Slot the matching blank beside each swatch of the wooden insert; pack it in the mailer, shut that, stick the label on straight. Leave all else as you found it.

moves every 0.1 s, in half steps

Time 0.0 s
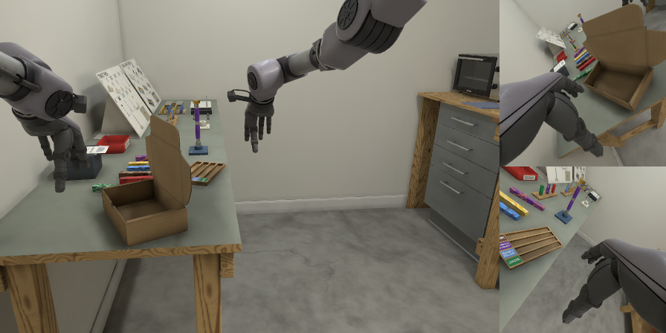C520 R505577510500600500489500599096t515488623i526605624m505606625r484606622l460602603e554498425 L418566415500600500511500401096t515512623i526395624m505394625r484394622l460398603e417482318

hold
R502500502
R513502508506504501500
R529502520512510502500
R550506527520514504500
R568502539528518503500
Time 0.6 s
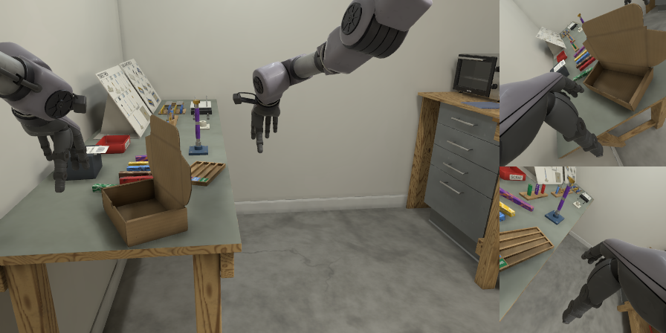C520 R511578515499600509496491600096t515488623i526605624m505606625r484606622l460602603e557501423 L418566415500600500511500401096t515512623i526395624m505394625r484394622l460398603e417482318

R584500542536520504500
R600492545543520508500
R613482537549518509500
R617468525553510510500
R614456511555502512500
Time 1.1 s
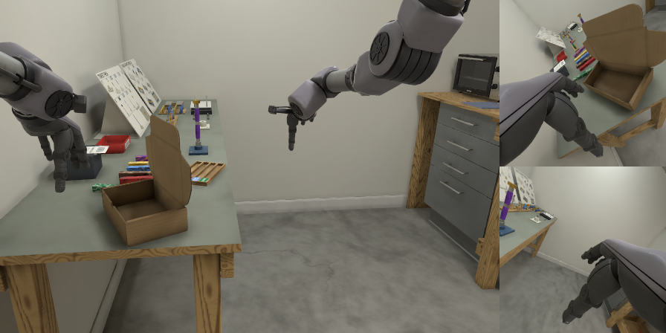C520 R538573527495588548513453587096t515488623i526605624m505606625r484606622l460602603e568512412 L418566415500600500511500401096t515512623i526395624m505394625r484394622l460398603e417482318

R609444493555492512500
R594432474551480509500
R576426453544468506500e568532417
R559426432534458504500e571526413
R542434412520452502500e573518410
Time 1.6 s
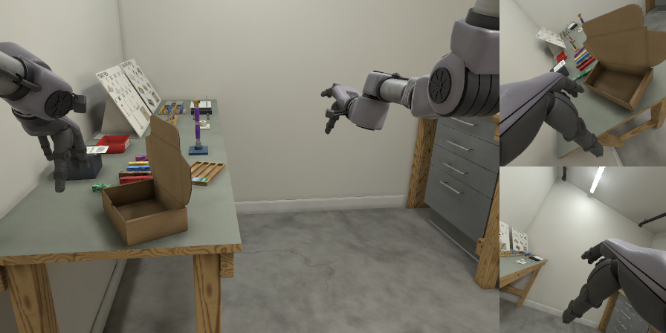C520 R560555519473560576502422562096t515488623i526605624m505606625r484606622l460602603e587522391 L418566415500600500511500401096t515512623i526395624m505394625r484394622l460398603e417482318

R527444397507450497500
R519456386493450493500
R518470377482452487500
R518480381474460485500
R519486384467468482500
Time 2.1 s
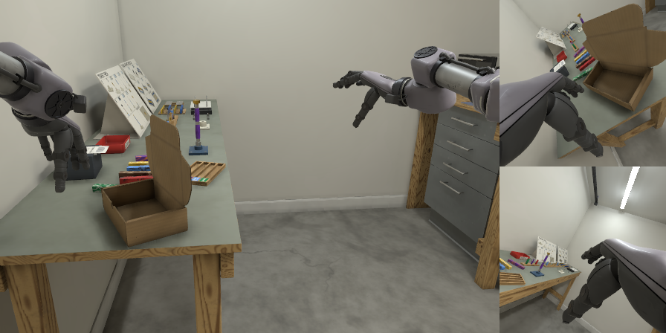C520 R566545488450569553468429563096t515488623i526605624m505606625r484606622l460602603e606522368 L418566415500600500511500401096t515512623i526395624m505394625r484394622l460398603e417482318

R520488388465474479500
R524488401467484480500
R527486409467490480500
R524488425471496482500
R521488443478498486500
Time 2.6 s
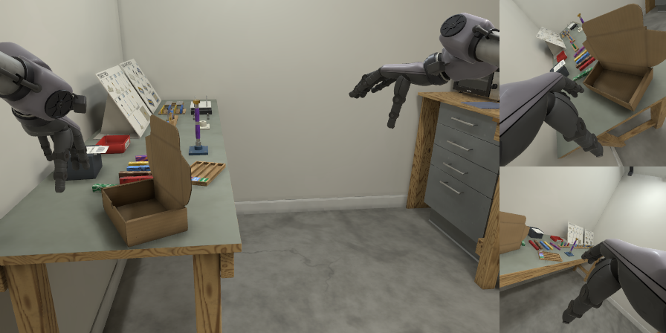C520 R573543461460589522448459575096t515488623i526605624m505606625r484606622l460602603e619516353 L418566415500600500511500401096t515512623i526395624m505394625r484394622l460398603e417482318

R516490456484500489500
R511492472489500492500
R507494485495500495500
hold
R500500500498500500500
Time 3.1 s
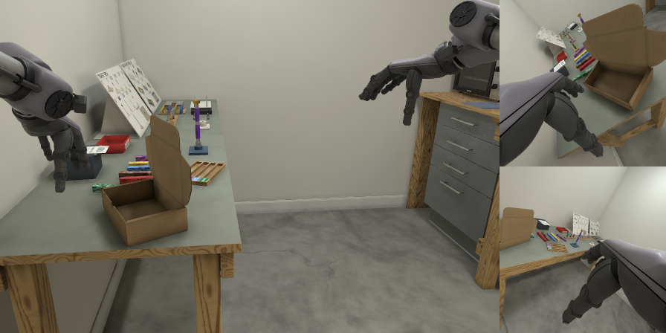C520 R576541453466593514446469578096t515488623i526605624m505606625r484606622l460602603e623513350 L418566415500600500511500401096t515512623i526395624m505394625r484394622l460398603e417482318

hold
hold
hold
Lr500504501
Lr502523499l503512505
Lr505557480l509542503
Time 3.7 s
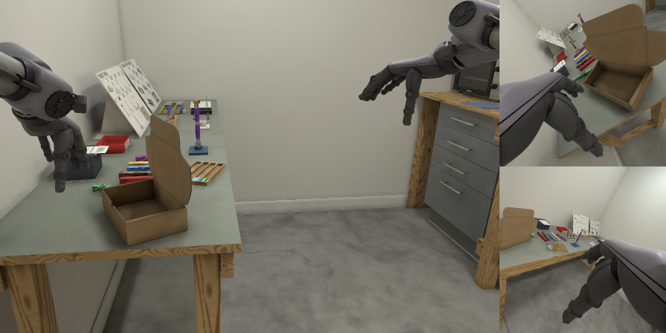C520 R576541453466593513446469578096t515488623i526605624m505606625r484606622l460602603e623513350 L418566415500600500511500401096t515512623i526395624m505394625r485409622l462405607e417482318

Lr504560455l513562480
Lr502539450l509549455
Ll504522456
Lr500501488l500502475
Lr500500494l500499492
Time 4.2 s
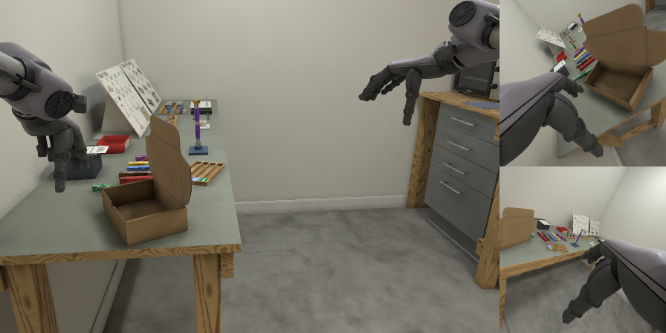C520 R576541453466593513446469578096t515488623i526605624m505606625r484606622l460602603e623513350 L418566415500600500511500401096t515512623i526395624m505394625r489461570l473463562e417482318

Lr500499496l500500497
Rr500497501
Rr502477499l503488505
Rr505442480l509457503
Rr504440455l513438480
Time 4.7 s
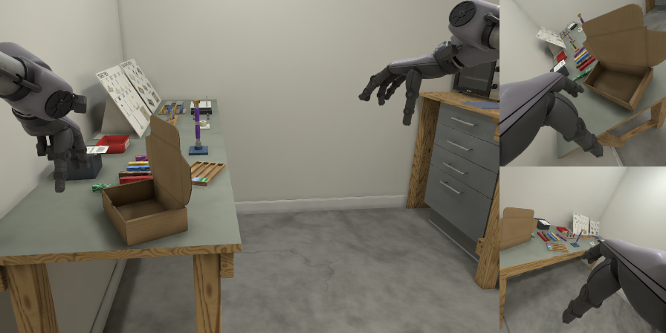C520 R576541453466593513446469578096t515488623i526605624m505606625r488563613l466573609e623513350 L418566415500600500511500401096t515512623i526395624m505394625r489460566l473463560e417482318

Rr502461449l509452455
Rl504479456
Rr500499488l500498475
Rr500500495
R502502502t500502501i500498501m500498500r500501496l500500497 L502498502
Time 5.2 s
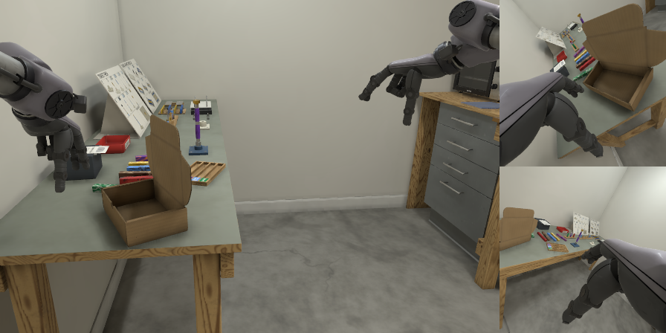C520 R576541453466593513446469578096t515488623i526605624m505606625r489540568l473537561e623513350 L418566415500600500511500401096t515512623i526395624m505394625r489460566l473463560e417482318

R511512508500500498500t500505502l500500498 L508490512502504498500
R521524516499498496500t501500500i500501500m500499500l500500499 L516478521505506497500
R532536524498496491500t500502500i500498500m500497500 L526466535505510495500
R545548535498494489500t500504501i499494501m500494500 L536456547507514493500
R555562543496494487500t500507501i499491500m500491500 L544444559510516492500
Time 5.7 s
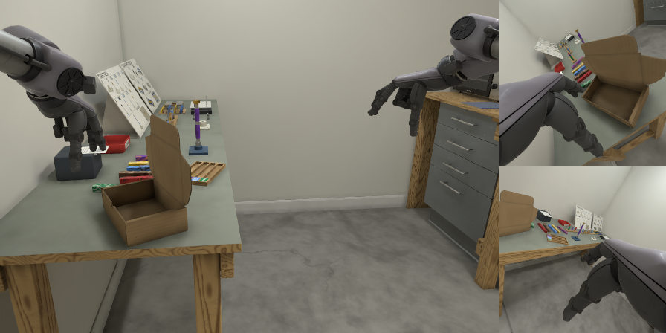C520 R585551460472595511441474577092t515492624i525597627m505601625r489540566l473538560e628512356 L425557425505600505502505400096t515512623i526395624m505394625r489460566l473463560e414481321

R563568546495494485500t500508501i499493499m500490500 L554438563510518492500
R564572548495494483500t500509500m500489500 L560438564510522490500
R564572548495494483500t500508500i500495499m500489500 L569446557512524488500
R564574550495492483500i499493500m500489500 L583454548514524488500
R564572548497492483500t499489498i499490500m500489500 L593466535514524488500
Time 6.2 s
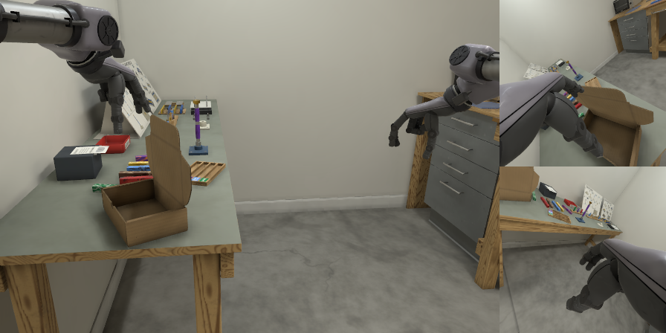C520 R603571473486599505433487573067t516503625i524587625m505584625r489540566l473538560e628514373 L444543440516598514482517403096t515512623i526395624m505394625r489460566l473463560e418492329

R565572546497494483500i499489500m500489500 L600480520513526486500
R561570546495494485500i499489500m500490500 L598492508512524488500
R553560542495494485500i499489500m500495500 L589498500512520490500
R546550535496496487500i499490500m500495500 L577500500510518490500
R533538522498498491500i500495500m500495500 L553502498505514493500
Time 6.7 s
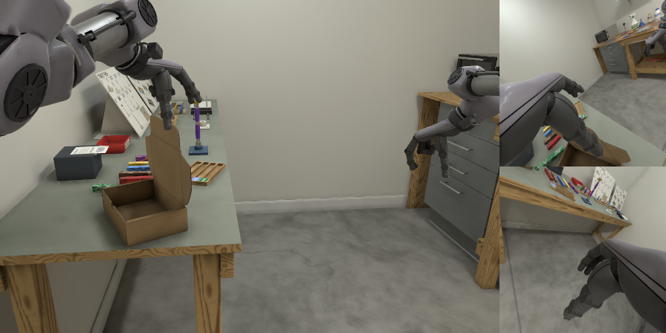C520 R618587484498600500429498570064t514492624i523570626m505572625r489540566l473538560e623514392 L469541442528594520466530411096t515512623i526395624m505394625r489460566l473463560e443511331

R520526514499498494500t501502501m500498500 L535502498503508494500
R509512506t501515502i500494498m500495498r500500499l500500499 L516500499
Rt500503500i500498500m500498500r500500501l500501500 L502500498500502500500
R500500500t500503499r500500501l500500501
Rt500501499r500500501l500500501
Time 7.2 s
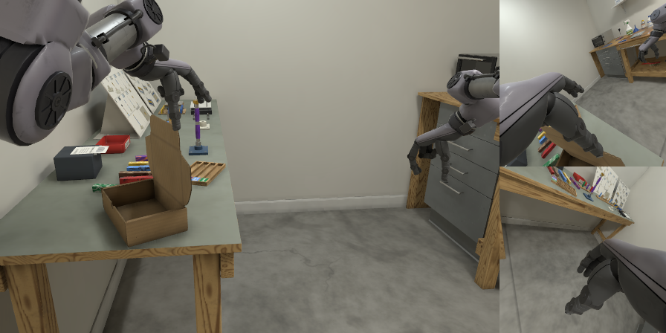C520 R619590485500600500428500570054t515498625i522568625m505568625r489540566l473538560e622514397 L472541442530593520464531412096t515512623i526395624m505394625r489460566l473463560e448513331

Rt500507499
Rt500510500
Rt500511500
Rt500511500 B500499501
Rt500511500 B501498504
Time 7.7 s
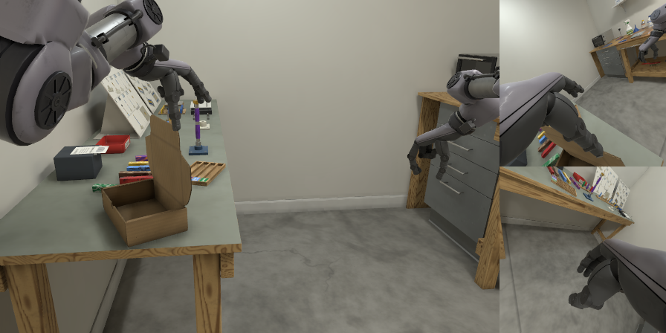C520 R619590486500600500428500569039t515513625i522568625m505568625r489540566l473538560e622514397 L472541442530593520464531412096t515512623i526395624m505394625r489460566l473463560e448513331

Rt500511500 B501495509
Rt500505500i500499500 B502492515
Rt501517497i499492498m500492498r500500498l500500498 B503488520
Rt500501500i500501500m500501500r500500499l500500499 B503485525
Rt500502500i500502500m500502500 B504483529
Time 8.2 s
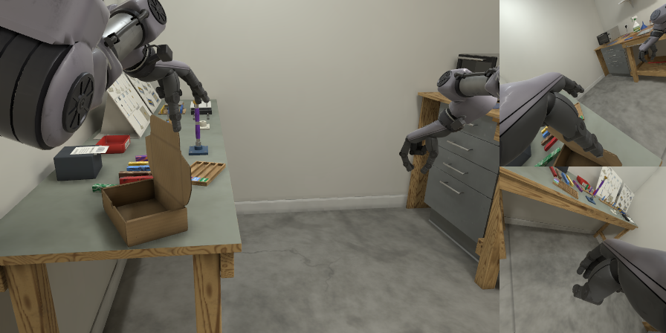C520 R616589493500600500423500564023t516527624i522565625m505565625r489540565l473538559e624514404 L472541439529593522470531410096t515512623i526395624m505394625r489460566l473463560e454513328

Rt499498501r500500501l500500501 B505480534
B506478539
B506475543
B507472548
B508469553
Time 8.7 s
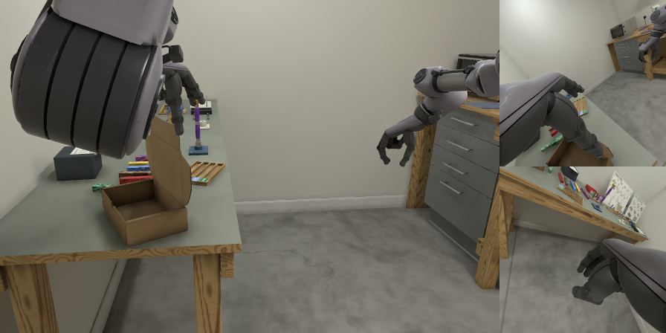C520 R606590510500600500414500551027t515526624i522568625m505568625r489540566l473538560e628514422 L472541434525593527485531406096t515512623i526395624m505394625r489460566l473463560e472513321

B509467557
B510466560
B510463564
B511461568
B511460570
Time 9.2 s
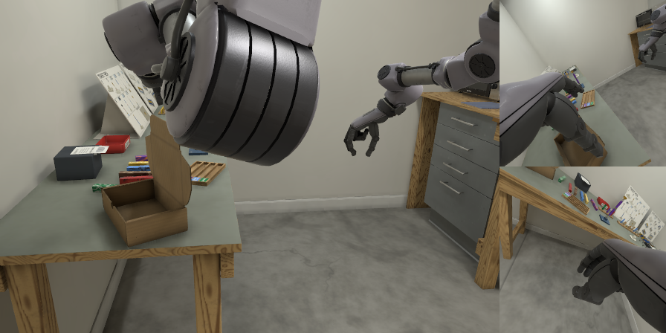C520 R586590531500600500404500529027t515526624i522568625m505568625r489540566l473538560e628514450 L474541426518593532508531405096t515512623i526395624m505394625r489460566l473463560e500513316

B512458574
B513456577
B513456577
B514454581
B514453582
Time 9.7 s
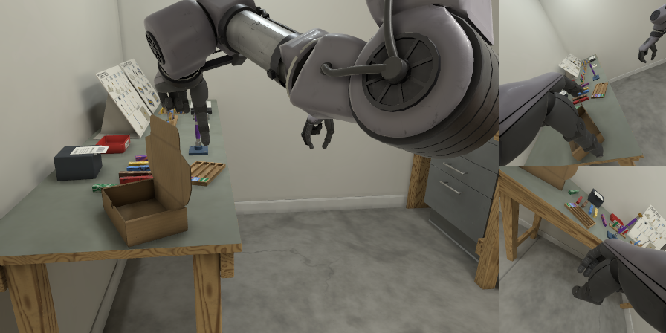C520 R555590550500600500400500500027t515526624i522568625m505568625r489540566l473538560e620514485 L479541417508593536535531412096t515512623i526395624m505394625r489460566l473463560e535513319

B514453583
B514451586
B515451587
B515451585
B515451585
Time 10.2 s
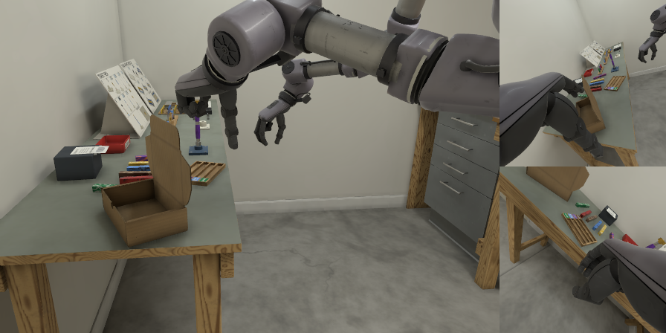C520 R517589560500600500405500468027t515526624i522568625m505568625r489540566l473538560e599514518 L487541409496593536561531427096t515512623i526395624m505394625r489460566l473463560e572513334

B514451586
B515450588
B515451586
B515451586
B514453583
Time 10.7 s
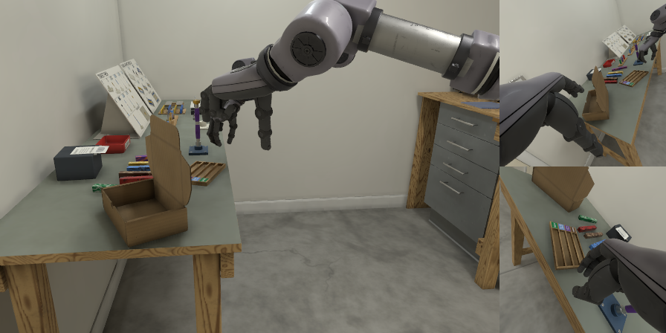C520 R477590557500600500420500439027t515526624i522568625m505568625r489540566l473538560e568514544 L498541404484593533581531451096t515512623i526395624m505394625r489460566l473463560e602513361

B513454581
B513455579
B513455579
B513456576
B512459572
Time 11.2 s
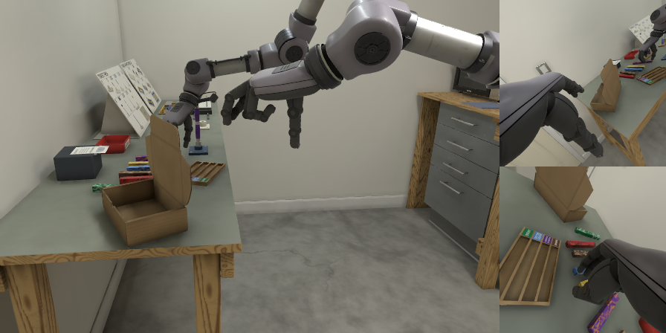C520 R444590543500600500442500419027t515526624i522568625m505568625r489540566l473538560e535514557 L508541403475593527592531477096t515512623i526395624m505394625r489460566l473463560e620513392

B511460570
B511462567
B510463565
L498500500 B510465561
B509468556
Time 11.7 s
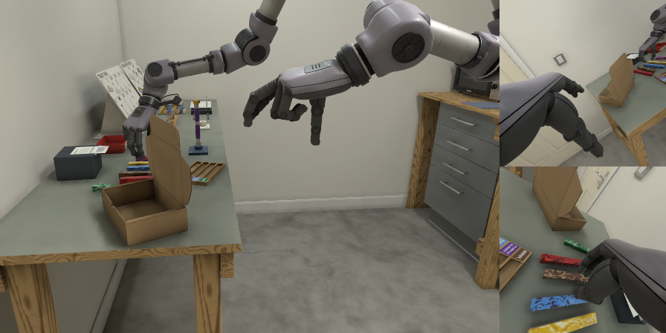C520 R421590525500600500463500407027t515526624i522568625m505568625r489540566l473538560e504514560 L517541404470593520595531500096t515512623i526395624m505394625r489460566l473463560e628513422

B508470552
B507472548
B506475544
B506478539
B505480534
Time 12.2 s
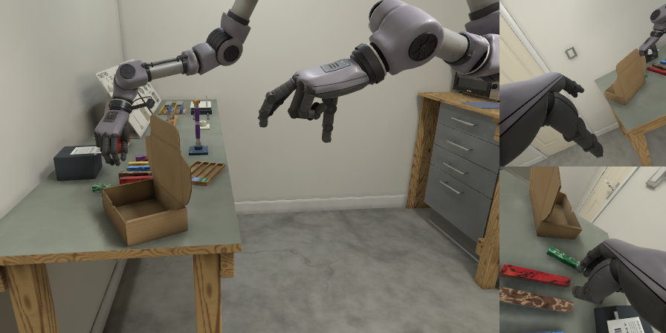C520 R407590509500600500479500402027t515526624i522568625m505568625r489540566l473538560e483514558 L522541406467593515594531516096t515512623i526395624m505394625r489460566l473463560e629513444

B504483529
B503486524
B503489519
B502491515
B501495509
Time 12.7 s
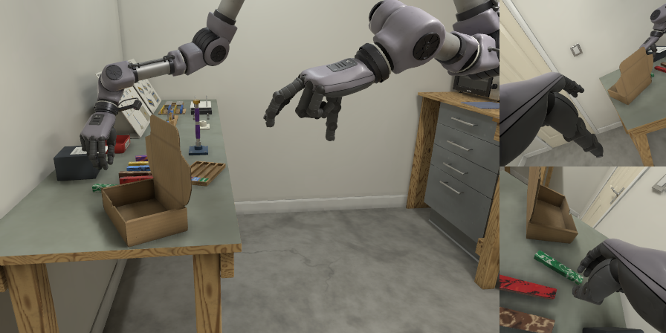C520 R402589501500600500487500401027t515526624i522568625m505568625r489540566l473538560e472514555 L525541408466593512592531523096t515512623i526395624m505394625r489460566l473463560e628513454

B500498504
hold
hold
hold
B504500504
B511500511
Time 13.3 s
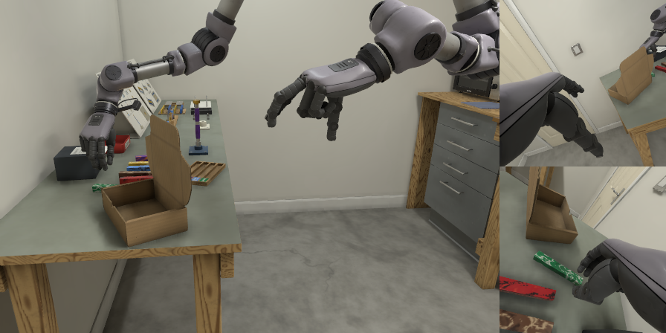C520 R402590500500600500487500401027t515526624i522568625m505568625r489540566l473538560e471514555 L525541408466593512592531524096t515512623i526395624m505394625r489460566l473463560e628513455

B513499513
hold
hold
hold
hold
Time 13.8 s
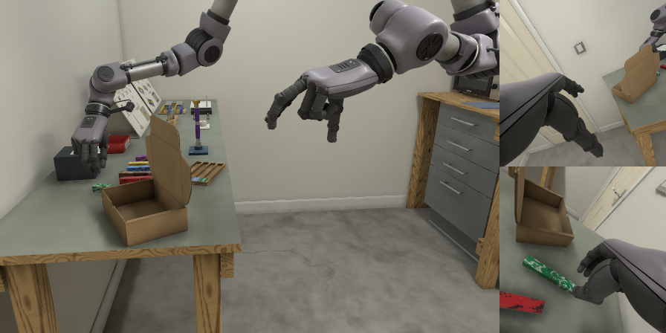C520 R399590494500600500490500401027t515526624i522568625m505568625r489540566l473538560e468514551 L525541405466593511592531526096t515512623i526395624m505394625r489460566l473463560e626513455

hold
hold
R500518498
R501536496
R501546494
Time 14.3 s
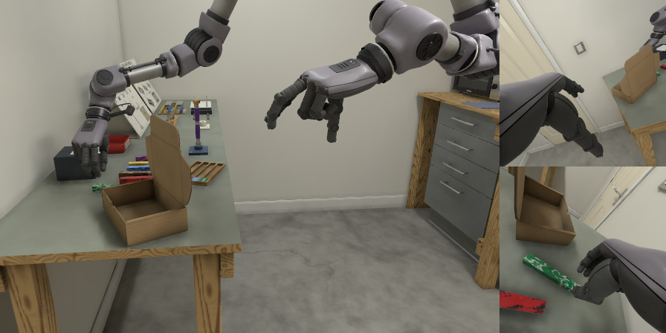C520 R400593494500600500490500401027t515526624i522568625m505568625r489540566l473538560e467514548 L525541405465593511592531526096t515512623i526395624m505394625r489460566l473463560e626513455

R499546496
R500542498
R500536500
R500520500
R500506498
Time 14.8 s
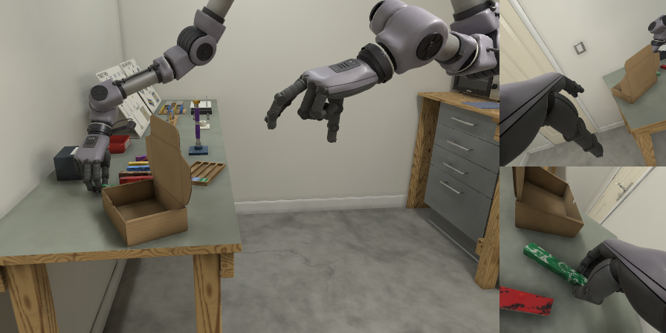C520 R399603493500600500490500401027t515526624i522568625m505568625r489540566l473538560e464512540 L525541405465593511592531526096t515512623i526395624m505394625r489460566l473463560e626513455

hold
Rt500504500i500497500m500497500
Rt500506500i500496500m500496500
Ri500496500m500496500
Rt500505500i500495500m500495500
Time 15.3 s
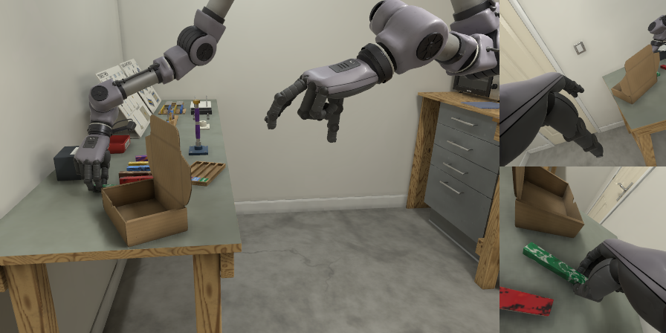C520 R399603493500600500490500401018t515531624i522564625m505564625r489540566l473538560e464512540 L525541405465593511592531526096t515512623i526395624m505394625r489460566l473463560e626513455

Rt500504500i500495500m500496500
Rt500499500i500495500m500500501
Rt501511496i500496498m500496498r500500499l500500499
Rt503523491i499491496m500491495r500500497l500500497
Rt504532486i499487494m500486493
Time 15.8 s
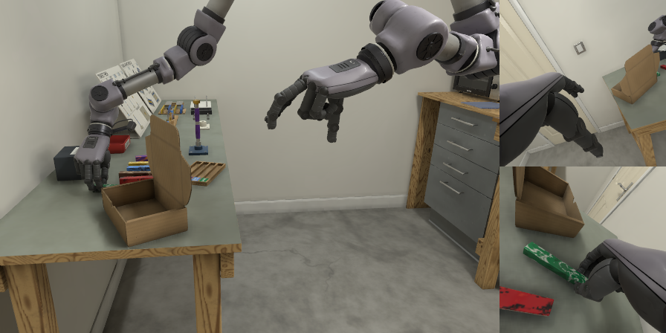C520 R400603493500600500490500401014t515533624i522562625m505562625r489540564l473538558e464512540 L525541405465593511592531526096t515512623i526395624m505394625r489460566l473463560e626513455

Rt504529488i499486495r500500497
Ri499485495r500500497l500500498
Rl500500498
Rr500500497l500500498
Rl500500498
Rr500501497l500501498
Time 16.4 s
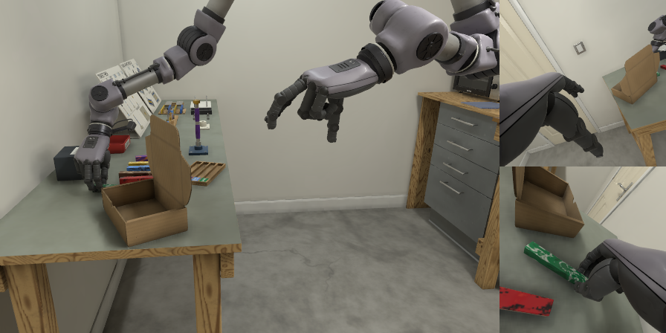C520 R400603493500600500490500401013t515534624i522562625m505562625r489540560l473538555e464512540 L525541405465593511592531526096t515512623i526395624m505394625r489460566l473463560e626513455

R500492500
R500478500r500501498l500501498
R503460505500498500500
R510442510500492500500i499485494r500501498l500501498
R529444528500480500500
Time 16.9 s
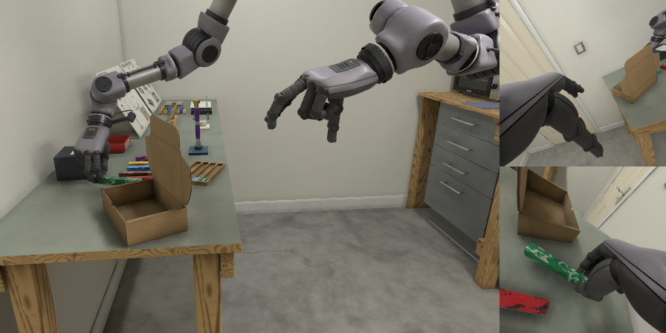C520 R400595494500600500492500400013t515534624i522562625m505562625r488542557l472539552e467514548 L525541405465593511592531526096t515512623i526395624m505394625r489460566l473463560e626513455

R556468547500464500500
R576490561500452498500
R582498564500448498500
R581500559498448500500
R582502554498450498500
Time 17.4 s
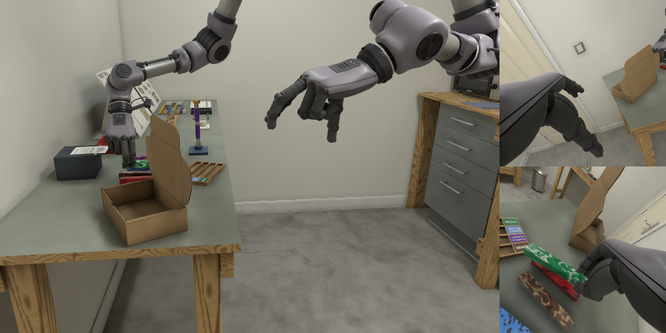C520 R419590509499600500533500406013t515534624i522562625m505562625r488542556l472540551e474512567 L525541405465593511592531526096t515512623i526395624m505394625r489460566l473463560e626513454

R585502546500448498500
R589502537500448498500
R591504525500448498500
R595504515500448498500
R599502506500448498500
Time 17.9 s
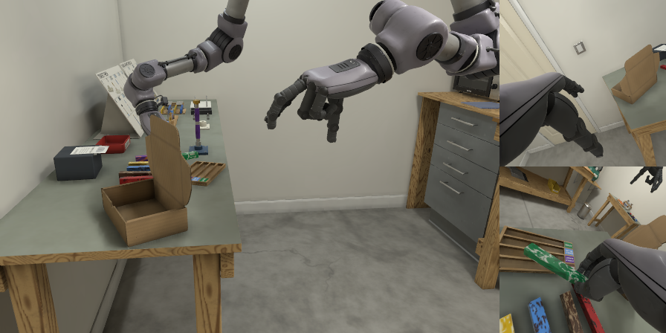C520 R443591518499600500573501431013t515534624i522562625m505562625r488542556l472540551e485513574 L525541405465593511592531526096t515512623i526395624m505394625r489460566l473463560e626513455

R600502498500450498500
R597502493500452498500
R589504494500456498500
R572502495500462498500
R554502494500472500500
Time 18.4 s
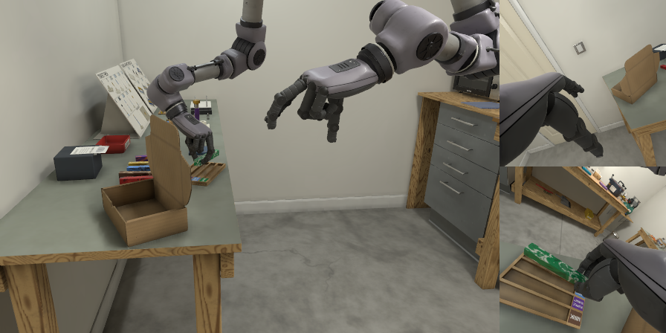C520 R467591517500600500595500467013t515534624i522562625m505562625r488542556l472540551e503519568 L525541405466593511592531526096t515512623i526395624m505394625r489460566l473463560e626513455

R531502498500484500500
R514500499
hold
hold
R500500500502500498500
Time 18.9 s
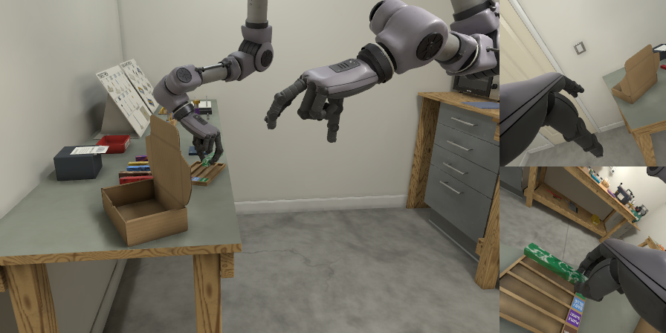C520 R471591517500600499597500474013t515534624i522562625m505562625r488542556l472540551e507520566 L525541405465593511592531526096t515512623i526395624m505394625r489460566l473463560e626513455

hold
hold
R502506502496502509500
R506510503492502521500
R508512503491502525500
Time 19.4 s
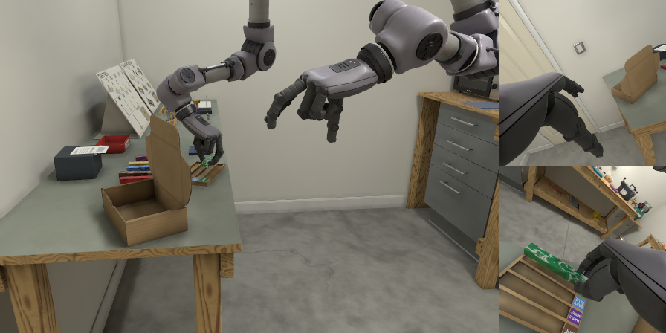C520 R472592517493600497596506473013t515534624i522562625m505562625r488542556l472540551e511519567 L525541405465593511592531526096t515512623i526395624m505394625r489460566l473463560e626513455

R506512503494502523500
R502514502495502515500
R502514500
R500510500m500488495r500501500l500501500
R500508498
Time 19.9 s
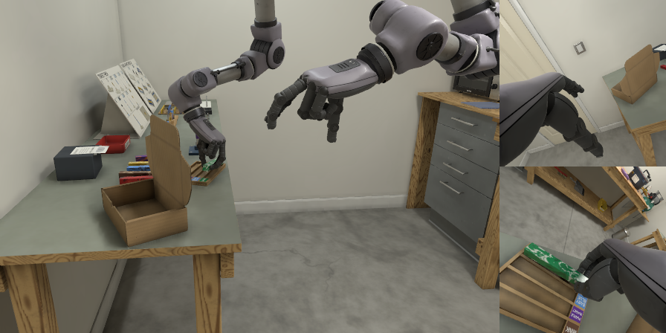C520 R472596517482598494595516472013t515534624i522562625m505562625r488543556l472540551e517518568 L525541405465593511592531526096t515512623i526395624m505394625r489460566l473463560e626513455

R502506500500500498500
R502504500499498496500
R502502500499498494500
R498500500498498489500
R496502501497498485500
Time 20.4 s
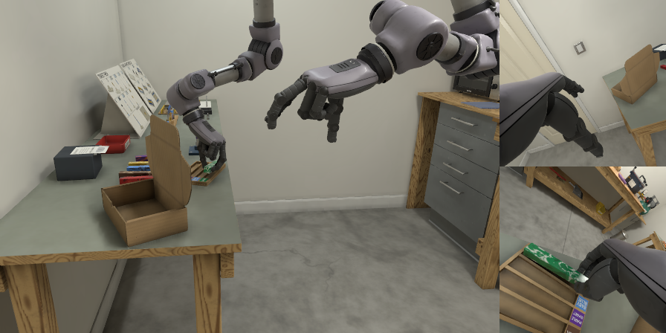C520 R473597517487599493596511473013t515534624i522562625m505562625r488543556l472541551e514518568 L525541405465593511592531526096t515512623i526395624m505394625r489460566l473463560e626513455

R493504505495498481500
R493508503497498481500
R495508503501498484500
R498510502506498491500
R500510502511500494500
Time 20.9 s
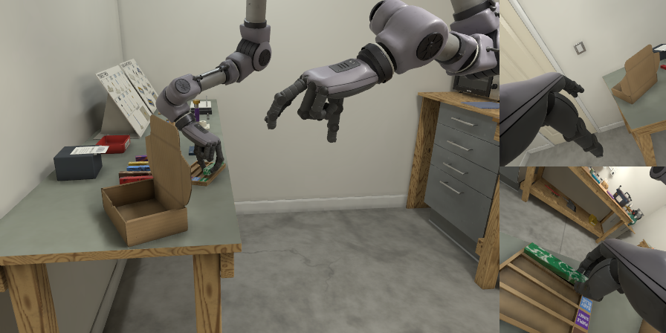C520 R472599518501600492597497474013t515534624i522562625m505562625r488543556l472541551e506519566 L525541405465593511592531526096t515512623i526395624m505394625r489460566l473463560e626513455

R500512498513500496500
R498512498513500498500
hold
R502502500502500498500
hold
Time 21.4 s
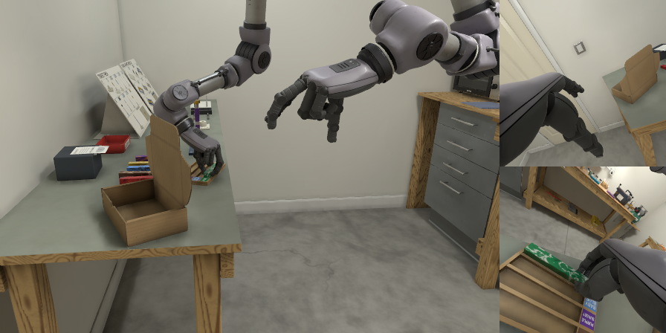C520 R472601518503600500597497474013t515534624i522562625m505562625r488543556l472541551e505521561 L525541405465593511592531526096t515512623i526395624m505394625r489460566l473463560e626513455

hold
Rt503521492i499488496m500491496
Rt501507498i500496499m500497499
Rt500499500i500501500m500501500
hold
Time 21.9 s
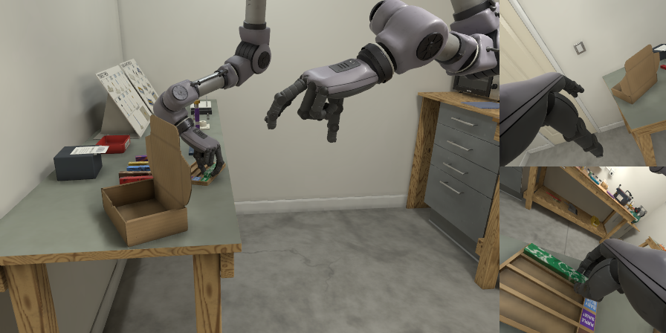C520 R472601518504600500597497474016t515532624i522563625m505563625r488543556l472541551e505521561 L525541405465593511592531526096t515512623i526395624m505394625r489460566l473463560e626513455

Ri500501500m500501500
Rt500500499i500501500m500501500
Rt500498500i500503500m500503500
Rt500494500i500505500m500505500r500499503l500499502
Ri500504500m500504500r500497506l501498505
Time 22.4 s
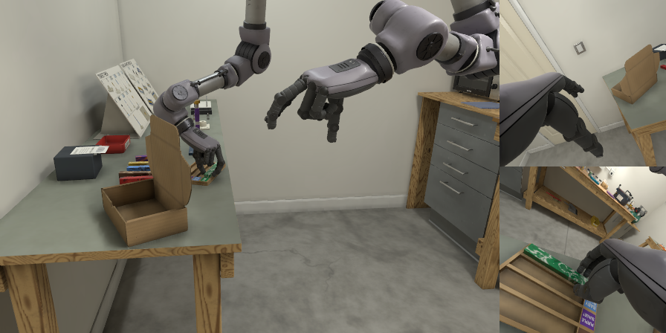C520 R472601518504600500597497474024t515528624i522567625m505568625r488543557l472540552e505521561 L525541405465593511592531526096t515512623i526395624m505394625r489460566l473463560e626513455

Ri500501500m500501500r500497506l501497506
Rr500498506l500498505
Rr500500505l500499504
hold
Rr500500502
hold
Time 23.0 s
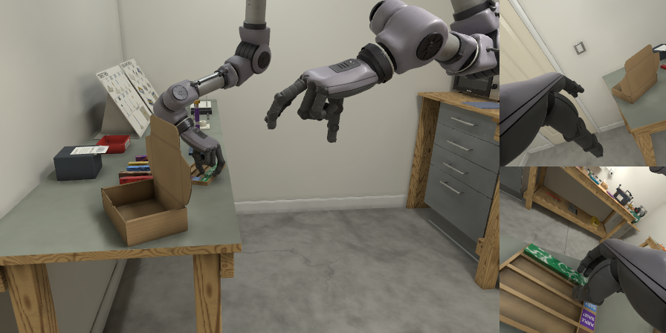C520 R472601518504600500597497474027t514526624i522567625m505568625r489540566l473537559e505521561 L525541405465593511592531526096t515512623i526395624m505394625r489460566l473463560e626513455

R500498500
R500484500
R496468501500502500500
R484456501500510500500
R467452502498520500500
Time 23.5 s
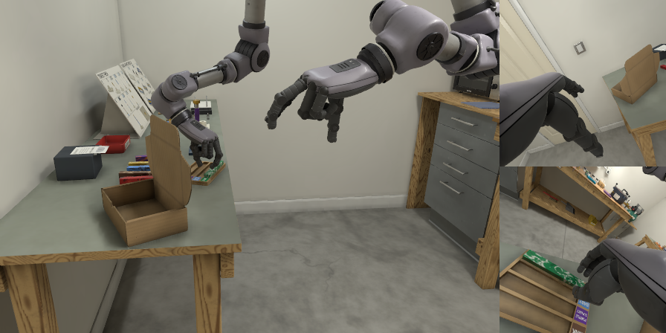C520 R469594518503600500595497469027t514526624i522567625m505568625r489540566l473537559e504520565 L525541405465593511592531526096t515512623i526395624m505394625r489460566l473463560e626513455

R442468504498532500500
R424488504498544498500
R414496503496550497500
R412498504496552499500
R416498505496550499500
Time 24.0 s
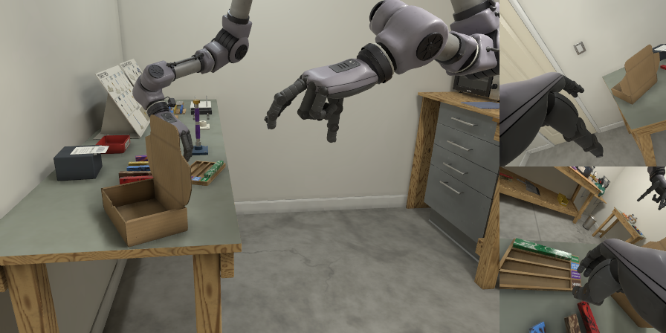C520 R449591519504600497574495433027t514526624i522567625m505568625r489540566l473537559e487513576 L525541405465593511592531526096t515512623i526395624m505394625r489460566l473463560e626513455

R416498503496550499500
R414498505496552499500
R416500505496552499500
R414498505496552499500
R418498505498548500500
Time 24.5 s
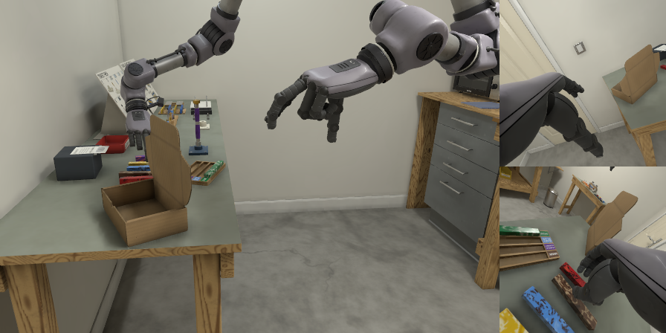C520 R425590519503600492535491407027t514526624i522567625m505568625r489540566l473537559e476507580 L525541405465593511592531526096t515512623i526395624m505394625r489460566l473463560e626513455

R420500504498548502500
R426500503498544502500
R443500502498534500500
R461500503498524500500
R481500503500512502500
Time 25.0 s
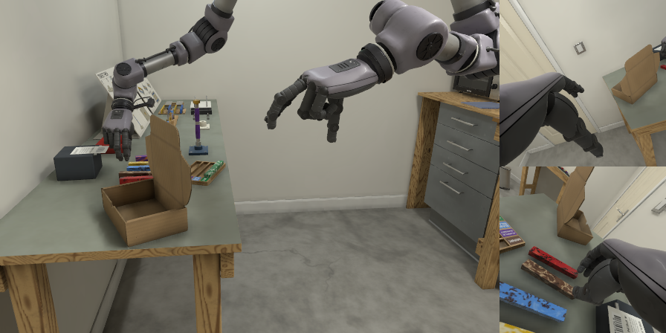C520 R410590520501599489503489401027t514526624i522567625m505568625r489540566l473537559e470505578 L525541405465593511592531526096t515512623i526395624m505394625r489460566l473463560e626513455

R494500501500504502500
hold
hold
R500518500
R500536498
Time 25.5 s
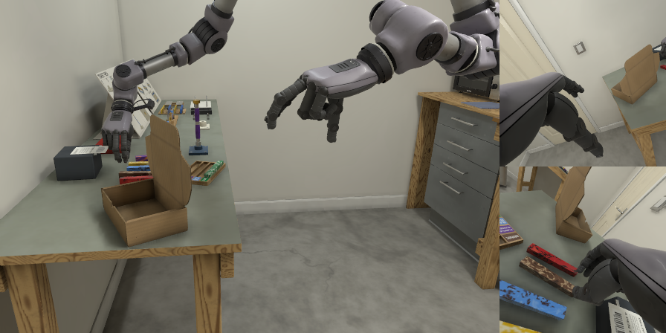C520 R409592520500599489502489401027t514526624i522567625m505568625r489540566l473537559e470506577 L525541405465593511592531526096t515512623i526395624m505394625r489460566l473463560e626513455

R501546496
R500548498
R500544498
R500534498
R500518500
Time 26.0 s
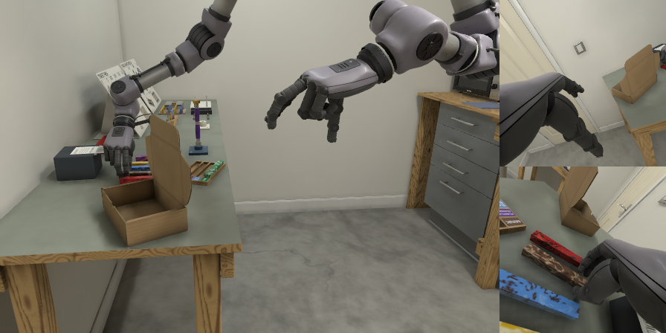C520 R409603519500599489502489401027t514526624i522567625m505568625r489540566l473537559e468510566 L525541405465593511592531526096t515512623i526395624m505394625r489460566l473463560e626513455

hold
R500500500
Ri500498500m500499500
Rt501504500i500495500m500495500
hold
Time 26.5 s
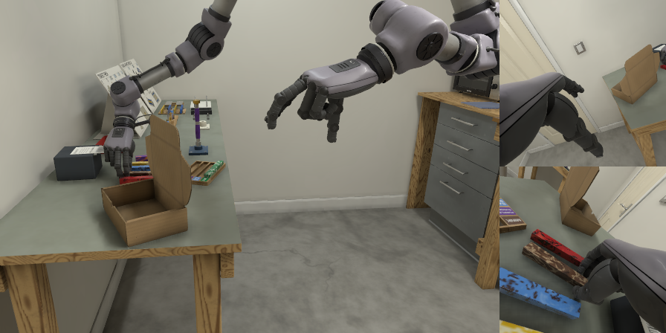C520 R409604519500599489503489401022t515527624i522564625m505565625r489540566l473537559e468510565 L525541405465593511592531526096t515512623i526395624m505394625r489460566l473463560e626513455

Ri500495500m500495500
Rt500503500i500495500m500495500
Rt500503500i500495500m500495500
Rt500498500i500499500m500498500
Rt501510497i500495498m500496498r500500499l500500499
Rt502522493i499490496m500491496r500500497l500500498
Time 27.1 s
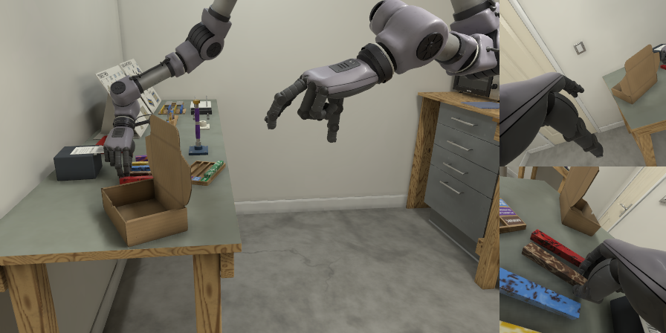C520 R409603519500599489503489401016t515529624i522560625m505560625r489540566l473537559e468510565 L525541405465593511592531526096t515512623i526395624m505394625r489460566l473463560e626513455

Rt503531488i499486494m500487493l500500497
Ri499486494r500500497
R500500500i499484494m500486493r500500497l500500498
Rl500500498
Rr500500497l500500498
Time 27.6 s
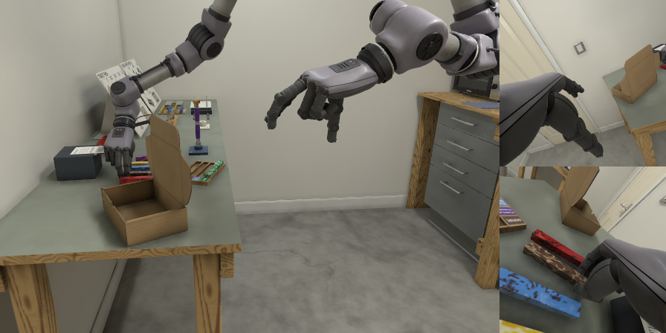C520 R409604519500599489503489401013t515531624i522559625m505560625r489540561l473537555e468510565 L525541405465593511592531526096t515512623i526395624m505394625r489460566l473463560e626513455

Rr500501497l500500498
R500498500
R500486500t504529488r500501498l500501498
R500468500
R506448503500494500500r500501498
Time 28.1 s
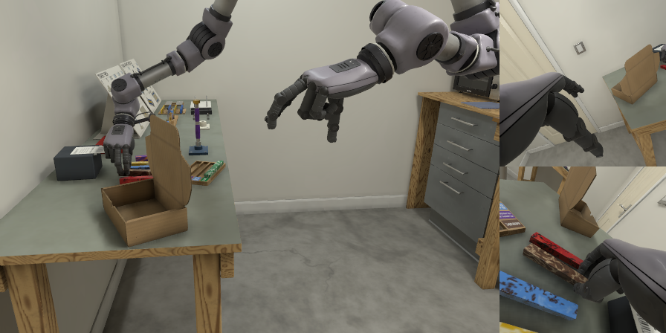C520 R409600519500599489503489401013t515531624i522559625m505559625r488541558l473538553e469509569 L525541405465593511592531526096t515512623i526395624m505394625r489460566l473463560e626513455

R516436503500486500500
R534442502500470500500r500501499l500501499
R551460501500458498500
R559474501500450498500
R558484503498450500500
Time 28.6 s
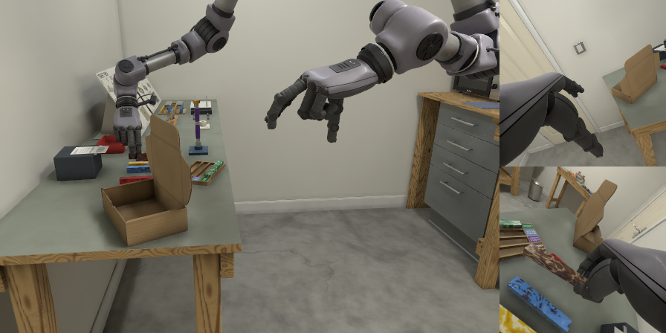C520 R420587520503600491532490406013t515531624i522559625m505559625r488542556l472539551e471505579 L525541405465593511592531526096t515512623i526395624m505394625r489460566l473463560e626513455

R560492503498448498500l500501499
R562496503500448498500
R561498499500448498500
R561504501500448498500
R561508501500448500500
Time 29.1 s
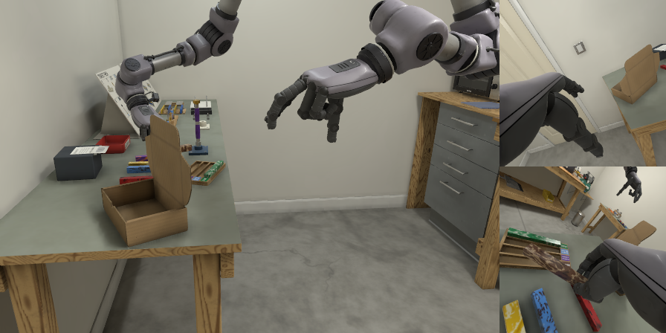C520 R436586521507599493572490431013t515531624i522559625m505559625r488542556l472540551e475508577 L525541405465593511592531526096t515512623i526395624m505394625r489460566l473463560e626513455

R561512501500448500500
R561518501500448498500
R555520500500452498500
R545518500500462498500
R533514500502472498500
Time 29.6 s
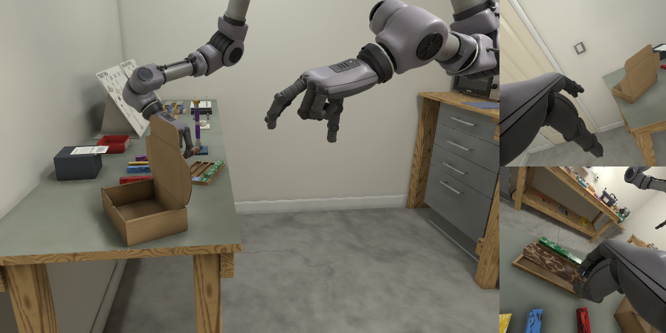C520 R451591522510599496594489469013t515531624i522559625m505559625r488542556l472540551e484516568 L525541405466593511592531526096t515512623i526395624m505394625r489460566l473463560e626513455

R516508499502486500500
hold
hold
hold
R502502500499500506500
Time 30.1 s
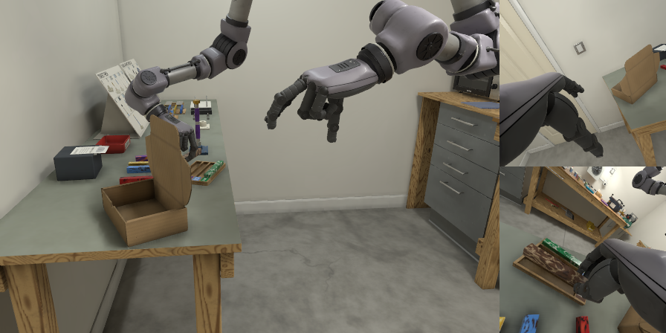C520 R454592522510599497596490475013t515531624i522559625m505559625r488542556l472540551e486517566 L525541405465593511592531526096t515512623i526395624m505394625r489460566l473463560e626513455

R504506503497500514500
R508510503496500520500
R506510503494500523500
R506508503494500521500
R504508503497500516500
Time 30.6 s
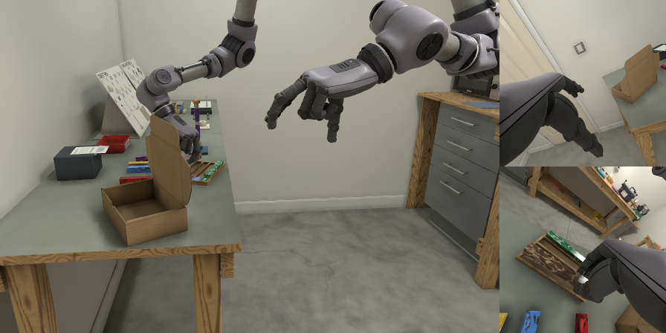C520 R454594522493599493597505475013t515531624i522559625m505559625r488542556l472540551e494516572 L525541405465593511592531526096t515512623i526395624m505394625r489460566l473463560e626513455

R502510500499500508500
R500512500
R500510500500500502500
R502508498
R504506501500500498500
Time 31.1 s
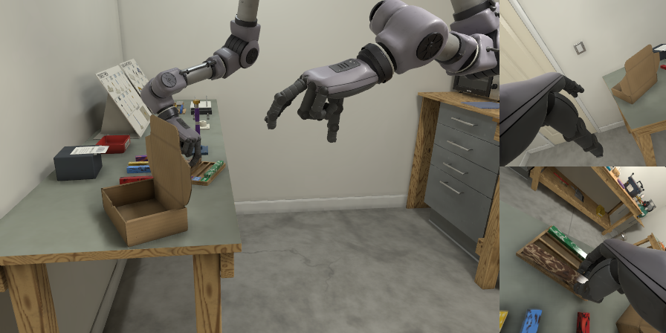C520 R454597522488599492596509475013t515531624i522559625m505559625r488542556l472540551e496517571 L525541405465593511592531526096t515512623i526395624m505394625r489460566l473463560e626513455

R502504500499500496500
R500502500497498493500
R500502500498498489500
R496502501497498485500
R491504502495498481500
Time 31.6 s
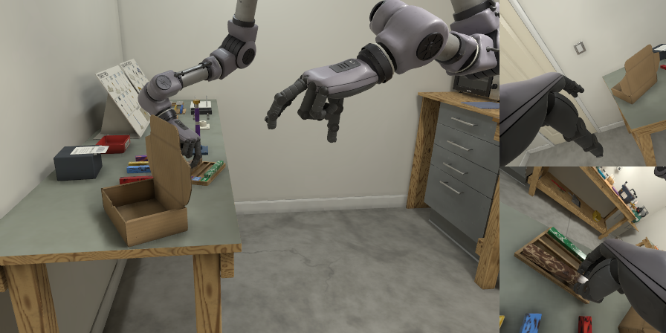C520 R455598522497599490597501476013t515531624i522559625m505559625r488542556l472540551e492517570 L525541405465593511592531526096t515512623i526395624m505394625r489460566l473463560e626513455

R493506503497498481500
R496508501503498484500
R498510502508498491500
R500510502509500494500
R500510502511500496500
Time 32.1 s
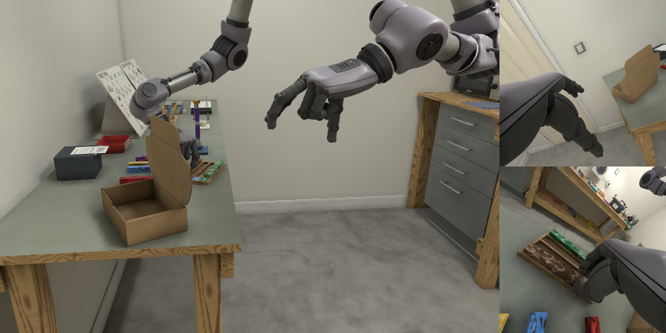C520 R454600523509599493597489477013t515531624i522559625m505559625r488542556l472540551e487518563 L525541405465593511592531526096t515512623i526395624m505394625r489460566l473463560e626513455

R500508500511500498500
R500504498
hold
R500500500
hold
Rt503523492i499488496m500490496
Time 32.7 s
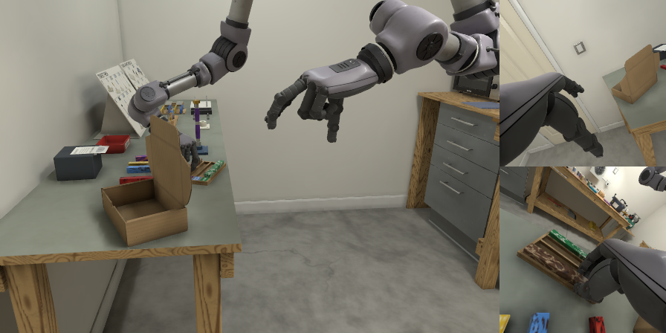C520 R454601523510599497597490476013t515531624i522559625m505559625r488542556l472540551e487519560 L525541405465593511592531526096t515512623i526395624m505394625r489460566l473463560e626513455

Rt501508498i500496499m500497499
Rt500499500i500501500m500501500
hold
Ri500501500
Rt500500499m500501500
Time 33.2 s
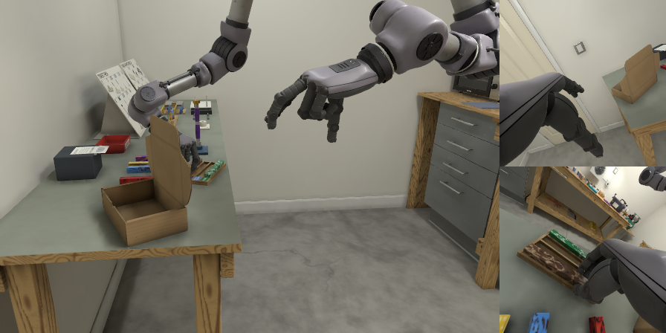C520 R454601523510599497597490476017t515529624i522561626m505561625r488542556l472540551e487519560 L525541405465593511592531526096t515512623i526395624m505394625r489460566l473463560e626513455

Rt500498500i500503500m500503500
Rt500495500i501507500m500507500r500499503l500499502
Rm500506500r500499505l500499504
Rt500498500r500499505l500499505
Rm500501500r500499506l500499505
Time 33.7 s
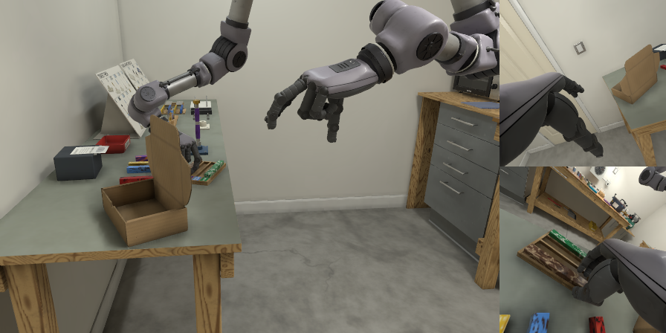C520 R454601523510599497597490476028t515525624i522568626m505568625r488541561l473539555e487519560 L525541405465593511592531526096t515512623i526395624m505394625r489460566l473463560e626513455

Rr500499505l500499504
Rl500499504
hold
Rr500500501
R500498500
R500484500
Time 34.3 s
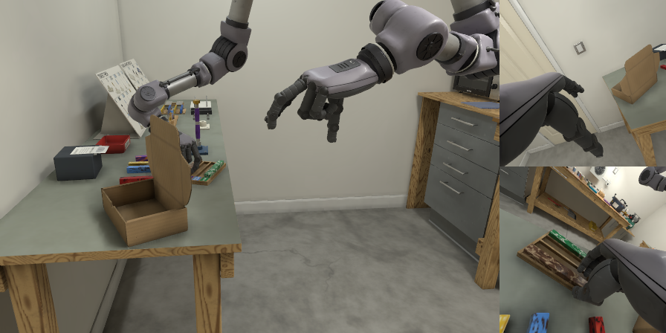C520 R454601523510599498597490476028t515525624i522569626m505568625r489540566l473538560e487519560 L525541405465593511592531526096t515512623i526395624m505394625r489460566l473463560e626513455

R497466504500502500500
R480454519502512502500
R461456536502526502500
R437468556502540502500
R421486567504552503500
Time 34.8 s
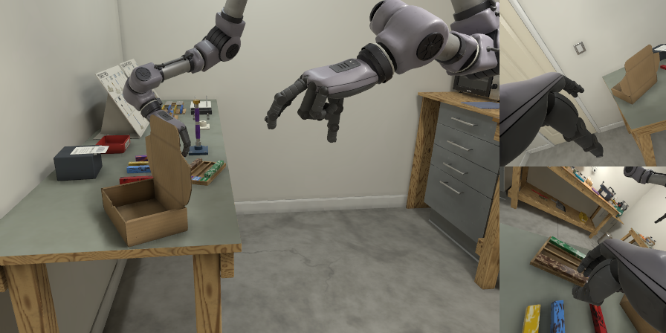C520 R444591532507600498589492456028t515525624i522569626m505568625r489540566l473538560e481511575 L525541405465593511592531526096t515512623i526395624m505394625r489460566l473463560e626513454

R415496574504556503500
R415498574503556505500
R417496574503556505500
R418496572503556505500
R420498569503552507500
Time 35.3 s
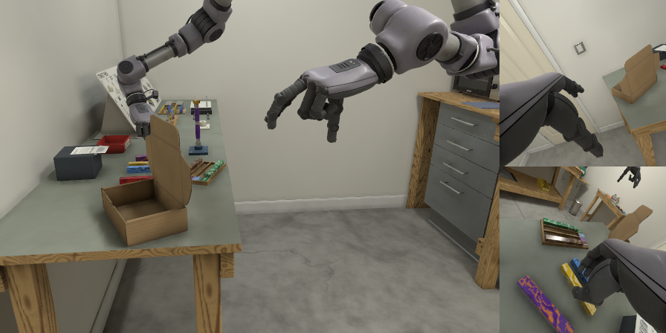C520 R421590551503600498555497416028t515525624i522569626m505568625r489540566l473538560e468497587 L525541405465593511592531526096t515512623i526395624m505394625r489460566l473463560e626513454

R428498560503546507500
R444498549503536505500
R463498534504524503500
R481500517502512502500
hold
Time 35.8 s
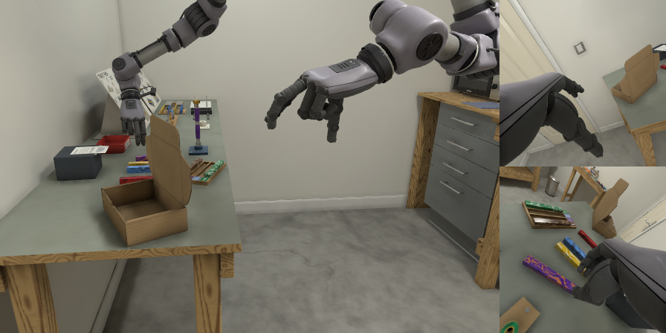C520 R410589561500600500533500406028t515525624i522569626m505568625r489540566l473538560e463493588 L525541405465593511592531526096t515512623i526395624m505394625r489460566l473463560e626513455

R502500498500500500500
R502500498
R500504500
R500518498
R503534496
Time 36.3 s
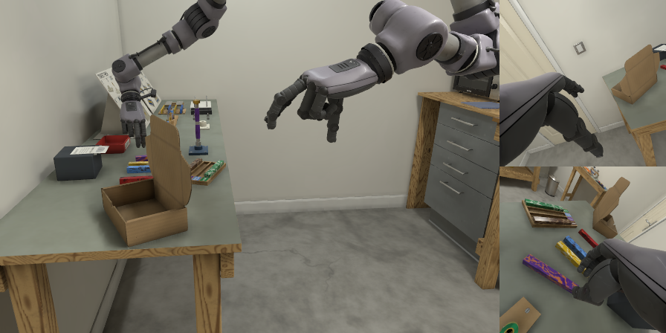C520 R410592560500600500533500406028t515525624i522569626m505568625r489540566l473538560e462494587 L525541405465593511592531526096t515512623i526395624m505394625r489460566l473463560e626513455

R503546496500502500500
R501548496
R500544498
R500534498
R500520500
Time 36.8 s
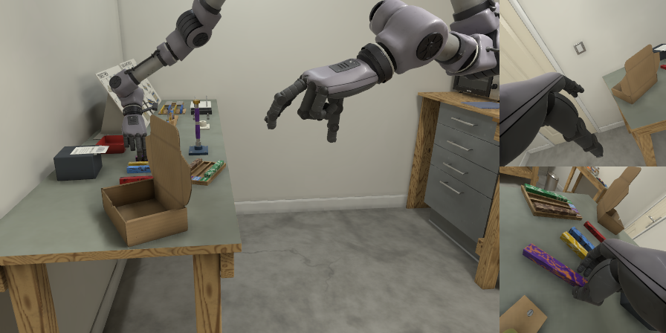C520 R411603560500600499532499405028t515525624i522569626m505568625r489540566l473538560e458501572 L525541405465593511592531526096t515512623i526395624m505394625r489460566l473463560e626513455

hold
hold
Ri500497499m500498500
Rt500503500i499493499m500495500
R500500500i499494500
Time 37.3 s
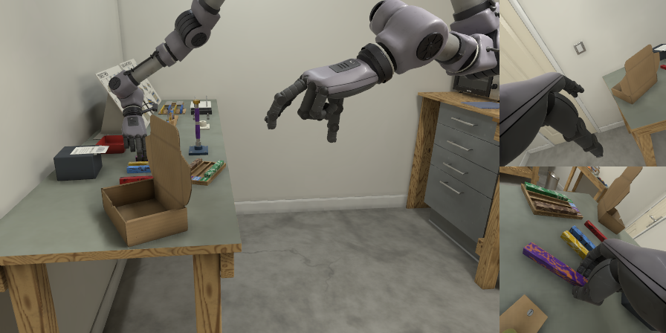C520 R411603560500600500532500405023t515526624i522564625m505565625r489540566l473538560e457501570 L525541405465593511592531526096t515512623i526395624m505394625r489460566l473463560e626513455

Rt500503500m500495500
Rt500503500i500496500m500495500
Ri499494500m500495500
Rt500503501m500495500
Rt500504499i500498499m500498499
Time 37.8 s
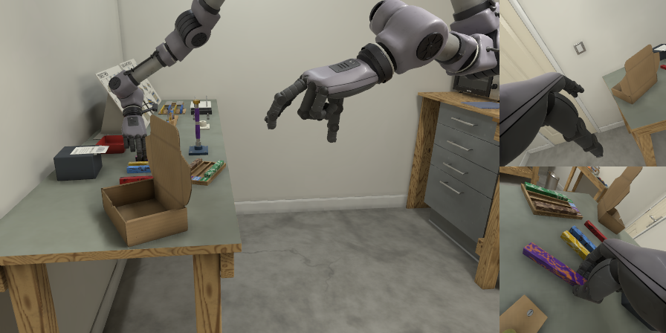C520 R411603560500600500532500405016t515528625i521559626m505559626r489540566l473538560e457501570 L525541405465593511592531526096t515512623i526395624m505394625r489460566l473463560e626513455

Rt502517495i500493497m500494497r500500498l500500498
Rt503528489i499488494m500489493r500500497
Rt503530488i499485494m500487493l500500497
Ri499484494m500485493r500500497
Rr500500497l500500498
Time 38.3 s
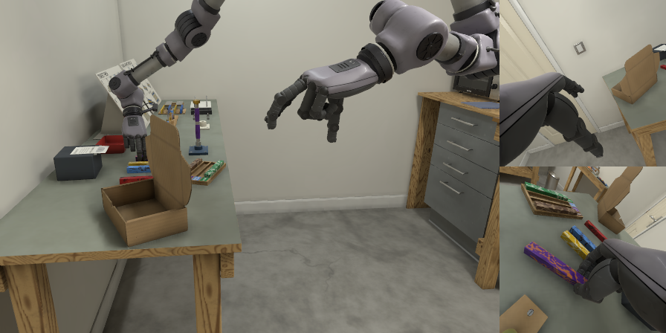C520 R411603560500600500532500405013t515531624i522559625m505559625r489540562l473538556e457501570 L525541405465593511592531526096t515512623i526395624m505394625r489460566l473463560e626513455

Rl500500498
Rt504529488r500500497l500500498
R500498500
R500486500r500501497l500501498
R500470500
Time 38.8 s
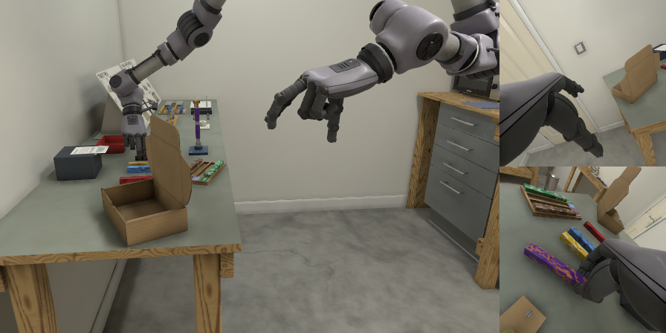C520 R411601560500600500532500405013t515531624i522559625m505559625r488541558l473538554e459501573 L525541405465593511592531526096t515512623i526395624m505394625r489460566l473463560e626513455

R507450497500496500500
R519438485500488500500r500501498l500501498
R547454464500472500500
R572482440498460500500
R589496427498452498500
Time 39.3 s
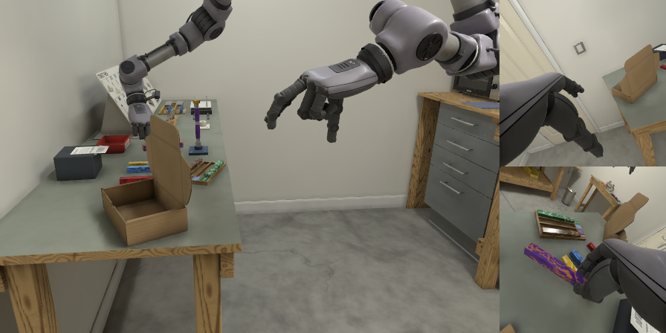C520 R423591550500600500553500415013t515531624i522559625m505559625r488542556l472539551e468496589 L525541405465593511592531526096t515512623i526395624m505394625r489460566l473463560e626513455

R588500429498450500500
R584500432500450500500
R586502430500450498500
R587502426500450498500
R582500432500452500500
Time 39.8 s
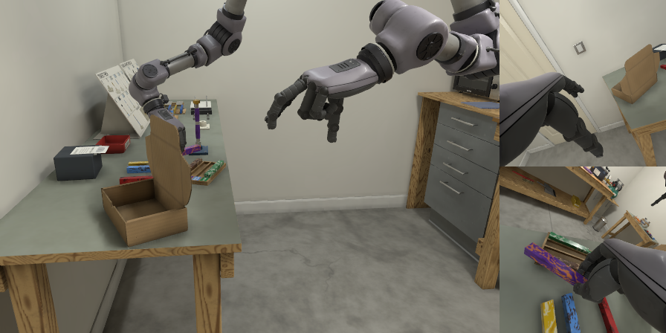C520 R446591532500600500586500449013t515531624i522559625m505559625r488542556l472539551e482507583 L525541405466593511592531526096t515512623i526395624m505394625r489460566l473463560e626513455

R576500439500456500500
R564500449500464498500
R546500462500474498500
R531500473500482500500
R517500487500490500500
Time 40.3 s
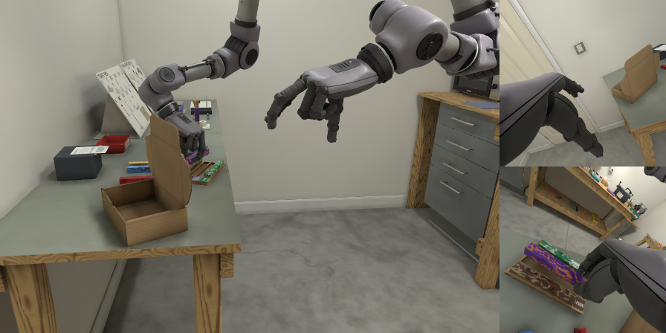C520 R460591521499600500596500474013t515531624i522559625m505559625r488542556l472539551e496518569 L525541405465593511592531526096t515512623i526395624m505394625r489460566l473463560e626513455

hold
hold
hold
R502506502497500508500
R503510505491498515500
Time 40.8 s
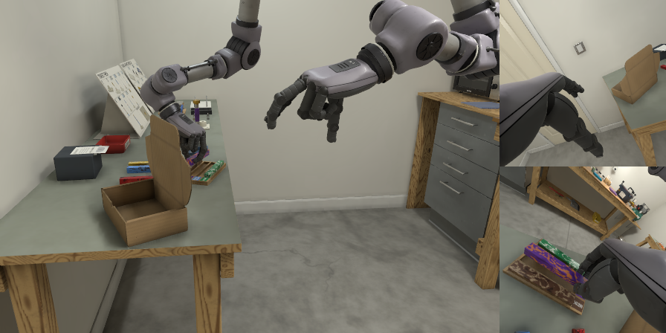C520 R460592521496600498597503474013t515531624i522559625m505559625r488542556l472539551e497518569 L525541405465593511592531526096t515512623i526395624m505394625r489460566l473463560e626513455

R507512505489498518500
R505512505491498519500
R504514503494498511500
R502514500
R500512500500500502500
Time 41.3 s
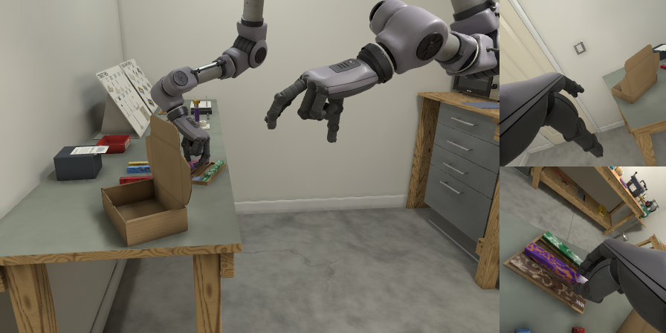C520 R461596521486599491596511476013t515531624i522559625m505559625r488542556l472539551e503517573 L525541405465593511592531526096t515512623i526395624m505394625r489460566l473463560e626513455

R500508500
R502504498500500498500
R502502498499500496500
R500502500497498493500
R500502502498498489500
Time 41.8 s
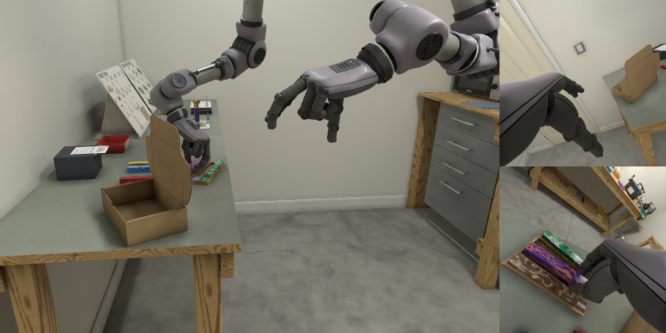C520 R461597521490599490597508476013t515531624i522559625m505559625r488542556l472539551e502517572 L525541405465593511592531526096t515512623i526395624m505394625r489460566l473463560e626513455

R496502501497498485500
R491504502495498483500
R491508504497498481500
R495508503501498484500
R499504504504498491500
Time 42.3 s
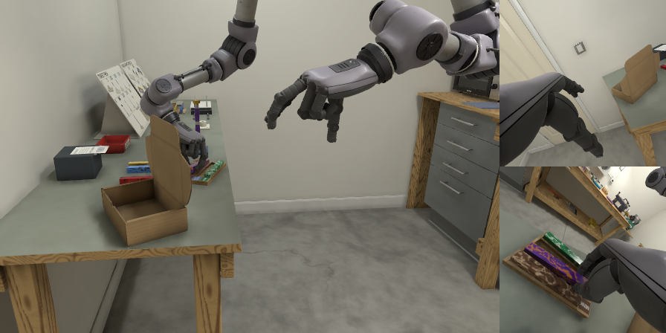C520 R460598522504599489597493478013t515531624i522559625m505559625r488542556l472539551e494517569 L525541405465593511592531526096t515512623i526395624m505394625r489460566l473463560e626513455

R503502507
hold
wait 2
R501504504500500500500t502515495i499491497m500493497
Rt500499500i500499500m500499500
Ri500501500m500501500
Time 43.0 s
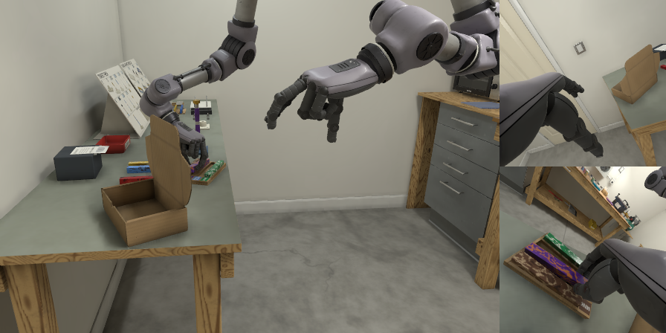C520 R460598522505599489597493478015t515530624i522560626m505560626r488542556l472539551e493517569 L525541405465593511592531526096t515512623i526395624m505394625r489460566l473463560e626513455

Rt500499500
Rt500499500i500500499m500500499
Rt501498500i500500499m500500499
Rt501494500i500504499m500504499r500500501
Rt501492501i501508500m500508500r500499505l500499504
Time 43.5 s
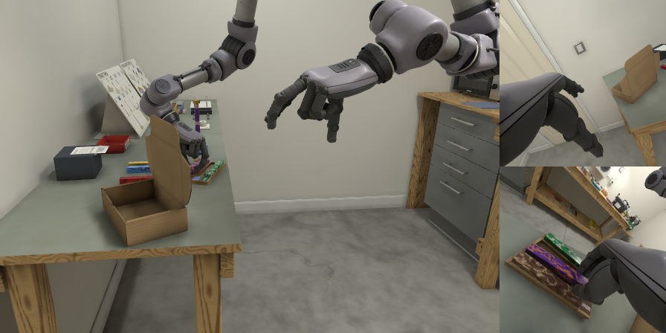C520 R460599523505599489597493478020t514529623i522564625m505563625r488542556l472539551e493517569 L525541405465593511592531526096t515512623i526395624m505394625r489460566l473463560e626513455

Rt502492501m500507500l501498505
Rt502492502i500503500m500503500r500499505l501498505
Rt502492502r500499505l500499504
Rm500499500r500499505l500500503
Rt501493502
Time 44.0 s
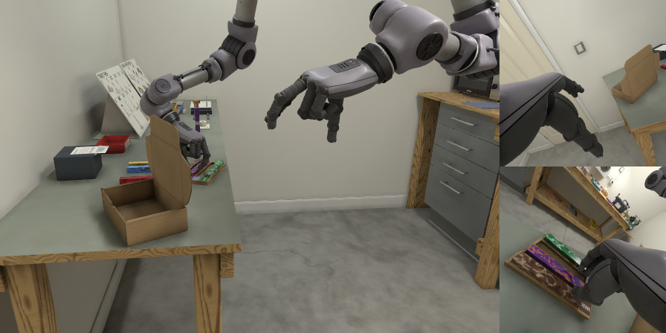C520 R460598523505599489597493478028t515526624i522569625m505568625r489540565l473537559e494517569 L525541405465593511592531526096t515512623i526395624m505394625r489460566l473463560e626513455

Rr500500502
Rt501492501l500500501
R502496502t501492501
R502480502
R491462502500508500500t500499500
R473454505502520498500t499505499
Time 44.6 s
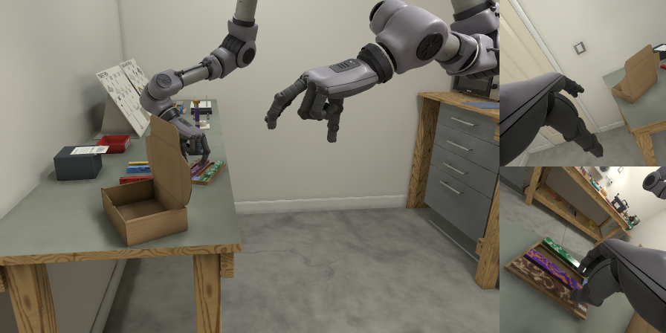C520 R460594523504599489597493476035t516519625i522569625m505568625r489540566l473537560e493516573 L525541405465593511592531526096t515512623i526395624m505394625r489460566l473463560e626513455

R452462509504532499500t499507499
R435480511504546499500
R430496514504552499500
R424502515504554499500
R426502513504554501500
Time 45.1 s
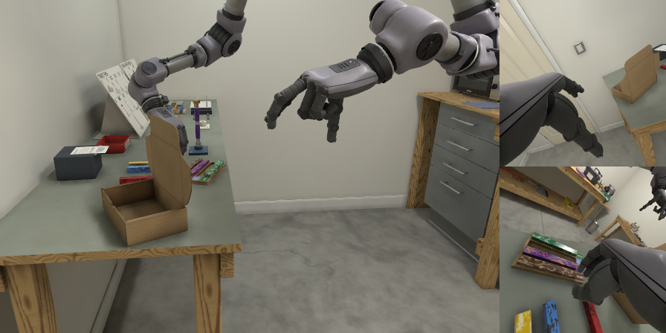C520 R443589526502600493579494439028t515525624i522568625m505568625r489540566l473537560e481508582 L525541405465593511592531526096t515512623i526395624m505394625r489460566l473463560e626513455

R426502513504556501500
R428502513504554499500
R426502513504552499500
R426500513506552501500
R426500515506552501500
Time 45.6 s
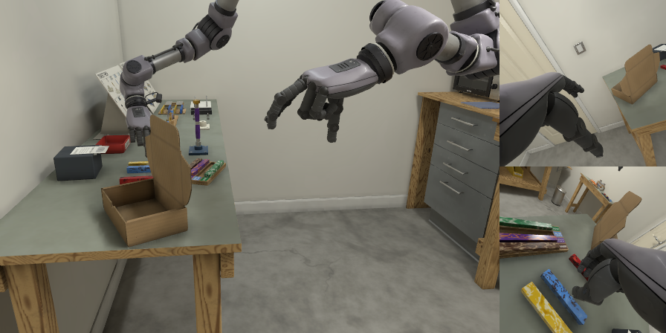C520 R423589530501600497539497408028t515525624i522568625m505568625r489540566l473537560e473502584 L525541405465593511592531526096t515512623i526395624m505394625r489460566l473463560e626513455

R437502513504546501500
R452502509504536501500
R468500506502524500500
hold
hold
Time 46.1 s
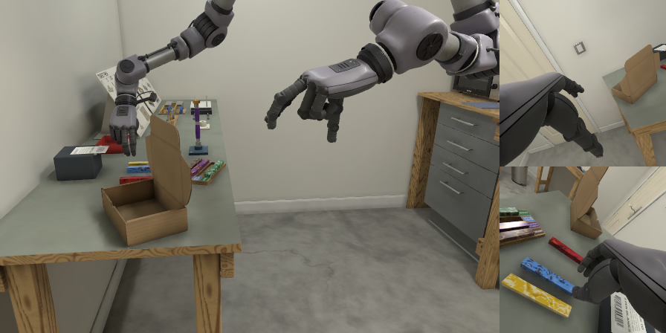C520 R411589532501600499511499401028t515525624i522568625m505568625r489540566l473537560e470501584 L525541405465593511592531526096t515512623i526395624m505394625r489460566l473463560e626513455

hold
hold
R500518500
R500536500
R502546500
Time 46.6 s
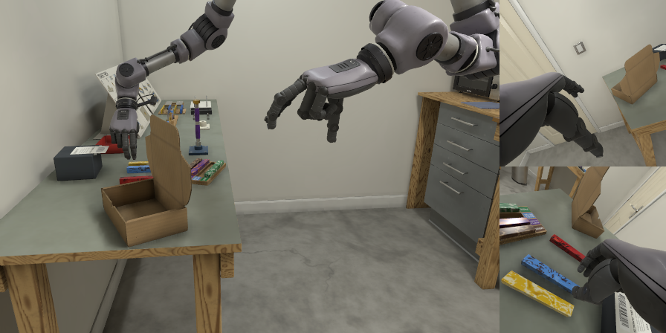C520 R412593532500600499511499401028t515525624i522568625m505568625r489540566l473537560e470503581 L525541405465593511592531526096t515512623i526395624m505394625r489460566l473463560e626513455

R502548500
R500544500
R500534498
R500518500
hold
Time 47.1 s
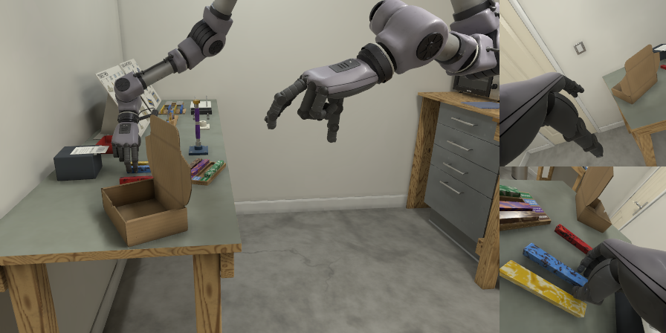C520 R412603532500600499512499401028t515525624i522568625m505568625r489540566l473537560e469508572 L525541405465593511592531526096t515512623i526395624m505394625r489460566l473463560e626513455

hold
Ri500499500m500499500
Rt500504500i500496500m500495500
hold
Rt500504500i500496500m500495500
Rt500504500i500496500m500495500
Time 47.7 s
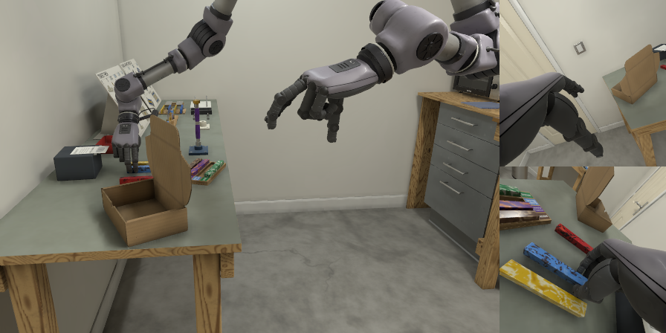C520 R412603532500600500512499401020t515529624i522565625m505563625r489540566l473537560e469508572 L525541405465593511592531526096t515512623i526395624m505394625r489460566l473463560e626513455

Ri500496500m500495500
Rt500499500i500496500m500499500
Ri500496500m500501500
Ri500498500
Rt501513497i500496499m500493498r500500499l500500499
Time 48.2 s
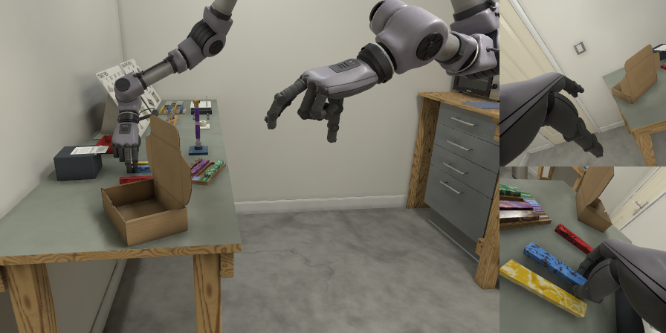C520 R412603532500600500512499401018t515528624i522560625m505562626r489540566l473537560e469508572 L525541405465593511592531526096t515512623i526395624m505394625r489460566l473463560e626513455

Rt502525492i499491497m500488495r500500497l500500497
Rt503532487i499486494m500484493
Rr500500497
Rt504530488i499485494r500500497l500500498
Rm500484492l500500498
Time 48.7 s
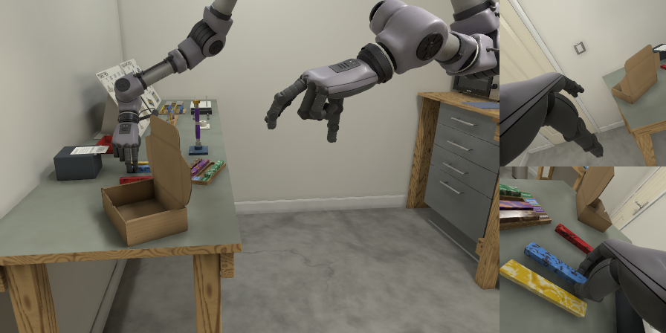C520 R412603532500600500512499401013t515532624i522560625m505560625r489540562l473537556e469508572 L525541405465593511592531526096t515512623i526395624m505394625r489460566l473463560e626513455

Rr500500497l500500498
Rr500501497l500500498
R500498500
R500484500r500501497l500501498
R502464500502498500500
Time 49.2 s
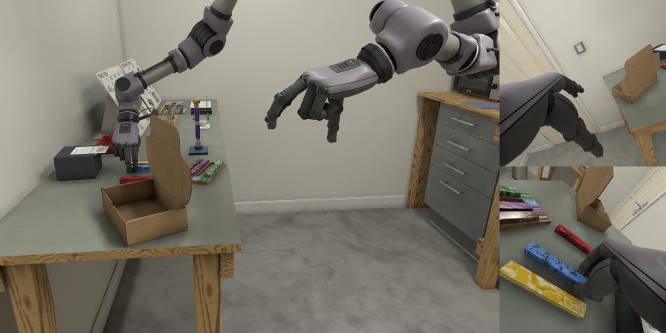C520 R412602532500600499512499401013t515532624i522560625m505560625r488541558l473538553e469507573 L525541405465593511592531526096t515512623i526395624m505394625r489460566l473463560e626513455

R513442498502490500500
R528430493500482500500r500501499l500501499
R555444488498466500500
R577462481498452500500
R587478477500446498500r500501500l500501499
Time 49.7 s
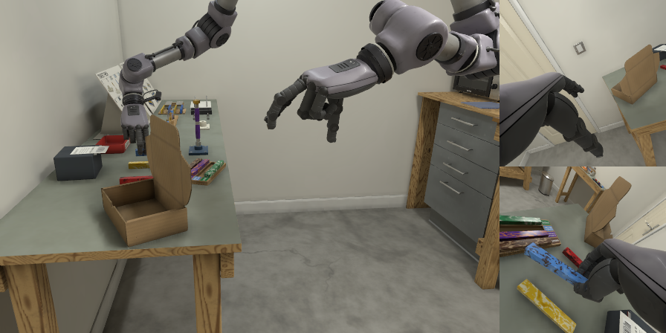C520 R423588529499600500535500406013t515532624i522560625m505560625r488542556l472539552e473501586 L525541405465593511592531526096t515512623i526395624m505394625r489460566l473463560e626513455

R587488477500444498500
R589496478500444498500
R589500480500444498500
R585506479500446498500
R585512479500444498500
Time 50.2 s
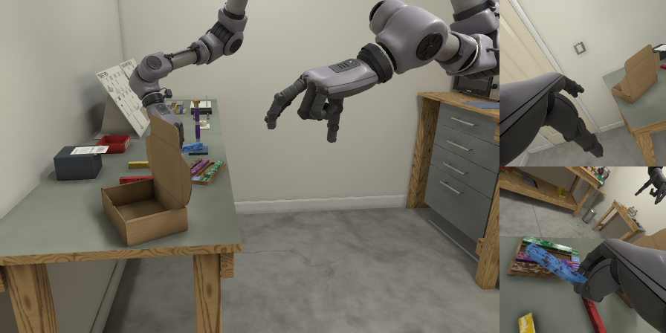C520 R447586524499600500577501436013t515532624i522560625m505560625r488543556l472540551e485508583 L525541405465593511592531526096t515512623i526395624m505394625r489460566l473463560e626513455

R584518477500446498500
R579522478500450498500
R564520481500460500500
R545516488500472500500
R521508494500484498500
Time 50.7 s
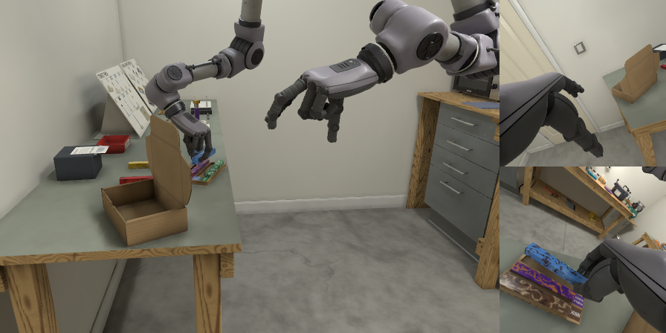C520 R465591520499600500596500472013t515532624i522560625m505560625r488543556l472540551e501518569 L525541405466593511592531526096t515512623i526395624m505394625r489460566l473463560e626513455

hold
R498500500
hold
hold
hold
R504504503498500510500
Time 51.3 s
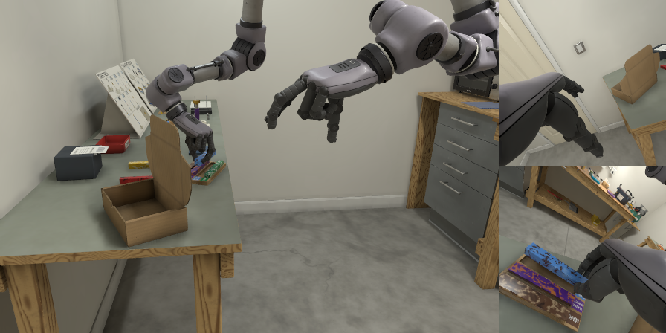C520 R466591519500600500597500474013t515532624i522560625m505560625r488543556l472540551e501519568 L525541405465593511592531526096t515512623i526395624m505394625r489460566l473463560e626513455

R508510503492498521500
R509514506491498525500
R505512505492498523500
R504512503494498513500
R502514500
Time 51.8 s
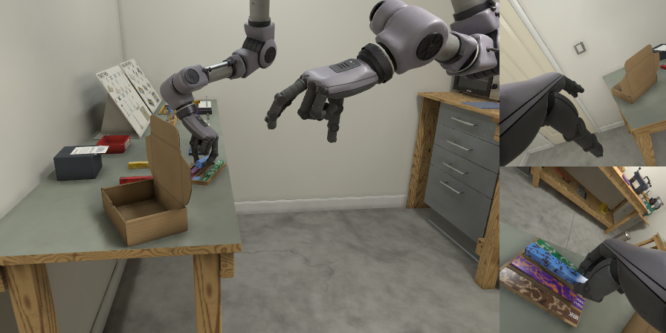C520 R467594520483598493596515475013t515532624i522560625m505560625r488543556l472540551e510517572 L525541405466593511592531526096t515512623i526395624m505394625r489460566l473463560e626513455

R500512500500500502500
R502508500
R502504500500500498500
R502502500499500496500
R500502500499500494500
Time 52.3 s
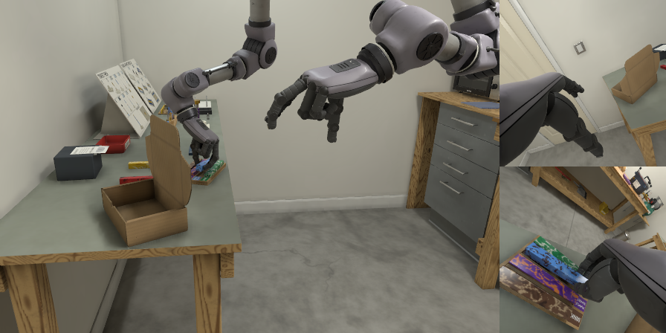C520 R467596520484598492596514475013t515532624i522560625m505560625r488543556l472540551e510518571 L525541405465593511592531526096t515512623i526395624m505394625r489460566l473463560e626513455

R500502500498498489500
R496502499497498485500
R493504503495498481500
R493508505497498481500
R493508503501498484500
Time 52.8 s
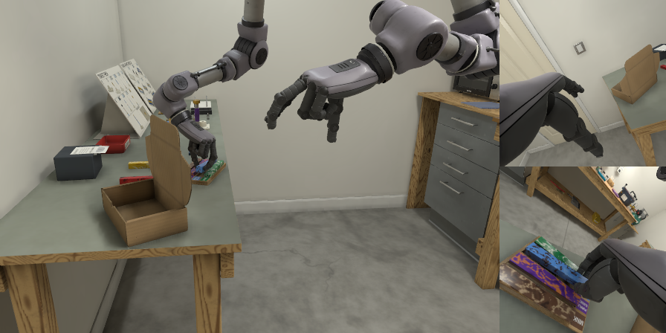C520 R467598520497599489597500477013t515532624i522560625m505560625r488543556l472540551e502518570 L525541405465593511592531526096t515512623i526395624m505394625r489460566l473463560e626513455

R499506504
R501502506503500496500
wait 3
Rt502515495i499492497m500492496
Rt501500500i500499500m500499500
Rt500499500i500501500m500501500
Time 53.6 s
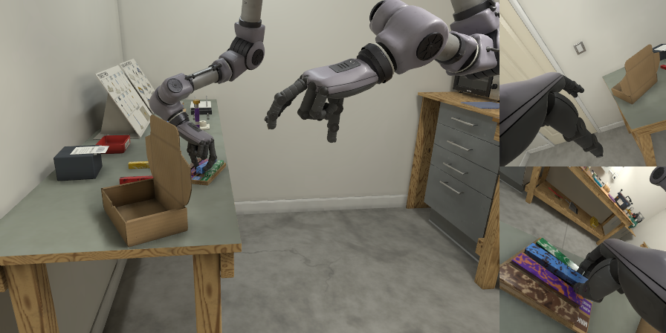C520 R467598521502600491597496477014t515531624i522561625m505560625r488543556l472540551e500518569 L525541405465593511592531526096t515512623i526395624m505394625r489460566l473463560e626513455

hold
Rt500499500i500501500m500501500
hold
Rt500495500i500505500m500505500
Rt501493500i501507499m500507499r500498504l500499504
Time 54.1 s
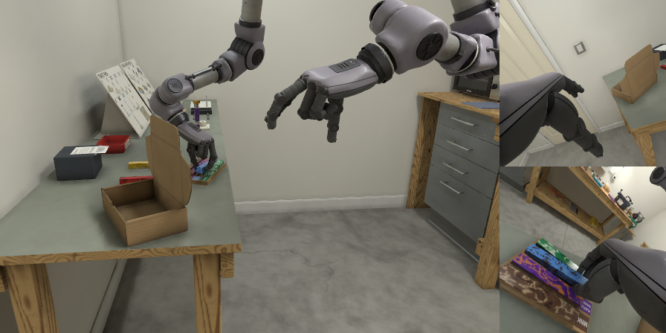C520 R467598521502600491597496477019t514530624i522563626m505563626r488543556l472540551e500518569 L525541405465593511592531526096t515512623i526395624m505394625r489460566l473463560e626513455

Rt501493500i501505499r500497506
R500502500t501494501i500502500m500502500r500497507l500499504
Rr500499506l500499504
Rr500500504l500499504
hold
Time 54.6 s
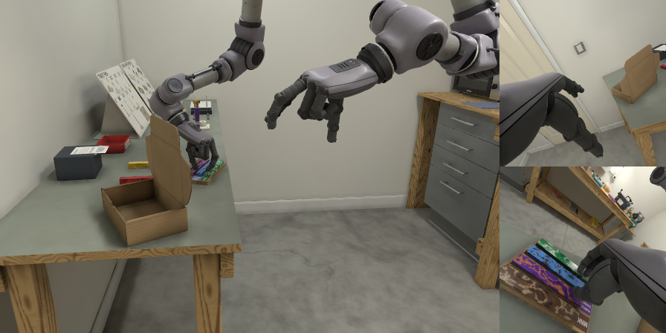C520 R467598521502600491597496477028t515525624i522568625m505568626r489540565l473538558e500518569 L525541405465593511592531526096t515512623i526395624m505394625r489460566l473463560e626513455

Rr500500501
Rl500500501
R500496500
R500486500
R499470504t500496500i500504500m500504500
R499454508500500498500t500498500i500505500m500505500
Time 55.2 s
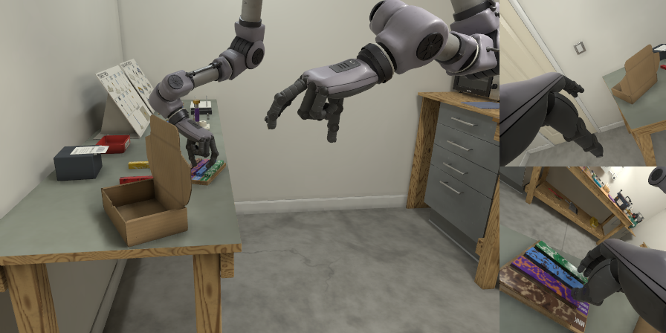C520 R467595522502600491597496477032t515522625i522569625m505569626r489540566l473538559e500517572 L525541405465593511592531526096t515512623i526395624m505394625r489460566l473463560e626513455

R496456520503500494500t500499500i500504500m500504500
R494472533506502489500t500497500i500505500m500505500
R494488542506504487500t500498500i500502500m500502500
R493494537506502487500t500495500i500505500m500505500
R495498528506502491500t500493500i501507500m500507500
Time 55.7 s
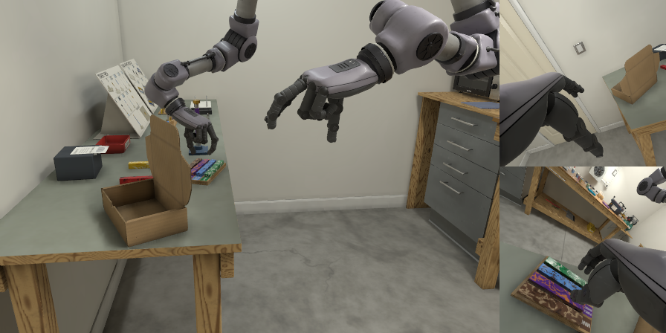C520 R466588530510599496596489475042t515518625i523575625m505575626r489540566l473538559e494512580 L525541405465593511592531526096t515512623i526395624m505394625r489460566l473463560e626513455

Rt500490500i501510500m500510500
Rt500489500i501511500m500511500
R500500500t500489500i501511500m500511500
Rt500489500i501511500m500511500
Rt500489500i501511500m500511500
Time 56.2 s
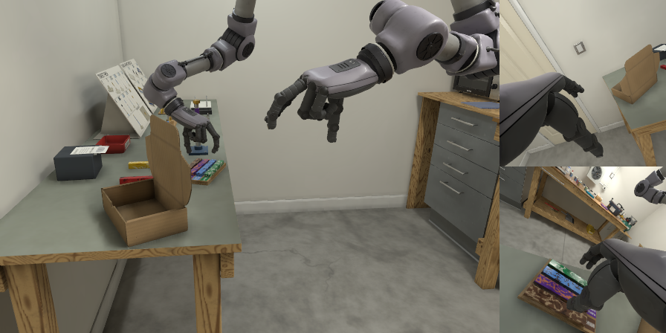C520 R465588532512599497596488474074t515502625i525592626m505592626r489540566l473538559e493511581 L525541405465593511592531526096t515512623i526395624m505394625r489460566l473463560e626513455

Rt500489499i501509500m500511499
Rt500489498i501509499m500511499
Ri501506499m500508500
hold
hold
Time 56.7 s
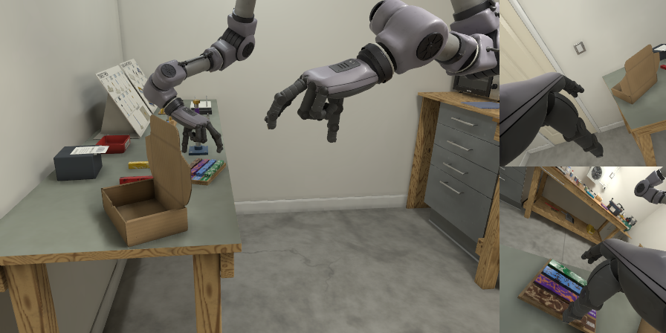C520 R465588532512599497596488474096t515488623i526605624m505607626r489540566l473538559e493511581 L525541405465593511592531526096t515512623i526395624m505394625r489460566l473463560e626513455

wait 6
R500502500
R500516500
R500532500
R500540498
R500544500
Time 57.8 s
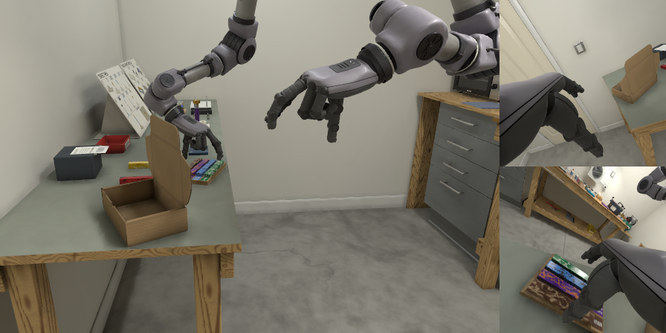C520 R465595532512599497596488474096t515488623i526605624m505607626r489540566l473538559e494514577 L525541405465593511592531526096t515512623i526395624m505394625r489460566l473463560e626513455

R500538500
R500532500
R500526498
R500522500
R500514500
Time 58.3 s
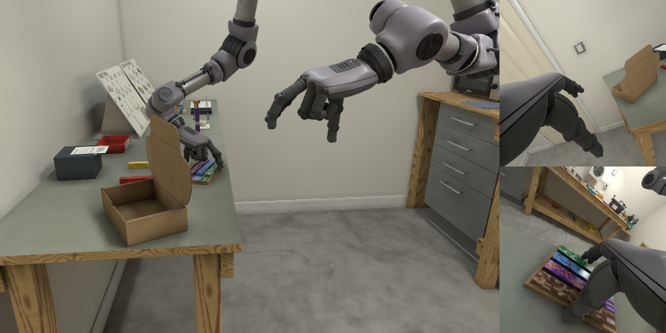C520 R465603532512599497596488474096t515488623i526605624m505607626r489540566l473538559e494517570 L525541405465593511592531526096t515512623i526395624m505394625r489460566l473463560e626513455

hold
hold
Rt500507502i500496501m500498500
Rt500510502i499493501m500495500
Rt500506502
R502500500t500503501i500499501m500496500
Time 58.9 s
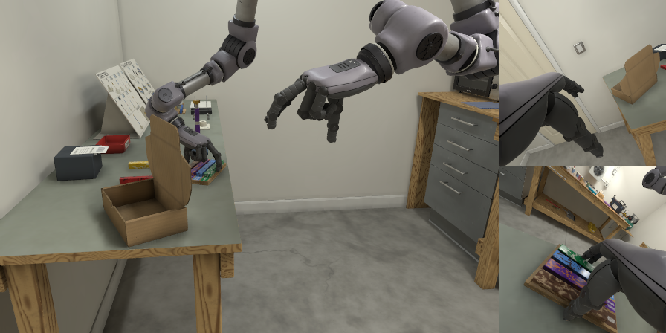C520 R465603532512599497596488474096t515490624i526601625m505602626r489540566l473538559e494517570 L525541405465593511592531526096t515512623i526395624m505394625r489460566l473463560e626513455

Rm500496500
Rt500502501m500496500
Rt500505501i500497501m500499500
Rt501511502i500494501m500498500r500500499l500500499
Rt501517504i499492502m500495501r500500497l500500497
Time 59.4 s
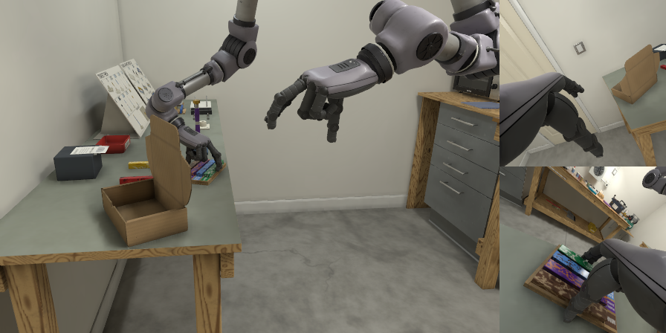C520 R465603532511599497596488474096t515490623i525601626m505601625r489540565l473538559e494517570 L525541405465593511592531526096t515512623i526395624m505394625r489460566l473463560e626513455

Rt501520504i499491501m500493500
Ri500492502r500500497
Rm500492500r500500497l500500498
Rl500500498
Rr500500497l500500498
Rr500501497l500501498
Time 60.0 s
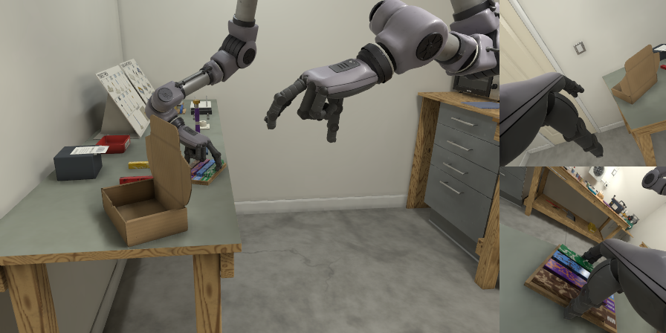C520 R465603532512599497596488474093t515492624i525601626m505600625r489540559l473538555e494517570 L525541405465593511592531526096t515512623i526395624m505394625r489460566l473463560e626513455

Rm500493501l500501498
Rr500501498l500501498
Rr500501498l500501498
Rl500501498
Rr500501499
Rr500501499l500501499
Rm500492501
hold
hold
hold
hold
hold
Rt500517503
hold
hold
hold
Rt501517503
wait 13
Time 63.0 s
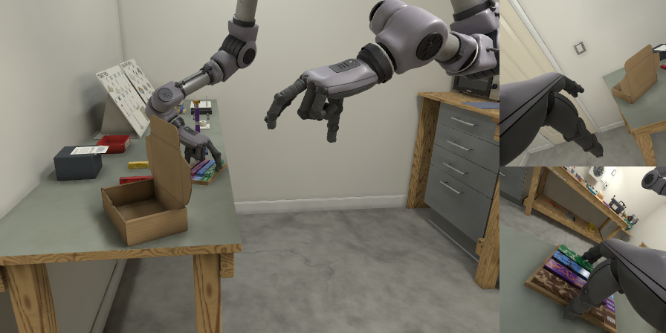C520 R465603532512599497596487474093t514492624i525601626m505601626r488543555l472541551e494517570 L525541405465593511592531526096t515512623i526395624m505394625r489460566l473463560e626513455

hold
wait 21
R500494500
R500484500
R499464504i500493501
R496448513
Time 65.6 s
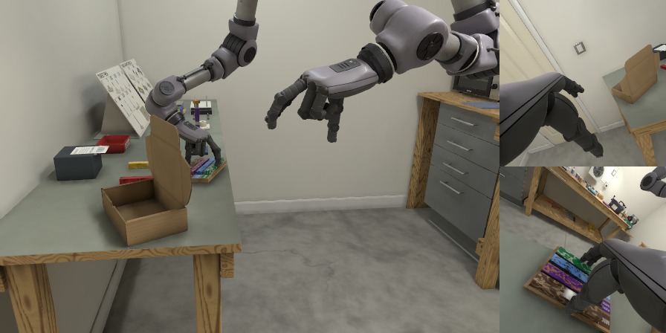C520 R465597532511599497596488474078t515502626i525595627m505595626r488543555l472541551e494516573 L525541405465593511592531526096t515512623i526395624m505394625r489460566l473463560e626513455

R492448541t501510501i500494500m499493500
R490452563t500507500i500496500m500497499
R488458577t500506499i500496500m500498499
R488460579t499487497i500504498r500497511l501497509
R488462579t500488498i500502499m500496500
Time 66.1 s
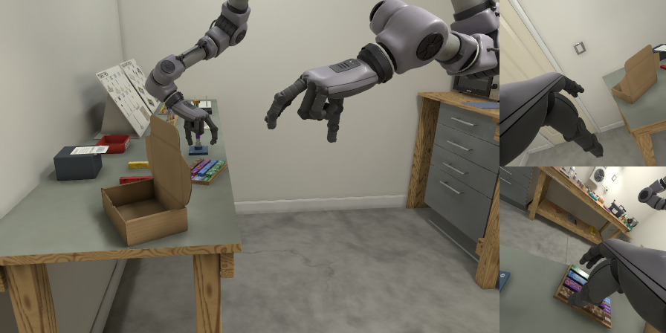C520 R462585550511599497596488474070t515506626i525592626m505591625r489540561l473538555e486500595 L525541405465593511592531526096t515512623i526395624m505394625r489460566l473463560e626513454

R488464575t500493498i500500499m500495500
R489470559i500496500m500495500
R493480539i500496500m500495500
R496490520t500505500i500496500m500495500
Rt500505500i500496500m500495500
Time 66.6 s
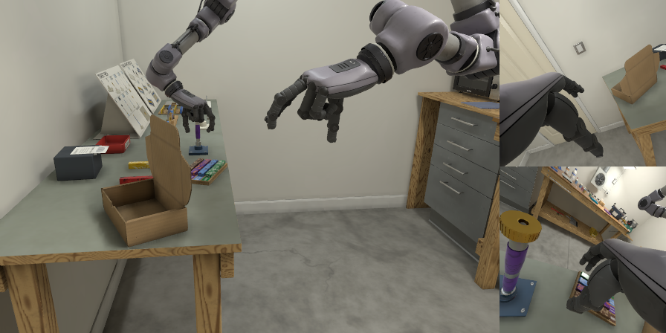C520 R460579562512599497596488474065t515505624i524588626m505582625r489540566l473538560e476483606 L525541405465593511592531526096t515512623i526395624m505394625r489460566l473463560e626513455

Rt500505500i500496500m500495500
Rt500505500i500496500m500495500
Rt500505500i500496500m500495500
Rt500505500i500496500m500495500
Rt500504500i500495500m500495500
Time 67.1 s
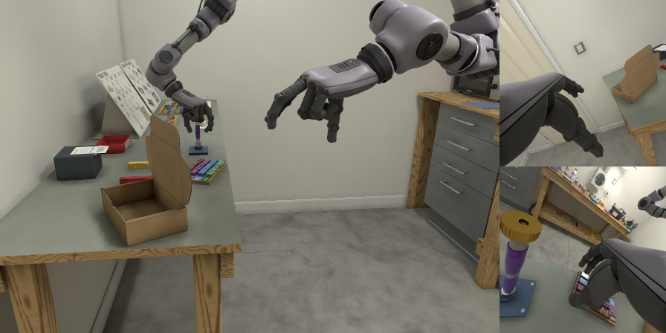C520 R460579562512599497596488474051t516513624i524582626m505575625r489540566l473538560e476483606 L525541405465593511592531526096t515512623i526395624m505394625r489460566l473463560e626513455

Rt500504500i500495500m500495500 B503497505
Rt499504500i500495500m500495500 B512491517
Rt499504500i500495500m500495500 B525483533
Rt500504500i499495500m500495500 B537476548
Rt500504500i499494500m500495500 B545470559
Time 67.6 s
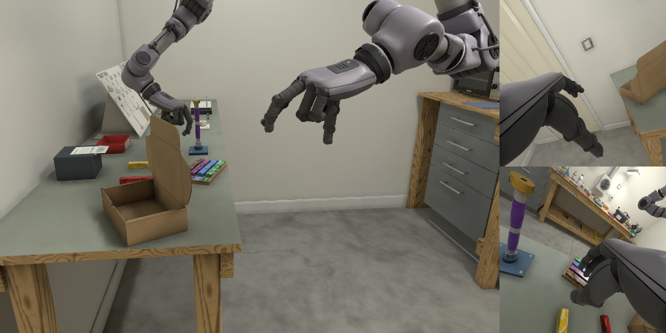C520 R441579548512599498598488485037t515518624i523574626m505567626r489540566l473538560e457483597 L522541399464593507588531536096t515512623i526395624m505394625r489460566l473463560e620513459

Rt500505500i499494500m500495500 B549468566
Rt500505500i499494500m500494500 B549468565
Rt500505500i499494500m500494500 B547469563
Rt500505500i499494500m500494500 B540474553
Rt500505500i499494500m500494500 B529481540
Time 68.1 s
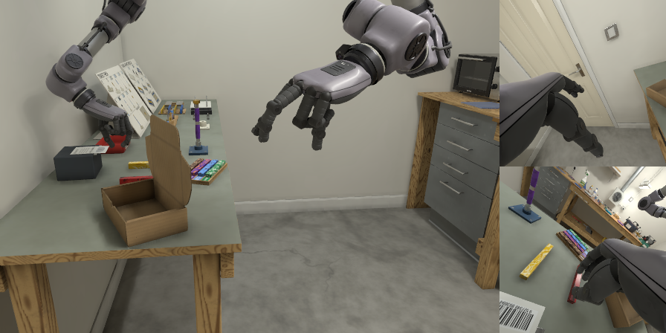C520 R405579515512599501599488508021t515525624i522564626m505558626r489540566l473538560e409483564 L518541388464593499578531555096t515512623i526395624m505394625r489460566l473463560e599513468

Rt500505500i499494500m500494500 B518488525
Rt500505500i499494500m500494500 B506496511
Rt500505500i499494500m500495500 B502502512
Rt500505500i499493500 B503505526
Rt500505500i499493500 B506507543
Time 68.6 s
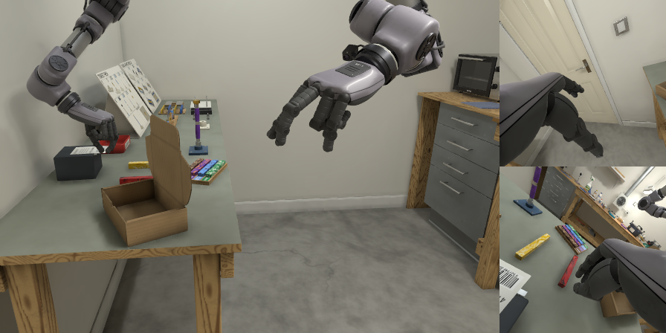C520 R402579503512599502598488516005t515533625i521555626m505551626r489540566l473538560e399483552 L525541386464593496573531561096t515512623i526395624m505394625r489460566l473463560e597513472

Rt500506500 B508509556
Rt500506500 B509511564
Rt500506500i500498499 B509511569
Rt500506500 B509510564
Rt500504499i500498499m500498499 B508509556
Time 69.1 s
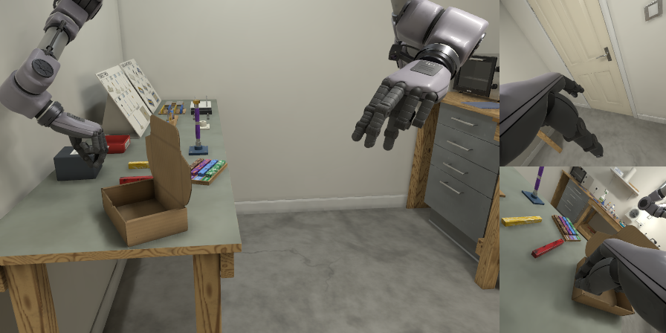C520 R406579471511599505591488539000t515540625i521552626m505550626r489540566l473538560e392483518 L553541386466593488557531576096t515512623i526395624m505394625r489460566l473463560e602513487

Rt501508497i500495498m500496498r500501498l500500498 B506507542
Rt501504498i500496499m500498499r500500497l500500497 B504504528
R500500502i500497499m500499499r500500497 B501501511
Rr500500497l500500498
Rl500501498
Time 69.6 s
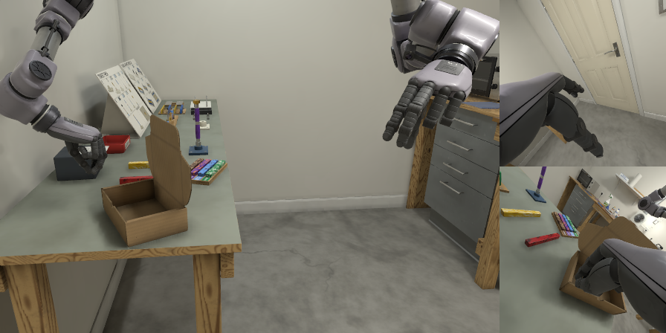C520 R408579462511599506589488545000t515541624i521551626m505549625r489540562l473538556e391483505 L561541388467593485551531580096t515512623i526395624m505394625r489460566l473463560e603513492

Rr500501498
hold
hold
R511502496
R524504490500498500500
R544508482500496500500
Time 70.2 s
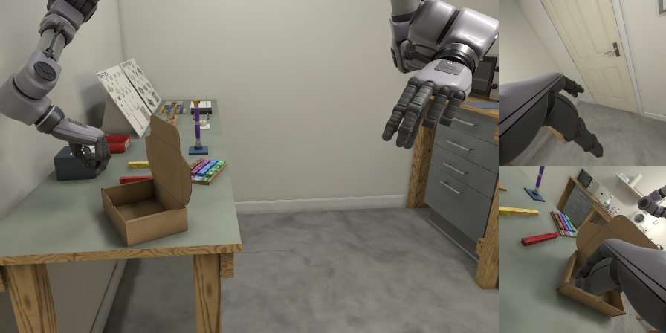C520 R412580461511599506588488546000t515541624i521551626m505549625r489541561l473538555e393485506 L560541387467593485551531580096t515512623i526395624m505394625r489460566l473463560e603513492

R555510476500494500500
R564510473500492500500
R566510473500492500500
R566512473500494500500
R559510476500494500500
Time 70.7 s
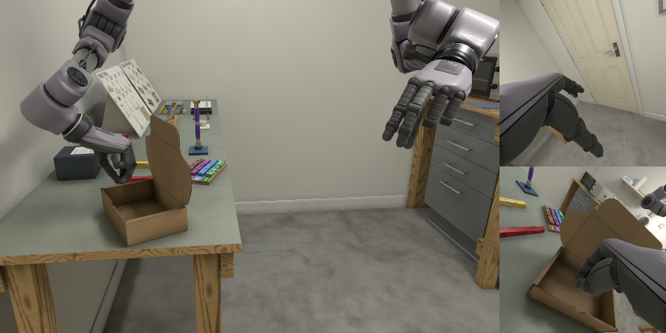C520 R429583454511599506585488551000t515541624i521551626m505549625r489541561l473538555e409502507 L561541387467593485551531580096t515512623i526395624m505394625r489460566l473463560e603513492

R546508480500494500500
R531506485
R516502493
hold
hold
hold
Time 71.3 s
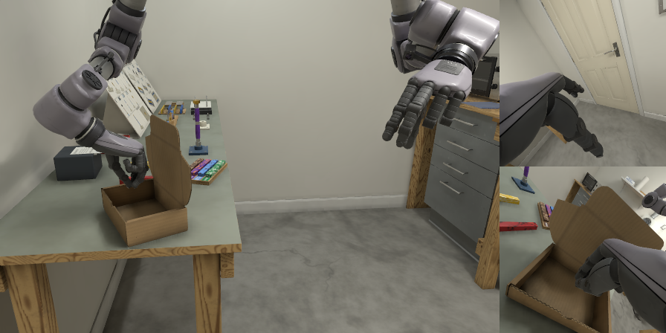C520 R435584451510599506584488553000t515541624i521551626m505549625r489541561l473538555e419509505 L561541387467593485551531580096t515512623i526395624m505394625r489460566l473463560e603513492

R486500501
R467500504t500502499i500499499m500501500r500500501l500500501
R444500506t500498500i500504500m500505500r500499503l500499503
R428500505t500499500i500503500m500504500r500499505l500499504
R420500506t500496500i501506500m500507500
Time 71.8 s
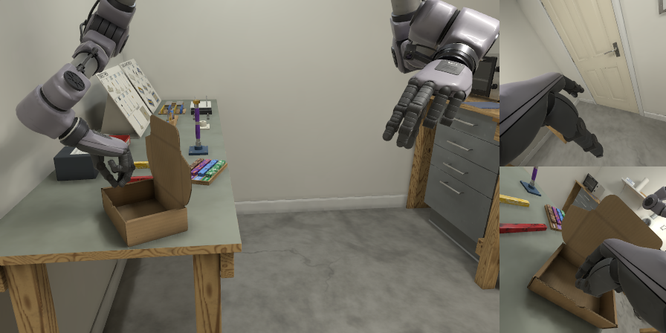C520 R424584452510599507584488553000t515540624i521554625m505553625r489540564l473538558e410503504 L561541387467593485551531580096t515512623i526395624m505394625r489460566l473463560e603513492

R424500504t500498501i500503500m500503501
R440500505t500495500i500505500m500505500
R457500502t500493500i501507500m500507500
R479500502t500490500i501509500m500510500
R494500501t500489500i501511500m500511500
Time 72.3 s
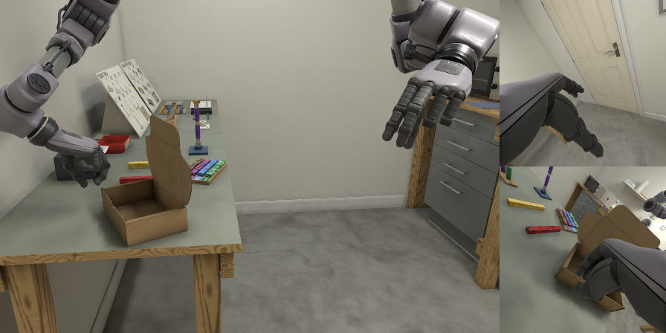C520 R410584453511599506584488553016t515532624i522562625m505562625r489540566l473538559e401497500 L561541387467593485551531580096t515512623i526395624m505394625r489460566l473463560e603513492

Rt500489500i501511500m500511500
Rt500489500i501511500m500511500
Rt500488500i501511500m500511500
Rt500488500i501511500m500511500
Rt500488500i501511500m500511500
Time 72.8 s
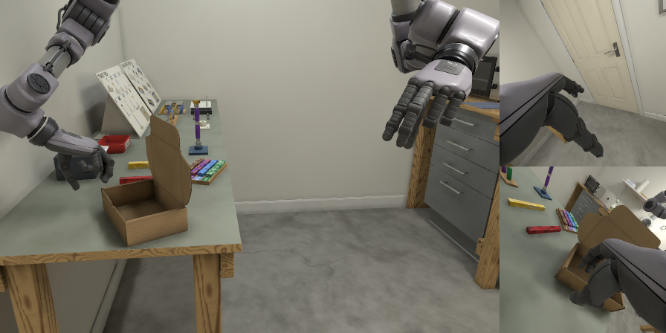C520 R410584453510599506584488553050t515514624i523580625m505580625r489540566l473538559e401497500 L561541387467593485551531580096t515512623i526395624m505394625r489460566l473463560e603513492

Rt500488500i501511500m500511500 B497500501
Rt500488500i501511500m500511500 B490499506
Rt500489500i501511500m500511500 B479497513
Rt500489500i501511500m500511500 B467495520
Rt500489499m500511500 B457494526
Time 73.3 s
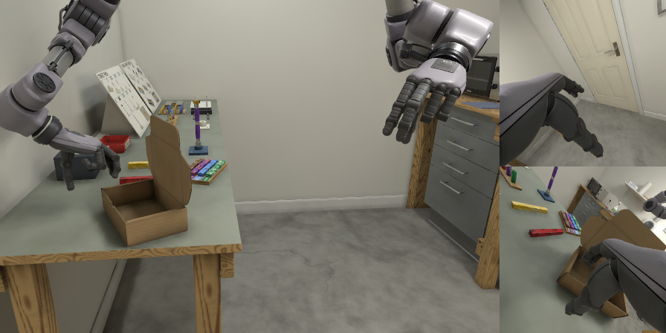C520 R410584458510599507582488556087t515496625i525598625m505597625r489540566l473538559e400497505 L563541397467593484549531582096t515512623i526395624m505394625r489460566l473463560e602513503

Rt501492498i501506499m500509500 B448492532
Ri500505499 B443491536
B438490539
Rt500499500 B436490539
B435490540
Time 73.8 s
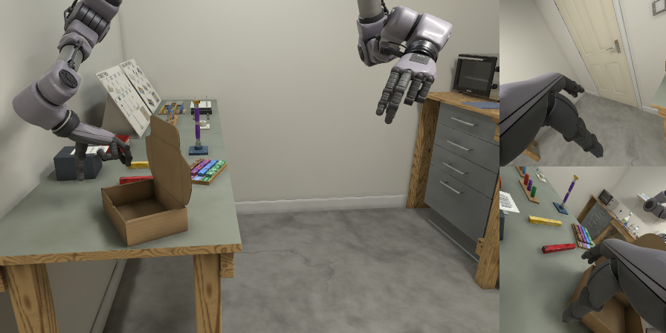C520 R411584476509599508574488566096t515488623i526606624m505606625r489540566l473538559e394497521 L571541437470593480537531588096t515512623i526395624m505394625r489460566l473463560e595513547

B437490539
B440491538
B445492535
B451492530
B459493525
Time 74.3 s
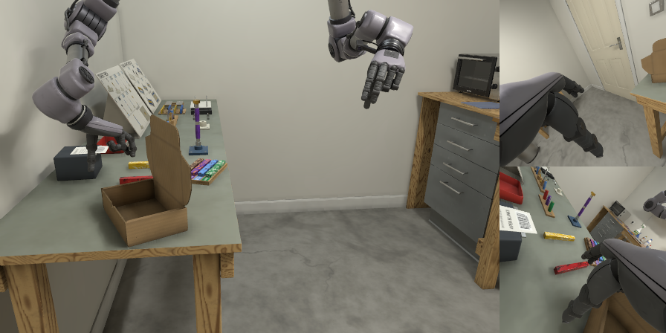C520 R409584493508599509564488576096t515488623i526606624m505606625r489540566l473538559e386497536 L573541477473593476524531592096t515512623i526395624m505394625r489460566l473463560e581513590

B469495520
B479498513
B491499506
hold
hold
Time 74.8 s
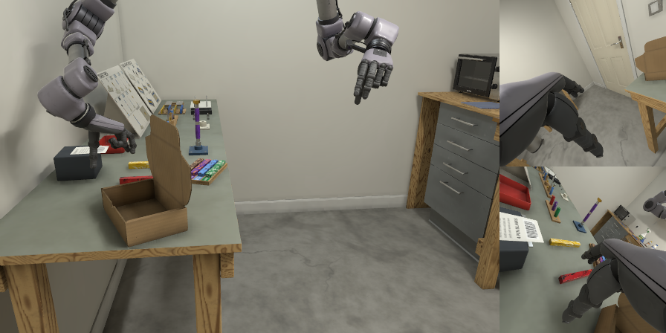C520 R408584499508599509561488579096t515488623i526606624m505606625r489540566l473538559e383497540 L572541489474593475520531593096t515512623i526395624m505394625r489460566l473463560e576513602

hold
hold
hold
R513496508500508500500
R527492517500516500500
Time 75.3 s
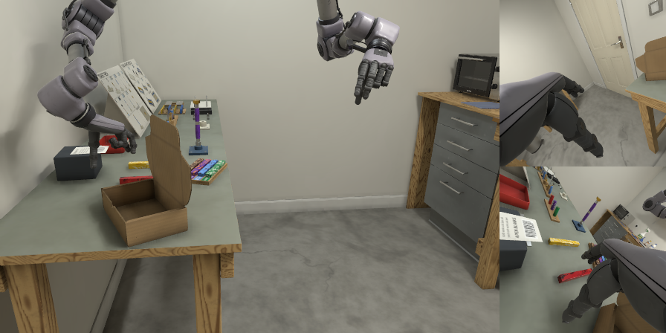C520 R409584499508599509563488577096t515488623i526606624m505606625r489540566l473538559e383497540 L572541488474593475521531593096t515512623i526395624m505394625r489460566l473463560e576513602

R544488526500526500500
R561484533500536500500
R575482544500544500500
R584484550500548498500
R590488553500550498500
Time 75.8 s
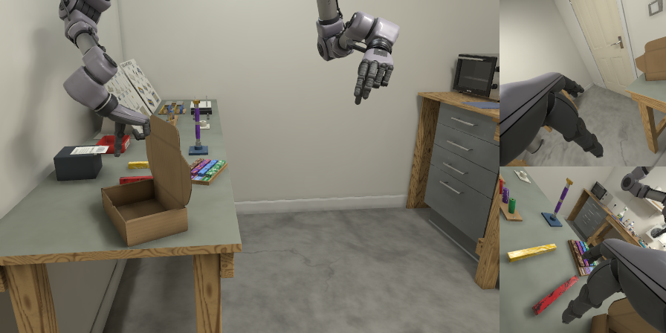C520 R426580509510599506585488552096t515488623i526606624m505606625r489540566l473538559e378489551 L572541489474593475521531593096t515512623i526395624m505394625r489460566l473463560e576513602

R588496551500550498500
R588502551498550498500
R588508551498552500500
R590516551500552500500
R589524549500550500500
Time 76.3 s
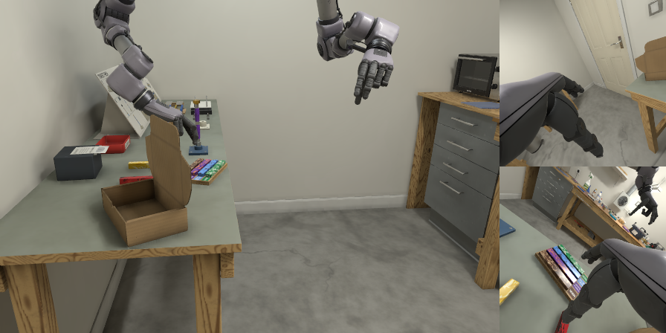C520 R449581523512599501599488507096t515488623i526606624m505606625r489540566l473538559e395492580 L572541489474593475521531593096t515512623i526395624m505394625r489460566l473463560e576513602

R579530545500544500500
R566530540498538500500
R548524527498528500500
R535518521500520500500
R517510509
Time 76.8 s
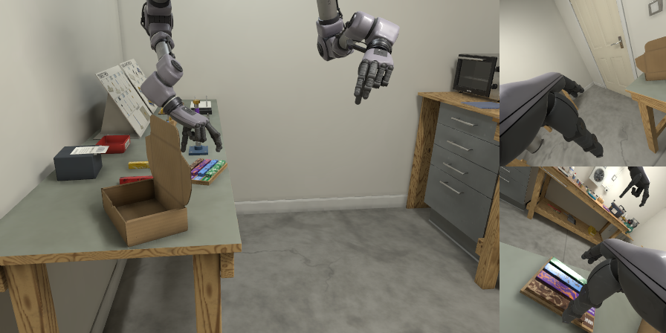C520 R465588532512599497596488476096t515488623i526606624m505606625r489540566l473538559e425494599 L572541489474593475521531593096t515512623i526395624m505394625r489460566l473463560e576513602

R506502503
R500500500500500500500
hold
R500502500
R500516498
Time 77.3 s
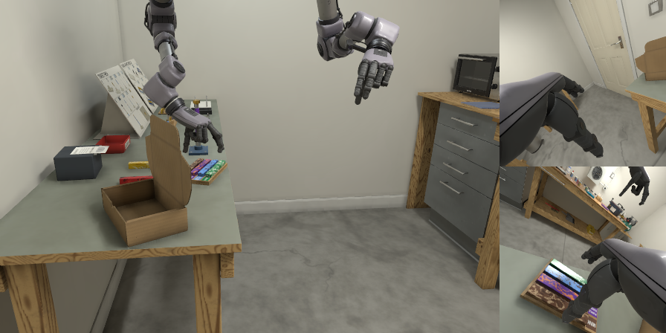C520 R466589532512599497596488475096t515488623i526606624m505606625r489540566l473538559e427494599 L572541489474593475521531593096t515512623i526395624m505394625r489460566l473463560e576513602

R501530496
R501540496500502500500
R500544498
R500540498
R500530498
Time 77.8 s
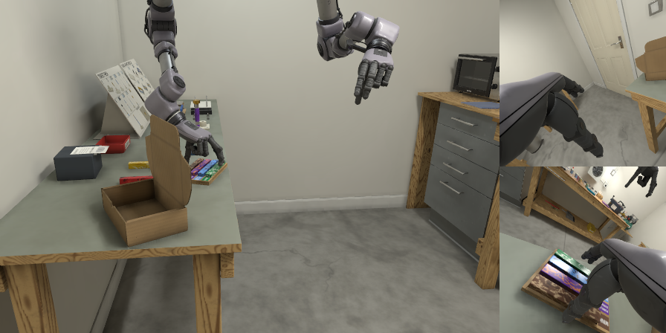C520 R466599531512599497596488474096t515488623i526606624m505606625r489540566l473538559e427499595 L572541489474593475521531593096t515512623i526395624m505394625r489460566l473463560e576513602

R500526500
R500522500
R500514500
hold
hold
Rt500502500i500498500m500498500
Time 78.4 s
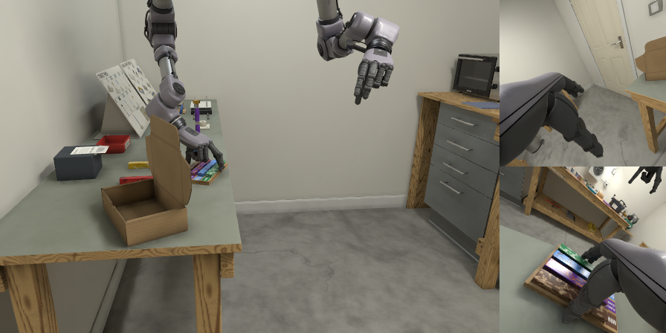C520 R466603532512599497596488474096t515488623i526606624m505606625r489540566l473538559e428501592 L572541489474593475521531593096t515512623i526395624m505394625r489460566l473463560e576513602

Rt500505501i500495501m500495500
Ri500495501m500495500
Ri499493501m500495500
Ri500498500m500495500
Rt500508502i500497501m500498500
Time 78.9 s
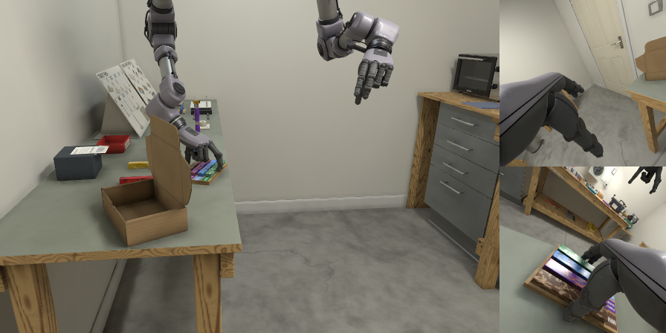C520 R466603531512599497596488474096t515490623i525601625m505600625r489540566l473538559e428501592 L572541489474593475521531593096t515512623i526395624m505394625r489460566l473463560e576513602

Rt500516503i500495502m500496501r500500498l500500498
Rt500523503i499491502m500493501r500500497
Rt500522503i499489502m500491501r500500497l500500497
Rr500500497
Rt501520503m500490501r500500497l500500498
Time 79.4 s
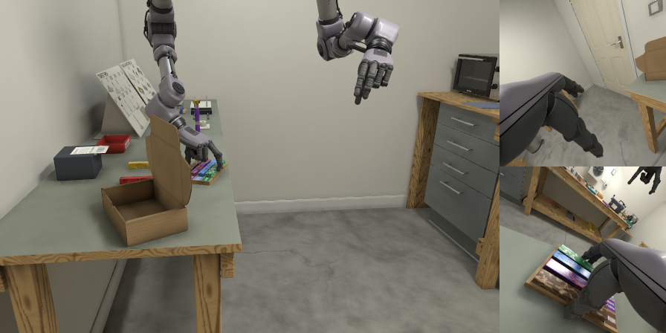C520 R466603532512599497596488474093t515492624i525600625m505601625r489540563l473538556e427501592 L572541489474593475521531593096t515512623i526395624m505394625r489460566l473463560e576513602

Rr500500497l500500498
Rr500500497l500500498
Rt502521503r500501497l500501498
Rr500501497l500501498
Rl500501498
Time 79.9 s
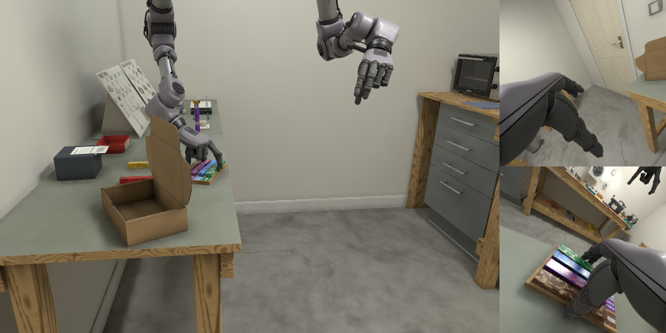C520 R466603532512599497596487474093t515492624i525600625m505600625r488541558l473538553e427501592 L572541489474593475521531593096t515512623i526395624m505394625r489460566l473463560e576513602

Rr500501498l500501498
Rr500501499
Rr500502499l500501499
Rl500501499
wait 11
Rt502520503
hold
hold
hold
hold
hold
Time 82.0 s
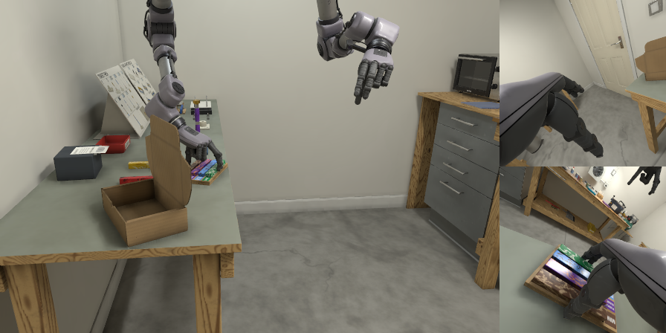C520 R466603531512599497596487474093t515493624i525600625m505600625r488543556l472540551e427501592 L572541489474593475521531593096t515512623i526395624m505394625r489460566l473463560e576513602

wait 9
Rt501520502
hold
hold
hold
hold
hold
hold
hold
hold
Ri500490502
Ri500490502
Ri500490502
Rt501519503i500490502
Ri500490502
Ri500490502
Ri500490502
Ri500490502m499491500
Ri500490502m499491500
Ri500490502
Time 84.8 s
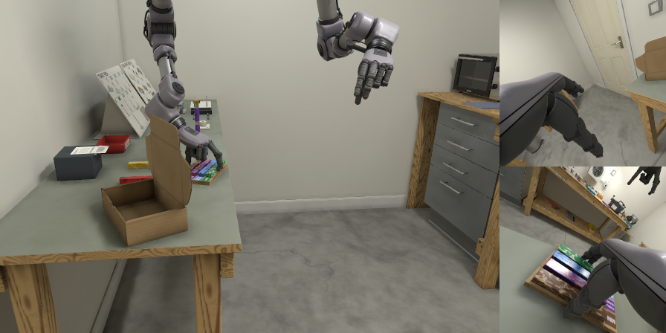C520 R466603531512599497596487474093t515493624i525600625m505600625r488543556l472540551e427501592 L572541489474593475521531593096t515512623i526395624m505394625r489460566l473463560e576513602

Ri500490502m499491501
Ri500490502m499491501
Ri500490502m499491501
Ri500490502m499491501
Ri500490502m499490501
Ri500490502m499490501
Ri500490502m499491501
Ri500490502
Ri500490502m499491500
Ri500490502m499490500
Ri500490502m499490500
Ri500490502m499491501
Ri500490502m499491501
Ri500490502m499491501
Ri500490502m499490501
Ri500490502m499490501
Ri500490502m499490501
Ri500490502m499490501
Ri500490502m499490500
Ri500490502m499490500
Ri500490502m499491500
Ri500490502m499491501
Rt500519502i500490502m499491501
Ri500490502m499491501
Ri500490502m499490501
Ri500490502m499490501
R500502500i500490502m499490501
R500498500t501518503i500490502m499490501
R500494500i500490502m499490501
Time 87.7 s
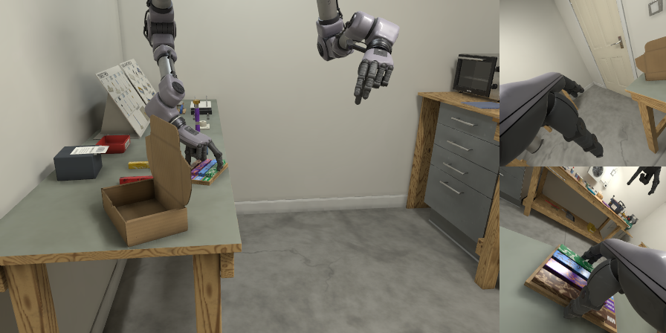C520 R466602531512599497596487474092t515493624i525600625m505600626r488543556l472540551e427501592 L572541489474593475521531593096t515512623i526395624m505394625r489460566l473463560e576513602

R500492500i500490502m499490501
R500488500i500491502m499491501
R500486500i500491501m499491500
R500488500i500491502m499491500
Ri500491502m499491500
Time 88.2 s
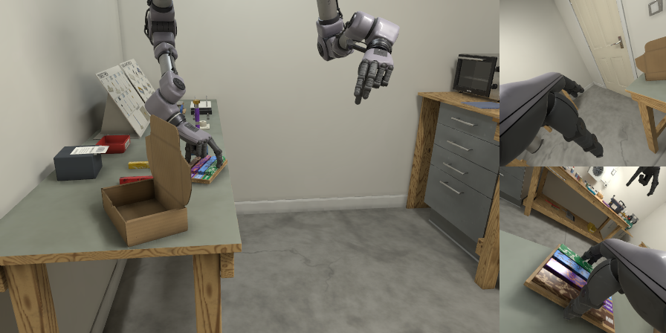C520 R466600532512599497596488474092t515492624i525600626m505600626r488543556l472540551e428499594 L572541489474593475521531593096t515512623i526395624m505394625r489460566l473463560e576513602

Ri500491502m499492500
Ri500491502m499491500
R500498500i500491502m499491500
Ri500491501m499491500
Ri500491501m499491500
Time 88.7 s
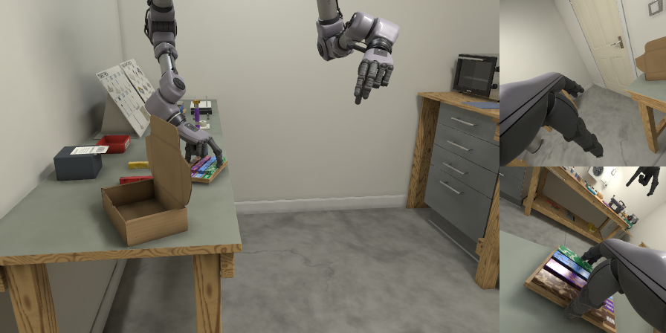C520 R466600532512599497596488474092t515492624i525599626m505600626r488543556l472540551e428499594 L572541489474593475521531593096t515512623i526395624m505394625r489460566l473463560e576513602

Ri500491501m499492500
Ri500491502m499492500
Ri500491502m499492500
Ri500491502m499491500
Ri500491502m499491500
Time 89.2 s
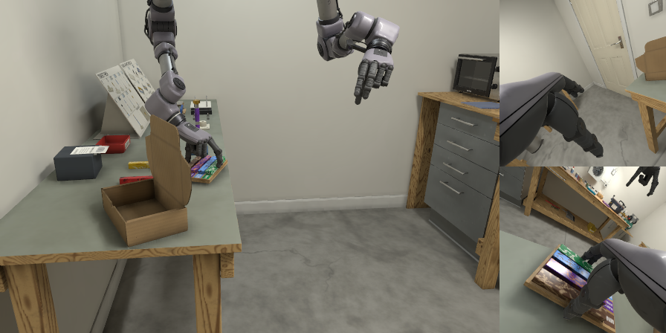C520 R466600532512599497596488474092t515492624i525600626m505600626r488543556l472540551e428499594 L572541489474593475521531593096t515512623i526395624m505394625r489460566l473463560e576513602

Ri500491502m499491500
Ri500491501m499491500
Ri500491501m499491500
Ri500491501m499491500
Ri500491502m499491500
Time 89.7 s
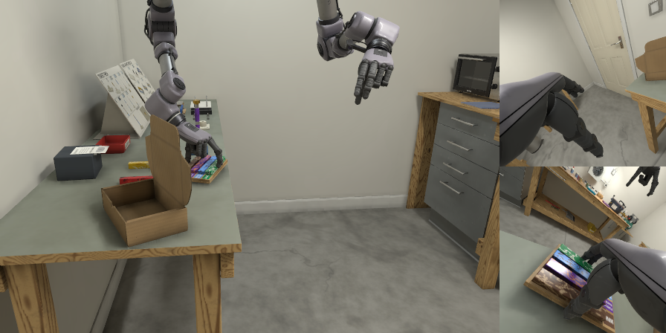C520 R466600532512599497596488474092t515492624i525599625m505600626r488543556l472540551e428499594 L572541489474593475521531593096t515512623i526395624m505394625r489460566l473463560e576513602

Rt502519502i500491502m499491500
Ri500491502m499491500
Ri500491502m499491500
Rt501519503i500491502m499491500
Rt500519503i500490502m499491500
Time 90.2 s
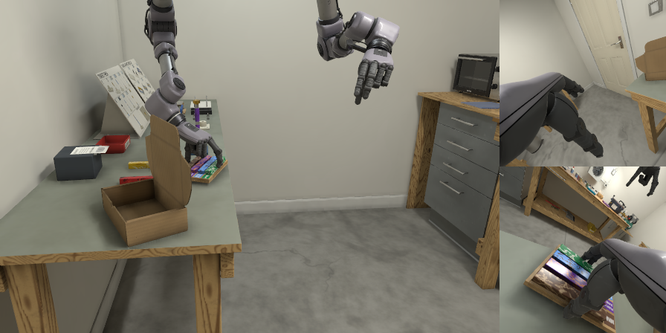C520 R466600532512599497596488474092t516492624i525600626m505600626r488543556l472540551e428499594 L572541489474593475521531593096t515512623i526395624m505394625r489460566l473463560e576513602

Ri500490502m499491500
Ri500491501m499491500
Ri500491501m499491500
Ri500491501m499491500
Ri500491502m499491500
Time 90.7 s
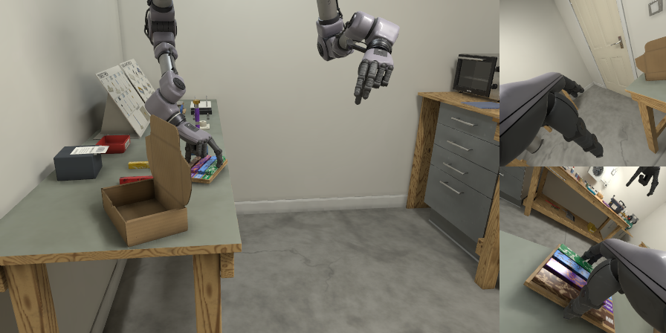C520 R466600532512599497596488474092t515492624i525600625m505600626r488543556l472540551e428499594 L572541489474593475521531593096t515512623i526395624m505394625r489460566l473463560e576513602

Ri500491502m499491500
Ri500491502m499491500
Ri500491502m499491500
Ri500491502m499491500
Ri500491502m499491500
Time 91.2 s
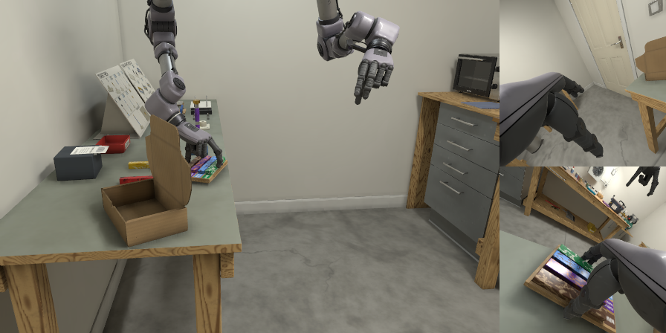C520 R466600532512599497596488474092t515493624i525600626m505600626r488543556l472540551e428499594 L572541489474593475521531593096t515512623i526395624m505394625r489460566l473463560e576513602

Ri500491501m499491500
Ri500491501m499491500
Ri500491501m499491500
Ri500491502m499491500
Ri500491502m499491500
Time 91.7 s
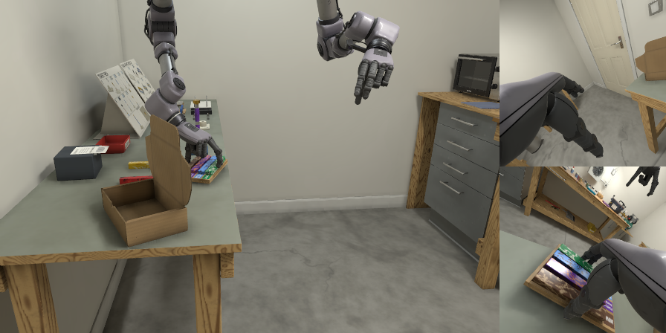C520 R466600532512599497596488474092t515493624i525600625m505600626r488543556l472540551e428499594 L572541489474593475521531593096t515512623i526395624m505394625r489460566l473463560e576513602

Ri500491502m499491500
Rt501518502i500491502m499491500
Ri500491502m499491500
Ri500490502m499491500
Ri500490502m499491501
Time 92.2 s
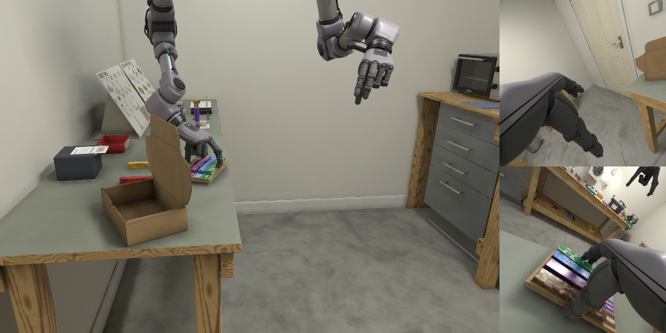C520 R466600532512599497596488474092t515492624i525600626m505600626r488543556l472540551e428499594 L572541489474593475521531593096t515512623i526395624m505394625r489460566l473463560e576513602

Rt501519503i501491502m499491501
Ri501491502m499491501
Ri501491502m499491500
Ri501490502m499491500
Ri501490502m499491500
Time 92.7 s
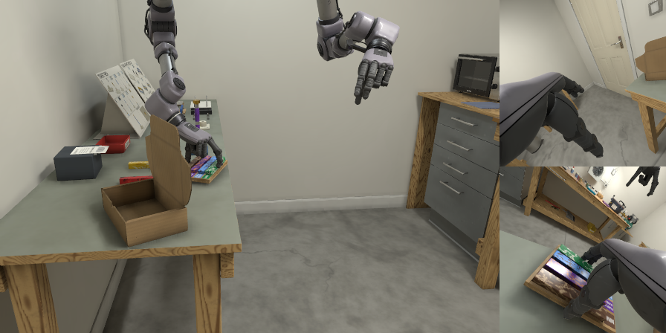C520 R466600532512599497596488474092t515493624i525600626m505600626r488543556l472540551e428499594 L572541489474593475521531593096t515512623i526395624m505394625r489460566l473463560e576513602

Ri501490502m499491500
Ri501490502m499491500
Ri501491502m499491500
Ri501491502m499491500
Ri501491502m499491500
Ri501490502m499491500
Ri501490502m498491500
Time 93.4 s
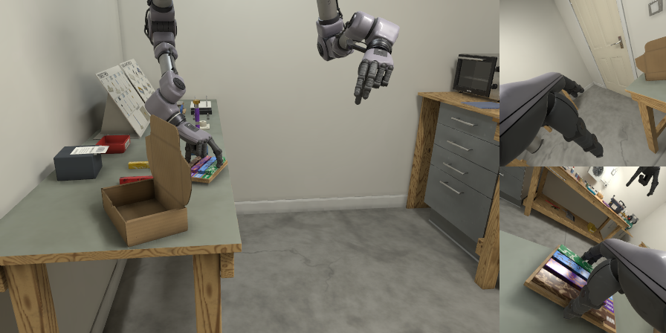C520 R466600532512599497596488474092t515492624i525600626m505600626r488543556l472540551e428499594 L572541489474593475521531593096t515512623i526395624m505394625r489460566l473463560e576513602

R500488500i501490502m498491500
R498474500i501490502m498491500
R481466492500494500500i501491502m498491500
R452466483500484500500i501491502m498491500
R432470473500476500500i501490502m498491500
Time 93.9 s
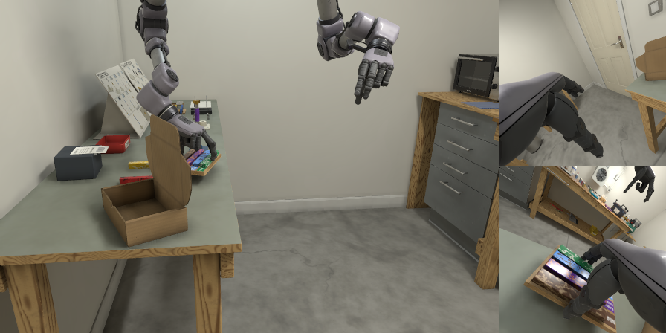C520 R460593529512599498598488481092t515493624i525600626m505600626r488543556l472540551e420497594 L572541489474593475521531593096t515512623i526395624m505394625r489460566l473463560e576513602

R424476472500472500500i501490502m498491500
R420478469500472500500i501490502m498491500
R418478469500472500500i501491502m498491500
R420478469500472498500i501491502m498491500
R422480472500472498500i501491502m498491500
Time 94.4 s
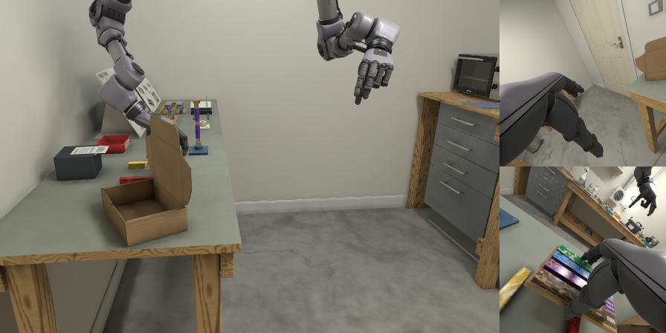C520 R438587521512599501599488508092t515492624i525600626m505600626r488543556l472540551e389491575 L572541489474593475521531593096t515512623i526395624m505394625r489460566l473463560e576513602

R422480472500472500500i501490502m498491500
R422480472500470500500i501490502m498491500
R420480469500470500500i501490501m498491500
R422478472500472500500i501491501m498492500
R420478469500472500500i501491502m498492500
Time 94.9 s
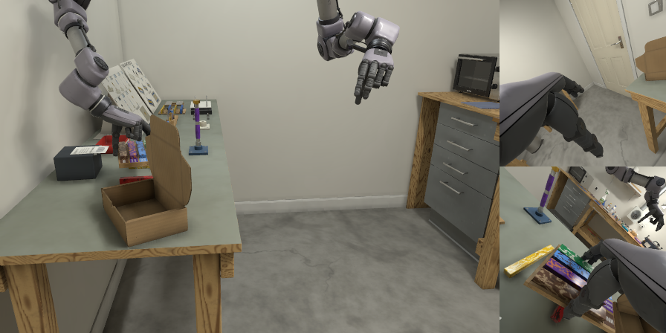C520 R417582513512599504593488534092t515492624i525600626m505600626r488543556l472540551e371478551 L572541489474593475521531593096t515512623i526395624m505394625r489460566l473463560e576513602

R422480470500472500500i501491502m498492500
R434482460500474500500i501491502m498491500
R451482444500476502500i501490501m498491500
R486486432500482502500i501491501m498491500
R518492424i501491502m498491500
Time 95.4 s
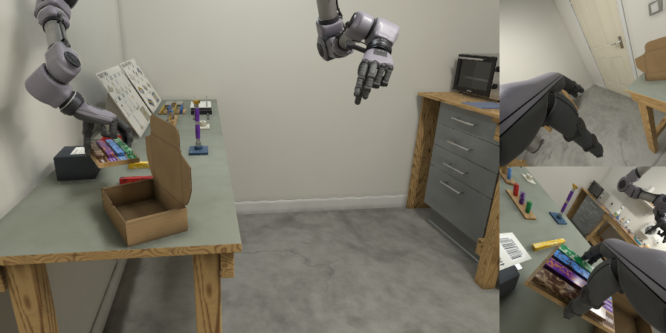C520 R405578499510599506584488553092t515493624i525600625m505600626r488543556l472540551e368477538 L572541489474593475521531593096t515512623i526395624m505394625r489460566l473463560e576513602

R540498426502498500500i501491502m498491500
R546500425i501491502m498491500
R546500427i501491502m498491500
R546500425i501491502m498491500
R546500427i501491501m498491500
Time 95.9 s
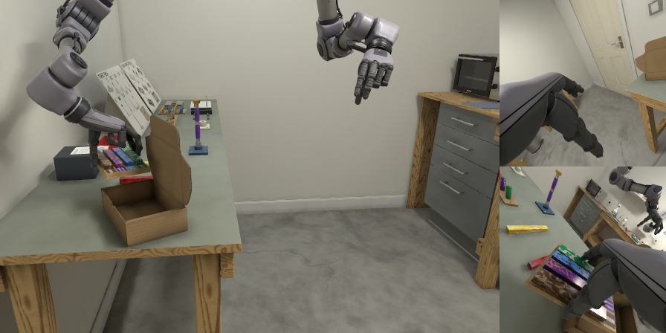C520 R418578479511599507584487553092t515493624i525600626m505600626r488543556l472540551e383497532 L572541489474593475521531593096t515512623i526395624m505394625r489460566l473463560e576513602

R546500427i501490501m498491500
R544504425t500519502i501491501m498491500
R544512429i501491502m498491500
R543518431i501491502m498491500
R540520434i501491502m498491500
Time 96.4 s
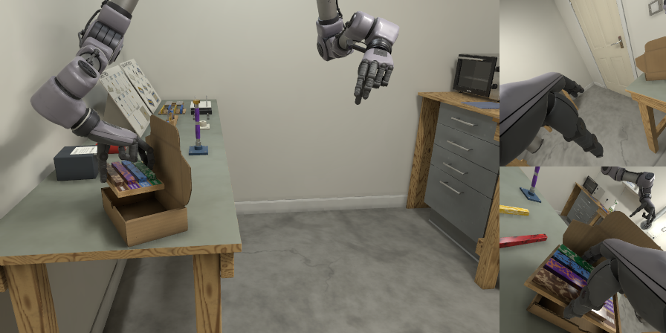C520 R430581460511599507584487553092t515493624i525600625m505600626r488543556l472540551e403510517 L572541489474593475521531593096t515512623i526395624m505394625r489460566l473463560e576513602

R535518443t501518503i501490502m498491500
R526514460i501490502m498491500
R515508476i501491502m498491500
Rt502519503i501491502m498491501
R500498498i501491502m498491501
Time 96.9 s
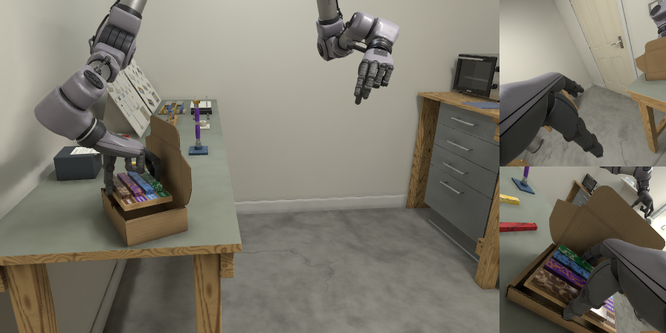C520 R435584452510599507584487553092t515493624i525600626m505600626r488543556l472540551e414513507 L572541489474593475521531593096t515512623i526395624m505394625r489460566l473463560e576513602

Ri501491501m498491500
Ri501490502m498491500
Ri501491502m498491500
Ri501491502m498491500
Ri501491502m498491500
Ri501490502m498491500
Ri501490502m498491500
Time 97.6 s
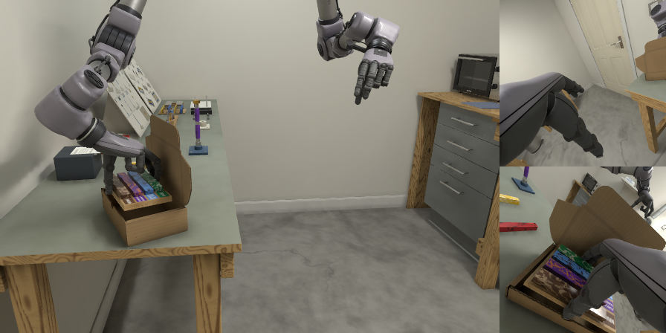C520 R435584452510599507584488553092t516493624i525600626m505600626r488543556l472540551e414513508 L572541489474593475521531593096t515512623i526395624m505394625r489460566l473463560e576513602

Ri501491502m498491500
Ri501491502m498491500
Ri501491502m498491500
Rt500518502i501490501m498491500
Ri501490501m498491500
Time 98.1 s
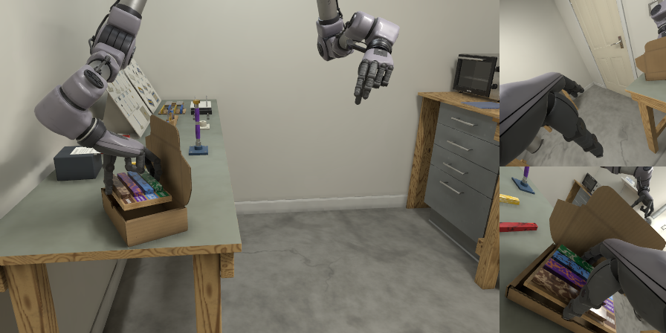C520 R435584452510599507584488553092t515492624i525599626m505600626r488543556l472540551e414513508 L572541489474593475521531593096t515512623i526395624m505394625r489460566l473463560e576513602

Ri501491502m498492500
Rt501519503i501491502m498492500
Ri501491502m498492500
Ri501491502m498491500
Ri501491502m498491500
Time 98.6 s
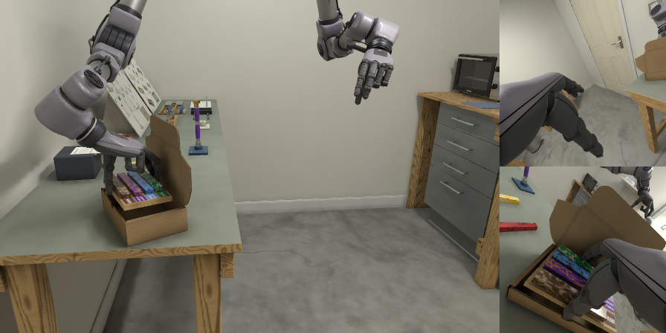C520 R435584452510599507584488553092t515493624i525600626m505600626r488543556l472540551e414513508 L572541489474593475521531593096t515512623i526395624m505394625r489460566l473463560e576513602

Ri501491501m498491500
Ri501490501m498491500
Ri501491501m498491500
Ri501491502m498491500
Ri501491502m498492500
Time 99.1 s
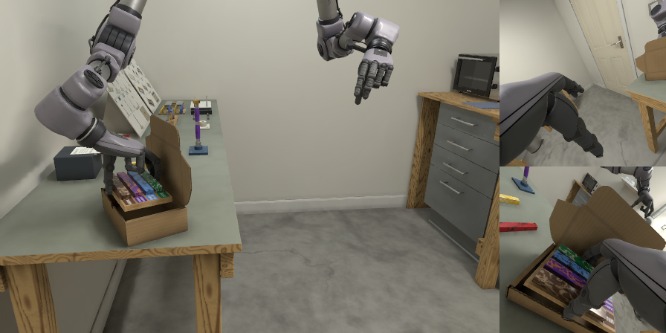C520 R435584452510599507584488553092t515492624i525600626m505600626r488543556l472540551e414513508 L572541489474593475521531593096t515512623i526395624m505394625r489460566l473463560e576513602

Ri501491502m498491500
Ri501491502m498491500
Ri501491502m498491500
Ri501491502m498491500
Ri501491501m498491500
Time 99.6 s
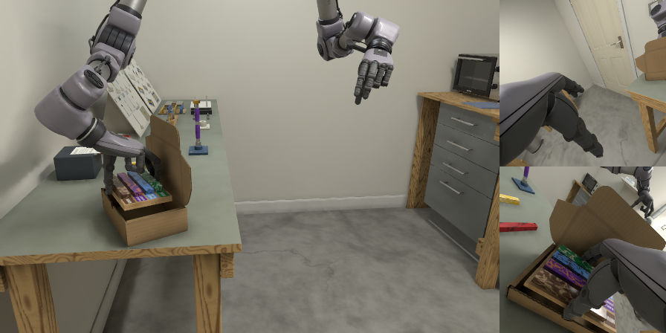C520 R435584452510599507584488553092t515493624i525600626m505600626r488543556l472540551e414513508 L572541489474593475521531593096t515512623i526395624m505394625r489460566l473463560e576513602

Ri501491501m498491500
Ri501491501m498491500
Ri501491502m498491500
Ri501491502m498491500
Rt502518502i501491502m498491500
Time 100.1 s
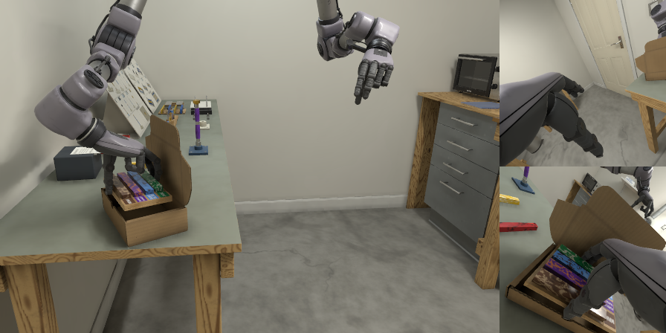C520 R435584452510599507584488553092t515493624i525600626m505600626r488543556l472540551e414513508 L572541489474593475521531593096t515512623i526395624m505394625r489460566l473463560e576513602

Ri501491502m498491500
Ri501491502m498491500
Ri501490502m498491500
Rt500519503i501490502m498491500
Ri501490502m498491500
Ri501491502m498492500
Ri502491501m498492500
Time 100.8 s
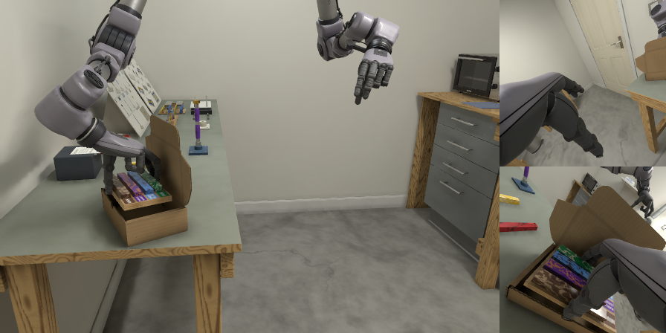C520 R435584452510599507584488553092t515492624i525600626m505600626r488543556l472540551e414513508 L572541489474593475521531593096t515512623i526395624m505394625r489460566l473463560e576513602

Ri502491501m498491500
Rt501518502i502491501m498491500
Ri502491502m498491500
Ri502491502m498491500
Ri502491502m498491500
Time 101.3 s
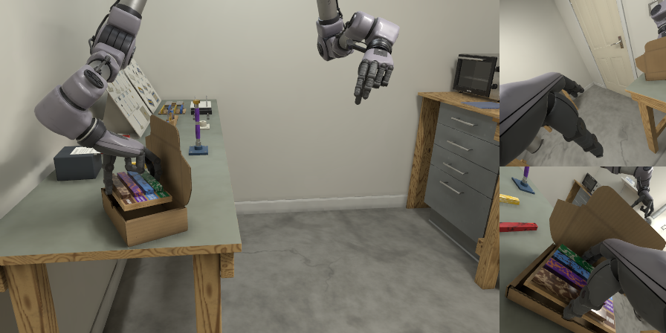C520 R435584452510599507584488553092t515493624i525600625m505600626r488543556l472540551e414513508 L572541489474593475521531593096t515512623i526395624m505394625r489460566l473463560e576513602

Ri502490502m498491500
Ri502490502m498491500
Ri502491502m498491500
Ri502491502m498491500
Ri502491502m498491500
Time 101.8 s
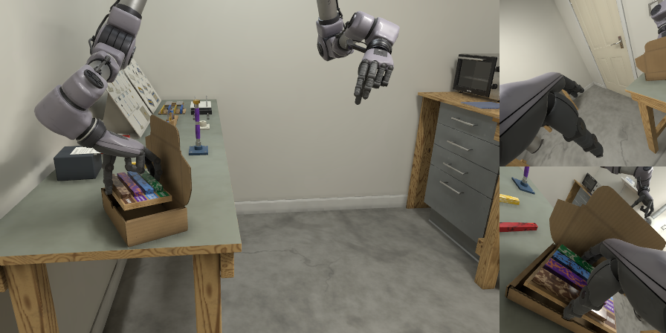C520 R435584452510599507584488553092t515493624i525600626m505600626r488543556l472540551e414513508 L572541489474593475521531593096t515512623i526395624m505394625r489460566l473463560e576513602

Ri502491502m498491500
Ri502491502m498491501
Ri502490502m498491501
Ri502490502m498491500
Ri502490502m498491500
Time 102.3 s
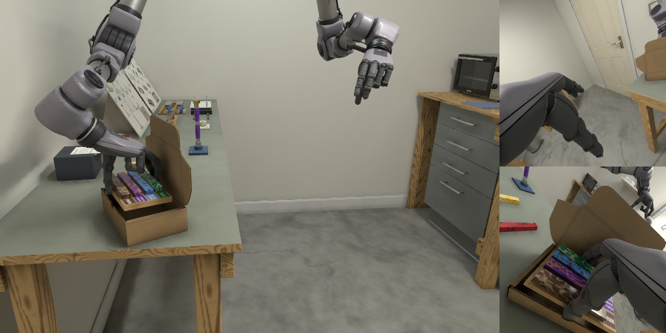C520 R435584452510599507584488553092t515493624i525600626m505600626r488543556l472540551e414513508 L572541489474593475521531593096t515512623i526395624m505394625r489460566l473463560e576513602

Ri502490502m498491500
Rt501519503i502491502m498491500
Ri502491502m497492500
Ri502491502m497492500
Ri502491502m497491500
Ri502490502m497491500
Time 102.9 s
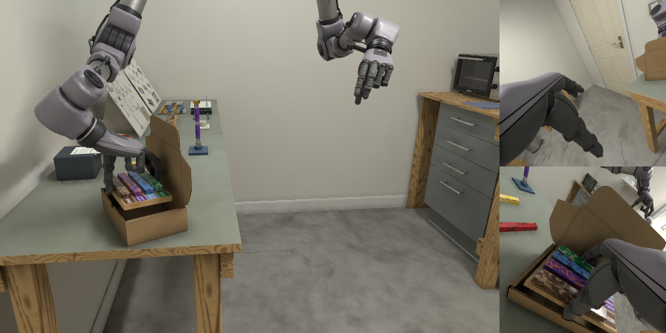C520 R435584452510599507584488553092t515493624i525600626m505600626r488543556l472540551e414513508 L572541489474593475521531593096t515512623i526395624m505394625r489460566l473463560e576513602

R502500500i502490501m497491500
R509508504i502490501m497491500
R517518507i502491501m497491500
R517528509i502491502m497491500
R511532506i502491502m497491500
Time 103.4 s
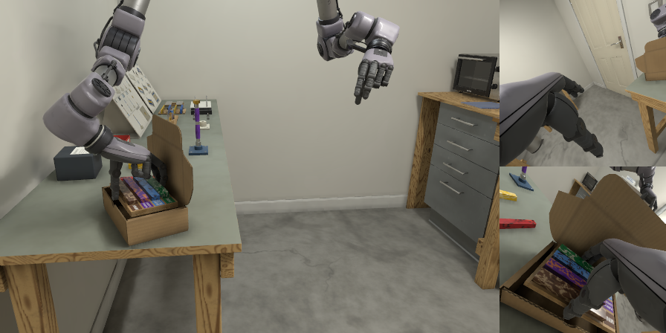C520 R438589454510599507584487553092t515493624i525600625m505600626r488543556l472540551e417514508 L572541489474593475521531593096t515512623i526395624m505394625r489460566l473463560e576513602

R504534503i502491502m497491500
R500536498i502491502m497491500
R498536498i502490502m497491500
R496532497t501518502i502490502m497491500
R496528497i502490502m497491500
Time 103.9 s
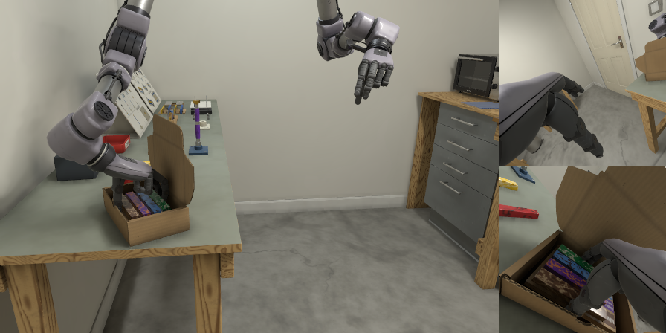C520 R438599453510599507584487553092t515493624i525600626m505600626r488543556l472540551e423514503 L572541489474593475521531593096t515512623i526395624m505394625r489460566l473463560e576513602

R498522500i502490502m497491500
R498516500i502490502m497491500
R498514500t500512502i501494501m498494500
R500508500t500503500i500499500m500499500
Rt500499500i500501500m500501500
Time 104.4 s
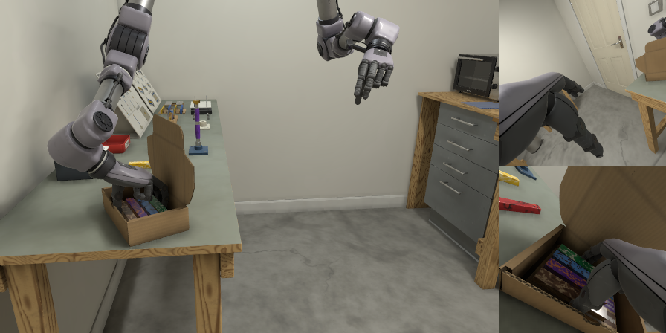C520 R438602453511599507584487553093t515493624i526601625m505601626r488543556l472540551e425513499 L572541489474593475521531593096t515512623i526395624m505394625r489460566l473463560e576513602

hold
Rt500499500m500501500
Ri500499500
hold
Rt500498499
Ri500499501
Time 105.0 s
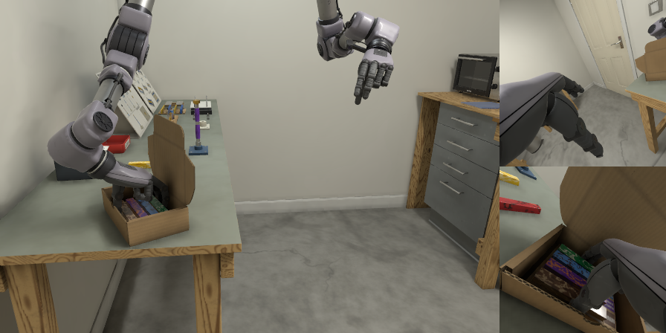C520 R438602453511599507584487553094t516493624i526603625m505602626r488543556l472540551e425513499 L572541489474593475521531593096t515512623i526395624m505394625r489460566l473463560e576513602

Rt500497499
Ri500498501
R500500500
R500492500t500497500m500501501
R498480500t499499500i500499500m500500499r500498508l500498506
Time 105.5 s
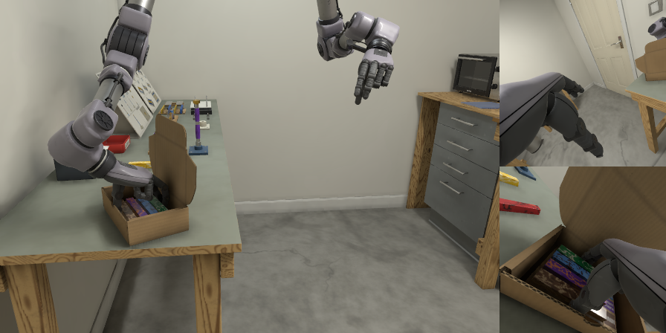C520 R438601453511599507584487553096t515491624i526602626m505601626r488543556l472540551e425513499 L572541489474593475521531593096t515512623i526395624m505394625r489460566l473463560e576513602

R498470500m500500499
R498464500t499501501m500503499r500498509l501498508
R500458500t500501500i500497500
R498450500t500506501i500498501m500497500r500499502
R496442497t500513502i500495501m500493500r500500498l500500498
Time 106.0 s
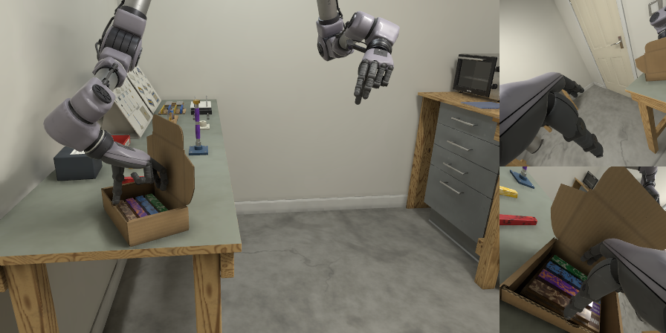C520 R437589453510599507584488553090t515495625i525600626m505601625r489540566l473537559e419514507 L572541489474593475521531593096t515512623i526395624m505394625r489460566l473463560e576513602

R493440495t501519503i500493502m500489500r500500497
R489452494i500493501r500500497
R491468494t500489498i500503499m500500499r500500502l500500502
R494484497t499487497i500503498m500499500
R500496500t499490497i500502498r500500503
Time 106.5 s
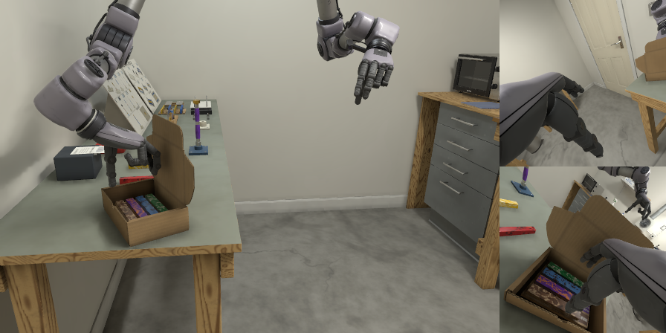C520 R436580452510599507584488553081t515498625i525596626m505593625r489540565l473537559e412512509 L572541489474593475521531593096t515512623i526395624m505394625r489460566l473463560e576513602

Rt500498498i500498499
Rt500502499i500496500
Rt500502500i500498500m500499500
Rt500501500m500501500 L499500496502500502500t500498501i500502501m500502500
Rt500503501i500499500m500499500 L494504487504498513500t500494502i500503501m500503501r500500499
Rt500502500m500501500 L487508473508494524500t500501500i500499500m500501500
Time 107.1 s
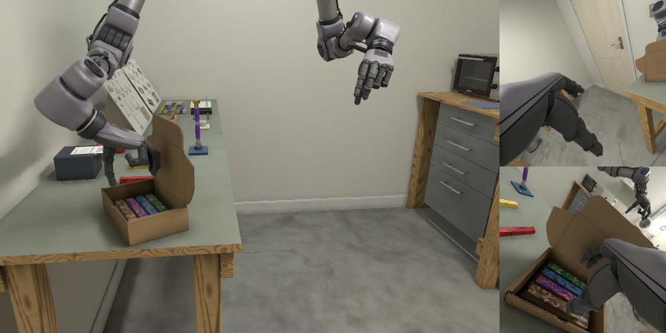C520 R436580452510599507584488553077t515500624i525593625m505592625r489540566l473537559e412512509 L571541487470592476519530593096t515510624i526396625m505395625r489460566l473463560e576514600

L481512460514492537500t500499501i500502501m500503500
Ri500499500 L474514451516492546500t500496500i499505500m500505499
L475514447518492548500t500491501i499509501m500509500r500500501
L473516446518490548500t500490500i499510500m500510500
L473518446518490548500t500490500i499510500m500511500
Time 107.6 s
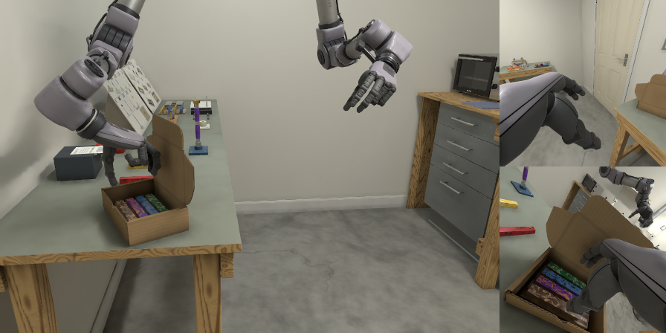C520 R436580452510599507584488553075t515502624i525592625m505592625r489540566l473537559e412512509 L563544475437576485501520598082t515502625i525405626m505404625r489460566l473463560e573520584

L473518446517490550500t500489500i499510500m500511500
L473518448518490548500t500489500i499510500m500511500
L474518453516490546500t500489500i499510500m500511500
L479514462514492535500t500489500i499510500m500511500
L487510473510494524500t500490500i499511500m500511500
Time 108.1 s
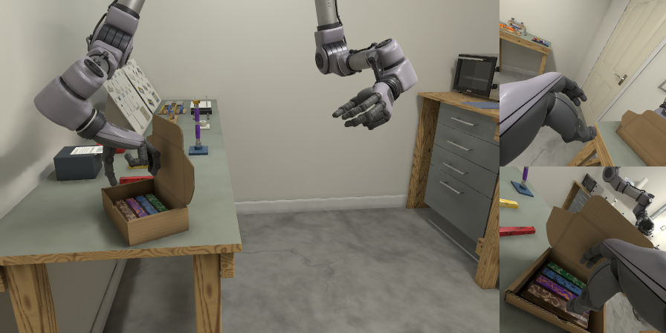C520 R436580452510599507584488553075t515502624i525592625m505592625r489540566l473537559e412512509 L556548462412545488487502599049t515486624i523421626m505422625r489460566l473463560e569522569

Lt500490500i499505500m500505500
L498502498t500498500i499506500m500505500
L500500500500500500500t500497500m500503500
Lt500496499i500505499m500503499r500500499
Lt501486497i499508498m500506498r500500497l500500498
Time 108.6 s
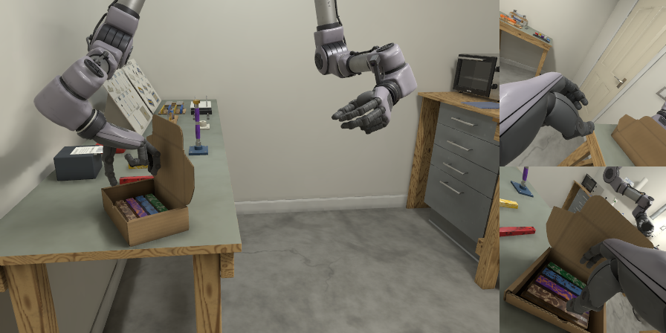C520 R436580452510599507584488553075t515502624i525592625m505592625r489540566l473537559e412512509 L555548460409540487486500599032t515477624i522430626m505430625r489460566l473463560e569522567

Lt500499500i500500499m500501500r500501500l500499500 B501500499
Li500497501m500499501r500500501 B501502494
Li500496501l500500501 B502504486
B503507477
B504510468
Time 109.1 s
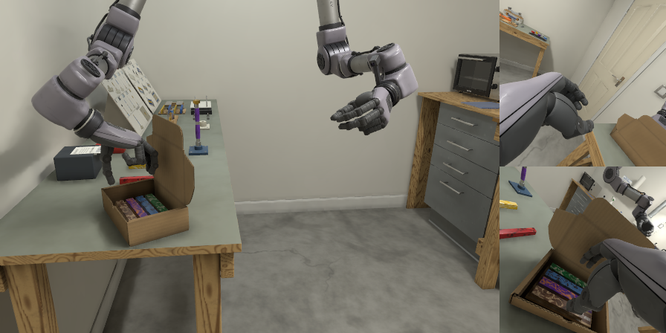C520 R433580454511599506586488550075t515502624i525592625m505592625r489540566l473537559e412512512 L552548457409540491490500599030t515476624i522430625m505431625r489460566l473462560e571522564

B504512460
B505514452
B507516445
B508518439
B508520434
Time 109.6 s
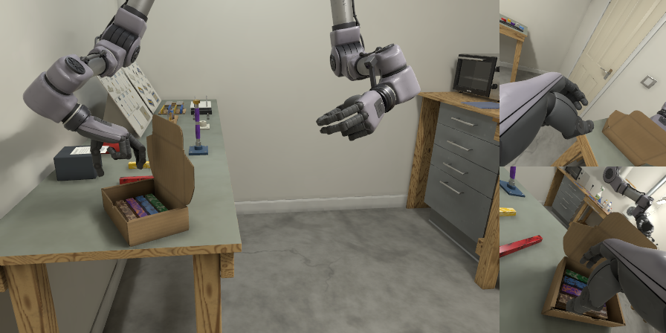C520 R423580466512599504594488533075t515502624i525592625m505592625r489540566l473537559e412512527 L541548447409541508508500600030t515476624i522431625m505431625r489460566l473462560e578522549

B509521428
B510522424
B510523423
B511524420
B511524418
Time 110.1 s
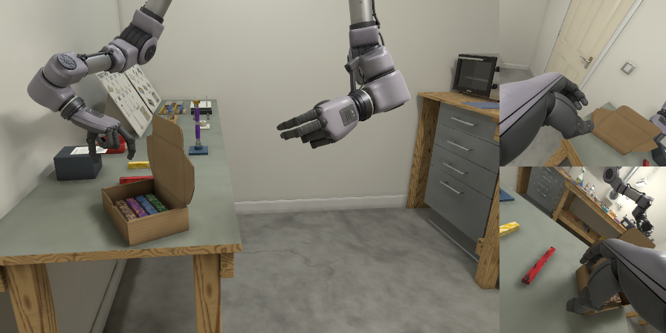C520 R412580489512599501599488505075t515502624i525592625m505592625r489540566l473537559e419512550 L519548437415540534537500593030t515476624i522431625m505431625r489460566l473462560e585522523

B511524419
B510523419
B510523421
B510523423
B510522427
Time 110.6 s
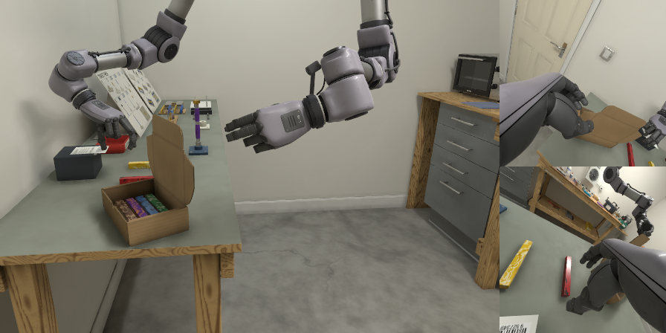C520 R408580514512599497596488475075t515502624i525592625m505592625r489540566l473537559e433512571 L495548433429540558563500578030t515476624i522431625m505431625r489460566l473462560e583522495

B509520432
B508518438
B507516443
B506514450
B505513456
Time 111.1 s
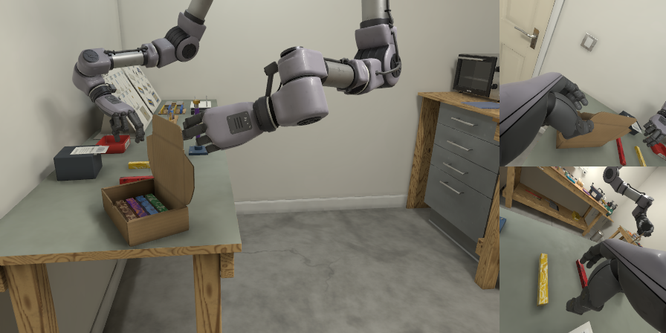C520 R409580534511599494588488454075t515502624i525592625m505592625r489540566l473537559e447512583 L476548435444540572579500561030t515476624i522431625m505431625r489460566l473462560e576522476

B504511464
B503508474
B502505483
B501503491
hold
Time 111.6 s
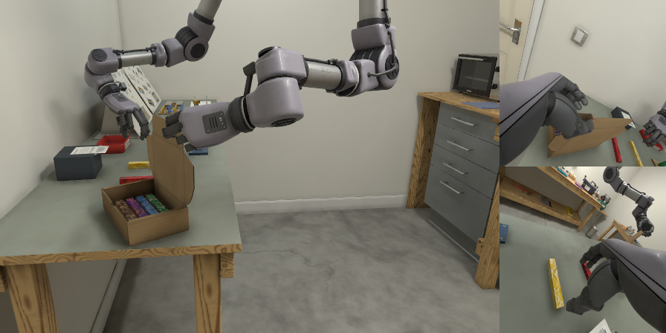C520 R411580541510599493583488446075t515502624i525592625m505592625r489540566l473537559e453512587 L468548436451541577584500554030t515476624i522431625m505431625r489460566l473462560e572522468

hold
hold
hold
B500500501
B500499503
B499498503
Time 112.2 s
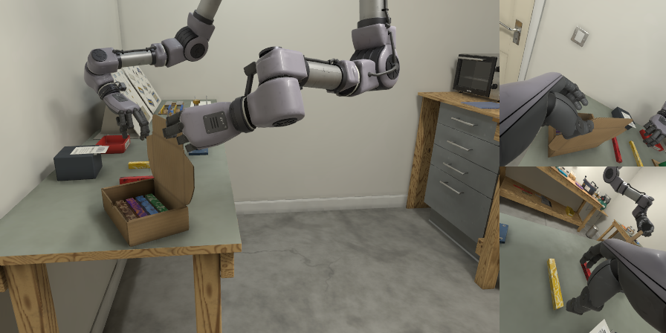C520 R411580541511599494583488446075t515502624i525592625m505592625r489540566l473537559e453512586 L469548436450541577584500555030t515476624i522431625m505431625r489460566l473462560e572522468

hold
hold
hold
hold
hold
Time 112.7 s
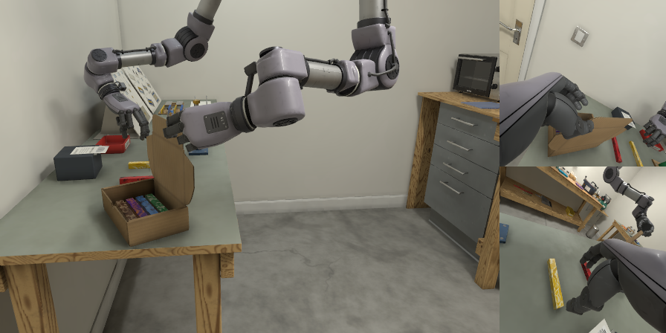C520 R411580541511599494584488446075t515502624i525592625m505592625r489540566l473537559e453512587 L469548437450541577584500555030t515476624i522431625m505431625r489460566l473462560e572522469

R503486492501506496500t500501500i500499500m500499500
R505468485502512490500t500502500i500498500m500498500
R509446475501522482500i500499500m500499500
R510426465500530476500t500507500i500497500m500497499r500500499l500500499
R516412458501536472500t500503500m500497500r500499500l500500501
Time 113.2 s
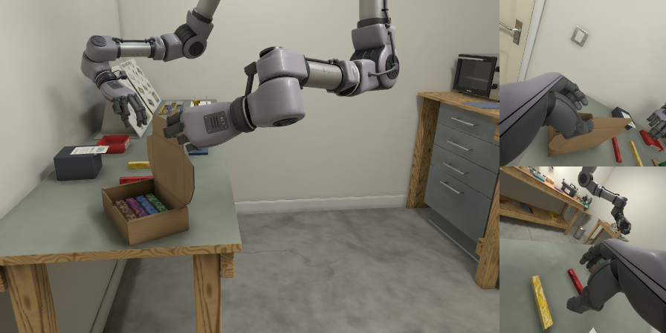C520 R414566535523597492570478432068t515506624i524589625m505590625r489540566l473537559e452510591 L469548437450541577584500555030t515476624i522431625m505431625r489460566l473462560e572522469

R518408455501538470500t500505500i500495500m500495500l500500501
R518416455502540466500t500503500i500495500m500495500
R516430454502542466500i500499500m500499500l500500499
R519448453502542466500t500508500i500497500m500497500r500501498l500500498
R521462453502542466500t500502500i500497500r500501500l500500499
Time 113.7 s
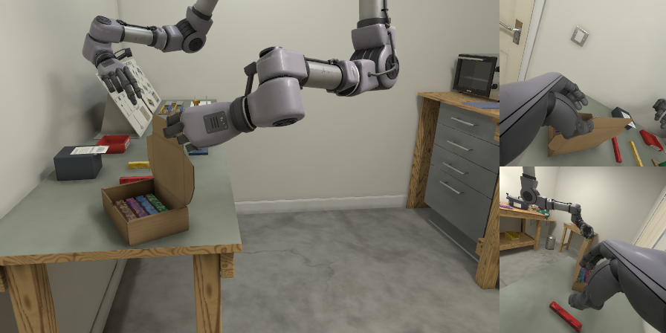C520 R420547522546587482530465411057t515512624i524584625m505585625r489540565l473537559e450506600 L469548437450541577584500555030t515476624i522431625m505431625r489460566l473462560e572522469

R521474451502544466500t500504500i500495500m500495500
R521484453502544466500t500504500i500495500m500495500r500500501l500500501
R521494453500544465500t500504500i500495500m500495500
R521502453502544466500t500504500i500495500m500495500
R523506453502542468500t500503500i500495500m500495500
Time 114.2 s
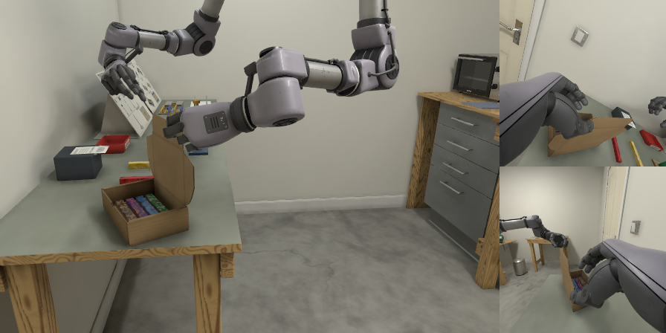C520 R427543508560570462482466408045t515517624i523577625m505577625r489540566l473537560e458509603 L469548437450541577584500555030t515476624i522431625m505431625r489460566l473462560e572522469

R523506453502542468500t500504500i500495500m500495500
R523508453502542468500t500504500i500495500m500495500
R523512453502542468500t500504500i500496500m500496500
R525514454504542468500t500501500i500499500m500499500
R525514454504544466500t500506499i500497499m500497499r500500499l500500499
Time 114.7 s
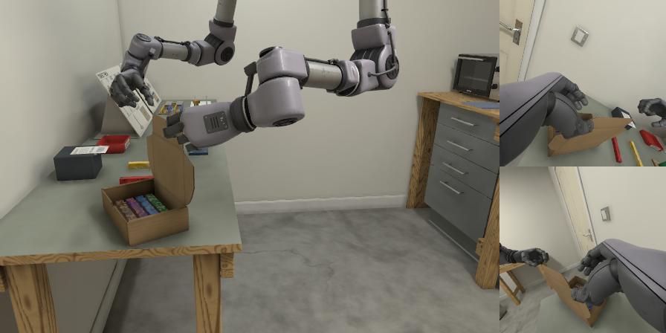C520 R433546494560553440439481423035t515522624i523571625m505572625r489540566l473537560e475517598 L469548437450541577584500555030t515476624i522431625m505431625r489460566l473462560e572522469

R525516454502544466500t500502500i500499500m500498500r500499500l500501500
R524516456501540470500t500503500i500498500r500500499l500500499
R521512463502532476500t500507499i500496500m500497500r500500498l500500499
R515510474503522482500t499500500i500500501m500500501r500500501l500499500
R506504487502512490500t500498500i500501500r500500501l500500501
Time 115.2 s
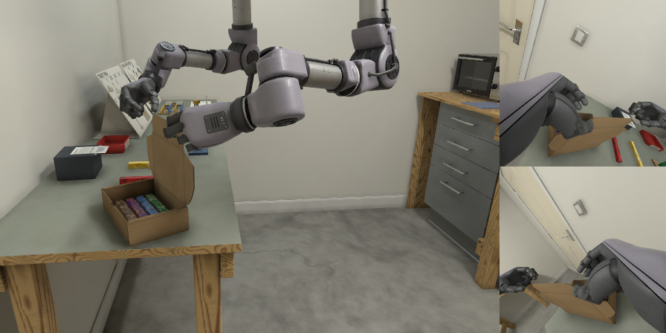C520 R438548484551541424417500445026t515527624i522569626m505569625r489540565l473537559e497522585 L469548436450541577584500555030t515476624i522431625m505431625r489460566l473462560e572522469

Rm500501500
R500500500
R500502500500500500500
R500502498 L500500502
R507504493500500502500 L496504509500500502500
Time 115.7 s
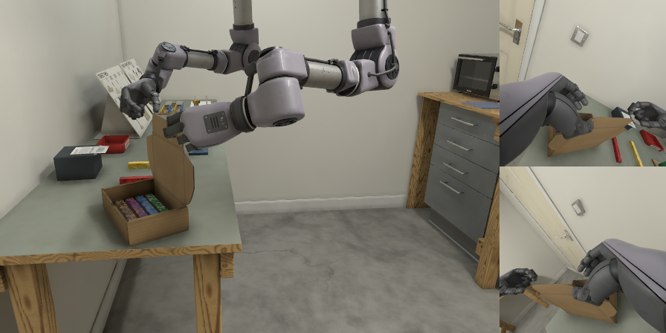C520 R438549484550541424416500445030t515524624i523570625m505569625r489540566l473538560e499522584 L469548437450540577584500555030t515476624i522431625m505431625r489460566l473462560e572522469

R515508486497500504500t500501500i500499500 L494510519497500504500t500499500
R520514481497500504500t500504500m500498500 L493512527497498504500
R520514479497498504500t500501500m500499500 L488514530497498504500t500498500i500502500m500502500
R518512481t500503500i500499500m500499500 L487512526t500496499m500502499r500500499
R513510482500500502500t500509498i500495499m500496499r500500498l500500498 L488510522t500499500m500501500
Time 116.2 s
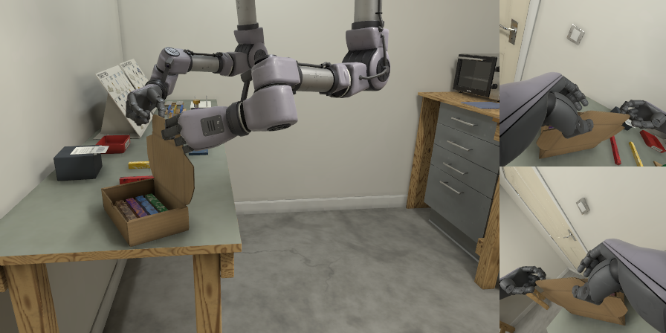C520 R443552479549540423417496445026t515527624i522568625m505568625r489540566l473538560e504522579 L466552444448541575583503555026t515473624i522432625m505432625r489460566l473462560e570523476

R509508483t500501500i500498500m500498500r500500501l500499500 L491508517t500497500i500502500m500501500
R509506485t500504499i500498499m500497499r500500499l500500499 L491508515t500491498i500505499m500504499r500500498l500500498
R506504491t500497501i500501501m500500501r500500501l500500501 L492506509t500499500i500503500m500502500r500500501l500500499
Rt500501501i500498501m500497501 L497502504t500498500i500504500m500504500l500500501
Rt500501501m500496501 Lt500500502i500503501m500503501l500500501
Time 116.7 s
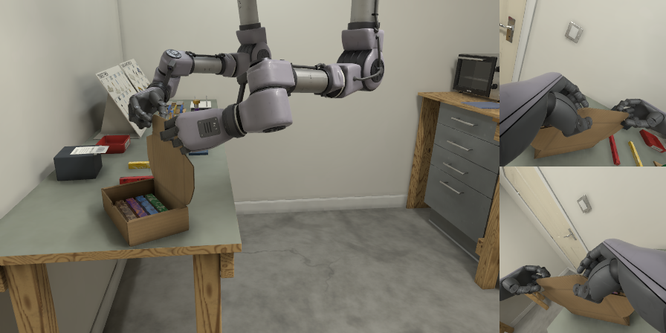C520 R444553476549541423417496445020t515530624i522565626m505564626r489540566l473537559e506522575 L464553446448541575583503555018t515470624i522437625m505436625r489460566l473463559e568524479

Rt500503501i500495500m500495500 Lt500498501i500505500m500504500
Rt500504500i499494500m500494500 Lt500497500i499505500m500505500
Rt500505500i499494500m500494500 Lt500494500i499506500m500505500
Rt500505500i499494500m500494500 Li499505500m500505500
Rt500505500i499493500m500494500 Lt500495500i499506500m500505500
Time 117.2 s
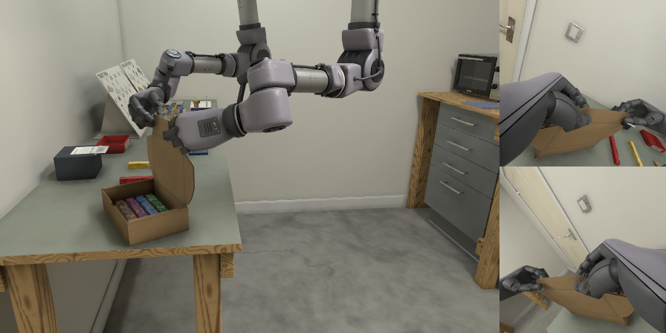C520 R444553476549541423417496445005t515536625i521557626m505555626r489540566l473538559e506523575 L464553446448541575583503555005t515463625i521444626m505443625r489460566l473462559e568524479

Rt500505500i499493500m500494500 Lt500495500i499506500m500505500
R500500500500500498500t500505500 Lt500495500m500505500
R496500499506500491500t501509497i500495498m500496497r500500499l500500499 L496500497506500491500t500497499i500504499m500501500
R491502494511500482500t502519492i499491495m500492494r500500497l500500498 L493502495511500482500t501486495i499508497m500505497r500500498l500500499
R487502492517500473500t503528486i499487493m500487491l500500497 L487502492517500473500t503476489i499513494m500509494r500500497l500500497
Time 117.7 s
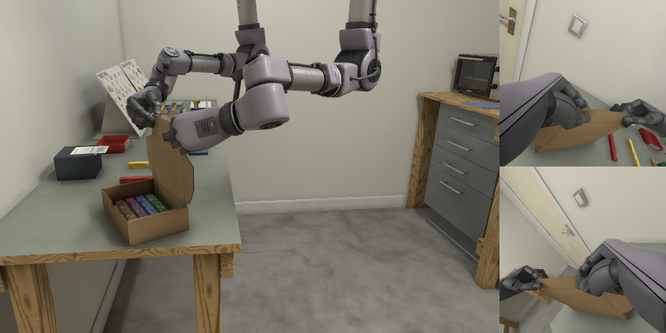C520 R443553476553540425417507445000t515539624i521552625m505552625r489540564l473538558e505523573 L463553445452540578583493555000t515461625i521447626m505446625r489460565l473462559e565524479

R485502491523500465500r500500497 L485502491523500465500t504472486i499516492m500512492
R483502491525500464500t504527487i499487494m500486492r500500497l500500498 L485502491523500464500m500512493r500500497
R485504493525500464500m500485492l500500498 L488504490523500462500t504473487i499517493m500513493r500500497l500500498
R485506493525500464500r500500497l500500498 L488506490523500462500l500500498
R485508493525500462500 L488508490523502464500i499516493r500500497l500500498
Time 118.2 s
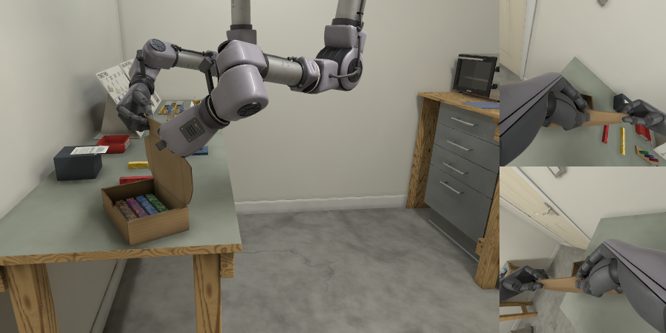C520 R440554473566536434426546451000t514539624i521551625m505553625r489540560l473538555e496524565 L460554443465536586574454549000t514460624i521449626m505446625r489460561l473462555e553523474

R485510493525500462500i499488495r500501497l500501498 L488512490525502462500i499515493l500500498
R487514494525498464500 L488514490523500462500
R487518494525498462500 L490518490523500462500t505472487r500499497l500499498
R487520494525500462500i499489495r500501498l500501498 L489522492523500462500
R489526494525500462500 L491526492523502462500
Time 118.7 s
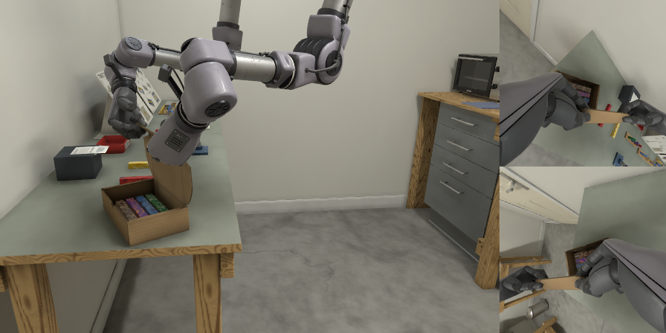C520 R436557471577525441448578465000t515539624i521551625m505551625r488541557l473539552e483523556 L456557441475525594552422535000t515461624i521449626m505448624r488459557l473462552e539518465

R489530494523498465500t503521491i499491496m500490495r500501499 L491530492521502465500t503478491i499511495m500508496
R489532494516498477500t501507498i500496499m500497499r500500501l500500501 L491532492515500476500t500493498i500505499m500502499
R492530497510500488500t499500500i500499500m500502501r500499501 L495532495508500487500t499500500i500501500m500498501r500500501
R498528500t498499500r500499501l500499501 L498530498503500494500t498501500
R498526498t498502500 L498526500t498498499i500503499m500498501
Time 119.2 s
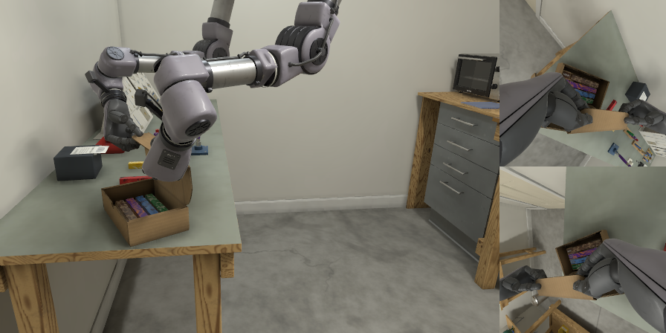C520 R434564470580519444461588474004t516534625i521553626m505551625r488541557l473539553e473520551 L454564439479518596539411525004t517466626i521448626m505448624r488459557l473462552e530512457

R500524498t498504499i500499499 L500524502i500500499m500499500
R502520498t499505498i500500499m500502500 L500520502498500502500t498494499i500499500m500499500
R500504500494500509500t498503498i500504499m500505500 L500504500492500509500t498496498i501492500m500495500
R498484502486500520500t498508497i500501499m500503500r500500502l500500502 L501484496486500520500t497491497i501494500m500498500r500501501l500501502
R492472509480500531500t498506497i500504499m500505500 L504472489480500531500t497494497i501493497m500496500
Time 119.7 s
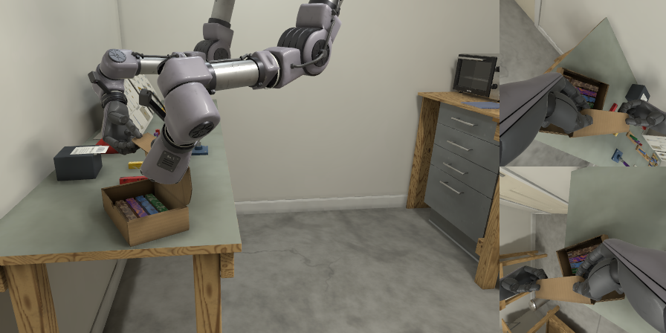C520 R433564470579523442453583469008t516533625i521557625m505556625r488541558l473538554e474520551 L454564438478523595546417531008t516466625i521442626m505444624r488459558l473462553e531512458

R485464516475500538500i500503499r500499503l500500502 L508466479477500538500t497494497i501494497m500499500r500501503l500500502
R482462521472500542500t498499498i501507499m500506500r500499504l500499503 L513464474474500542500t497499498i501491497m500495500r500500504l500500502
R481464527472500542500t499493499i501508500m500508500r500499505l500499504 L515464472472500544500t498505499i501494501m500492501r500500505l500500503
R480462531472500542500t500488501i501509501m500510500r500500505 L520462467474500542500t499511500i500494502m500489501r500500504l500500504
R479464539472500542500t501491502l500500502 L527464464474500544500t500512501i500496502m500491501r500500503
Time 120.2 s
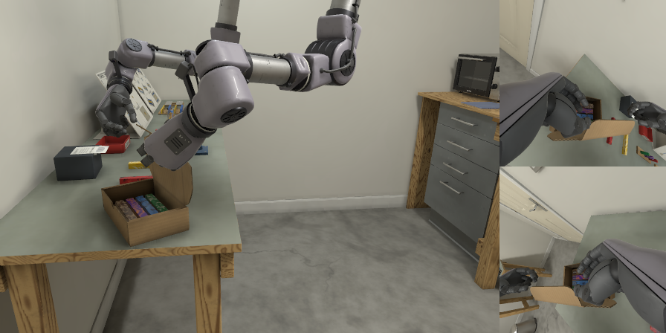C520 R427555476567536435428550453025t514527623i522567625m505567625r489540565l473537558e480523565 L457555430467535587571449548023t513471623i522432625m505434625r489460564l473462558e545518460

R489484547474500540500l500500501 L542484471472502542500t502507501r500500502l500500502
R501506559476498542500r500500501l500500501 L555506479470502539500t502503501i500499500m500498500
R517526564478498543500 L565526489471500537500r500500501
R523538563480500541500t500501500i500499500m500499500 L566538496469500535500t500499501i500501500m500501500
R528548546486500534500 L553548508475500528500t500496499i500502499m500503499
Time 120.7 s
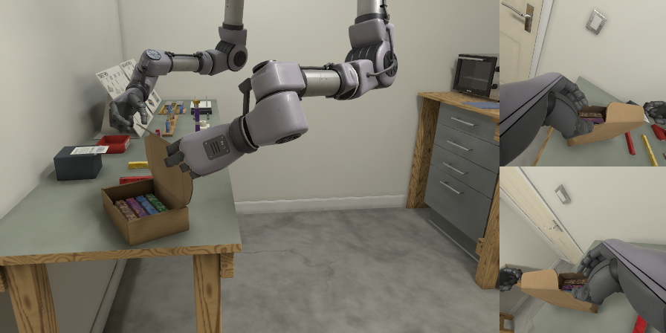C520 R429560492553546428417509445029t515525624i522569625m505568625r489540566l473537559e486521588 L472560426454546576583490555030t515476624i522431625m505431625r489460566l473462559e568521460

R527550519489500525500t500502500m500498500 L529550518482500521500t500499500i500501500m500502500
R524542490494500513500t500504500 L502540523490500512500t500497500i500501500
R523532476t501509498i500497499m500496499r500500498l500500499 L487532528t501492499i500504500m500503499r500500498l500500499
R517522473t500501500i500501500m500499500r500500501l500500501 L483522525t500499500i500501500m500501500r500500501l500500501
R514516480t500505499i500497500m500497499r500500499l500500499 L486514522t500495499i500502500m500504499r500500499l500500499
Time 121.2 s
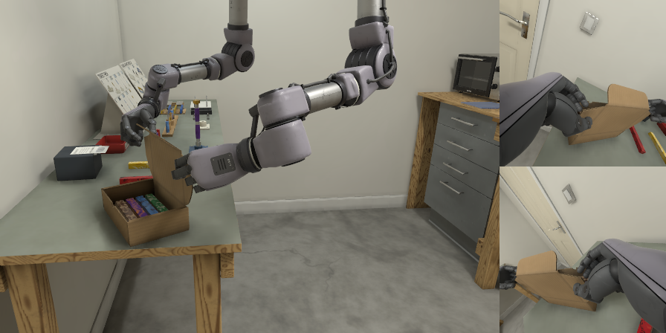C520 R434569489549547426416500445021t515530624i522567625m505565625r489540566l473537559e493522586 L472569432451547573583500556021t515470624i522434625m505435625r489460565l473462559e569522465

R508508487t499498501i500501501m500500501r500500501l500500501 L492508513t500502501m500500501r500500501l500500501
Rt500502500i500497500m500496500 Lt500498501i500504501m500503501
Rt500502500i500496500 Lt500498501m500504501
Rt500503500i500495500m500495500 Lt500496500i500505500m500505500
Rt500503500i500496500m500496500 Lt500495500i499507500m500506500
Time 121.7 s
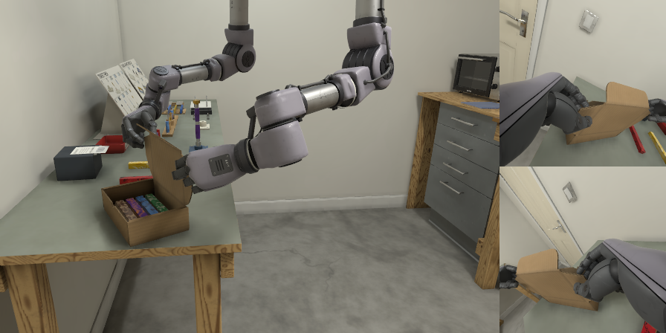C520 R435570488549547426417500445014t515533624i522563625m505561625r489540566l473537560e493522584 L471570433451547573583500556013t515467624i522439626m505440626r489460566l473462560e568522467

Ri500495500m500496500 Lt500495500i499507500m500506500
Rt500503500i500495500m500495500 Lt500495500i499507500m500506500
Rt500503500i500495500m500495500 Lt500495500i499507499m500506499
Rt500503500i500495500m500495500 Lt500495500m500505499
Rt500503500i500495500m500495500 Lt500497499m500502499
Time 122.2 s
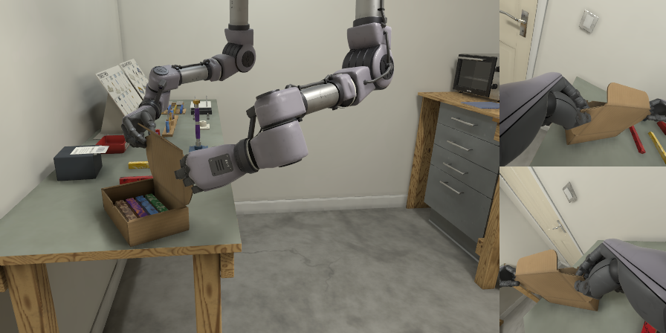C520 R435570488549547426417500445003t515536624i521556625m505554625r489540566l473537560e493522584 L471570433451547573583500556000t515462625i521447626m505447626r489460566l473462560e568522466

Rt500503500i499495500 Lt501486495i499507497m500506497r500500498l500500498
Rt500502499i500498499m500498499 Lt503476489i499513495m500511494r500500497
Rt501512495i500494497m500494496r500500498l500500498 Lt504472486i499515493m500513492l500500497
Rt503522491i499490495m500490494r500500497l500500497 Lt504473487r500500497
Rt503526488i499488494m500487492 Li499516493m500514492r500500497l500500498
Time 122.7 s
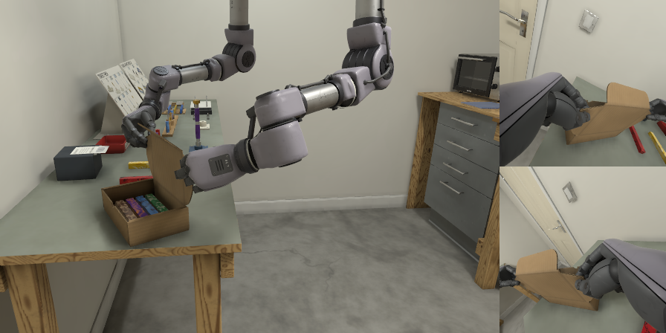C520 R435570488549547426417500445000t515539623i521552624m505552625r489540564l473537558e493522584 L471570433451547573583500556000t515460624i521448625m505448625r489460562l473462557e568522467

Rt503525489m500488493r500500497l500500497 Ll500500498
Ri499488495m500487493r500500497 Lt504473487m500513493r500500497l500500498
Rl500500498
Rr500500497l500500498 Lr500499497l500499498
hold
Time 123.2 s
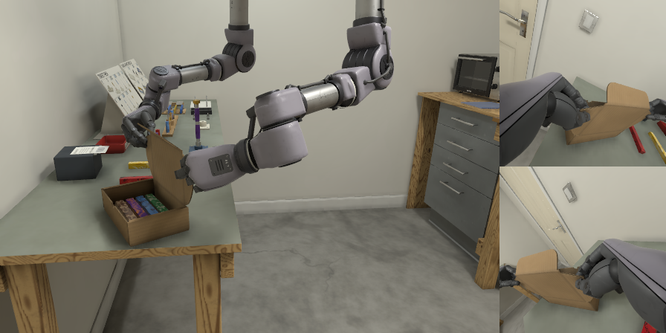C520 R435570488549547426416500445000t515539623i521552625m505552625r489540560l473537554e493522584 L471570433451547573583500556000t515460624i521448626m505448625r488459558l473462554e568522467

Rr500501497l500501498 L502500500
R502500502500498500500 L506500501r500499499l500499498 B501501498
R505500505 L511500504 B504502496
R509500506500496500500t504524489r500501499l500501498 L517500509500498500500 B507504493
R511500508500496500500 L520500512500496500500 B510506490
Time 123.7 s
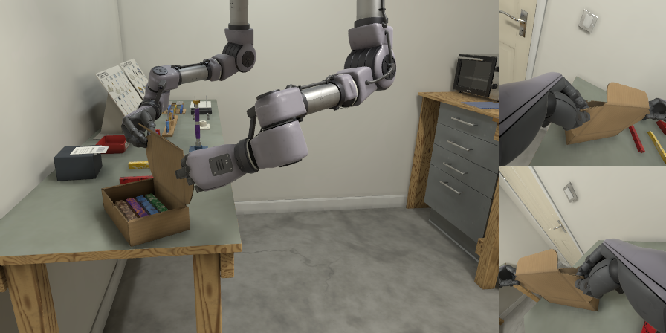C520 R435570488549547427417500444000t515539623i521552625m505552625r488541557l473539552e494522583 L471570434451547574583500555000t515460624i521448626m505448625r488458557l472461551e569522466

R515500509500496500500 L524500513500494500500 B511506488
R515500509500496500500m500487492r500501499l500501499 L526500513 B512507488
R514500511500494500500 L526500515500496500500 B512507488
R515500509 L524500513500496500500 B511506489
R511500508500496500500 L520500512500496500500 B509505490
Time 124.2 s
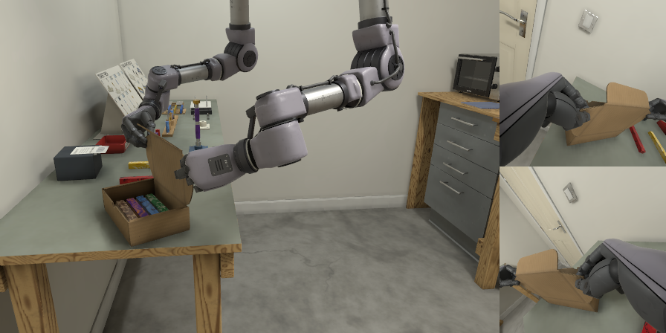C520 R435570488548547426416500445000t515539623i521552625m505552625r488543556l472540551e495522581 L471570433451547574583500555000t515460624i521448626m505448625r488458557l472461551e572522462

R509500506 L517500509 B507504492
L509500504 B504503496
R502500502
hold
hold
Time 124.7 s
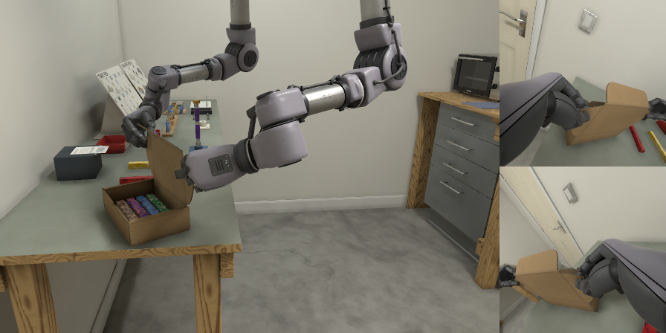C520 R435570487548547426416500445000t515539623i521552625m505552625r488543556l472540551e496521580 L471570433452547574584500555000t515460624i521448626m505448625r488458557l472461551e573522461

hold
R498500500500488500500 L498500498500510500500
R494500497502476500500 L494500497500522500500
R489500494502468500500 L491500494498532498500
R489500494502462500500 L491500496498538498500
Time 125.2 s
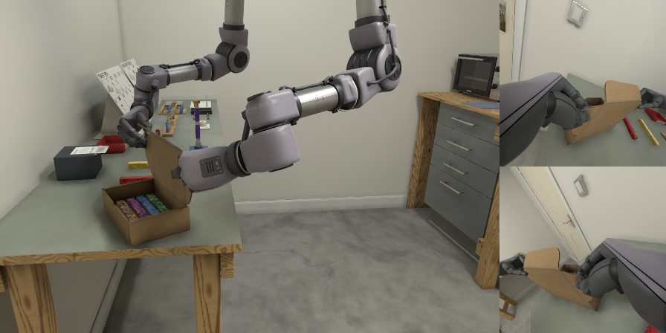C520 R434570487561548436428500431000t515539623i521552625m505551624r488543556l472540551e488522578 L470570433466548581592500539000t515460624i521448626m505448625r488458557l472461551e568522455

R489500492502458502500 L487500496496540499500
R488498490503458505500 L485498495496542499500
R488498488505460505500 L483498495494540499500
R487498483505458505500 L480498496494542499500m500511494r500499499l500499499
R487498481503458507500t503525488m500489494 L478498498492542499500
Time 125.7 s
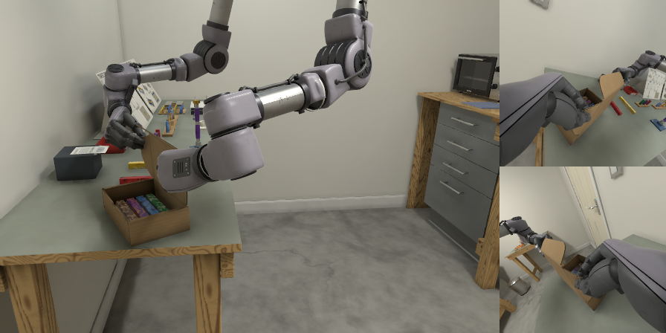C520 R432570485578552464458500409000t516539624i521552625m505550624r488543556l472540551e471522566 L467570432497551586600500503000t515461624i521448626m505449625r488457556l472460551e549519444

R490498478503458507500 L476498500492542501500
R494498477503458507500 L475498502492542501500
R496498477503458507500 L477498504492540501500
R498498475502460509500 L476498508492540501500
R501498474501464508500t502520492i499492497m500493496 L475498512491536502500t503478491i499512495m500507496
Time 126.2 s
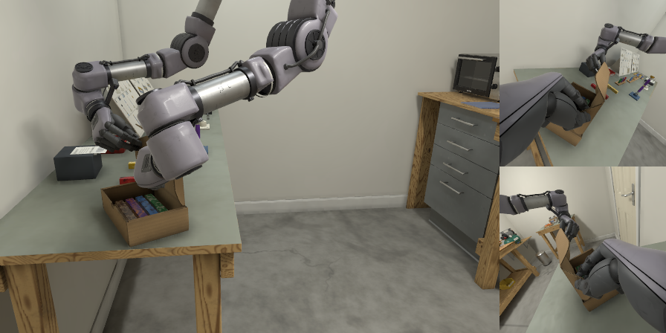C520 R431570481582557495494500400000t515538624i521551624m505550624r488543556l472540551e457516547 L463569432528557577594500466000t515461624i521449625m505449625r488457556l472460550e524509436

R503498474501476506500t501507498i500497499m500497499 L477500514493524503500t501492498i500504499m500503499
R505500474502488502500t501500500i500501500m500500499 L479500514498512502500t501500500i500499500m500500499
R506502477500494502500t501500500i500502500m500500499 L481502513498504500500t501500500i500498500m500500499
R506502477i500501500m500499499 L481502513t501498499i500499500m500501499
R506500477i500501500 L483504515i500499500
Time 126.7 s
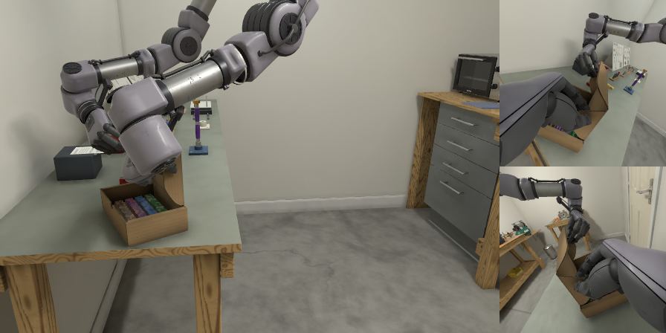C520 R431570475581559503503500400003t515533625i521552624m505551624r488543556l472540551e453512537 L458569435534559573591500458004t514467625i521448625m505448625r488457556l472460550e513501435

R505500483500502500500t501502499i500503500m500502500 L486504512500498500500t501497499i500498500m500499500
R498502498501510496500t501499499i501507501m500506500r500500501l500500501 L494504499502490498500t502500498i501494500m500495499r500500501
R488502512499520494500t501502499i500504501r500499503l500499503 L505504483506480499500t502496498i500496500m500496499r500501503l500501503
R477502526498528489500t501500499i500505501m500508500r500498504l500499504 L514504468509470498500t502498498i501494500m500494499r500502504
R468502533498534487500m500504500r500499505l500499504 L516502456513464496500m500496501r500501505l500501504
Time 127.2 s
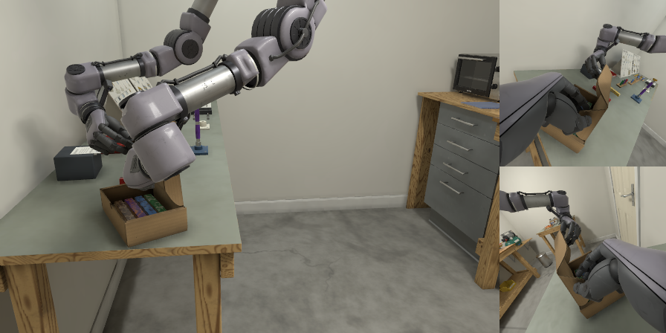C520 R428570478584554489487500401012t515532624i521558625m505559624r488541559l473539554e453513542 L459570431522554581596500473010t515467624i521442625m505442624r488458559l472461553e517504433

R463502538497536485500t501496499i501506500m500506501r500499505l500499504 L521502451515464497500t501504499i501493500m500494501r500501505l500501504
R468502543495536485500t500497500i500503500m500503501r500499505l500499504 L527504450515466497500t500504500i500496500m500497501r500501505l500502505
R478504551495532483500t499495501i501506500m500505501r500499504l500499503 L538504460516468499500t499507501i501494500m500494500r500501504
R495506558495526483500t499498501i500503500m500503500l500499502 L550504472518472499500t499503501i500497500m500497500r500501503l500501503
R514504557493520482500t499497501i500505500m500504500 L559506488518480499500t499504501i500496500m500495500
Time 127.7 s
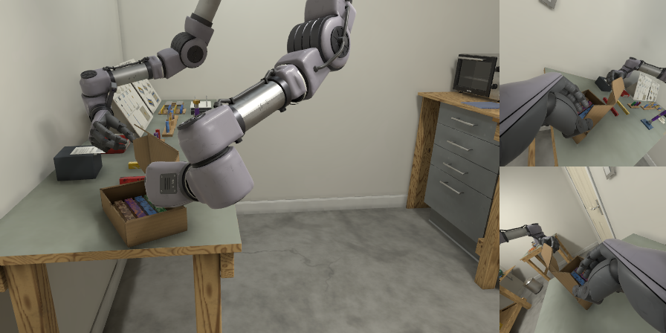C520 R422570490584540463460500408023t515527624i522565625m505565625r489540565l473537559e455516560 L468570421499541591600500502023t515473624i522435625m505435625r489460565l473463559e533509429

R527504552493514484500t500499500l500500501 L558506505516486499500t500501500
R533504528496508491500i500502500 L541504520512492500500m500498500
R531502508 L522500526
R519500497 L507498516
R506500499 L501500506
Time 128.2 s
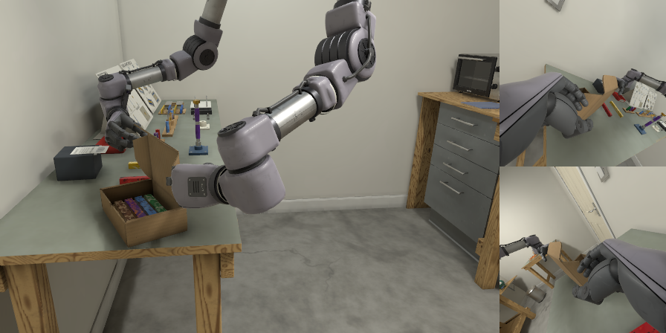C520 R429570495584535458455500411026t515526624i522567625m505567625r489540566l473538559e462518570 L475570425494534594600500506026t515473624i522433625m505433625r489460566l473463559e547514434

hold
hold
R506500487500500498500 L490500510
R513500474 L480500519500500498500
R510500469 L476502518
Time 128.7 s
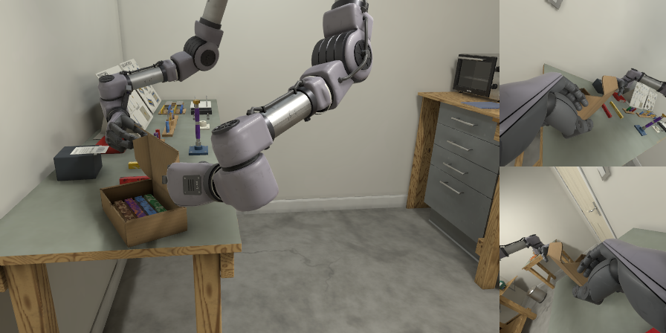C520 R431570491584534458455500411026t515526624i522567625m505567625r489540566l473538559e463519569 L473570428494534594600499506026t515473624i522433625m505433625r489460566l473463559e546515435

R503500470500502498500 L475502514
R503500474500508500500 L477500514500492500500
R508500477500516500500 L480500519500482500500
R517502483500528500500 L492502523500472500500
R519502483500536500500 L494500523500464500500
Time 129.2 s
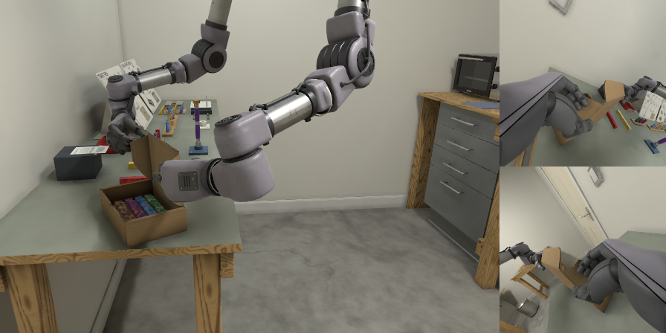C520 R432570485577534446442501418025t515526624i522566625m505567625r489540566l473538559e470521569 L467570432480534592598499521025t515473624i522434625m505433625r489460566l473463559e550518442

R523502486500540500500 L497500526500460500500i500498501
R521500486500542500500t500501500 L497500528500458500500
R521500487500538500500i500503501 L495500526502462500500t500496499i500499500m500502499
R519498485500530500500t500502500i500501501m500498500 L494498523502470502500t500499500i500499500m500501500
R515498482498520498500t500504499m500498499 L491498519502480502500t500499500i500500501
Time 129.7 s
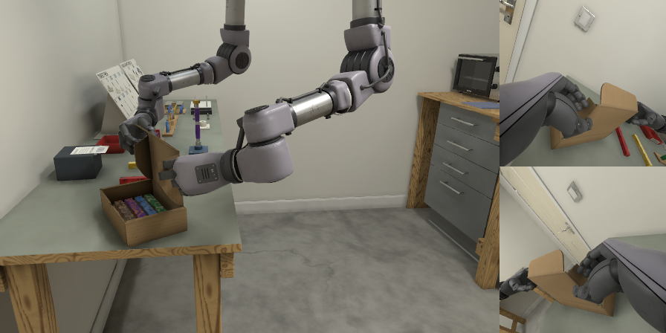C520 R436570480556534424419501441023t515527624i522565625m505566625r489540566l473538559e489523574 L465570437452534581586499551022t515472624i522436624m505434625r489460566l473463559e565523458

R511498482496510497500t501510497i500497499m500495498r500500498l500500498 L489498518504490503500t501493499i500503500m500503499r500500498l500500498
R509498481496506497500t502518495i499493498m500492497r500500497 L487496516504496503500t502484495i499508498m500508497r500500497l500500497
R509496483496504499500t503524492i499488496m500489496l500500497 L489498516504496503500t502482495i499509497m500509497r500500497
R511498484498502500500t502520493r500500497 L491498515t501489497i499507498m500504499r500500497l500500498
R511498484t502515494i499487496m500492497r500500497l500500498 L491500517i499508498m500503500r500500497l500500498
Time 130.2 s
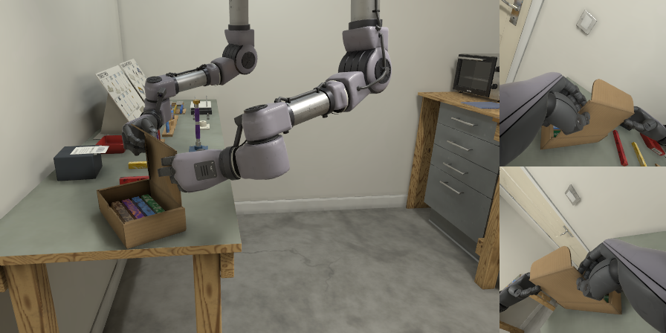C520 R439570476552531421416501445001t515543620i522560624m505558622r489540562l473538556e494523572 L462569441448531579583499555004t516460621i522440624m505441622r489460562l473463556e566523463

R511498484i499488496m500491496l500500498 L491500517t501494498i499508498m500504499l500500498
R511498486t503511496m500491496r500501497l500500498 L493500517t501493498m500505498r500499498l500499498
Rt503512496m500491497l500500498 Lt501491497i499507498m500505498r500499498
R505500493t503514495i499490497r500501497l500501498 L497500508t501488496i499507498m500505499l500499499
Rt503515494m500491497r500501498l500501498 Lt502487495i499508498m500505499r500499498l500499499
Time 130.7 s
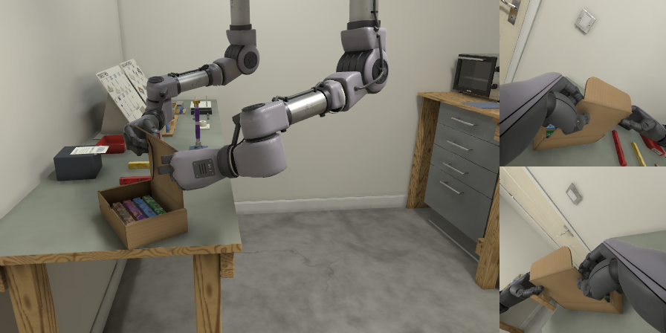C520 R440570475552532421416501445000t514542621i521556623m505556622r488541558l473538553e496523570 L461569443447531579583499555003t515461622i521443624m505444622r488459559l473462554e565523465

Rt504516494r500501498l500501498 Lt502485494m500506498l500499498
R505498493 Lt502484494i499509497m500507498
Rt503513495i499492497m500493497r500501499 Lt502487496i499507498m500506498r500499499
Rt501504498i500497499m500498499r500500501 Lt501496498i500502499m500502499r500500501l500500501
Rt500500499i500499500m500499500l500500501 L497500506t500499500i500501500m500500499
R500498500i500501500m500501500r500499501 L502500500t500500499i500499500m500499500r500501501
R494500509t500501500m500500499 L505500493t500499500
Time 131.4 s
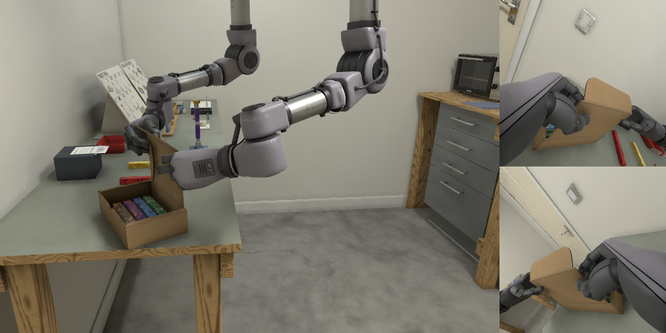C520 R440569475552531421416501445003t514539621i521557624m505556623r488542557l473539552e496523570 L462569442448531579583499555005t515463622i521442624m505443622r488458558l472461553e565523465

R489500518m500500499 L511502484t500499499
R485500524t501501499i500500499m500501499 L515500476t500500499i500499500m500499500
R485500526t501497499i500504499m500505500 L517500473t501503500i500496500m500495500
R482502529t501497500i500502500m500503501r500499502l500499502 L520500471t501502500i500498499m500496500r500500502l500501502
R477500536t500491502i501506501m500507502r500499505l500499504 L525500464t501505501i500495500m500495501
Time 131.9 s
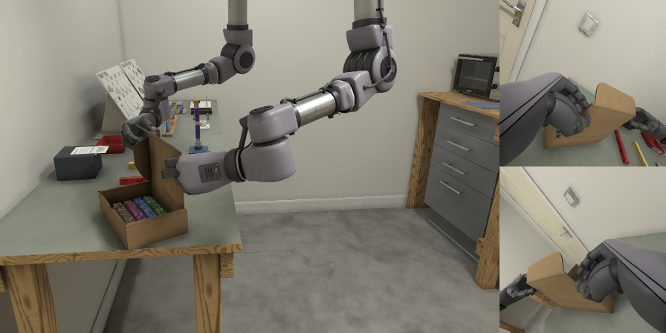C520 R436569481553531421417501445009t515537621i522561624m505560622r488541557l473538553e492522576 L466569437448531579583499555014t515466622i522437625m505439623r488459559l473461554e568523459

R472500542t500492503i500505502m500506503r500499506l500499505 L528500458t500504501r500501503l500501503
R474500540t500489502i501508501m500509502r500499506l500500504 L526500460t500508502i501494501m500494502r500501504l500501503
R478500531t500489501i501510500m500510501r500500504l500500503 L520500467t500510501i501492500m500491501r500501504l500501503
R489500518t500490500i501509500m500509500 L511500482t500511501i501492500m500490501r500500504l500500503
R497500506m500506500r500500501 L503500494l500500502
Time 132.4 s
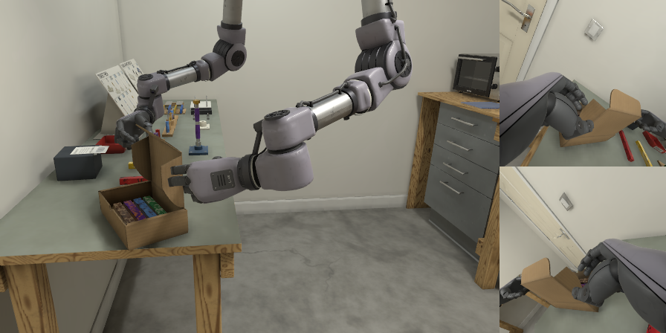C520 R430569490553531421417501445036t514522624i523573625m505572625r489540565l473538559e486521584 L472569428448531580583499555034t515477624i523428625m505429625r489460564l473463558e572520451

Rr500500501
hold
R500498500t501498500i500501500m500501500 L502500500i500499500m500499500
R506490499495500505500m500502500 L513504508493496503500t500502500i500498500m500498500
R513480496492500511500t500498500i500502500 L527508517487490506500
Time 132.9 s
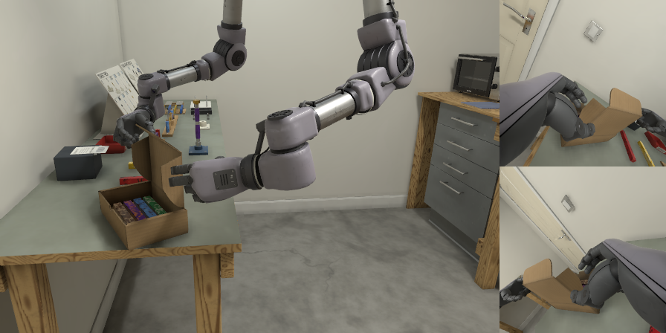C520 R431568490552531420417497445043t515518624i523576625m505576625r489540566l473538559e486520584 L473570429446533577582502557043t515482624i523424625m505424625r489460566l473462559e573520452

R517474497489500514500t500497500i500503500m500503500 L549512531480486511500t500505500i500495500m500495500
R518470493487498518500i500502500 L560516541473482515500t500502500i500498500m500498500
R521466494484498519500t500496500i500504500m500504500 L566524553469478517500t500504500i500496500m500496500
R524464492484498521500t500498500i500501500m500501500 L556530561469476517500t500501500i500499500m500499500
R525464488484498521500t500495500i500504500m500504500 L522538567477482512500t500505500i500496500m500496500
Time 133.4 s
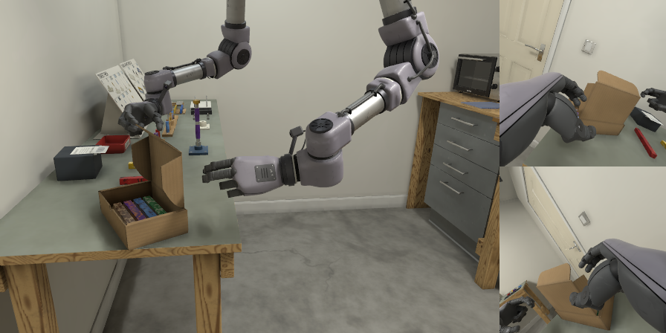C520 R437559488548529417420476445051t515514624i523580625m505580625r489540566l473538559e490520587 L487576441429542556569528567051t515486624i523420625m505420625r489460566l473462559e591517465

R526466482486498520500t500498500i500501500m500501500 L482544568488492508500t500505500i500496500m500496500
R527472472489500514500t500496500i500504500m500504500 L456546565495498505500t500504500
R529484465492500509500t500499500i500501500m500501500 L448544560498500502500
R528494458495498505500t500498500i500503500m500502500 L446546559
R522500459497498504500 L445544559
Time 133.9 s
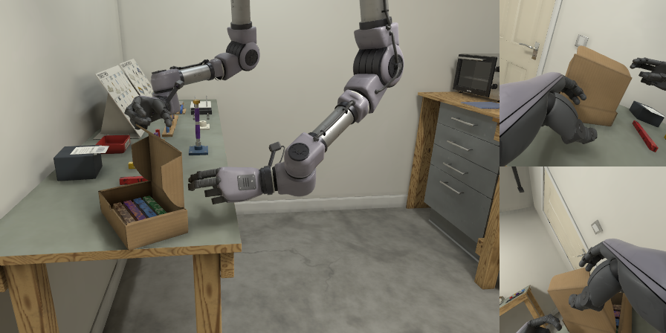C520 R444554479545527415423463447058t515510624i524583625m505583625r489540566l473538559e497521582 L475589458426542552566533568059t515490624i524416625m505416625r489460566l473462559e577522477

R513506464498500502500 L450540554
R501512470 L457534545
R488514475 L463522534
R482516478 L469512523
R477516480 L477508516
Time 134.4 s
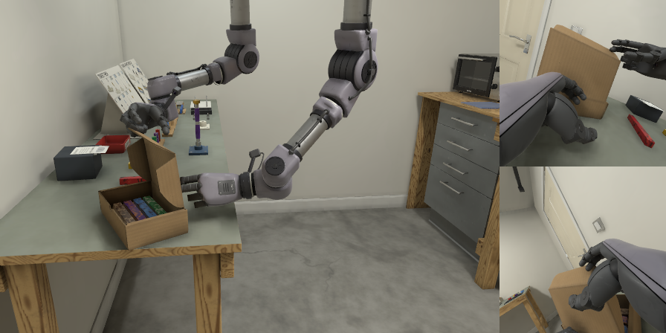C520 R443557472545527415424462448059t515510624i524584625m505584625r489540566l473538559e496523573 L464595468426542553566533567059t515490624i524416625m505416625r489460566l473462559e563523480

R477518482 L479506514
R475518483m500501501 L479504513
R475518483 L482504511
R475524481502500500500
R473534481 L498500502
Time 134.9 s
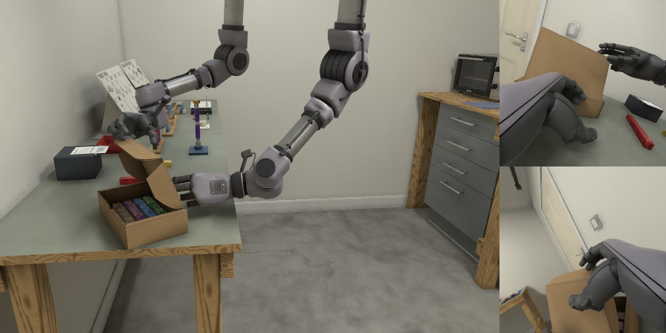C520 R436563467545527415424462448060t515510624i524584625m505585626r489540566l473538559e488524567 L460596471426542553566533567059t515490624i524416625m505416625r489460566l473462559e558524480

R475540481504502501500
R479542484506502501500
R484544487506500499500m500498500
R488544490509500498500
R491540492514502492500m500494499
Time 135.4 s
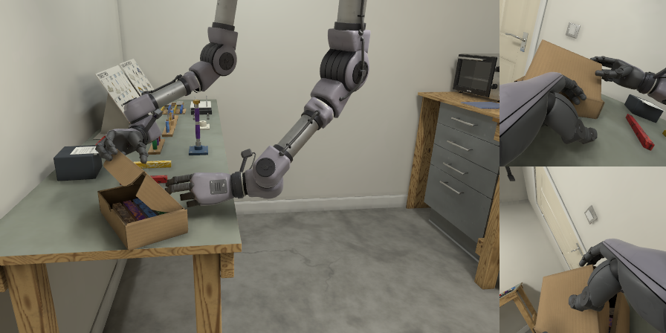C520 R430574463544531416423465447063t515510624i524584625m505590626r489540566l473538559e478523559 L460596471426542552566533567059t515490624i524416625m505416625r489460566l473462559e559523480

R495538495517502485500m500492499
R495534495522502480500m500490499
R493532495527502474500m500489499 Lm500498501
R493528493530502471500i500497500m500488499
R493528493527500472500m500488499
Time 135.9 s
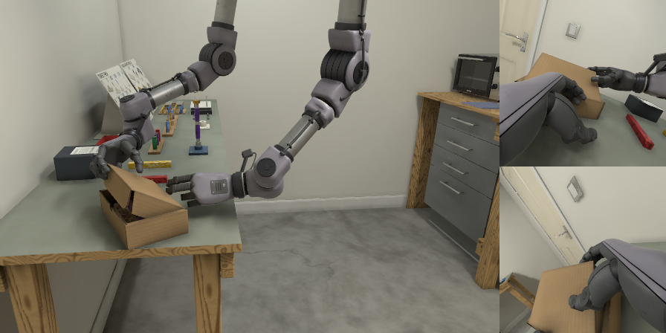C520 R427581461550538422418493444063t515509624i524586625m505589625r489540566l473538559e478523554 L460596471426542552566533567059t515491624i524416625m505418626r489460566l473462559e559523480

R493530493522500478500i500496501m500487499 Lm500496500
R495530495515500484500m500487499
R495528495504498499500
R493524495496498509500t500498501i500499500m500490499 Lm500495500
R493518495490500521500m500492499 Lm500495500
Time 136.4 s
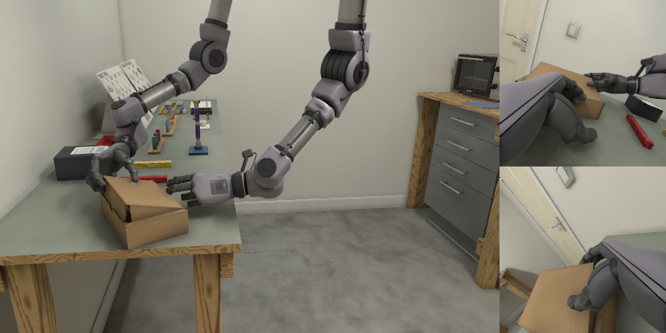C520 R424587458551540424418497443061t518507624i524584626m505582625r489540566l473538559e471521548 L460596471426542552566533567059t515491624i524416625m505417625r489460566l473462559e559523480

R497514495486502530500i500501499m500494499
R498514498486502534500t495500500i500504500m500499500 Lm500495500
R500512498486502534500t494501500i500503500
R500508498486502534500t493498499i500504500m500505500 Lm500496500
R500506500489502526500m500508500
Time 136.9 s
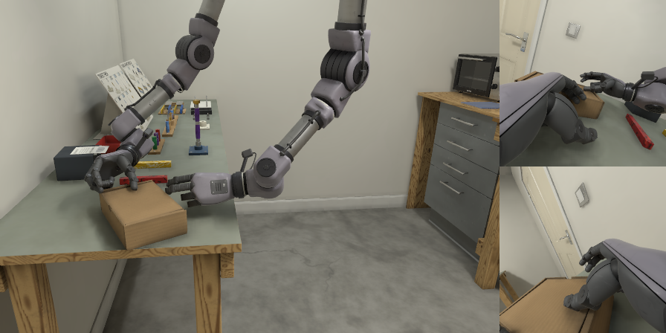C520 R423590458539543418422468446065t523505624i524588626m505582625r489540566l473538559e461517544 L460596471426542552566533567060t515491624i524416625m505414625r489460566l473462559e559523480

R502506500495502517500t490498499m500508500
R502504498498502510500t485498500i500501500
R506504501t483498500
Rt481497499m500501500 Lm500500501
Rt480498499
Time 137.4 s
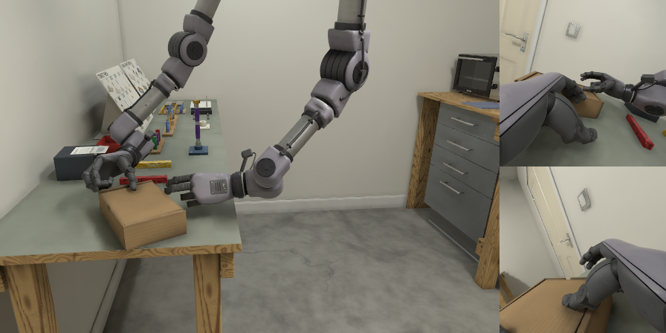C520 R422590458537543417423464447069t525505624i524589626m505589625r489540566l473538559e457515541 L460596471426542552566533567061t515491624i524416625m505413626r489460566l473462559e559523480

R506504501t478497499
R506492501t477498498 L506498499m500501500
R506478501t480499499 L511496496
R506464511502500509500t491503500i500499500m500498500 L515496497m500502499
R500452520508496512500t500499500i500500499m500500501 L511494498
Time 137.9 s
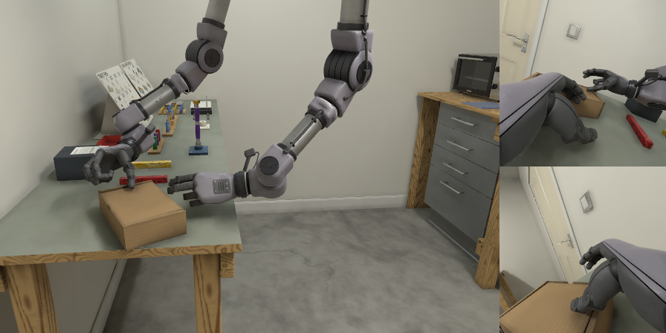C520 R423584459537546419424464445068t509505624i524589626m505588625r489540566l473538559e468520549 L462595470426542553566533567060t515491624i524416625m505415625r489460566l473462559e561524481

R501448529514494515500t506501500i500498500m500498500 L514494499
R502460547525490521500t504503500m500498500 L518490493
R500474565535486529500t502499500m500500499 L520486491
R501482573539484532500t501501500i500497500m500498500 L522484492
R502486576541484532500t500505500m500498500 L522482490
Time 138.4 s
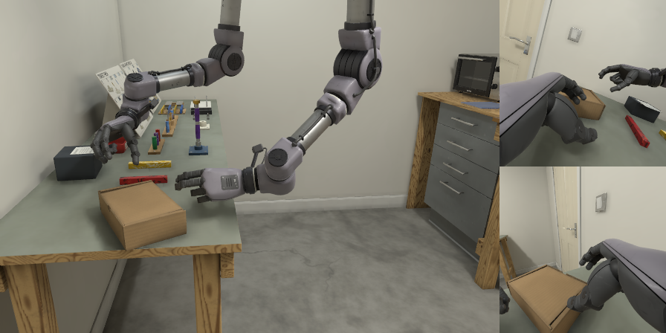C520 R423577475531574440440466427065t515506625i524586625m505587625r489540566l473538559e484524563 L467592468426542553567532567060t515491624i524416625m505416625r489460566l473462559e567523483

R501488573539484530500t500499500i500500499m500500501 L523478488
R501488573541484530500t500502500i500498500m500498500 L521474486
R501490573541484532500i500499500m500499500 L522470482
R501492573541482532500t500508499i500496500m500496499r500500499 L522470480
R499492575541482530500t500501500i500498500m500498500r500499500 L522468480
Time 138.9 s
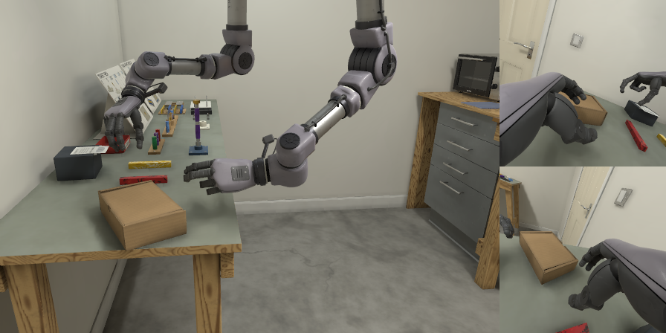C520 R422574497511596476460482410056t515512624i524583625m505584625r489540566l473538559e492523571 L473584463426542553567532567060t515491624i524416625m505416625r489460566l473462559e576521485

R497494573541482530500t500503500i500495500m500495500r500500501 L520466479498500500500
R493498574541480530500t500503500i500496500m500495500r500500501 L518466477494502497500
R489500573539478530500t500505500i500498500m500498500r500501500 L518466477492502497500
R482500574539476530500t500499500 L518464477492502497500
R478502573539474530500t500501500i500497500m500497500 L519466475492504497500
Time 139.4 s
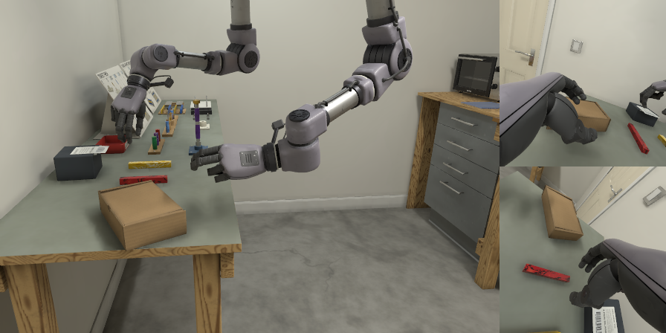C520 R417573518484598512480508402050t515514624i523579625m505580625r489540566l473538559e496522576 L479575457429548552569534564060t515491624i524416625m505416625r489460566l473462559e585518485

R475504569537474529500t500504500i500495500m500495500 L513466472487506494500
R474504566537474529500 L510464469481508491500
R475504560538472527500t500505500i500496500m500496500 L512464470481506491500
R475506557538472527500t500504500i500496500m500496500 L512464470481506491500
R475506550538470527500t500504500 L509466471479508490500
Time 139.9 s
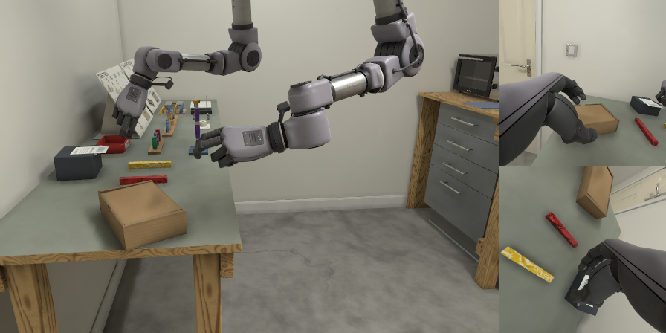C520 R409574536453581535499539408037t515520624i523572625m505573625r489540566l473538559e498521579 L483566449437562547576537553060t515491624i524416625m505416625r489460566l473462559e591516483

R474504542536470527500t500504500 L509468471479508490500
R475504536534470526500t500499500i500501500m500500501 L509466471481508491500
R478506533534468526500t500502500i500497500m500497500 L509466471481508491500
R482510521534468525500i500499500m500499500 L509466471479508490500
R486514512536466525500t500510498i500496499m500496498r500500498l500500499 L509466471479508490500
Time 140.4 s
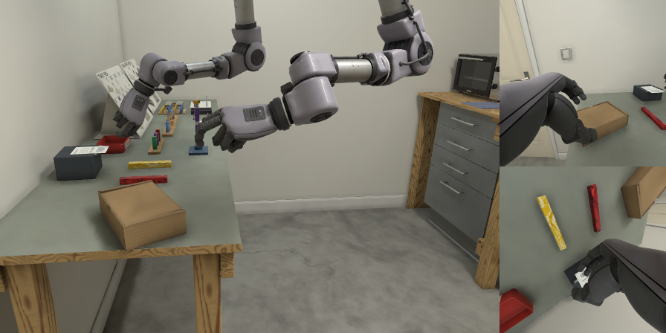C520 R401575545425554538511567427032t515523624i523570625m505570625r489540566l473538559e502521579 L486557440447575539583538540060t515491624i524416625m505416625r489460566l473462559e595515479

R492518501534466525500t500501500i500499500m500498500r500499500l500500501 L509466471479508490500
R497522495533466522500t500502500i500497500m500497500 L509468471479508490500
R499526492533464520500t500504500m500498500r500499500l500500499 L509468471481508491500
R500528490533464520500t500498500i500501500m500500501l500500499 L509468473481508491500
R500530488533464522500t500500501i500499500m500499500r500501500l500499500 L509468475481508491500
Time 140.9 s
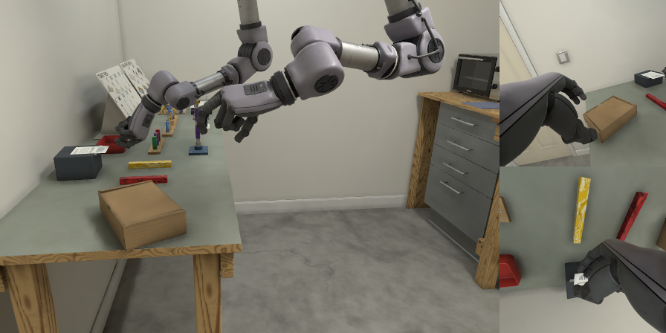C520 R399580542406526522515589456025t515527624i522568625m505567625r489539565l473538559e507521574 L489549432457586528590536526060t515491624i524416625m505416625r489460566l473462559e597515472

R501528486533464522500t500503500i500498500m500498500r500501500l500500501 L506472477483506491500
R503530486533464520500t500499500i500501500m500499500r500500501 L506474477485506491500
R500530488533462520500t500501500i500499500m500499500 L508476479485506493500
R501528486533462520500 L507482483489506494500
R500524488531466518500 L504486489492504497500
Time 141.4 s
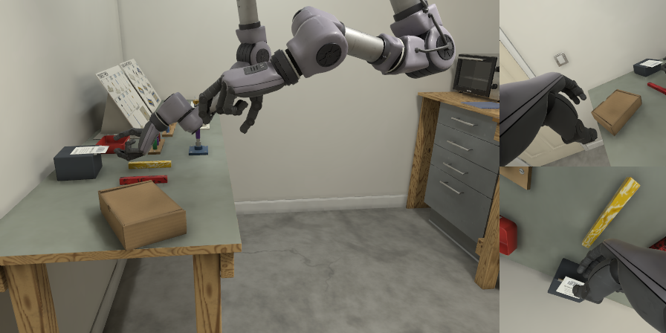C520 R400587537400505494506599489023t515528624i522566625m505566625r489540566l473538560e506521574 L491543427465592519593532517060t515491624i524416625m505416625r489460566l473462559e599513464

R498520489524472515500 L502488488492502497500
R499514494517480509500 L502490490492502497500
R498506498509490504500 L501494496
R500502498
hold
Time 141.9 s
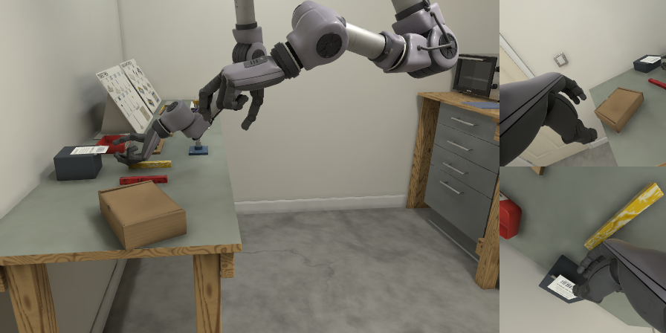C520 R399589535402500482500600500023t515528624i522566625m505566625r489540566l473538560e502522577 L491541425467593515594531515060t515491624i524416625m505416625r489460566l473462559e599513462

hold
R484500497
R470500495
R465498494500498502500
R469500494
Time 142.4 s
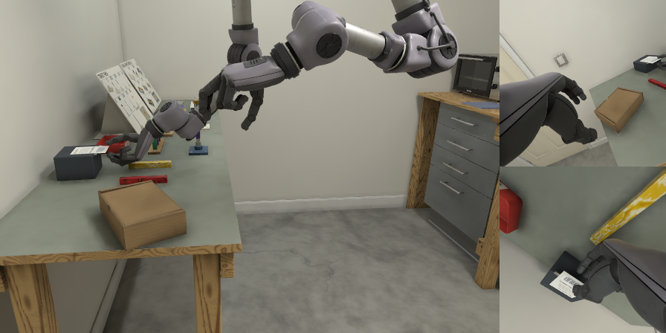C520 R394589534402500481500600500023t515528624i522566625m505566625r489540566l473538560e498522576 L491541425466593515594531515060t515491624i524416625m505416625r489460566l473462559e599513462

R472502495
R475500493
R486500497
hold
hold
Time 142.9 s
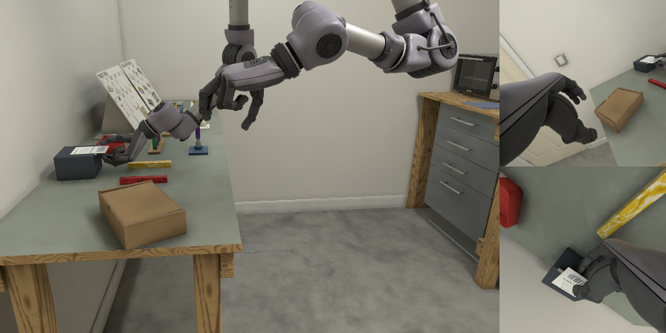C520 R390589533402500481500600500023t515528624i522566625m505566625r489540566l473538560e494523574 L492541425466593515594531515060t515491624i524416625m505416625r489460566l473462559e599513462

Rt500502500m500499500
Rt500505500i500497500m500495500
hold
Rt500505500i500496500m500495500
Rt500505500i500496500m500495500
Rm500495500
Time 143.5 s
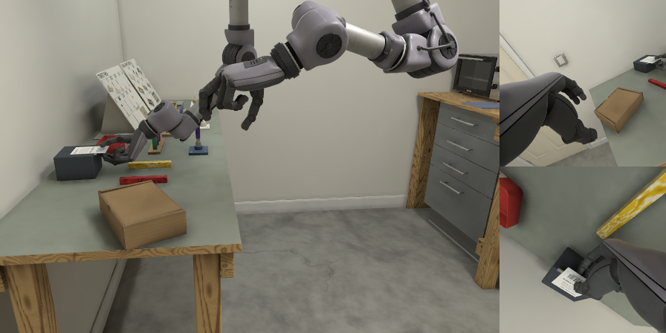C520 R390589533402500481500600500011t515534625i522562625m505559625r489540566l473538560e494523574 L491541425466593515594531515060t515491624i524416625m505416625r489460566l473462559e599513462

Rt500505500i500496500m500495500
Rt500505500i500496500m500495500
Rt500505500i500496500m500495500
Rt500505500i500496500m500496500
Rt500501500i500496501m500499500
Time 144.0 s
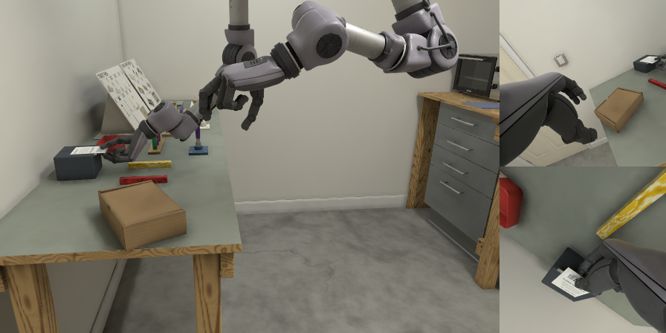C520 R390589533402500481500600500000t515540625i521556625m505553626r489540566l473538560e494523574 L492541425467593515594531515060t515491624i524416625m505416625r489460566l473462559e599513462

Ri500496500
Rt500503499i500498500m500498499
Rt500508498i500499499m500496498r500501499l500500499
Rt501512496i500497498m500494497r500500497l500500497
Rt501511496 Li500499501
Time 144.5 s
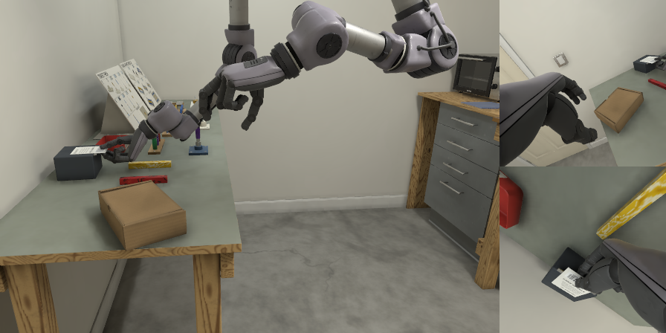C520 R390589533402500481500600500000t515541625i521553625m505553626r489540565l473538558e494523574 L491541425467593515594531515060t515491624i524416625m505416625r489460566l473462559e599513462

Rm500493497r500500497 Lt516494501i501489500m500496501r500501502
Rt501510497r500500497l500500498 Lt543470494i503470494m500481501r500501516l500501506
Rr500500497l500500498 Lt554445477i504457484m500456495r499475548l499493528
Rr500500497l500500498 Lt537429460i505457477m500447486r494423547l492457544
Rr500501497l500500498 Lt498431456i503471480m500458482r492402518l484421523
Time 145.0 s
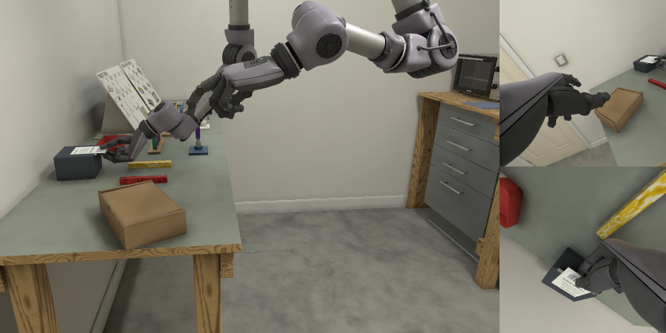C520 R390589533402500481500600500000t515541625i521553625m505552626r489540560l473538555e494523574 L492541425467593515594531515053t573441605i528373612m505374622r488436615l472455589e599513462

Lt486457471i502486487r493423488l484423496
Rr500501498l500501498 Lt486481488i501494494m500490491l490455481
Lt494495497i500497496m500492492r499490491
Rr500501498l500501498 Lt495497498r499494494l499497497
R508494501 L498502500500502500500i500498497l500499499
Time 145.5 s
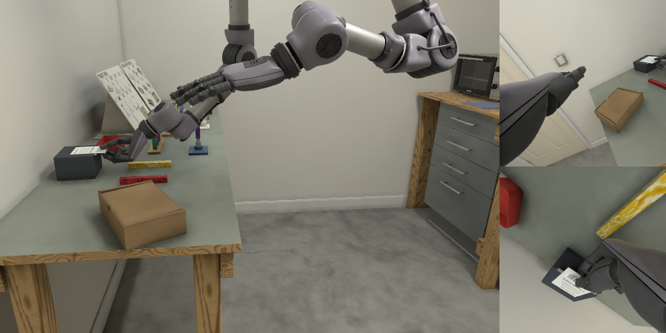C520 R390589533402500481500600500000t515541625i521553625m505552626r488541557l473539552e494523574 L491541425466593515594531515030t558398575i530358599m505347603r480358601l456379586e599513462

R518488503 L496506501i500498497r500497497
R530480505r500501499l500501499 L494508501498502500500
R533470506 L496508501498504500500
R535460506 L494508499
R536450504496502501500 L494508499500502500500
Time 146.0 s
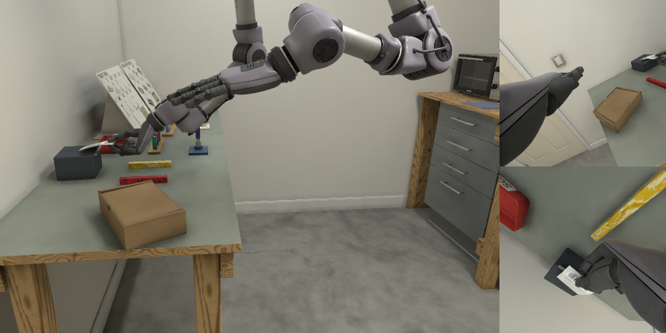C520 R397583535402500481500600500000t515542625i521554625m505552626r488543556l472540551e504521577 L490543425467593516594531512029t556396574i530359600m505347602r480355598l456378586e597514463

R514434503483512503500 L494508501500502500500
R484420497470520507500 L494508501500504500500
R461414491460524509500 L490510500498504500500
R453416489456526508500 L488514500498504500500
R449420489454528508500 L488516500500506500500
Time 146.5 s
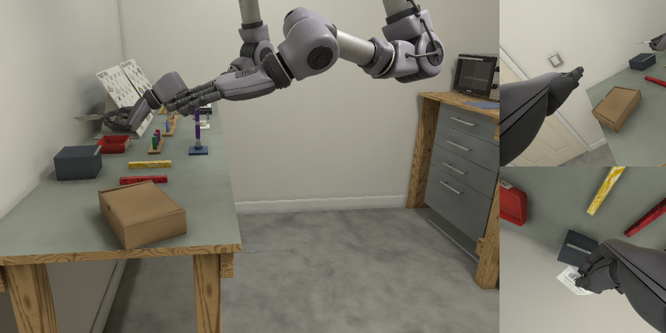C520 R393562534400493499493596472000t515542625i521554625m505552626r488543556l472540551e508521577 L488546425468593516595531509029t556396574i530359600m505347602r480355598l456378586e593516464

R453430487454528506500 L488516500500506500500
R460438487455526504500 L489518502498506500500
R462442487453526502500 L487516502498506500500
R466450486451526499500 L488518500498506500500
R470458486454526498500 L486518499500506500500
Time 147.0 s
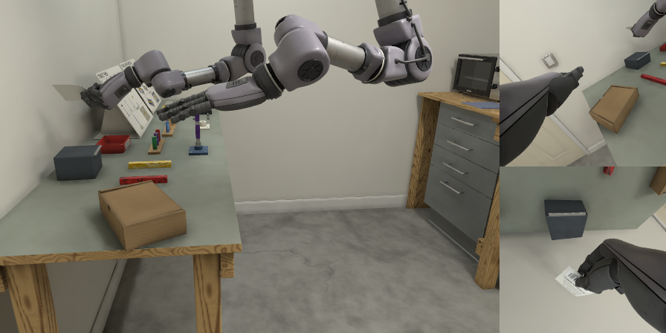C520 R382546532404497527480575437000t515542625i521554625m505552626r488543556l472540551e501523571 L485550425469593517595531503029t556396574i530359600m505347602r480355598l456378586e587519464

R476464487452524497500 L486520501500506500500
R476468485452524495500 L484522499498508500500
R478472486450524493500 L484524501498508500500
R481476484451522491500 L482522499498508500500
R483480483451522491500 L484524501498508500500
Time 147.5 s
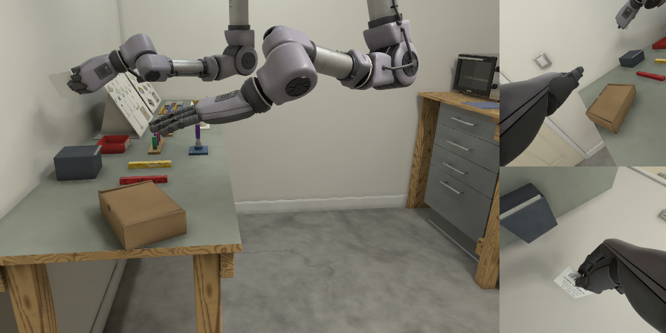C520 R376538529413520545466542416000t515542625i521554625m505552626r488543556l472540551e494524565 L480556426470594518595531496029t556396574i530359600m505347602r480355598l456378586e580521464

R484482479453522489500 L484522501498508500500
R484486475453524487500 L484522501498508500500
R487490473454524485500 L482522501498508500500
R489492472452522485500 L484524501500508500500
R489496470452522485500 L484522501500508500500
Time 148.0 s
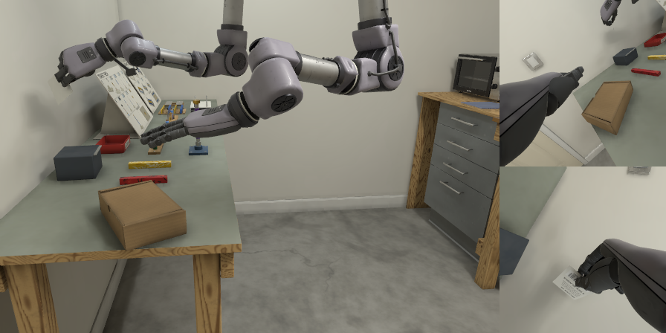C520 R373536522428551546450508414000t515542625i521554625m505552626r488543556l472540551e487524558 L476563426472594519594531488029t556396574i530359600m505347602r480355598l456378586e572522464

R492500468454522484500 L484522501498508500500
R492502466455522482500 L482522501498508500500
R495504462455522480500 L484524501498508500500
R497506463457522478500 L484522499498506500500
R497508459458524476500 L484524501498506500500
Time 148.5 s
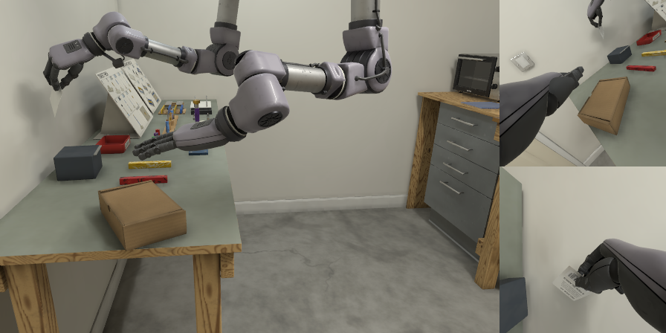C520 R372538512448580532432485428000t515542625i521554625m505552626r488543556l472540551e480523551 L471569426474594520593530481029t556396574i530359600m505347602r480355598l456378586e565523463

R498510457458524474500 L482524501498508500500
R502512456458524472500 L484522501498508500500
R505514452459526470500 L484522501498508500500
R505516450463526471500 L484522501498508500500
R507520448465524469500 L482522501498508500500
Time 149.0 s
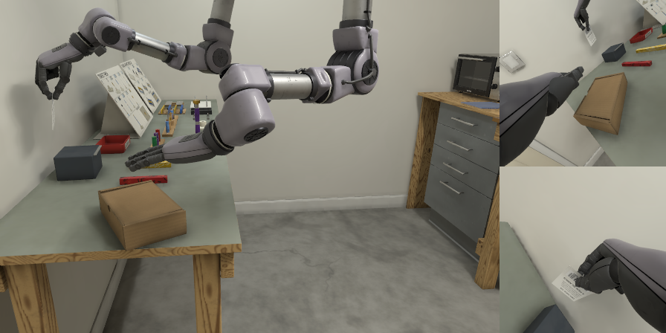C520 R374542498477597507413483453000t515542625i521554625m505552626r488543556l472540551e474521543 L466575426475595520592530473029t556396574i530359600m505347602r480355598l456378586e558523462

R509520449465524467500 L484524501500508500500
R512522447466526465500 L484524501500508500500
R516524446470528464500 L486520499498506500500
R520524447472528462500t502510496i500497499l500501500 L486518501498506500500
R522526445475528461500 L487518502498506500500
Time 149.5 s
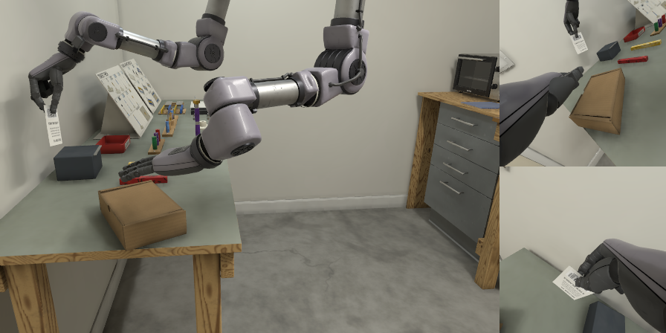C520 R379549483509597479402504480000t515542625i521554625m505552626r488543556l472540551e469517536 L462581427477595521590529466029t556396574i530359600m505347602r480355598l456378586e551523459

R524528445479528460500 L488516500498506500500
R530528445482528456500 L490516500498506500500
R534530445484528456500 L488514500500506500500
R538532448486528457500 L487516502500506500500
R542534449490528455500 L488516500498506500500
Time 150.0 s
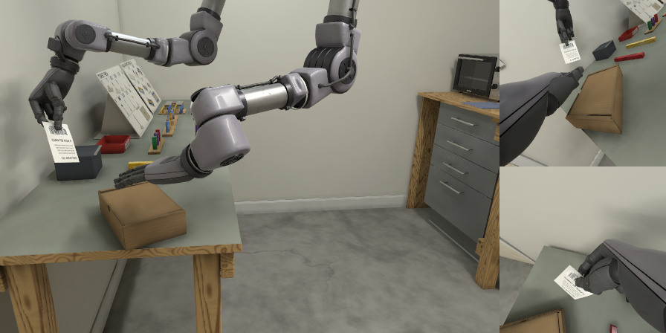C520 R389556467537582457409542502000t515542624i521554625m505551625r488543556l472541551e465513528 L459586427478595521588529461029t556396574i530359600m505347602r480355598l456378586e545522457

R547534452494526454500 L492514501
R553536453496524453500 L492510499500502500500
R560540458500524453500 L494508501500504500500
R566542459505524452500 L494506501
R570542464509522453500 L496506501
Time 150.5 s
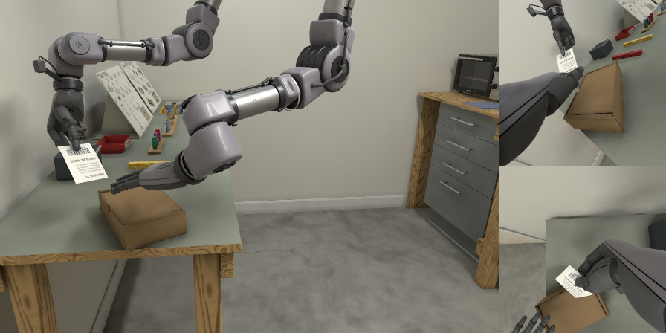C520 R405566454557561445438576520000t515542624i521554625m505551625r488543556l472541551e463509520 L457589427479595521586528458029t556396574i530359600m505347602r480355598l456378586e541521455

R567540467510520455500 L496508499498502500500
R551530475508514467500 L494508499
R535520484506508477500 L494506501500502500500
R520512493503504486500 L496504501500502500500
R505504497501502496500
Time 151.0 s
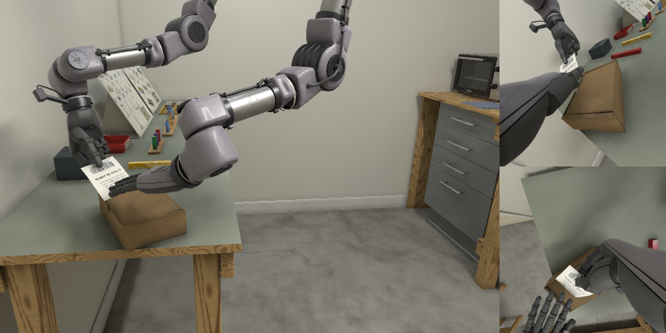C520 R418573448566547441465588531000t515542624i521554625m505551625r488543556l472541551e460505515 L456591427480596521585528456029t556396574i530359600m505347602r480355598l456378586e538520454

hold
hold
B500501499
B497508493
B493520481
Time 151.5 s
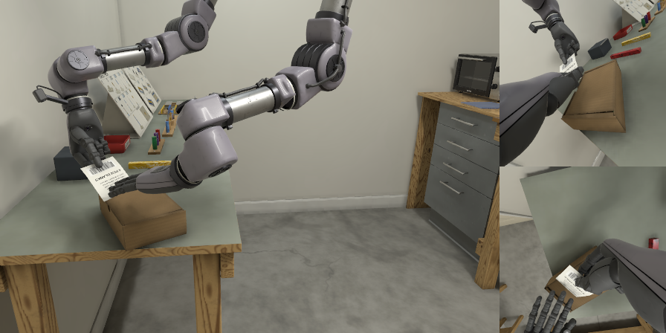C520 R418573448565547440465588532000t515542624i521554625m505551625r488543556l472541551e461505515 L455590427480596521585528455029t556396574i530359600m505347602r480355598l456378586e539520453

B489535467
B486547457
R502500498 B483554451
B483555449
B484551452
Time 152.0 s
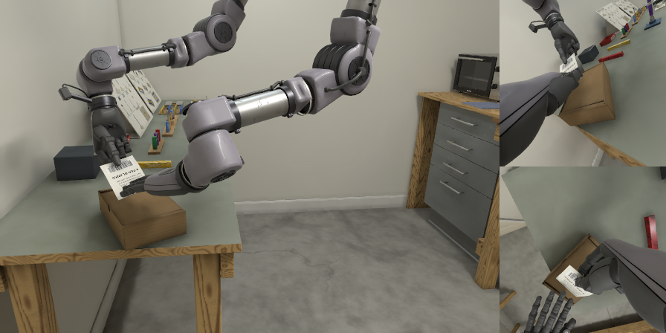C520 R429573452555547431471588537000t515542624i521554625m505551625r488543556l472541551e481505511 L462591424484596524577527443029t556396574i530359600m505347602r480355598l456378586e548520438

B486545457
B489533468
B494520481
hold
hold
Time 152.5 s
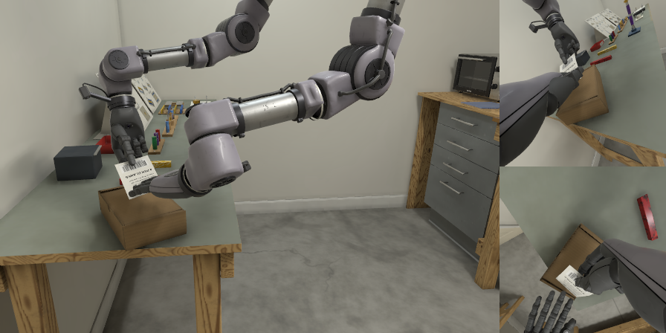C520 R435573453547547425475588540000t515542624i521554625m505551625r488543556l472541551e494505506 L466591422486596525571528435029t556396574i530359600m505347602r480355598l456378586e553520427

hold
Rt500510497
hold
hold
R500510500500500502500 L500508502
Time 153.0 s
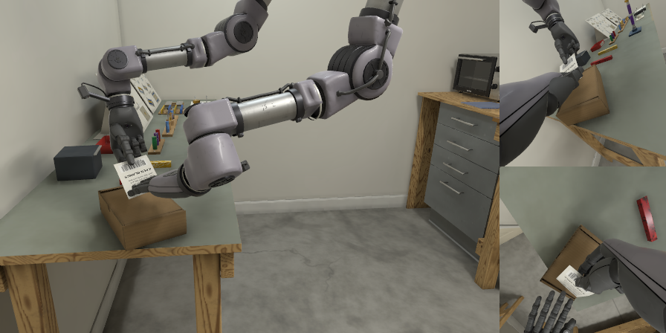C520 R434573453547547426475588540000t515542625i521554625m505551625r488543556l472541551e493505506 L465591423486596525571528435029t556396574i530358599m505347602r480355598l456378586e553520427

R500522500497500504500 L497516506
R500530502497500506500 L497520508500498500500
R500532502497500506500 L496522509
R502528500497500504500 L499524508
R500522500 L497522508
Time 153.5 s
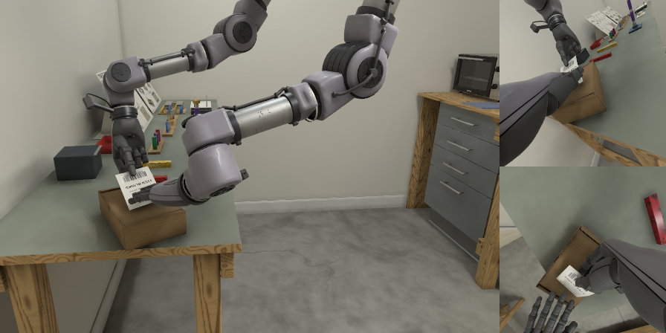C520 R435580453546547425471588537000t515542625i521554625m505551625r488543556l472541551e492505507 L465596424486596525572528436029t556396574i530358599m505347602r480355598l456378586e550519427

R500518498 L497520508
R500516500 L497518508500498500500
R500508500 L497518506
L497518506
L495518505
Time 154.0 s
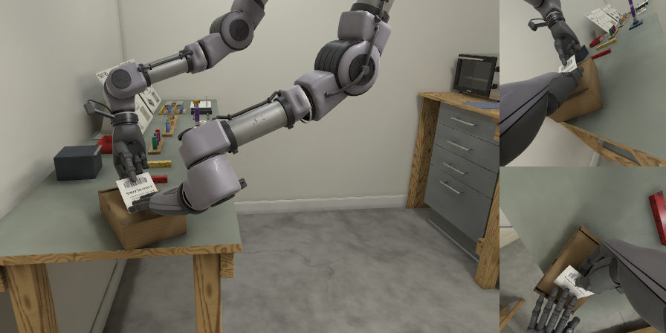C520 R434583453546547424471588537000t515542625i521554625m505551625r488543556l472541551e491503507 L464601426485596525572528436029t556396574i530358599m505347602r480355598l456378586e546518427

L497518506
L495518505m500499499
L497518504m500499498
L500512502i500499498r500503503
Rt501507497i500497499m500495497 Li500500499m500502502
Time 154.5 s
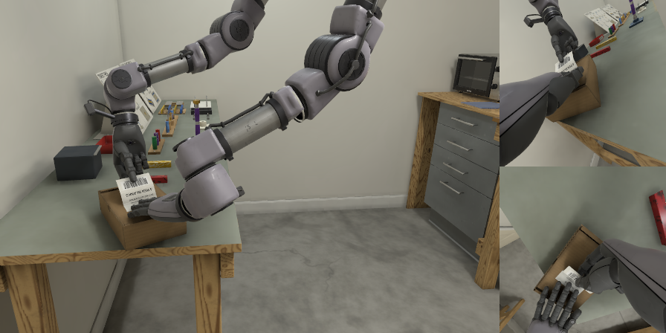C520 R435583453546547424471588537000t515542625i521554625m505552626r488543556l472541551e491503507 L463605427484595526572529437031t556396574i530357597m505345600r480354597l456378586e541515425

Rt500502499i500499500m500498499 Li500504503m500502502r500503502
Rt500499500i500501500m500501500 Li500499498m500501500r500501500
Li500499497m500502501
Ri500501500m500501500 Li500498496m500501499r500501501
Rt500499500i500502500m500501500 Li500499496m500502501
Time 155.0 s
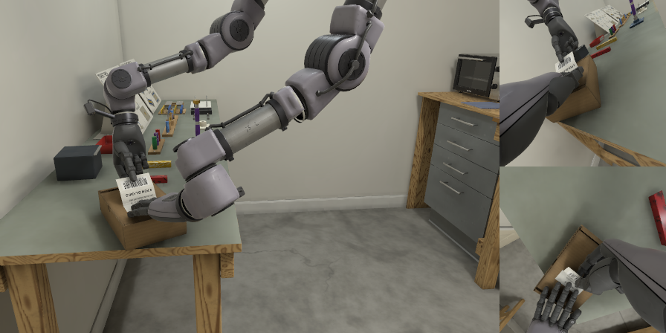C520 R435583453546547424471588537000t515540625i521556625m505553626r488543556l472541551e491503507 L462605427484595526572530437030t556396574i530357598m505346601r480355597l456378586e541516425

Rt500497500i500503500m500504500 Lm500501499
Rt500493500i501507500m500509500r500499503l500499502 Li500499497m500502500
Ri500505500m500510499r500499505l501498505 Li500500501m500500498
Rr500499506l501497505 Li500500502m500500498
Rm500505500r500499506l500498506 Lm500501498r500501502
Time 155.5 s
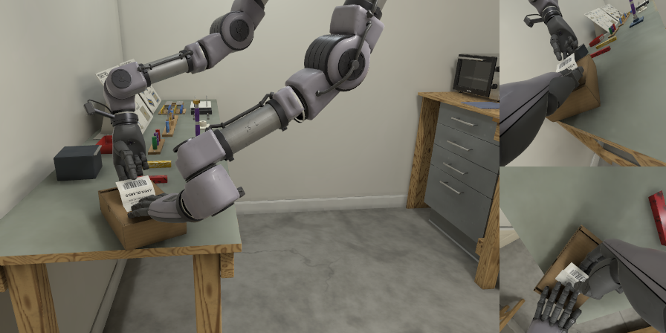C520 R434583453546547424471588537014t515534625i522562625m505562625r488542560l473538555e491503507 L463605427484595526572529437031t556396574i530356596m505345598r480354596l456378586e541516425

Rm500502501r500499505 Lm500502501
R500502502t500498499i500502500m500499500r500499504l500500503 Lm500502502
R494500509m500498500 Lm500502503r500503504
R489498518t500498500i500503500m500499500 Lm500502503
R483498525t500497500i500504500m500501500 Li500502502m500502504
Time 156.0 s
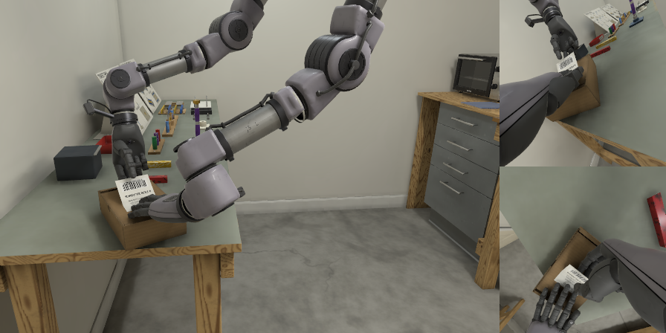C520 R433583455546547424471588537017t515532624i522564625m505563625r489540566l473538559e490503508 L463605427484595526572529437031t556396574i530356596m505346598r480354596l456378586e541516425

R483496527t500497500m500503500 L502502502r500502503
R480492531t500496500i500503500m500504500 L502494502m500502504
R475486538i500501500m500502500 L499486506
R469474549t500495500i500503500m500504500 L491484519m500501502r500502502
R468466551t500498500i500501500m500502500 L480488529i500499499r500499498
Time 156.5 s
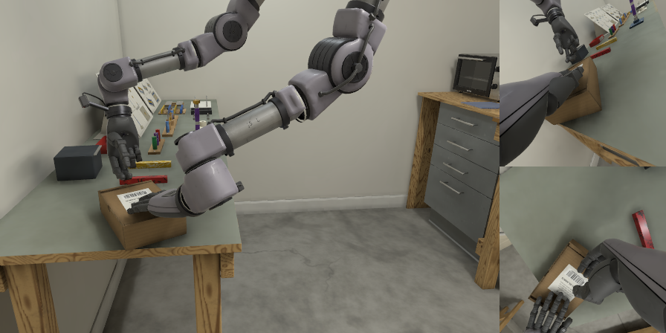C520 R427579464546547424471588537026t515527624i522568625m505567625r489540566l473538559e486504513 L462603429485596525572528436029t556396574i530358598m505347602r480356599l456378586e543517428

R471468548t500495500i500504500m500505500 L480498531
R480478533t500494500i501505500m500506500 L484508523r500499498
R489490514 L492516513m500500499
L495516507
R500500500 L497504504r500500501
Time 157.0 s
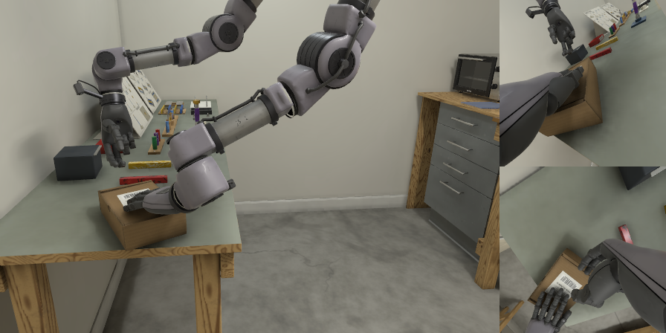C520 R422574472546547424471588537039t515520624i523574625m505574625r489540566l473538559e484504518 L458604434485596525572528436030t556396574i530357597m505346600r480355596l456378586e538514429

L499488506m500501502
L491484519m500499500
L480488529m500500501
L479498529
L485510524
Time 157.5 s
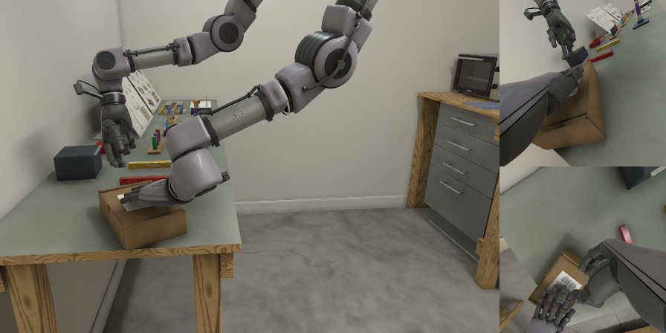C520 R422574472546547424471588537039t514520624i523574625m505574625r489540566l473538559e484504518 L455602439485596525572528436030t556396574i530357597m505346602r480355598l456378586e537514433

L491516515
L495516507
L498500500r500502502
L505482495
L510468488r500502502
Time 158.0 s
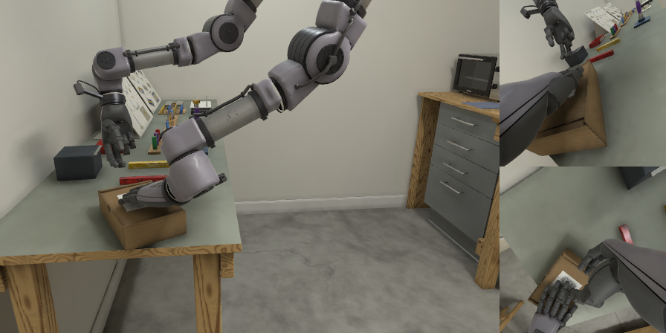C520 R422574472546547424471588537039t514520624i523574625m505574625r489540566l473538559e484504518 L454603441485596525572528436030t556396574i530357597m505346602r480356599l456378586e535514433

L517462475r500499498
L528456456
L536454446
L539452440
L540452438
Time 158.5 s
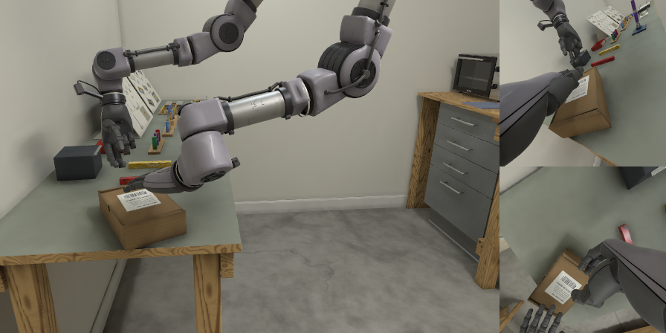C520 R422574472546547424471588537039t514520624i523574625m505574625r489540566l473538559e484504518 L462591429485596525572528436030t556396574i530357597m505346602r480356597l456378586e550520432

L537456442
L534458445
L526468460
L519478473
L508490487
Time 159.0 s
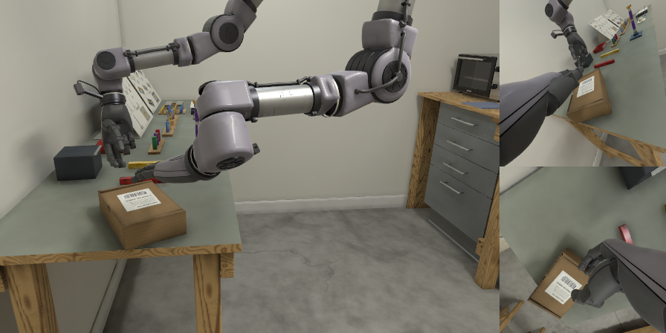C520 R422574472546547424471588537039t514520624i523574625m505574625r489540566l473538559e484504518 L470581417485596525572528436030t556396574i530357597m505346602r480356597l456378586e560521425

hold
hold
hold
hold
R502492513t501497500i500504500m500503500
R501482527t501498500i500502500m500502500
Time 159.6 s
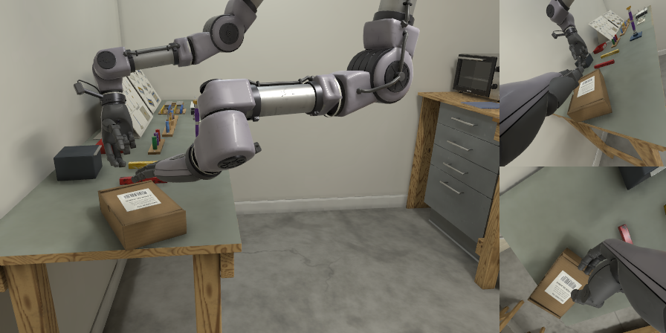C520 R422574473546547424471588537041t515519624i523575625m505575625r489540566l473538559e485505519 L470580416485596525572528436030t556396574i530357597m505346602r480356597l456378586e561521424

R502474545t500495500i500505500m500505500 L500500500
R502466555t500498500i500501500m500501500
R503462564t500496500i500504500m500504500
R501462559t500499500i500501500m500501500
R501470549t500495500i500504500m500504500
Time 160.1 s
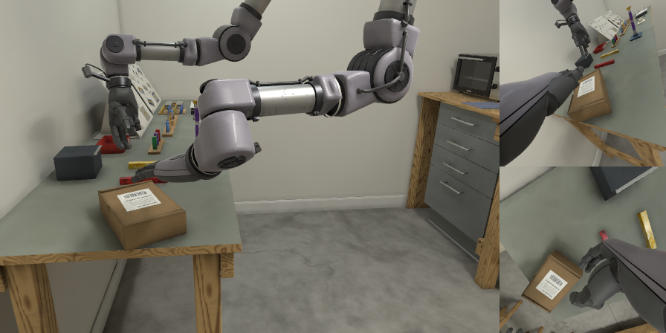C520 R423565487545547424471588538050t515514624i523580625m505580625r489540566l473538559e489510530 L470580416485596525572528436030t556396574i530357597m505346602r480356597l456378586e561521424

R500480535t500493500i501507500m500507500
R501490516t500490500i501510500m500510500
Rt500489500i501511500m500511500
R500500500t500491500i501508500m500509500
Rm500505500
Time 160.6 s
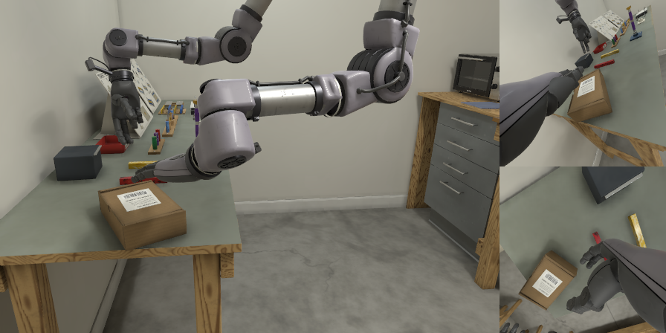C520 R423562492546547424471588537076t515502624i525592625m505592625r489540566l473538559e490511533 L470580416485596525572528436030t556396574i530357597m505346602r480356597l456378586e561521424

hold
hold
hold
hold
hold
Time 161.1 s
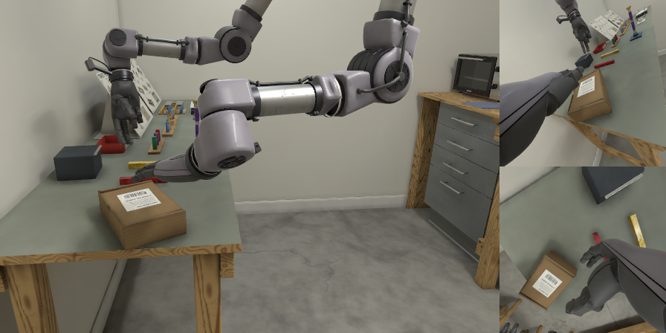C520 R423562492546547424471588537080t515499624i525594625m505594625r489540566l473538559e490511534 L470580416485596525572528436030t556396574i530357597m505346602r480356597l456378586e561521424

hold
hold
hold
hold
hold
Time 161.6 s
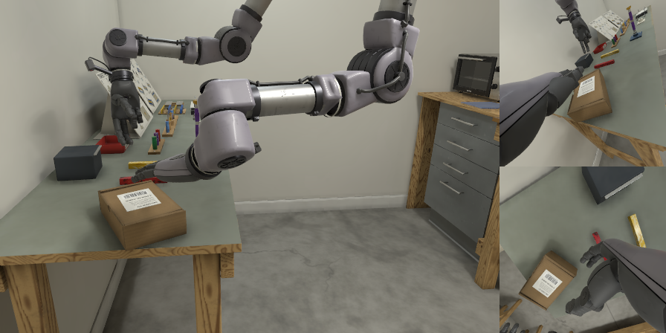C520 R423562492546547424471588537080t515499624i525594625m505594625r489540566l473538559e490511534 L470580416485596525572528436030t556396574i530357597m505346602r480356597l456378586e561521424

done
